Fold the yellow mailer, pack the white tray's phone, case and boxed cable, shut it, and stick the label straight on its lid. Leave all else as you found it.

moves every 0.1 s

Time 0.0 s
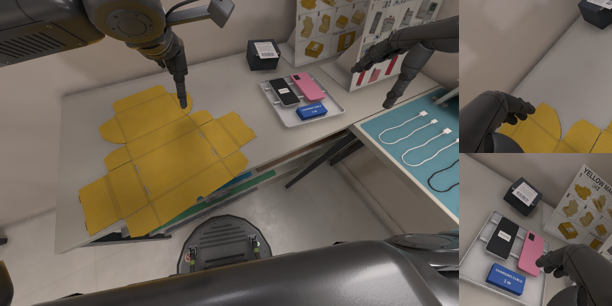C562 R580554326500600500484500599096t515488623i521606624m504606625r487607622l472604602e634542254 L472562331500600500516500401096t515512623i521394624m504394625r487393622l472396602e400527286 E491552

R499499499 L499499499
L499500499
hold
R499499499e500499499 Le500498498
Re501497498 Le500494497
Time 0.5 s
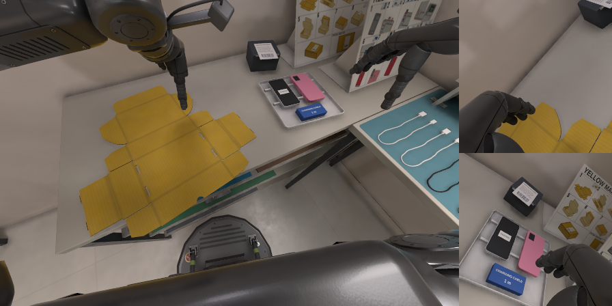C561 R580555327500600500484500599096t515488623i521606624m504606625r487607622l472604602e634543254 L472564332500600500516500401096t515512623i521394624m504394625r487393622l472396602e400528286 E491552

Re501496497 L499499499e500492496
R499501499e501496497 Le500493496
Re501495496 Le500492496
Re501494496 Le501490495
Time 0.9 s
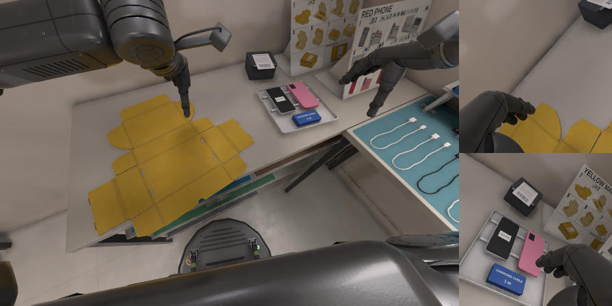C560 R579562330500600500484500599096t515488623i521606624m504606625r487607622l472604602e634547257 L471570336500600500516500401096t515512623i521394624m504394625r487393622l472396602e399531288 E491552

Re501493495 Le501489495
Re500493495 Le501489495
Re500493495 Le501489495
R499499499e500492494 Le501487495
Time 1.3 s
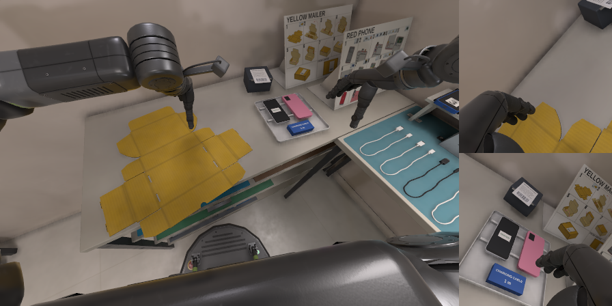C557 R578573336500600500484500599096t515488623i521606624m504606625r487607622l472604602e633554260 L470581341500600500516500401096t515512623i521394624m504394625r487393622l472396602e398537291 E491552

Re500493495 Le502488495
Re499493495 Le502489496
R499498499e499493495 Le502488496
Re499492495 Le502488496
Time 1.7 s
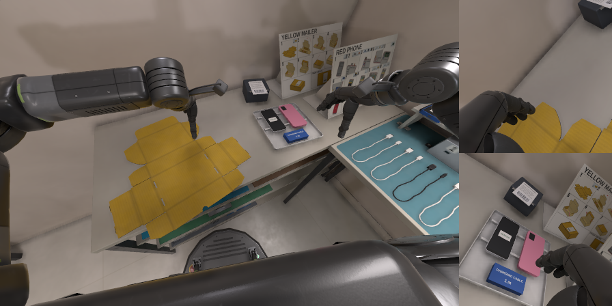C555 R577582340500600500484500599096t515488623i521606624m504606625r487607622l472604602e632560262 L470590345500600500516500401096t515512623i521394624m504394625r487393622l472396602e398541294 E491552

Re499492495 Le502489497
Re499493495 Le502490497
Re498493495 Le502490497
Re498491494 Le502488497
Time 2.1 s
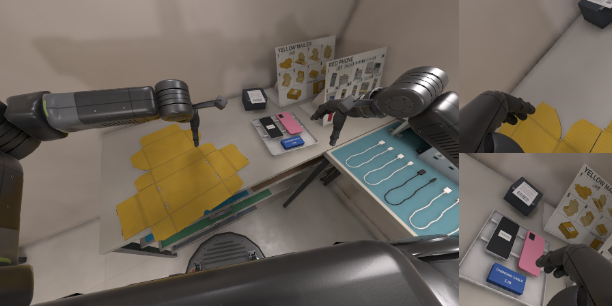C554 R577591343500600500484500599096t515488623i521606624m504606625r487607622l472604602e631566263 L469599348500600500516500401096t515512623i521394624m504394625r487393622l472396602e398546295 E491552

Re498490494 L500499499e503487497
R499499499e498491494 Le503488498
Re498492496 L499499499e502490499
Re499494497 Le501493499
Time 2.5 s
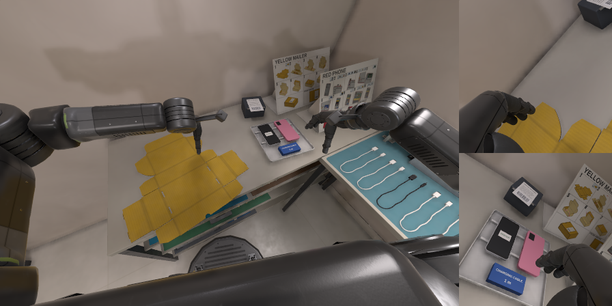C553 R576600345500600500484500599096t515488623i521606624m504606625r487607622l472604602e630571264 L469608350500600500516500401096t515512623i521394624m504394625r487393622l472396602e399549297 E491552

R499498499e499496498 L499499499e501495499
Re499497498 Le501496500
L499497499
hold
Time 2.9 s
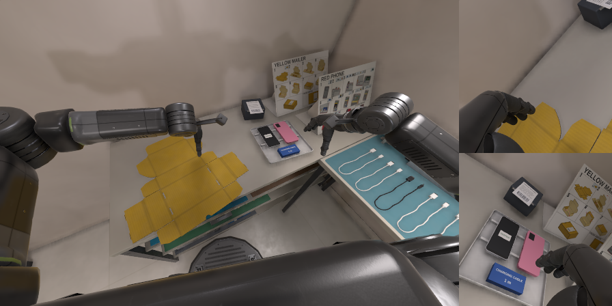C552 R576602346500600500484500599096t515488623i521606624m504606625r487607622l472604602e630572263 L469610351500600500516500401096t515512623i521394624m504394625r487393622l472396602e399550297 E491552

hold
hold
B499499501
B496496509
B491491524
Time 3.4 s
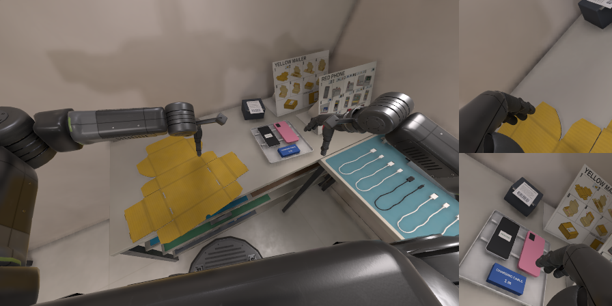C553 R577602346500600500484500599096t515488623i521606624m504606625r487607622l472604602e630572263 L469610351500600500516500401096t515512623i521394624m504394625r487393622l472396602e399550297 E491552

B486485540
B481478554
B476474565
B474471572
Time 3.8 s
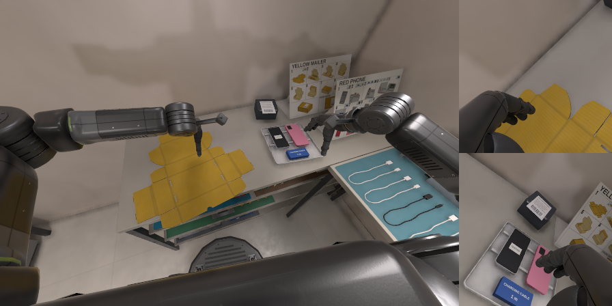C553 R577601345500600500484500599096t515488623i521606624m504606625r487607622l472604602e631572263 L469610350500600500516500401096t515512623i521394624m504394625r487393622l472396602e400550297 E491552

L501499499 B473470574
B474470573
R499499501 B476473567
B480477557
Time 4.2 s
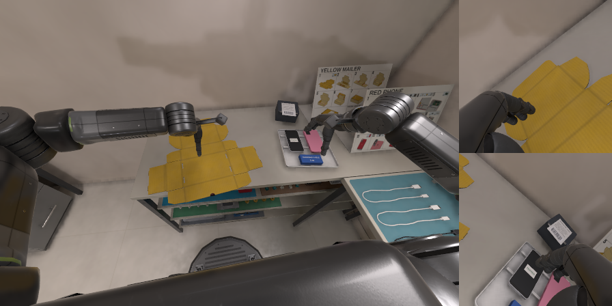C552 R576602346500600500484500599096t515488623i521606624m504606625r487607622l472604602e630572264 L469610351500600500516500401096t515512623i521394624m504394625r487393622l472396602e399550298 E491552

B484482545
B489488530
B495495514
hold
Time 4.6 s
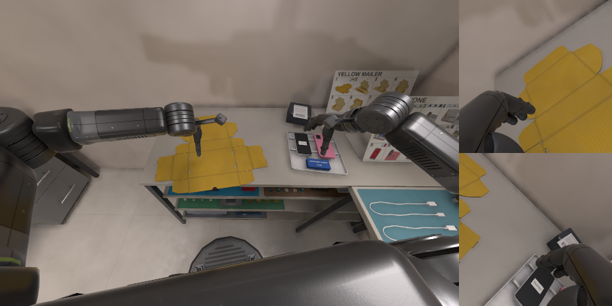C552 R576602346500600500484500599096t515488623i521606624m504606625r487607622l472604602e629571264 L468610351500600500516500401096t515512623i521394624m504394625r487393622l472396602e398550297 E491552

hold
hold
hold
hold
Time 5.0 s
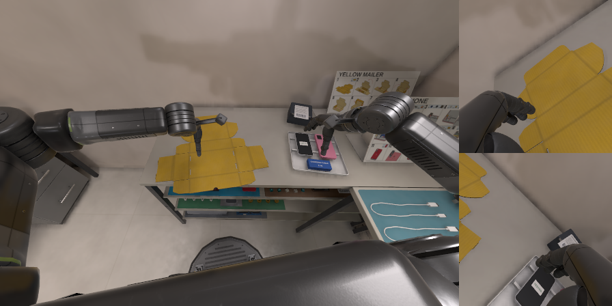C552 R576602346500600500484500599096t515488623i521606624m504606625r487607622l472604602e630572263 L469610351500600500516500401096t515512623i521394624m504394625r487393622l472396602e399550297 E491552

hold
hold
hold
hold
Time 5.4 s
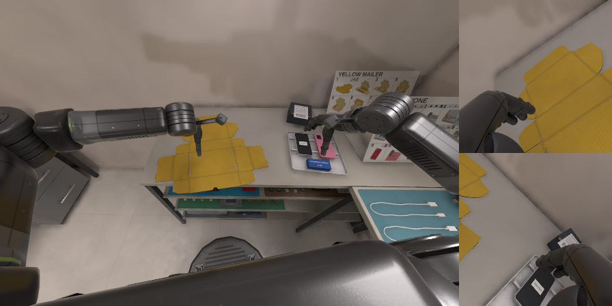C552 R576602346500600500484500599096t515488623i521606624m504606625r487607622l472604602e630572263 L469610351500600500516500401096t515512623i521394624m504394625r487393622l472396602e399550297 E491552

hold
E501499
E504498
E506497
hold
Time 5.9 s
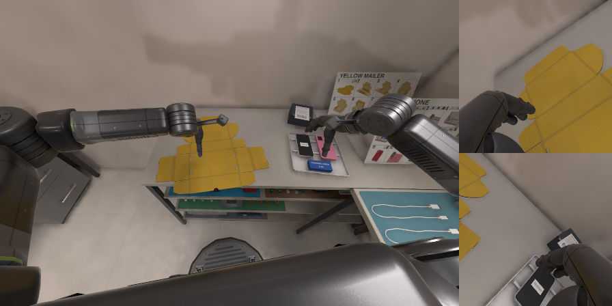C552 R578602345500600500485500599096t515488623i521606624m504606625r487607622l472604602e630572262 L470610351500600500515500401096t515512623i521394624m504394625r487393622l472396602e400550298 E492551

hold
hold
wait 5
Li499500500m500513500r500505501
Li497500500m500539491r500528499l501515506
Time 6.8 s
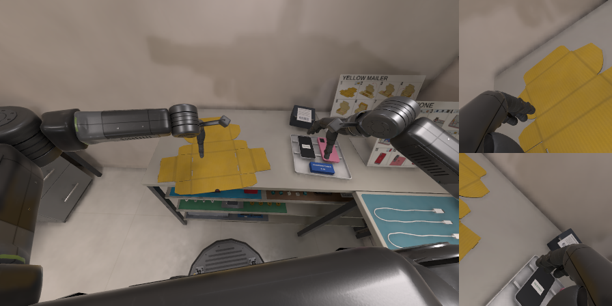C552 R579602344500600500486500599096t515488623i521606624m504606625r487607622l472604602e631572260 L471610351500600500514500401096t515512623i521394624m504401625r488396622l472396602e400550299 E492551

Li495500500m501557468r501560478l505546502
Li495500500m502547453r502559452l507564478
Lm502524459r503536447l506548454
Lr502509466l503521458
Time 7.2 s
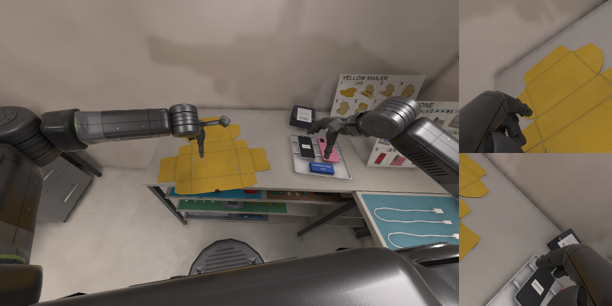C552 R579602344500600500486500599096t515488623i521606624m504606625r487607622l472604602e631572260 L471610351500600500514500401072t515512623i515395624m506456578r490460573l478463574e400550299 E492551

Ll500500479
Lr500499497l501500495
Ll501500498
Lr500500499l501500498
Rm500499500 Ll500499497
Ri498500500m500485500r500492501l500499501 Ll500500499
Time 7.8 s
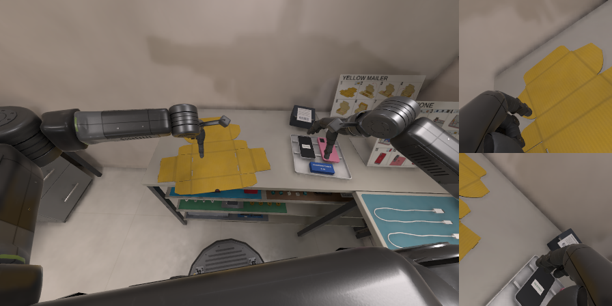C552 R579602344500600500486500599096t515488623i521606624m504606625r487607622l472604602e631572260 L471610351500600500514500401072t515512623i515395624m506457575r490460566l479461560e400550299 E492551

Ri496500500m500453485r500462496l502480507 Ll500500499
Ri495500500m501444465r502437471l505448498
Rm502457453r502446450l507437471
Ri498500500m502481463r502472451l505457452
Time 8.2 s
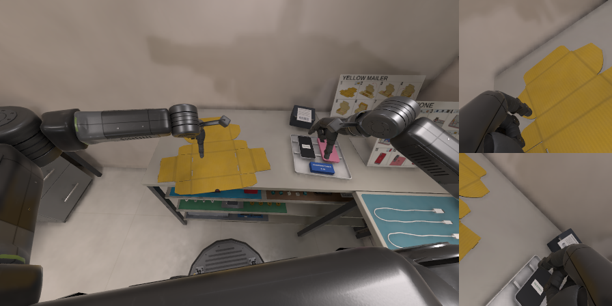C552 R579602344500600500486500599072t515488623i516604624m505546586r489541585l478543590e631572260 L471610351500600500514500401072t515512623i515395624m506457575r490460566l478461560e400550299 E492551

Rr501495472l502486460
Rl500500482
Rr500501497
Rr500500498l501500498
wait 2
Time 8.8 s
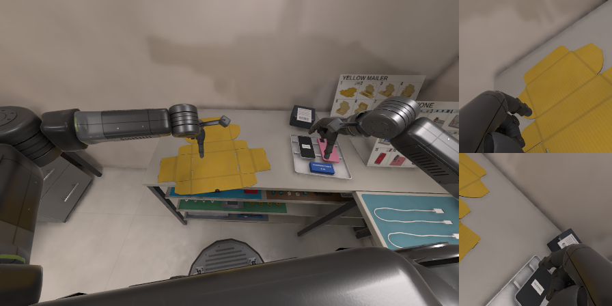C552 R579602344500600500486500599072t515488623i516605624m506543575r490540566l479539560e631572260 L471610351500600500514500401072t515512623i515395624m506457575r490460566l478461560e400550299 E492551

hold
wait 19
R492504505t500504501i500496501 L493503502500501500500t500496501i500510502
R484511511499499499500t500510501i499491501 L486509505499502500500t500490502i500516502
R475518519498497499500t500511501i500489501 L476516508498502501500t500489501i500516501
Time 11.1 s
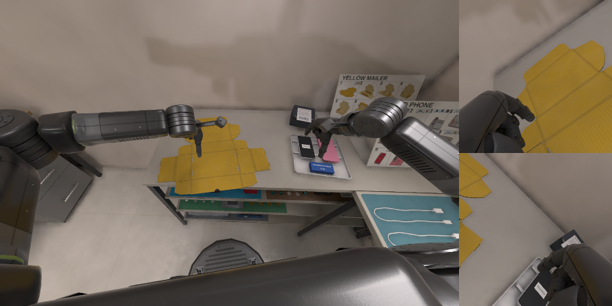C552 R575605347501600499485501599061t515494624i515598625m506543575r490540566l479539560e629573264 L468612353500600499512499401059t515506625i515407626m506457575r490460566l478461560e398551298 E492551

R467523524498496499500t500513500i500487500 L470520511497503501500t500487500i500512500
R463526527498496498500t500512500i500488500 L467521512497504501500t500490500i500504500
R462526527498496497500t500506501i500494501 L467521512497504500500t500496500
R462526527498496498500t501518499i501482499m500500497r500500498l500501498 L468521511497504500500t500491500i501511499m500500498r500500499l500499499e489505491
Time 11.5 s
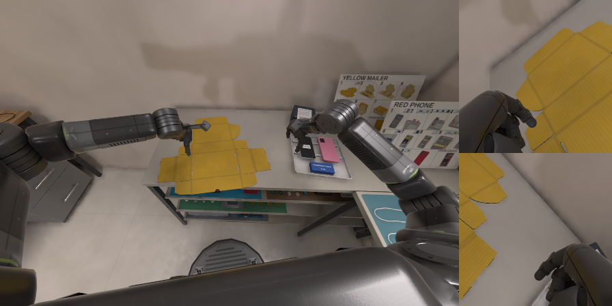C552 R561616357503600495480505598043t515506625i515586626m506543574r490540566l479539560e617588279 L455621357498600494507494400045t515495625i515414626m506457575r490460566l478461560e393555293 E492551

R463526527498497498500t500505500i500496500m500501500r501500500l500500499 L468521511497504501500t500498500i500502500m500500499r500499500
R464526526498497498500t501516498i501485498m500500498r500500498l500500499 L468520512498504501500t500496500r500499500
R464526526498496498500t499494500i499507500m500500501r500500501l500500501 L468521511498504501500m500500501r500500501l501500500
R464526526498496499500i499507500m500500501 L467521511497504501500
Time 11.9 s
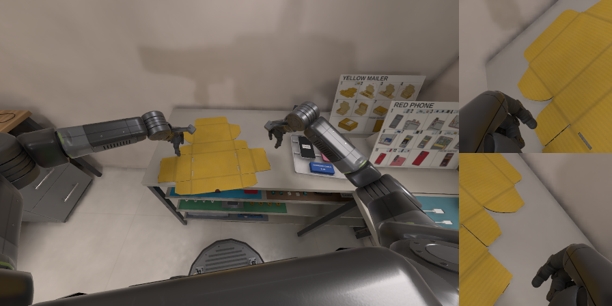C552 R547627368506599491475510596030t515516624i516578625m506543573r490540565l479539559e602596291 L443630362496599491502491400040t515491625i515416626m506457574r490459566l479461559e389558290 E492551

R465526526498497499500 L469521511497504501500
R465527526498497498500 L469522511498503501500
R466528525499497498500 L472524510498503501500
R474534519499497499500 L480530507e505511503
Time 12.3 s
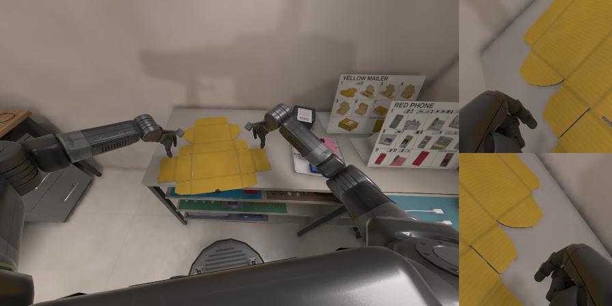C552 R533638379509599489471514595039t515510624i515584625m506544574r490540566l478539559e587600300 L431640366495599487497486401039t515490625i515416626m506457574r490460567l479461559e388561288 E492551

R483539512 L489532504499502500500
R493531505 L496525500
R499516501501500500500 L500513500
R501507499 L501506499
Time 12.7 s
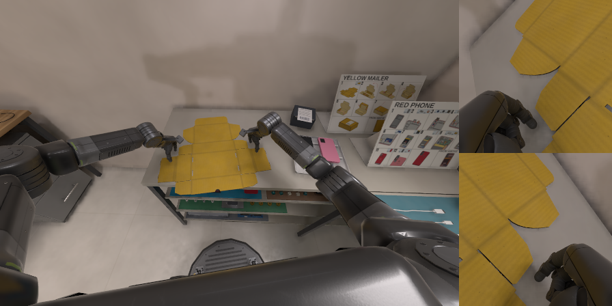C552 R530649381510599488470514594040t515509624i515584625m506544574r490540566l478539559e580603301 L429649367495599486496486401039t515490625i515416626m506457574r490460567l479461559e390565289 E492551

R501506498 L501505499
R500506499 L500506499
R500506500 L500506499
L500506498
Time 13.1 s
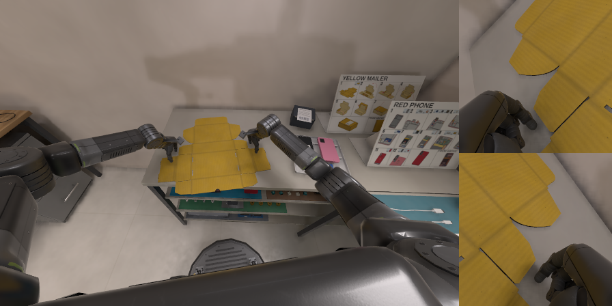C552 R530651382509599489470513594039t515509624i514583625m506544574r490540566l478539559e579603301 L429650368495599488496487401039t515490625i515417625m506457574r490460567l479461559e391567290 E492551

L500506498
Ri501502501 Li500497500
hold
Ri501503501
R501502498 L500503498i501496500
R500498498i501504500 L501498498i501495500
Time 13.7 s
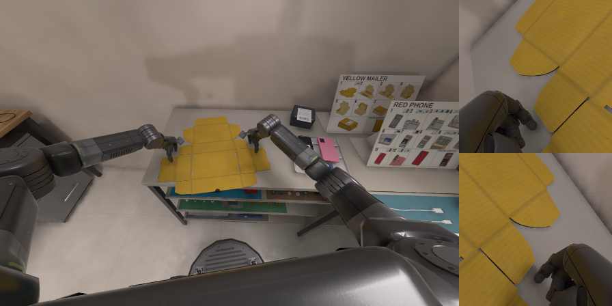C552 R530651382509599490470512595039t515509624i514583626m506544574r490540566l478539559e579603301 L429650368495599488496488401038t515490625i514418625m506457574r490460567l479461559e391567290 E492551

R498496499 L502496499
R497497499i501503500 L503496500
R497498499i501500500 L504498500i500501500
R498500498i500499500 L503500499
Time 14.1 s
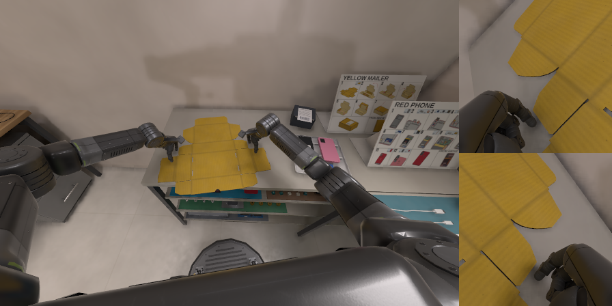C552 R529650381509599488470514594041t515509624i516586626m506544574r490540566l478539559e579603301 L430650367495599486496486401041t515490625i515413625m506457574r490460567l479461559e391566289 E492551

R498501498i499498500 L504501498i500502500
R497502498 L503502499
R496502498 L505502499
R495502498 L506502500i500501501
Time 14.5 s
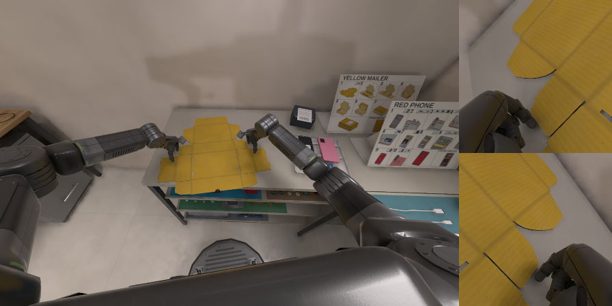C552 R528650381509599489470513594040t515509624i514585625m506544574r490540566l478539559e578604301 L431650368495599487496486401040t515491625i515416625m506457574r490460567l479461559e392567290 E492551

R496502498498500503500i501499500 L506502499499500497500
R498502499497501508500 L502502499499499492500
R501502499495502513500i502500500 L499502498499498487500
R502502499495502514500 L499502498499498485500i502499500
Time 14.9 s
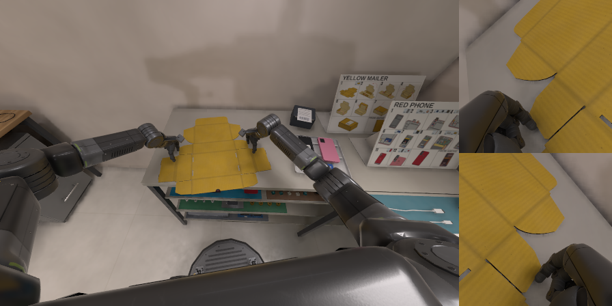C552 R527651381500599486470513595040t515509624i514583625m506544574r490540566l478539559e579604301 L432650368504599487497487401039t515491625i514417626m506457574r490460567l479461559e391568289 E492551

R502502499495501514500 L499502498499499484500
R501502499495501515500i502501500 L499502498498499484500
R501500498494501515500 L499501498498499485500i503498500
R500498498494502515500i503501500 L500499498499498485500
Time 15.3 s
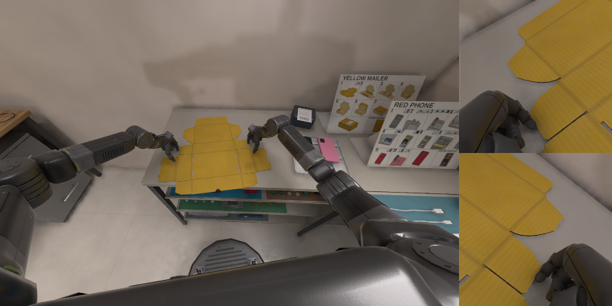C552 R527651382480596480470513595040t515509624i514584625m506544574r490540566l478539559e581605299 L431650368525596486496486401039t515490625i514416625m506457574r490460567l479461559e388571285 E492551

R499495498495501514500i503501501 L501496498499498485500e495507492
R498491498496501514500 L503492499499499485500
R496487498497501512500 L505487500500500488500
R494486498497500509500i504501500 L507485499500500491500i504499501
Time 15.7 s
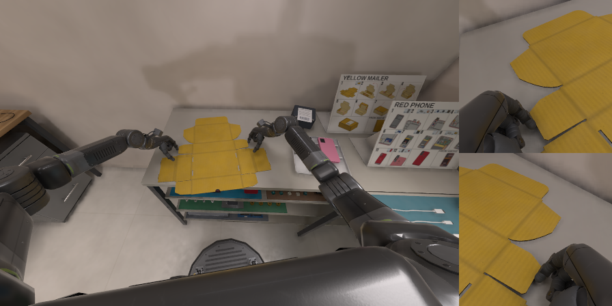C552 R528648381464590476471514595040t515509624i514584625m506544574r490540566l478539559e582605297 L431648368542590486497486401039t515490625i514416625m506457574r490460567l479461559e385574281 E492551

R493488498498499506500 L509487499500500494500
R493493498 L508493499
Li504499500
Ri503502501 L506499499500502499500
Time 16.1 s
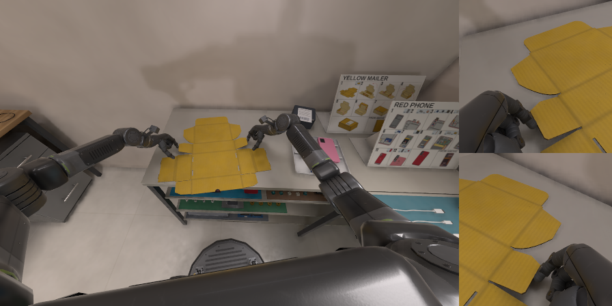C552 R527645381459588475471514595039t515509624i515583625m506544574r490540566l478539559e582605298 L432645368546588487498486401039t515490625i515416626m506457574r490460567l479461559e384573281 E492551

hold
hold
Ri503503501
R495499497 L506499498
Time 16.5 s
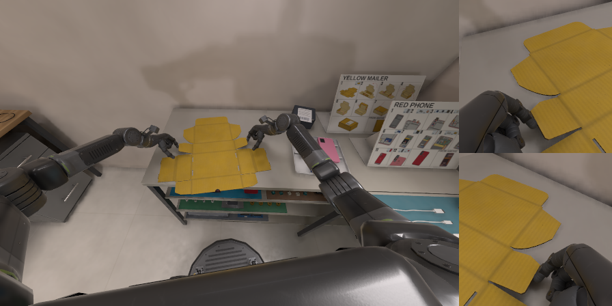C552 R527645381459588475471514595039t515509624i515583626m506544574r490540566l478539559e582605298 L432644369546588487498487401039t515490625i515416625m506457574r490460567l479461559e384574281 E492551

R492494496 L509494499
R488488495i502504500 L513488500
R484484495500499501500 L517484501i502498501
R482486495 L519485500
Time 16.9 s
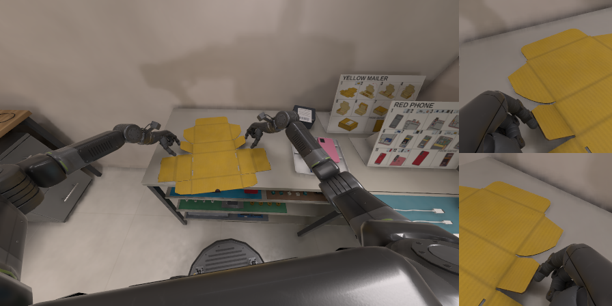C552 R523639381459588476471513595040t515509624i516584626m506544574r490540566l478539559e582605299 L435639369547588487498487401039t515490625i516417625m506457574r490460567l479461559e384572282 E492551

R481488496499499500500 L521488500499502500500
R480490496 L522490501
R480491497 L521491502i500499500
R479494495 L521494501e508495510
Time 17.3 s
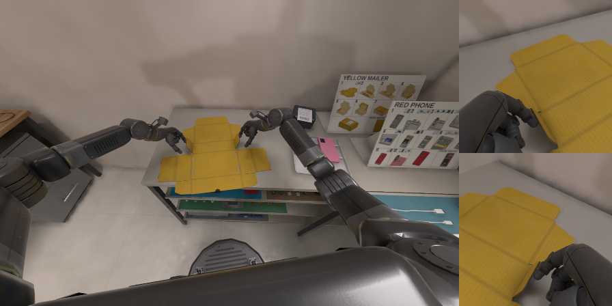C552 R515636379459588474471514595041t515509624i517586626m506544574r490540566l478539559e579604300 L444636370546587486496486401040t515490625i517414626m506457574r490460567l479461559e386570284 E492551

R476498495i500500499 L524498501e511497512
R475503495i499499499 L526503502i499500500e513500512
R474508496500500499500i499498499 L527508502500501501500
R474512496500499498500 L527511502500501502500i499501499
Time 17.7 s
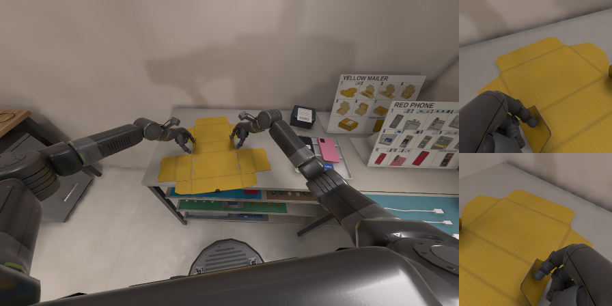C552 R505638378460588474471514595040t515509624i516585625m506544574r490540566l478539559e573606301 L454638371546588485495486401040t515490625i516414626m506457574r490460567l479461559e391569289 E492551

R475515496501499498500i499499500 L526515502i499501499
R478519496501500498500 L523519502501500502500
R484519496501500498500i499499501 L516520501501500503500i499501500
R490517497501500498500 L510517500500500503500
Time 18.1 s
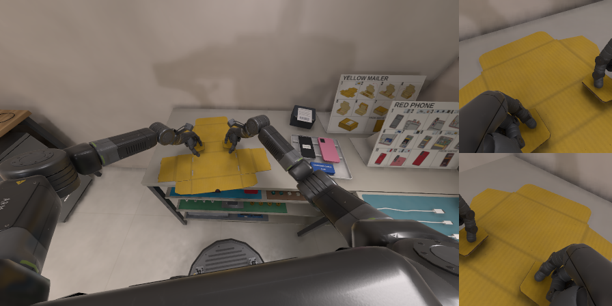C552 R497646377463589475470514594040t515509624i515585625m506544574r490540566l478539559e567608301 L462646372543589486496486401039t515490625i515416625m506457574r490460567l479461559e398573293 E492551

R496511498 L505511500
L502504499
R504492500 L496492498
R510482500 L491482497i501499500e490487497
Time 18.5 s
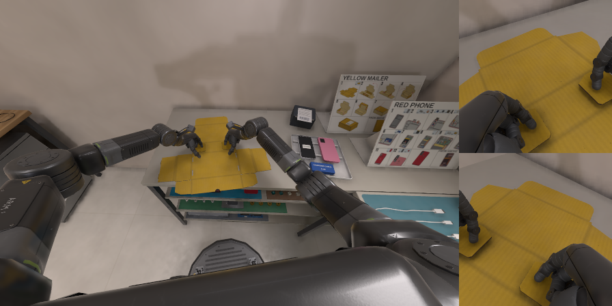C552 R497646377463590475471514595040t515509624i515584626m506544574r490540566l478539559e566608300 L462646372542590485496486401039t515490625i514416625m506457574r490460567l479461559e399574293 E492551

R518474502500500499500i501500500 L482473498500500501500
R525474502501499498500 L476473496500501502500
R531478503501499497500 L470479494500501503500
R535482502501499495500 L466483493500501505500
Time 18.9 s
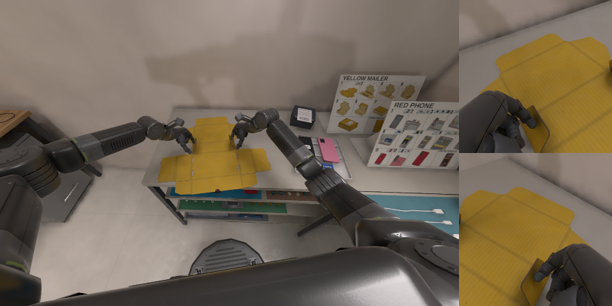C552 R508637378466591476470514595040t515509624i516584626m506544574r490540566l478539559e573605302 L451637370539591485496486401039t515490625i515416625m506457574r490460567l479461559e392567290 E492551

R539488497502499493500e528491498 L463488487501501507500
R541494488503499491500 L464493478501501510500
R537500475503498490500 L471500467500502511500
R529502465503498489500 L482502460500502511500e479488479
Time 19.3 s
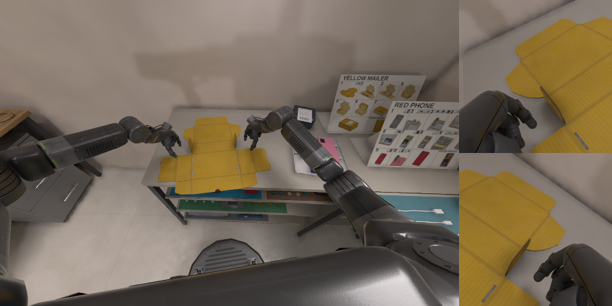C552 R523636372479596480470514595040t515509624i516584626m506544574r490540566l478539559e585603298 L438636361526595485495486401039t515490625i515416625m506457574r490460567l479461559e383563282 E492551

R520505459503498490500 L491505454500502511500e482491480
R514507456503499490500 L498506453500501510500e484496480
R511508454502499491500 L501508453500501510500e487500482
R511508453502499491500 L502509452500501510500e489500484
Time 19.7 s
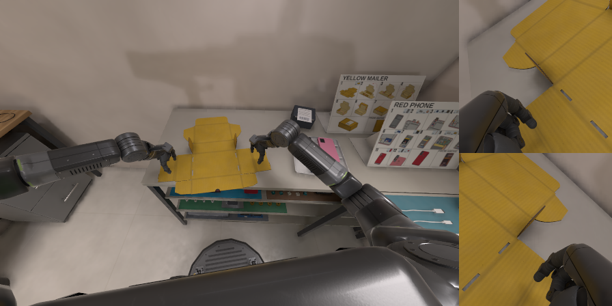C552 R530639355492598484471513595040t515509624i516584626m506544574r490540566l478539559e596605288 L436639342512598486496486401039t515490625i515416625m506457574r490460567l479461559e376560274 E492551

R511508454502498491500 L502508452500502510500
R511509454502498490500 L502508452500502509500
R511510454502498490500 L501510453500502509500
R509512458502499492500 L501513458500501509500
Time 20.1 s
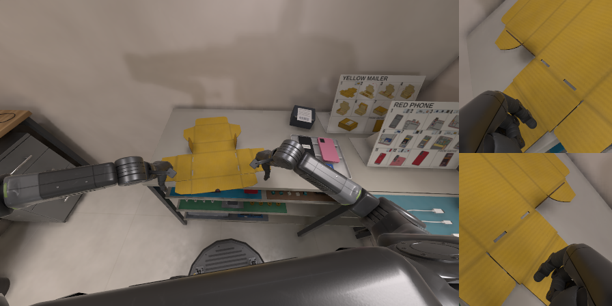C552 R535643337506599487470514594040t515509624i516584626m506544574r490540566l478539559e604605279 L436643324499599487496487401039t515490625i515416625m506457574r490460567l479461559e372562268 E492551

R505517471502499495500 L502517471500501506500
R502519487501500497500 L503519486
R500514497 L502513497
L501506500
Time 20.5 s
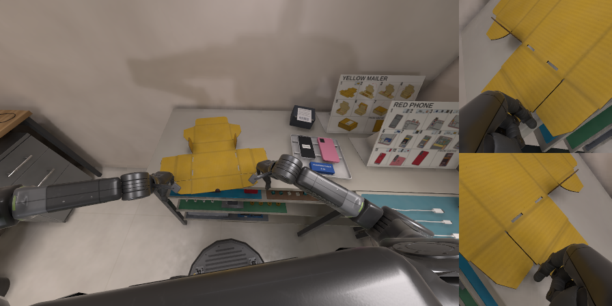C552 R536649331509599489471514595040t515509624i516584626m506544574r490540566l478539559e606607273 L436649318495599487495486401039t515490625i515416625m506457574r490460567l479461559e372567267 E492551

L500500501500500501500
L500499500
hold
hold
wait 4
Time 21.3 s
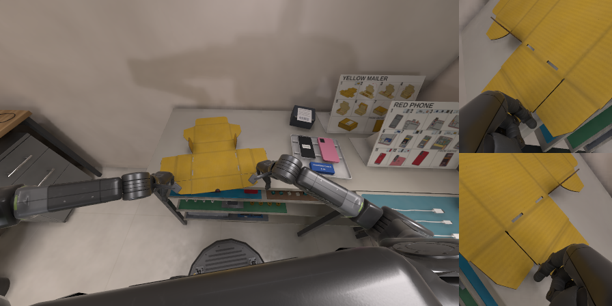C552 R536649331509599489471514595040t515509624i516584626m506544574r490540566l478539559e606607273 L436649318494599487496486401039t515490625i515416625m506457574r490460567l479461559e373567267 E492551

R499502500 L502501501
R498505501 L503504501
R497505500 L504505501
R497503500 L504504501
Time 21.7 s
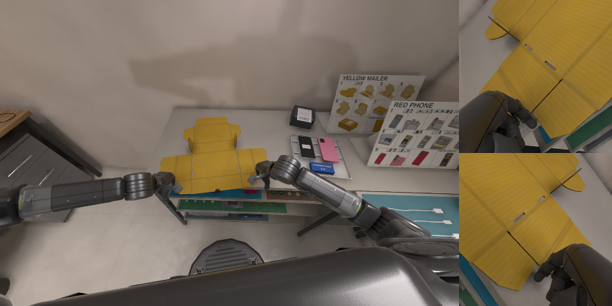C552 R535650332509599489471514595039t515509624i515583626m506544574r490540566l478539559e605608273 L437650319494599487496486401039t515490625i515416625m506457574r490460567l479461559e373568268 E492551

R495502499 L506501501
R495502499499500501500i500501500 L506500500500500499500e503499505
R497502499497500505500i500502500 L503499500500499494500
R500502499496501511500 L500500500499499488500
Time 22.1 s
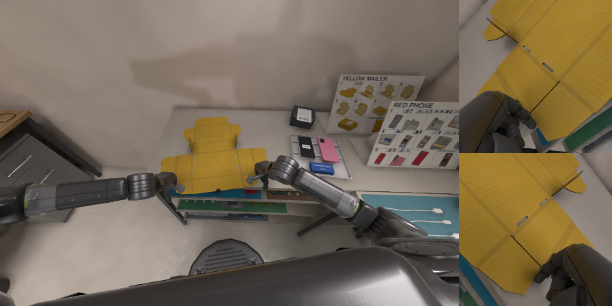C552 R533651332507599488471513595039t515509624i514582625m506544574r490540566l478539559e604608273 L439651319497599487496487401039t515490625i514416625m506457574r490460567l479461559e374568269 E492551

R501502499495501514500 L498500500499498485500i501499501
R502502499495502515500i502504500 L498500500499498485500
R501502500494502515500i503503500 L498501500499498485500i502499501
R501502500494501515500i503503500 L498501500499499485500
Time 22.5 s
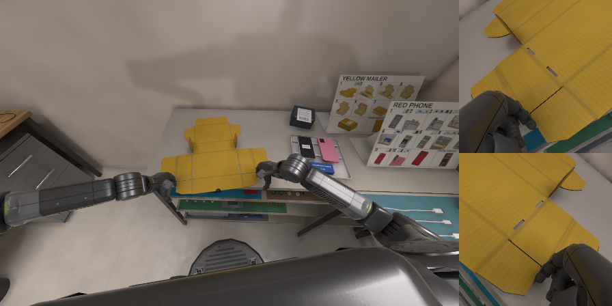C552 R534651332487598483471513595039t515509624i513583625m506544574r490540566l478539559e609605269 L438651319517598486496486401039t515490625i514416626m506457574r490460567l479461559e370567262 E492551

R501500500495501515500 L499499500499499485500
R500497499495501515500i503504501 L499496500499499485500
R499493499495501514500i504503501 L501492500499499485500i503499500
R497490500496501513500 L502489500500499486500
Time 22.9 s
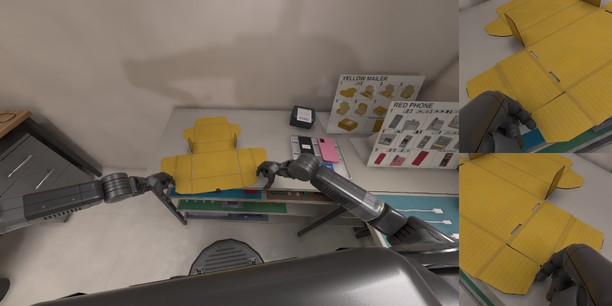C552 R534650332469592477471514595040t515509624i513585625m506544574r490540566l478539559e614602265 L438650319536592485496486401039t515490625i513416626m506457574r490460567l479461559e367565256 E492551

R495488499497501510500i505501501 L505487500500499489500
R493487498498500507500 L507487500500500493500i504498500
R493490498498499505500 L507491500500501496500
Ri505501500 Li505498500
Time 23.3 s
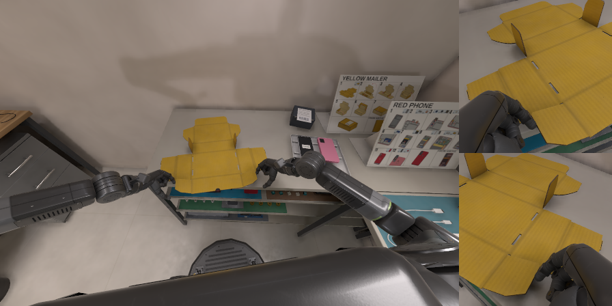C552 R533645332460588475472514595040t515509624i515585626m506544574r490540566l478539559e615601265 L439645320546588487497487401039t515490625i514416625m506457574r490460567l479461559e366563253 E492551

hold
Ri504501500
Ri503501500 L505500499
hold
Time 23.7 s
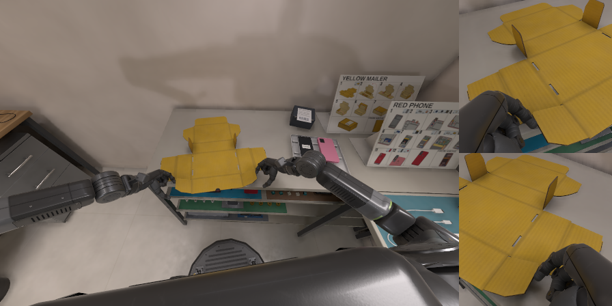C552 R533645332459588475472514595040t515509624i516585625m506544574r490540566l478539559e615600265 L439644320546588487497487401039t515490625i516416625m506457574r490460567l479461559e366563253 E492551

R495498498i503500501 L507497500
R491492500500497500500i503500501 L510491500499501499500
R487486500 L515486501i502498501
R484485499499498501500 L517486501i502497501e502496509
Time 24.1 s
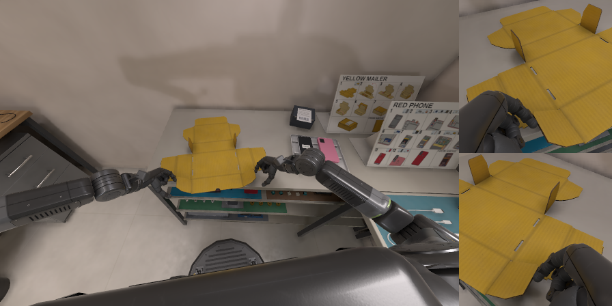C552 R531642333460588475470513595039t515509624i516583626m506544574r490540566l478539559e614601267 L441641320547587487498487401039t515490625i516416625m506457574r490460567l479461559e366563253 E492551

R482487497i502502500 L519487501e504498512
R481489497i501503500 L519490501e504499512
R481490498 L519491503i500499500e505502513
R479493497 L521493503e507505515
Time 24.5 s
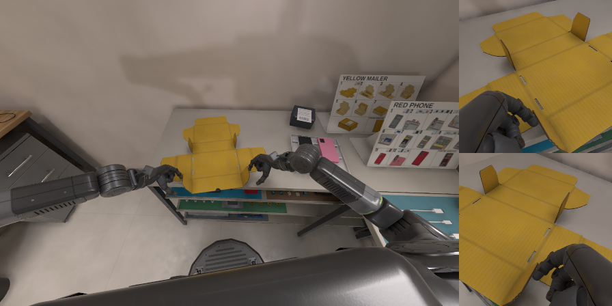C552 R524637331459587474470514594040t515509624i518585626m506544574r490540566l478539559e611603270 L448636320547587486497486401040t515490625i517414626m506457574r490460567l479461559e367562257 E492551

R477497497 L523497503i499500500e508507517
R476501497i499500500 L525501503i499501500e510509519
R475507496 L526507504500500501500i499501500e513514521
R473511496501499498500 L527511504500500502500i499502500e515516522
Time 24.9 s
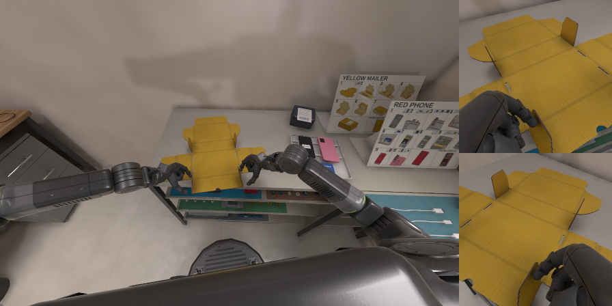C552 R514637330459587474469514594040t515509624i517585626m506544574r490540566l478539559e604609273 L458637322547587486496486401040t515490625i516414626m506457574r490460567l479461559e371566265 E492551

R474514496i498499500 L526514503500500502500e516517521
R476517496501500498500 L524517503501500502500i499501500e517519519
R482519497500500498500i498500499 L519519502501500502500e515518515
R487519497501500497500 L513519501500500503500
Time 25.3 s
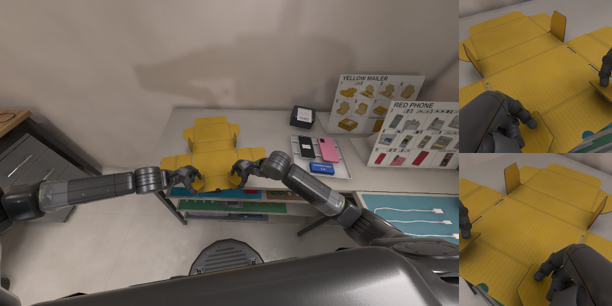C552 R505644328462589474469514594040t515509624i515585626m506544574r490540566l478539559e595614274 L468644323544589486497486401039t515490625i515416626m506457574r490460567l479461559e378573273 E492551

R493514499i499500500 L507515500
R497509499 L504509500
R501498500 L499498499
R506487500 L494486498
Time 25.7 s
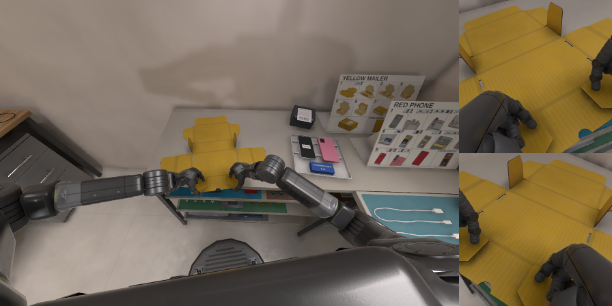C552 R503648328464590475470514594040t515509624i514584625m506544574r490540566l478539559e593616274 L469647323542590486497486401039t515490625i515416626m506457574r490460567l479461559e380576274 E492551

R514478502 L486477498500501501500
R522474503500499498500i501500500 L479475497500501502500
R528477503500499497500 L473477496500501503500
R532481504501499496500 L468481495500500504500
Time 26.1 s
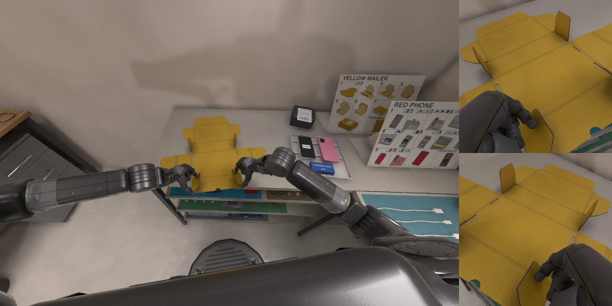C552 R511639329466591475469514594040t515509624i515584625m506544574r490540566l478539559e599611275 L461638322540591486497486401039t515490625i515416626m506457574r490460567l479461559e374568269 E492551

R536486506502499493500 L469483499501503506500e487476485
R540491510504499488500 L474482505501507510500
R540495515505499484500 L484483514502511512500t499501500i500499500
R535499520504500483500 L493488518503513510500
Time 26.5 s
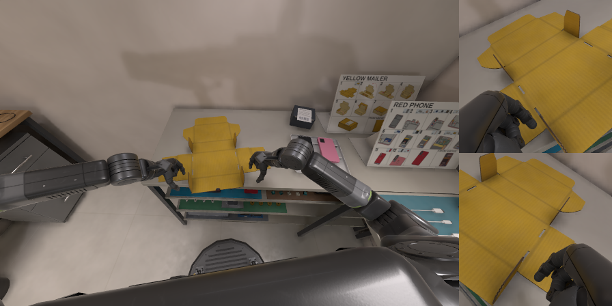C552 R527635334480596480470514594040t515509624i515584625m506544574r490540566l478539559e608603277 L450632324528595485490487401040t515491625i515416626m506457574r490460567l479461559e371559267 E492551

R530500523504501483500 L501494521504515508500t500503500i500497500
R526501525504503482500 L505497522505516506500
R525501525504503482500 L508499522505516504500t500503500i500497500
R524501525504503482500 L509500522505517503500
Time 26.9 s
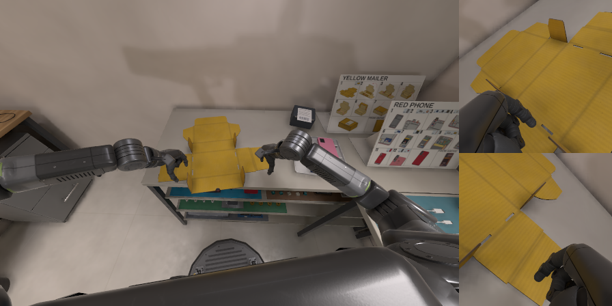C552 R539636343503599485477515596040t515509624i515584625m506544574r490540566l478539559e606600282 L451631332516598486470491405044t515493625i515413626m506457574r490460567l479461559e374556273 E492551

R524501525504503482500 L509500522505517503500t500503500i500497500
R524501525504503483500 L510500522506517503500
R522501522504502485500 L510500521506516503500t500503500i500497500e515494519
R517501517503502487500 L510500521506516503500
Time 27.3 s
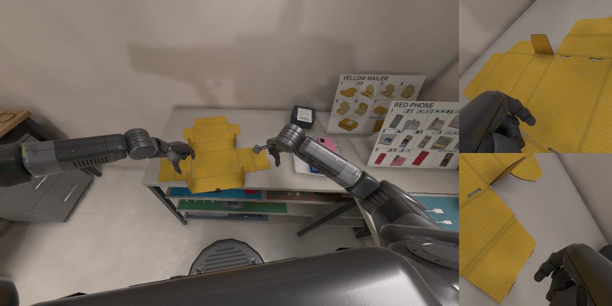C552 R550637354526596490484515598040t515509624i515584625m506544574r490540566l478539559e604598288 L455631342509599490449496414048t515496625i515410626m506457574r490460567l479461559e380554281 E492551

R511500511502501492500 L509500521505517503500t500503500i500498500
R505500504502501496500 L509501520505517503500
R501499500501500499500 L510500519505517503500t500503500i500497500
L512502517505517502500
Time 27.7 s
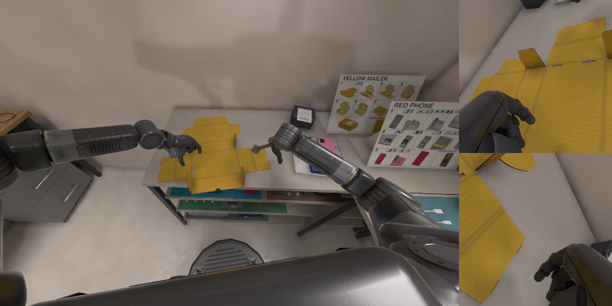C552 R553637357533594491486514598040t515509624i515584625m506544574r490540566l478539559e602598289 L458632351503600496430499428052t515499625i515408626m506457574r490460567l479461559e386554287 E492551

L513505514504517502500t500504500i500497500
L514508511503517502500
L516509508502518501500t500503500i500497500
R500499499 L518511506502518500500t500502500
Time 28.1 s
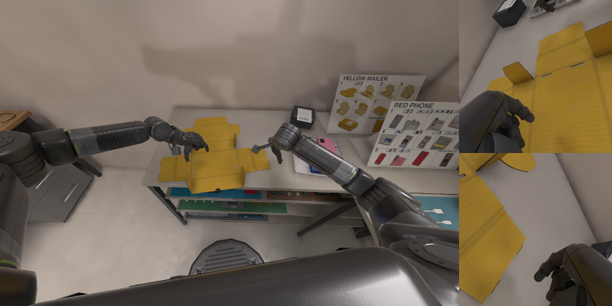C552 R552637357533594491486514598040t515509624i515584625m506544574r490540566l478539559e602598289 L464635356500600499415500447058t515503625i514404626m506457574r490460567l479461559e393560292 E492551

L519512504501518500500t500503500i500497500
L519514502501518500500
L518520501500517500500t500502500i500498500e524520511
L514530500501513500500
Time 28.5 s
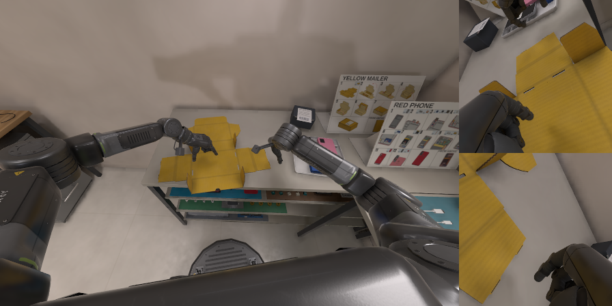C552 R552637357533594491486514598040t515509624i515584625m506544574r490540566l478539559e602598289 L472641357500600499405500469063t515506625i514400626m506457574r490460567l479461559e401568297 E492551

L510531500501509500500
L504522499
L500513500
L499510500
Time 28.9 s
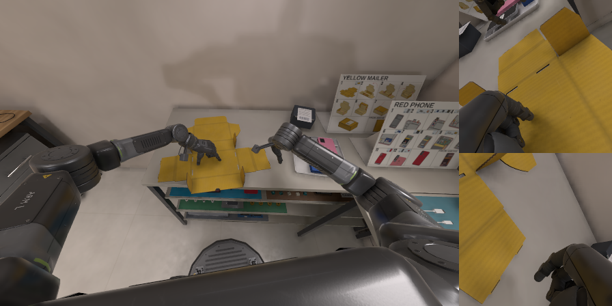C552 R552637356532594491486514598040t515509624i515584625m506544574r490540566l478539559e602598289 L474651358500600500403500477063t515506625i514401626m506457574r490460567l479461559e406575297 E492551

L500508499500500500500
Lt500495501i500502500r500500499
Lt500487503i501509502m500500497r500500497l500500498
Lt500480503i501515503
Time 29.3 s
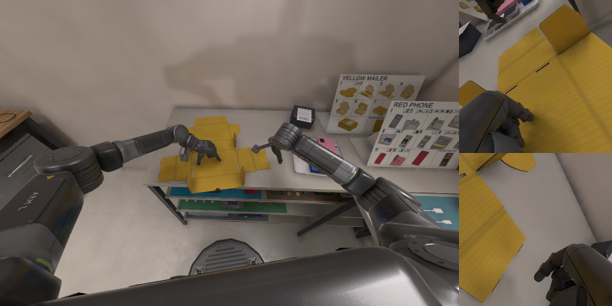C552 R552637357532594491486514598040t515509624i515584625m506544574r490540566l478539559e602598290 L475652359500600500403501477063t515508624i514403626m506457574r490460566l479461559e407576298 E492551

Li501514502m500500497r500500497l501500497
Lt501478502i501517502m500500497r500500497
Lt501480501i501515501m500500497r500500497l501500498
R499499500 Lt501483501i501509500m500500497r500500497l500500498
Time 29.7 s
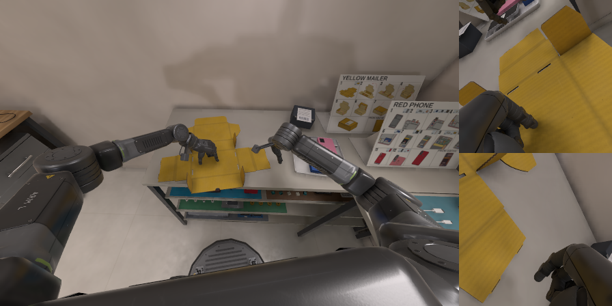C552 R552637357532594491486514598040t515509624i515584625m506544574r490540566l478539559e602598290 L475651359500600501403501477046t515497626i515417629m506456569r490460562l479461556e407575299 E492551

Lt500488501i500503500m500500497r500500497l500500498
Lt500493501i500498500m500500497l500500498
R499498500 Lt500497500i500495499m500500497r500499497l500499498
Lt500499500i500493499m500500497l500499498
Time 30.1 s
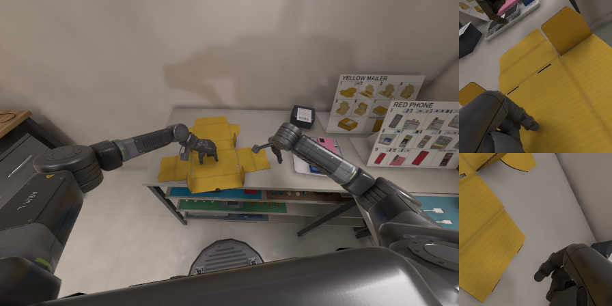C552 R552637357532594491486514598040t515509624i515584625m506544574r490540566l478539559e602598290 L475651359500600501403500477041t515493627i515418629m506456566r490460559l479460553e407575299 E492551

hold
Lt500501500m500499498r500499498l500499499
Rt500498500i501503500m500500504 Ll500499499
Rt500491501i503510501m499505522 Lm500499499r499499499
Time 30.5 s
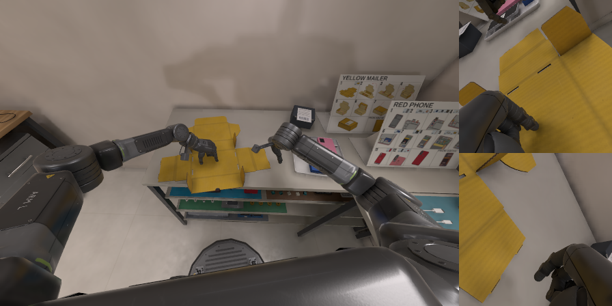C552 R552636357532594491486514598041t515508624i516586626m506543577r490540566l478539559e602598290 L475651359500600500403500477042t515494627i515418629m506455563r490459556l478459551e407575299 E492551

Rt500484500i505517500m499528544 Lr499498499
Rt500482498i506517498m500552544
Rt500487498i506511498m501552528
Rm502538508
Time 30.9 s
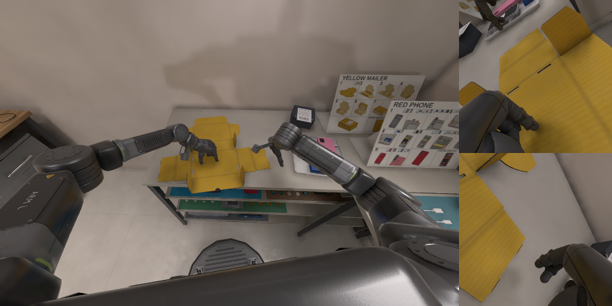C552 R552636357532594491486514598096t515489623i523605624m506594626r490540566l478539559e602598290 L475651359500600500403500477042t515494627i515418629m506455563r490457556l478458551e407575299 E492551

Rm501518501
hold
R499500500t500502501i500497501m500497500 Li500493499
R499501501t500508501i500492501m500489499 Lt500502500i500492499
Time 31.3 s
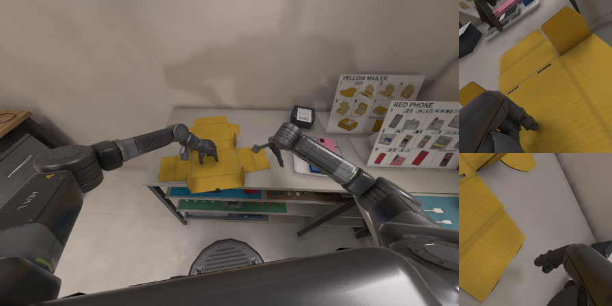C552 R552636357532594491486514598096t515488623i524604625m506603626r490540566l478539559e602598290 L475651359500600500403500477042t515494627i515418629m506455563r490457556l478458551e407575299 E492551

R499502501t500511501i500489501
R499504501t500514501i500488500m500489500 Li500491499
R499505501i500489500m500488501 Li500493499
R500506501i500490500m500495500 Lt500500499i500495499
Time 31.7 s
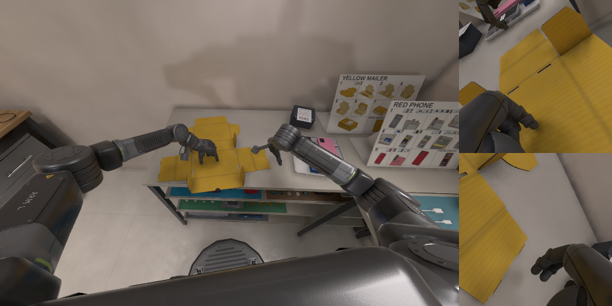C552 R552638357532594491486514598070t515504626i523589626m506588626r490540566l478539559e602598290 L475651359501600501403501477043t515493627i515416628m506455563r490457556l478458551e407575299 E492551

R500505501t500503498i500495500m500495500 Lt500499500i500497500
R500506500t500497500i500499500 Lt500501500i500496500
R499505500t501508500i500496500m500492499r500500499l501500499 Lt500504500i500493499
R499505500t500502500i500499500m500498500r500500501l501500500 Lt500507499i500491498m500500501r500500501
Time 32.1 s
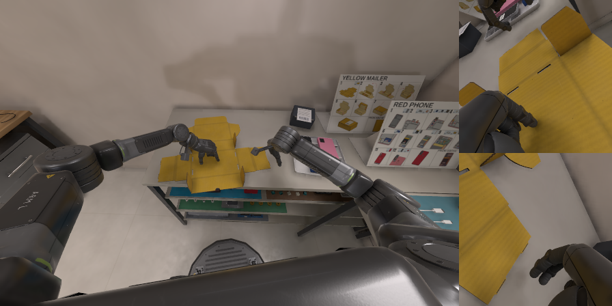C552 R552641357532594491486514598062t515507625i523584626m506583625r490540566l479539559e602599289 L475651359500600500403500477046t515495627i515413628m506455563r490457556l478458551e407575299 E492551

R499505501r500500501 Lt501504499i500496499m500500502r500501502l500500501
R498506500t500502500i500499500m500501500r500500501 Lt500499500i500499500m500500501r500500501
R498506500t500502500i500501500m500501500
R499505500 Lt500501500i500497499m500500499r500499499l500500499
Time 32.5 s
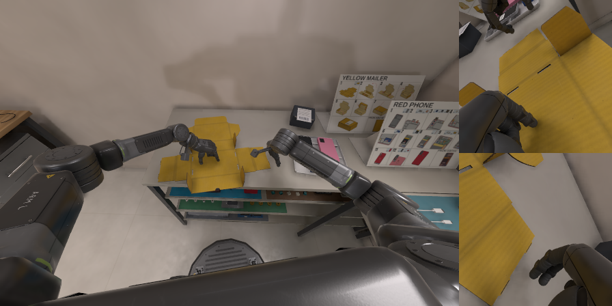C552 R552643357533594491486514598060t515509625i523584626m506584625r490540567l479539559e601600289 L475651359500600500403500477046t515495626i515412628m506455564r490457557l478458552e407575299 E492551

R499505500i500501500e501499500 Lt500503500i500496499
R498505500 Li500495499l501500500
R498505500 Lt501504500m500500501r500501500
R498505500 Lt500501499i500497499
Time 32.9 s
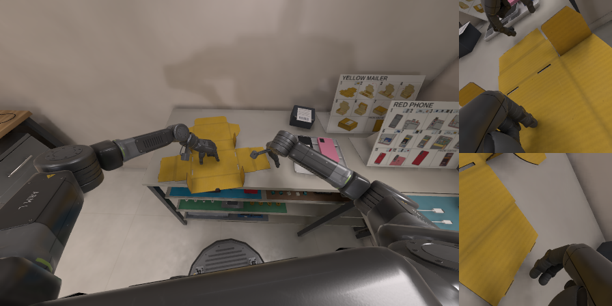C552 R552646357532594491486514598060t515509625i524585626m506584625r490540567l479539559e601600288 L475651359500600500403500477046t515495627i515413628m506455564r490457557l478458552e407575299 E492551

R498506500 Lt500497500i500501500m500500501
R498508500 Lt500493500i500505500m500500499r500499499
R497510500 Lt501495500i500503500l500500499
R496508500 Lt500497500i500500499
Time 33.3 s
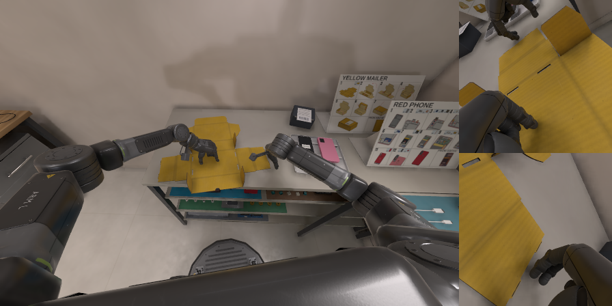C552 R551649357532594491486514598060t515509625i524585626m506584625r490540567l479539559e600601288 L475651359500600500403500477045t515495626i515415628m506455563r490457556l478458551e407575299 E492551

R495505499 Lt501500500i500497499
R494502499 Lt500502500i500494499
R493501498500500501500 Lt500504500i500492499l500500501
R495501499499501505500 Lt500505499i500491498m500500501r500501501
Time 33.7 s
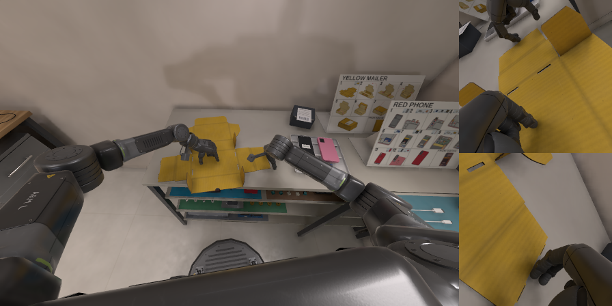C552 R549650357531595492486513598060t515509625i522584625m506584625r490540567l479539559e599602288 L475651359500600501403500477047t515496626i515413628m506455563r490457556l478458551e407575299 E492551

R499501500498501511500i502500500 Lt501506499m500500502r500501502l501501502
R501501500497501514500 Lt501502500i500497499
R501501499497501515500i503501500 Li500497499l501500501
R500502499497502515500 Lt501503500i500495499
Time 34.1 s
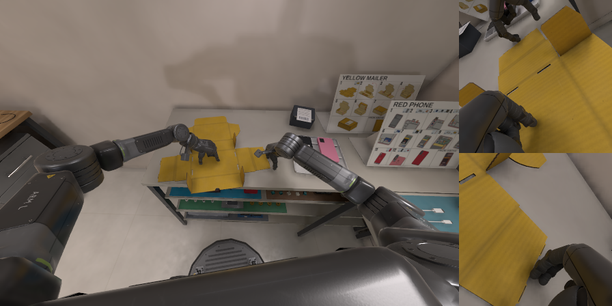C552 R550650357513598488486513598059t515509625i523584625m506584625r490540567l479539559e603601285 L475651359500600500403500477049t514498626i515412628m506455565r490458558l479459553e407575299 E492551

R500502499497502515500i503501500 Lt501501500i500496499
R500501499497502516500 Lt501496500i500501500
R500500499497501517500 Lt501494500i501503500m500500499r500500499l500500499
R499499499497501518500i503501500 Lm500500498r500499498
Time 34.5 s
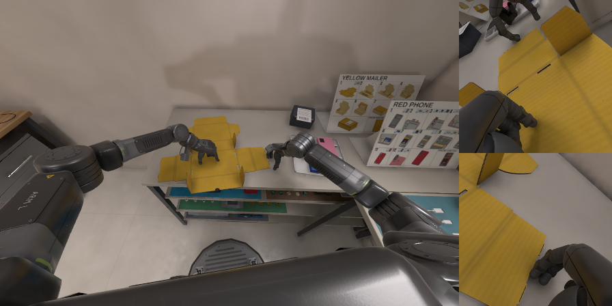C552 R550650357491599485486514598059t515509625i523584625m506584625r490540567l479539559e607600280 L475651359500600501403500477049t515498626i515413628m506455565r490458558l478459552e407575299 E492551

R498498499497502518500 Lt500495501i500501500
R498497499497502518500i503502500 Lt501497501i500498500l500499499
R497496499497502518500 Lt501500500i500495499
R496495499497501518500m500501500 Lt501499500
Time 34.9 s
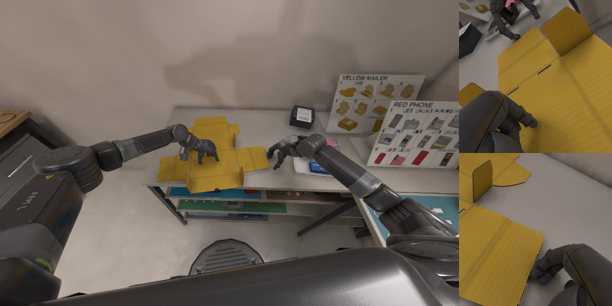C552 R550649357468593482487514598060t515509625i523584625m506584625r490540567l479539559e611599276 L474651359500600501403501477050t514499626i515413628m506455563r490457556l478458551e407576298 E492551

R495493499498501518500e507496492 Lt501496501i500500499
R494490499498501518500 Lt501495501i500499500
R491488498498501516500 Lt501496500i500497499
R488488498498501514500m500499500 Lt501492501i501501500
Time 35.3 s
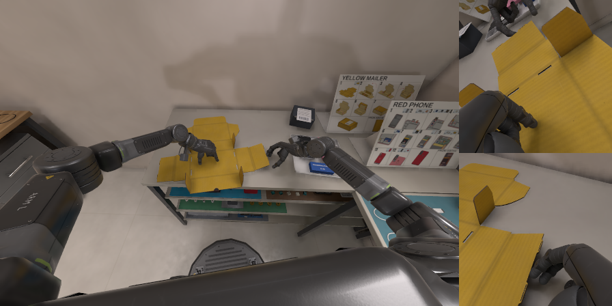C552 R548645357448583482487514598060t515509625i524584625m506585625r490540567l479539559e613598273 L474651359501600501403501477050t514499626i515414628m506455563r490457556l478458551e406576298 E492551

R486489498498501512500 Lt501490501i501503500
R484490497499500508500i503501501 Lt501492501i500501500
R483491497499498504500 Lt501493501i500499500
R482493497499495501500
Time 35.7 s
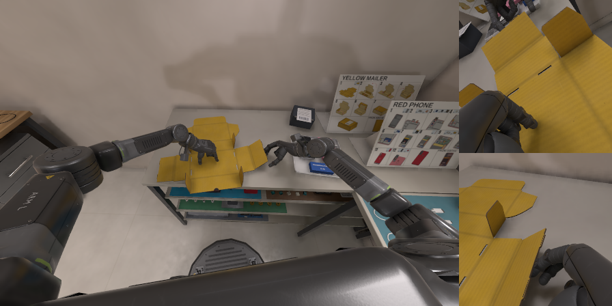C552 R543641356440578480486514598060t515509625i526585626m506584625r490540567l479539559e613599272 L474651359501600501403501477049t514499626i515414628m506455563r490457556l478458551e407576298 E492551

R485492500500494499500i500501500
R491494500500495499500i499500500
hold
hold
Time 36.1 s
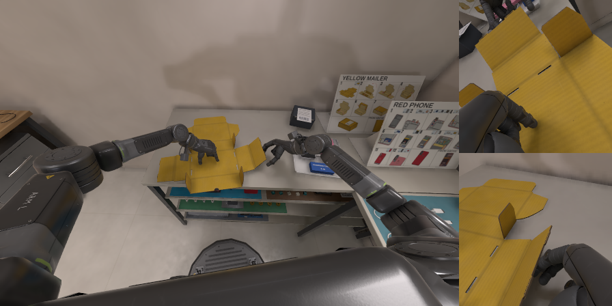C552 R540639355442578477481514597060t515509625i525586626m506584625r490540567l479539559e612599274 L475651359501600501403501477049t514498626i515414628m506455563r490457556l478458551e407576298 E492551

Ri499499500
Ri499499499
R494496500500499499500
R486489499501497498500i500499499
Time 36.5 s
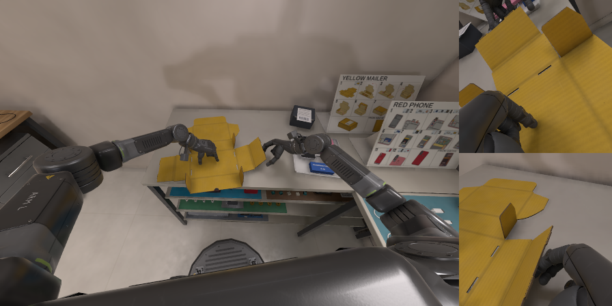C552 R539638355442578477480514597060t515509625i523584625m506584625r490540567l479539559e612599275 L474651359501600501403501477049t514498626i515414628m506455563r490457556l478458551e407576298 E492551

R478480498501495497500
R474473498501493495500
R470471498502492493500
R466474497502492491500i501500501
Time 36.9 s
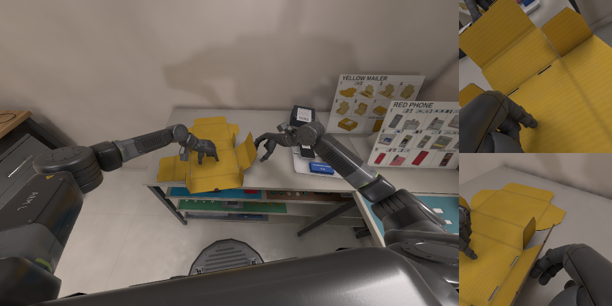C552 R529629354451583474472514595060t515509625i523584625m506584625r490540567l479539559e609598282 L475651359501600501403501477049t514498626i515414628m506455563r490457556l478458551e407576298 E492551

R463480496503493491500
R460485496503493491500
R460491496503495492500i500499500
R461496495502497493500
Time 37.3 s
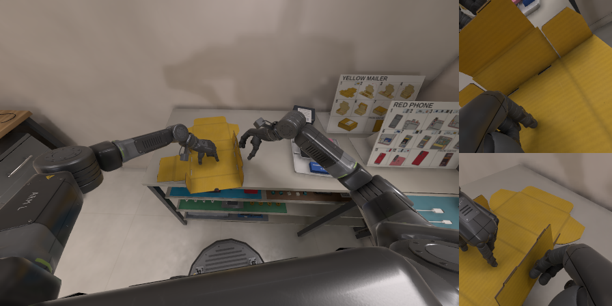C552 R514624352464589474466514593059t515509625i524584626m506584625r490540567l479539559e599599292 L475651359501600501403501477049t514498626i515414628m506455563r490457556l478458551e407576298 E492551

R468500496
R478502497501499498500
R499502499
R526500499500500500500i501501500
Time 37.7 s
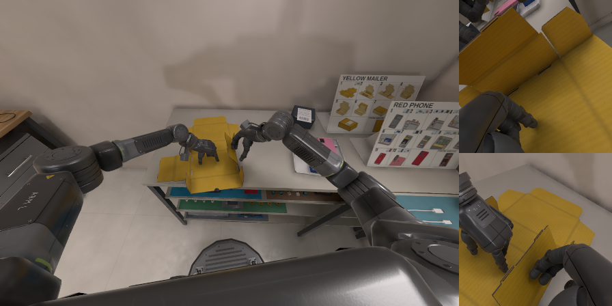C552 R509624351467591474466514593059t515509625i524583625m506584625r490540567l479539559e593600296 L475651359501600500403501477049t515498626i515414628m506455563r490457556l478458551e408576298 E492551

R546501497
R552504493501501501500
R549508487502502501500i500501500
R545511481503503500500
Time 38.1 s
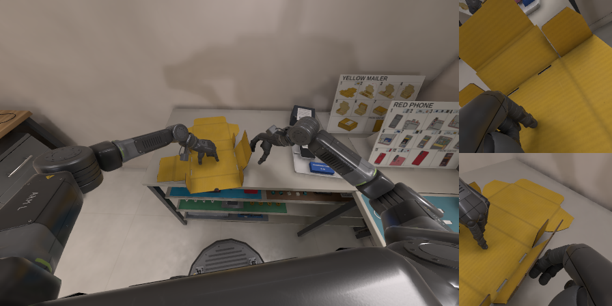C552 R529626348465591477468512594060t515509625i524584625m506584625r490540567l479539559e608596285 L475651359501600501403501477049t515498626i515414628m506455563r490457556l478458551e407576298 E492551

R536511471506504498500
R521508460509505496500
R503504456512506494500t500502500i500499500m500499500r500500499
R486502462514506493500t500507500i499496500m500496500r500500498l500500499
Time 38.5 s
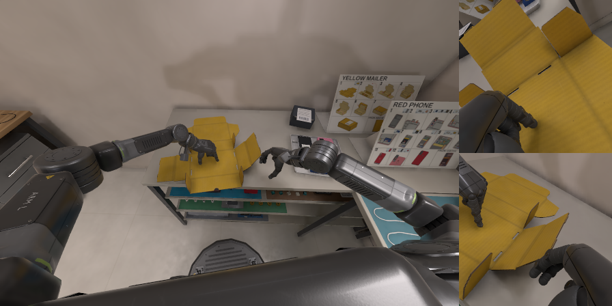C552 R536630333470595492475500597059t515510625i524584625m506584625r490540566l479539559e621590269 L474651359501600501403501477049t514498626i515414628m506455563r490457556l478458551e407576299 E492551

R473501473516506494500t500501500i500499500m500499500r500500499l500499500
R465501484517505495500t500508499i499495500m500495499r500500499l500500499
R462501489517505495500t500499500i500499500m500499500r500500501l500500501
R461501492517505494500m500500501
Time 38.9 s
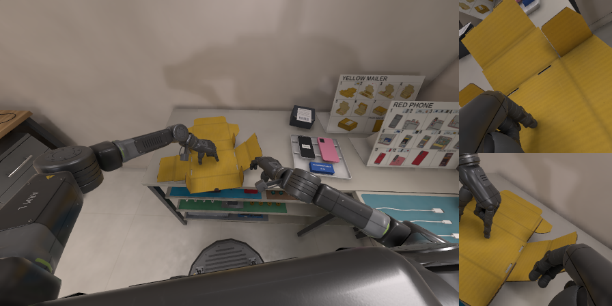C552 R523630327477596517482479596050t515515624i523580625m506580625r490540566l479539559e612605263 L475651359501600501403501477049t514498626i515414628m506455563r490457556l478458551e407576299 E492551

R461502492517506494500t500497500i501500500m500501501e452545491
R462502492517506494500t500499500e452538489
R461505492518506495500t500502500i500499500m500498499e453533485
R460508492518505495500t500508499i499496500m500496499r500500498l500500498
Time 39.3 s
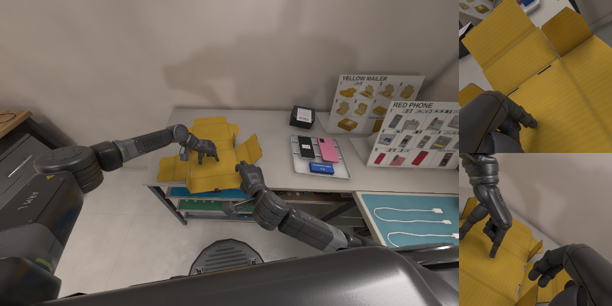C552 R508632324486590541487458590051t515514625i524580625m506580625r490540566l479539560e592621259 L475651359501600501403501477049t514498626i515414628m506455563r490457556l478458551e407576299 E492551

R460516493517504496500t500503500i499498500m500498500r500500499l500500499
R461525495515503497500t500508499i500495499m500495499r500500498l500500499
R466530497513502498500t500497500i501500500m500500501r500500501l500500501e471511488
R473526498510501499500i500501500m500501500e479507494
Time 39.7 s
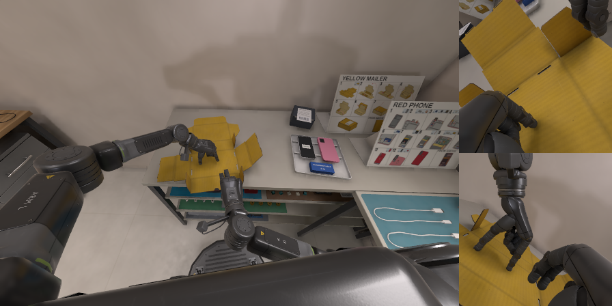C552 R493641322491581558488441580043t515519624i524577625m506577625r490540565l478539559e577628252 L475651359500600501403501477049t514498626i515413628m506455563r490457556l478458551e408576299 E492551

R484517500506501500500
Rm500501500
R499502501
hold
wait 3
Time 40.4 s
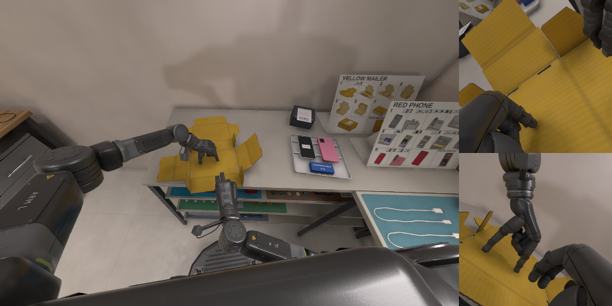C552 R490644322492579561489438578048t515515624i523578625m506579625r490540566l478539559e573630251 L475651359500600501403501477049t514498626i515413628m506455563r490457556l478458551e408576299 E492551

R502500502
R502501503
hold
R500500501
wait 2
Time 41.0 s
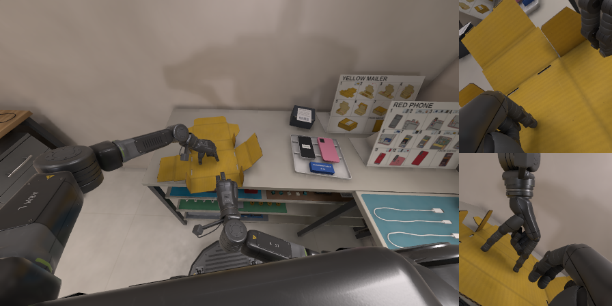C552 R491644322492579561489438578048t515515624i523578625m506579625r490540566l478539559e574629251 L475651359500600501403501477049t514498626i515413628m506455563r490457556l478458551e408576299 E492551

R500509503
R499517506
R499522508
R499521510
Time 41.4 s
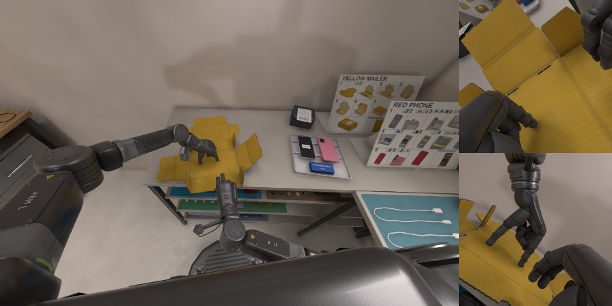C552 R490650324492579561489438578048t515515624i523578625m506579625r490540566l478539559e573629252 L475651359500600501403501477049t514498626i515413628m506455563r490457556l478458551e408576299 E492551

R499516512
R498509514
R498499514
R499492513t500502500i500498500m500498500e499499511
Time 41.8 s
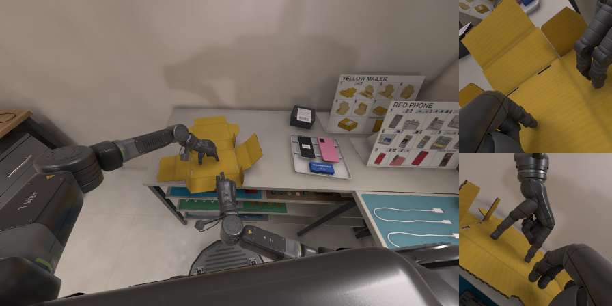C552 R490654329492579561489438578048t515515624i523578625m506579625r490540566l478539559e572630254 L475651359500600501403501477049t514498626i515413628m506455563r490457556l478458551e408576299 E492551

R499486508t500506500i500497500m500497499
R500484504t500502500i500498500m500498500
R501483506497499501500t500502500m500499500
R503485509494498502500t501512498i500496499m500495499r500500498l501500499
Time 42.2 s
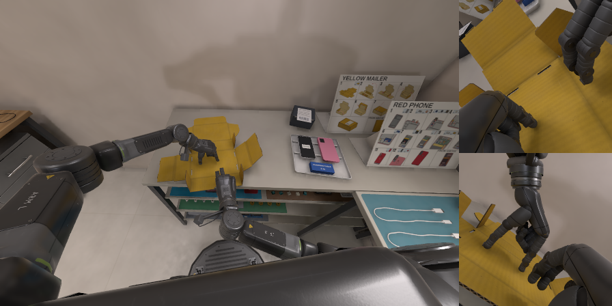C552 R490648331491580560489439579047t515514624i523576625m506576625r490540566l478539559e572629257 L475651359500600501403501477049t514498626i515413628m506455563r490457556l478458551e408576299 E492551

R504486512490497504500t502524495i499490498m500490497r500500497l501500497
R504486514488496505500t502529494i499489498m500489497
R504486516485496505500t502530492i499489498m500490497r500500497l501500497
R503488516483496506500t501521494i500494499r500500497l501501498e507492527
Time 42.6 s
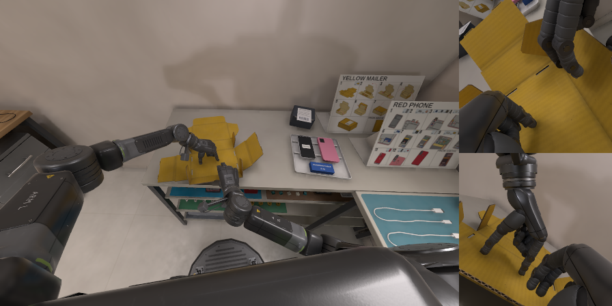C552 R491644335483587545488452587018t517532622i522565623m506565622r490540563l479539557e574628262 L475651359500600501403500477048t514497626i514413628m506455563r490457556l478458551e408575299 E492551

R502489516482496507500t501516494i500496499l501500498
R501490516481496507500t500509496i500499500m499500500r500500497l500500498
R501491515481497507500t500509496l500500498
R501493514481498507500t500507497i500501500m500501500r500501497l500500498
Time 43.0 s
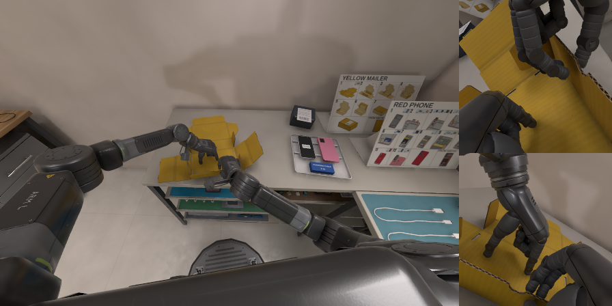C552 R491641339473594521486475596007t517539620i522561623m505562621r491540559l479540554e576624272 L475651359500600501403500477048t514496626i514413628m506455563r490457556l478458551e408575299 E492551

R501495512481498507500t500508497i500500499m501500500r500501497l500501498
R501496511482499505500t500507497i500501500l500501498
R500496508484500502500t501508497i500499500m500499500r499501498
R498496506487500500500t501510495i500498500m499498499r499501499l500501499
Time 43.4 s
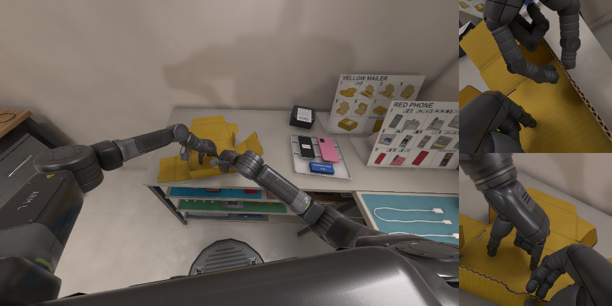C552 R490640342467594497486498599007t517540620i522562622m506562621r490541557l479541551e574621280 L475651359500600501403500477048t514496626i514413628m506455563r490457556l478458551e408575299 E492551

R498497504492500500500t502520492i499489498m499489498r499502499
Ri499488497m500488497
Rt502517493i499490498m500490498l500501500
Rt503520491i499490497m500489497r500501500
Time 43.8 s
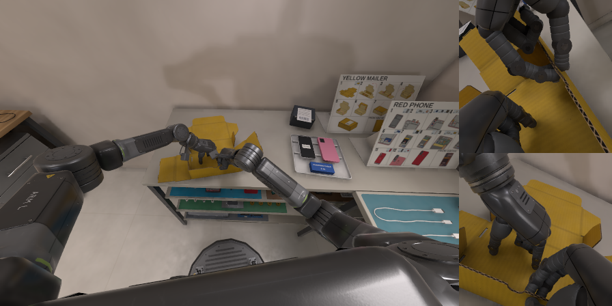C552 R490639342467594490486505599000t516543620i522556623m506557622r490543556l478542551e572620283 L475651359500600501403500477048t514496626i514413628m506455563r490457556l478458551e408575299 E492551

Rt503522490i499489497
Rt503523488i499489496m499489495
R499500500t504525487i499488496m499488495
Rm499487494
Rt504526486
hold
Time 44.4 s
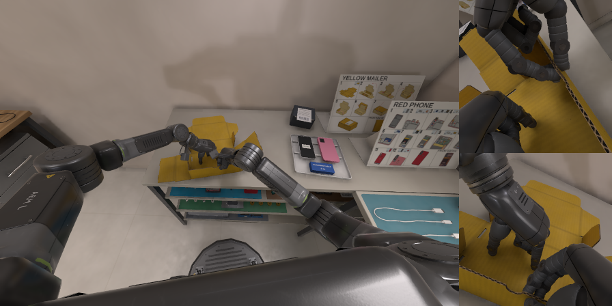C552 R490639342467594491486505599000t517543621i524555624m508555623r490543556l478542551e572620283 L475651359500600501403500477048t514496626i514413628m506455563r490457556l478458551e407575299 E492551

hold
R498505500
R498508500 L498508496
L498500496
R499507499499500499500 L498489497499499500500
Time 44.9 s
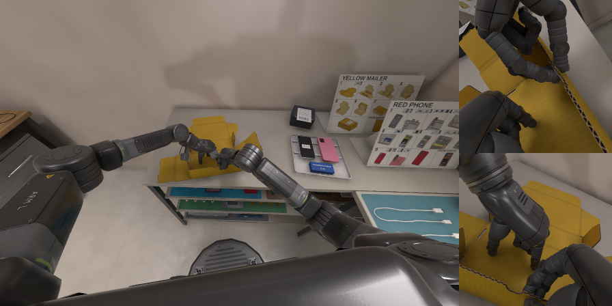C552 R490640343466594491486504599000t517543621i524554624m508555622r490543556l478542551e572620282 L474651359500600500403500477046t514495627i514413628m506455563r490457556l478458551e407575299 E492551

Rt504527485 L498471500e490480501
L497457502500497499500t500513498i500486497m500501511r500503510l501503509e487471502
L492455503497494499500i500485497
L487462503494490500500
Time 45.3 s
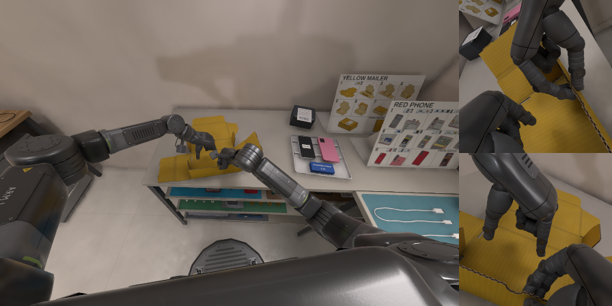C552 R490639343466594491486504599000t517543621i524554624m508555622r490543556l478542551e573620282 L473637359500600499404500473056t515502626i515406627m506457571r490460564l479461558e402566299 E492551

L482472505492487500500r500500502l500500502
L479483505491486500500
Rt505528485 L478489506490485499500
L478491506491485499500
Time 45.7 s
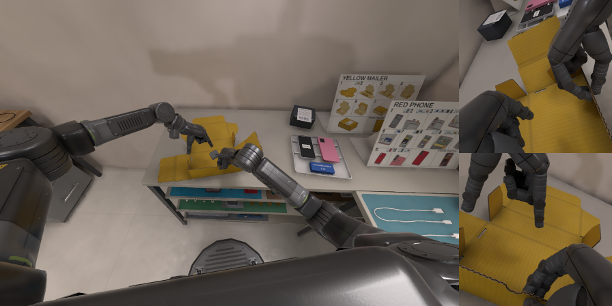C552 R490639343466594491486504599000t517543621i524554624m508555622r490543556l478542551e573620282 L466628360502599487411496455063t515506625i515400625m506456574r490460566l479461560e399560297 E492551

L478492505491485500500
L478492504491486500500e495490498
L478492505490486500500
L478492505490486500500
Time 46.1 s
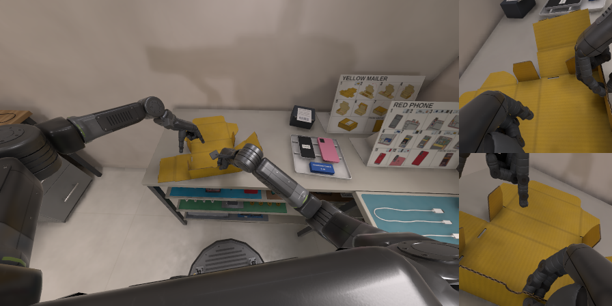C552 R490640343466594491486504599000t518543621i524554624m508555622r490543556l478542551e573620282 L457625362506597475422490439063t515506625i515400625m506456574r490460566l479461560e396558296 E492551

L478493504490486500500
L479492505491486500500
L482494504493488500500
L487496502495491500500
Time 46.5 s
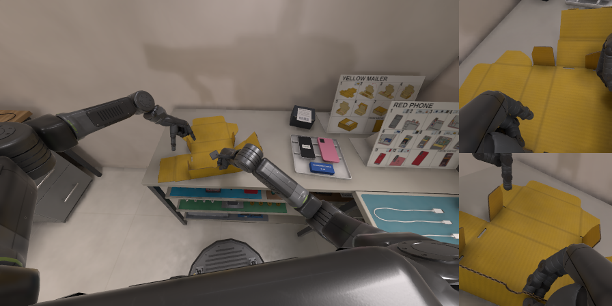C552 R490640343466594491486504599000t518543621i524554624m508555622r490543556l478542551e573620282 L449623363512593465435481427063t515506625i515400625m506456574r490460566l479461560e395556295 E492551

L493497501
Rt505529484m497488495
hold
hold
Lt500501499i500498499m500500501
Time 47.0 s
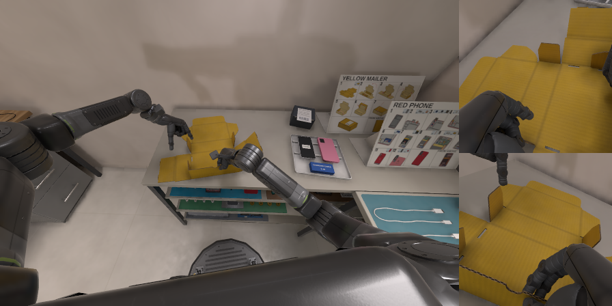C552 R490640343466594491486504599000t518543621i524554624m507555622r490543556l478542551e573620282 L447622364514592464438480425063t515506625i515400625m506456574r490460566l479461560e395555295 E492551

L500500500499500500500t500508497i501490496m499496513r499500506l500500501
Lt500519492i503482492m498473535r498493527l501500515
Lt501526486i505475486m497436538r496457548l497480540
Lt500522485i505476484m499421520r497422537l492438539
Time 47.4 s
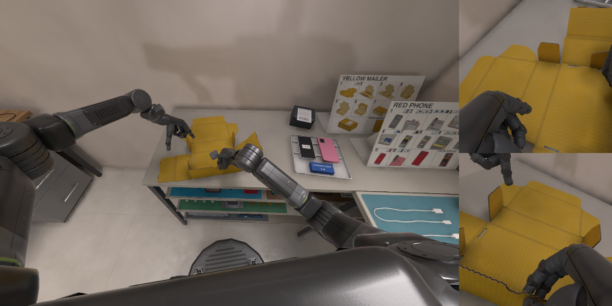C552 R490640343466594491486504599000t518543621i524554624m507555622r490543556l478542551e573620282 L447622363514592463437479425096t515523618i517385620m504432609r489453594l479461577e395556295 E492551

Lt499512490i503486489m500442502r499419512l489417510
Lt500505494i502492492r499453494l493433485
Lt500502497m500489495r501484493l499473483
Lr500492495l501492492
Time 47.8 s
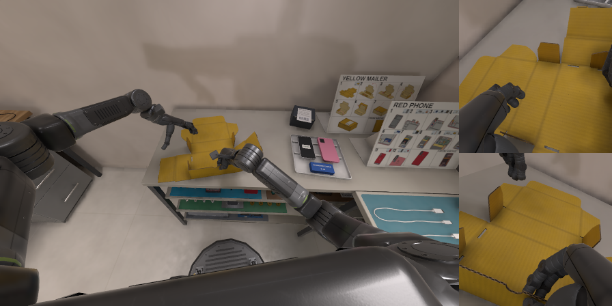C552 R490640343466594491486504599000t518543621i524554624m507555622r490543556l478542551e573620282 L447622363514592463437479425096t515536607i521371607m504374611r488376608l469378588e395556295 E492551

L500500501500499499500t500495505i500509507m500504505r500502504l503509508
L500500503499496498500t500489509i500512510m500512510r500509508l502512510
L501501506498493496500t500489509i500512510m500512510r500511509
L501502509497490494500t500489507i500512508m500513508r500512508
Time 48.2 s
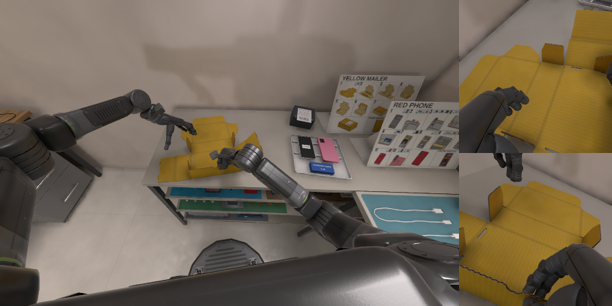C552 R490640343466594491486504599000t518543621i524554624m507555623r490543556l478542551e573620282 L447622365518591463441480422096t515528614i521381616m504381618r488381614l473393600e395557295 E492551

Rt506529483i497490496m498489495 L502503510496488493500i500506504m500506504r500505503l499499499
L501503511496487493500t500495503i500506504m500506504r500505503
L502503511496487493500t500496502m500502502
L502502511496487493500t500497502i500501500m500501500e503503502
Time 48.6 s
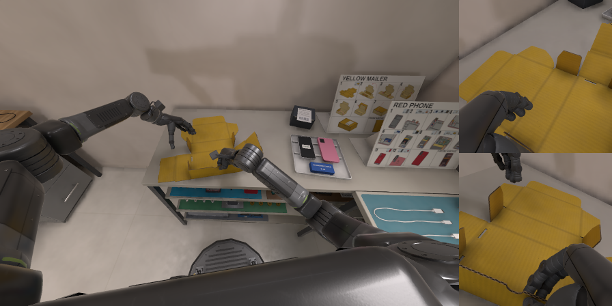C552 R490640343466594491485504599000t518543621i523555624m506555623r490543556l478542551e573620282 L449623369534586462453481414096t515520619i521388621m504388623r488388619l473395601e396560296 E492551

L502502510496487494500t500496500i500506502m500504500
L502502510496487494500t500504498i500501500m500501500
L501503510496487493500t500498501
L502503510496487493500t500487504i500504501m500502500
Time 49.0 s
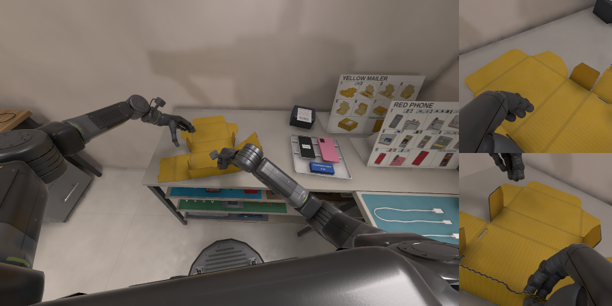C552 R490640342466594491485504599000t518543621i523555624m506555623r490543556l478542551e573620282 L450624373548580465467479408096t515519619i521391622m504390623r488388619l473395601e397562296 E492551

L502503510496487493500t500475506i500510503m500506501
L502503510496487493500t500499500i500499500m499500500
L502504510496488493500t500510498m500497500l499496498
L502503510496488493500t500515497i500493498
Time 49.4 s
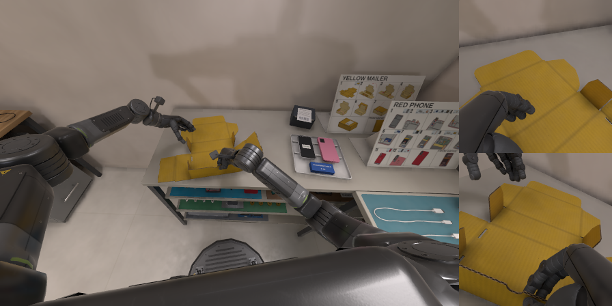C552 R490640342466594491485504599000t518543621i523555624m506555623r490543556l478542551e573620282 L451625377561573470482476405096t515510622i521393623m504391623r488388619l472394601e398565296 E492551

L503505509496487493500i500497499
L502506509496487493500
L502510508496487493500
L503515507496488494500
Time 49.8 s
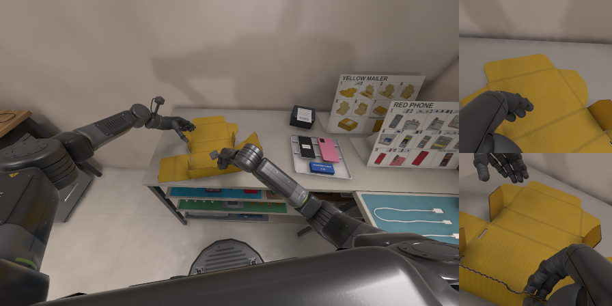C552 R490640342466594491485504599000t518543621i523555624m506555623r490543556l478542551e573620282 L452627381573565478496472404096t515517621i521390622m504390623r488388619l472391599e399568296 E492551

Rt505529483i498490496 L505523500497490495500
R500507499 L505528491e498513495
L504527484
L503515484
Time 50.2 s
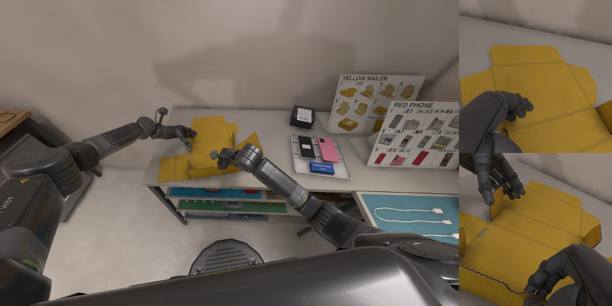C552 R490640342466594491485504599000t517543621i523555624m506555623r490543556l478542551e573620282 L454638379577561483504469405096t515517621i521390622m504390623r488388619l472391599e398573294 E492551

L503502486
L503495488
L502493489
L503491489
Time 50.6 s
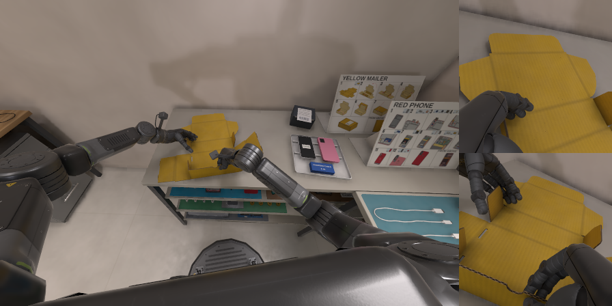C552 R490640342466594491485504599000t517543621i523555624m506555623r490543556l478542551e573620282 L455637374577561484504470405096t515517621i521390622m504390623r488385617l472391599e394571291 E492551

L503490489r499505502
L503490488r499507503
L504490487l501501501
L504491486r499508504
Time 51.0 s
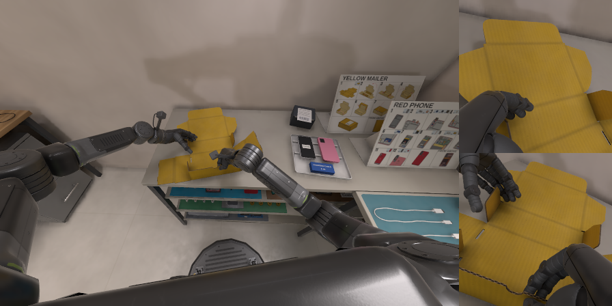C552 R490640342466594491485504599000t517543621i523554624m506555623r490543556l478542551e573620282 L456633370577561484504470405096t515517621i521390622m504390623r488385617l470390599e390567289 E492551

L505491484500500500500r499508504
L505493481502500500500r499509503l503502501
L505496478504501500500r499509503
L505499476507501500500e487490489
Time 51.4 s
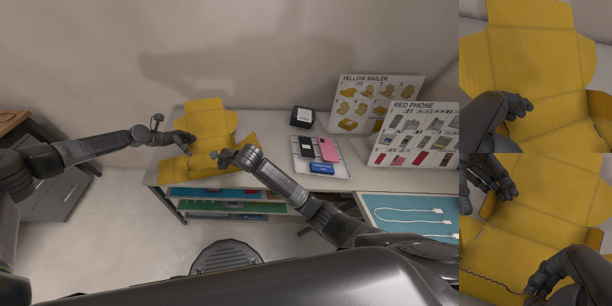C552 R490640342466594491485504599000t517543621i523554624m506555623r490543556l478542551e573620282 L457630364577562486504474404096t515517621i521390622m504390623r489389619l471390599e385563285 E492551

L505502475508500500500e487490488
L506505474509500500500
Rt505529483i499492497 L506508474508500500500r497505502l502503501
L506509475508501500500
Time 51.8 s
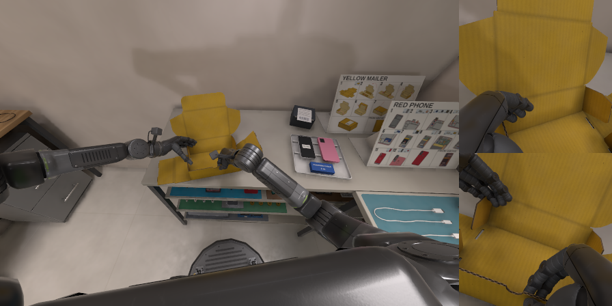C552 R490639342466594491485504599000t517543621i523554624m506555623r490543556l478542551e573620283 L458631356577564495504488401096t515517621i521390622m504390623r489391620l472390598e380559281 E492551

Rt505530482 L505510480509501500500l502503502
L504511485511500500500r496502501l502504502
L503512491513500500500
L502513495515500500500r496501500l502503502e497523491
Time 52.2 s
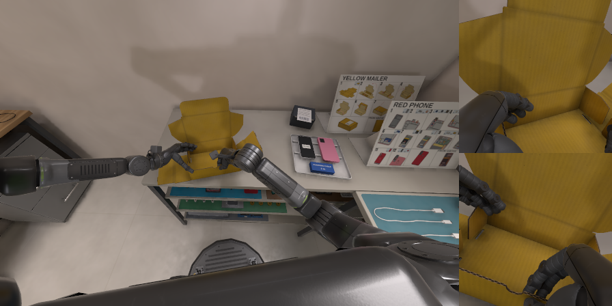C552 R490639342466594491485504599000t517543621i523555624m506556623r490543556l478542551e573620283 L459634350576564506504505400096t515517621i521390622m504390623r488392621l471392599e379559280 E492551

L501511497512501500500r496500500l503504502e497524490
L501507498506501500500r496500500e499514495
Lr496500500l503503502e500506498
Lr496500500l503502502
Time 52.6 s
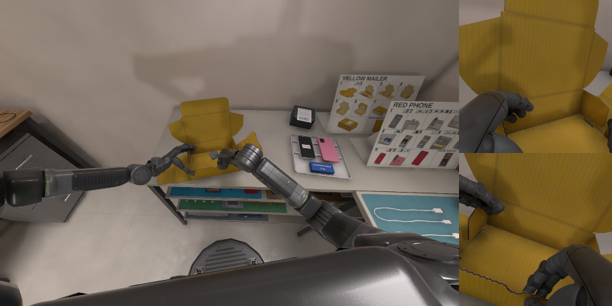C552 R490639343466594491485504599000t517543621i523555624m506556623r490543556l478542551e573620283 L459636350576564514504517402096t516518621i521390622m504390623r488390620l471392599e378565278 E492551

Lt498498500r496500500
Lr496500500l504503502
Rt504522489i498493497m500491496 Ll503501501
R500505500t501508497i499498499m500497499
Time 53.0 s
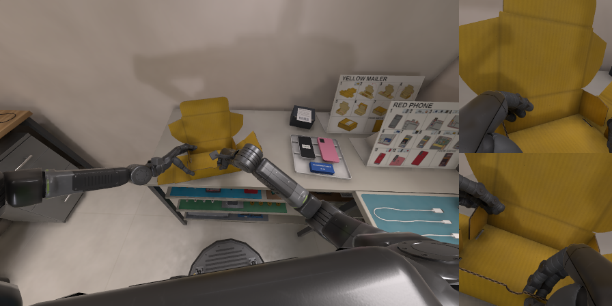C552 R490640343466594491485504599000t517543621i523555624m506556623r490543556l478542551e573620283 L459636350576563514504517402096t516517621i521390622m504390623r488389619l472391599e378565277 E492551

R500502500t500499500i500501500m500501500 Ll503502501
R500501500t500499500i501501500 Lt498499500
Rt500499500i501502500m500502500 L501503500
R501500500t500499500i500502500m500502500 Lr495501500l502501500
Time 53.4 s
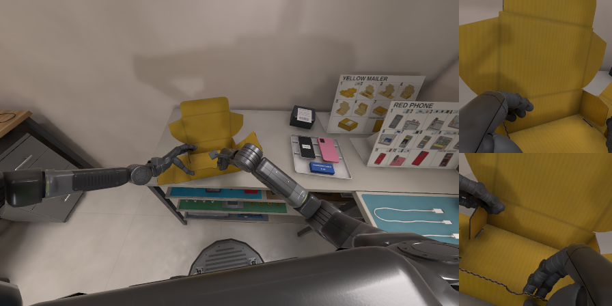C552 R490640342467594491486505599002t516540622i524556624m506558623r490543556l478542551e573620282 L459636350576563514504517402096t516517620i521390622m504390623r488389619l472392600e379565277 E492551

R501496500t500498499i500503500m500503500
R503482499t500491501i500506501m500506501r500500503l500500502
R508468498t499491502r500500504l501498505
R521466497500498501500t499489503i500508501m500507502r500499503l500498503e518489510 Lt497499500l502500499
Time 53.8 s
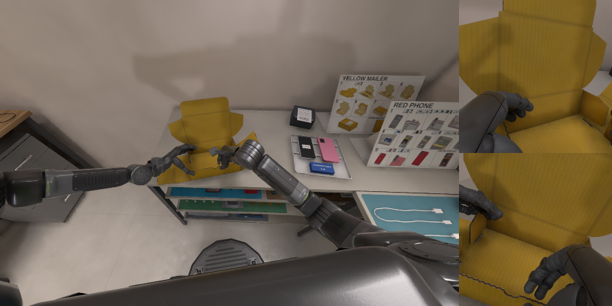C552 R491633342467594491486505599014t516534622i524562625m506563624r490543558l478542553e573619284 L459637350576564514504517402096t516517620i521390622m504390623r488389619l472393600e379565277 E492551

R535472497499496502500i500505500m500504501r500498506l501498505
R546481496498495502500t499492501i500506500m500506501r500499504l500500503 Lr494500501l502499499
R550485495498495502500t500497500i500502500m500502500r500500503l500500502 Ll502499498
R552488495499495502500t500494500i500505500m500505500r500500502l500500502 Ll501498498
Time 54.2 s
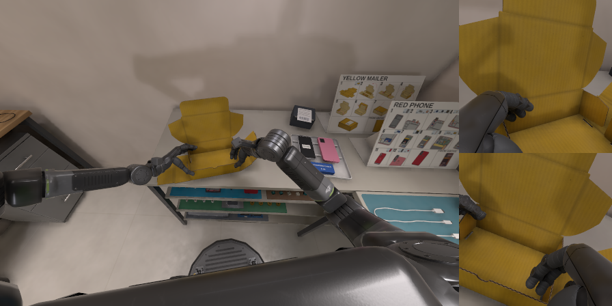C552 R507624340465593487480506598029t515525624i524568625m506569625r490541563l478540557e588614283 L459636350576564514504517402096t515517620i521390622m504390623r488388619l472392600e378565277 E492551

R551489496499494503500t500498500i500502500m500502500 Lt497499501l501497497
R551491499497494504500t500494500i500506500m500506500 Ll501496497
R551494503496494504500t500497500i500503500m500502500r500499501l501499501 Ll500496496
R549500510495494505500t500493500i500507500m500506500 Lt498497501r495503501l501496496
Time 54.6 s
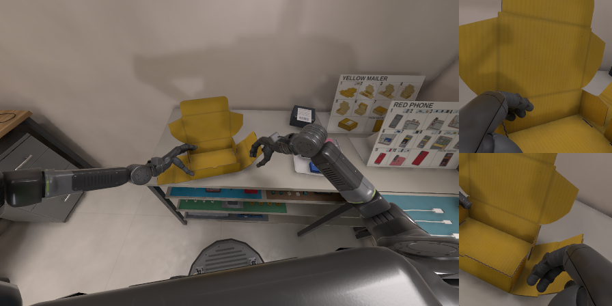C552 R528620339462591482472508596038t515521624i524573625m506574625r490541565l478540559e606605275 L459636350576564514503517402096t514519620i521390622m504390623r487387619l471390598e378565277 E492551

R546506517494494506500t500497500i500502500m500502500r500499501 Lt498496501l500495495
R539511524493495507500t500493500i500507500m500507500 Ll500495495
R530514529494495507500t500498500i500502500m500502500 Lt499496501r495504501l500494494
R511518534495495506500t500493500i500506500m500507500 Lr496505501
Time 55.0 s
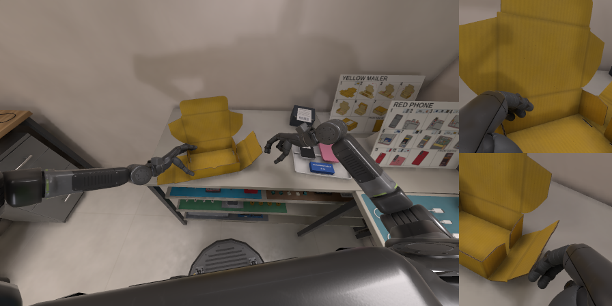C552 R544624348456585471464513592049t515515624i524579625m506579625r490540566l479539560e611601274 L459636350576564514504517401096t514518620i521390622m504390623r487386618l470388597e378565277 E492551

R493521538497496504500t500498500i500501500m500502500 Lt499496501l501495495
R484519533498498503500t500495500i500505500m500505500 Lr497505502
R485514525499499502500 Lr497505502
R491508513
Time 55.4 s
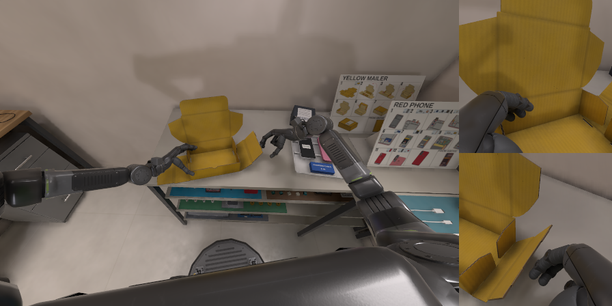C552 R540631360452581466459514590058t515510624i524583625m506584625r490540566l479539560e601604284 L459636349576564514504517401096t515517620i521390622m504390623r487387618l471386595e378565277 E492551

Lr497506503
hold
hold
Ll500498497
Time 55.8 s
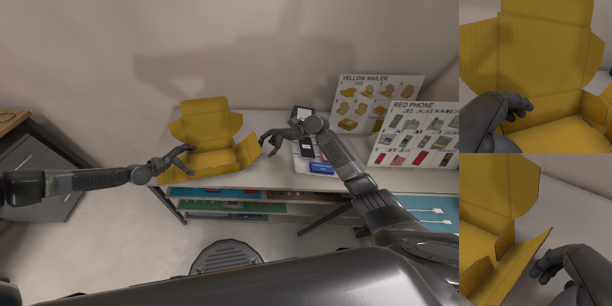C552 R539632361453581466459514590060t515510624i524584625m506585625r490540566l479539560e600604285 L459636350576564514504517402096t515517620i521390622m504390623r487389619l471386595e378565277 E492551

hold
R500499499
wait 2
R499499500
Lt498497501r498504501l501498497
Lt498498501
Lt499496501i500503501m500501500r500506502l502508506
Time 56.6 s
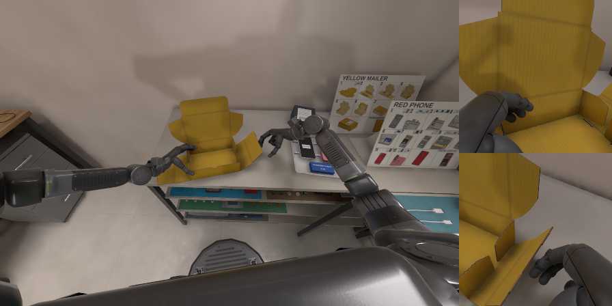C552 R539632361453581466459514590060t515510624i524584625m506585625r490540566l479539560e600604285 L459636350576564514504517402096t515517620i521390622m504390623r487390619l471386595e378565277 E492551

L501504500t500488503i500507502m500503500l501510507
L501505500t500480504i500511503m500506501
Lt499479504i500509502
Lt499480503i500508502m500505501r498502501
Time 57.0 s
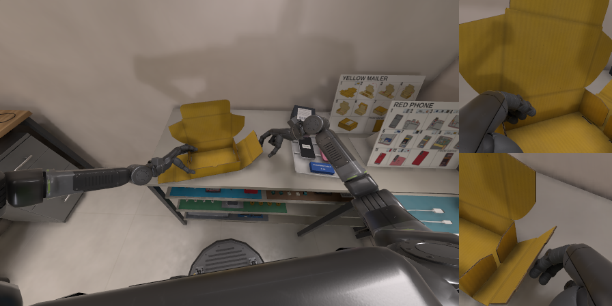C552 R539632361453581466459514590060t515510624i524584625m506585625r490540566l479539560e600604285 L459637350576564513503517401094t517506623i521400625m504395624r489393621l471394601e378565277 E492551

Lt498492502i500501501m500500501l501503502
Lt498494503i500502502m500504502r498506501l502506504
R500499499 Lt498500502i500499501m500502501r498508501l502507504
L500501499t498494501i500507500m500510500r498513500l502511506
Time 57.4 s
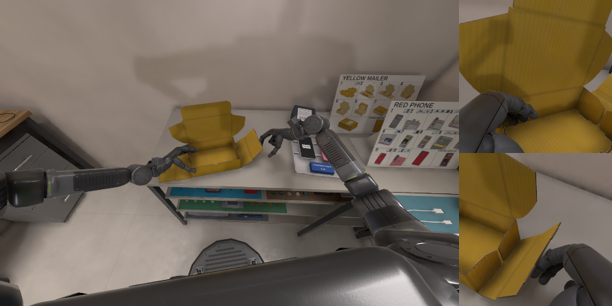C552 R539632361453581466459514590060t515510624i524584625m506585625r490540566l479539560e600604284 L460637349576563513503516401089t517504625i521402626m504398626r489396621l471396603e378566277 E492551

Lt498495500i500504499m500506500
Lt498501499i500497498m500499499r498501500l502502501
Lt498512496i500485496m500488498r498489499l501492495
Lt498516495i500483495m500485497r498489498l501493496
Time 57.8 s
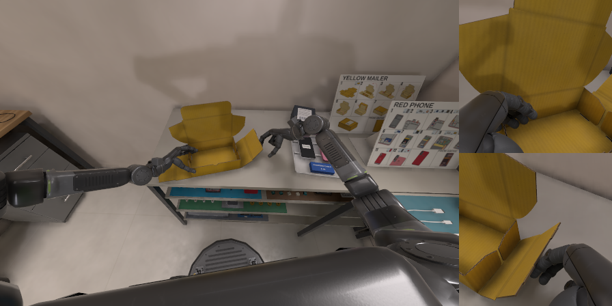C552 R539632361452581466459514590060t515510624i524584625m506585625r490540566l479539560e600604284 L459637350576564513504517401092t517507624i521401625m504399625r489399621l471399604e378566277 E492551

Lt498513495r498489497l501494496
Lt498508496i500494498r497491498l502495497
Lt498504497l503496497
Lt500502499m500499500r497496499l503498498
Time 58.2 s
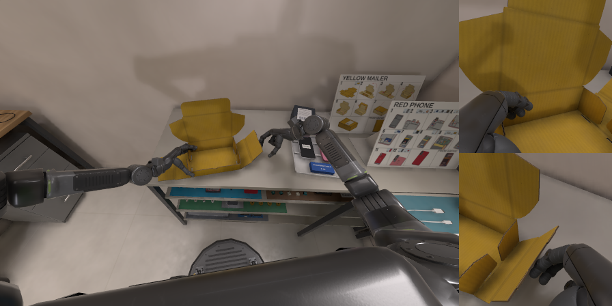C552 R539632361453581466459514590060t515510624i524584625m506585625r490540566l479539560e600604284 L459637349576563513504516401096t516522618i521388621m504388622r489384617l471392600e378566277 E492551

Lt499497501i500503501m500501500r497505502l501500500
Lt499494502m500502500r498510505l500504503
Lt499492503i500504502m500503501r498510505l500504503
Lt499492502i500504501m500503501r498508503
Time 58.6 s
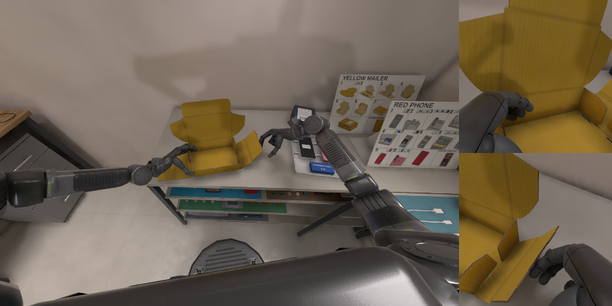C552 R539632361453581466459514590060t515510624i524584625m506585625r490540566l479539560e600604284 L459637349576563513503517401096t516518619i521391622m504390622r490389620l471394601e378566277 E492551

Lt499493502i500504501l501502501
Lt499492502i500504501m500503501r498504501l501502501
Lt499493502
Lt499497501i500501501m500501501
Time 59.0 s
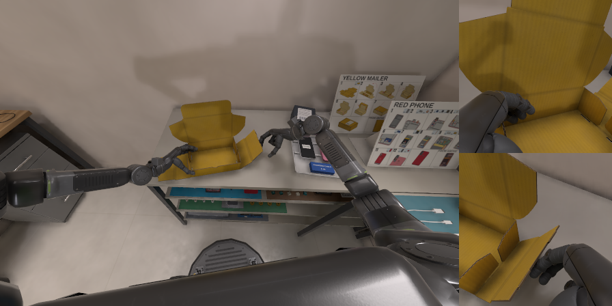C552 R539632361453581466459514590060t515510624i524584625m506585625r490540566l479539560e600604284 L459637349576563513503516401096t516511621i521396623m504393624r490392621l471396602e378566277 E492551

Lt499496502i500503502m500504502r498506501l501504502
Lt499499502i500502502r498507501
Lt500499501m500502501r498505501l501502501
Lt499500500i500498500m500499500r498501500l502501501
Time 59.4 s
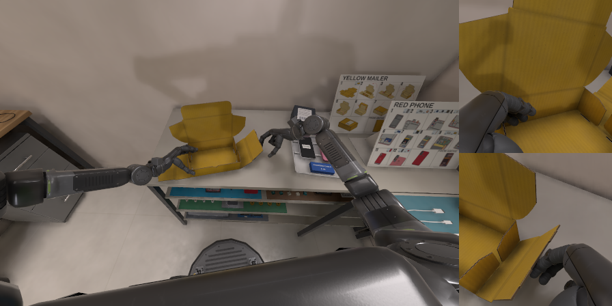C552 R539632361453581466459514590060t515510624i524584625m506585625r490540566l479539560e600604284 L459637349576563513503516401096t516512622i521397625m504397626r490397621l470398603e378566277 E492551

Lt499502499i500495498m500495498r498496499l502497498
Lt499504499i500493497m500493498r498493498l502496498
Lt499504499i500492497m500494498r498493498
Lt499503499i500494497r497495499l501496497
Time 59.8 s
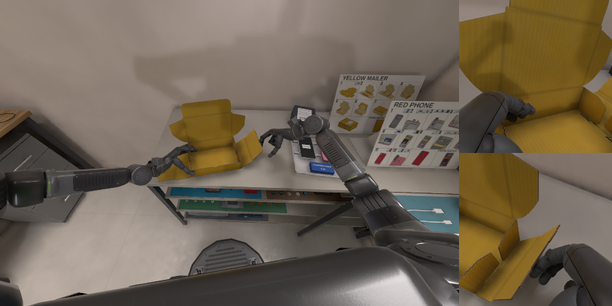C552 R539632361453581466459514590060t515510624i524584625m506585625r490540566l479539560e600604284 L459637349576563513503516401096t516517621i521394624m504390624r490389619l471393601e378566277 E492551

Ll501497497
Lr496500501l502497497
hold
Lt499499500r496503501l502499500
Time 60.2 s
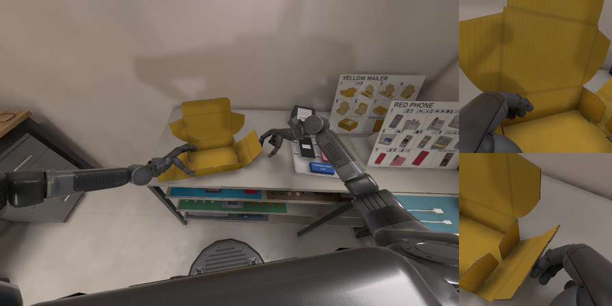C552 R539632361453581466459514590060t515510624i524584625m506585625r490540566l479539560e600604284 L459637349576563513503516401096t516518620i521390622m504389623r489385618l472390598e378566277 E492551

Lt498498500r496504502l502501501
Lr496504502l501500500
Lr496504502l501500500
Lr496504501l501500500
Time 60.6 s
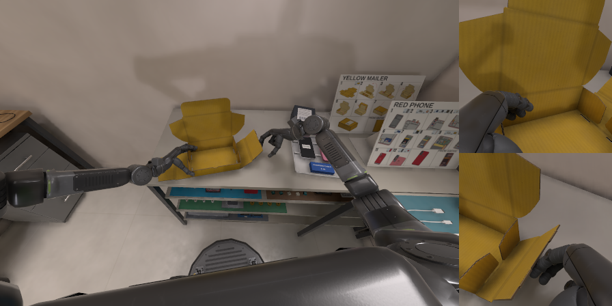C552 R539632361453581466459514590060t515510624i524584625m506585625r490540566l479539560e600604284 L459637350576563513504517401096t515517620i521390622m504389623r489387619l472390598e378566277 E492551

R493497502501498499500 Lt499496501i500502501m500502500r498508503l501505504
R482495506501494497500 Lt500488503i500507502m500505501r499508503l500506504
R474491507503489496500 Lt500479504i500511503m500507501
R475486504505485495500 Lt500478504i500511503m500506501
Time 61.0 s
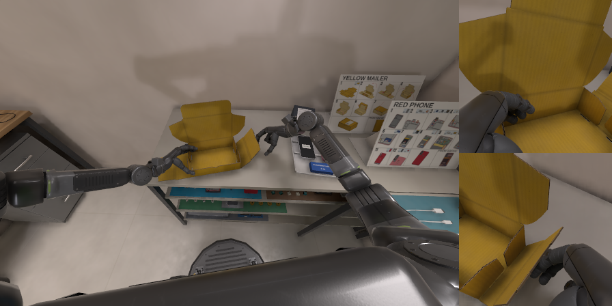C552 R534630363458583464453514587060t515510624i524584625m506585625r490540566l479539560e596603290 L459637350576564513503517401096t516509622i521396624m504393624r489393621l471394601e378566277 E492551

R478483499508482496500 Lt499481504i500509503m500507502r499503501l501503502
R479485496509482498500 Lt499490504i500505503m500506502r498508501l501506504
R480489494510482499500 Lt499499502i500500501m500503501
R481492495511482500500 Lt499504500i500497500m500499500
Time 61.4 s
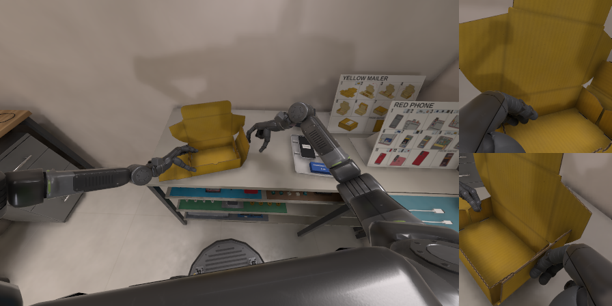C552 R526625362470589465433506574060t515510624i523584625m506585625r490540566l479539560e592601295 L459637349576563513503516401081t516498626i521404627m504400626r489397621l471397603e378566277 E492551

R482493496512482500500 Lt499501500i500500499m500502500r498507500l501506503
R481495497512483501500 Lt499502500r498508500l502507503
R482497497512483501500 Lt500501500i500500499m500502500
R484499497512483501500i501500501 Lt500501500
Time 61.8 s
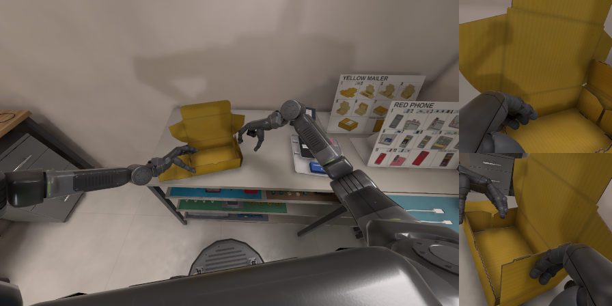C552 R519624361477594474417495555060t515510624i523584625m506585625r490540566l479539560e588601298 L459637350576563513503517401086t515504625i521404626m504402626r489404621l471401605e378566277 E492551

R485501497512484502500 Lt500501500i500498500
R486503498512484503500 Lm500499500
R487505498512484503500i501502500 Lt500499500i500499500
R487506498512484504500 Lt500499500
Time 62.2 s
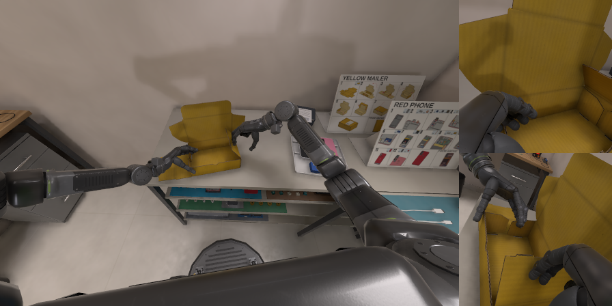C552 R513625361479597486407485533059t515509624i524582626m506585625r490540566l479539560e585602299 L459637350576563514503517401090t515506625i521401626m504401626r489404621l471402605e378566277 E492551

R487508498511485505500i500504499
R488509499509485506500i500505500
R487510500508484506500i500506500 Lt499500500
R487512502507484507500i501506500
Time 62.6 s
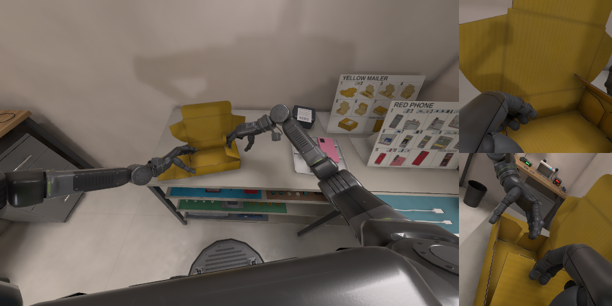C552 R508629362473596494404474510059t515509624i524582626m506585625r490540566l479539560e580604300 L459637350576564514503517401091t515507624i521401626m504401626r489404621l471402605e378566277 E492551

R488515502506485507500i501506500
R490518502505485508500
R494519503504487508500i500501500
R497520503502489509500i499497500
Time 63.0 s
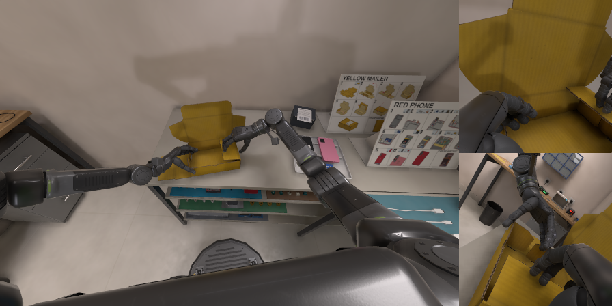C552 R503636363464593494408463488062t515509624i524588625m506584625r490540566l479539560e573605302 L459637350576563514503517401092t515508624i521401626m504401626r489404621l471402605e379566277 E492551

R501516503500493508500t500503500i499495500m500498500
R502511502499497506500i500495500
R503506502500499504500t500501500i500495500m500500501
R504504501500500503500t500501500i500499500
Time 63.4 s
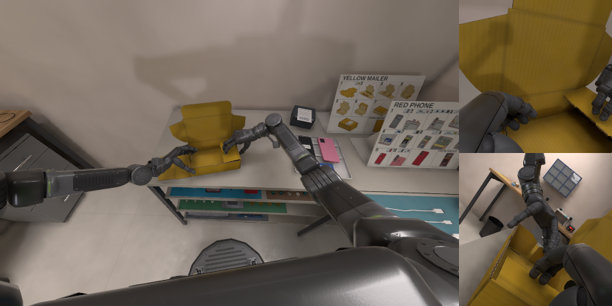C552 R503640364455589491413454482059t515510624i524584625m506584625r490540566l479539560e569604304 L459637350576563514504517401092t515508624i521401626m504401626r489404621l471402606e379566277 E492551

R505502501t501508500i499497500m500496500r500500499l500500499
R505502500r500501498l500500498
R505502501i500496500
R504502500t500506500i500495500m500495499r500500498l500501498
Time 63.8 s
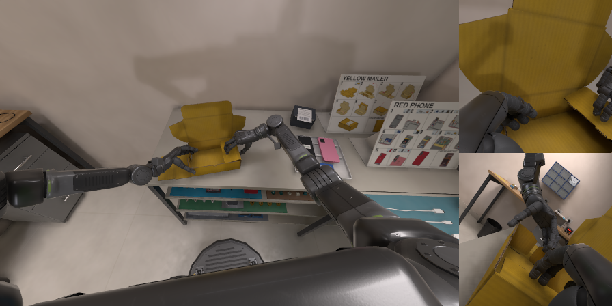C552 R505641364454588491414453482053t515515624i523583626m507583625r490541564l479539558e569604304 L460637350576563514504517401092t515508624i521401626m504401626r489404621l471402606e379566277 E492551

R504502500i500494499m500494499r500500499
R504504500i500494499
R504506500t500504500i500494500m500495500
R503509500t500504499i500495500m500496500
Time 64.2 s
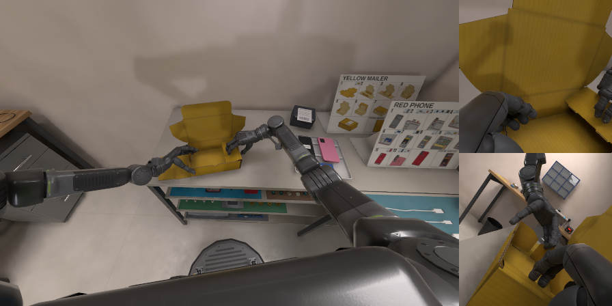C552 R506643365454588491413453482046t515519624i524579625m507580625r490541563l478540557e569604304 L460637350576563514504517401092t515508624i521401626m504401626r489404621l471402606e379566277 E492551

R502511500
R501511499
R500513499
R499515499499500498500t499501500 Ll501502501
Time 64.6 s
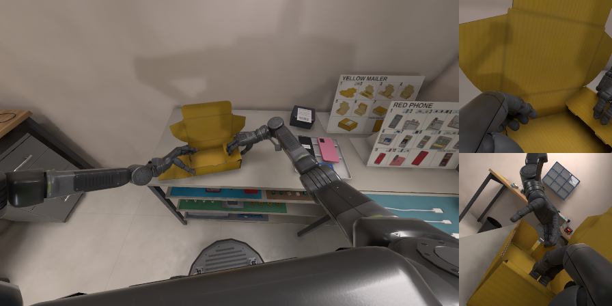C552 R506644365453588492414453481042t515521624i524578625m507578625r490542562l478540557e568604305 L460637350576563513504517401092t515508624i521401626m504401626r489405621l471403606e379566278 E492551

R498515498498500497500t500502500i499497500r500499501 Lt500499500
R498515498498501496500t500504500i499496500m500496500
Rt500505500
R500515498497500498500
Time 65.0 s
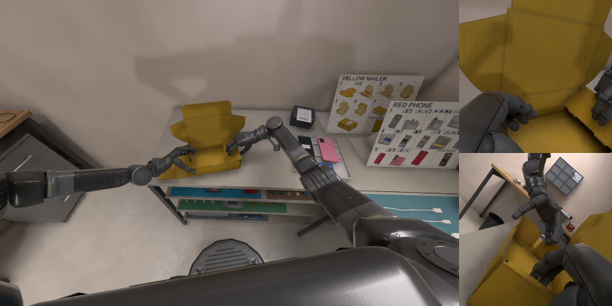C552 R505645366456590494412456481040t515521624i523576625m507575625r490542560l478540557e568604305 L460637350576563513503517401091t515507624i521401626m504401626r489405621l471404606e379566278 E492551

Ll501502501
Lt500507497i500491497m500490498r499485499l501489494
hold
R500514498
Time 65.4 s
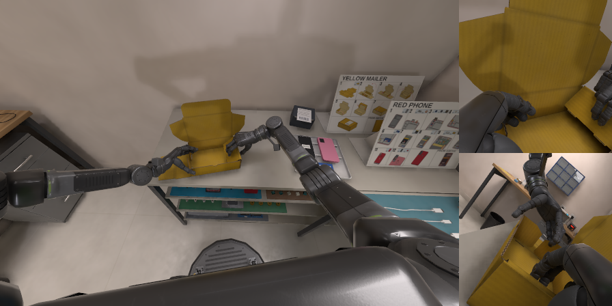C552 R506645366457590494412456480039t516521624i523575625m507575625r490543560l478540557e568604305 L460637350576563513503517401096t515511622i521395624m504394624r489393621l472396602e379566278 E492551

R503512499497500497500 Lt500504499i500497499r498496499
R505511499497501495500 L500502502m500499500r497498500
R504508499498501492500t500506499i500496499m499497499
R503506499499501490500m499496499
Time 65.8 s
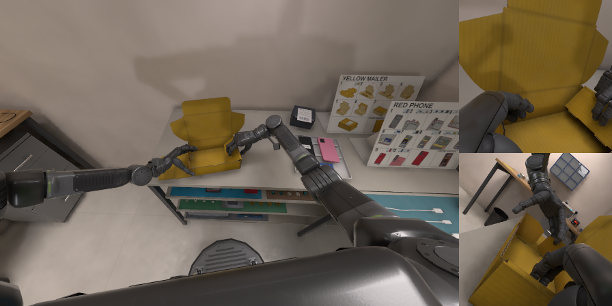C552 R506645366462592495410462481037t515523624i523575625m507575625r490542561l478540557e570604305 L460637350576563513503517401096t515515621i521392623m504391624r490390620l472393600e379566278 E492551

R502505499500500488500 Lr496499500l500499499
R502504499500500488500i500496500 Lr496500499
R502503499500500489500i500496500m500496499 Lr495500499l500500499
R501502499500501491500t500502500 Ll500500499
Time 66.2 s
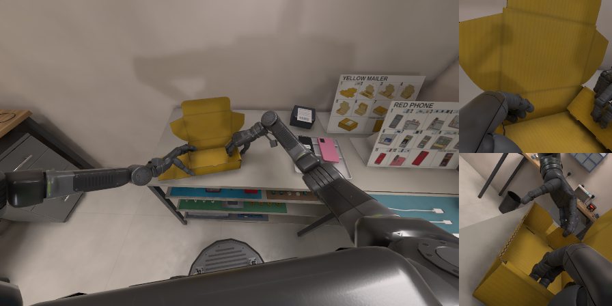C552 R507645365477597496405477480032t516527623i524574625m506574625r490541561l478540557e571602306 L460637349576563514503517401096t515515621i521392623m504391624r489391620l472394601e379566277 E492551

R501499499500501494500 Ll500500499
R501497499500500496500t500502500i500496499 Lr494498500l500500499
R501497499i500496500m500496500 Ll499496496
R501497500 Lr494497499l499496496
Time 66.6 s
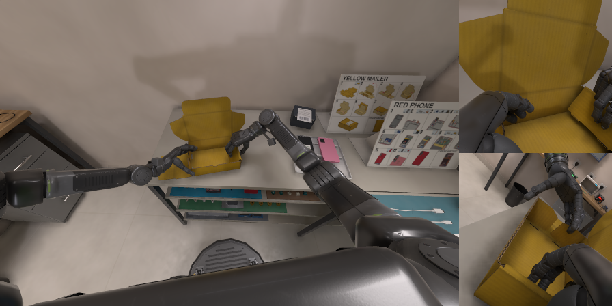C552 R507644365483599497403483480029t516528623i524572625m506572625r490541562l478540557e571602306 L460637349576563514503517402096t515515621i521392623m504391624r489391620l472395602e379565277 E492551

Rt500503500i499496500 Ll499495495
Rt500505499i499495499m500496499 Ll500497497
Rt500507499i499494499m500495499l501500499 Lr495499500l501497496
Rt500508498i500494499m500494499r500500499 Ll501496496
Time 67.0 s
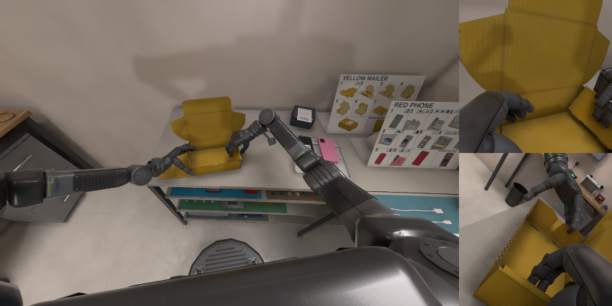C552 R507644365483599497403483480028t516528624i523571625m506571625r490541562l478540557e571602306 L459637349576564514503517402096t515515621i521392623m504391624r488389619l471392600e379565277 E492551

Rt501510498i500494499 Ll501496495
R501499498t501511497i500494499m500494498l500500499 Lr495501500l500495495
Rt501512497i499493499m500494498 Ll500495494
Rt501513497i499493499m500493498r500501499 Lr496502501
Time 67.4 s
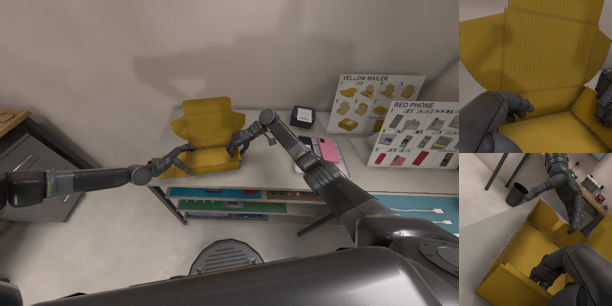C552 R507644364483599497403483480021t516532623i523567625m506567624r490541562l479540556e571602305 L459637349576564513504517401096t515516621i521392623m504391624r486389619l470387595e379566277 E492551

Rt500513496i499493498l500500499 Ll501498498
Rt500513496i499492498m500493498r500501499 Lr499502501l502500500
Rt501513496i499492498m500493498 Lr499502501l503502502
Rt501514495i500492498r500500499 Lr500502501l503503503
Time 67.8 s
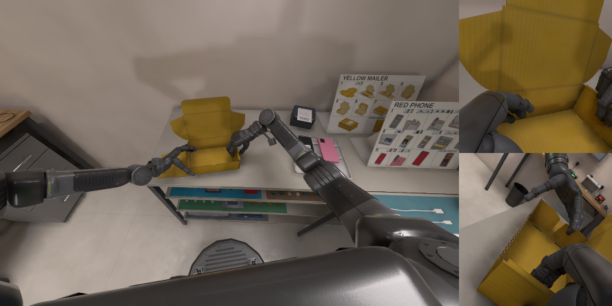C552 R507644364483599497403483480015t516535623i523565625m506564624r490542560l478540555e571602305 L459638349576564513503516401096t515516621i521392623m504391624r485390620l470385593e379566276 E492551

Rt501516495i500491498m499493498l500501499 Lr500502501l503503503
Rt501517494i499490497m499492497r500500499 Lr500501500l502504503
R500498499t501518493m499491497 Lr500501500l502503503
R499498499500500497500t501520492i498489496m500490496r500500499 Ll502504503
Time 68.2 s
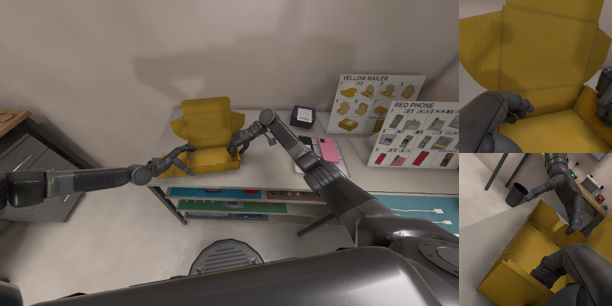C552 R507644364483599497403483480014t516535623i523564625m506563624r490542560l478541554e571602305 L459638349576564513503516401096t515515621i521392623m504391624r487391620l471387595e379566276 E492551

R499497499501500494500 Ll502504504
R499497500502500494500t502522492i499488497m500489496r500500499l501500499 Lr499499500
Rt502523491i499488497 Ll501505504
Rt502525489i499487496m499488495r500501499 Ll501507505
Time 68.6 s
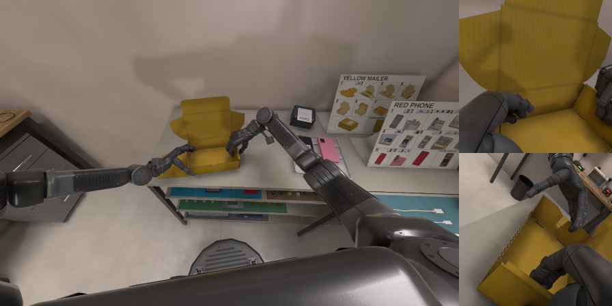C552 R507643364490599498403490480013t516535623i524563625m506563624r490542559l479541553e571601306 L459638349576564513503516401096t515515621i521392623m504391624r488391621l472388597e379566277 E492551

Rt502526489i498487496 Lr499499499
Rt502527488i498486495m499487495r499501499l500501499 Ll502507505
Rt503528487 Lr498498499
Rt503529486i498485495m500487494r500500499 Ll502506504
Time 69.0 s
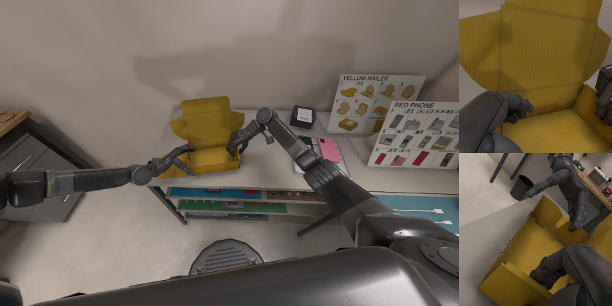C552 R507643364490599498403489480013t516535623i524563625m506562625r490543558l479542552e571601306 L459638349576564513503516401096t515515621i521392623m504391624r489392620l472391599e379566276 E492551

R501500498 Lr497497499
Rt503531485i498484494m499486493r500500499l500500499 Ll501505503
hold
R500499499 Lr496497499
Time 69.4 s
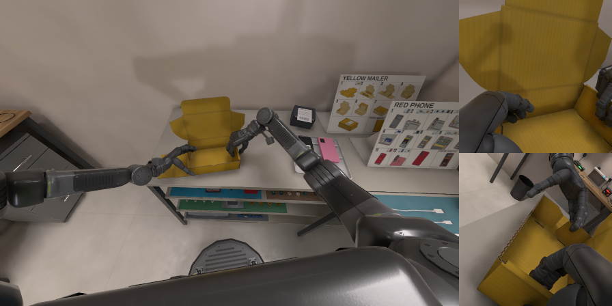C552 R507643364490599498403489480011t516535623i524562625m506561624r490543557l478542551e571601306 L459638349576564513503516401096t515515621i521392623m504391624r489391620l471392600e379566277 E492551

hold
Lr496497499l502505502
Lr496497499
Ll503506502
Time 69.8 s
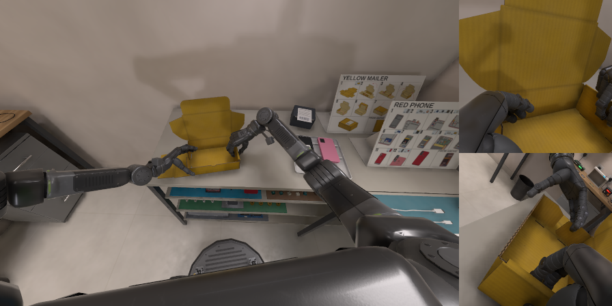C552 R507644364490599498402490480008t516537623i524560624m505559623r490543557l478542551e571601306 L459638349576564513503516401096t515515621i521392623m504391624r488391620l471393600e379566277 E492551

Rt503530485i497488496m500490496r500501499
Lr496497499
Ll503504502
Li500499500m500499500r495496499l503503502
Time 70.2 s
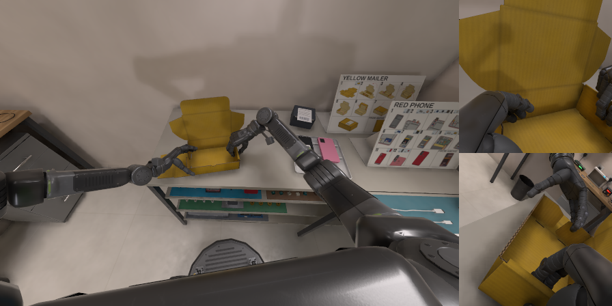C552 R507643364490599498403490480008t515537623i523560624m505560624r490543556l478542551e571601306 L459638349576564513503516401096t515515621i521391623m504391624r488390620l471393600e379566277 E492551

L500499500l504503502
L499497501t500501499i500499499m500499499r495496498
L497495503
L496493504500501499500l505504502
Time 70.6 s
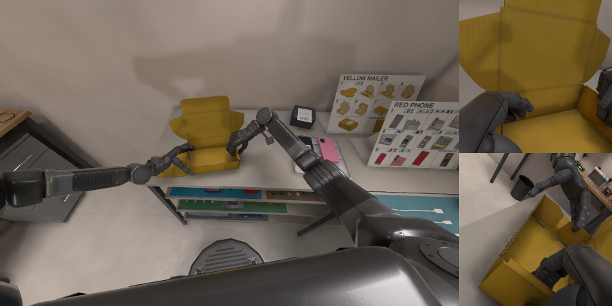C552 R507643364490599498403489480007t515538623i523560624m505560624r490543556l478542551e571601306 L459637350576564513503516401096t516516621i521391622m504390623r487389619l471394601e378565276 E492551

Rt504531484i498484494m500487494 L495493506t500502499i500498499m500498499r495495497l505502501
L496495508501501500500t500503499i500497499l505500500
L498498509i500498499m500498499r498496497l502498499
Rt502528487i498486495m500489496 L500501509500500500500t500500501i500501501m500501501r500499499l501499499
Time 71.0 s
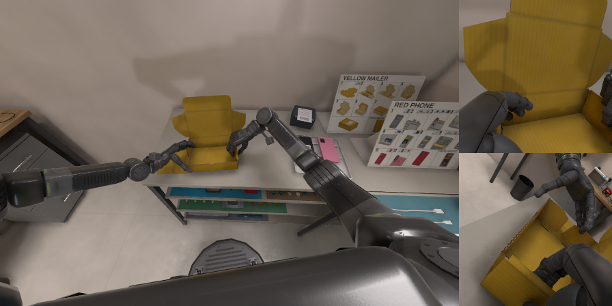C552 R507643364490599498403489480005t516539623i523559624m506558623r490543556l478542551e571601306 L457636353576563512502517401096t515518620i521388621m504388622r484384617l474394601e378567276 E492551

R500500500500502497500t501513495i499494498m500496498 L500503506t500496501i500503501m500501500r502504502l498499499
R499500500501504493500t500499500i500501500m500501500 L500503502499500500500t500487504i500507503m500504501r502506504l498500500
R497500500502503491500t499498500i500502500m499502500 L500503499t500478505i500512504m500507502r501505503
R498499500502501490500i500502501m500503502r500498505l500498504 Lt500472504i500515504m500509502
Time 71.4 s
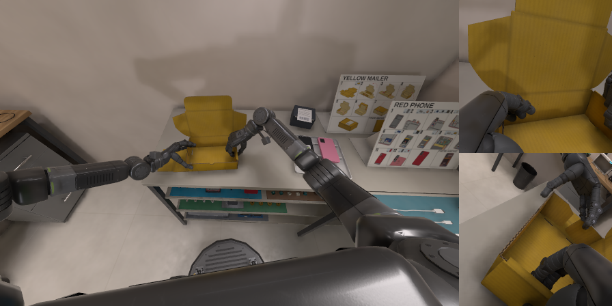C552 R507644365499600500401499484010t516536623i523561624m506559623r490543556l478542551e571601307 L457637355576564512502517401093t515503624i521398625m504393624r489389619l473396602e379567277 E492551

R499499500t500514496i499495499m500496499r500497509l501498507 L501501497t500475502i499513503m500508502
R500499499500500500500t502527490i498488496m500489496r500498505l501499504 Lt500516497i500492498m500497500r499502501
R501500498499500505500t504533484i498483493m499485492r500500499l501501499 Lt500528495l499496498
R502499499499500507500t504530485m499486493l501501498 Lt500526495
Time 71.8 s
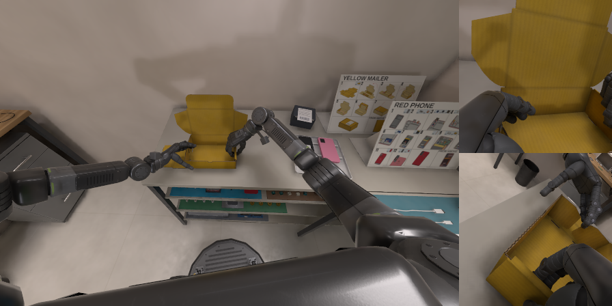C552 R507644364499600500401499484004t516541623i524561625m507558624r490541561l479541555e571600307 L457637354576563512502516401096t515512623i521394624m504393624r488391620l472394601e379567276 E492551

R502499500499501505500t503529485i498483493m499486493l500501498 Lt500508498l499498499
Rr500501497l500500498
R501499499500500501500m498486493
Rl500501498 Lt500499500
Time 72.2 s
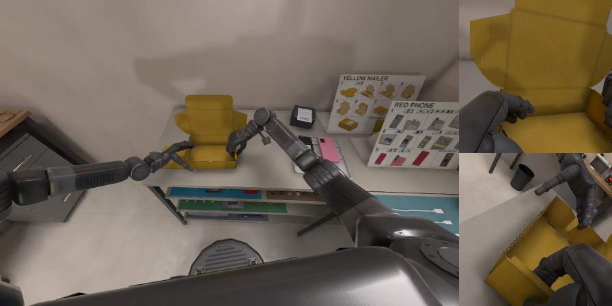C552 R507644365495600499401495485003t517541623i524561625m507558624r490542558l479541553e571601306 L457637354576563512502516401096t515515622i521393623m504392624r488391620l472394601e379567276 E492551

Rr500501498 Lt500499500
hold
hold
L501499498
L502499498
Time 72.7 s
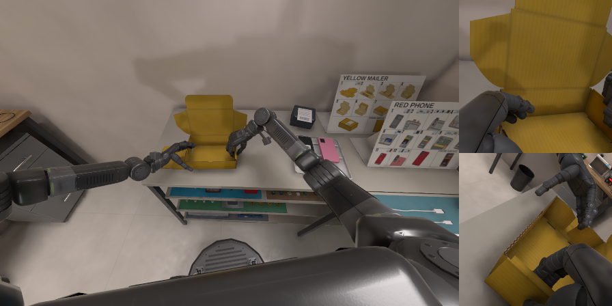C552 R507644364495600499401495484003t516541623i524561625m506558624r490543556l478542551e571601306 L457637354576563512502516401096t515514622i521393623m504392624r488391620l472394601e379567276 E492551

hold
hold
hold
R500501499499500505500t502526487i497485494m499487493l500500499 L499496501501503500500t500502499i500498499m500498499r500499499l500498499
R499502498499500509500t502522490i497487495m499489495 L497494503501507500500t500503498i500497498m500497498r500497498l500497498e504489509
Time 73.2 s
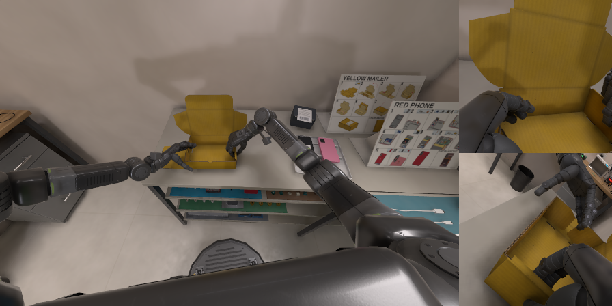C552 R507644365493600499401493485003t516541623i524561625m506558624r490543556l478542551e571601306 L457637354577563511501516401096t515514622i521392623m504392624r488391620l472394601e379567277 E492551

R499504498498500511500t501518492i497489496m500491496 L496493506502510500500t500504498i500496498m500496498r500496498l500496497e510480518
R500505499498500510500t501516493m500492496 L497494508502511500500r500497499l500497498e515477523
R501505499499500507500t501514495i499490497m500493497 L498495511503508500500t500504498i500496498m500496498r500496498l500496497e514486519
Rt500513495m499494497 L500498512l500497498e509499510
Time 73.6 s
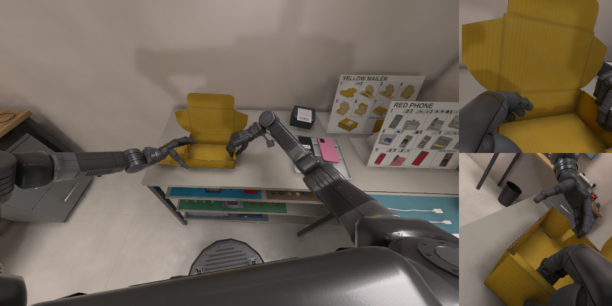C552 R506644365480598498403480485004t516541623i523561625m506558624r490543556l478542551e571603304 L455635358578563503488519403096t515518620i521388621m504387622r487387618l472390598e384560284 E492551

Rt500512496i499490497 L501501513501500500500t500504498i500496498m500496498r500496498l500496497
Ri499491497 L501502512t500499500i500501500m500501500r500501500l500501500
Rt500511496 L501504508498500500500t500499501l500501501
Rm500495498 L501504503495500500500t500496502i500505502m500503502r500504502l500502502e505501505
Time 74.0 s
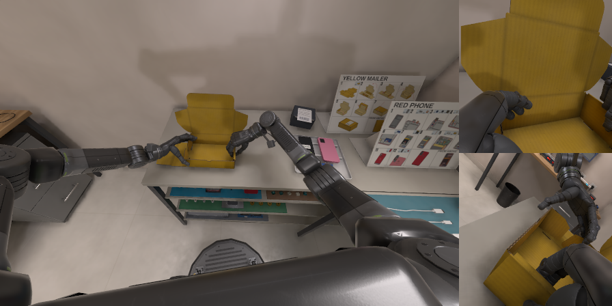C552 R506644365479598498403479485004t516540623i524561625m506558624r490544556l478542551e571603304 L456636362578563502487519403096t515520619i521387620m504386621r488386617l472389597e387561287 E492551

L500503501t500498501i500502501m499500500r500503502l500503502
Lt500492502i500504502m500501500l500503502
Rt500510497 L500501499t500488503i500506502m500503500
Lt500486504i500508503m500504501
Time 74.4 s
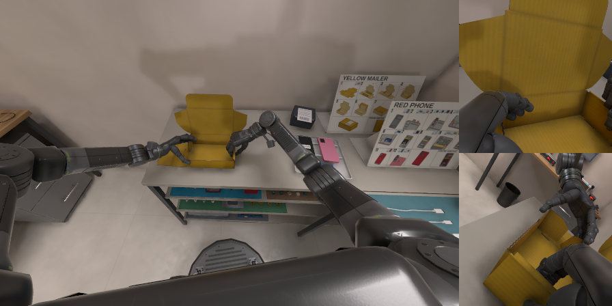C552 R506644365479598498403479484004t516541623i524561625m506559625r490544556l478542551e571603304 L455637363578563501487517402096t515512621i521392622m504388621r489387618l472391599e387561288 E492551

Lt500493502i500504501m500502501r498503502l500502502
L500501499t500492502i500503501m500502501r498506503l500504503
Lt500495501i499500500
R502508498 Lt500494502i500503502m500504502r498509502l501506504
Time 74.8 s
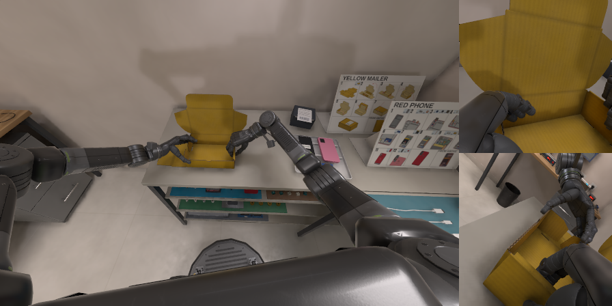C552 R506644365479598498403479485005t516540623i524561625m506559625r490544556l478542551e571603304 L455637362578563501487517402096t516508623i521397624m504391622r489390620l471393600e387561288 E492551

R502512498 Lt499497502i500501502m500503502r498507501
R503515498 Lt499499501i500500501m500501502r498506501l501505503
R503518498498500499500t500511496i499493498 Lt499500501i500499500
R503518498 Lt499501500i500498499m500499500
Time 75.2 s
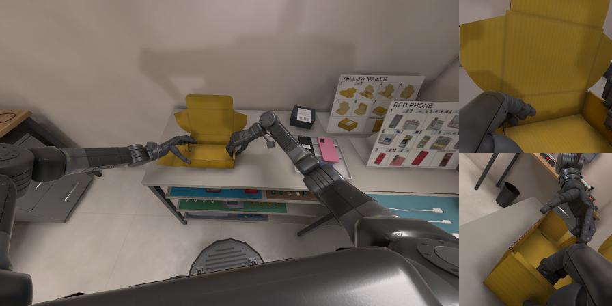C552 R506645366479598499404479484005t517540623i524561625m506558624r490544556l478542551e571604305 L455637363578563501487517402096t515510623i521397625m504393625r489396621l471397603e387561288 E492551

Lt500501500
hold
Lt500501500i500496499m500499500
hold
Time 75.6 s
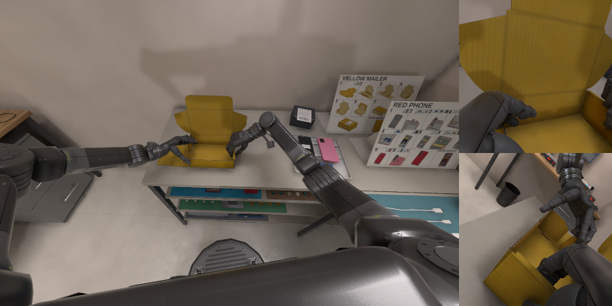C552 R505645366479598500404479484005t517540623i524561625m506558624r490544556l478542551e571604305 L455637363578563500487517402096t515512623i521399626m504392624r489398621l471398603e387561289 E492551

hold
R505519498t500510496i499494498m500496498
R506520498t500504498i500498499m500498499r500499500
Rt500499500i500501500m500501500r500500501
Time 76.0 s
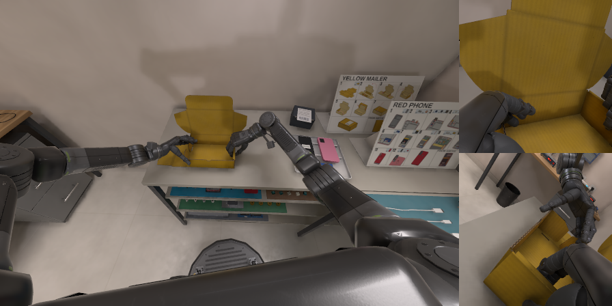C552 R506645366479598500404479483005t517540623i524561625m506558624r490544556l478542551e571604305 L455637363578563501487517402096t515513623i521396625m504392625r489398621l471398603e388561289 E492551

Ri500501500m500501500
Rt500498500i500502500m500502500
Rt500498500i500502500m500503500
Rt500497500i500503500m500503500r500499500
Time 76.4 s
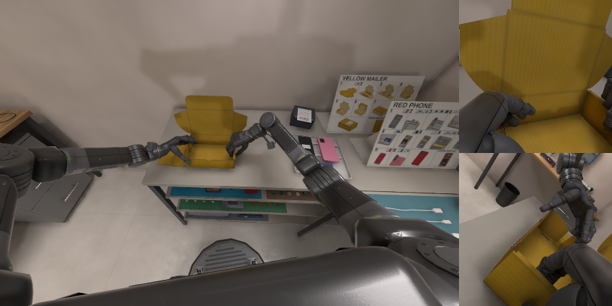C552 R506645366478598501404478483011t517537623i524564625m506561625r490544556l478542551e571604305 L455637363578563501487517402096t516513623i521396625m504392625r489398621l471398603e388561289 E492551

Ri500502500
R504515498t499495500m500502500r500499502l500499501 L501498501r498499500l501500500
R500509498496500495500t499495501m500502501r500496505l500499503 L501493501t500501499i500497499m500499499r498496499l501498499
R499506498t498495501r500495507l501498506 L498486500t500503498i500495497m500498498r499492498l500493495
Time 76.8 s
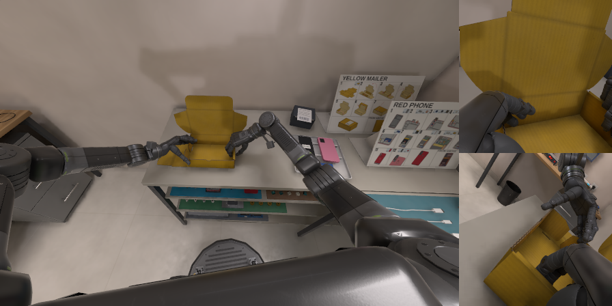C552 R505645365481598500403481483018t516532624i524566625m506564625r490542557l478541552e571604305 L455635362578563500487516402096t515514622i521394624m504391624r488396621l472397603e387561288 E492551

R498506498497500496500t499496501m500502501r500497508l501499504 L492478499t500505497i500492496m500496498r499491497l501495496e489486491
Rm500501500r500499508 L481476499r500493498e487482488
Rr500499509l500500502 L470478499i501493496l500496497e487485488
Rr500500509 L467484500l499496497e489489489
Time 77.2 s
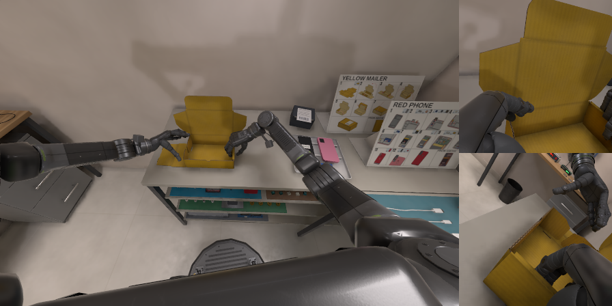C552 R505645365482598500403482484021t515529624i524566625m506565625r490538562l478540556e570603305 L446627362578563500487516402096t515518620i521391623m504388622r487387619l473395601e382555284 E492551

Rr500500509 L472491500e491495490
R499508497r500501509l500500502 L483494500e494498493
Rr499502509 L493497500e497500496
Rr499503509l501499502 Le499499498
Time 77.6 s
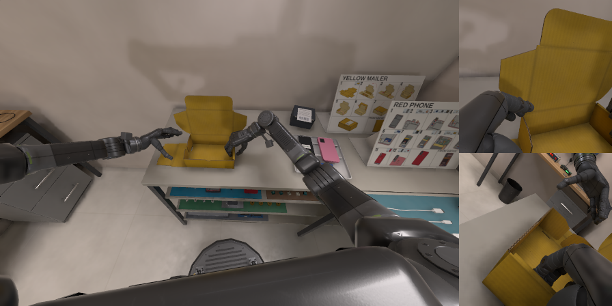C552 R505645365482598500403482484021t515529624i524566625m506565625r490538565l478540558e571603305 L440625362578563500487516402096t515518620i521390623m504388622r487387619l473394601e379553280 E492551

Rr499504509
Rr499505509
L500500500
hold
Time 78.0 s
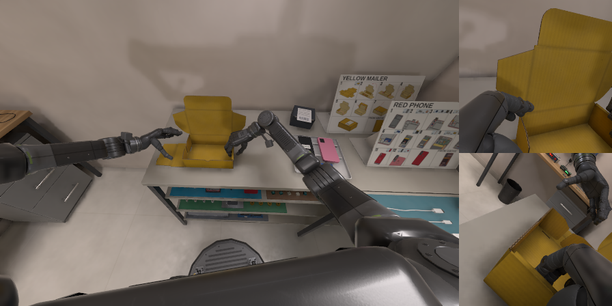C552 R505644366482598500403482484022t515529624i524567626m506565625r489541568l479539560e571603305 L440625362578563500487516402096t515518620i521390623m504388622r487387619l473394601e379553281 E492551

Rr500503507
hold
Ri499498500 Li500496498
Lt500498501i501500499m501501500r500509502l500501500
Rr500502506 Lt500496502i502502501m501503501r500543498l501523507
Ri500497499 Lt500494503i502503501m502505502r502568472l505555496
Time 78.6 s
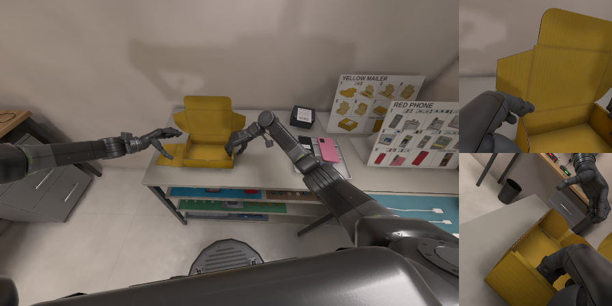C552 R505644366481598500403482484022t515529624i523567626m506565625r490541568l479539560e571603305 L440625362578563500487516402096t515517620i522393624m505389623r487401621l473400604e379553281 E492551

Rr500501505 Lm502505503r502560453l506563469
Ri500497499 Lr502530451l504541452
Lt500499501r501506472l502514465
Ri500497499r499500504 Li501497499l500499485
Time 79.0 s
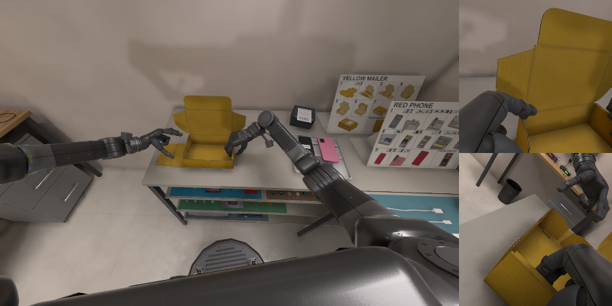C552 R505644365481598500403482484022t515529624i524566626m506565625r490541567l479539559e571603305 L440625362578563500487516402096t515512623i523398625m506393625r489460569l478462565e379553281 E492551

Lr501500497l501500496
Ri500497499r500499504 Ll500499497
Rr500499504 Ll501500498
Rr500499503 L501499500500500501500
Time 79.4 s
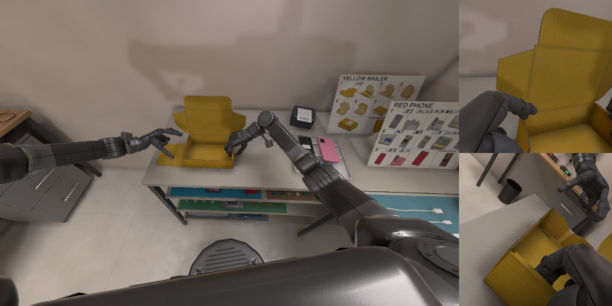C552 R505644365482598500403482484021t515529624i524565625m506565625r490540566l479539559e571603305 L440625362578563500487516402096t515512623i524397625m506394626r490460566l478461560e380553280 E492551

L502500501500499501500
L503502502501498501500
L504504503503497502500
L505505504504497504500
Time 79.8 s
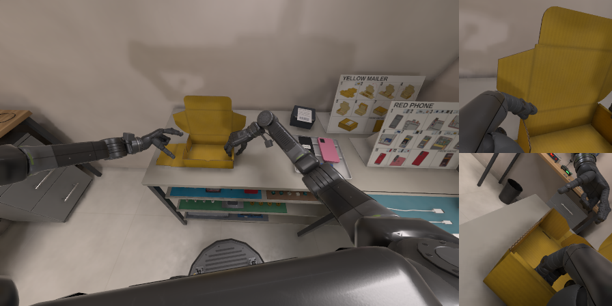C552 R505644365482598500403482484021t515529624i524564625m506565625r490540566l479539559e570603305 L441626362577564503489517402096t515512623i524396625m506394626r490460566l479461560e379555280 E492551

Ri499499500 L505505506505496505500
L505506506505494505500
Rr501500504 L503507506505493507500
Ri500499500 L500507505505492508500
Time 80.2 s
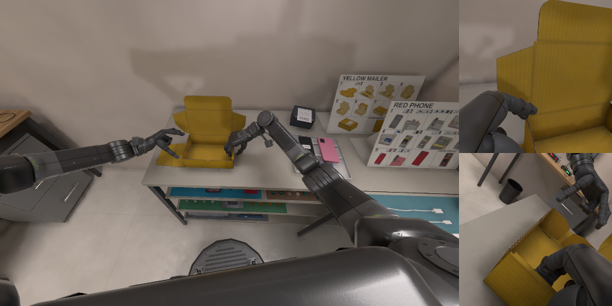C552 R505644365482598500403482484021t515529624i523564625m506565625r490540566l479539559e570603305 L442629365571569513495523403096t515512623i524396625m506394626r490460566l479461560e378561277 E492551

L495506505504492510500
Rr500500504 L491507503503491512500
Ri500500501 L486506501502491514500
Rr499500504 L481507497500491515500e494522480
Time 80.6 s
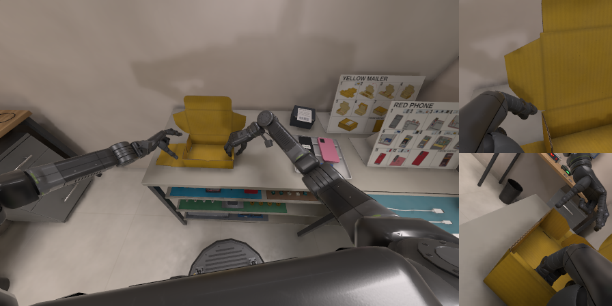C552 R505644365482598500403482484021t515529624i523565625m506565625r491540566l479539559e570603305 L438632367557579524502527404096t515512623i524396625m506394626r490460566l479461560e376570271 E492551

L475506495498492516500e494519479
Ri500500499 L471506490496493517500e494519477
L466505486495494518500e494517476
L464503482493495518500e494515475
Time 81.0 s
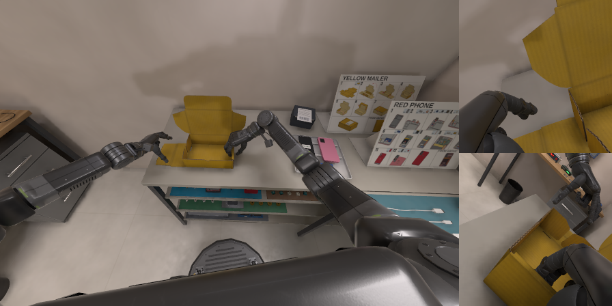C552 R505644365482598500403482484021t515529624i523565625m506565625r490540566l479539559e570603305 L425635363534591525506524403096t515512623i524396625m506394626r490460566l479461560e373577262 E492551

L462501478491496518500e495512476
L462500475490498518500e495510476
L462498472490499517500e495507477
L463497470489500516500e495505477
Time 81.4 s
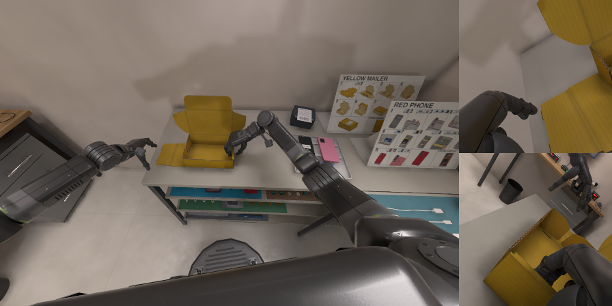C552 R505644365482598500403482484021t515529624i523565625m506565625r490540566l479539559e571603305 L409636353510599513505513401096t515512623i524396625m506394626r490460566l479461560e371581252 E492551

L465495469489501515500e496504479
L468494471489502514500e497503482
L472493472489502512500e497502484
L475492474490502511500e498500487
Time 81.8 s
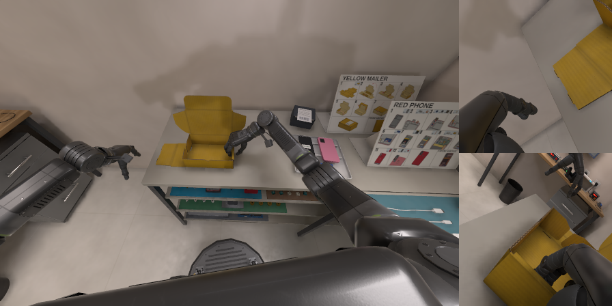C552 R505644365482598499403482484021t515529624i523565625m506565625r490540566l479539559e571603305 L394634340491600498502498400096t515512623i524396625m506394626r490460566l479461560e370582244 E492551

L480493477491502509500e498500489
L484494481492501507500e499500491
Rr500501504 L490495486494501505500e499500494
L493495491496501503500e499499496
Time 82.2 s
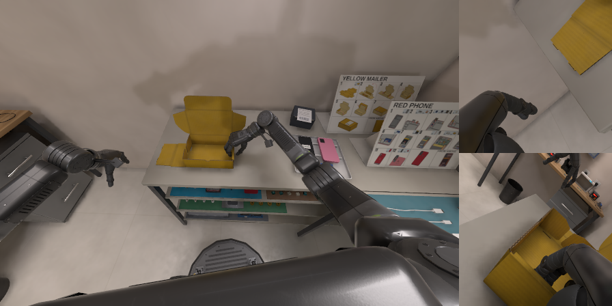C552 R505644366482598499403482484021t515529624i523565625m506565625r490540566l479539559e570603305 L387632331481597488501488401096t515512623i524396625m506394626r490460566l479461560e369582240 E492551

L497498496
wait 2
Rr500500504 L501499501
hold
L501499501
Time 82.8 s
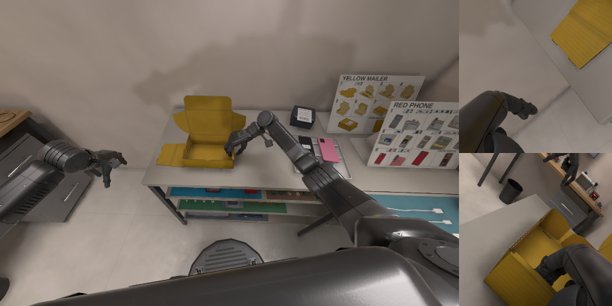C552 R505644366482598499403482484021t515529624i523565625m506565625r490540565l479539559e571603305 L386631330480597486500486401096t515512623i524396625m506394626r490460566l479461560e369582239 E492551

L501500502
hold
hold
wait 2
R500509495 B501499499
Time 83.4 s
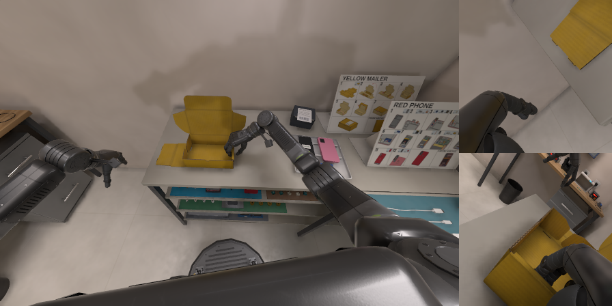C552 R505644366482598499403482484021t515529624i523565625m506565625r490540565l479539559e571603305 L386631331480597486500486401096t515512623i524396625m506394626r490460566l479461560e369582240 E492551

R498509493 B503497499
R496509491 B505495499
R495509489 B507494498
R494509488 B508493497
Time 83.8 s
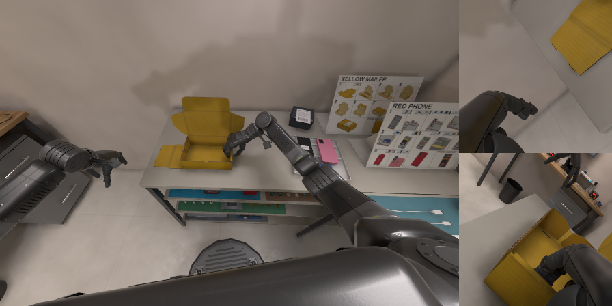C552 R502644363482598499403482484021t515529624i523565625m506565625r490540566l479539559e570604304 L386631331480597486500486401096t515512623i524396625m506394626r490460566l479461560e369582239 E492551

R492509487498499499500 L501499501 B509492497
R491509486 B510491497
R490509484498499499500 B511491496
R490509484r500499504e500505495 B512490496
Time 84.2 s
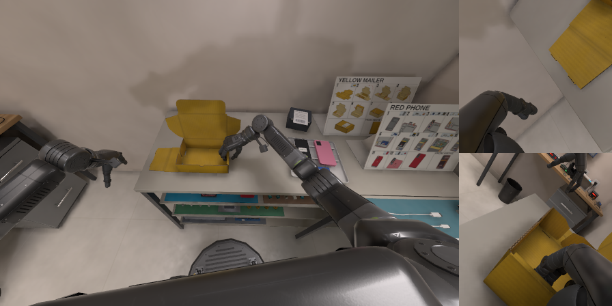C552 R498644358482598499403482483021t515529624i523565625m506565625r490540566l479539559e570606302 L386631331480597486500486401096t515512623i524396625m506394626r490460566l479461560e368582239 E492551

R489509483498498499500 B512489496
R489509483 B513489496
R489510483 B513489496
R490510483497499499500 B512490496
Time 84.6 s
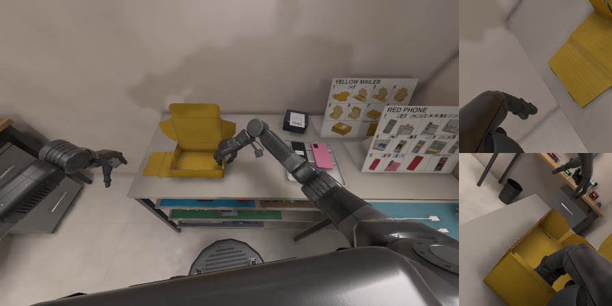C552 R493644352482598499403482482021t515529624i523565625m506565625r490539566l479539559e570608300 L386631331480597486500486401096t515512623i524396625m506394626r490460566l479461560e368582239 E492551

R490509484 B511490496
R491509485 B511490496
R492509486498499499500 B510491497
R493510487r499500504 B509492497
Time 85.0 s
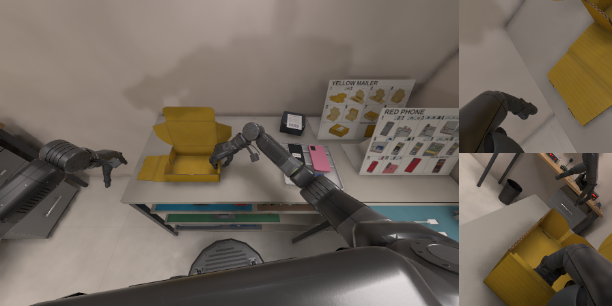C552 R488644347482598499404482481021t515529624i523565625m506565625r490539566l479539559e569610298 L386631331480597486500486401096t515512623i524396625m506394626r490460566l479461560e369582239 E492551

R494509488 B508493497
R496509490 B507494498
R498509492r500501504 B505496499
R499509494 B503497499
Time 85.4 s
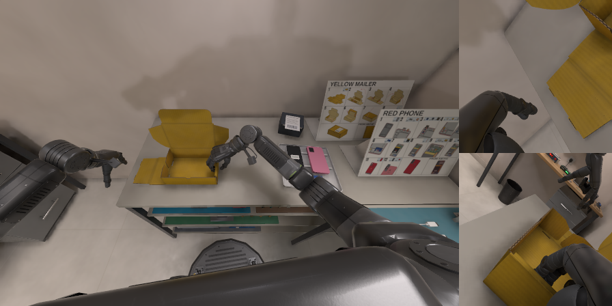C552 R486644344482598499404482480021t515529624i523565625m506565625r490540566l479539559e569611297 L386631331480597486500486401096t515512623i524396625m506394626r490460566l479461560e369582239 E492551

hold
hold
hold
hold
hold
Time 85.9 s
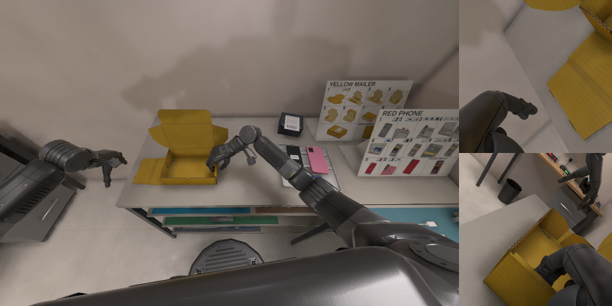C552 R486644344482598499404482481021t515529624i523565625m506565625r490540566l479539559e569611298 L386631331480597486500486401096t515512623i524396625m506394626r490460566l479461560e369582240 E492551

R500492500500503498500i500500501r501500504 L501501502500500501500t500496501i500504500m500504500
R499484500500506494500 L501503503t500491501i500509500m500510499
R496472500500509491500r500500501 L502505504500500502500t500489501i500510500m500511500
R493467499499511488500i500499500r500500498 L502506504500501503500t500487500m500512500
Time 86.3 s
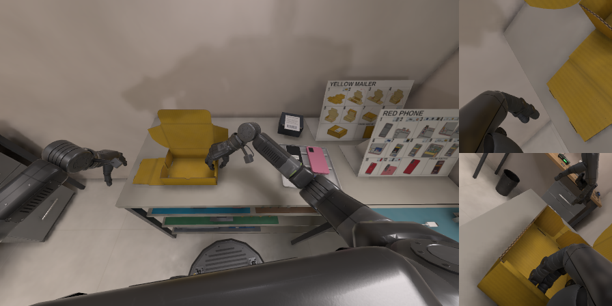C552 R485639344489599500401489488021t515529624i523565626m506565625r491540569l479539559e569609299 L386632331478597486501486401085t515504624i523406626m506402625r490460566l479461560e370583240 E492551

R484467501500511486500i500499499 L502507505500501504500t500488500i500508499m500513500
R474474504500508484500i500498499r500500497 L501507505500500504500t500498500i500501500m500502500
R463484507500504483500t500504499i500497499m500498499 L501508505500500503500t500492500i500506500m500504500r500500498l500500498
R458495508500502483500t500501500i500499500m500498500 L501508504500500503500t500496500i500503500m500503500r499500500l500500499
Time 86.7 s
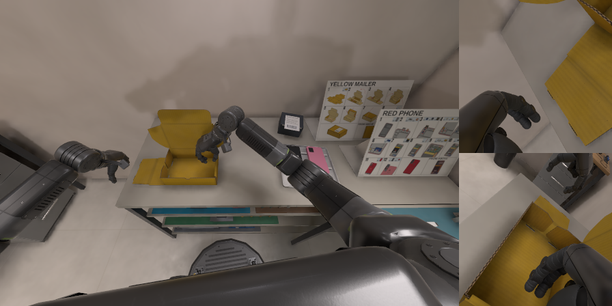C552 R476629346510599500401510499020t515529624i523563625m506565625r490540566l479539559e557601309 L386636334474595486501486401070t515495624i523411626m506410625r490460566l479461560e371586243 E492551

R468516505500500489500t500506499i500498500m500497499 L501508504500500503500i500504500
R484534502501500495500t501511497i499496499m500495498r500500497l500500498 L502508503500500503500t500497500m500502500r500500501
R496546500t499499500i500501500m500501500r499500500l500500501 L503508502t500491500i500505500m500504500r500499498l500500499
R498545499m500502501r500500501l500500501 L503507502501501502500t500498500i500501500m500501500r500499500l500500501
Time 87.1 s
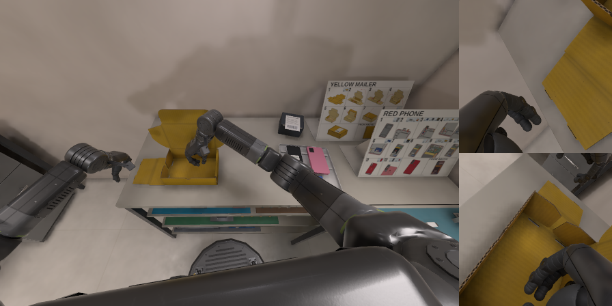C552 R468640347521598500402521500008t516537622i523560625m506561624r490540565l479539558e546599309 L386640335470594486501486401058t515488624i523415626m506415625r490460566l479461559e374589244 E492551

R499534499t499493502l500500501 L503509501t500502500
R500519499 L501509501r500500501
R500511499 L501509500
R501510499 L501509499t500502500
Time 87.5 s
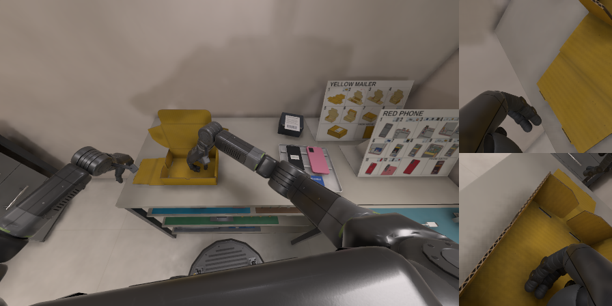C552 R467650347521598500402521500018t515530624i523563625m506564625r490540566l479539560e544602307 L386644336469594487500486401059t515490624i523416626m506416625r490460566l478461560e374591244 E492551

L502509499
L502508500
R503504500i501503502 L502505500
Ri501504502
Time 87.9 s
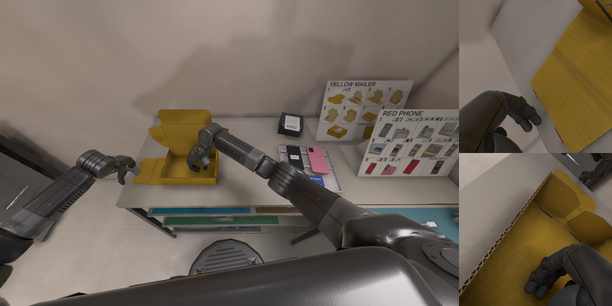C552 R466651347520598500402520500016t515530624i523561624m506562625r490540566l479539560e544603307 L387647336469594487500486401060t515491624i523416626m506416625r490460566l478461560e375592245 E492551

Rm500502501
Ri501506502
hold
Ri501507502 L501502500
Ri501508502 L502507501
Rm501502501 L504509501
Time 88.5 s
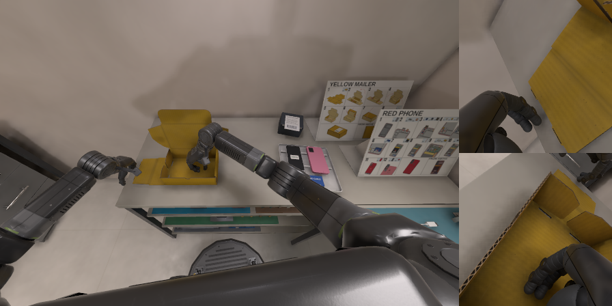C552 R466651348520598501402520500017t515530624i523560625m506563625r490540566l479539560e544602307 L387649336469594487500486401060t515491624i523416626m506416625r490460566l478461560e376593245 E492551

Ri501509502 L504505501
L505502500
Ri501510502 L507502500i501499500
Rm500502501 L507502499499499497500
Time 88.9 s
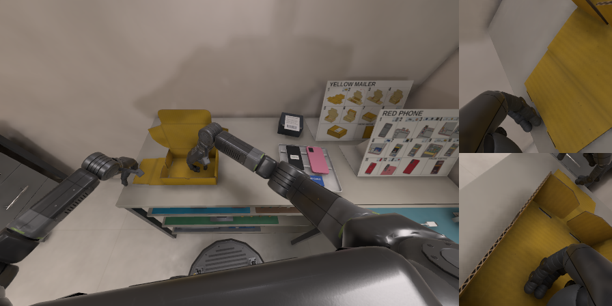C552 R466651348520598501402520500017t515530624i523561625m507563625r490540566l479539560e544602307 L388650337469594487501487401060t515491624i523417625m506416625r490460566l478461560e376594245 E492551

Ri501510502 L504502499499499492500
L500502499499498487500
Ri502511502 L499502500499498485500i502499500
L499502500499498484500i503499500
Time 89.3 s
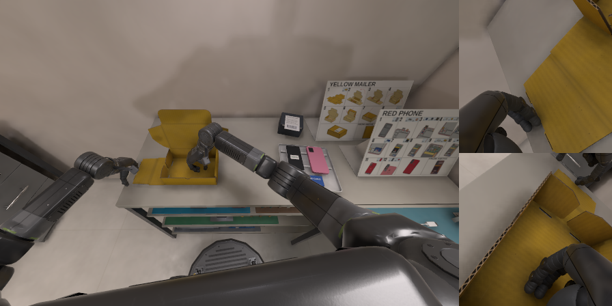C552 R466651348520598501402520499017t515530624i523561625m507563625r490540566l479539560e544602307 L388650336483598487501487401060t515491624i522416625m506416625r490460566l478461560e375593244 E492551

Ri502512502 L499502499499499484500i503498500
Rm499502502 L500502499500499484500
Ri502512503 L500501499500498483500i503498500
Ri502512503 L501500500499498483500
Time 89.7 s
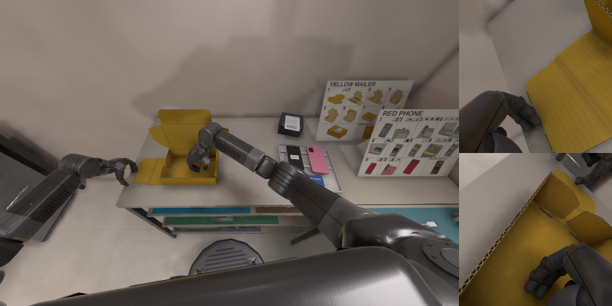C552 R466651348520598501402520499018t515530624i524562625m506563625r490540566l479539560e544602307 L388650336505599487502487401060t515491624i523416625m506416625r490460566l478461560e374592242 E492551

L502499500499498482500
R503506500499500499500 L503499500499499482500
Rm500503501 L503498499500499481500
Ri502513503 L504496499500499482500
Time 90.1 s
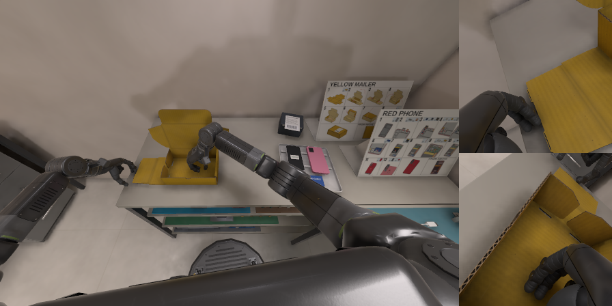C552 R467651348520598500402520499017t515530624i524562625m506563626r490540566l479539560e544602307 L388650336529595487502486401060t515491624i523416625m506416625r490460566l478461560e374592241 E492551

L505494500500498482500i504499501
Rm501503501 L507492501500499482500
Ri502514502 L509490500500499483500
R502506499 L513489500500500484500i505499500
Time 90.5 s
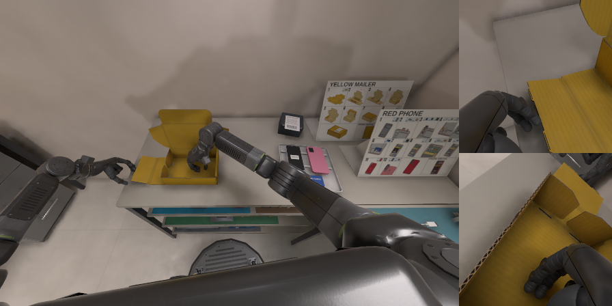C552 R467650348520598500402520499018t515530624i524562626m506564626r490540566l479539560e544602307 L389646336550586489502486401060t515491624i523416626m506415625r490460566l478461560e375593241 E492551

Rm500502500 L515489499500500487500
Ri502514502 L517490499500501490500
L517491500500501494500
Ri502515502 L518492500499503497500
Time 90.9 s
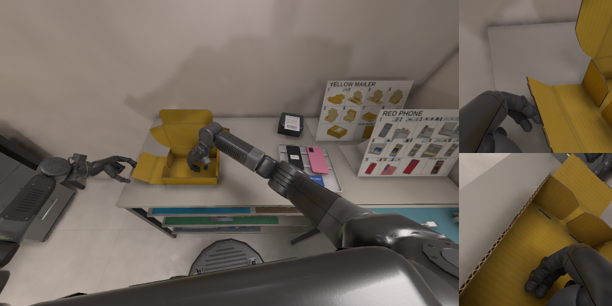C552 R467651348520598500402520499018t515530624i524563625m506564625r490540566l479539560e544602307 L394642336562578490501487401061t515491624i527415626m506416625r490460566l478461560e376595241 E492551

L515491501499505500500
Ri502514503 L511493501500506501500
Li499500500
Li498500500
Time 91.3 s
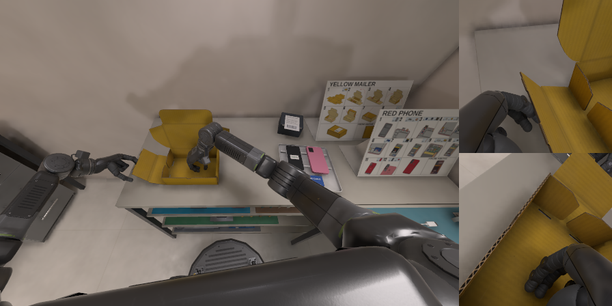C552 R466651348520598500402520499018t515530624i523563625m506564625r490540566l479539560e544602307 L398640336561578487496486401061t515491624i527415626m506416625r490460566l478461560e376594242 E492551

Li499501499
Ri503515503 Li498501499
Rm500500501 L502498501500501501500
L509492502500507502500i498500500
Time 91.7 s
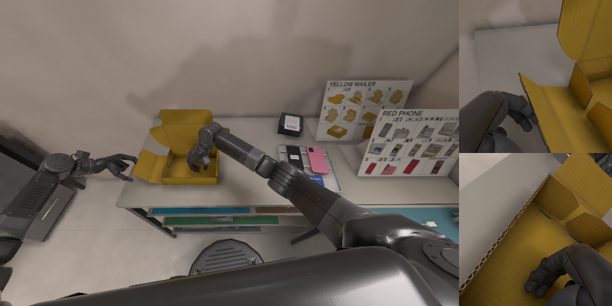C552 R466650348520598500402520499018t515530624i524562625m506565626r490540566l479539560e544602307 L398640336561578486495486401060t515491624i524416625m506416625r490460566l478461560e376594242 E492551

L516484504500514504500
Ri503516502 L519478506501518506500
Rm501500500 L519475505502519507500
Ri503517502 L519477504503519506500
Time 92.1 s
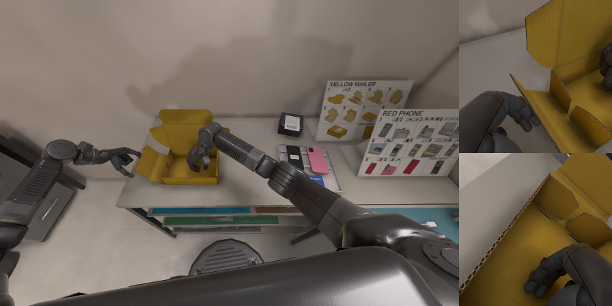C552 R466650348520598500402520499018t515530624i524562625m506564626r490540566l479539560e544602307 L404632337551582475475486404060t515491624i523416625m506416625r490460566l478461560e376592249 E492551

L520479504505518506500i501499501
Ri502516502 L521484502507518505500
Rm499500500 L522487500510518504500
L522491499511518502500i501500500
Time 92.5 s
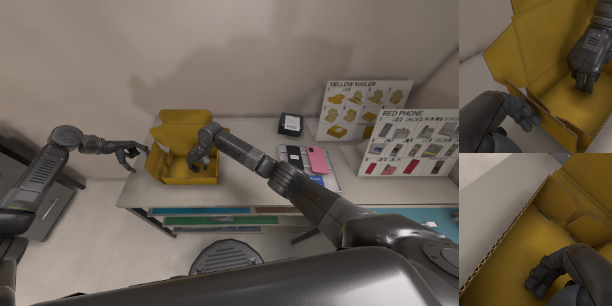C552 R466650348520598500402520499020t515530624i524566625m507564626r490540566l479539560e544602307 L411626338537588472452492412060t515491624i523415626m506416625r490460566l478461560e378592255 E492551

Ri501512502 L521493501511518502500e503500506
L520494502511518502500
Ri501509502 L518496502511517502500
L518499501512517501500
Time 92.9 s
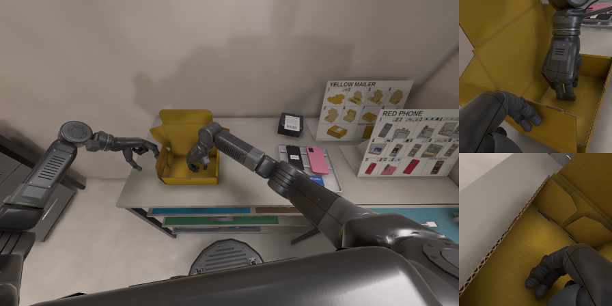C552 R466650348519598500402519499021t515530624i524568626m506564626r490540566l479539560e544602307 L419624339528593478432504427060t515491624i524416626m506416625r490460566l478461560e379592258 E492551

Ri501508502 L516501501512516501500
Ri501507502 L515503502512516500500
Ri501507502 L514504502512516500500
Ri501506502 L514506502512516499500
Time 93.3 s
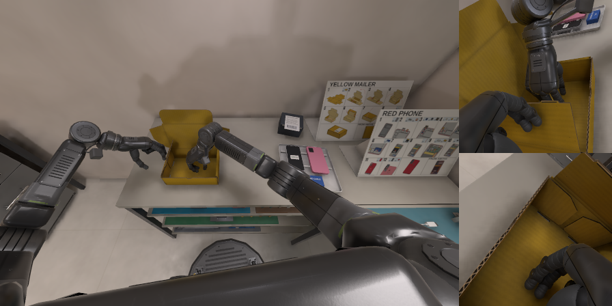C552 R466650348519598500402519499020t515530624i524566626m506564626r490540566l479539560e544602307 L424625340524596489417514446060t515491624i524417626m506416625r490460566l478461560e382595260 E492551

L514507502512516498500i501497499
Ri501506501 L514509502511516497500
Ri501506501 L513510503510515496500
Ri501505501 L513512504508515495500i501495500
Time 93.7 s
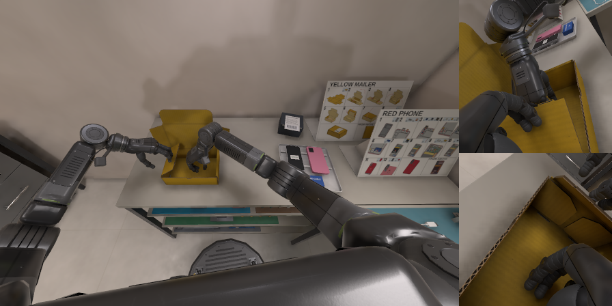C552 R466650348519598500402519499020t515530624i524566626m506564626r490540566l479539560e544602307 L430628341526596499409525468059t515491624i524418625m506416625r490460566l478461560e386598262 E492551

Ri500505501 L513514505508516494500
Ri500504500 L511516506507515494500
L509519505506514493500i500499501
Ri500503500 L505520505504512493500i499502501
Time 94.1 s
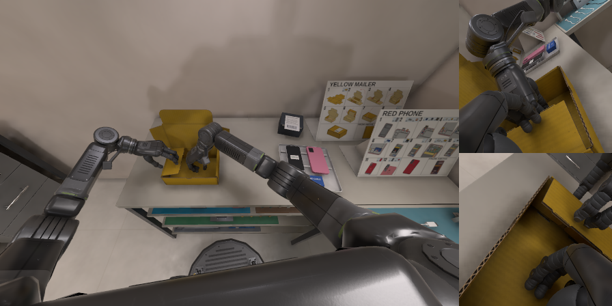C552 R466650347519598500402519499020t515530624i524566626m506564626r490540566l479539560e544602307 L434635343536593502407536491061t515491624i525413625m506417625r490460566l478461560e392601268 E492551

L502519504502509493500t500497500i499504501m500501501
Ri500502501 L499513503501505493500t500495500i499503500m500502500l501500499
Ri500501501 L498508502500502495500t500489499i500504499m500506499r500500498l501500498
L497503501500500497500t500493500i500502500m500504500r500500497l501500497
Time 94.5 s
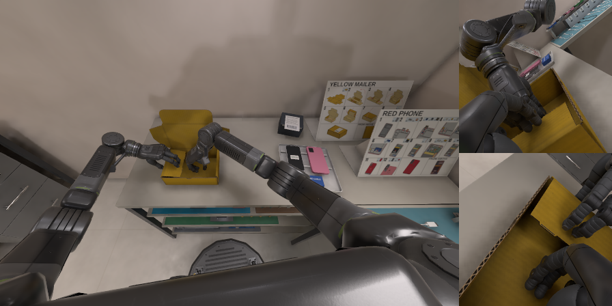C552 R466650347519598500402519499020t515530624i524566625m506564626r490540566l479539560e543602307 L434640344545589500411545500056t516488624i524417625m506417625r490460566l479461559e397602273 E492551

Ri500501501 L498502501500500498500t500494500i500503500m500506500
Ri500500501 L498502500t499495500i500503500m500506500
L498502500i500504500m500507499
L498503500t499495500m500506499
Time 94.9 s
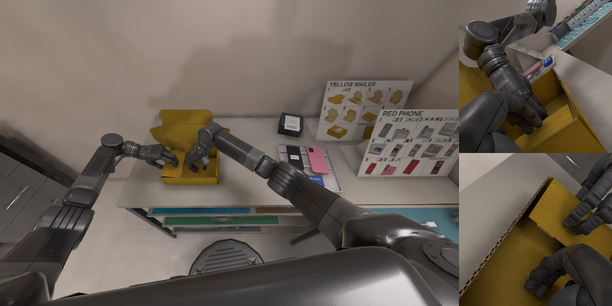C552 R466650347519598500402519499019t515530624i524565626m506564626r490540566l479539560e543602307 L433641345547588500412547500048t516483624i524420625m506420625r490460563l479461557e398601274 E492551

L498503500t499495500i500503500m500506499
Ri501500500 L498504500t500494499i500503499m500506499
L497506500i500504499m500507499
Ri500499500 L497509500i500504500
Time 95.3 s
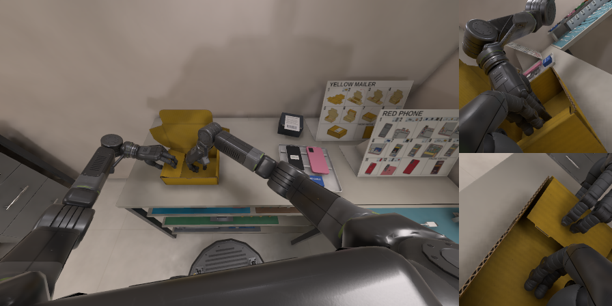C552 R465650347519598500402519499019t515530624i524565626m506564626r490540566l479539560e543602307 L432643345547588500412547500042t516479624i524422625m507422625r490460563l479461557e398601274 E492551

L498511499t499497500i500504500m499507499
Ri500498500 L500511499
L501512499t500498500i500502500m500504500
Ri500498499 L502513499t500498500m500503500
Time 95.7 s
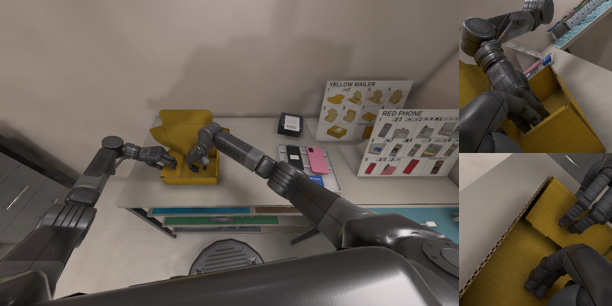C552 R465650348519598500402519499019t515530624i524564626m506564626r490540566l479539560e543602307 L431644345547588502412547501037t515477624i524425625m506426625r490459562l479461557e398601275 E492551

Ri500498499 L503515499498499503500
L503515499
L503515499497500503500
Lt500495499i499504499m500505499
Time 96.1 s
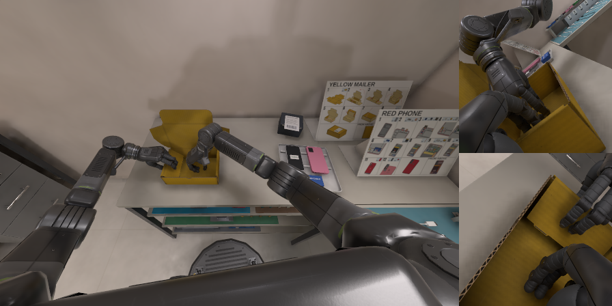C552 R466651348519598501402519499018t515530624i524562625m506563625r490540566l479539560e543602308 L431645346545589503411545501037t516477624i524425625m506426625r490458561l479461557e398602275 E492551

Ri500501501 L503514498496500502500
hold
hold
Ri500502501
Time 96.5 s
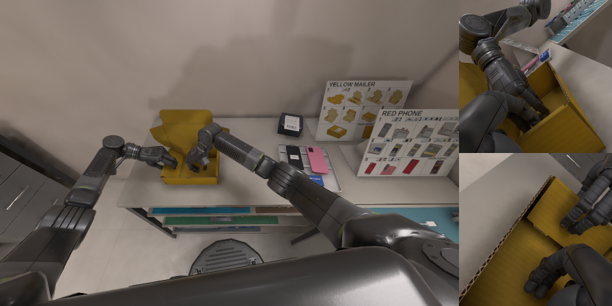C552 R466651348519598500402519499017t515530624i524562625m506563625r490540566l479539560e543602308 L431645346544590503410544501035t516477624i523427625m507427625r490458560l479461557e398602275 E492551

L501513498496500502500
Rm501500500 L498512498496500503500
L497510498496500506500
Ri500503501 L499507499496499510500
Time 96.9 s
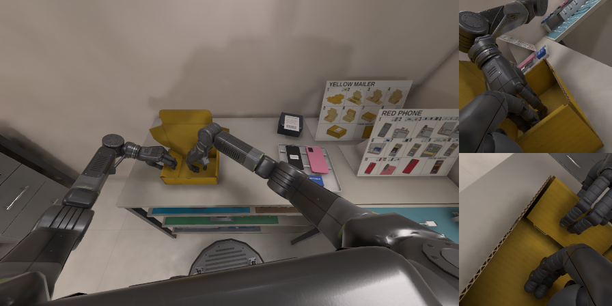C552 R465651348519598500402519499018t515530624i524563625m507563625r490540566l479539560e543602307 L430645345539592503408539501033t516475623i523427625m507427625r490458561l479461557e397601274 E492551

L500506499496499512500
Rm499500500 L501504499497500513500i500502500
L501504499497500512500t500498500i500503500m499504499
L502503499498500510500
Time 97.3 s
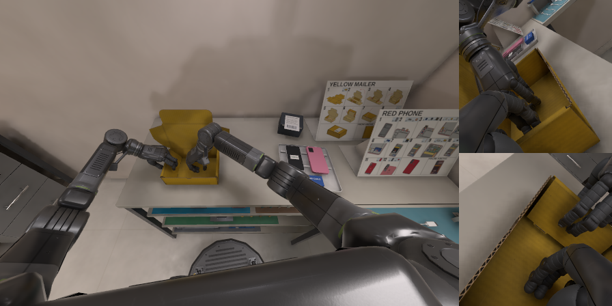C552 R466651347520598500402520499017t515530624i523562625m506563625r490540566l479539560e543602307 L430645345524597501403524500030t516472623i523428625m506428625r490459561l479461557e395600273 E492551

Ri500504501 L501501499498500508500m500504499
L501498499499500506500t500499500i500502500m500504500
Ri501505501 L500497499i500502500
Lt500498500m500504500
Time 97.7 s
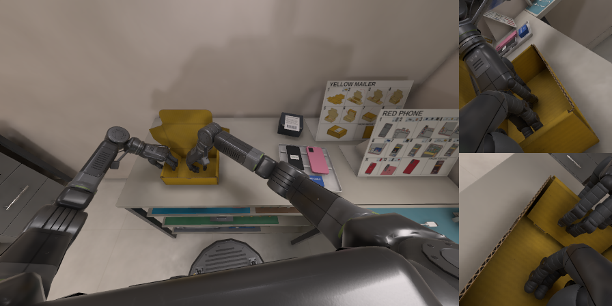C552 R466651347519598500402519499017t515530624i524562625m506563625r490540566l479539560e543602307 L430644345518598501402518500028t516472623i523429625m506429625r490460563l479461557e394600272 E492551

Lt500496500i500503500m500505499
Lt500495499i500504500m500506499r500500499l500499499
Ri500505502 Lt500494498i500505499m500507498
Ri500506502m501501500 Lt500492498i500506499m500508498r500499499
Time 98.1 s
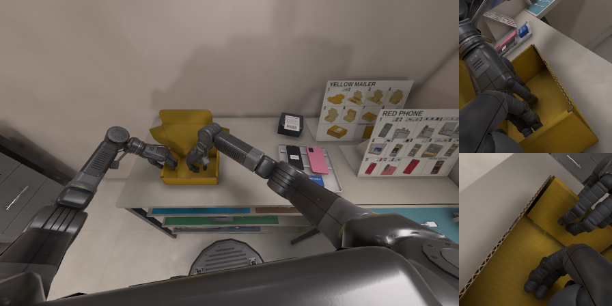C552 R466651347520598500402520499017t515530624i524562625m506563625r490540566l479539560e543602307 L430644345518598500402518500024t516470623i523431625m506431625r490460562l479460556e394599272 E492551

Lt500492498i500506499m500508498l500500499
Lt501491498r500499499
Lt501490497i499505499m500507498
Ri500507502m499500500 Lt502488497i499506499m500507498r500500499
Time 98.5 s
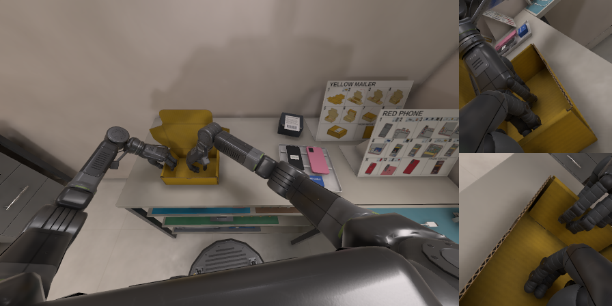C552 R466651347520598500402520499018t515530624i524562625m507564625r490540566l479539560e543602307 L430644344518598500402518500018t515467623i523434625m506435625r490459561l478460555e394599272 E492551

Lt502487497i499506499m500508498
Ri500508502 Lt502486496i499506499r500500499l500499499
Lt502484495i499507498m499509497
L502498500500500503500t502483494i499508498m499510496r500500499
L501498501500500509500t503481494r500499498l501500499e495494502
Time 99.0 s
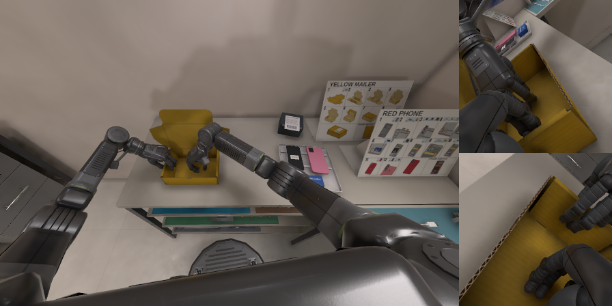C552 R466651347520598500402520499018t515530624i523562625m506564625r490540566l479539560e543602307 L430644344516599500401516500015t515466623i523436625m506436625r490459560l478459554e394599272 E492551

Ri501509502 L501498501500500514500t503480493i499509498m500511496l501500498
L501498501500500515500t503482494i499508498m500510496r500499498l500499498
L501499500500499511500t503478491i499510497m499512495r500499498
L500500500500499504500t503477490i499511496m499513495
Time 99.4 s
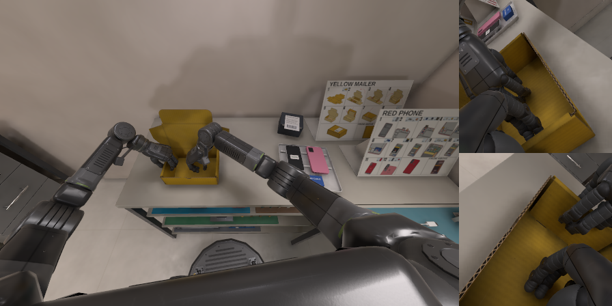C552 R466650347519598500402519499018t515530624i524563625m506564625r490540566l479539560e543602307 L430644345499600500400499500015t516467624i523437625m507436625r490457558l478459552e393597273 E492551

L499501500500499498500t503475490
Ri501508501 L498501500500500495500t503474489
L498501500500500495500t503473488i499511496m499514494
Li499512496
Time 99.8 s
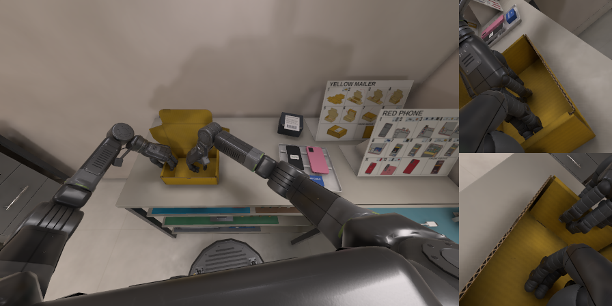C552 R466651347520598500402520499018t515530624i524563625m506564625r490540566l479539560e543602307 L430644345505600501400505500014t516466624i523437625m506436625r490457557l478458552e393597273 E492551

Lt504472487i498513496m499515493
hold
Ri501508502 Lt504471486i498514495m499516493l501500499
Rm501500500 Lt504470486i498515495m499517493
Ri501508503 L499500501500500497500t504469485r499500499
L498499501500500493500
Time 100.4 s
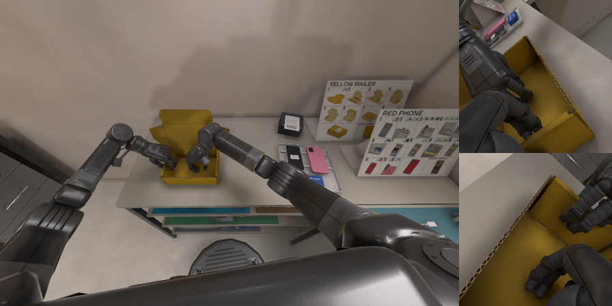C552 R466651347520598500402520499018t515530624i524563625m507564625r490540566l479539560e543602307 L430644345507600501400507500014t515465623i523436625m505436625r490457557l479458551e393597273 E492551

L498498501500500491500
L498497501500500491500
Rm499500500 L499497501500499493500i498517494m500518491
hold
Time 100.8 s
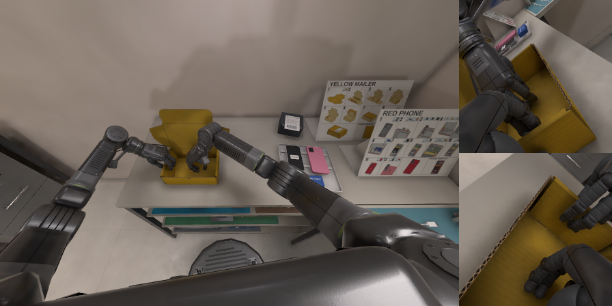C552 R466650347519598500402519499018t515530624i524563626m507564625r490540566l479539560e543602307 L429644345518598500402518500013t515464623i523436625m505436626r489457556l478458551e394598272 E492551

L501496500500500499500
Ri500510502
hold
L501497500
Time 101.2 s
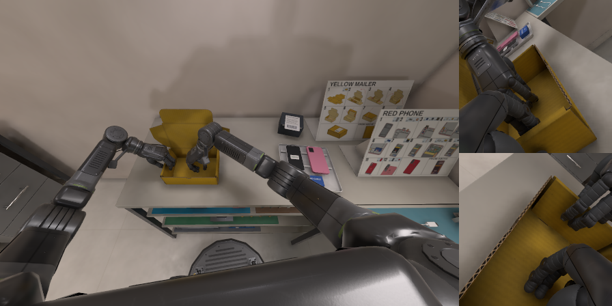C552 R466650347520598500402520499018t515530624i523563626m506564625r490540566l479539560e543602307 L429644345519598500402519500010t515463623i523439625m506439625r489457556l478458551e394598272 E492551

Ri501510502
Lt505470485i499514495m499516493
Ri501511502
Lt505469484m500513494
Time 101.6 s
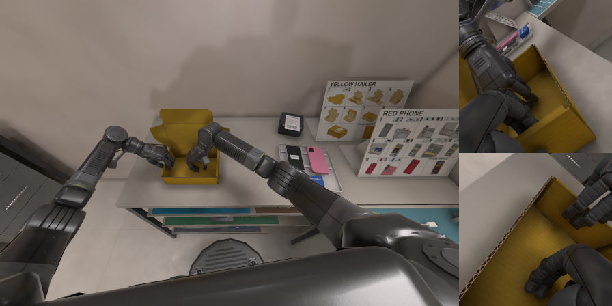C552 R466650347520598500402520499018t515530624i523562625m506564625r490540566l479539560e544602307 L429644345519598500402519500004t515462623i523443624m505443624r489457556l478458551e394598273 E492551

hold
L502501500t504475488i498508497m500510495l500500499
Ri502511502 L502508501500500499500t503479491i498506498m498508496
L502514501499501498500t503481492i499505498m498507497
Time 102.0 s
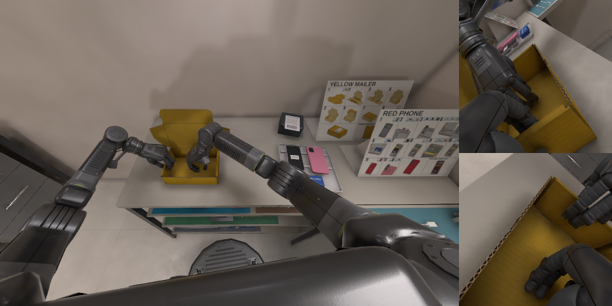C552 R466650347520598500402520499018t515530624i523563625m506564625r490540566l479539560e544602307 L429644345520598501402520500004t516462623i523443624m507443624r489457556l478458551e394599273 E492551

L501518500t502483494i499504499m499506498
Ri502510501 L501520500t501485495i499505498m499507497
Lt501487495
L501519500i500505498m499506497
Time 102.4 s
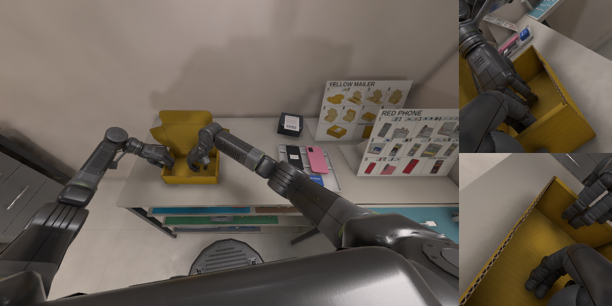C552 R466651348520598501402520500019t515530624i523565625m506564625r490540566l479539560e543602308 L429645347521598502402521502005t516462623i523442624m506443624r489456556l478458550e395599275 E492551

Lt500488496i500504499
Ri502508502
Lt500491497i499503499m500504498
L500519500t500497499i500501499m500501499
Ri502507502 L498520500t500501500i500499500m500499500r500500501
Lt500501500i500498500m500499500
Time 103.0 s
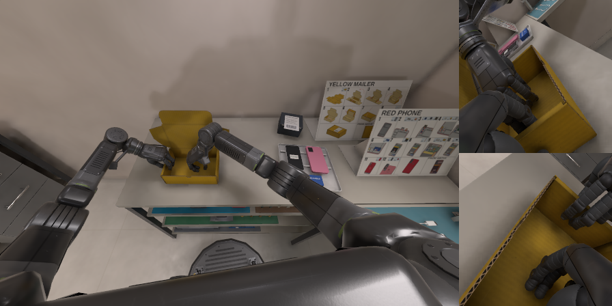C552 R466650349520598501402520500019t515530624i524565625m506564625r490540566l479539560e543602308 L428645347522598503402522502007t517464623i523442624m506442624r489456556l478458550e394599275 E492551

Ri502506502 Lt500501500i500498500m500498500r500500501
Ri502506502 Lt500501500i500498500m500498500
Li500499500
Ri502506502
R503501500499500499500t500499500i502507502m500501500 L498514499494499504500t500501499m500498500
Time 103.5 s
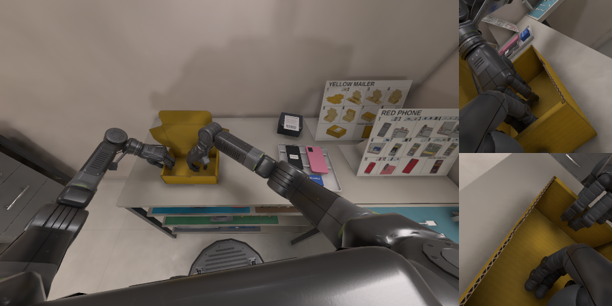C552 R466650349519598501402519500019t515530624i524565626m506564625r490540566l479539560e542602308 L428645347522597505402522502011t517466623i523440624m506440624r489456556l478458550e394599275 E492551

R506490499499500501500 L499505499494499507500
R508474497499500503500t500496500i502509501m500503500 L500489500495499511500t499504500i500496500m500495500r500501502l500501501
R509455496500500506500i500501499 L501470500496499514500t499506502i500495501m500495501r501503507l500501503
R514448494500500506500t500496500i498498498m500504500 L502455499497497515500t499507502i500493501m500494501r501502504l501502507
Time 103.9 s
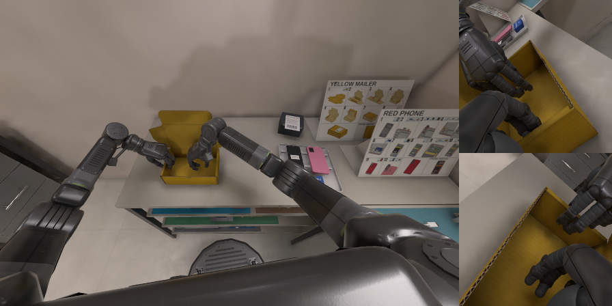C552 R469641346515599500401515500027t515527624i526573627m506566625r490540566l479539560e549602307 L429640345509600501400509501018t516469623i523437624m506435624r489457558l478459551e393596272 E492551

R522450493500501506500t500496500i498498498m500504500 L499453496497493514500t499506501r501503504
R532462490500501505500t500496500i499500499m500504500 L494461493497489509500i500496501r500502503l501501503
R543480489500502504500t500495500i500503500m500505500 L490474493497485503500m501499500l500500502e485488492
R551495489499502502500t500495500i500504500m500505500 L487486493497483499500r500500502l500500502
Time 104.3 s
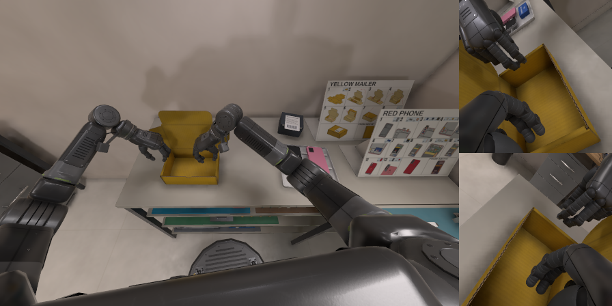C552 R480626343508600501400508501033t515523624i524571625m506571625r490540566l479539560e561602307 L426625344496600498401496487028t515474624i523431626m506432625r490461563l479461557e387590272 E492551

R555501489499502502500t500494500i500505500m500505500 L486492493497483497500t500501501m500499500r500500502
R555502490 L486494493497483496500
R557503492500502501500t501495500i500505500m500505500 L487494493497482496500r500499502l501500501
R557503497500502501500 L487494493497482496500r500499501
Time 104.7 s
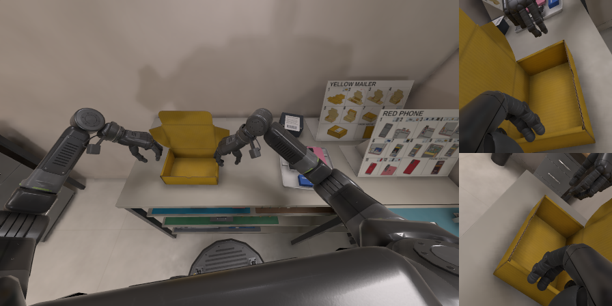C552 R502627339506600500400506504044t515517624i524576625m506576625r490540566l479539560e581605299 L420622341502600493407500463030t515476625i523431626m506431625r490460565l478461559e382590265 E492551

R556505505499502501500t500495500i500505500m500505500 L487495493498483495500
R556506512499501501500 L486495493498483495500
R555507516500501501500t500495500i500505500m500505500 L486495493498483496500
R554507517500502501500 L486495493498483496500
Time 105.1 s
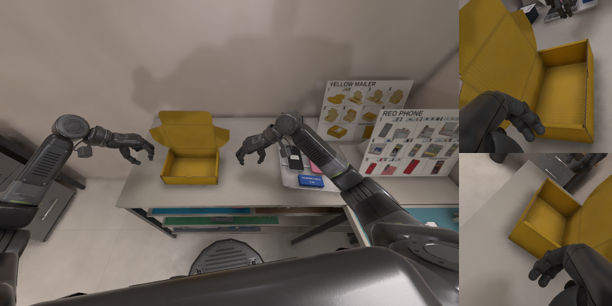C552 R524629343504600500400504506054t515512624i524581625m506582625r490540566l479539560e597602292 L414621339511599491419504442030t515476625i523431626m506431625r490460566l479461559e377589257 E492551

R554507518500502501500t500495500i500505500m500505500 L486495492498483496500
R554507517 L486495492497483495500
R555507517500501501500t500495500i500504500m500504500 L486495492497482496500
R554507517500502501500t500496500i500504500m500504500 L486495493498483496500
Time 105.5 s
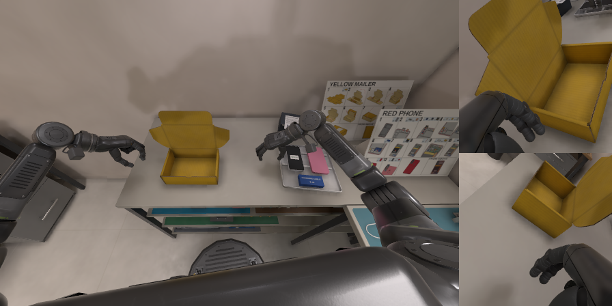C552 R546632351502600500400502508064t515507624i524586625m506587625r490540566l479539560e606597287 L409619336519598491436506423030t515476625i523431626m506431625r490460566l479461559e373588248 E492551

R554507517t500495500i500504500m500504500 L486495492498483496500
R554507517500501501500t500496500i500504500m500504500 L486495492497483495500
R553507518500501501500t500496500i500504500m500504500 L486495492497483495500
R548506516t500496500i500504500m500504500 L486495493498483496500
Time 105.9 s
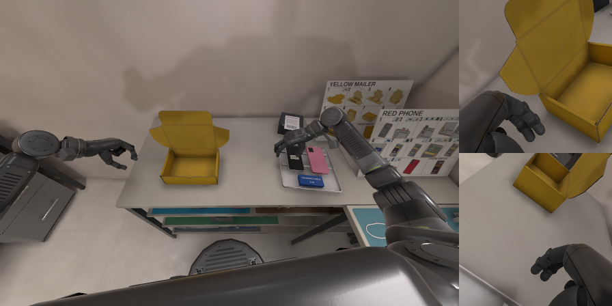C552 R567635358500600500401500510074t515502624i524592626m506592625r490540566l479539560e610594286 L403617333527596494457506410030t515476625i523431626m506431625r490460566l479461559e369584240 E492551

R538504512500501500500 L486495493498483496500
R524502507 L486495492498483496500
R511501503 L486495492497482495500
L486495492497482496500
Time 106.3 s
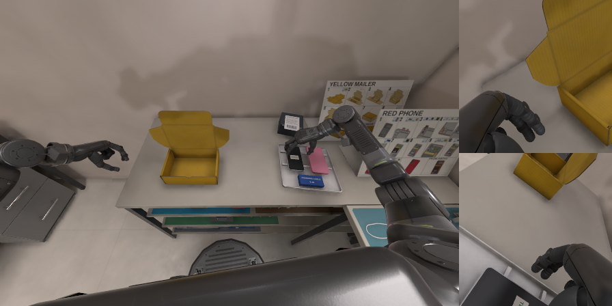C552 R579637362499600499401500511080t515499624i524594626m506594625r490540566l479539560e610592287 L398615330534594498480505402030t515476625i523431626m506431625r490460566l479461559e366579231 E492551

L485495492497483496500
L485495492498483496500e492473482
L486495492498483495500e492468483
L488496493498484496500
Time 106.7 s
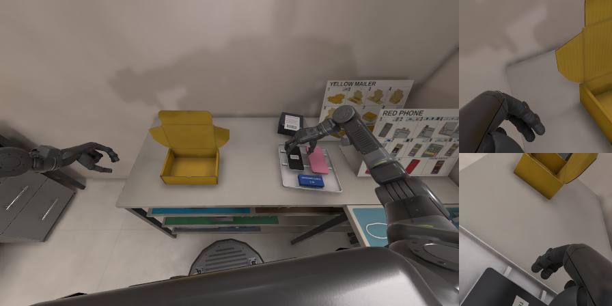C552 R578636362500600500401500511080t515499624i524594626m506594625r490540566l479539560e610592287 L392613328539592504505502400030t515476625i523431626m506431625r490460566l479461559e363568224 E492551

L491496494498488497500
L495498497499493498500
hold
L499499500500499500500
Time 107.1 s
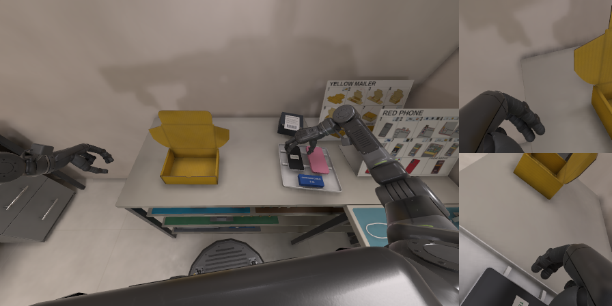C552 R578636362500600500401500511080t515499624i524594626m506594625r490540566l479539560e610592287 L390612326542591507517500401030t515476625i523431626m506431625r490460566l479461559e362560222 E492551

hold
L500499499
hold
hold
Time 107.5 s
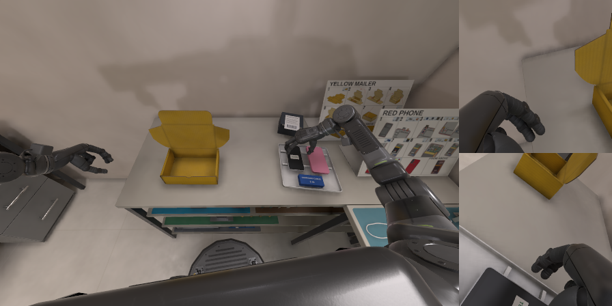C552 R578636362500600500401500511080t515499624i524594626m506594625r490540566l479539560e610592287 L389612326541591507517500401030t515476625i523431626m506431625r490460566l479461559e362559222 E492551

hold
hold
R500499501 L500500499
hold
R500500501
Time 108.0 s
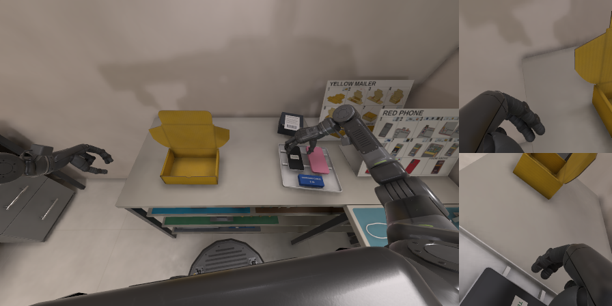C552 R578636362500600500401500511080t515499624i524594626m506594625r490540566l479539560e610592288 L389612326541591507517500401030t515476625i523431626m506431625r490460566l479461559e362558222 E492551

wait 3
Ri500501500
Rt500497500i499504500m500502500r500499505l500500501
Rt500493500i498507500m499506501r499501525l501498514
Rt500491499i497509499m498510500r497526550l499510538
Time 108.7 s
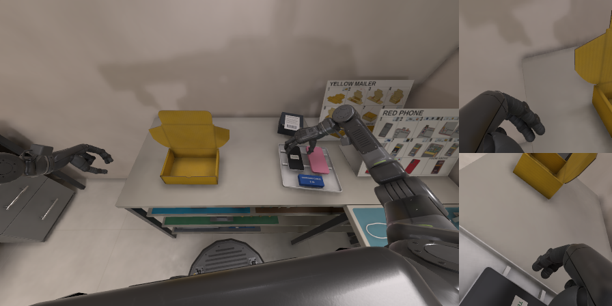C552 R578636362500600500401500511087t515496624i523598626m506596625r490538574l479538563e610592288 L389612326541591507517500401030t515476625i523431626m506431625r490460566l479461559e362558222 E492551

Rt500492499m498510500r496559549l494542547
Ri499504499r498560530l492562530
Rr500543506l494552507
Rr501518498l499526495
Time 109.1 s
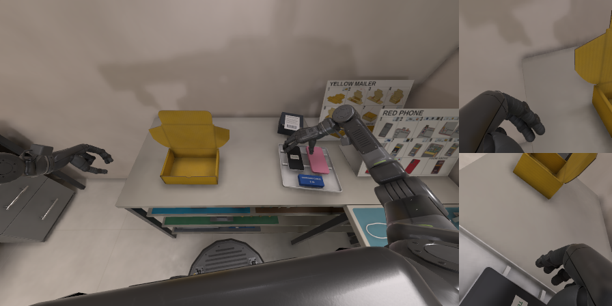C552 R578636362500600500401500511096t515488623i521606624m504606625r487599623l472593608e610592288 L389612326541591507517500401030t515476625i523431626m506431625r490460566l479461559e362558222 E492551

Rr500508498l500511495
R500500500t500501500i500499500m500499500r500502499
R500502500
R500505500t500504501r500497500l500499500
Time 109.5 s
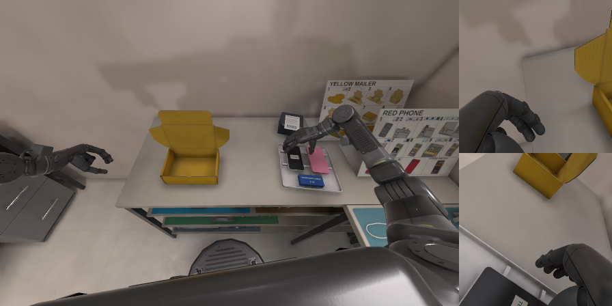C552 R578637362500600500401500511096t515489623i521604624m504606625r487605621l472603603e609592288 L389612326541591507517500401030t515476625i523431626m506431625r490460566l479461559e362558222 E492551

R501508500t500502501i500498501m500497500
R501510499500499500500t500504501i500495501m500495500r500495500l500497502
R501511499
R500514500t500504500i500496500m500495500r500496500l499500500
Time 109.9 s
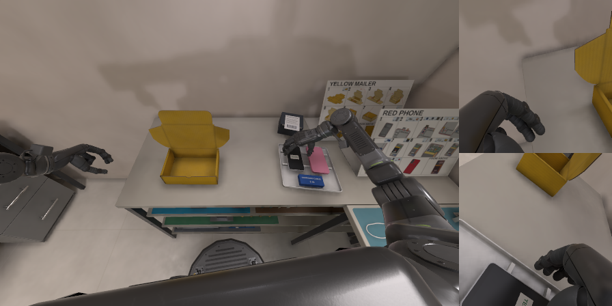C552 R578641362500600500401500510092t515493624i521600626m504601625r487601621l472599605e609593288 L389612326541591507517500401030t515476625i523431626m506431625r490460566l479461559e362558222 E492551

R500518500t500505501i500498500m500499500
R500519500t500501500i500499500m500499500r500499500
R500515500m500499500
R500509500
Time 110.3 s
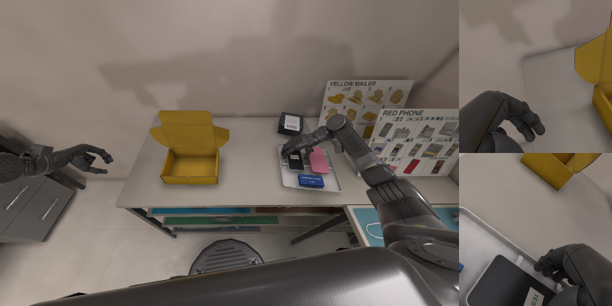C552 R578648362500600499401500510088t515496625i521598625m504599625r488599621l472599605e607595288 L389612326541591507517500401030t515476625i523431626m506431625r490460566l479461559e362558222 E492551

hold
hold
hold
Rt500505500i500495500m500495500r500495500
hold
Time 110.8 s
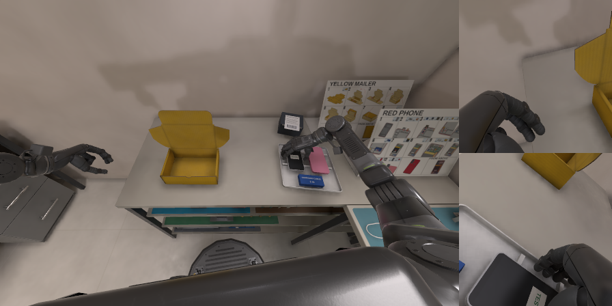C552 R578649362500600500401500510086t515496624i521597625m504597625r488598621l472599605e606596288 L389612326541591507517500401030t515476625i523431626m506431625r490460566l479461559e362558222 E492551

Ri500495500m500495500r500495500
Rt500504500i500495500m500495500r500495500
Rt500504500i500495500m500495500r500495500
Rt500504500i500495500m500495500r500495500l500502499
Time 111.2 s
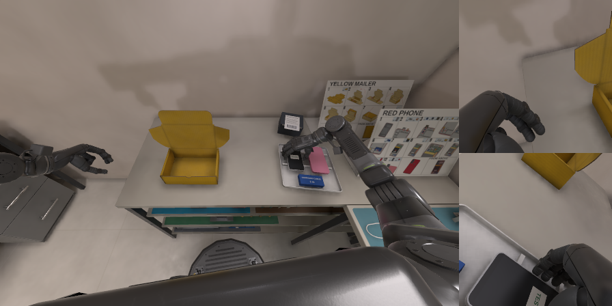C552 R578649362500600500401500510073t515502624i521590625m504590625r488591621l472599605e606596288 L389612326541591507517500401030t515476625i523431626m506431625r490460566l479461559e362558222 E492551

Rt500504500i500495500m500495500r500495500l500503499
Rt500499500i500499500m500495500r500495500
Rt500502500i500499500m499500500r500495500
Rt500511500i500496500m500499499l501499500
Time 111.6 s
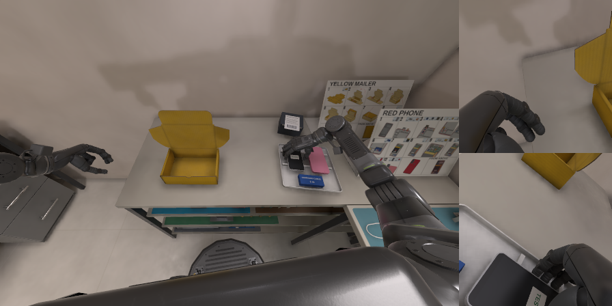C552 R578649362500600500401500510070t515502624i521588625m504587626r488586621l472600605e606596288 L389612326541591507517500401030t515476625i523431626m506431625r490460566l479461559e362558222 E492551

Rt501519500i500492500m500498500r500499500l500499501
Rt501519500i500491500m500496500r500497500l500498501
Rt500519500i500490500m500494500l500498501
Rt500518499i500489500l500501500
Rl500501500
Rl500499500
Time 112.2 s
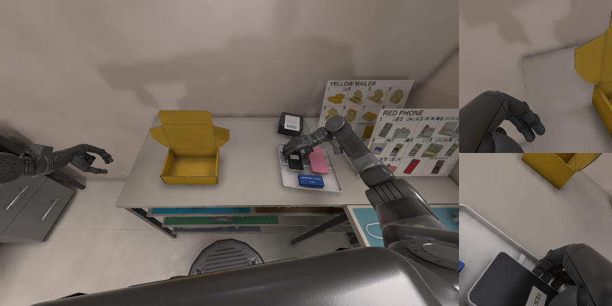C552 R578649362500600500401500510067t516505625i521587625m504587626r487586622l472598606e606596288 L389612326541591507517500401030t515476625i523431626m506431625r490460566l479461559e362558222 E492551

hold
R500498499i500490500l500502499
R500488499l500490503
R499476499
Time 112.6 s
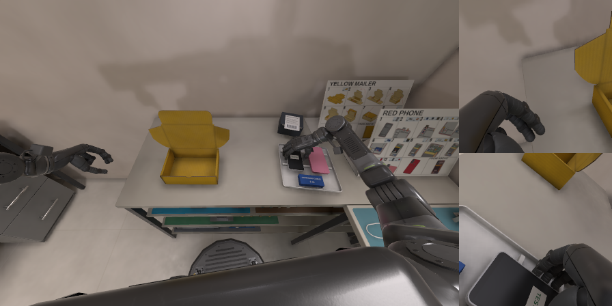C552 R578648362500600499401500510067t516505624i521587626m504587626r487586622l472596606e607595288 L389612326541591507517500401030t515476625i523431626m506431625r490460566l479461559e362558221 E492551

R491462497501503500500
R480458493500507500500
R464468488500513500500t499518499l500498501
R453482484500517500500
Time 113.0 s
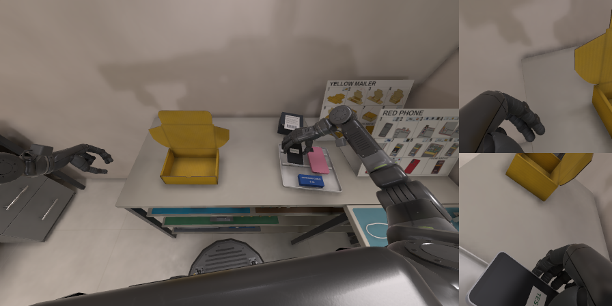C552 R571633360500600500402500519067t516505624i521587626m504587626r487586622l472586609e611593284 L389612326541591507517500401030t515476625i523431626m506431625r490460566l479461559e362558221 E492551

R446492481500519500500
R447493482500519501500
R446494482500519501500l500501500
R446494482500519501500
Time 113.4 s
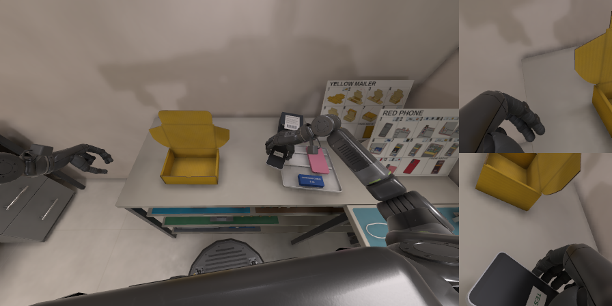C552 R549631352501600500410501544067t515504624i521587626m504587626r487586622l472586610e611597280 L389612326541591507517500401030t515476625i523431626m506431625r490460566l479461559e362558222 E492551

R446493482500519501500
R447493481500520501500
R447493482500520500500
R446494482500519500500
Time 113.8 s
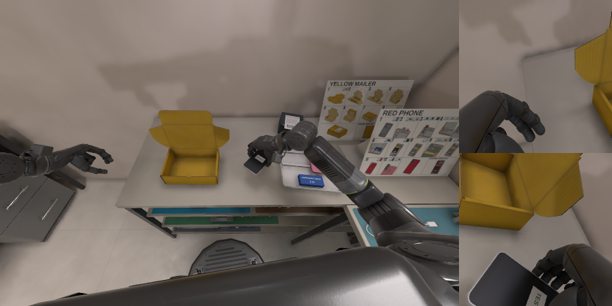C552 R527629345500600500426500567067t515504624i521587626m504587626r487586622l472586610e602605282 L389612326541591507517500401030t515476625i523431626m506431625r490460566l479461559e362558222 E492551

R447494484500519501500
R446494486500520501500
R446495493500520500500
R445497499500519500500
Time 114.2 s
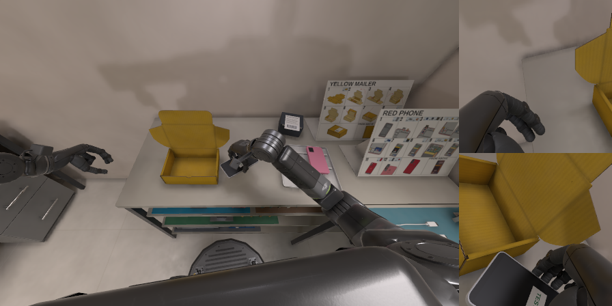C552 R505627340500600500446500584067t515504624i521587626m504587626r487586622l472586610e581614288 L389612326541591507517500401030t515476625i523431626m506431625r490460566l479461559e362558222 E492551

R443499504500519500500
R443500507500519500500e441495522
R443500508500519500500e446483528
R444499509500519500500e445481523
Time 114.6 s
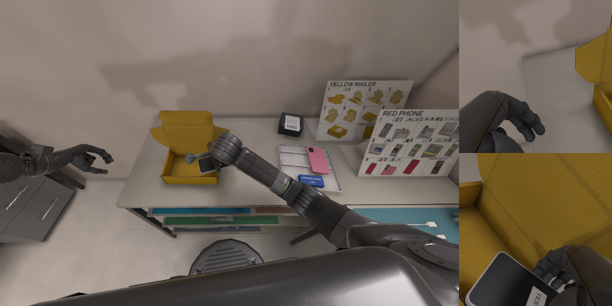C552 R482627342500600500470500596067t515504624i521587626m504587626r487586622l472586610e557614297 L390612326542591507517500401030t515476625i523431626m506431625r490460566l479461559e363559222 E492551

R443500508500519500500e437484513
R444502507500518500500e440479512
R454516508501515501500e457477513
R468532509501511501500e475479513
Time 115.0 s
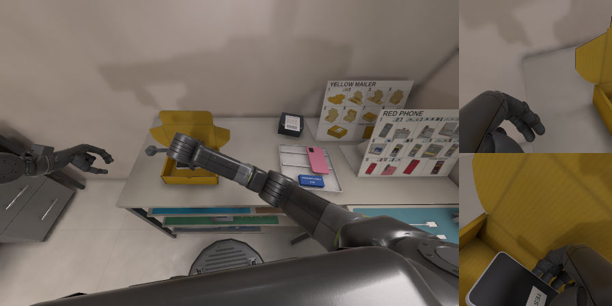C552 R460630345500600500495500600067t515504624i521587626m504587626r487586622l472586610e535605302 L390612326542591507517500401030t515476625i523431626m506431625r490460566l479461559e363558222 E492551

R485547509500506501500e492485510
R496550507e500490509
R503537504e504494507
R503520501e502496505
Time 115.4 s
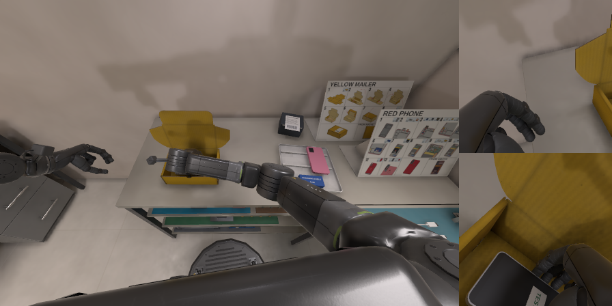C552 R456648348500600500500500600067t515504624i521587626m504587626r487586622l472586610e534601305 L390612326542591507517500401030t515476625i523431626m506431625r490460566l479461559e363558221 E492551

R502507500e500496504
R501505500e499496503
R502503499500500500500e499497502
hold
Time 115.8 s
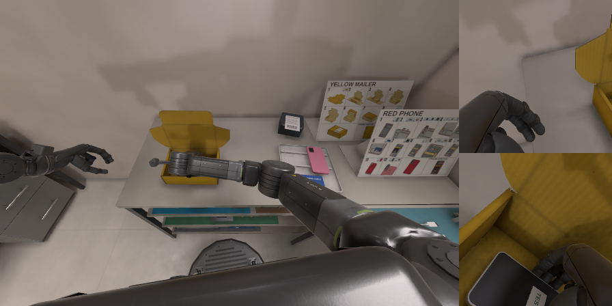C552 R456651348500600500500500600067t515504624i521587626m504587626r487586622l472586610e534599307 L390612326542591507517500401030t515476625i523431626m506431625r490460566l479461559e363558222 E492551

hold
hold
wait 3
R502499499
hold
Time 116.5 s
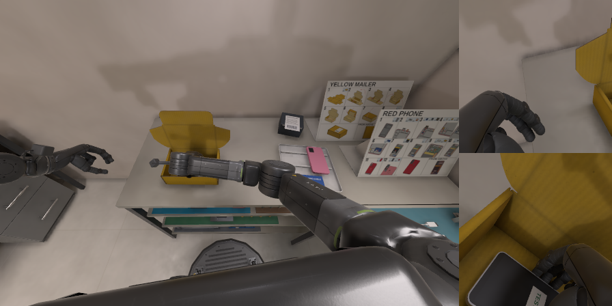C552 R456651348500600500500500600067t515504624i521587626m504587626r487586622l472586610e534599307 L390612326542591507517500401030t515476625i523431626m506431625r490460566l479461559e363559222 E492551

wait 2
Rt499509500i500495500m500498500r501498500
Rt500501500i500499500m500499500r500499500
Rt500499500i500501500m500501500r500501500l500501500
Rt500499500i500502500m500502500r500502500
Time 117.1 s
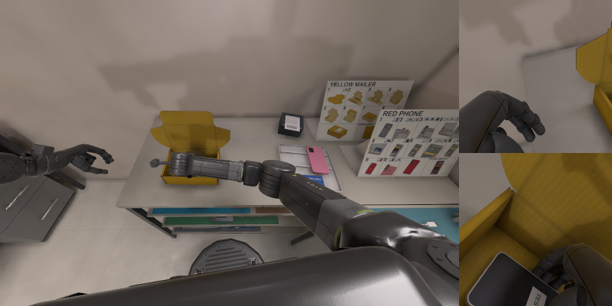C552 R456651348500600500500500600070t515502624i521587626m504587625r487586622l472587610e535599307 L390612326542591507517500401030t515476625i523431626m506431625r490460566l479461559e363559222 E492551

Rt500499500i500503500m500503500r500503500l500502500
Rt500498500i500503500m500504500r500504500l500503499
Rt500496500i500505500m500507500r500507500l500507498
Rt500498500m500507500
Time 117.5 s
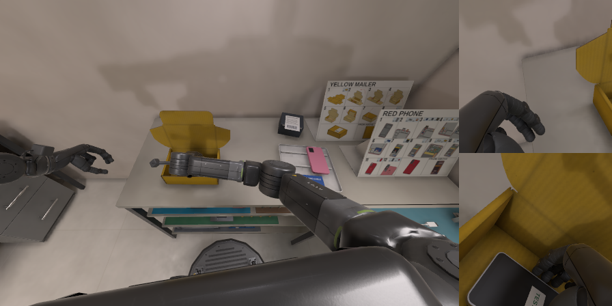C552 R456651348500600500500500600076t515500624i521591626m504591625r487591622l472590609e535599307 L390612326542591507517500401030t515476625i523431626m506431625r490460566l479461559e363559222 E492551

Ri500503500l500506498
Rm500501500
R501493500m500499500
R501483500e499487510
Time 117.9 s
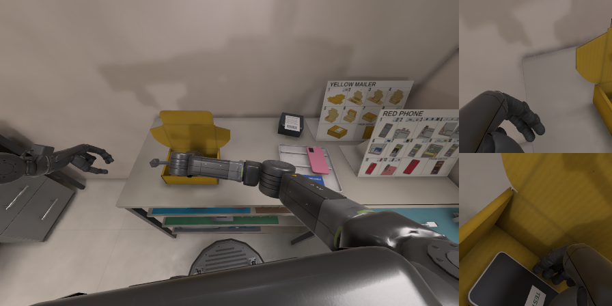C552 R456651348500600500500500600080t515499624i521594626m504595625r487595622l472595607e535599307 L390612326542591507517500401030t515476625i523431626m506431625r490460566l479461559e363559222 E492551

R502467499e502474519
R503453497e504461526
R512450493500498500500i500501500e513462525
R525455490500495500500e528473520
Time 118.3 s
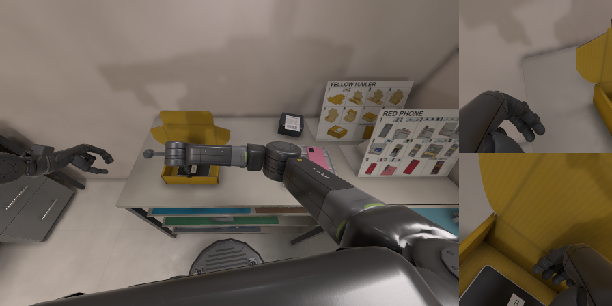C552 R457635347500600501499499600080t515499624i521594626m504595625r487595622l472595607e538586316 L390613326542591507517500401030t515476625i523431626m506431625r490460566l479461559e363559222 E492551

R539470488499490500500t500499500r500501500l500502499e545487513
R550485489499485499500e559494507
R556495491500482499500t500499500i500501500m500501500r500501500e568496501
R558499492500481500500r500501500e572495495
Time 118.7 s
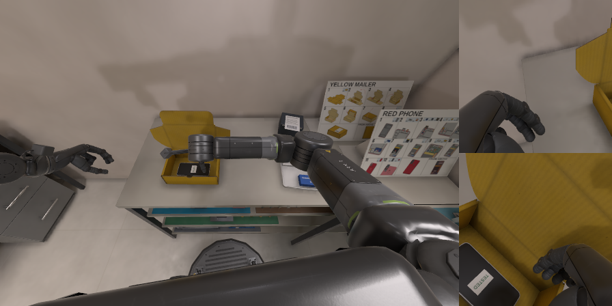C552 R475627343500600501481499598082t515498624i521595626m504595625r487596622l473594607e560583320 L390612326542591507517500401030t515476625i523431626m506431625r490460566l479461559e363559222 E492551

R557500492499481500500t500499500i500501500r500501500l500503499e572492490
R556500492499481500500m500501500e569489484
R556499493500481500500t500499500i500501500m500501500r500501500e568486478
R557500494500481500500e566484471
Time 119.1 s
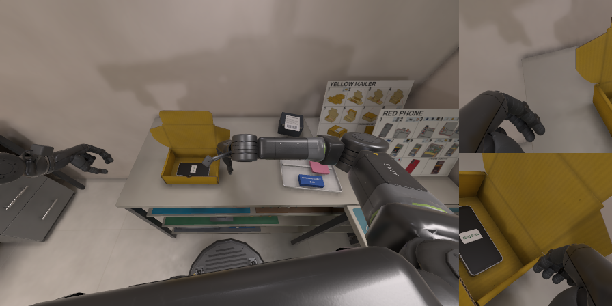C552 R498627340500600500455499589084t515497624i521596626m504596625r487596622l472597606e589578313 L390612326542591507517500401030t515476625i523431626m506431625r490460566l479461559e362558221 E492551

R557502499499483500500t500499500m500501500r500501500l500501500e561480468
R558504505499484500500r500501500e556477465
R557505509500485500500i500501500m500501500r500501500
R557505511500485500500
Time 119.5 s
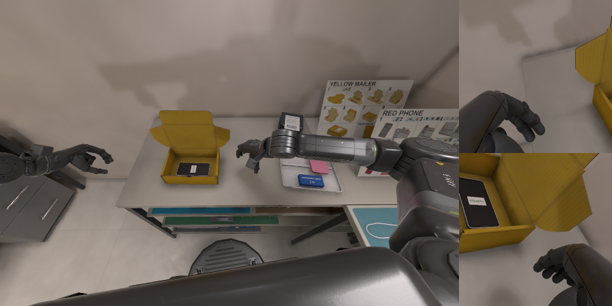C552 R520628341500600500436500577086t515496624i521597626m504597625r487597622l473597606e611570300 L389612326542591507517500401030t515476625i523431626m506431625r490460566l479461559e362558222 E492551

R557505512500486500500t500499500m500501500r500501500l500502499
R557506513500486500500
R558506513500485500500i500501500m500501500r500501500
R557506512500485500500
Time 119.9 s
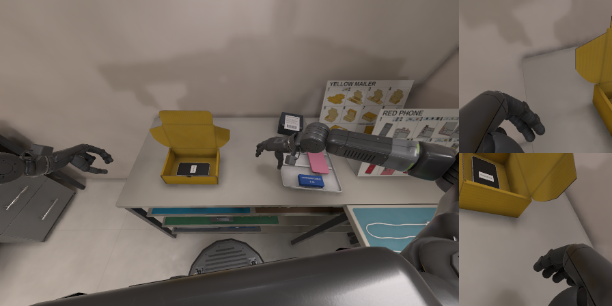C552 R543631346500600500422500562088t515495624i521598626m504598626r487598622l473597606e623562287 L389612326542591507517500401030t515476625i523431626m506431625r490460566l479461559e362558222 E492551

R556505512500485500500m500501500r500501500l499503499
R556506512500485500500
R556506512500485500500t500499501m500501500r500501500
R556506511500485500500
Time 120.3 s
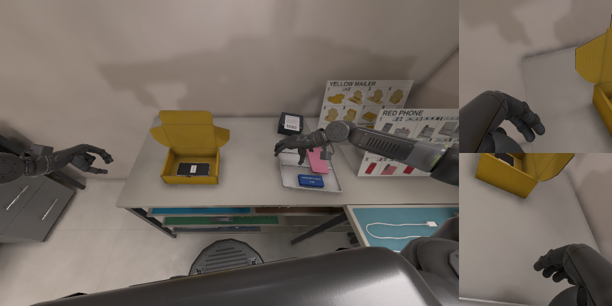C552 R566633351500600500411500546089t515495624i521599626m504598626r487599622l472599605e627561280 L389612326542591507517500401030t515476625i523431626m506431625r490460566l479461559e362558222 E492551

R556506512500485500500t500499500i500501500m500501500r500501500
R555506512500485500500e496502508
R555506512500485499500m500501500r500501500l500501500
R556505513500485499500
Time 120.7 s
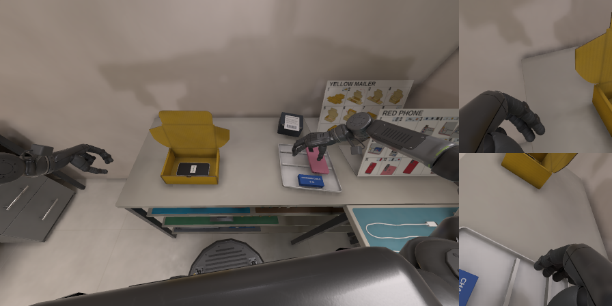C552 R588636356499600500404499527091t515494624i521600626m504599626r487600622l472600605e626562282 L389612326541591507517500401030t515476625i523431626m506431625r490460566l479461559e362558222 E492551

R550505511500487499500
R539504508500490500500
R525503505500493499500
R512501502
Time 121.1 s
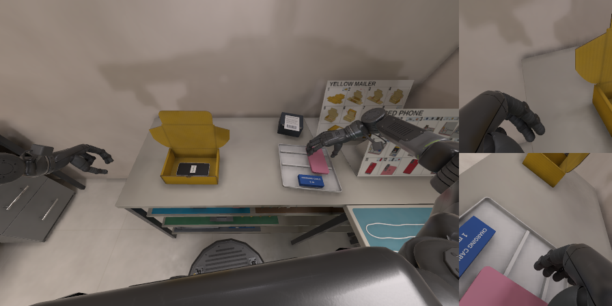C552 R605638359499600500401499512091t515494624i521600626m504600626r487600622l472599605e621566288 L389612326541591507517500401030t515476625i523431626m506431625r490460566l479461559e362558221 E492551

R503499501
hold
hold
hold
hold
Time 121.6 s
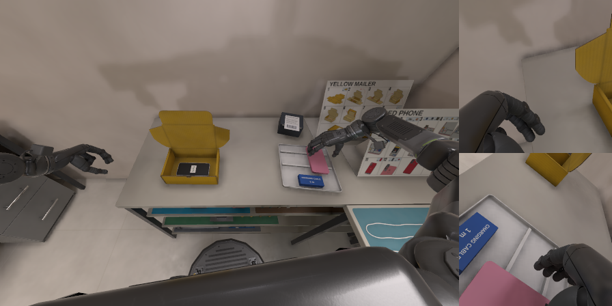C552 R606638359500600500401500511091t515494624i521600626m504600626r487600622l472599605e621566289 L389612326541591507517500401030t515476625i523431626m506431625r490460566l479461559e362558222 E492551

R499500500
hold
hold
R499499500
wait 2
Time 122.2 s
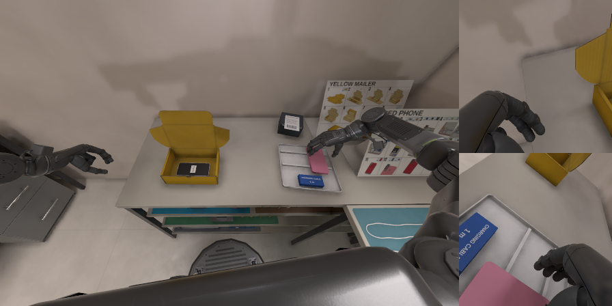C552 R605638359500600500401500511091t515494624i521600626m504600626r487600622l472599605e621566289 L389612326541591507517500401030t515476625i523431626m506431625r490460566l479461559e362558222 E492551

R500503500500499500500
R499507500
R499512500500498500500
R499515500500498500500
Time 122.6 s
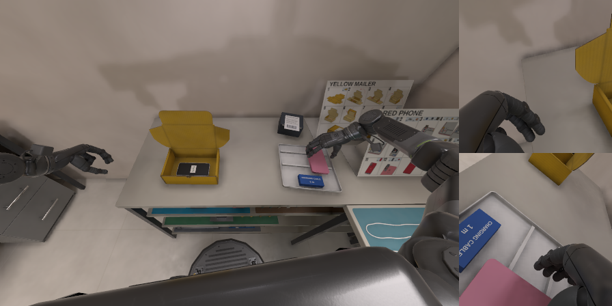C552 R605641360500600500400500509091t515494624i521600626m504600626r487600622l472599605e620567290 L389612326541591507517500401030t515476625i523431626m506431625r490460566l479461559e362558222 E492551

R499517500500498500500
R500517499
R500514500
R500511500
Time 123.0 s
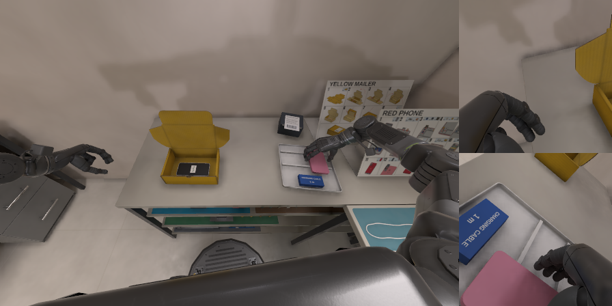C552 R605648359500600500400500508091t515494624i521600626m504600626r487600622l472599605e617571292 L389612326541591507517500401030t515476625i523431626m506431625r490460566l479461559e362558222 E492551

hold
hold
R500499499
Rt500505500i500495500m500496500r500496500l500495502
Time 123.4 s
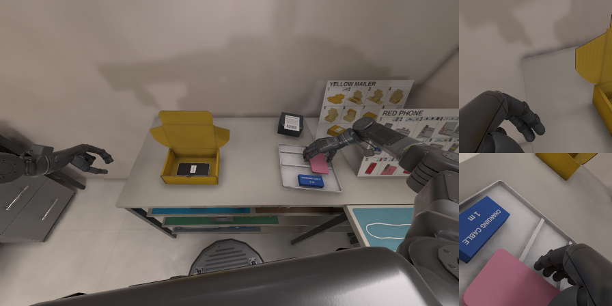C552 R605649359500600500400500508091t515494624i521600626m504600626r487600622l472598605e617572292 L389612326541591507517500401030t515476625i523431626m506431625r490460566l479461559e362558222 E492551

hold
Rt500505500m500496500r500496500l500495502
Rt500505500i500496500m500495500r500496500l500494501
Rt500505500i500496500r500496500l500495501
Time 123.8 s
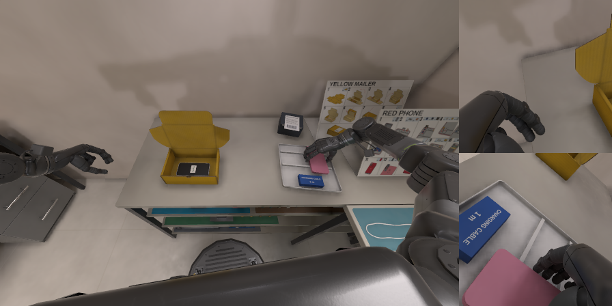C552 R605649359500600500400500508078t515501624i521593626m504594626r487595622l473587610e617572292 L389612326541591507517500401030t515476625i523431626m506431625r490460566l479461559e362558222 E492551

Rt500505500i500496500m500495500r500496500l499497500
Rt500505500i500496500m500495500r500495500l499501499
Rt500499500i500501500m500495500r500495500l499503498
Rt500504500i500499500m500500499r500495500l499506498
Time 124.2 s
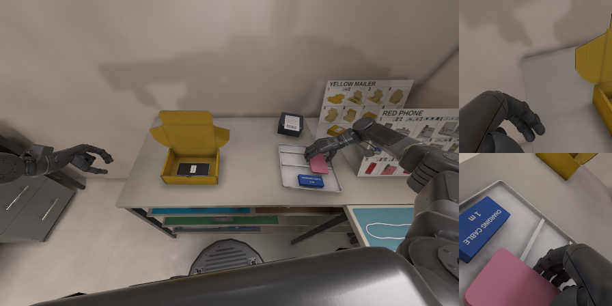C552 R605649359500600500400500508074t515502624i521592626m504590626r487589622l473583611e617572292 L389612326541591507517500401030t515476625i523431626m506431625r490460566l479461559e362558222 E492551

Rt500512500i499496500m500499499
Rt501520500i499491501m500498500r500499500
Rm500496500
Rt500519499i500489500m500494500r501498500l499502499
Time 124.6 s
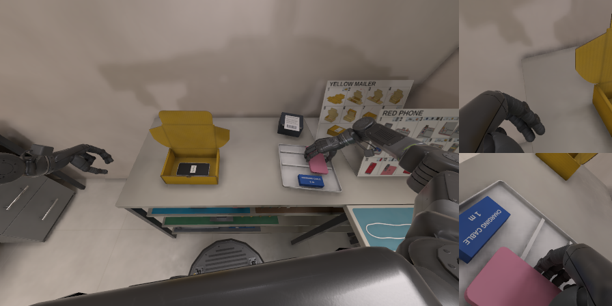C552 R605649359500600500400500508071t516505625i521592626m504591625r487590622l473585610e617572292 L389612326541591507517500401030t515476625i523431626m506431625r490460566l479461559e362558222 E492551

Rm500493500l499502499
Rt499518499
Rr500497500
hold
R500497500
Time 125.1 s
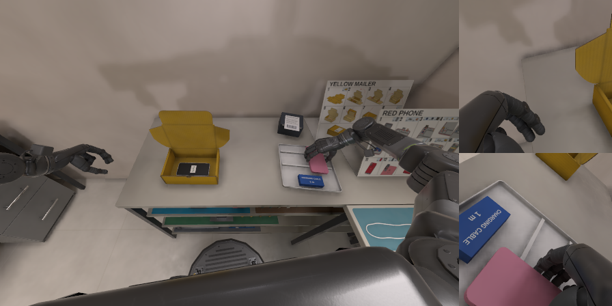C552 R605649359500600500400500508071t515505624i521591625m504590625r487590622l473583611e617572292 L389612326541591507517500401030t515476625i523431626m506431625r490460566l479461559e362558222 E492551

R500488500
R499476500
R490464498500502500500e514479487
R479459495500505500500e518475481
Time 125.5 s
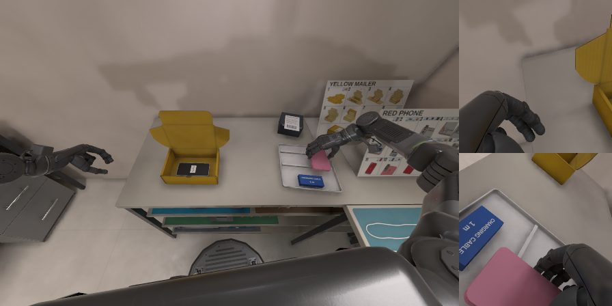C552 R603641359501600500400501509071t515505624i521591625m504590625r487590622l473583611e620567289 L389612326541591507517500401030t515476625i523431626m506431625r490460566l479461559e362559221 E492551

R463469491500510501500
R451485488500513501500
R444494487500515501500
R443495488500515500500
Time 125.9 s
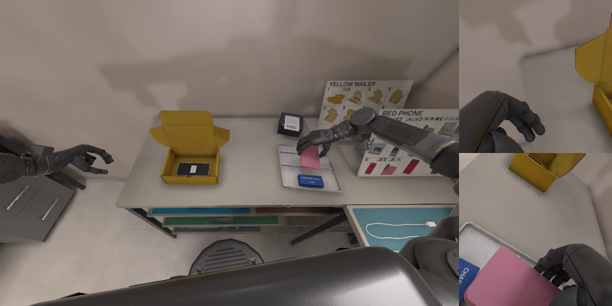C552 R586633355500600500403500525071t515505624i521591625m504590625r487590622l473583611e626562282 L389612326541591507517500401030t515476625i523431626m506431625r490460566l479461559e362559222 E492551

R443495488500515500500
R443494488500515501500
R443495487500515501500e498497505
R443495488500515501500e495497511
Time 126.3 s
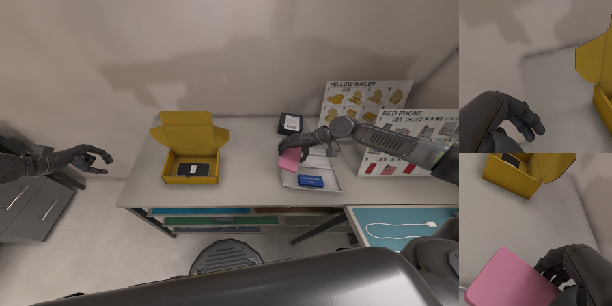C552 R563631350501600500411500545071t515505624i521591625m504590625r487590622l473583611e627560281 L389612326541591507517500401030t515476625i523431626m506431625r490460566l479461559e362559222 E492551

R443495488500515501500
R443495488500515501500
R444496487500515500500
R444496488500516500500
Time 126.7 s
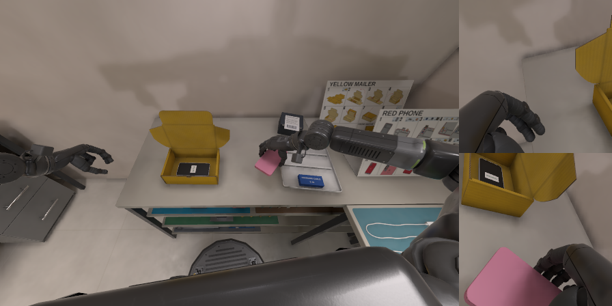C552 R540629345500600500421500562071t515505624i521591625m504590625r487590622l473584611e622562289 L389612326541591507517500401030t515476625i523431626m506431625r490460566l479461559e362558222 E492551

R444495489500516500500
R444494489500516501500
R444495489500516501500e459518537
R444496491500516500500e452519538
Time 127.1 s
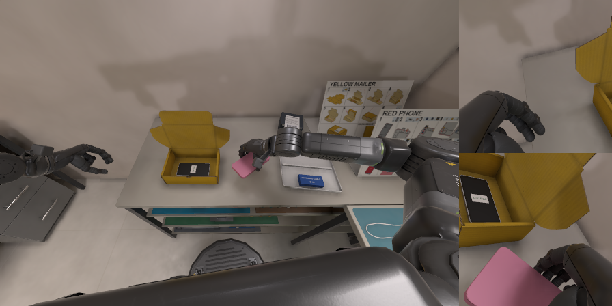C552 R517628340500600500436500577071t515505624i521591625m504590625r487590622l473584611e609569302 L389612326541591507517500401030t515476625i523431626m506431625r490460566l479461559e362558222 E492551

R443497496500517500500e443521537
R443498501500518500500t498519499e437521533
R444499505500519500500e432518529
R445500507500519500500e430515523
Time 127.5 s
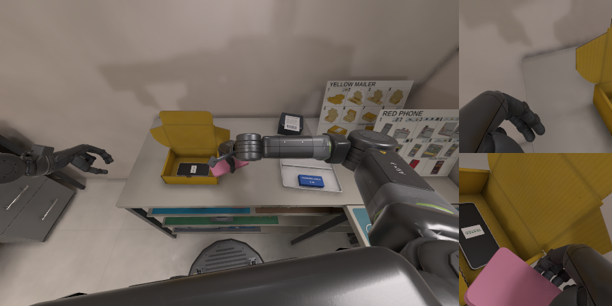C552 R494627340500600499457501590071t514505624i521590625m504590625r487590622l473584611e584577316 L389613326541591507517500401030t515476625i523431626m506431625r490460566l479461559e362559222 E492551

R445500508501519500500e429512517
R444500507501519500500e427509510
R444500507501519501500e427506504
R446502507500518501500t501519499e430504498
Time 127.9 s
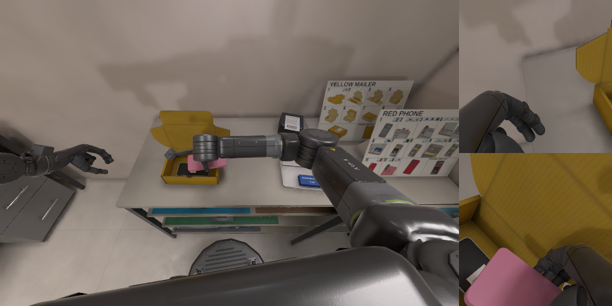C552 R471628343500600500483500599071t514505624i521590625m504591625r487590622l473584611e556581320 L390613326541591507517500401030t515476625i523431626m506431625r490460566l479461559e363559222 E492551

R454514508500515500500
R464528508500512500500
R480543508501507500500
R494548507
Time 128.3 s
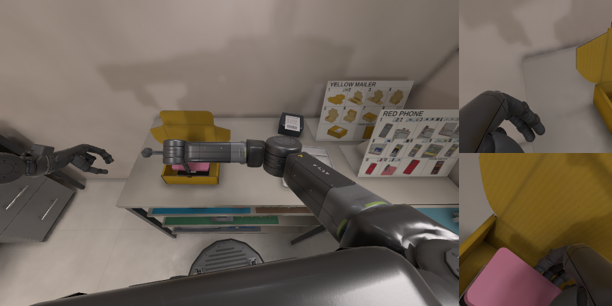C552 R456638347500600499501501600071t514505624i521590625m504590625r487590622l473584611e536586316 L390613326542591507517500401030t515476625i523431626m506431625r490460566l479461559e363558222 E492551

R502537505e496513492
R503520502
R501508500
R501506499
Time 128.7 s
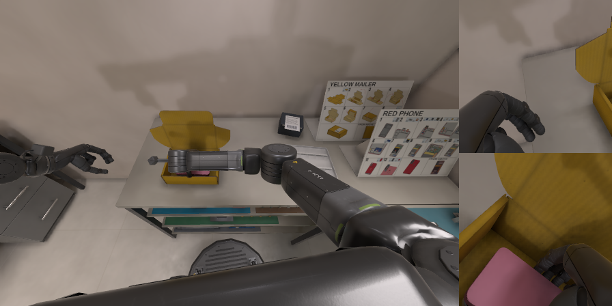C552 R456649348500600500501500600071t514505624i521590625m504590625r487590622l473584611e534590313 L390612326541591507517500401030t515476625i523431626m506431625r490460566l479461559e363558222 E492551

R501503499
hold
hold
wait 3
R502499499t502519499r500497500l500502499
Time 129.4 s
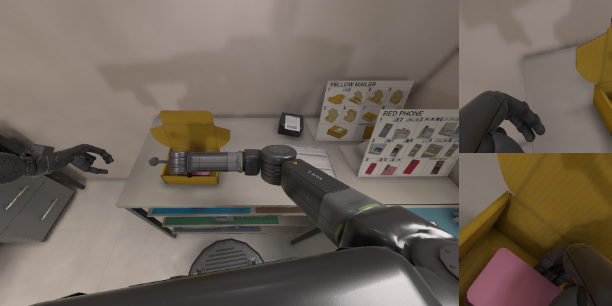C552 R456650348500600500501500600071t514505624i521590625m504590625r487590622l473585610e534590313 L390612326542591507517500401030t515476625i523431626m506431625r490460566l479461559e363558222 E492551

hold
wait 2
Rt500514500i500492501m500496500r500498500l499503499
Rt500505500i500497500m500499500r500499500l500501500
Rt500499500i500501500m500501500r500501500
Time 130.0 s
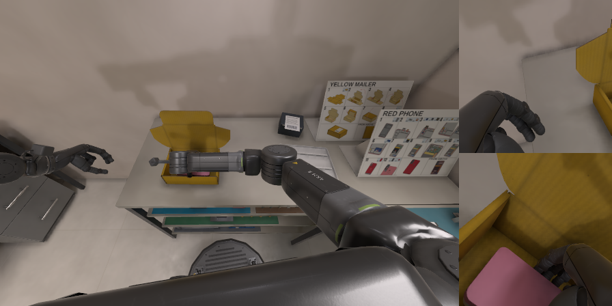C552 R456650348500600500501500600072t515504624i521591625m504591625r487590622l473583611e535590313 L390612326542591507517500401030t515476625i523431626m506431625r490460566l479461559e363558222 E492551

Rt500499500i500501500m500501500r500502500l500502499
Rt500499500i500502500m500502500r500503500l500503499
Rt500498500i500502500m500503500r500503500l500503499
Rt500495500i500504500m500505500r500505500l499508498
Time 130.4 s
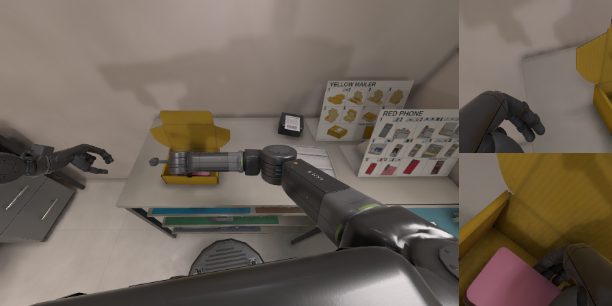C552 R456650348500600500501500600076t515502624i521593625m504593625r487593622l474583611e535590313 L390612326542591507517500401030t515476625i523431626m506431625r490460566l479461559e363558222 E492551

Rm500503500l499511497
Ri500501500l499510497
Rl499507497
R501497500
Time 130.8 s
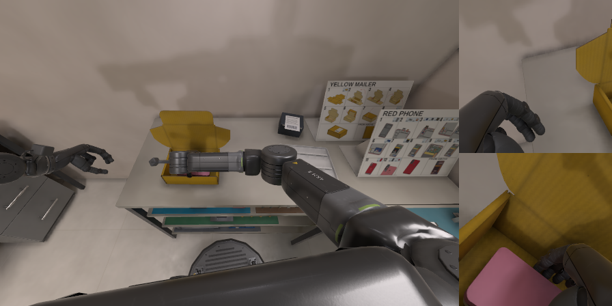C552 R456650348500600500501500600083t515497624i521596625m504596625r487596622l473593608e535590313 L390612326542591507517500401030t515476625i523431626m506431625r490460566l479461559e363558222 E492551

R501488500t500501500l499503499
R501475499
R503459497
R508450494m500499500r501499500e508479513
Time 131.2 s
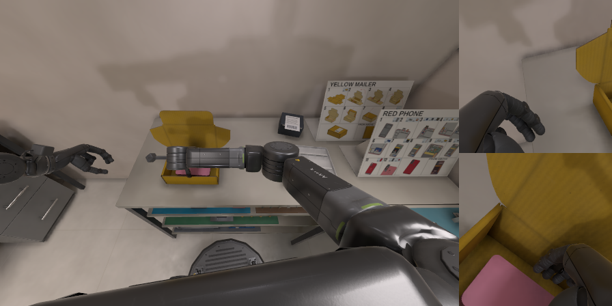C552 R456641348500600500501500600082t515498624i521595625m504596625r487597622l472596607e536587315 L390612326542591507517500401030t515476625i523431626m506431625r490460566l479461559e363558222 E492551

R522455490
R537466488500501500500t500502500i500498500m500498500r500498500l500499500
R550483489t500505501m500499500
R556493491499501500500t500503500i500498500m500498500r500498500e550501502
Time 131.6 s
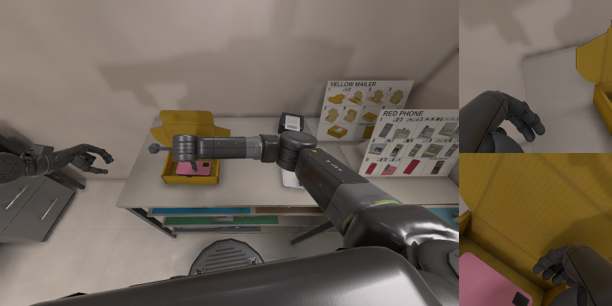C552 R469627344500600501502499600079t516500624i521594625m504594625r487595622l472595607e549583320 L390612326542591507517500401030t515476625i523431626m506431625r490460566l479461559e363558222 E492551

R559500491499501500500t500504500i500498500r500498500l500499501e554501499
R559500491t500508501i500496501m500498500r500497500l500498501e554500495
R558501491500502499500t499501500i500499500m500499500e554499492
R558499492t500505500i500497500m500498500r500498500l500498501e553496488
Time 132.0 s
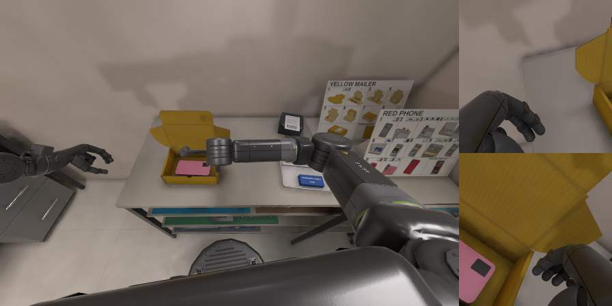C552 R492627340500600500503500600070t515506625i521591626m504593625r487592622l472593608e571583318 L390612326542591507517500401030t515476625i523431626m506431625r490460566l479461559e362558222 E492551

R559501492499502500500t500497500i500500499e555495484
R558503493499501500500t500501500r500498500l500498501e555493480
R557505495t500507500i500496500m500497500
R558506496500501500500t500498500i500499501m501500500r500497500l501498501
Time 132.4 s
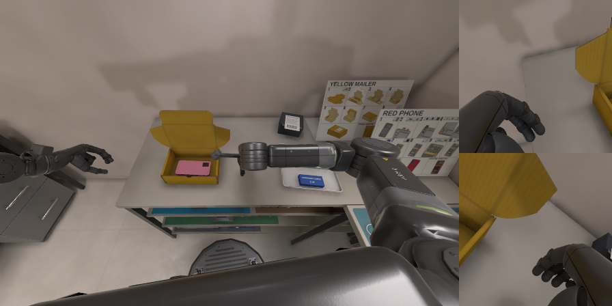C552 R515628338500600500505500600068t515507625i521590625m504591625r487590622l472591608e594580310 L390612326542591507517500401030t515476625i523431626m506431625r490460566l479461559e362558222 E492551

R557508496500502500500t500502500i500495501m500498500r500498500
R558508496t500497499i500499500m500498500r500498500l500498500
R557508496500501500500t500501500i500500499m500499500l500499500e546479461
R558508497500501500500t500507500i500498500m500498500r500498500l500499500
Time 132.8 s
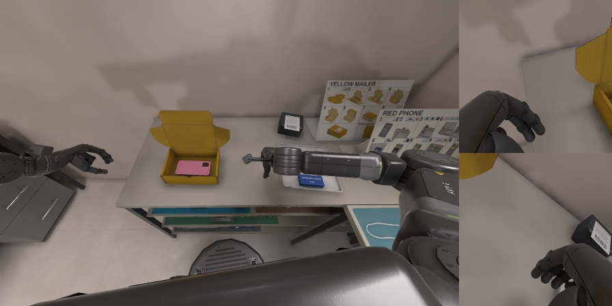C552 R538631336500600500507500600065t515507625i521587626m504589625r487588622l472589609e614574295 L389612326542591507517500401030t515476625i523431626m506431625r490460566l479461559e362558222 E492551

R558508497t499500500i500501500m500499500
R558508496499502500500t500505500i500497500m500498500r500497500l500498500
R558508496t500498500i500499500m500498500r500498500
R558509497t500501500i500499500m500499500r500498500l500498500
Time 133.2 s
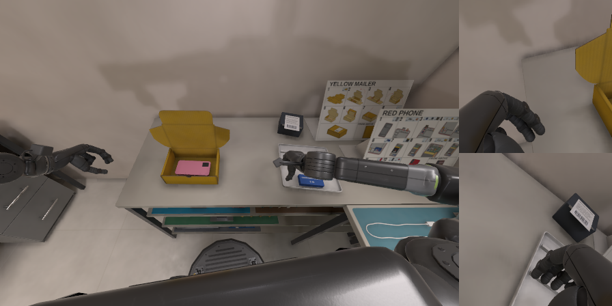C552 R561634335500600500509501600060t515511625i521585625m504587625r488585622l473587609e628564277 L389612326542591507517500401030t515476625i523431626m506431625r490460566l479461559e362558222 E492551

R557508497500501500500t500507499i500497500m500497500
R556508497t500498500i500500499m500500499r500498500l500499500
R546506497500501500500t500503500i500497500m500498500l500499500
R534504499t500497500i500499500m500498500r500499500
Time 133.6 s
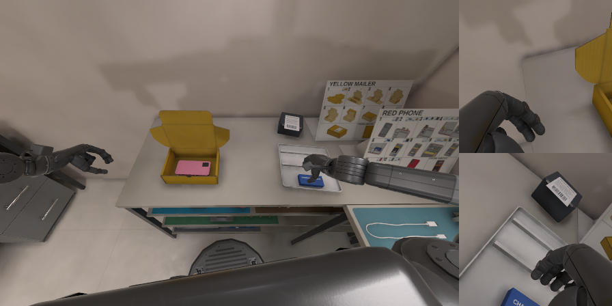C552 R583638334500600500510500600057t515512625i521584625m504586625r488584622l473586609e634554262 L389612326541591507517500401030t515476625i523431626m506431625r490460566l479461559e362558222 E492551

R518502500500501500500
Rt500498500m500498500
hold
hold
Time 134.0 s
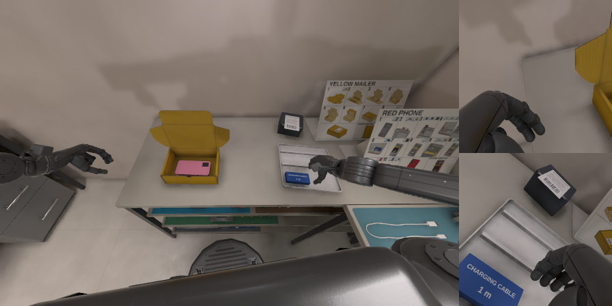C552 R587638333500600500510500599057t515511625i521582625m504583625r488583622l473585609e634552260 L389612326541591507517500401030t515476625i523431626m506431625r490460566l479461559e362558222 E492551

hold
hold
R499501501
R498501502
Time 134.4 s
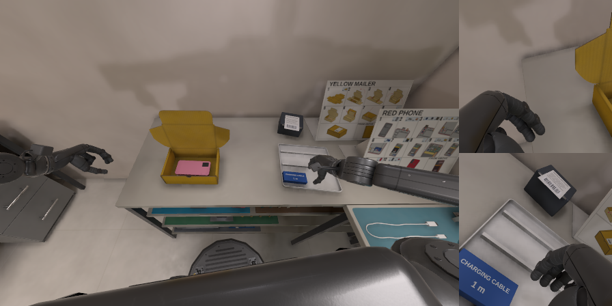C552 R587638334500600500511500599057t515511625i521582625m504583625r488583622l473585609e634553260 L389612326541591507517500401030t515476625i523431626m506431625r490460566l479461559e362558222 E492551

hold
hold
hold
R492500502
R483501504
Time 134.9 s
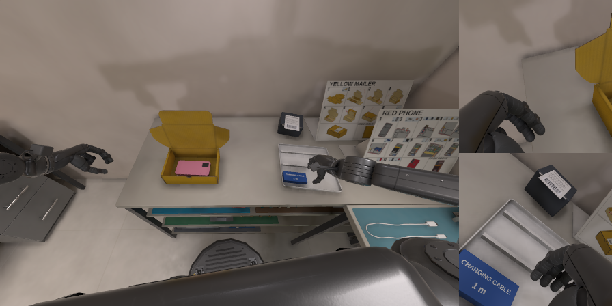C552 R586639334500600500511500599057t515511625i521582625m504583625r488583622l473585609e634553261 L389612326541591507517500401030t515476625i523431626m506431625r490460566l479461559e362558222 E492551

R471502506
R466502508500501500500
R467501508
R476501506e491512521
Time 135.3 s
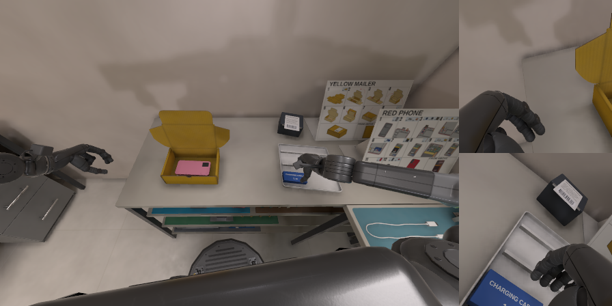C552 R574639336499600500511500599057t515511625i521582625m504583625r488583622l473585609e631561270 L389612326541591507517500401030t515476625i523431626m506431625r490460566l479461559e362558222 E492551

R487501503
hold
hold
hold
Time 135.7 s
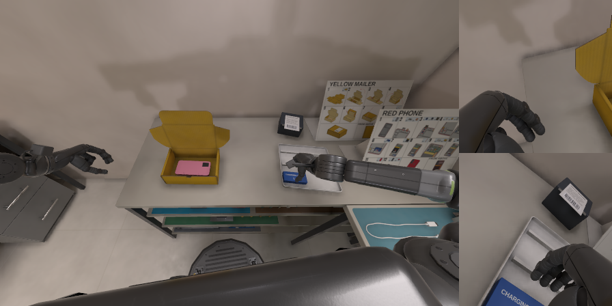C552 R570640337500600500511500599057t515511625i521582625m504583625r488583622l473585609e630562273 L389612326541591507517500401030t515476625i523431626m506431625r490460566l479461559e362558222 E492551

hold
hold
R500504500
R501509500
R501516500500499500500
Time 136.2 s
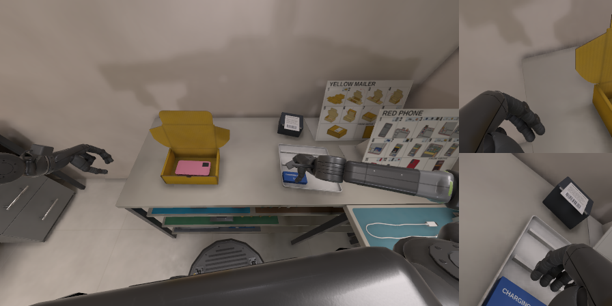C552 R570642337500600500511500599057t515511625i521582625m504583625r488583622l473585609e630563273 L389612326541591507517500401030t515476625i523431626m506431625r490460566l479461559e362558222 E492551

R501520500
R501519501
R500515501
R500509500
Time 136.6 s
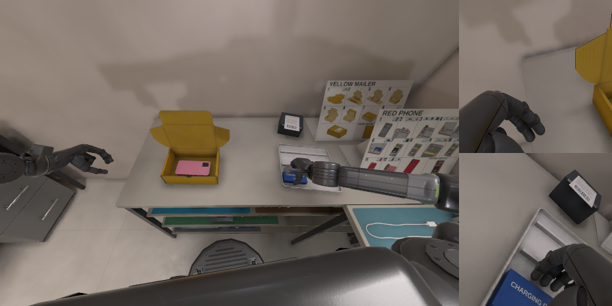C552 R571649337500600500511500599057t515511625i521582625m504583625r488583622l473585609e628566274 L389612326541591507517500401030t515476625i523431626m506431625r490460566l479461559e362558222 E492551

R500503500
hold
Rt500502500i500497500m500497500r500497500l500497500
Rt500504500i500495500m500495500r500495500l500494500
Rt500504500i500495500m500495500r500495500
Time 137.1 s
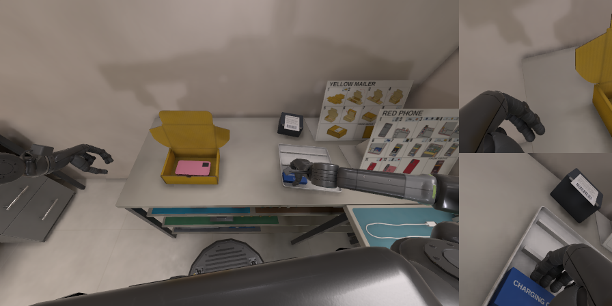C552 R571650337500600500511500599053t515512625i521580625m504580625r488581622l473582609e628566275 L389612326541591507517500401030t515476625i523431626m506431625r490460566l479461559e362558222 E492551

Rt500504500i500495500m500495500r500495500l500495500
R500500500t500504500i500495500m500495500r500495500l500494500
Rt500504500i500495500m500495500r500495500
Rt500499500i500501500m500498500r500495500l500495500
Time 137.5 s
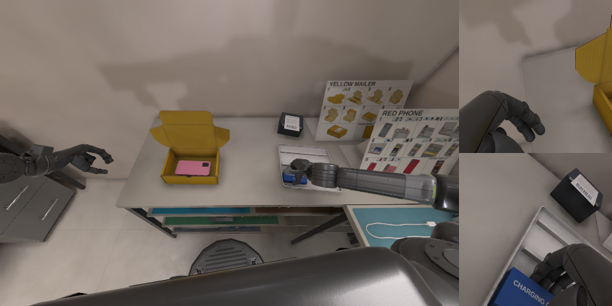C552 R571650337500600500511500599045t515515625i521575625m504575626r488575622l473575609e628566275 L389612326541591507517500401030t515476625i523431626m506431625r490460566l479461559e362558222 E492551

Rt500505500i500499500r500496500
Rt500510498i500497499r500499500
Rt501514498i500494499m500498499r500499500
hold
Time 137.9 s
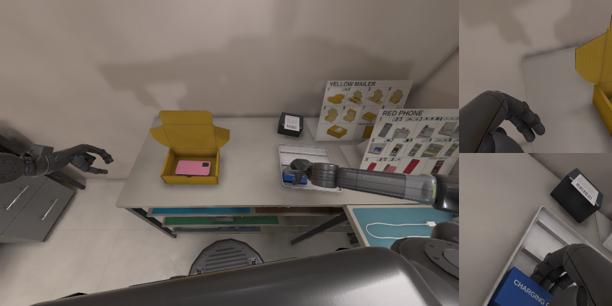C552 R571650337500600500510500599044t516516624i521575625m504575626r487574622l473572609e628566275 L389612326541591507517500401030t515476625i523431626m506431625r490460566l479461559e362558222 E492551

Rt500512498i500492499m500496499l500498500
hold
hold
R500489501t499512498i500493499r500498499
R499476501
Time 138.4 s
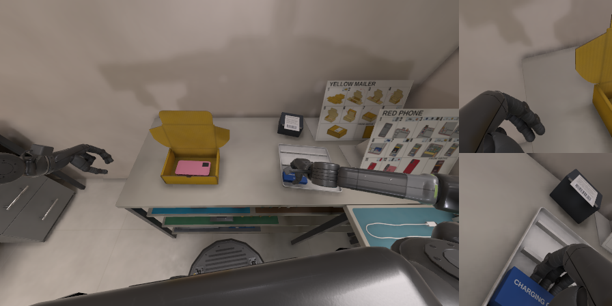C552 R570647337500600500510500599043t515516624i521575625m504575625r487574622l472571609e628566274 L389612326541591507517500401030t515476625i523431626m506431625r490460566l479461559e362558222 E492551

R492463501
R481459501
R465467501500499500500
R452481502500498500500
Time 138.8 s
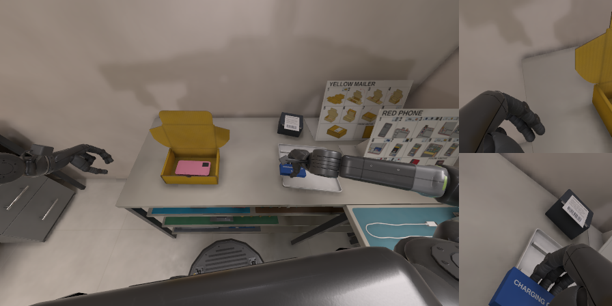C552 R561634337500600500510500600043t515516624i521575625m504575625r487574621l472571609e628564277 L389612326541591507517500401030t515476625i523431626m506431625r490460566l479461559e362558222 E492551

R445490502e473522542
R444493502500499500500e467521545
R444493502500498500500
R444493501
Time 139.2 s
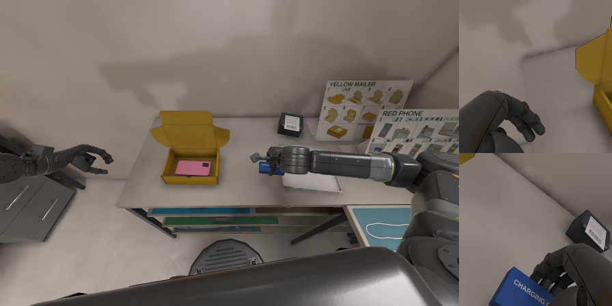C552 R538631338500600500507500600043t515516624i521575625m504575625r487574621l472571609e616573293 L389612326541591507517500401030t515476625i523431626m506431625r490460566l479461559e362559222 E492551

R445492501500498500500
R445492501e450514538
R445492502500498500500
R445493502
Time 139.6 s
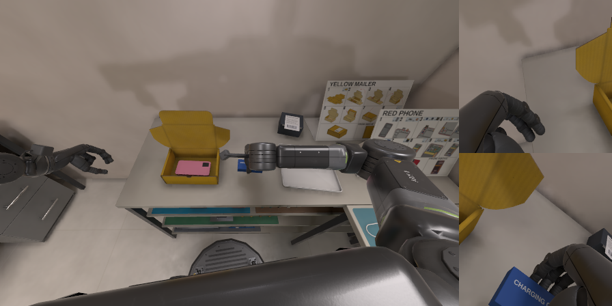C552 R516628338500600500505500600043t515516624i521575625m504575625r487574621l472571609e596579308 L389612326541591507517500401030t515476625i523431626m506431625r490460566l479461559e362558222 E492551

R445494503500499500500
R445496505500499500500e444506522
R445497507e445503518
R446498508500498500500e446502513
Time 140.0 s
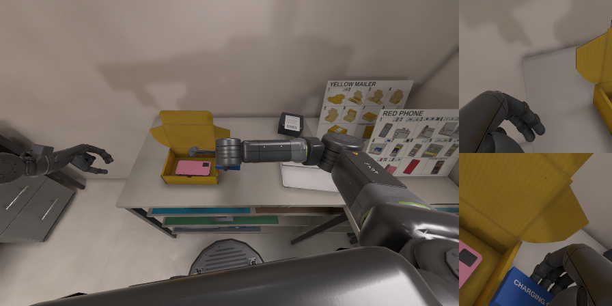C552 R493627341500600499504501600043t515516624i521575625m504575625r487574621l472571609e574582317 L390612326541591507517500401030t515476625i523431626m506431625r490460566l479461559e362558222 E492551

R445498507e446502509
R446498507501499501500e447499506
R446498507501499501500e447498503
R447500507e448497499
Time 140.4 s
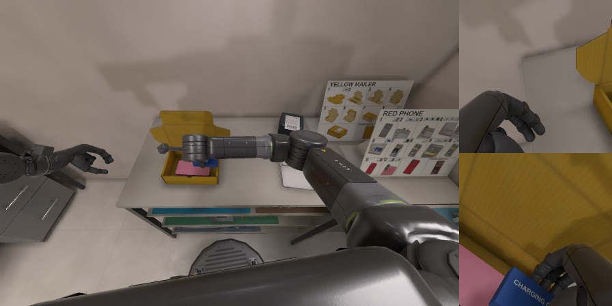C552 R471627344500600500502500600043t515516624i521575625m504575625r487574621l472571609e552582320 L390612326542591507517500401030t515476625i523431626m506431625r490460566l479461559e363558222 E492551

R451508508500499500500e451499495
R458518509
R474535509501499501500
R490544508
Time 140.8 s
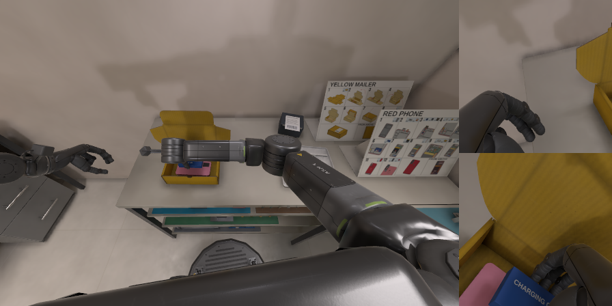C552 R456637347500600500501500600043t515516624i521575625m504575625r487574621l472571609e536584317 L390613326542591507517500401030t515476625i523431626m506431625r490460566l479461559e363558222 E492551

R501535505
R504519502
R502508500
R501507499
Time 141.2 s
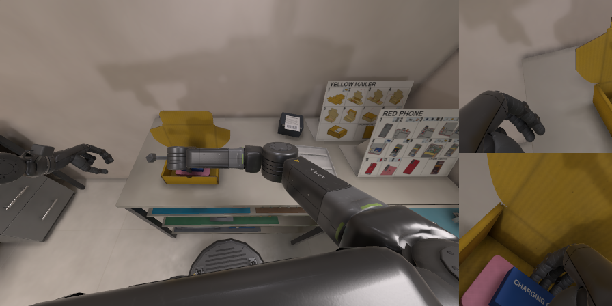C552 R456645348500600500501500600043t515516624i521575625m504575625r487574621l472571609e535588314 L390612326541591507517500401030t515476625i523431626m506431625r490460566l479461559e363558222 E492551

hold
R501500500
hold
R502500500
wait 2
Rt499509499i499495499r501499500
Rt500503500i500498500m500499500r500499500
Rt500499500i500501500m500501500r500501500l500501500
Rt500499500i500502500m500502500l500502500
Rt500498500i500502500m500502500r500502500l500503500
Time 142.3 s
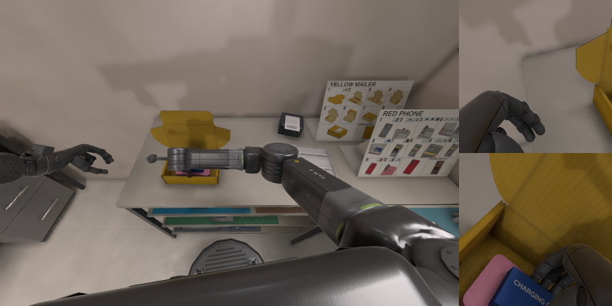C552 R456645348500600500501500600046t515514624i521576625m504576625r487575621l472571609e535589314 L390612326542591507517500401030t515476625i523431626m506431625r490460566l479461559e363558222 E492551

Rt500498500i500502500m500503500r500503500l500503500
Rt500495500i500505500m500506500r500507500l500506500
Rt500497500m500505500l500510500
Rt500499500l501507500
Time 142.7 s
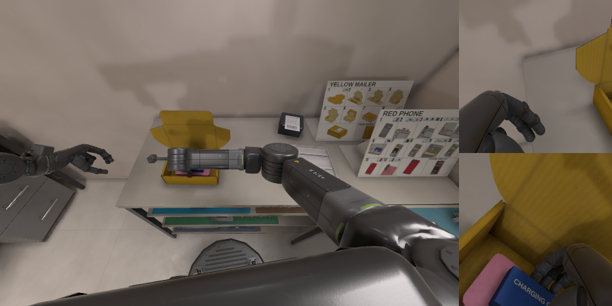C552 R456646348500600500501500600055t515511624i521580625m504581625r487581621l472578609e535589314 L390612326542591507517500401030t515476625i523431626m506431625r490460566l479461559e363558222 E492551

Rl500505500
R501497499l500503500
R501489499e498492504
R501478500
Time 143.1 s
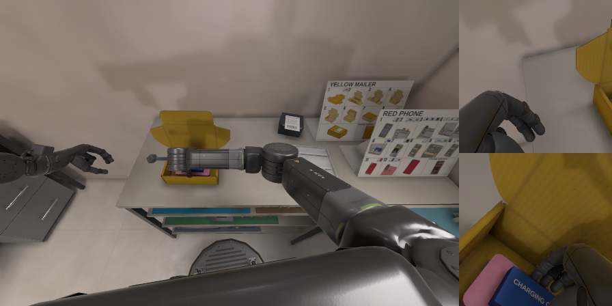C552 R456644348500600500501500600055t515511624i521581625m504582625r487582621l472584609e535588314 L390612326542591507517500401030t515476625i523431626m506431625r490460566l479461559e363558222 E492551

R501464500
R501457500
R501460500e498475511
R501470500e498475510
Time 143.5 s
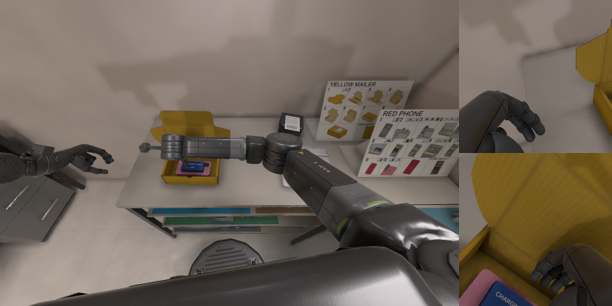C552 R456629348499600500501500600055t515511624i521581625m504582625r487582621l472585609e536581318 L390612326542591507517500401030t515476625i523431626m506431625r490460566l479461559e363558222 E492551

R501484499e498483506
R501493499
hold
hold
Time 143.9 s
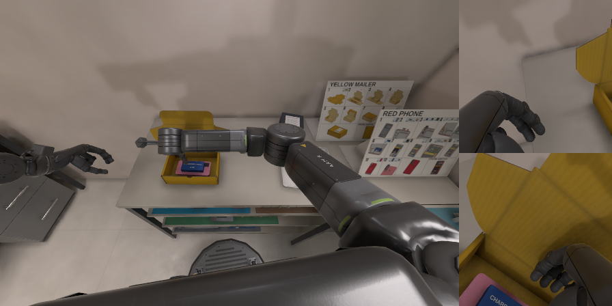C552 R456625348500600500501500600055t515511624i521581625m504582625r487582621l472585609e536576320 L390612326542591507517500401030t515476625i523431626m506431625r490460566l479461559e363558222 E492551

hold
hold
hold
R502499498
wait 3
R502489500502500500500t500502500i500499500l500499500
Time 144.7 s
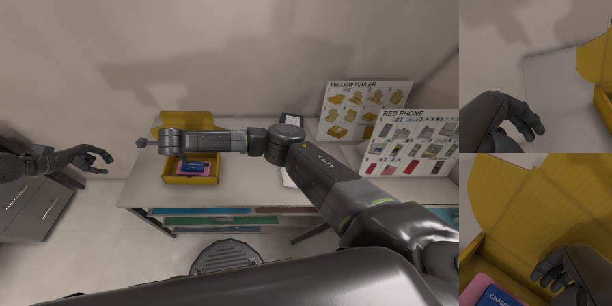C552 R456625348500600500501500600055t515511624i521581625m504582625r487582621l472585609e536576320 L390612326542591507517500401030t515476625i523431626m506431625r490460566l479461559e363558222 E492551

R502477501504500500500t500503500i500498500m500498500r500498500l500498500
R502462502507500500500t500507500i500497500l500498500e497471508
R502453502509500500500t500502500i500498500m500498500l500498500e497463509
R503446502510500499500t500505500i500497500m500498500r500498500l500498500e499462508
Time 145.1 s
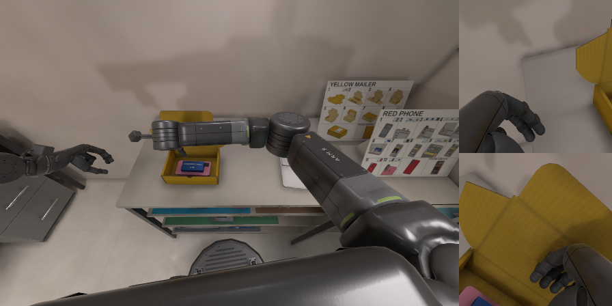C552 R456612349500600509501491600048t515516624i521579625m504580625r487580621l472582609e536567323 L390612326542591507517500401030t515476625i523431626m506431625r490460566l479461559e363558222 E492551

R503447502510500500500t501512498i500493499m500496499r500497500l500497500e498470505
R503447502510500500500t500501500i500499500m500499500r500497500e498472503
R503448504510500500500t500508499i500495500m500497500r500497500l500497500e499473502
R503452512509500500500t499495501i500501501e498473501
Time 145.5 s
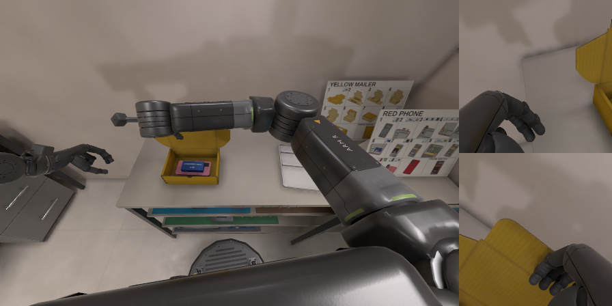C552 R457591351500597523501477597040t516521624i521575625m504578625r487577621l472579609e536555324 L390612326542591507517500401030t515476625i523431626m506431625r490460566l479461559e363558222 E492551

R503461523507500500500
R503478536504501500500
R503497542502500500500
R502521534501500500500
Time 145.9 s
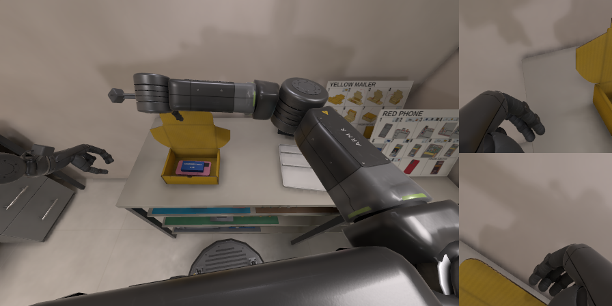C552 R458581364500596529501471596042t515519625i521575626m504576625r487576621l472578609e537550325 L390613326542591507517500401030t515476625i523431626m506431625r490460566l479461559e363558222 E492551

R501539521e499520499
R501551510e498524499
R501549506
R502537503
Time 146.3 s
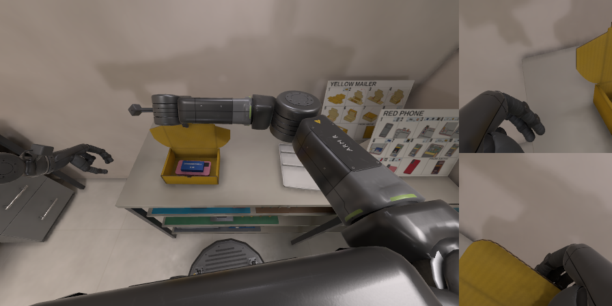C552 R458598370501595530501470595042t515518625i521575626m504576625r487576621l472578609e537558324 L390612326542591507517500401030t515476625i523431626m506431625r490460566l479461559e363557221 E492551

R501520501
R501507499504500500500
R501502497508500500500
R501502495513500500500
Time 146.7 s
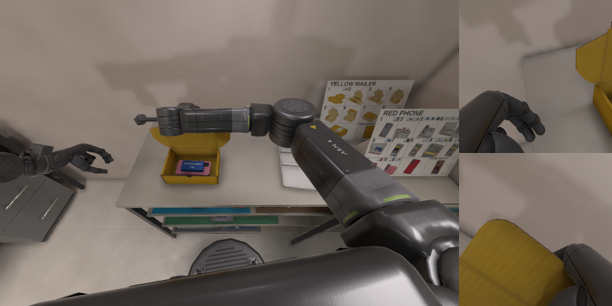C552 R458603371500594535501465594043t515518625i521575626m504576625r487576621l472578609e537561324 L390612326542591507517500401030t515476625i523431626m506431625r490460566l479461559e363557222 E492551

R502503495516500500500
R501503495518500500500
R501505495519500500500
R502507494520500500500t501503500e494518495
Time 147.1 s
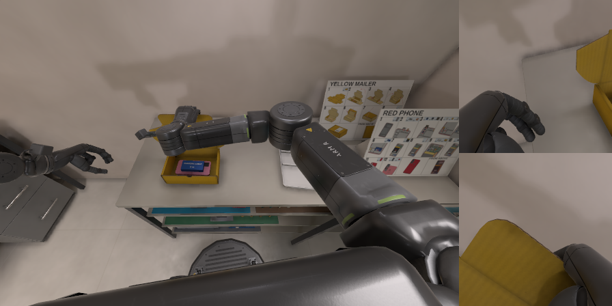C552 R458602370500583556501444583045t514516625i521575626m504576625r487576621l472578609e536563324 L390612326542591507517500401030t515476625i523431626m506431625r490460566l479461559e363557222 E492551

R502509494521500500500e495525493
R501512495520500500500e495530491
R501514497519500500500t501503499e494531490
R502515497517500500500e495531489
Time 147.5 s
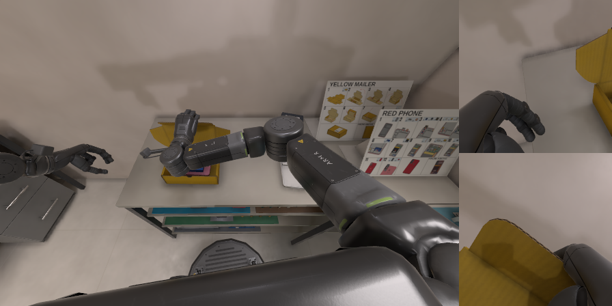C552 R458604368500566575501425566041t515519624i521575626m504576625r487576621l472578609e535573321 L390612326542591507517500401030t515476625i523431626m506431625r490460566l479461559e363558222 E492551

R502515497516500500500t500499500e495529488
R502516498513500500500e495525488
R501514498509500500500e495521490
R501503497502500500500e500514494
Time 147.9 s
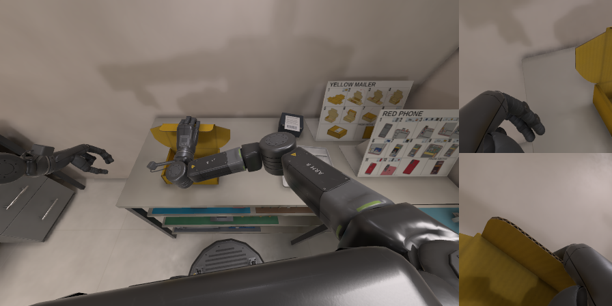C552 R458609367501552585500415552042t515518624i521575626m504576625r487576621l472580609e534583317 L390612326542591507517500401030t515476625i523431626m506431625r490460566l479461559e363558222 E492551

R501492496495500500500e505510497
R502485498490500501500e507506499
R502484500487501501500e506504499
R502484501485501500500e503499501
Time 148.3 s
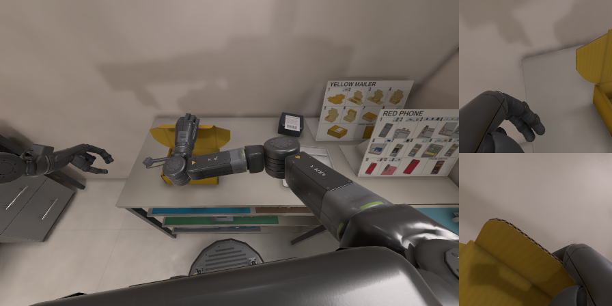C552 R458605366501562579501421562043t515518624i521576626m504576625r487576621l472578609e537586316 L390612326542591507517500401030t515476625i523431626m506431625r490460566l479461559e363558222 E492551

R501486501485500500500
R501490501491499500500
R501495500
hold
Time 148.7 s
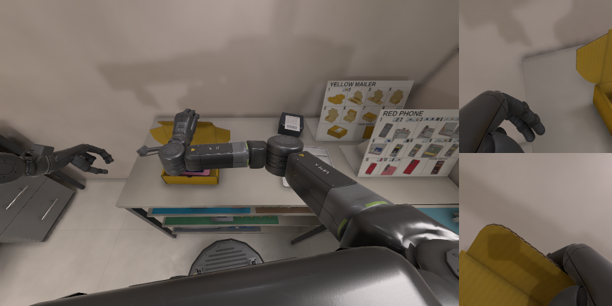C552 R458602366501572569500431572043t515518624i521576626m504576625r487576621l472578609e537584317 L390612326542591507517500401030t515476625i523431626m506431625r490460566l479461559e363558222 E492551

hold
R512499499 L503499504501499497500
R524499499 L506499509502497493500
R539499500e535501505 L510499515503496489500
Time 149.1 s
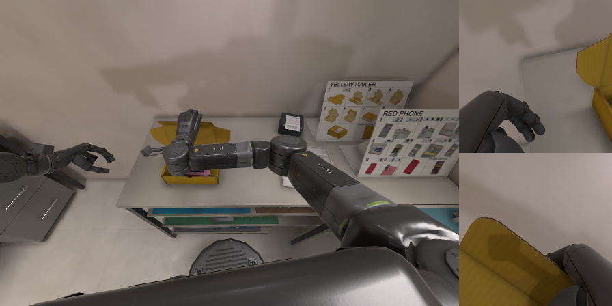C552 R462602366501572570500430572043t515518624i521576626m504576625r487576621l472578609e542585318 L391612328546589509519501402030t515476625i523431626m506431625r490460566l479461559e364563222 E492551

R548499500499500501500t500501500i500499500m500499500r500499500e545500504 L513499519504495487500
R552499499498500504500e551501501 L514499522505495485500
R549500499496499507500t500502500i500498500m500498500r500498500l500499500e552502497 L514500522505495484500
R539500499493497510500t500504499i500497499m500499500e547502494 L514500522505495484500
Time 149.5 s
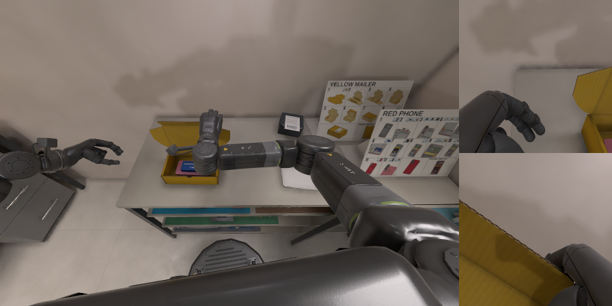C552 R481602366496574567503433574041t515519624i521575626m504575625r488575621l472578609e561586318 L396612336561577518525502403030t515476625i523431626m506431625r490460566l479461559e366577226 E492551

R530499500491496513500t500502500i500498500m500498500r500498500l500498500e541502492 L514500522505494484500
R523498500490496515500t500504500i500497500m500499500e536502491 L514500522505494484500
R521499500490496516500t500500501i500499500m500498500r500498500l500498500e534501489 L514501521505494484500
R519499500491496516500t500504500i500497500l500498500e532501488 L514500522505495485500
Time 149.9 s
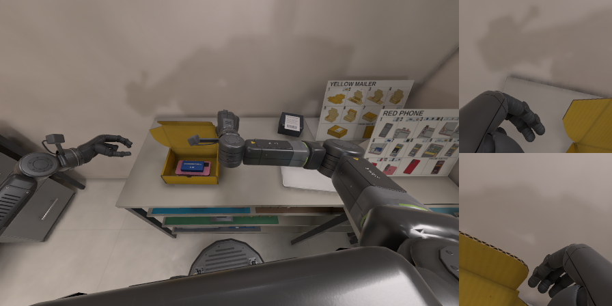C552 R490602365478579556511444582035t515522624i521571626m504573625r488573621l473576609e578586314 L402612346575560528533502406030t515476625i523431626m506431625r490460566l479461559e372589231 E492551

R518500500491497516500t499500500i500499500m500498500r500498500l500498500e531501487 L514500523505495485500
R516502500491498517500e528502486 L515500527505495485500
R514502500492498517500t499500500m500498500r500498500l500498500 L515500531504495487500t500499500i500502500m500502500
R512505500493499518500t500501500m500499500r500499500 L517500533503496491500
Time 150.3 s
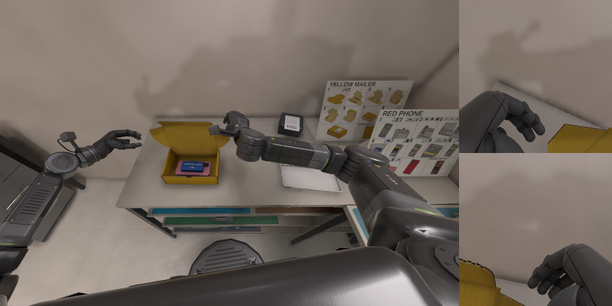C552 R495603365457578546519458589033t515523624i521570626m504571625r488571621l473574609e589587309 L408612357584541536540500408030t515475625i523431626m506431625r490460566l479461559e379600240 E492551

R511506500493499518500i500499500m500498500r500498500l500498500 L519499531t500496500i500503500
R509507500494500518500t501505499i500497499m500499500r500499500 L522498520t500497499
R507507500494501518500t500502500i500498500m500498500r500498500l500498500 L522498508t500492498i500504499m500503499r500500499l500500499
R505508500494502518500t500503500i500498500m500499500e511509486 L519499500t500497500i500503500m500504500r499500500l500501500
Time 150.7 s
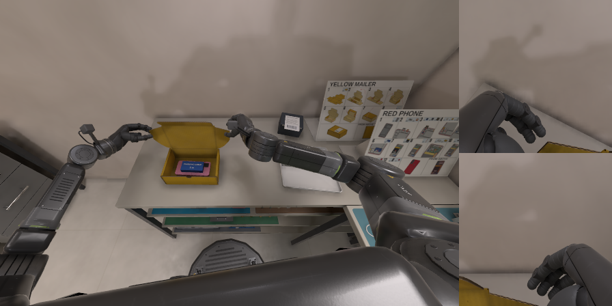C552 R498606365439569539528473592027t515526624i521568625m504569625r488569621l473572609e596591302 L416612366584538538541500409022t515471624i523434626m506433625r490460566l479461559e383603247 E492551

R505508500495502518500t500507499i500496500m500498500r500498500l500497500e510509486 L514499498t500496499i500503499m500502499r500500499l500500499
R504509500496502518500t500501500i500499500m500500501l500498500e507512486 L508499499t500502501i500501500m500500501r500500501l500500501
R502509500496503518500t500505499i500497500m500498500r500497500l500497500 Lt500499500i500502500m500501500
R500509500496504518500t500499501i500499500r500498500 Lt501493498i500504499m500504499r500500498l500500499
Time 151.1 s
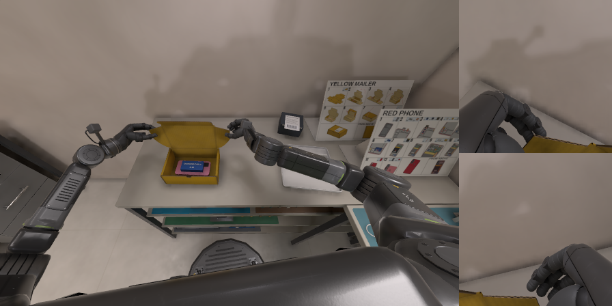C552 R499608365424554537536488593022t515529624i521566625m504568626r488567621l473569609e599595296 L419611366584538538541500409018t515469624i523437625m506435625r490460566l479461560e384603248 E492551

R497509499497505517500t500501500r500497500l500497500 Lt500499500i501500500m500501500r499500500l501500500
R496508499498504514500t501506499i500496499m500498499 Lt500502501r500500501l501500500
R496506499498504511500t500499500i501500500m499500500r500498500 Li500497501r500500501l500500501
R498502499499502506500t500505499i500497500m500499500
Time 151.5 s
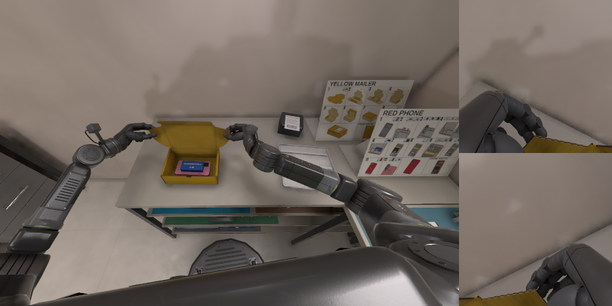C552 R497611366417539539542499591016t516533623i521563625m504566625r488564621l473566609e596603291 L419611366584538538541500409017t515469624i524437625m506436625r490460566l479461560e384603248 E492551

R500501499t499497501i500501501
Rt500502500i500499500
Rt501507499i500496499m500498500r500496500l500495500 Lt500496500i500503500m500502500
Rt500503500i500495500m500496500 Lt500494500i500505500m500504500
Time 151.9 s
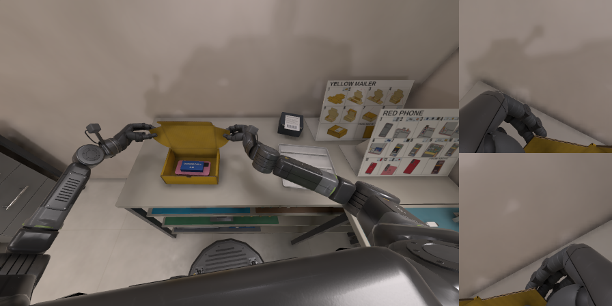C552 R497612365416538540543500590012t516536623i521561625m504564625r488562621l473564609e596604290 L419611366584538538541500409015t515468625i524438626m506437625r490460566l478461560e384603248 E492551

Rt500502500m500496500r500495500l500495500 Lt500494500i500505500m500505500
Rt499500501i500497500m500496500r500495500l500495500 Lt500494500i500506500m500505500
Rt500501501i500495500m500496500r500501500l500495500 Lt500495500i500506500m500505500
Rt500502500i500495500m500496500l500495500 Lt500495500i500506500m500505500
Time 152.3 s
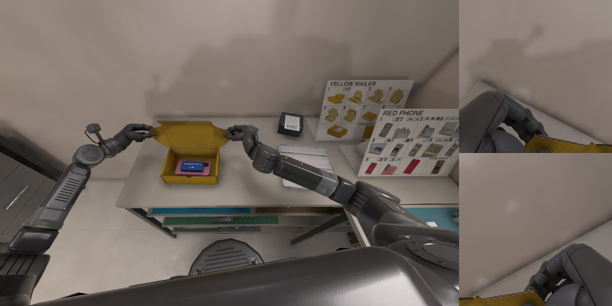C552 R497612365416538540543500590006t515536624i521556625m504559625r487560622l473558609e596603290 L419611366584538538541500409003t515462625i524445626m506443626r490460566l478461560e384603248 E492551

Rt500504500i500496500m500495500l500495500 Lt500498500i500505500m500501500
Rt500504500i500495500m500495500l500496500 Lt500492497i499503498m500503498r500500499l500500499
Rt499500500i500499500m500495500 Lt501485494i498505497m500505497r500500497l501500497
Rt500504498i500497498m500499499r500499500l500498500 Lt502481492i498507496m500508496
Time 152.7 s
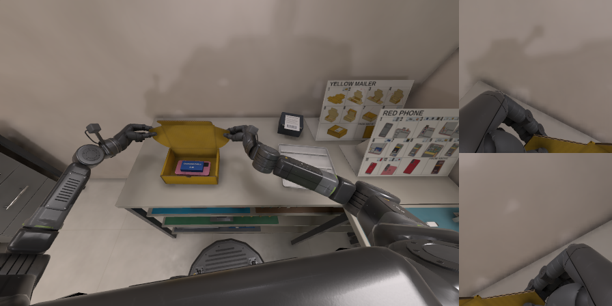C552 R497611365416538540543500590002t515537625i521553626m504555626r488561622l473553609e596603290 L419611366584538538541500409000t515459624i523446625m506443625r490460564l479461558e383603248 E492551

Rt501511496i499494497m500499499 Lr500500497
Rt502518493i499492496m500498498r500498499 Li499508497m499509496r500500497l501500497
Rr500498499 Lt502484494
Ri499491497m500496498l500499500 Lr500500497
Rt502514495m501495498 L500499499r500500497l500500498
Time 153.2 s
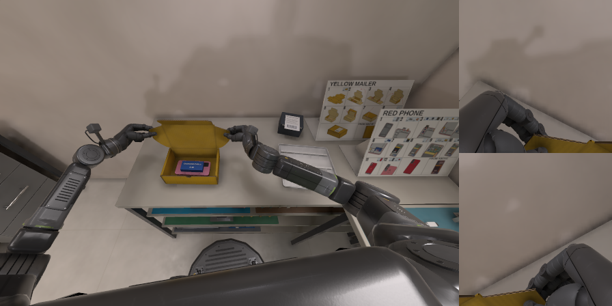C552 R496612365416538540543500590000t515540623i521553625m504556625r487560621l473552609e596604290 L419611366584538538541500409000t515459624i524447625m506444625r490460561l479461555e384603248 E492551

hold
hold
R499499496500502500500 L499499496500498500500m500508496r500499498l500499498
R498499492500505500500 L499499493500496500500
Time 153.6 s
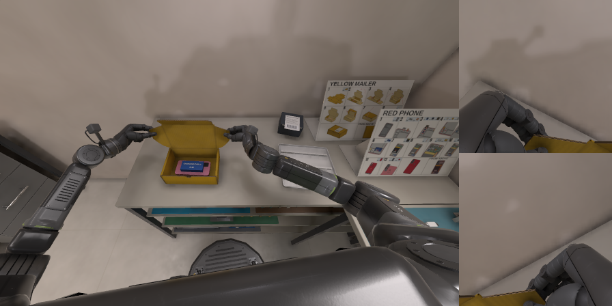C552 R496612365417538540543500590000t515540624i521553626m505556625r487560621l473551609e595604290 L419611366584538539542500409000t515459624i524447625m506444625r490460558l479461553e383603247 E492551

R496499488500507500500e489510496 L500500488500493500500
R495499485500509500500e486513495 L504500485500491500500r499499499l500499499
R492499484500511500500e480516495 L508499483500490500500
R490499484500512501500e474520495 L512499484500489500500
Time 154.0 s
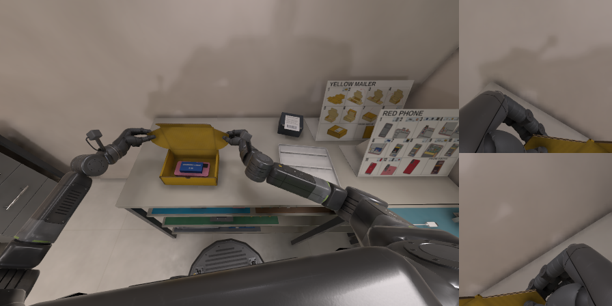C552 R495612361422538550554500584000t515540624i521553626m505556625r487561621l473551609e590609288 L419612361579538548552500415000t515458624i524447625m507444625r490459557l478459551e382604240 E492551

R487499485500512501500e469519496 L515499486500488499500m499509496r500498499l500499500
R485499487500512501500i500489495 L518499488500488499500
R483499489500512501500 L520499489500488499500t503487495i497510496
R482499491500512500500 L520500492500488500500
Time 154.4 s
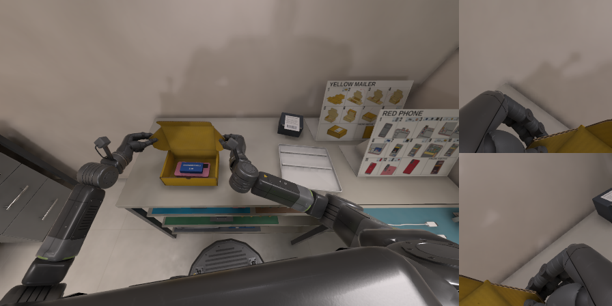C552 R491612356432538563568500573000t516542623i522555626m505555625r488559621l473551609e578616286 L424611357569538561566500425000t516458624i524445626m506446624r490457556l478458551e395616234 E492551

R481499493500513500500 L520500493500487500500t502485494m499506497
R481500494500513500500i498488496m500498499 L520501494500486500500e553527498
R481502492500512501500 L521503492500487500500i498510496m500505498
R482504490500510500500 L521505491500490500500
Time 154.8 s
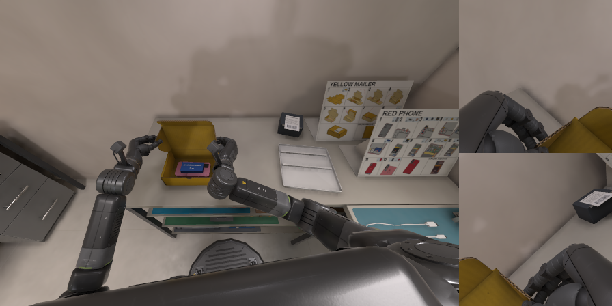C552 R486612354445538575581500559001t517540624i522556627m505555624r488559621l473551609e562621285 L428612354556538574580501440000t516459624i524443626m506445624r490457556l478458551e415627232 E492551

R482506490500509500500e468504497 L521507491499491499500e542513492
R482507491500508500500 L520508493499493499500e534509493
R485510490 L518511491499497499500e516504488
R490514487 L514515489t500486494i497514495m499510495e503500483
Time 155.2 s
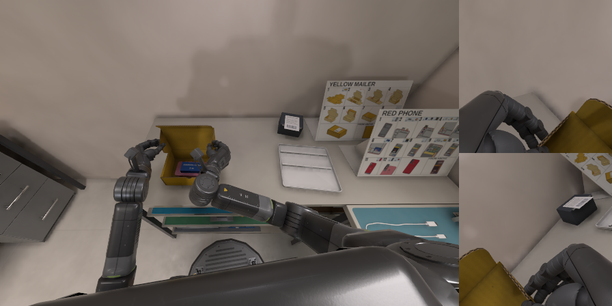C552 R482613350457536582588499547005t517539624i522560628m505557626r488559621l473551609e551623284 L432613350545537581587502451003t517459624i525440627m507441626r490457556l478458551e428631229 E492551

R494518486498497500500 L511519487t500484493m499510495e498499480
R497520487t499514495 L508521488e495498479
R502521489498493500500 L503522490498507499500
R506520491498490500500 L498521493498510499500
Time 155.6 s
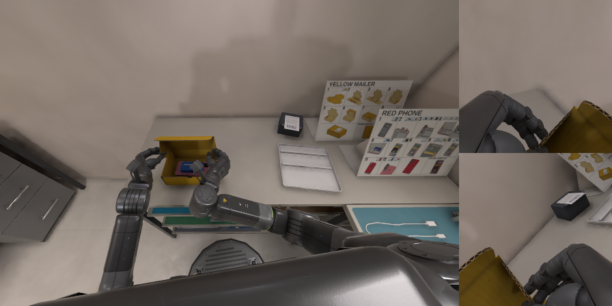C552 R482619344455536582587499548005t517539624i522560628m505556625r488559621l473551609e554625280 L432619345546536581586502450003t516459624i525439627m507441625r490457556l478458551e427630220 E492551

R505515495498491500500 L498516497498509500500
hold
Ri498483494m500497499
L505504502497502499500t504484494
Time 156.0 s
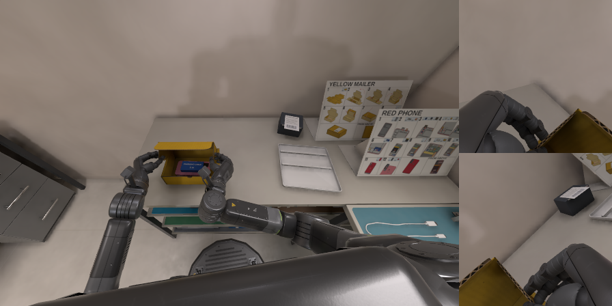C552 R484622343450537579584500554004t515539624i522559628m505556625r488559621l473551609e559625278 L430622343551536578583502445003t515459623i525441626m507442625r490457556l478458551e420628217 E492551

hold
hold
hold
R498502502t501507497i498491497m500499499 L502504503t504486495i497514496m499509497
R499503501499498500500t501500500i500499500m500499500 L500504502t504487496i497513496
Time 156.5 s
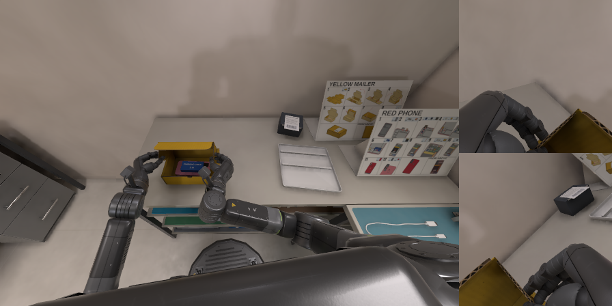C552 R484622342450537578584500554004t515538624i522559627m504556625r488559621l473551609e559625278 L430622343551537578583501445003t515459624i525441626m507442625r490457556l478458551e420628217 E492551

R500503499t500499500i500501500m500501500r500501500l500501500 L500504502
R500504495 Lt503487496i498511496m499507497
R501505487t499499500i500501500m500502500r500502500l500502500 Lm499506497
R503505482499498500500t499500500i500498500m500501500r500501500l500501500 Lt502487496
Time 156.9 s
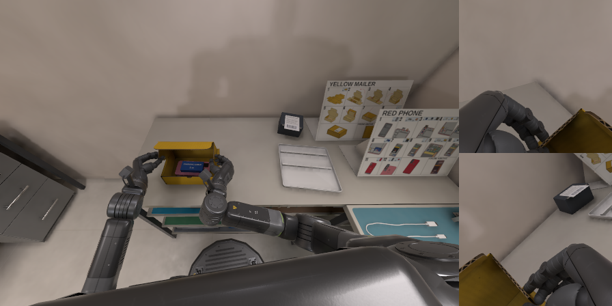C552 R484624339449538578584500555007t515537624i523562628m504557625r488560621l473552609e561626276 L430622343552537577583501444002t517460624i525442626m506443625r490457556l478458551e419627217 E492551

R513494484495494497500t500495500i500504499m500506500r500506500l500506500e519498498 Lt502488496
R523482491491490493500t500498500i499501498m500502500r500503500e530492509 Li497510497m500505498
R526474498490487490500t500493500i499506496m500507500r500508501l500509500e533487516 Lt501488496
R522474501490486490500t500498500i499499498m500502500r500503501e528486517
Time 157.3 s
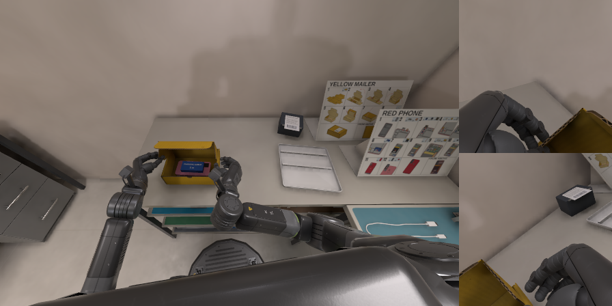C552 R491619334444549567576499564014t515534624i522564626m504561625r488565621l473559609e571624277 L430622343552537577583501444001t518459624i525442627m506444625r490457556l478458551e419627217 E492551

R516474505491485489500t500493500i499503499m500507500r500508501l500507500e521484521
R510476508491485489500t500496500i499500501m500504500r500504500l499507500e514482525
R505477512492485488500t500491500i500506500m500509500r500509500l500509500
R502477514493485488500t500497500i500502500m500502500r500502500l500505500
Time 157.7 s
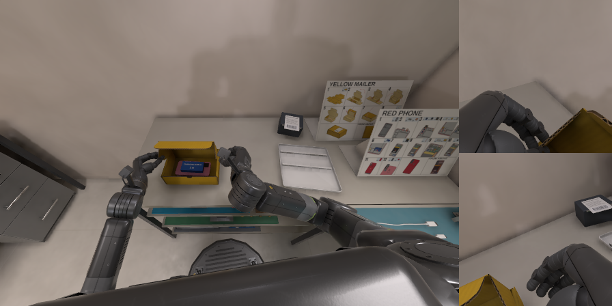C552 R495610336441565548561498579025t515527624i521567626m504568625r487572622l473568609e577617287 L430622343552537577583501444001t518459624i525442627m506444625r490457556l478458551e418627217 E492551

R499478515494485488500t500493500i500506500m500506500r500507500l500508500
R499478515494485488500t500498500i500502500m500501500r500501500l500503500
R499478516493485488500t500494500i500506500m500505500r500505500l500506500e500474530
R498478515493485489500t500498500i500502500m500501500r500501500l500502500e499473529
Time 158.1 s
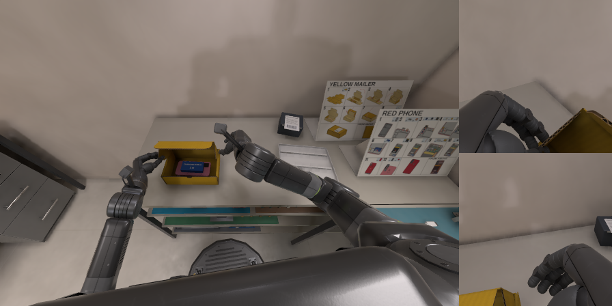C552 R495602341445578529543496590035t515522624i521572625m504573625r487577622l473574609e577608299 L430622343552537577583501444001t518459624i525442626m506444625r490457556l478458551e418627217 E492551

R496479514494485489500t500495500i500505500m500504500r500503500l500505500
R493482513494485488500t500498500i500502500m500502500r500499500l500502500
R488484512494485487500t500495500i500504500m500504500r500501500l500504500
R482488510495485487500t500498500i500502500m500502500r500499500l500502500 Lt500489496m500503499
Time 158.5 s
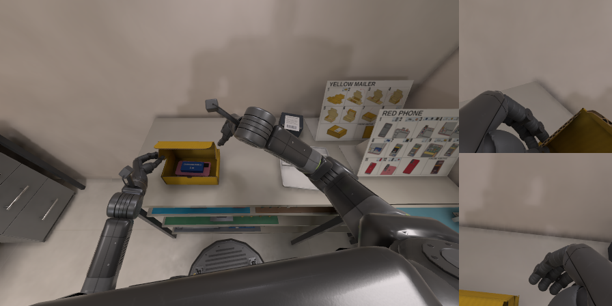C552 R492594345455588511522499597043t515518624i521576625m504576625r487578622l473579609e573597309 L430622343552537577583501444001t518459624i525442626m506444625r490457556l478458551e418627216 E492551

R475493507496484487500t500496500i500503500m500503500r500502500l500503500
R469497505497485487500r500501500
R465498503498485487500t500496500i500503500m500503500r500503500l500503500
R463499502499485487500t500498500e469472518
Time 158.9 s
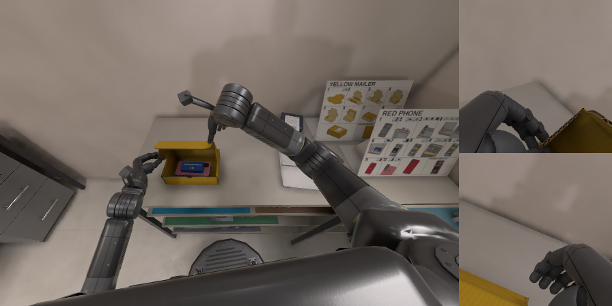C552 R481593347471596499501501600050t515514624i521579625m504579625r487580622l473582610e561589317 L430623343552537577583501444001t518459624i524443626m507444625r490457556l478458551e418627216 E492551

R463500502498485487500t500497500i500503500m500503500r500503500l500503500e474463519
R464500503498485487500e475457518
R464500502498485487500t501497500i500503500m500503500r500503500l500502500e472456514
R465500502498486488500l500502500e468462509
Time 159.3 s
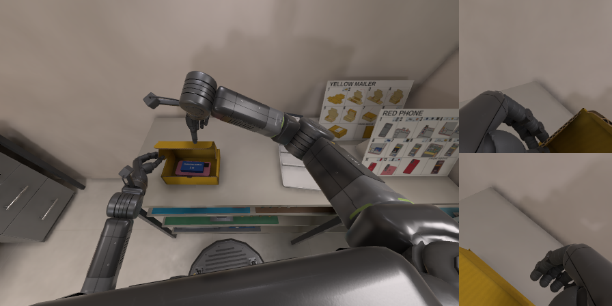C552 R467593347491599492480506598056t515511624i521582625m504582625r487583622l473585609e550573323 L430622343552537577583501444001t518459624i524443626m507444625r490457556l478458551e419627216 E492551

R471500501499488490500t500498500i500502500m500502500
R480500501499491493500
R490500500t500499500
R497499501500499499500
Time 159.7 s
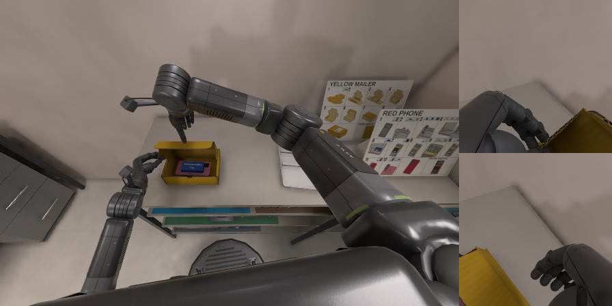C552 R458593348503599490468511594059t515510624i521584625m504584625r487584622l473587609e541565324 L430622343552537577583500444001t518460624i524443626m507444625r490457556l478458551e419627216 E492551

hold
hold
hold
R503504500 Lt499488495
R504510499500501500500
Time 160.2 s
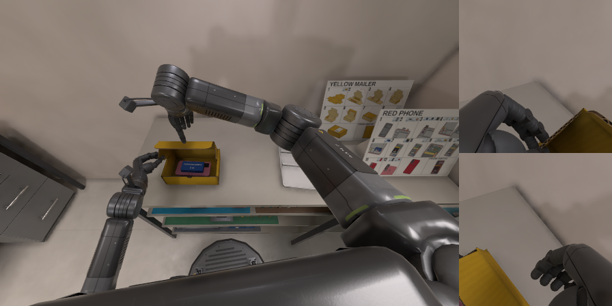C552 R458594348503599490469510594060t515509624i521584625m504584625r487584622l473587609e540566324 L430622343552537577583500444001t517459624i524443626m507444625r490457556l478458551e419627216 E492551

R503515494
R501517490
R501518490501500501500
R501516493502500501500
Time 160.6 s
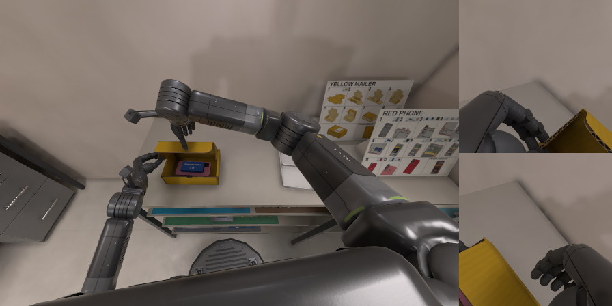C552 R458600345503600491469510595059t515510624i521584625m504584625r487584622l473587609e541570323 L430623342552537577583500444001t517460624i524443626m507444625r490457556l478458551e419627216 E492551

R501515495504500501500 Li498508497m499501500
R501514497506500502500 L502501501
R502514499507500503500
R502512500507500502500t501498500
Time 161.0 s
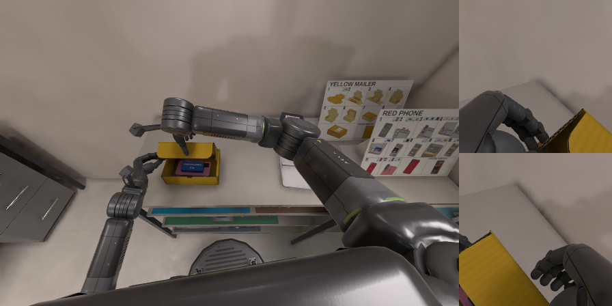C552 R458606344501600497469503595059t514510624i521584625m504584625r487584622l473587609e544574322 L430623343552537577583500444001t516460624i524443626m506444625r490457556l478458551e419627217 E492551

R502509501506500502500
R501507501505500502500 Lt501490497i499506498
L501500501t500497499i500502499
R501502501502500501500t501500500 L500500500t500501500i500499500m500499500
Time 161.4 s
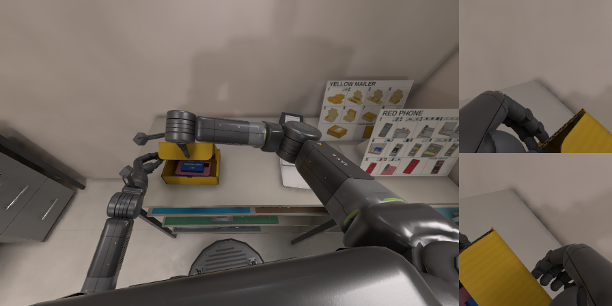C552 R458609344498600504469496595061t515508624i521584625m504584625r487584622l473587609e545576322 L430623343552537577583500444002t516460624i524443626m506444625r490457556l478458551e419627217 E492551

Lt500501500m500498500
R502501501t501501500 L499500499t500499500m500499500
L499501496t500500499m500499500
Rt501502500 L499501493t500501499i500498500m500498500
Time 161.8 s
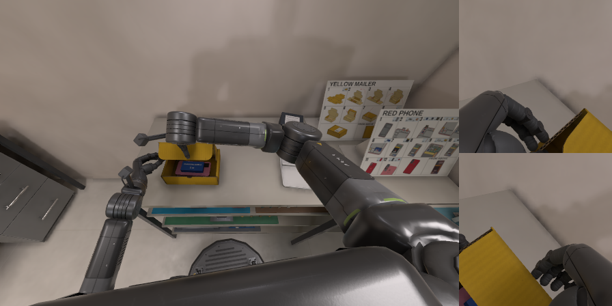C552 R458609344498600504469495595061t515508624i521584625m504584625r487584622l473587609e545576322 L430623342553538576582500443005t516463625i524442626m506443625r490457556l478458551e418627216 E492551

L499503488500503500500t500508499i500492499m500492500r500501502l500501502
L498504485499506501500t500503500i500498500m500498500r500500503l501502503
L496505486496509504500t500508500i500494499m500494500r500501503l500501502
Rt500502501 L494506491492511508500t500504500r500503504l501502503
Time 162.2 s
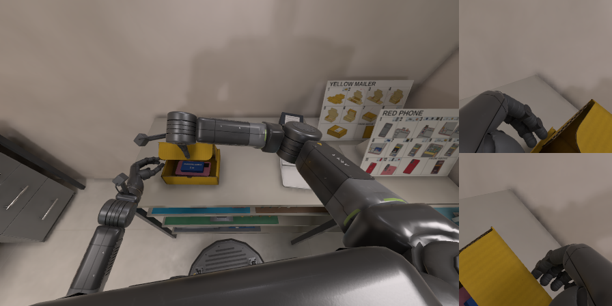C552 R458609344498600505469495595061t515508624i521584625m504584625r487584622l473587609e545576322 L429625337557540572578500438015t516468624i524438626m506439625r490458559l478460554e410623211 E492551

L493507496489511510500r500502506l501502503
Rt500502501 L493507499488510511500i500499500l501502503
L495506500490508509500l500500502
Rt501503500 L496504500493506507500r500500502l500500502e473480511
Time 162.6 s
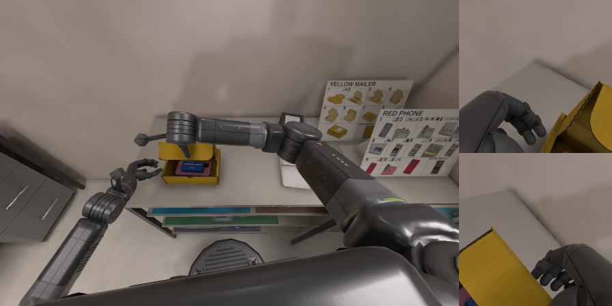C552 R458609344498600505469495595061t515508625i521584625m504584625r487584622l473587609e546576322 L426629335559558556569500428022t515471624i524434625m506435625r490460564l479462557e393613215 E492551

L499502499496503504500r500500502
L500500500l501500502
Rt500503499 L501499500
Ll500499501
Ri500498500m500499500
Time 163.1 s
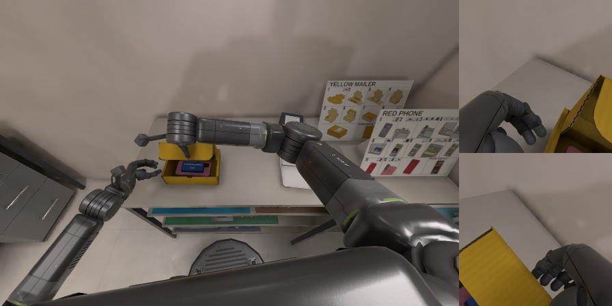C552 R459609344498600505469495595060t515509624i521584625m504584625r487584622l473587609e546576322 L425630334558562553567500426022t515471624i524435625m506435625r490460566l479461559e389610216 E492551

Rt500508500i500496500m500498500
Rt500507500i500495500m500497500r500493500l500494500
Rt500505500l500492500 L502499500
Rm500498500r500493500
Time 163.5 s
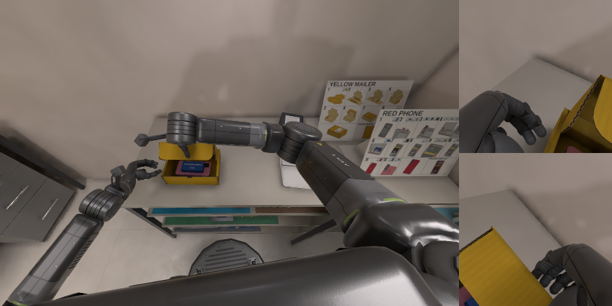C552 R459609344498600505469495595057t515510624i521583625m504582625r487578622l473580610e546576322 L425630334558562553567500426022t515471624i524435625m506435625r490460566l478461559e389610216 E492551

Rt500503500i500497500
Rt500502500 L501499501
hold
Rt500502500i500498500m500501500
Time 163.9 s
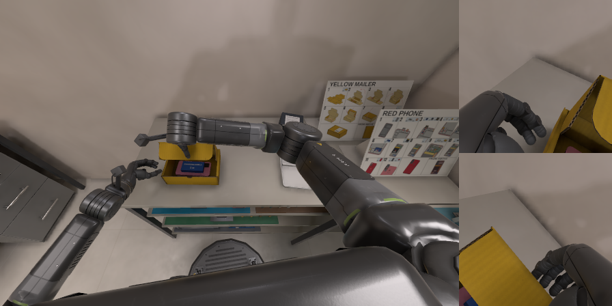C552 R459609344498600505469495595057t515509624i521583625m504581625r487577622l473579609e546576322 L425630335558562553567500426022t515471624i524435625m506435625r490460566l478461559e389610216 E492551

Rt500501500 L501502500500501500500
L501506501
L501508501
L502509500
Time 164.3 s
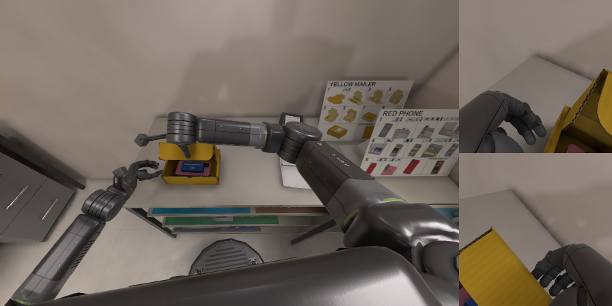C552 R459609344498600505469495595058t515509624i521583625m504582625r487577622l473579609e546576322 L426632335559562552566500425022t515471624i524435625m506435625r490460566l478461559e390611216 E492551

L502508500
L501508500
L500507500
L501509499t497500500
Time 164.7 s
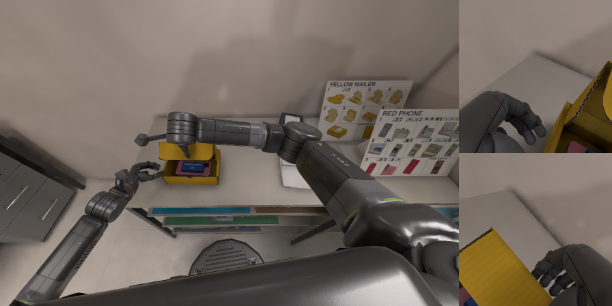C552 R459609345498600505469495595058t515509624i521583625m504582625r487577622l473579609e546576322 L425635335559561552566500425022t520471624i524435625m506435625r490460566l478461559e391611216 E492551

R501502503496500498500 L501510500t495501501
R501505508489501496500 Lt493501501
R501508509489501496500 Lt491501501
R501511506495500499500 Lt489501500
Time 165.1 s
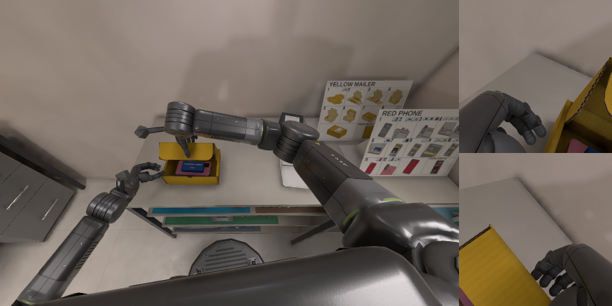C552 R459611346502600494470507595061t516507624i521583625m504582625r487576622l473579609e543576322 L426636335560561553566500425021t521471625i524435625m506435625r490460566l478461559e391612216 E492551

R501511504e502502500 Lt488501500
R502511505500500500500 Lt487501499
R502512504501501500500 Lt486502499
R501515499505500501500 Lt485502499
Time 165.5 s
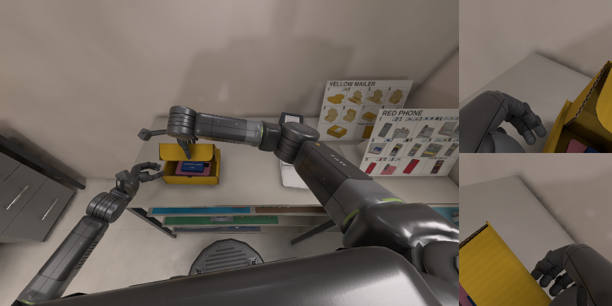C552 R458614347501600495471505595061t516507624i521583625m504582625r487576622l473579609e544577322 L426635335560561553566500425022t520471624i524435625m506435625r490460566l478461559e391612216 E492551

R501516494510500503500 Lt484502499
R502516490514500504500
R502515490514500504500 Lt483501499
R502514491513500504500 Lt483501499
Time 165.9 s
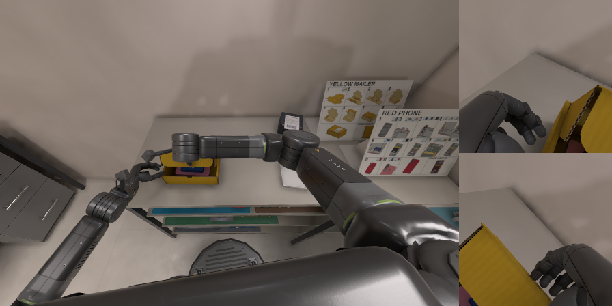C552 R458620344496599513470486595060t516507624i521582625m504582625r487576622l473579609e546582320 L426635335560560553566500425022t519471624i524435625m506435625r490460566l478461559e391612216 E492551

R502514492511500504500 Lt482502499
R502515493510500503500 Lt482502499
R502515493511500503500 Lt481502498
R502515493512500503500
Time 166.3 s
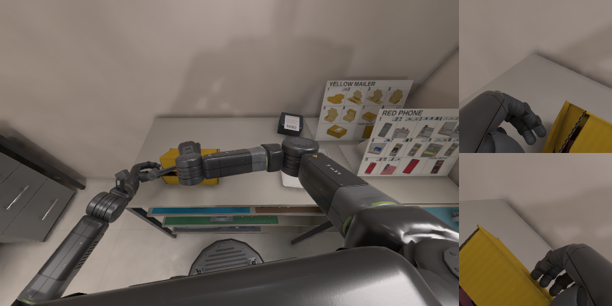C552 R458624340491596528472471591060t516507624i521583625m504582625r487576622l473579609e548587318 L426635335560560553566500425022t518471624i524435625m506435625r490460566l478461559e391612216 E492551

R502515493512500504500e503510495 Lt481502498
R502515493511500504500 Lt480502498
R501515493506500502500
R500513494497500499500
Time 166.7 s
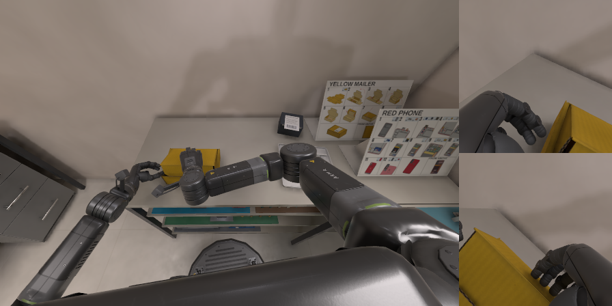C552 R459629337487591539473459587062t516507624i522585625m504584625r487577622l473579609e549591316 L426635335560560553566500425022t517472624i524435625m506435625r490460566l478461559e391612216 E492551

R500511495490500496500 L497502499t480501498
R500507497488500496500 L492490499
R500506498488500496500 L483481500t481501497
R501506499488500496500 L473479501t486498497
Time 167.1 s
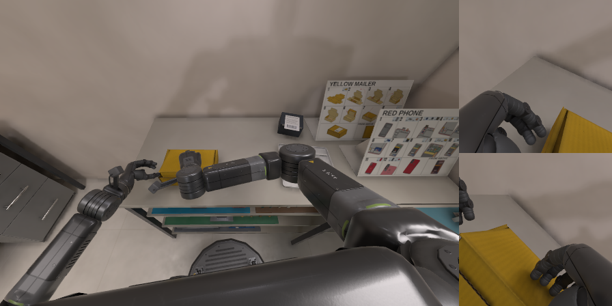C552 R458632335492597525471474592058t516510624i522583625m504584625r487576622l473579609e548591315 L422630335559561552567499425025t500474623i524435625m506435625r490460566l478461559e388609216 E492551

R502507500487500495500 L470482501t493496497
R501505500484500495500i499501500m499500500r500504500l499502500e495494503 L477487500t512498502
R501505501481500494500r500508500l500508500e494492503 L486490500t516499502
R501503502481500494500e492493503 Lt516499502
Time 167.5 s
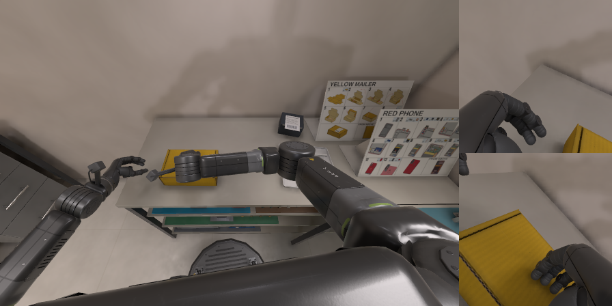C552 R459634335499600503470497595059t515510624i521584625m504585625r487582622l472584610e547589316 L413626335559562552566500425023t509472624i524435625m506435625r490460566l478461559e381601216 E492551

R501503502485500496500t500499500i500501500m500499500r500505500
R501503501491500498500
R502502499
R502498499
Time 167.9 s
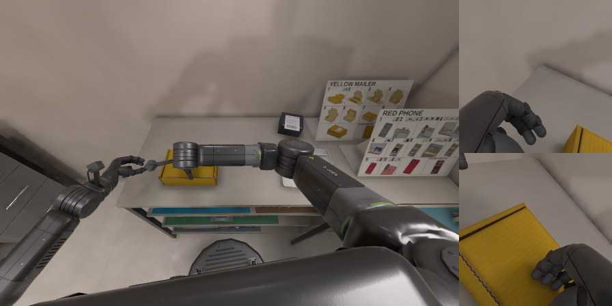C552 R459633335502600493470508595061t515510624i521585625m504586625r487585622l473587609e545588317 L413625335559562552566500425022t515472624i524435625m506435625r490460566l478461559e380600216 E492551

R502491499
R501482500m501498501
R501475501m500499500 L501499500
R501474500m500501500
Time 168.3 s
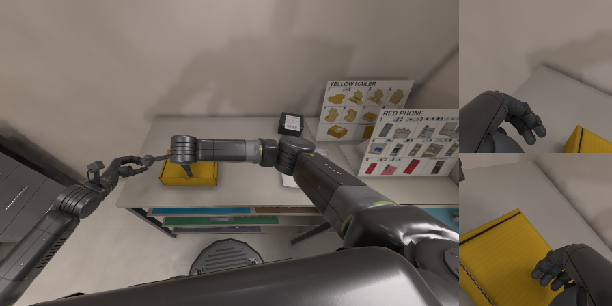C552 R459626335502600492470509595060t515509624i521585625m504583625r487585622l473587609e545586318 L413625335559562552566500425022t515472624i524435625m506435625r490460566l478461559e380600215 E492551

R501477500m500501500
R501482500e496489504
R501488500
hold
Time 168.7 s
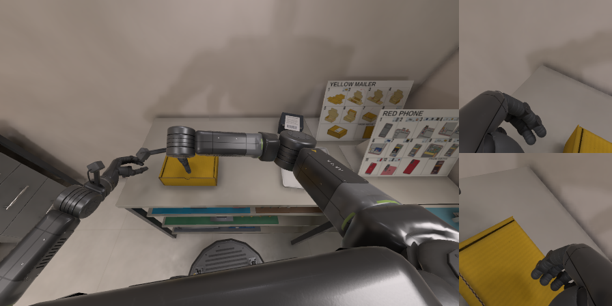C552 R459620335502600492470508595060t515509624i521585625m504585626r487585622l473587609e544582319 L413626335559562552566500425022t515472624i524435625m506435625r490460566l478461559e380600216 E492551

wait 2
Rt500499500i500501500
Rt500495501i501505501m500503500r500494499l500499500
Rt500490501i502514501m501510501r501473488l502482499
Rt500487500i502515500m501517500r502460469l505461487
Rt500485499i502514498m502518500r502463455l506454462
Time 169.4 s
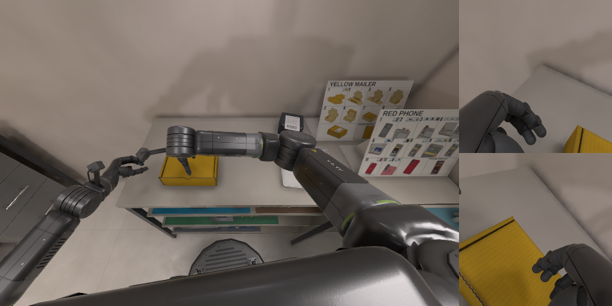C552 R459620335502600492470509595081t515500625i523598626m505594626r488558609l475567608e544582319 L413626335559562552566500425022t515472624i524435625m506435625r490460566l478461559e380600216 E492551

Rt500488498i501508498m501512499r502481461l503472455
Rm501506499l501491466
Rl500500487
Rr500500495l501500495
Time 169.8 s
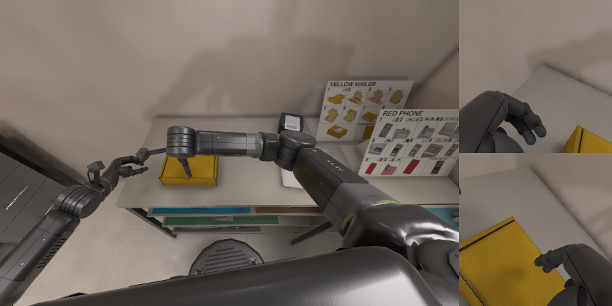C552 R459620335502600492470509595096t515488623i524606624m506606625r490539571l478538563e544582319 L413626335559562552566500425022t515472624i524435625m506435625r490460566l478461559e380600216 E492551

R505498501501501500500t500501500i500499500m500499500r500501495l501501497
R514498504503501500500r500500498l501500498
R527497508506502501500t500504501i500497501r500501498l500501499
R539497513508502501500t500503501m500496500
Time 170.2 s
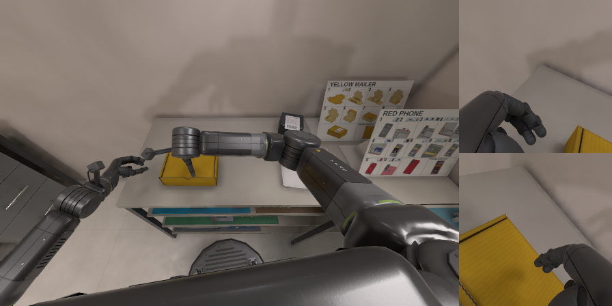C552 R464620336502600496471504596096t515490623i523604625m506605625r490540567l479539560e549582320 L413626335559562552566500425022t515472624i524435625m506435625r490460566l478461559e381600216 E492551

R545496515510503501500t500505501i500494501m500495500
R547496515511503501500m500495500e544497498
R546496514511503502500t500506500i500496500m500495500e545495496
R546496515510503502500i500497500m500495500e546495493
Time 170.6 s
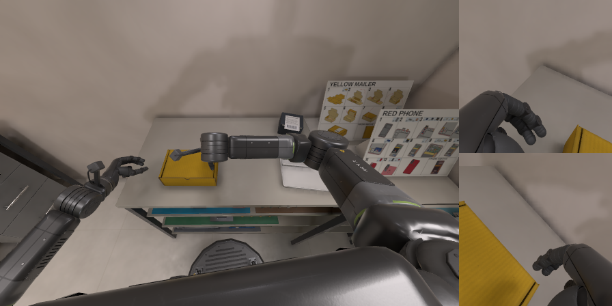C552 R482618343500599511475490596088t515495624i523598626m506600625r490540566l479539560e567582319 L413626335559562552566500425022t515472624i524435625m506435625r490460566l478461559e380600215 E492551

R547497515510503501500t500505500i500496500m500495500e545497490 L502499501500502501500
R547497515511503501500t500504500m500495500e545497487 L504499502499504503500
R546497515511503501500t500506500i500497500m500495500e544496484 L506498504497508506500t500501500
R547497515510504502500i500497500m500495500e543495481 L507497507496511509500
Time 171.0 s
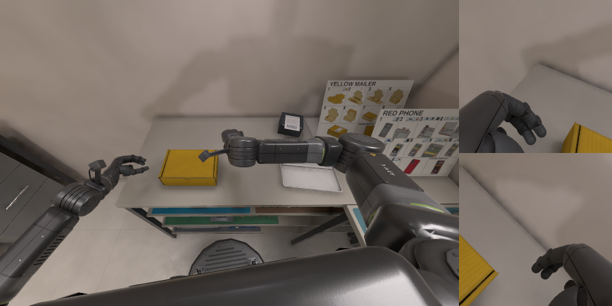C552 R500617350499597525480475595077t515501624i523594626m506593625r490540566l479539560e586580314 L414626336559565548562501421022t515472624i524435625m506435625r490460566l478461559e377597218 E492551

R546498515510504502500t500505500i500497500m500495500e543496478 L508497508496513511500i500499500m501499500
R546502515511503501500t500504500i500497500m500495500e541496476 L509498508496514511500
R547504515511503501500t500505500i500492500m500495500e539495474 L509497508496514511500m500499500
R546507515511503501500t500505500i500497500m500495500e536496472 L509497508495514511500
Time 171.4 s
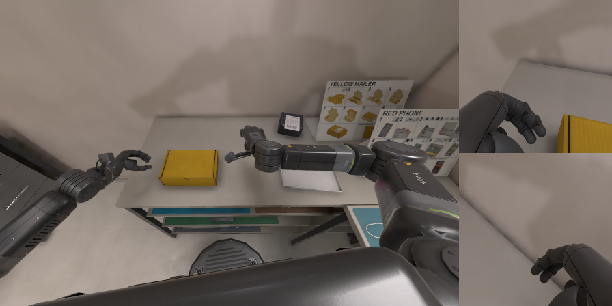C552 R519617356498592540485461591066t515507624i523589626m506587625r490540566l479539560e602578304 L417625338556576533546505411024t515473624i524434625m507434625r490460566l478461559e371589228 E492551

R547509515511503502500t500505500i500493500m500495500e533496470 L509497507495514511500m500499500
R546510515511503502500t500505500i500497500m500495500e529496471 L510497507496514511500
R546511515510503502500t500504500i500491500m500495500e526496472 L510498508496514511500t500501500i500499500
R545510515510503501500t500504500i501496500m500495500e521496475 L511498508496514511500
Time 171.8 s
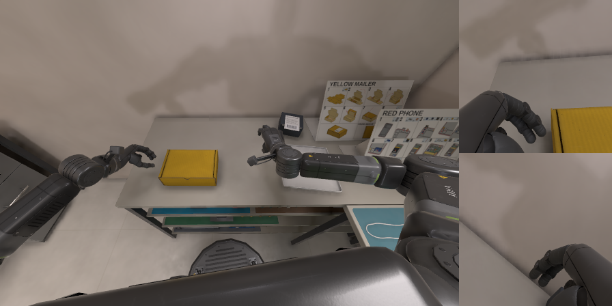C552 R537621363498585553489447584054t515513624i523582626m506581625r490540566l479539560e615576293 L421625341549586517526504404024t515473624i524433625m507433625r490460566l478461559e371587237 E492551

R546510516511504501500t500504500i501496500m500495500e520495476 L510497508495514511500
R546510515511503502500t500504500i500495500m500495500e516496478 L510498508495514511500
R546511515511503502500t500504500i500494500m500495500e513498480 L510498508496514511500t501501500m500499500
R546511515511503501500t500504500i500494500m500495500e510498484 L510499507496514511500
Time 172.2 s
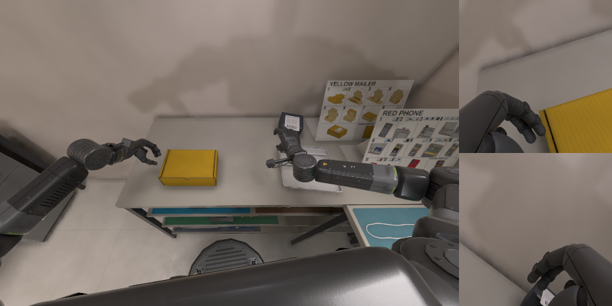C552 R555625370499576565494435576043t515517624i524575626m506575625r490540566l479539560e621575284 L424625344537593503507500400026t515473624i524433625m507433625r490460566l478461559e373588247 E492551

R546510516511504501500t500504500i500493499m500495500 L510498507496514511500i500499500
R545510515511503502500t500504500i500494500m500495500 L510498508495514511500
R543511518511503502500t500508500i500494500m500495500 L510498508495514511500t500501500
R541514522510503501500t500504500i500495500m500495500 L510498508496514511500
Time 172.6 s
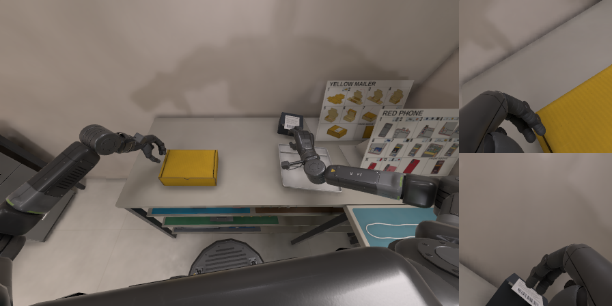C552 R574630377500565576499424565031t515522624i524568626m506569625r490540566l479539560e623576279 L427625346521597491487493401027t515474624i524432625m507432625r490460566l478461559e377588259 E492551

R529515525507502501500t500504500m500495500 L510499507496514510500m500499500
R515514524t500504500 L511499506496514510500
R503509518 L510499506496514511500t500501500i500499500
R499503508t500507498i499496499m500497499r500500499l500500499 L509499507496514511500
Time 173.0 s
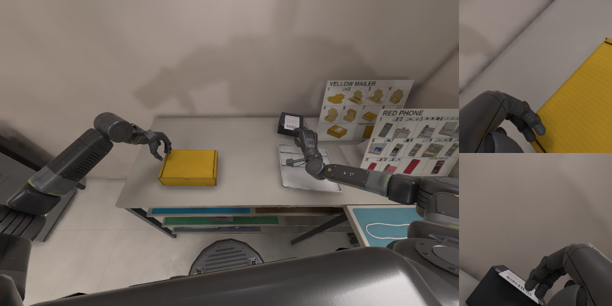C552 R582635386501561579500421561022t516528624i524565625m506564625r490540566l479539560e619581282 L431625349504598482470484406029t515475624i524432625m507431625r490460566l478461559e381587268 E492551

R499499501t499501500i500499500m501500500r500499500 L508499506496512510500
Rt499500500m500501500r500500501 L507499504497509508500
Rr500500501 L505499501498506505500
Ri500501500l500500501 L502499500
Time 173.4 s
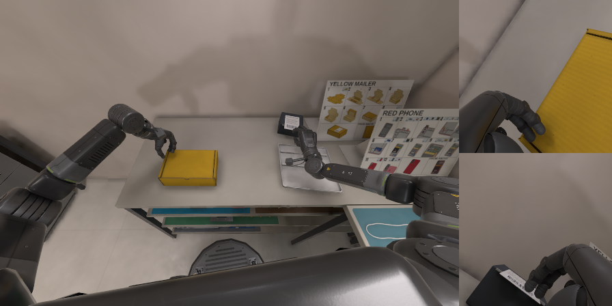C552 R582636387501561579500421561020t515529624i524563625m506564625r490540566l479539559e619581282 L433625351490597478459476412030t515476624i524431625m507431625r490460566l478461559e386585276 E492551

hold
hold
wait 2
L499499498
R499498499 L498499498
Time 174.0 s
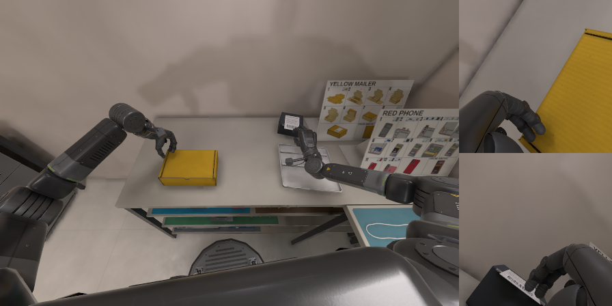C552 R582636387501561579500421561020t515529624i524564625m506565625r490540567l478539560e619581283 L433625351490597478459475412030t515476624i524431625m507431625r490460566l478461559e386585276 E492551

L498499498
hold
hold
hold
R499499502t500501500m500499500
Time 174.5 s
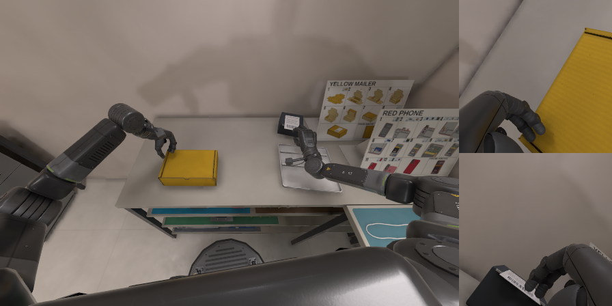C552 R581635387501561579500421561020t515529624i524564625m506565625r490540567l478539560e619581283 L433625351490597478459475412030t515476624i524431625m507431625r490460566l478461559e386585276 E492551

R500499505t501500500m501500500e497500506
R500500510t501505499i500498499m500498499r500500499l501500499e495501508
R501500512t500502500i500498500m500498500l501500500e494502508
R500499514t500506498i500497499m500497499l500500499e493504508
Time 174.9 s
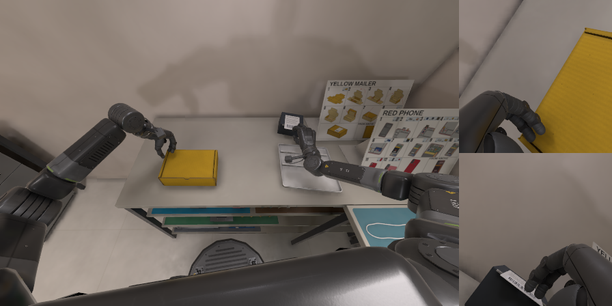C552 R582636391501561579500421561016t516532624i524563625m506563625r490540566l479539559e617581285 L433625351490597478459475412030t515476624i524431625m507431625r490460566l478461559e386585276 E492551

R500499514t499499501i500500501m500499501l500499500e493504508
R500499514501500500500t500502500i500499500m500499500e492504509
R500498513t501509498i499496499m500496499r500500498l500500498
R500498511t500501500i500499500m500499500r500501500l500501500
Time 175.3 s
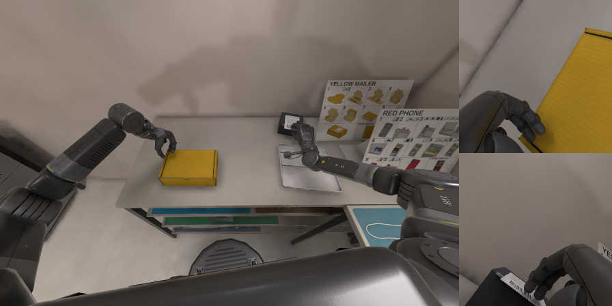C552 R582636397501560580501420560011t515535623i523561625m506561625r490540565l479539559e614583288 L433625351490597478459476412030t515476624i524431625m507431625r490460566l478461559e386585276 E492551

R500498508t501506498i500497499m500496499r500500499l500501499
R499498504t499494502i501502501m500502501r500500501l501500501
R500498501
Ri500502501r500500501
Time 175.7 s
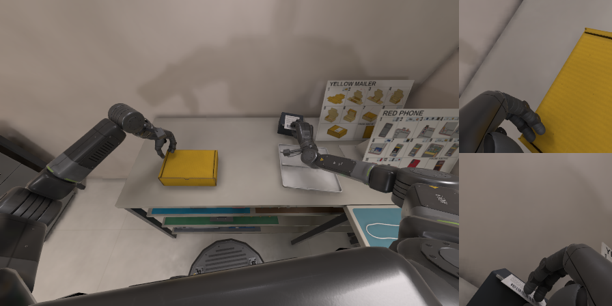C552 R582636399501560580500420560011t515535624i524561625m506560625r490540565l479539559e613583289 L433625350490597478459476412030t515476624i524431625m507431625r490460566l478461559e386585276 E492551

hold
hold
Rt500506500i500495500m500495500
hold
Rt500506500i500495500m500495500
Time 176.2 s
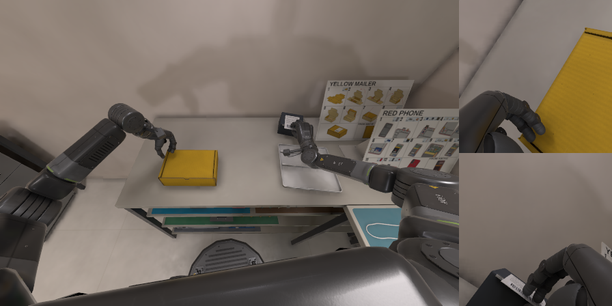C552 R582636399501560580500420560006t515537625i524557626m506557625r490540566l479539559e613583289 L433625351490597478459475412030t515476624i524431625m507431625r490460566l478461559e386585276 E492551

Rt500505500i500494500m500495500
Rt500502499i500499499m500499499
Rt501506498i499498499m500497499r500500498l500500499
Rm500498498r500500497l500500498
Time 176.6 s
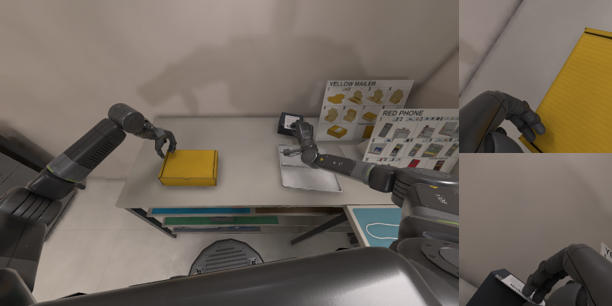C552 R582636399501560580501420560003t515539624i524557626m507557626r490540565l479539559e613583290 L433625351490597478459475412030t515476624i524431625m507431625r490460566l478461559e386585276 E492551

Rt501506498i499496499m500496498l500500497
Rt500505499r500500497
Rt500504499m499495498l500501498
Rr500501498l500501498
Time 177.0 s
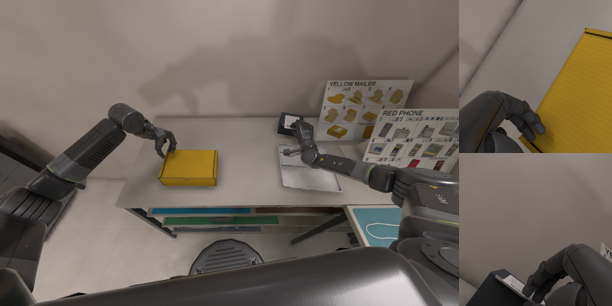C552 R582636399501560580501420560002t515540624i524556626m506557625r490540562l479540556e613583290 L433625351490597478459476412030t515476624i524431625m507431625r490460566l478461559e386585276 E492551

R499499499
R500495498
R500490498i499496499r500501499
R499487497
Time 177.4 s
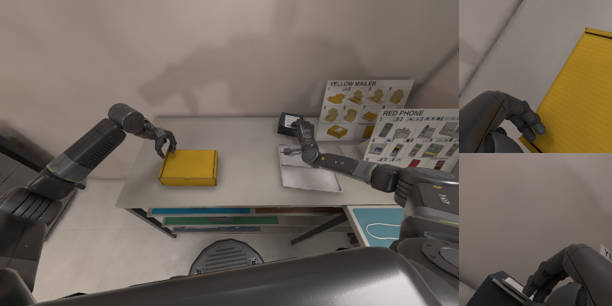C552 R582634399501560580501420560000t515541624i523555626m506554624r490541561l479540555e614582289 L433625350490597478459475412030t515476624i524431625m507431625r490460566l478461559e386585275 E492551

R499484496i499496499m500499500
R499477497 L499499498
R500469499i500498499
R499466500
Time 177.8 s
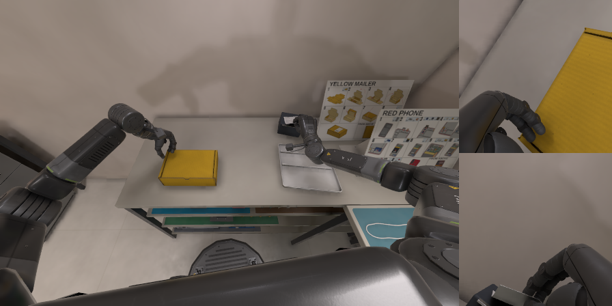C552 R582624399501560580501420560000t515541624i523553625m506554625r490542560l479540555e617579287 L433625351490597478459476412030t515476624i524431625m507431625r490460566l478461559e386585276 E492551

R500464500i501500500
R499465499
R499466499t500502500i500499500e508482497
R499471499
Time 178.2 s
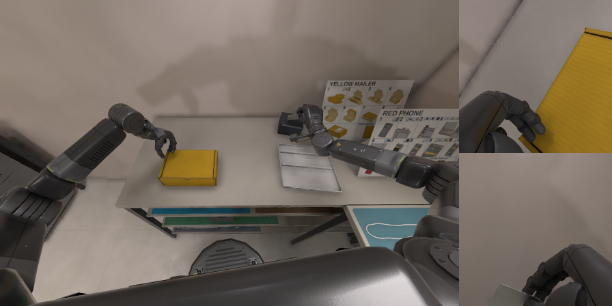C552 R582611399501560580501420560000t515541624i524554625m506554625r490542560l479540555e621572285 L433625351490597478459475412030t515476624i524431625m507431625r490460566l478461559e386585276 E492551

R499478499
R499489499i499498499m500498499
Rt500503499
hold
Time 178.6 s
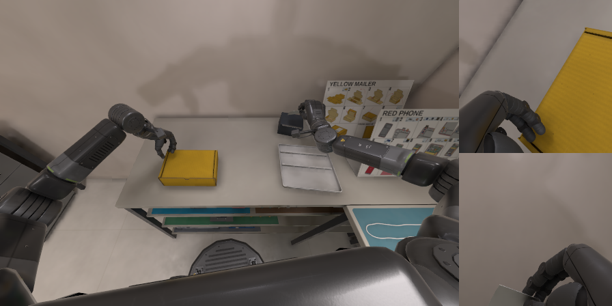C552 R582607399501560580501420560000t515541624i523553625m506554625r490542560l479540555e622570285 L433625351490597478459475412030t515476624i524431625m507431625r490460566l478461559e386585276 E492551

hold
R492498495
R482498491500499500500
R471498487500498500500
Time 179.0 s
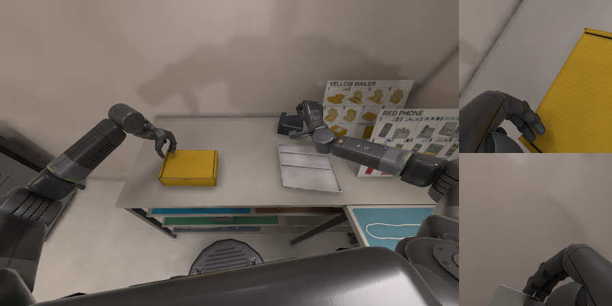C552 R577607397501560580500420560000t515542624i523553625m506554625r490542560l479540555e622570285 L433625351490597478459475412030t515476624i524431625m507431625r490460566l478461559e386585276 E492551

R463499484500498500500
R459499483500498500500
R458499482500497500500e493505509
R459498482500497500500
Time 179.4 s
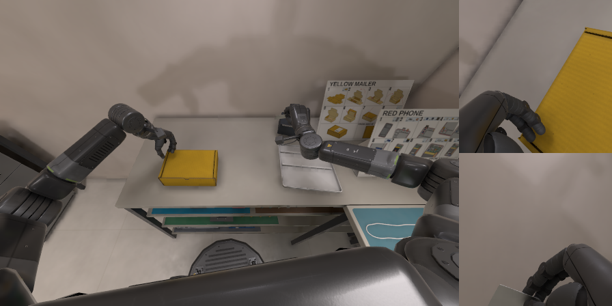C552 R561607390498560580498420560000t515542624i523553625m506554625r490542560l479540555e620572287 L433625351490597478459475412030t515476624i524431625m507431625r490460566l478461559e386585276 E492551

R459498482500497500500
R459498483500497500500
R460498483500497500500
R459498483e486509514
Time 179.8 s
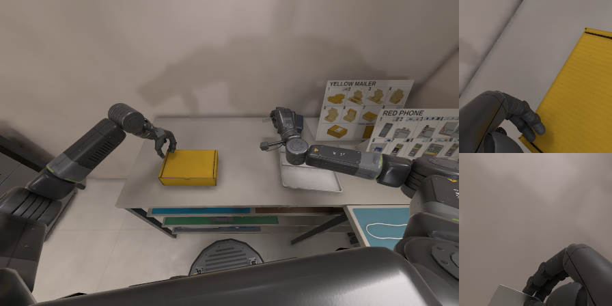C552 R545607384495560580496420560000t515542624i523553625m506554625r490542560l479540555e615576291 L433625351490597478459476412030t515476624i524431625m507431625r490460566l478461559e386585276 E492551

R459499482499498500500e484509515
R459499482500497500500e483510514
R460498482500497500500e481512513
R460498482500497500500e479513514
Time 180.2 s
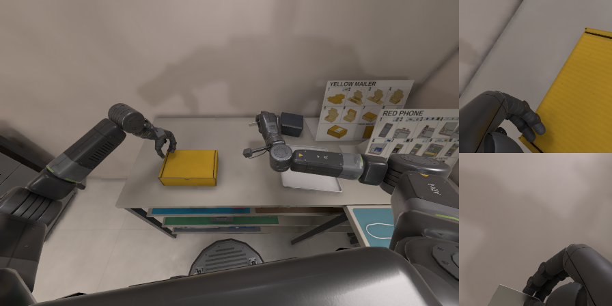C552 R529607377492561579494421560000t515542624i523553625m506554625r490542560l479540555e608580297 L433625351490597478459476412030t515476624i524431625m507431625r490460566l478461559e386585276 E492551

R460499483500497500500e477513514
R459499483500497500500e475514514
R459498483500497500500t499503499i500498500m500498500e473513514
R459499482e471514514
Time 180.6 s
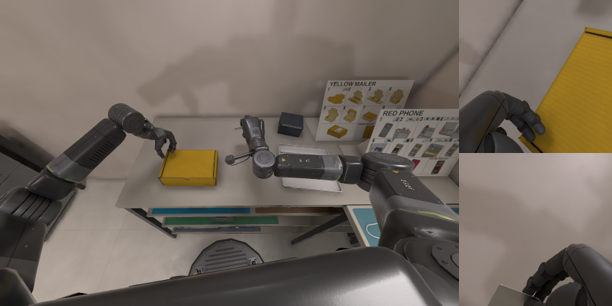C552 R512607370489561578491421560000t515541624i523553625m506554625r490542560l479540555e599586303 L433625351490597478459475412030t515476624i524431625m507431625r490460566l478461559e386585276 E492551

R460498482500498500500e470513513
R460499482500497500500e469513511
R461499483500497500500e468512510
R460499483500497500500e466512509
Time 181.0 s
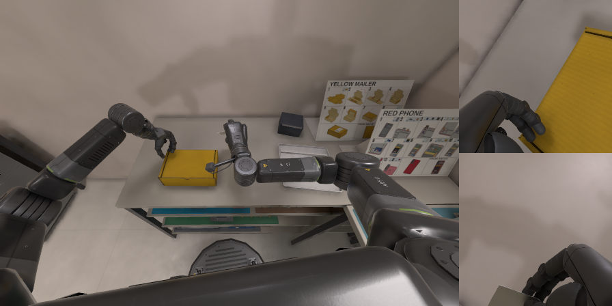C552 R496606363486561578489421560000t514541624i524553625m506554625r490542560l479540555e586591307 L433625350490597478459476412030t515476624i524431625m507431625r490460566l478461559e386585276 E492551

R460498483500497500500e465511508
R460498483500497500500e464510507
R460499482500497500500e463509505
R461499482e463508504
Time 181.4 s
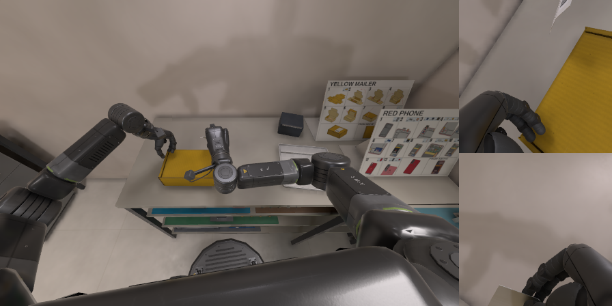C552 R479606357483561577487421560000t514541624i524553625m506554625r490542560l479540555e572595310 L433625350490597478459476412030t515476624i524431625m507431625r490460566l478461559e386585276 E492551

R461499482499498500500e462507502
R461498483499497500500e463507501
R461500483500497501500e464507499
R468510486e470508496
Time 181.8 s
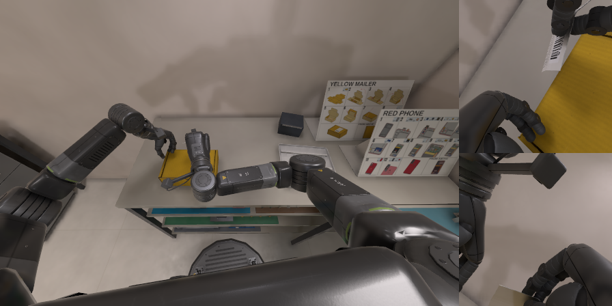C552 R463607350481562576485421560000t514541624i524553625m506554625r490542560l479540555e557598311 L433625350490597478459476412030t515476624i524431625m507431625r490460566l478461559e386585276 E492551

R476518488500498500500
R489518489
R499511488
R504508487
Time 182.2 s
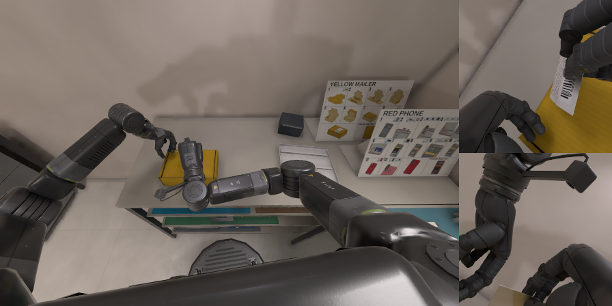C552 R459613346480562576484421560000t514541624i524553625m506554625r490542560l479540555e551601308 L434625351490597478459476412030t515476624i524431625m507431625r490460566l478461559e387585276 E492551

R505508488
R504509488
R504509488
R504510489
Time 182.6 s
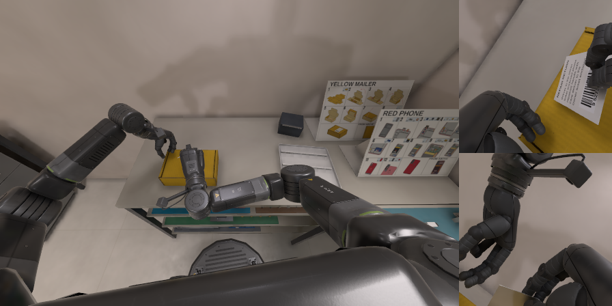C552 R460617341480562576484421560000t514541624i524553625m506554625r490542560l479540555e552604306 L433625351490597478459476412030t515476624i524431625m507431625r490460566l478461559e386585276 E492551

R504510490
R504511491e500504496
R503510491e500503497
R502509493
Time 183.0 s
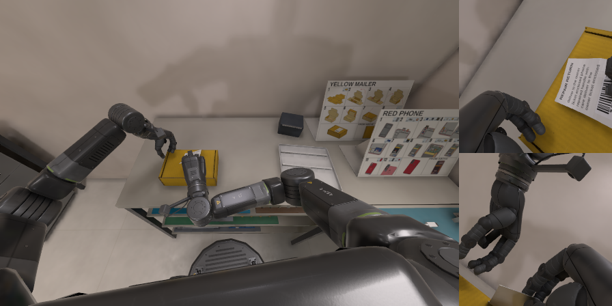C552 R461622338480562576484421560000t514541624i524553625m506554625r490542560l479540555e552606304 L433625351490597478459476412030t515476624i524431625m507431625r490460566l478461559e386585276 E492551

R502507495
hold
hold
R501499499
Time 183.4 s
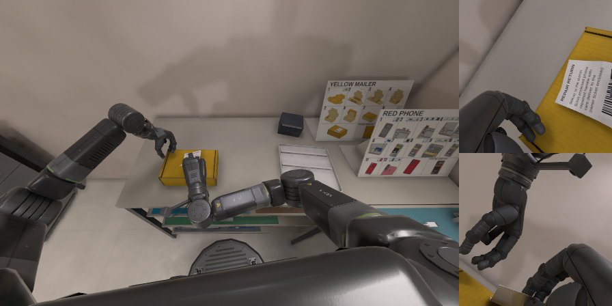C552 R461624337480562576484421560000t514541624i524553625m506554625r490542560l479540555e552607303 L433625351490597478459476412030t515476624i524431625m507431625r490460566l478461559e386585276 E492551

hold
hold
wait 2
R502499499
hold
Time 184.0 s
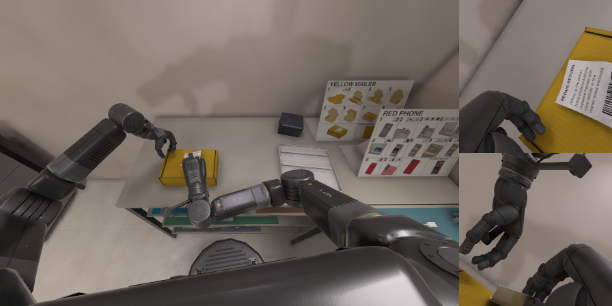C552 R461624337480562576484421560000t514541624i524553625m506554625r490542560l479540555e552607303 L433625351490597478459476412030t515476624i524431625m507431625r490460566l478461559e386585276 E492551

hold
hold
R501499499500502500500
R500499499500504500500
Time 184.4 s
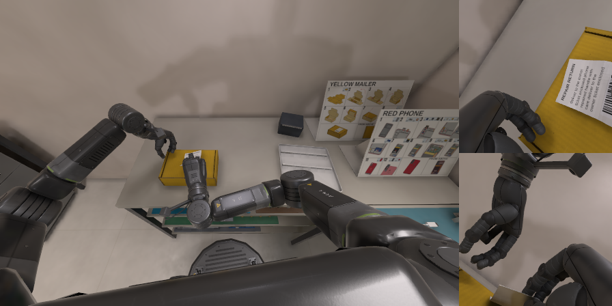C552 R461624337481562576485422560000t514541624i524553625m506554625r490542560l479540555e552608303 L433625351490597478459476412030t515476624i524431625m507431625r490460566l478461559e386585276 E492551

R499499499500506501500
R499499499500508501500
R499499499500507500500
R499499499500506500500
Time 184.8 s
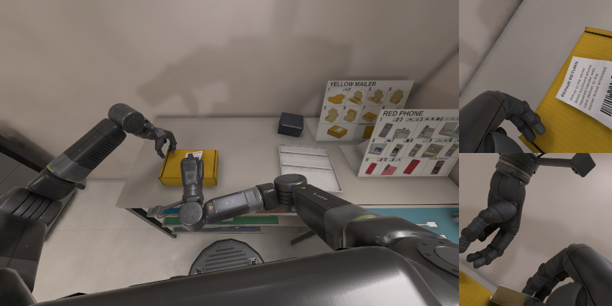C552 R461624337488562578491422561000t514541624i524553625m506554625r490542560l479540555e547609300 L433625351490597478459476412030t515476624i524431625m507431625r490460566l478461559e387585276 E492551

hold
hold
hold
R502501499
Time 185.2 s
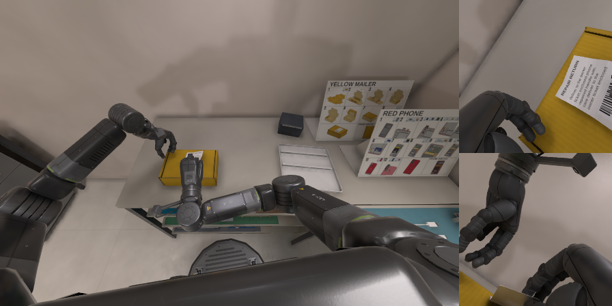C552 R461624337490562578492422562000t514541624i524553625m506554625r490542560l479540555e546610300 L433625351490597478459476412030t515476624i524431625m507431625r490460566l478461559e387585276 E492551

R502505498 L503499499
R502509496 L509499499
R501512496e499502498 L518499499
R501511496 L529499499
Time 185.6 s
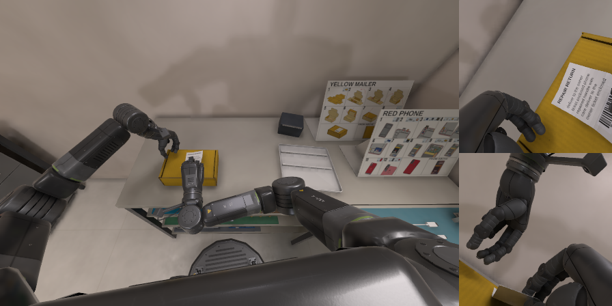C552 R461628336490562578492421561000t514541624i524553625m506554625r490542560l479540555e546611299 L438625351490597478459476412030t515476624i524431625m507431625r490460566l478461559e388586277 E492551

R501507498 L537499499
R501504498 L541500499
L540501499
L533509498
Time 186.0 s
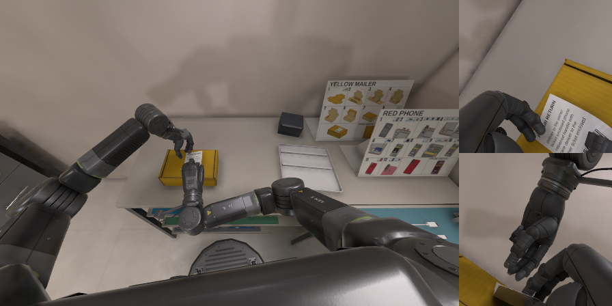C552 R461630335490562578492421561000t514541624i524553625m506554625r490542560l479540555e545611298 L453626351490597478459475412030t515476624i524431625m507431625r490460566l478461559e395588283 E492551

R501498499 L526517499e513507506
L514519499
L505513499
L501511499
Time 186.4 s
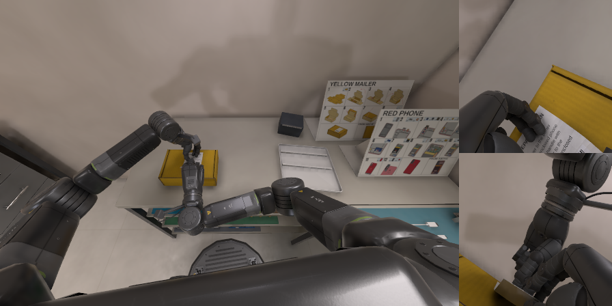C552 R461629335490562578492422561000t514541624i524554626m506553625r490542560l479540555e545611298 L458632351490597478459476412029t515476624i524432625m507431625r490460566l478461559e399591284 E492551

Rt500503499m500499499 L501510499
Rt500501500i500499500m500500499 L500509498i500498501
Rt500499500i500501500m500501500 Li500496502m500498501
Rm500502501 Li500495502m500497501
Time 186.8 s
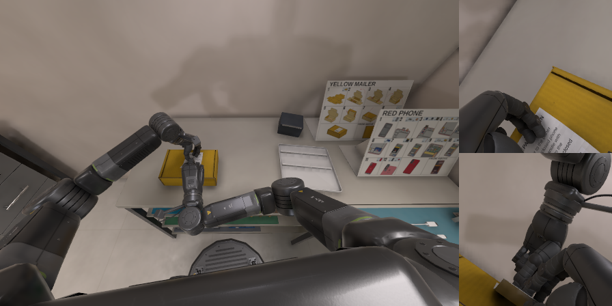C552 R461629336490562578492421561000t515540625i524554626m506553625r490542560l479540555e545611299 L458633352491597479459477412027t515476624i523435624m506433624r490460566l478461559e399591284 E492551

Rt500498500i500502500m500503501 Li500494502m500496502
Rt500497500i500503500m500504501 Li501493502
Rt500493500i500506500m500506500r500500501l500500501 Li501492502m500495502
Rt500491500i500507500m500507500r500499503l500499502 Li501491502
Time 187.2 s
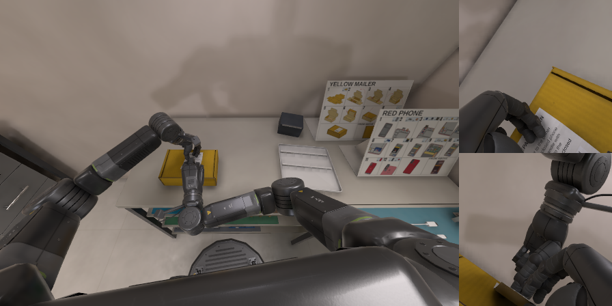C552 R461629336490562578492421561008t515535625i524558626m506559625r490542561l478540555e545611299 L459633351491597480459478412027t515476624i523435624m506433624r490460566l478461559e399591284 E492551

Rt500491499r500498503l501498503 Li501490502m500495502
Rr500499503 Lm500494502
Rt500496499l500500502 Li502489502
Rr500500502 Li502488502
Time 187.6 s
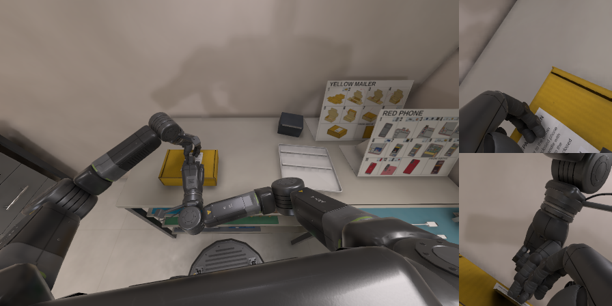C552 R461630336490562578492421561019t515528624i524563626m506563626r490540564l479539558e545611299 L459633351491597480459477412027t515476624i523434624m506432624r490460566l478461559e399591284 E492551

Rt499499500l500500501 Li502488503m500493503
R501498495t499500500r500500502l500500501 Li502487503
R501497491500500500500t499501501
R502497488t499502501 Li502486502
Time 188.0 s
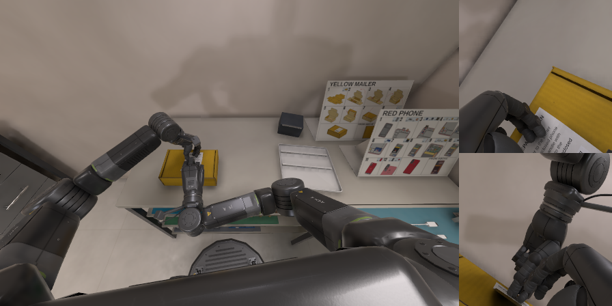C552 R461629334490562578492421561019t515528624i524563626m506563626r490540566l478539559e545612298 L459632351491597480459478412028t515476624i523434625m506432625r490460566l478461559e399591284 E492551

R502496488e501506492 Lm501493502
R502497492t500503500e502508491 Li503485502
R502498493e502508490
R502497493e502508491 Li503485501
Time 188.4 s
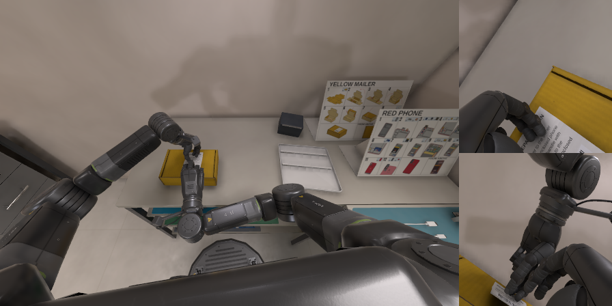C552 R462628330490562578492421561017t515531625i524563626m506563626r490540566l478539559e546614296 L458632352490597480459478412029t515476624i524433626m507430625r490460566l478461559e399591285 E492551

R504497493e504508490 Lm500494502
R512498501e513507492
R521500509 Li502484502
R527500514
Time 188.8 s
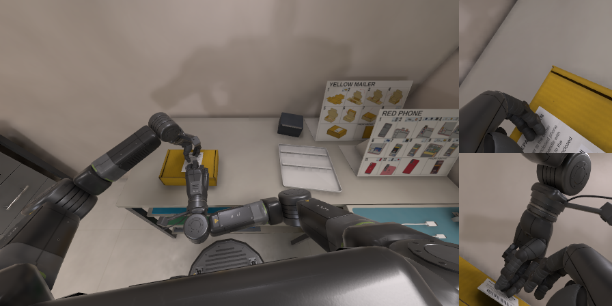C552 R467628331490562578492421561016t515531625i524563626m506563626r490540566l478539559e551617293 L458633352490597480459478412030t515476624i524431625m506430625r490460566l478461559e399591285 E492551

R527501514
R525504514
R522508513
R514512508 Lm500495502
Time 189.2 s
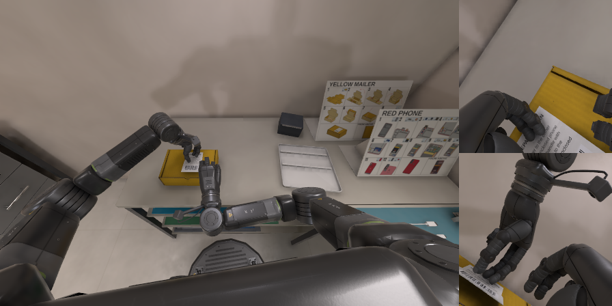C552 R476630336490562578492421561016t515531625i524563626m506563626r490540566l478539559e561616294 L458632352490597480459478412030t515476624i524431625m506430625r490460566l478461559e399591285 E492551

R506513504 L500509498
R501510501 L500510494498496501500
Re499499502 L501510489498491501500i503484502m500496502
Rt500498500 L502510485497489501500
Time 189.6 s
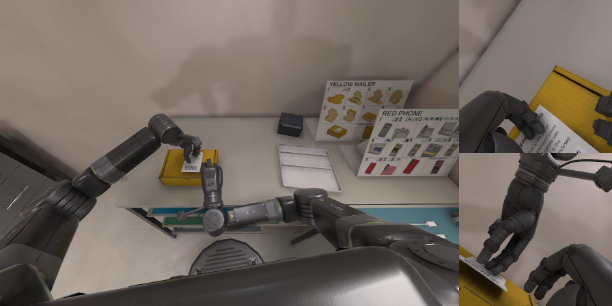C552 R477633336490562578492421561014t515534624i524563626m506563626r490540566l478539559e563616293 L458632350492598480466479408034t515476624i524427626m506427626r490460566l478461559e398592284 E492551

L502511482497489500500i503487501
Rt501497501 L502512482497489501500i503491501m500500501
Rt501496501 L502513481496490501500i503495501m500502500
L502513480495491501500i502500500m500504498
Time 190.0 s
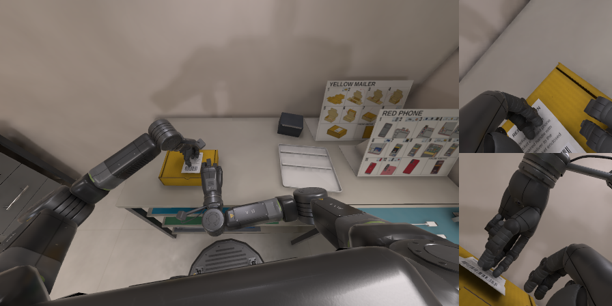C552 R477633336490562578492421561014t515534624i524563626m506563626r490540566l478539559e562616293 L459632345496598481480480404040t515476624i525416627m506427627r490460566l478461559e397594281 E492551

Rt501495501 L502514480495492501500i502505500m500504498
L501514480495493502500i501511500
Rt500494501 L501514480494494502500i500516500
L500513479494495502500i499519499
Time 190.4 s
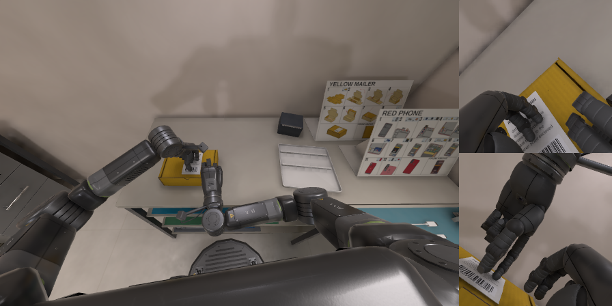C552 R477633336490562578492421561015t515533624i524563626m506563626r490540566l478539559e562616293 L460632340499598481490481402039t515476624i526414626m506430625r490460566l478461559e396596278 E492551

Rt500494501 L500514479493495501500i498522499
L499513479494496502500i497522498
Rt500493502 L499510481495496501500i498513498
L500508482496496501500
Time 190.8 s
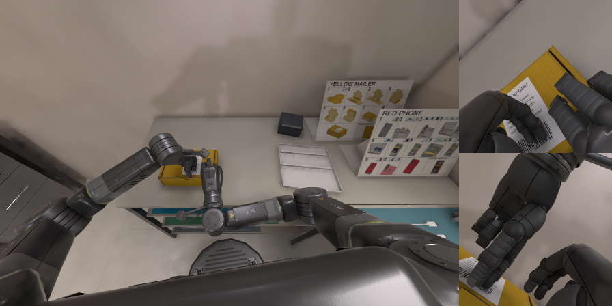C552 R477632336490562578492421561015t515533624i524563626m506563626r490540566l478539559e562616293 L460634333500598479496479402025t515476624i523439624m506433624r490460566l478461559e395598276 E492551

L500506485496495501500i500501499
L500505489497497501500i500498500
Rt500492501 Li500494501m501496503
Li500492502
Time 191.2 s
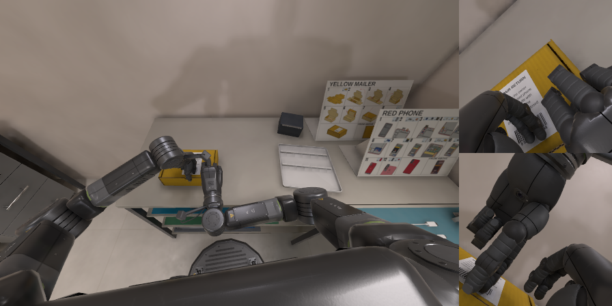C552 R477632336490562578492421561015t515533624i524563626m506563626r490540566l478539559e562616293 L460634330500597477499477403025t515476624i523438624m506433624r490460566l478461559e395599275 E492551

Li500492502m501495503
Li501491502m500495503
R501496500t500492502 L500501497i501490502m500494503
R501487500 L500492498i501489502
R504478498t500489501i500503500m500503500 L496483496t500502500i501488501m500492503
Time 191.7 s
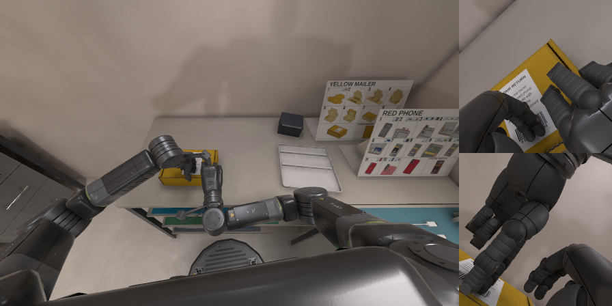C552 R477631335490562578492421561021t515527626i524563626m506563626r490540566l478539559e563615293 L460633329500597476499476403031t515476624i524430626m506429626r490460566l478461559e395598275 E492551

R508473495t500497500 L489473493i500494500m500495501
R513476491t500501499i500504500m500504500 L483472489t500505501m500498499
R515482490t500503499i500503500m500503500e512495503 L481478486t500504500i500501500m500500498
R516487489t500500499i500504500m500504500 L480484485t500506500i500499500m500498498
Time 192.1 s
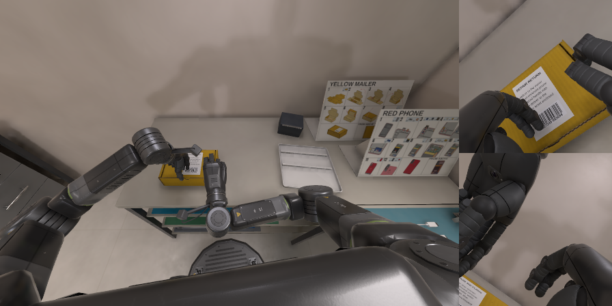C552 R481622332490562578492421561027t515525625i524567626m506567626r490540566l478539559e566614294 L454623326500597476499476403040t515480625i524424626m506425626r490460566l478461559e390594273 E492551

R516489490i500504500m500504500 L480486486
R515491490t500497500i500504500m500504500 L480487486t500504500i500497500m500497500e480487486
R515491490t500496500i500505500m500505500 L481487486t500504500i500496500m500497500
R515491489t500496500e513502492 L480487486t500505500i500496500m500496500
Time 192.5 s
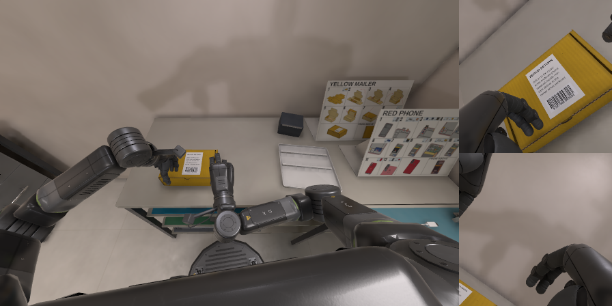C552 R487618329490562578492421561034t515522625i524572626m506572626r490540566l478539559e571613294 L446618320500597476499476403048t515485624i524422626m506422625r490460566l478461559e383589267 E492551

R516490490t500494500i500505500m500505500e514504488 L480487486t500505500i500495500m500495500
R516490490t500497500i500503500m500503500e514504488 L482488488
R516491490t500494500i500506500m500506500e513504489 L486491490t500503500i500497500m500497500
R515491490t500497500i500503500m500503500e513503489 L492494494
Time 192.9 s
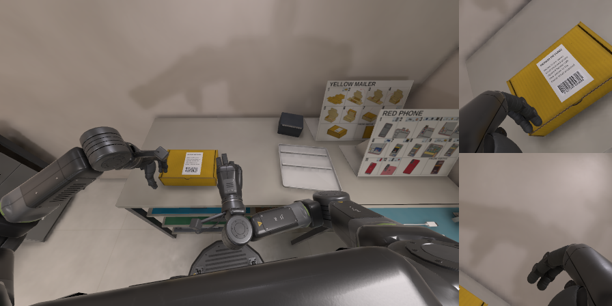C552 R494614325490562578492421561045t515517625i524577626m506577626r490540566l478539559e577615290 L438613315500597476499476403058t515489624i524417626m506417625r490460566l478461559e376585261 E492551

R515491491t500493500i500506500m500506500e513503488 L497497498
R514491491t500497500i500502500m500502500e512503488
R512494493t500495500i500505500m500505500
R508496496 L501499500
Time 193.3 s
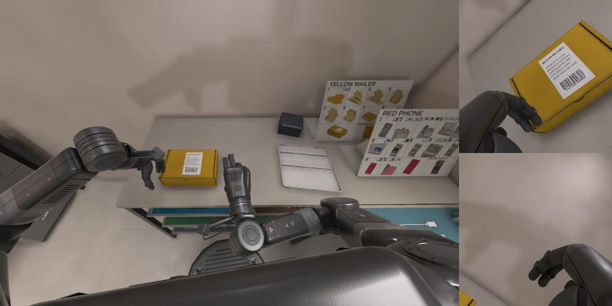C552 R499611321490562578492421561055t515512625i524582626m506582626r490540566l478539559e582616285 L437613315500597476499476403059t515490624i524416626m506416625r490460566l478461559e375584260 E492551

hold
R501499500
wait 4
R501500501 L501500501
L502500501
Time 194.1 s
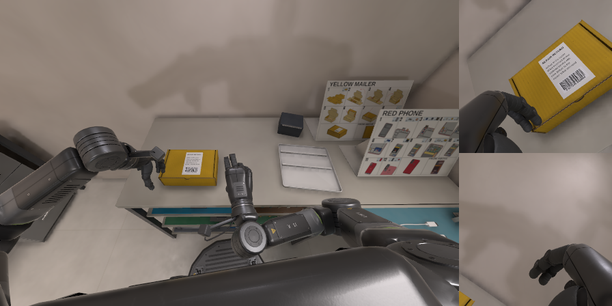C552 R499610321490562578492421561060t515510625i524584626m506584626r490540566l478539559e582616285 L437613315500597476499476403059t515490624i524416626m506416625r490460566l478461559e375584260 E492551

hold
R500500500
hold
hold
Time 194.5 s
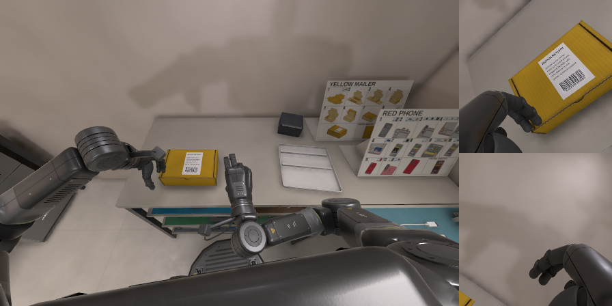C552 R499610321490562578492421561060t515510625i524584626m506584626r490540566l478539559e582616285 L438613315500597476499476403059t515490624i524416626m506416625r490460566l478461559e376584260 E492551

hold
hold
hold
hold
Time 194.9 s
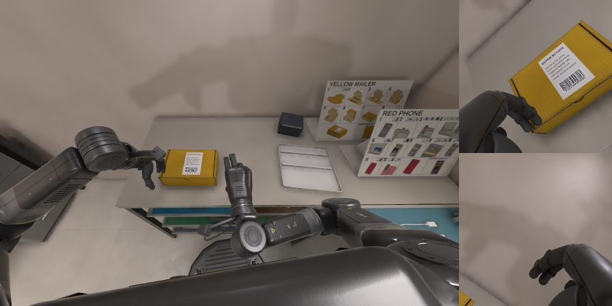C552 R499610321490562578492421561060t515510625i524584626m506584626r490540566l478539559e582616285 L438613315500597476499476403059t515490624i524416626m506416625r490460566l478461559e376584260 E492551

hold
hold
hold
hold
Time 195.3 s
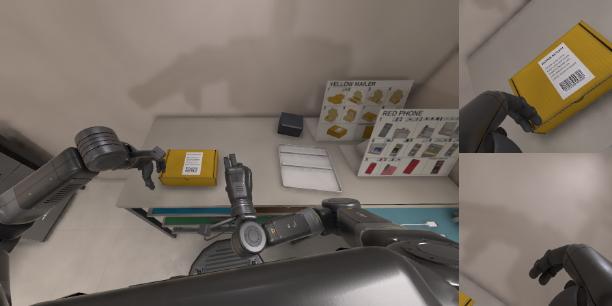C552 R499610321490562578492421561060t515510625i524584626m506584626r490540566l478539559e582616285 L438613315500597476499476403059t515490624i524416626m506416625r490460566l478461559e376584260 E492551

done
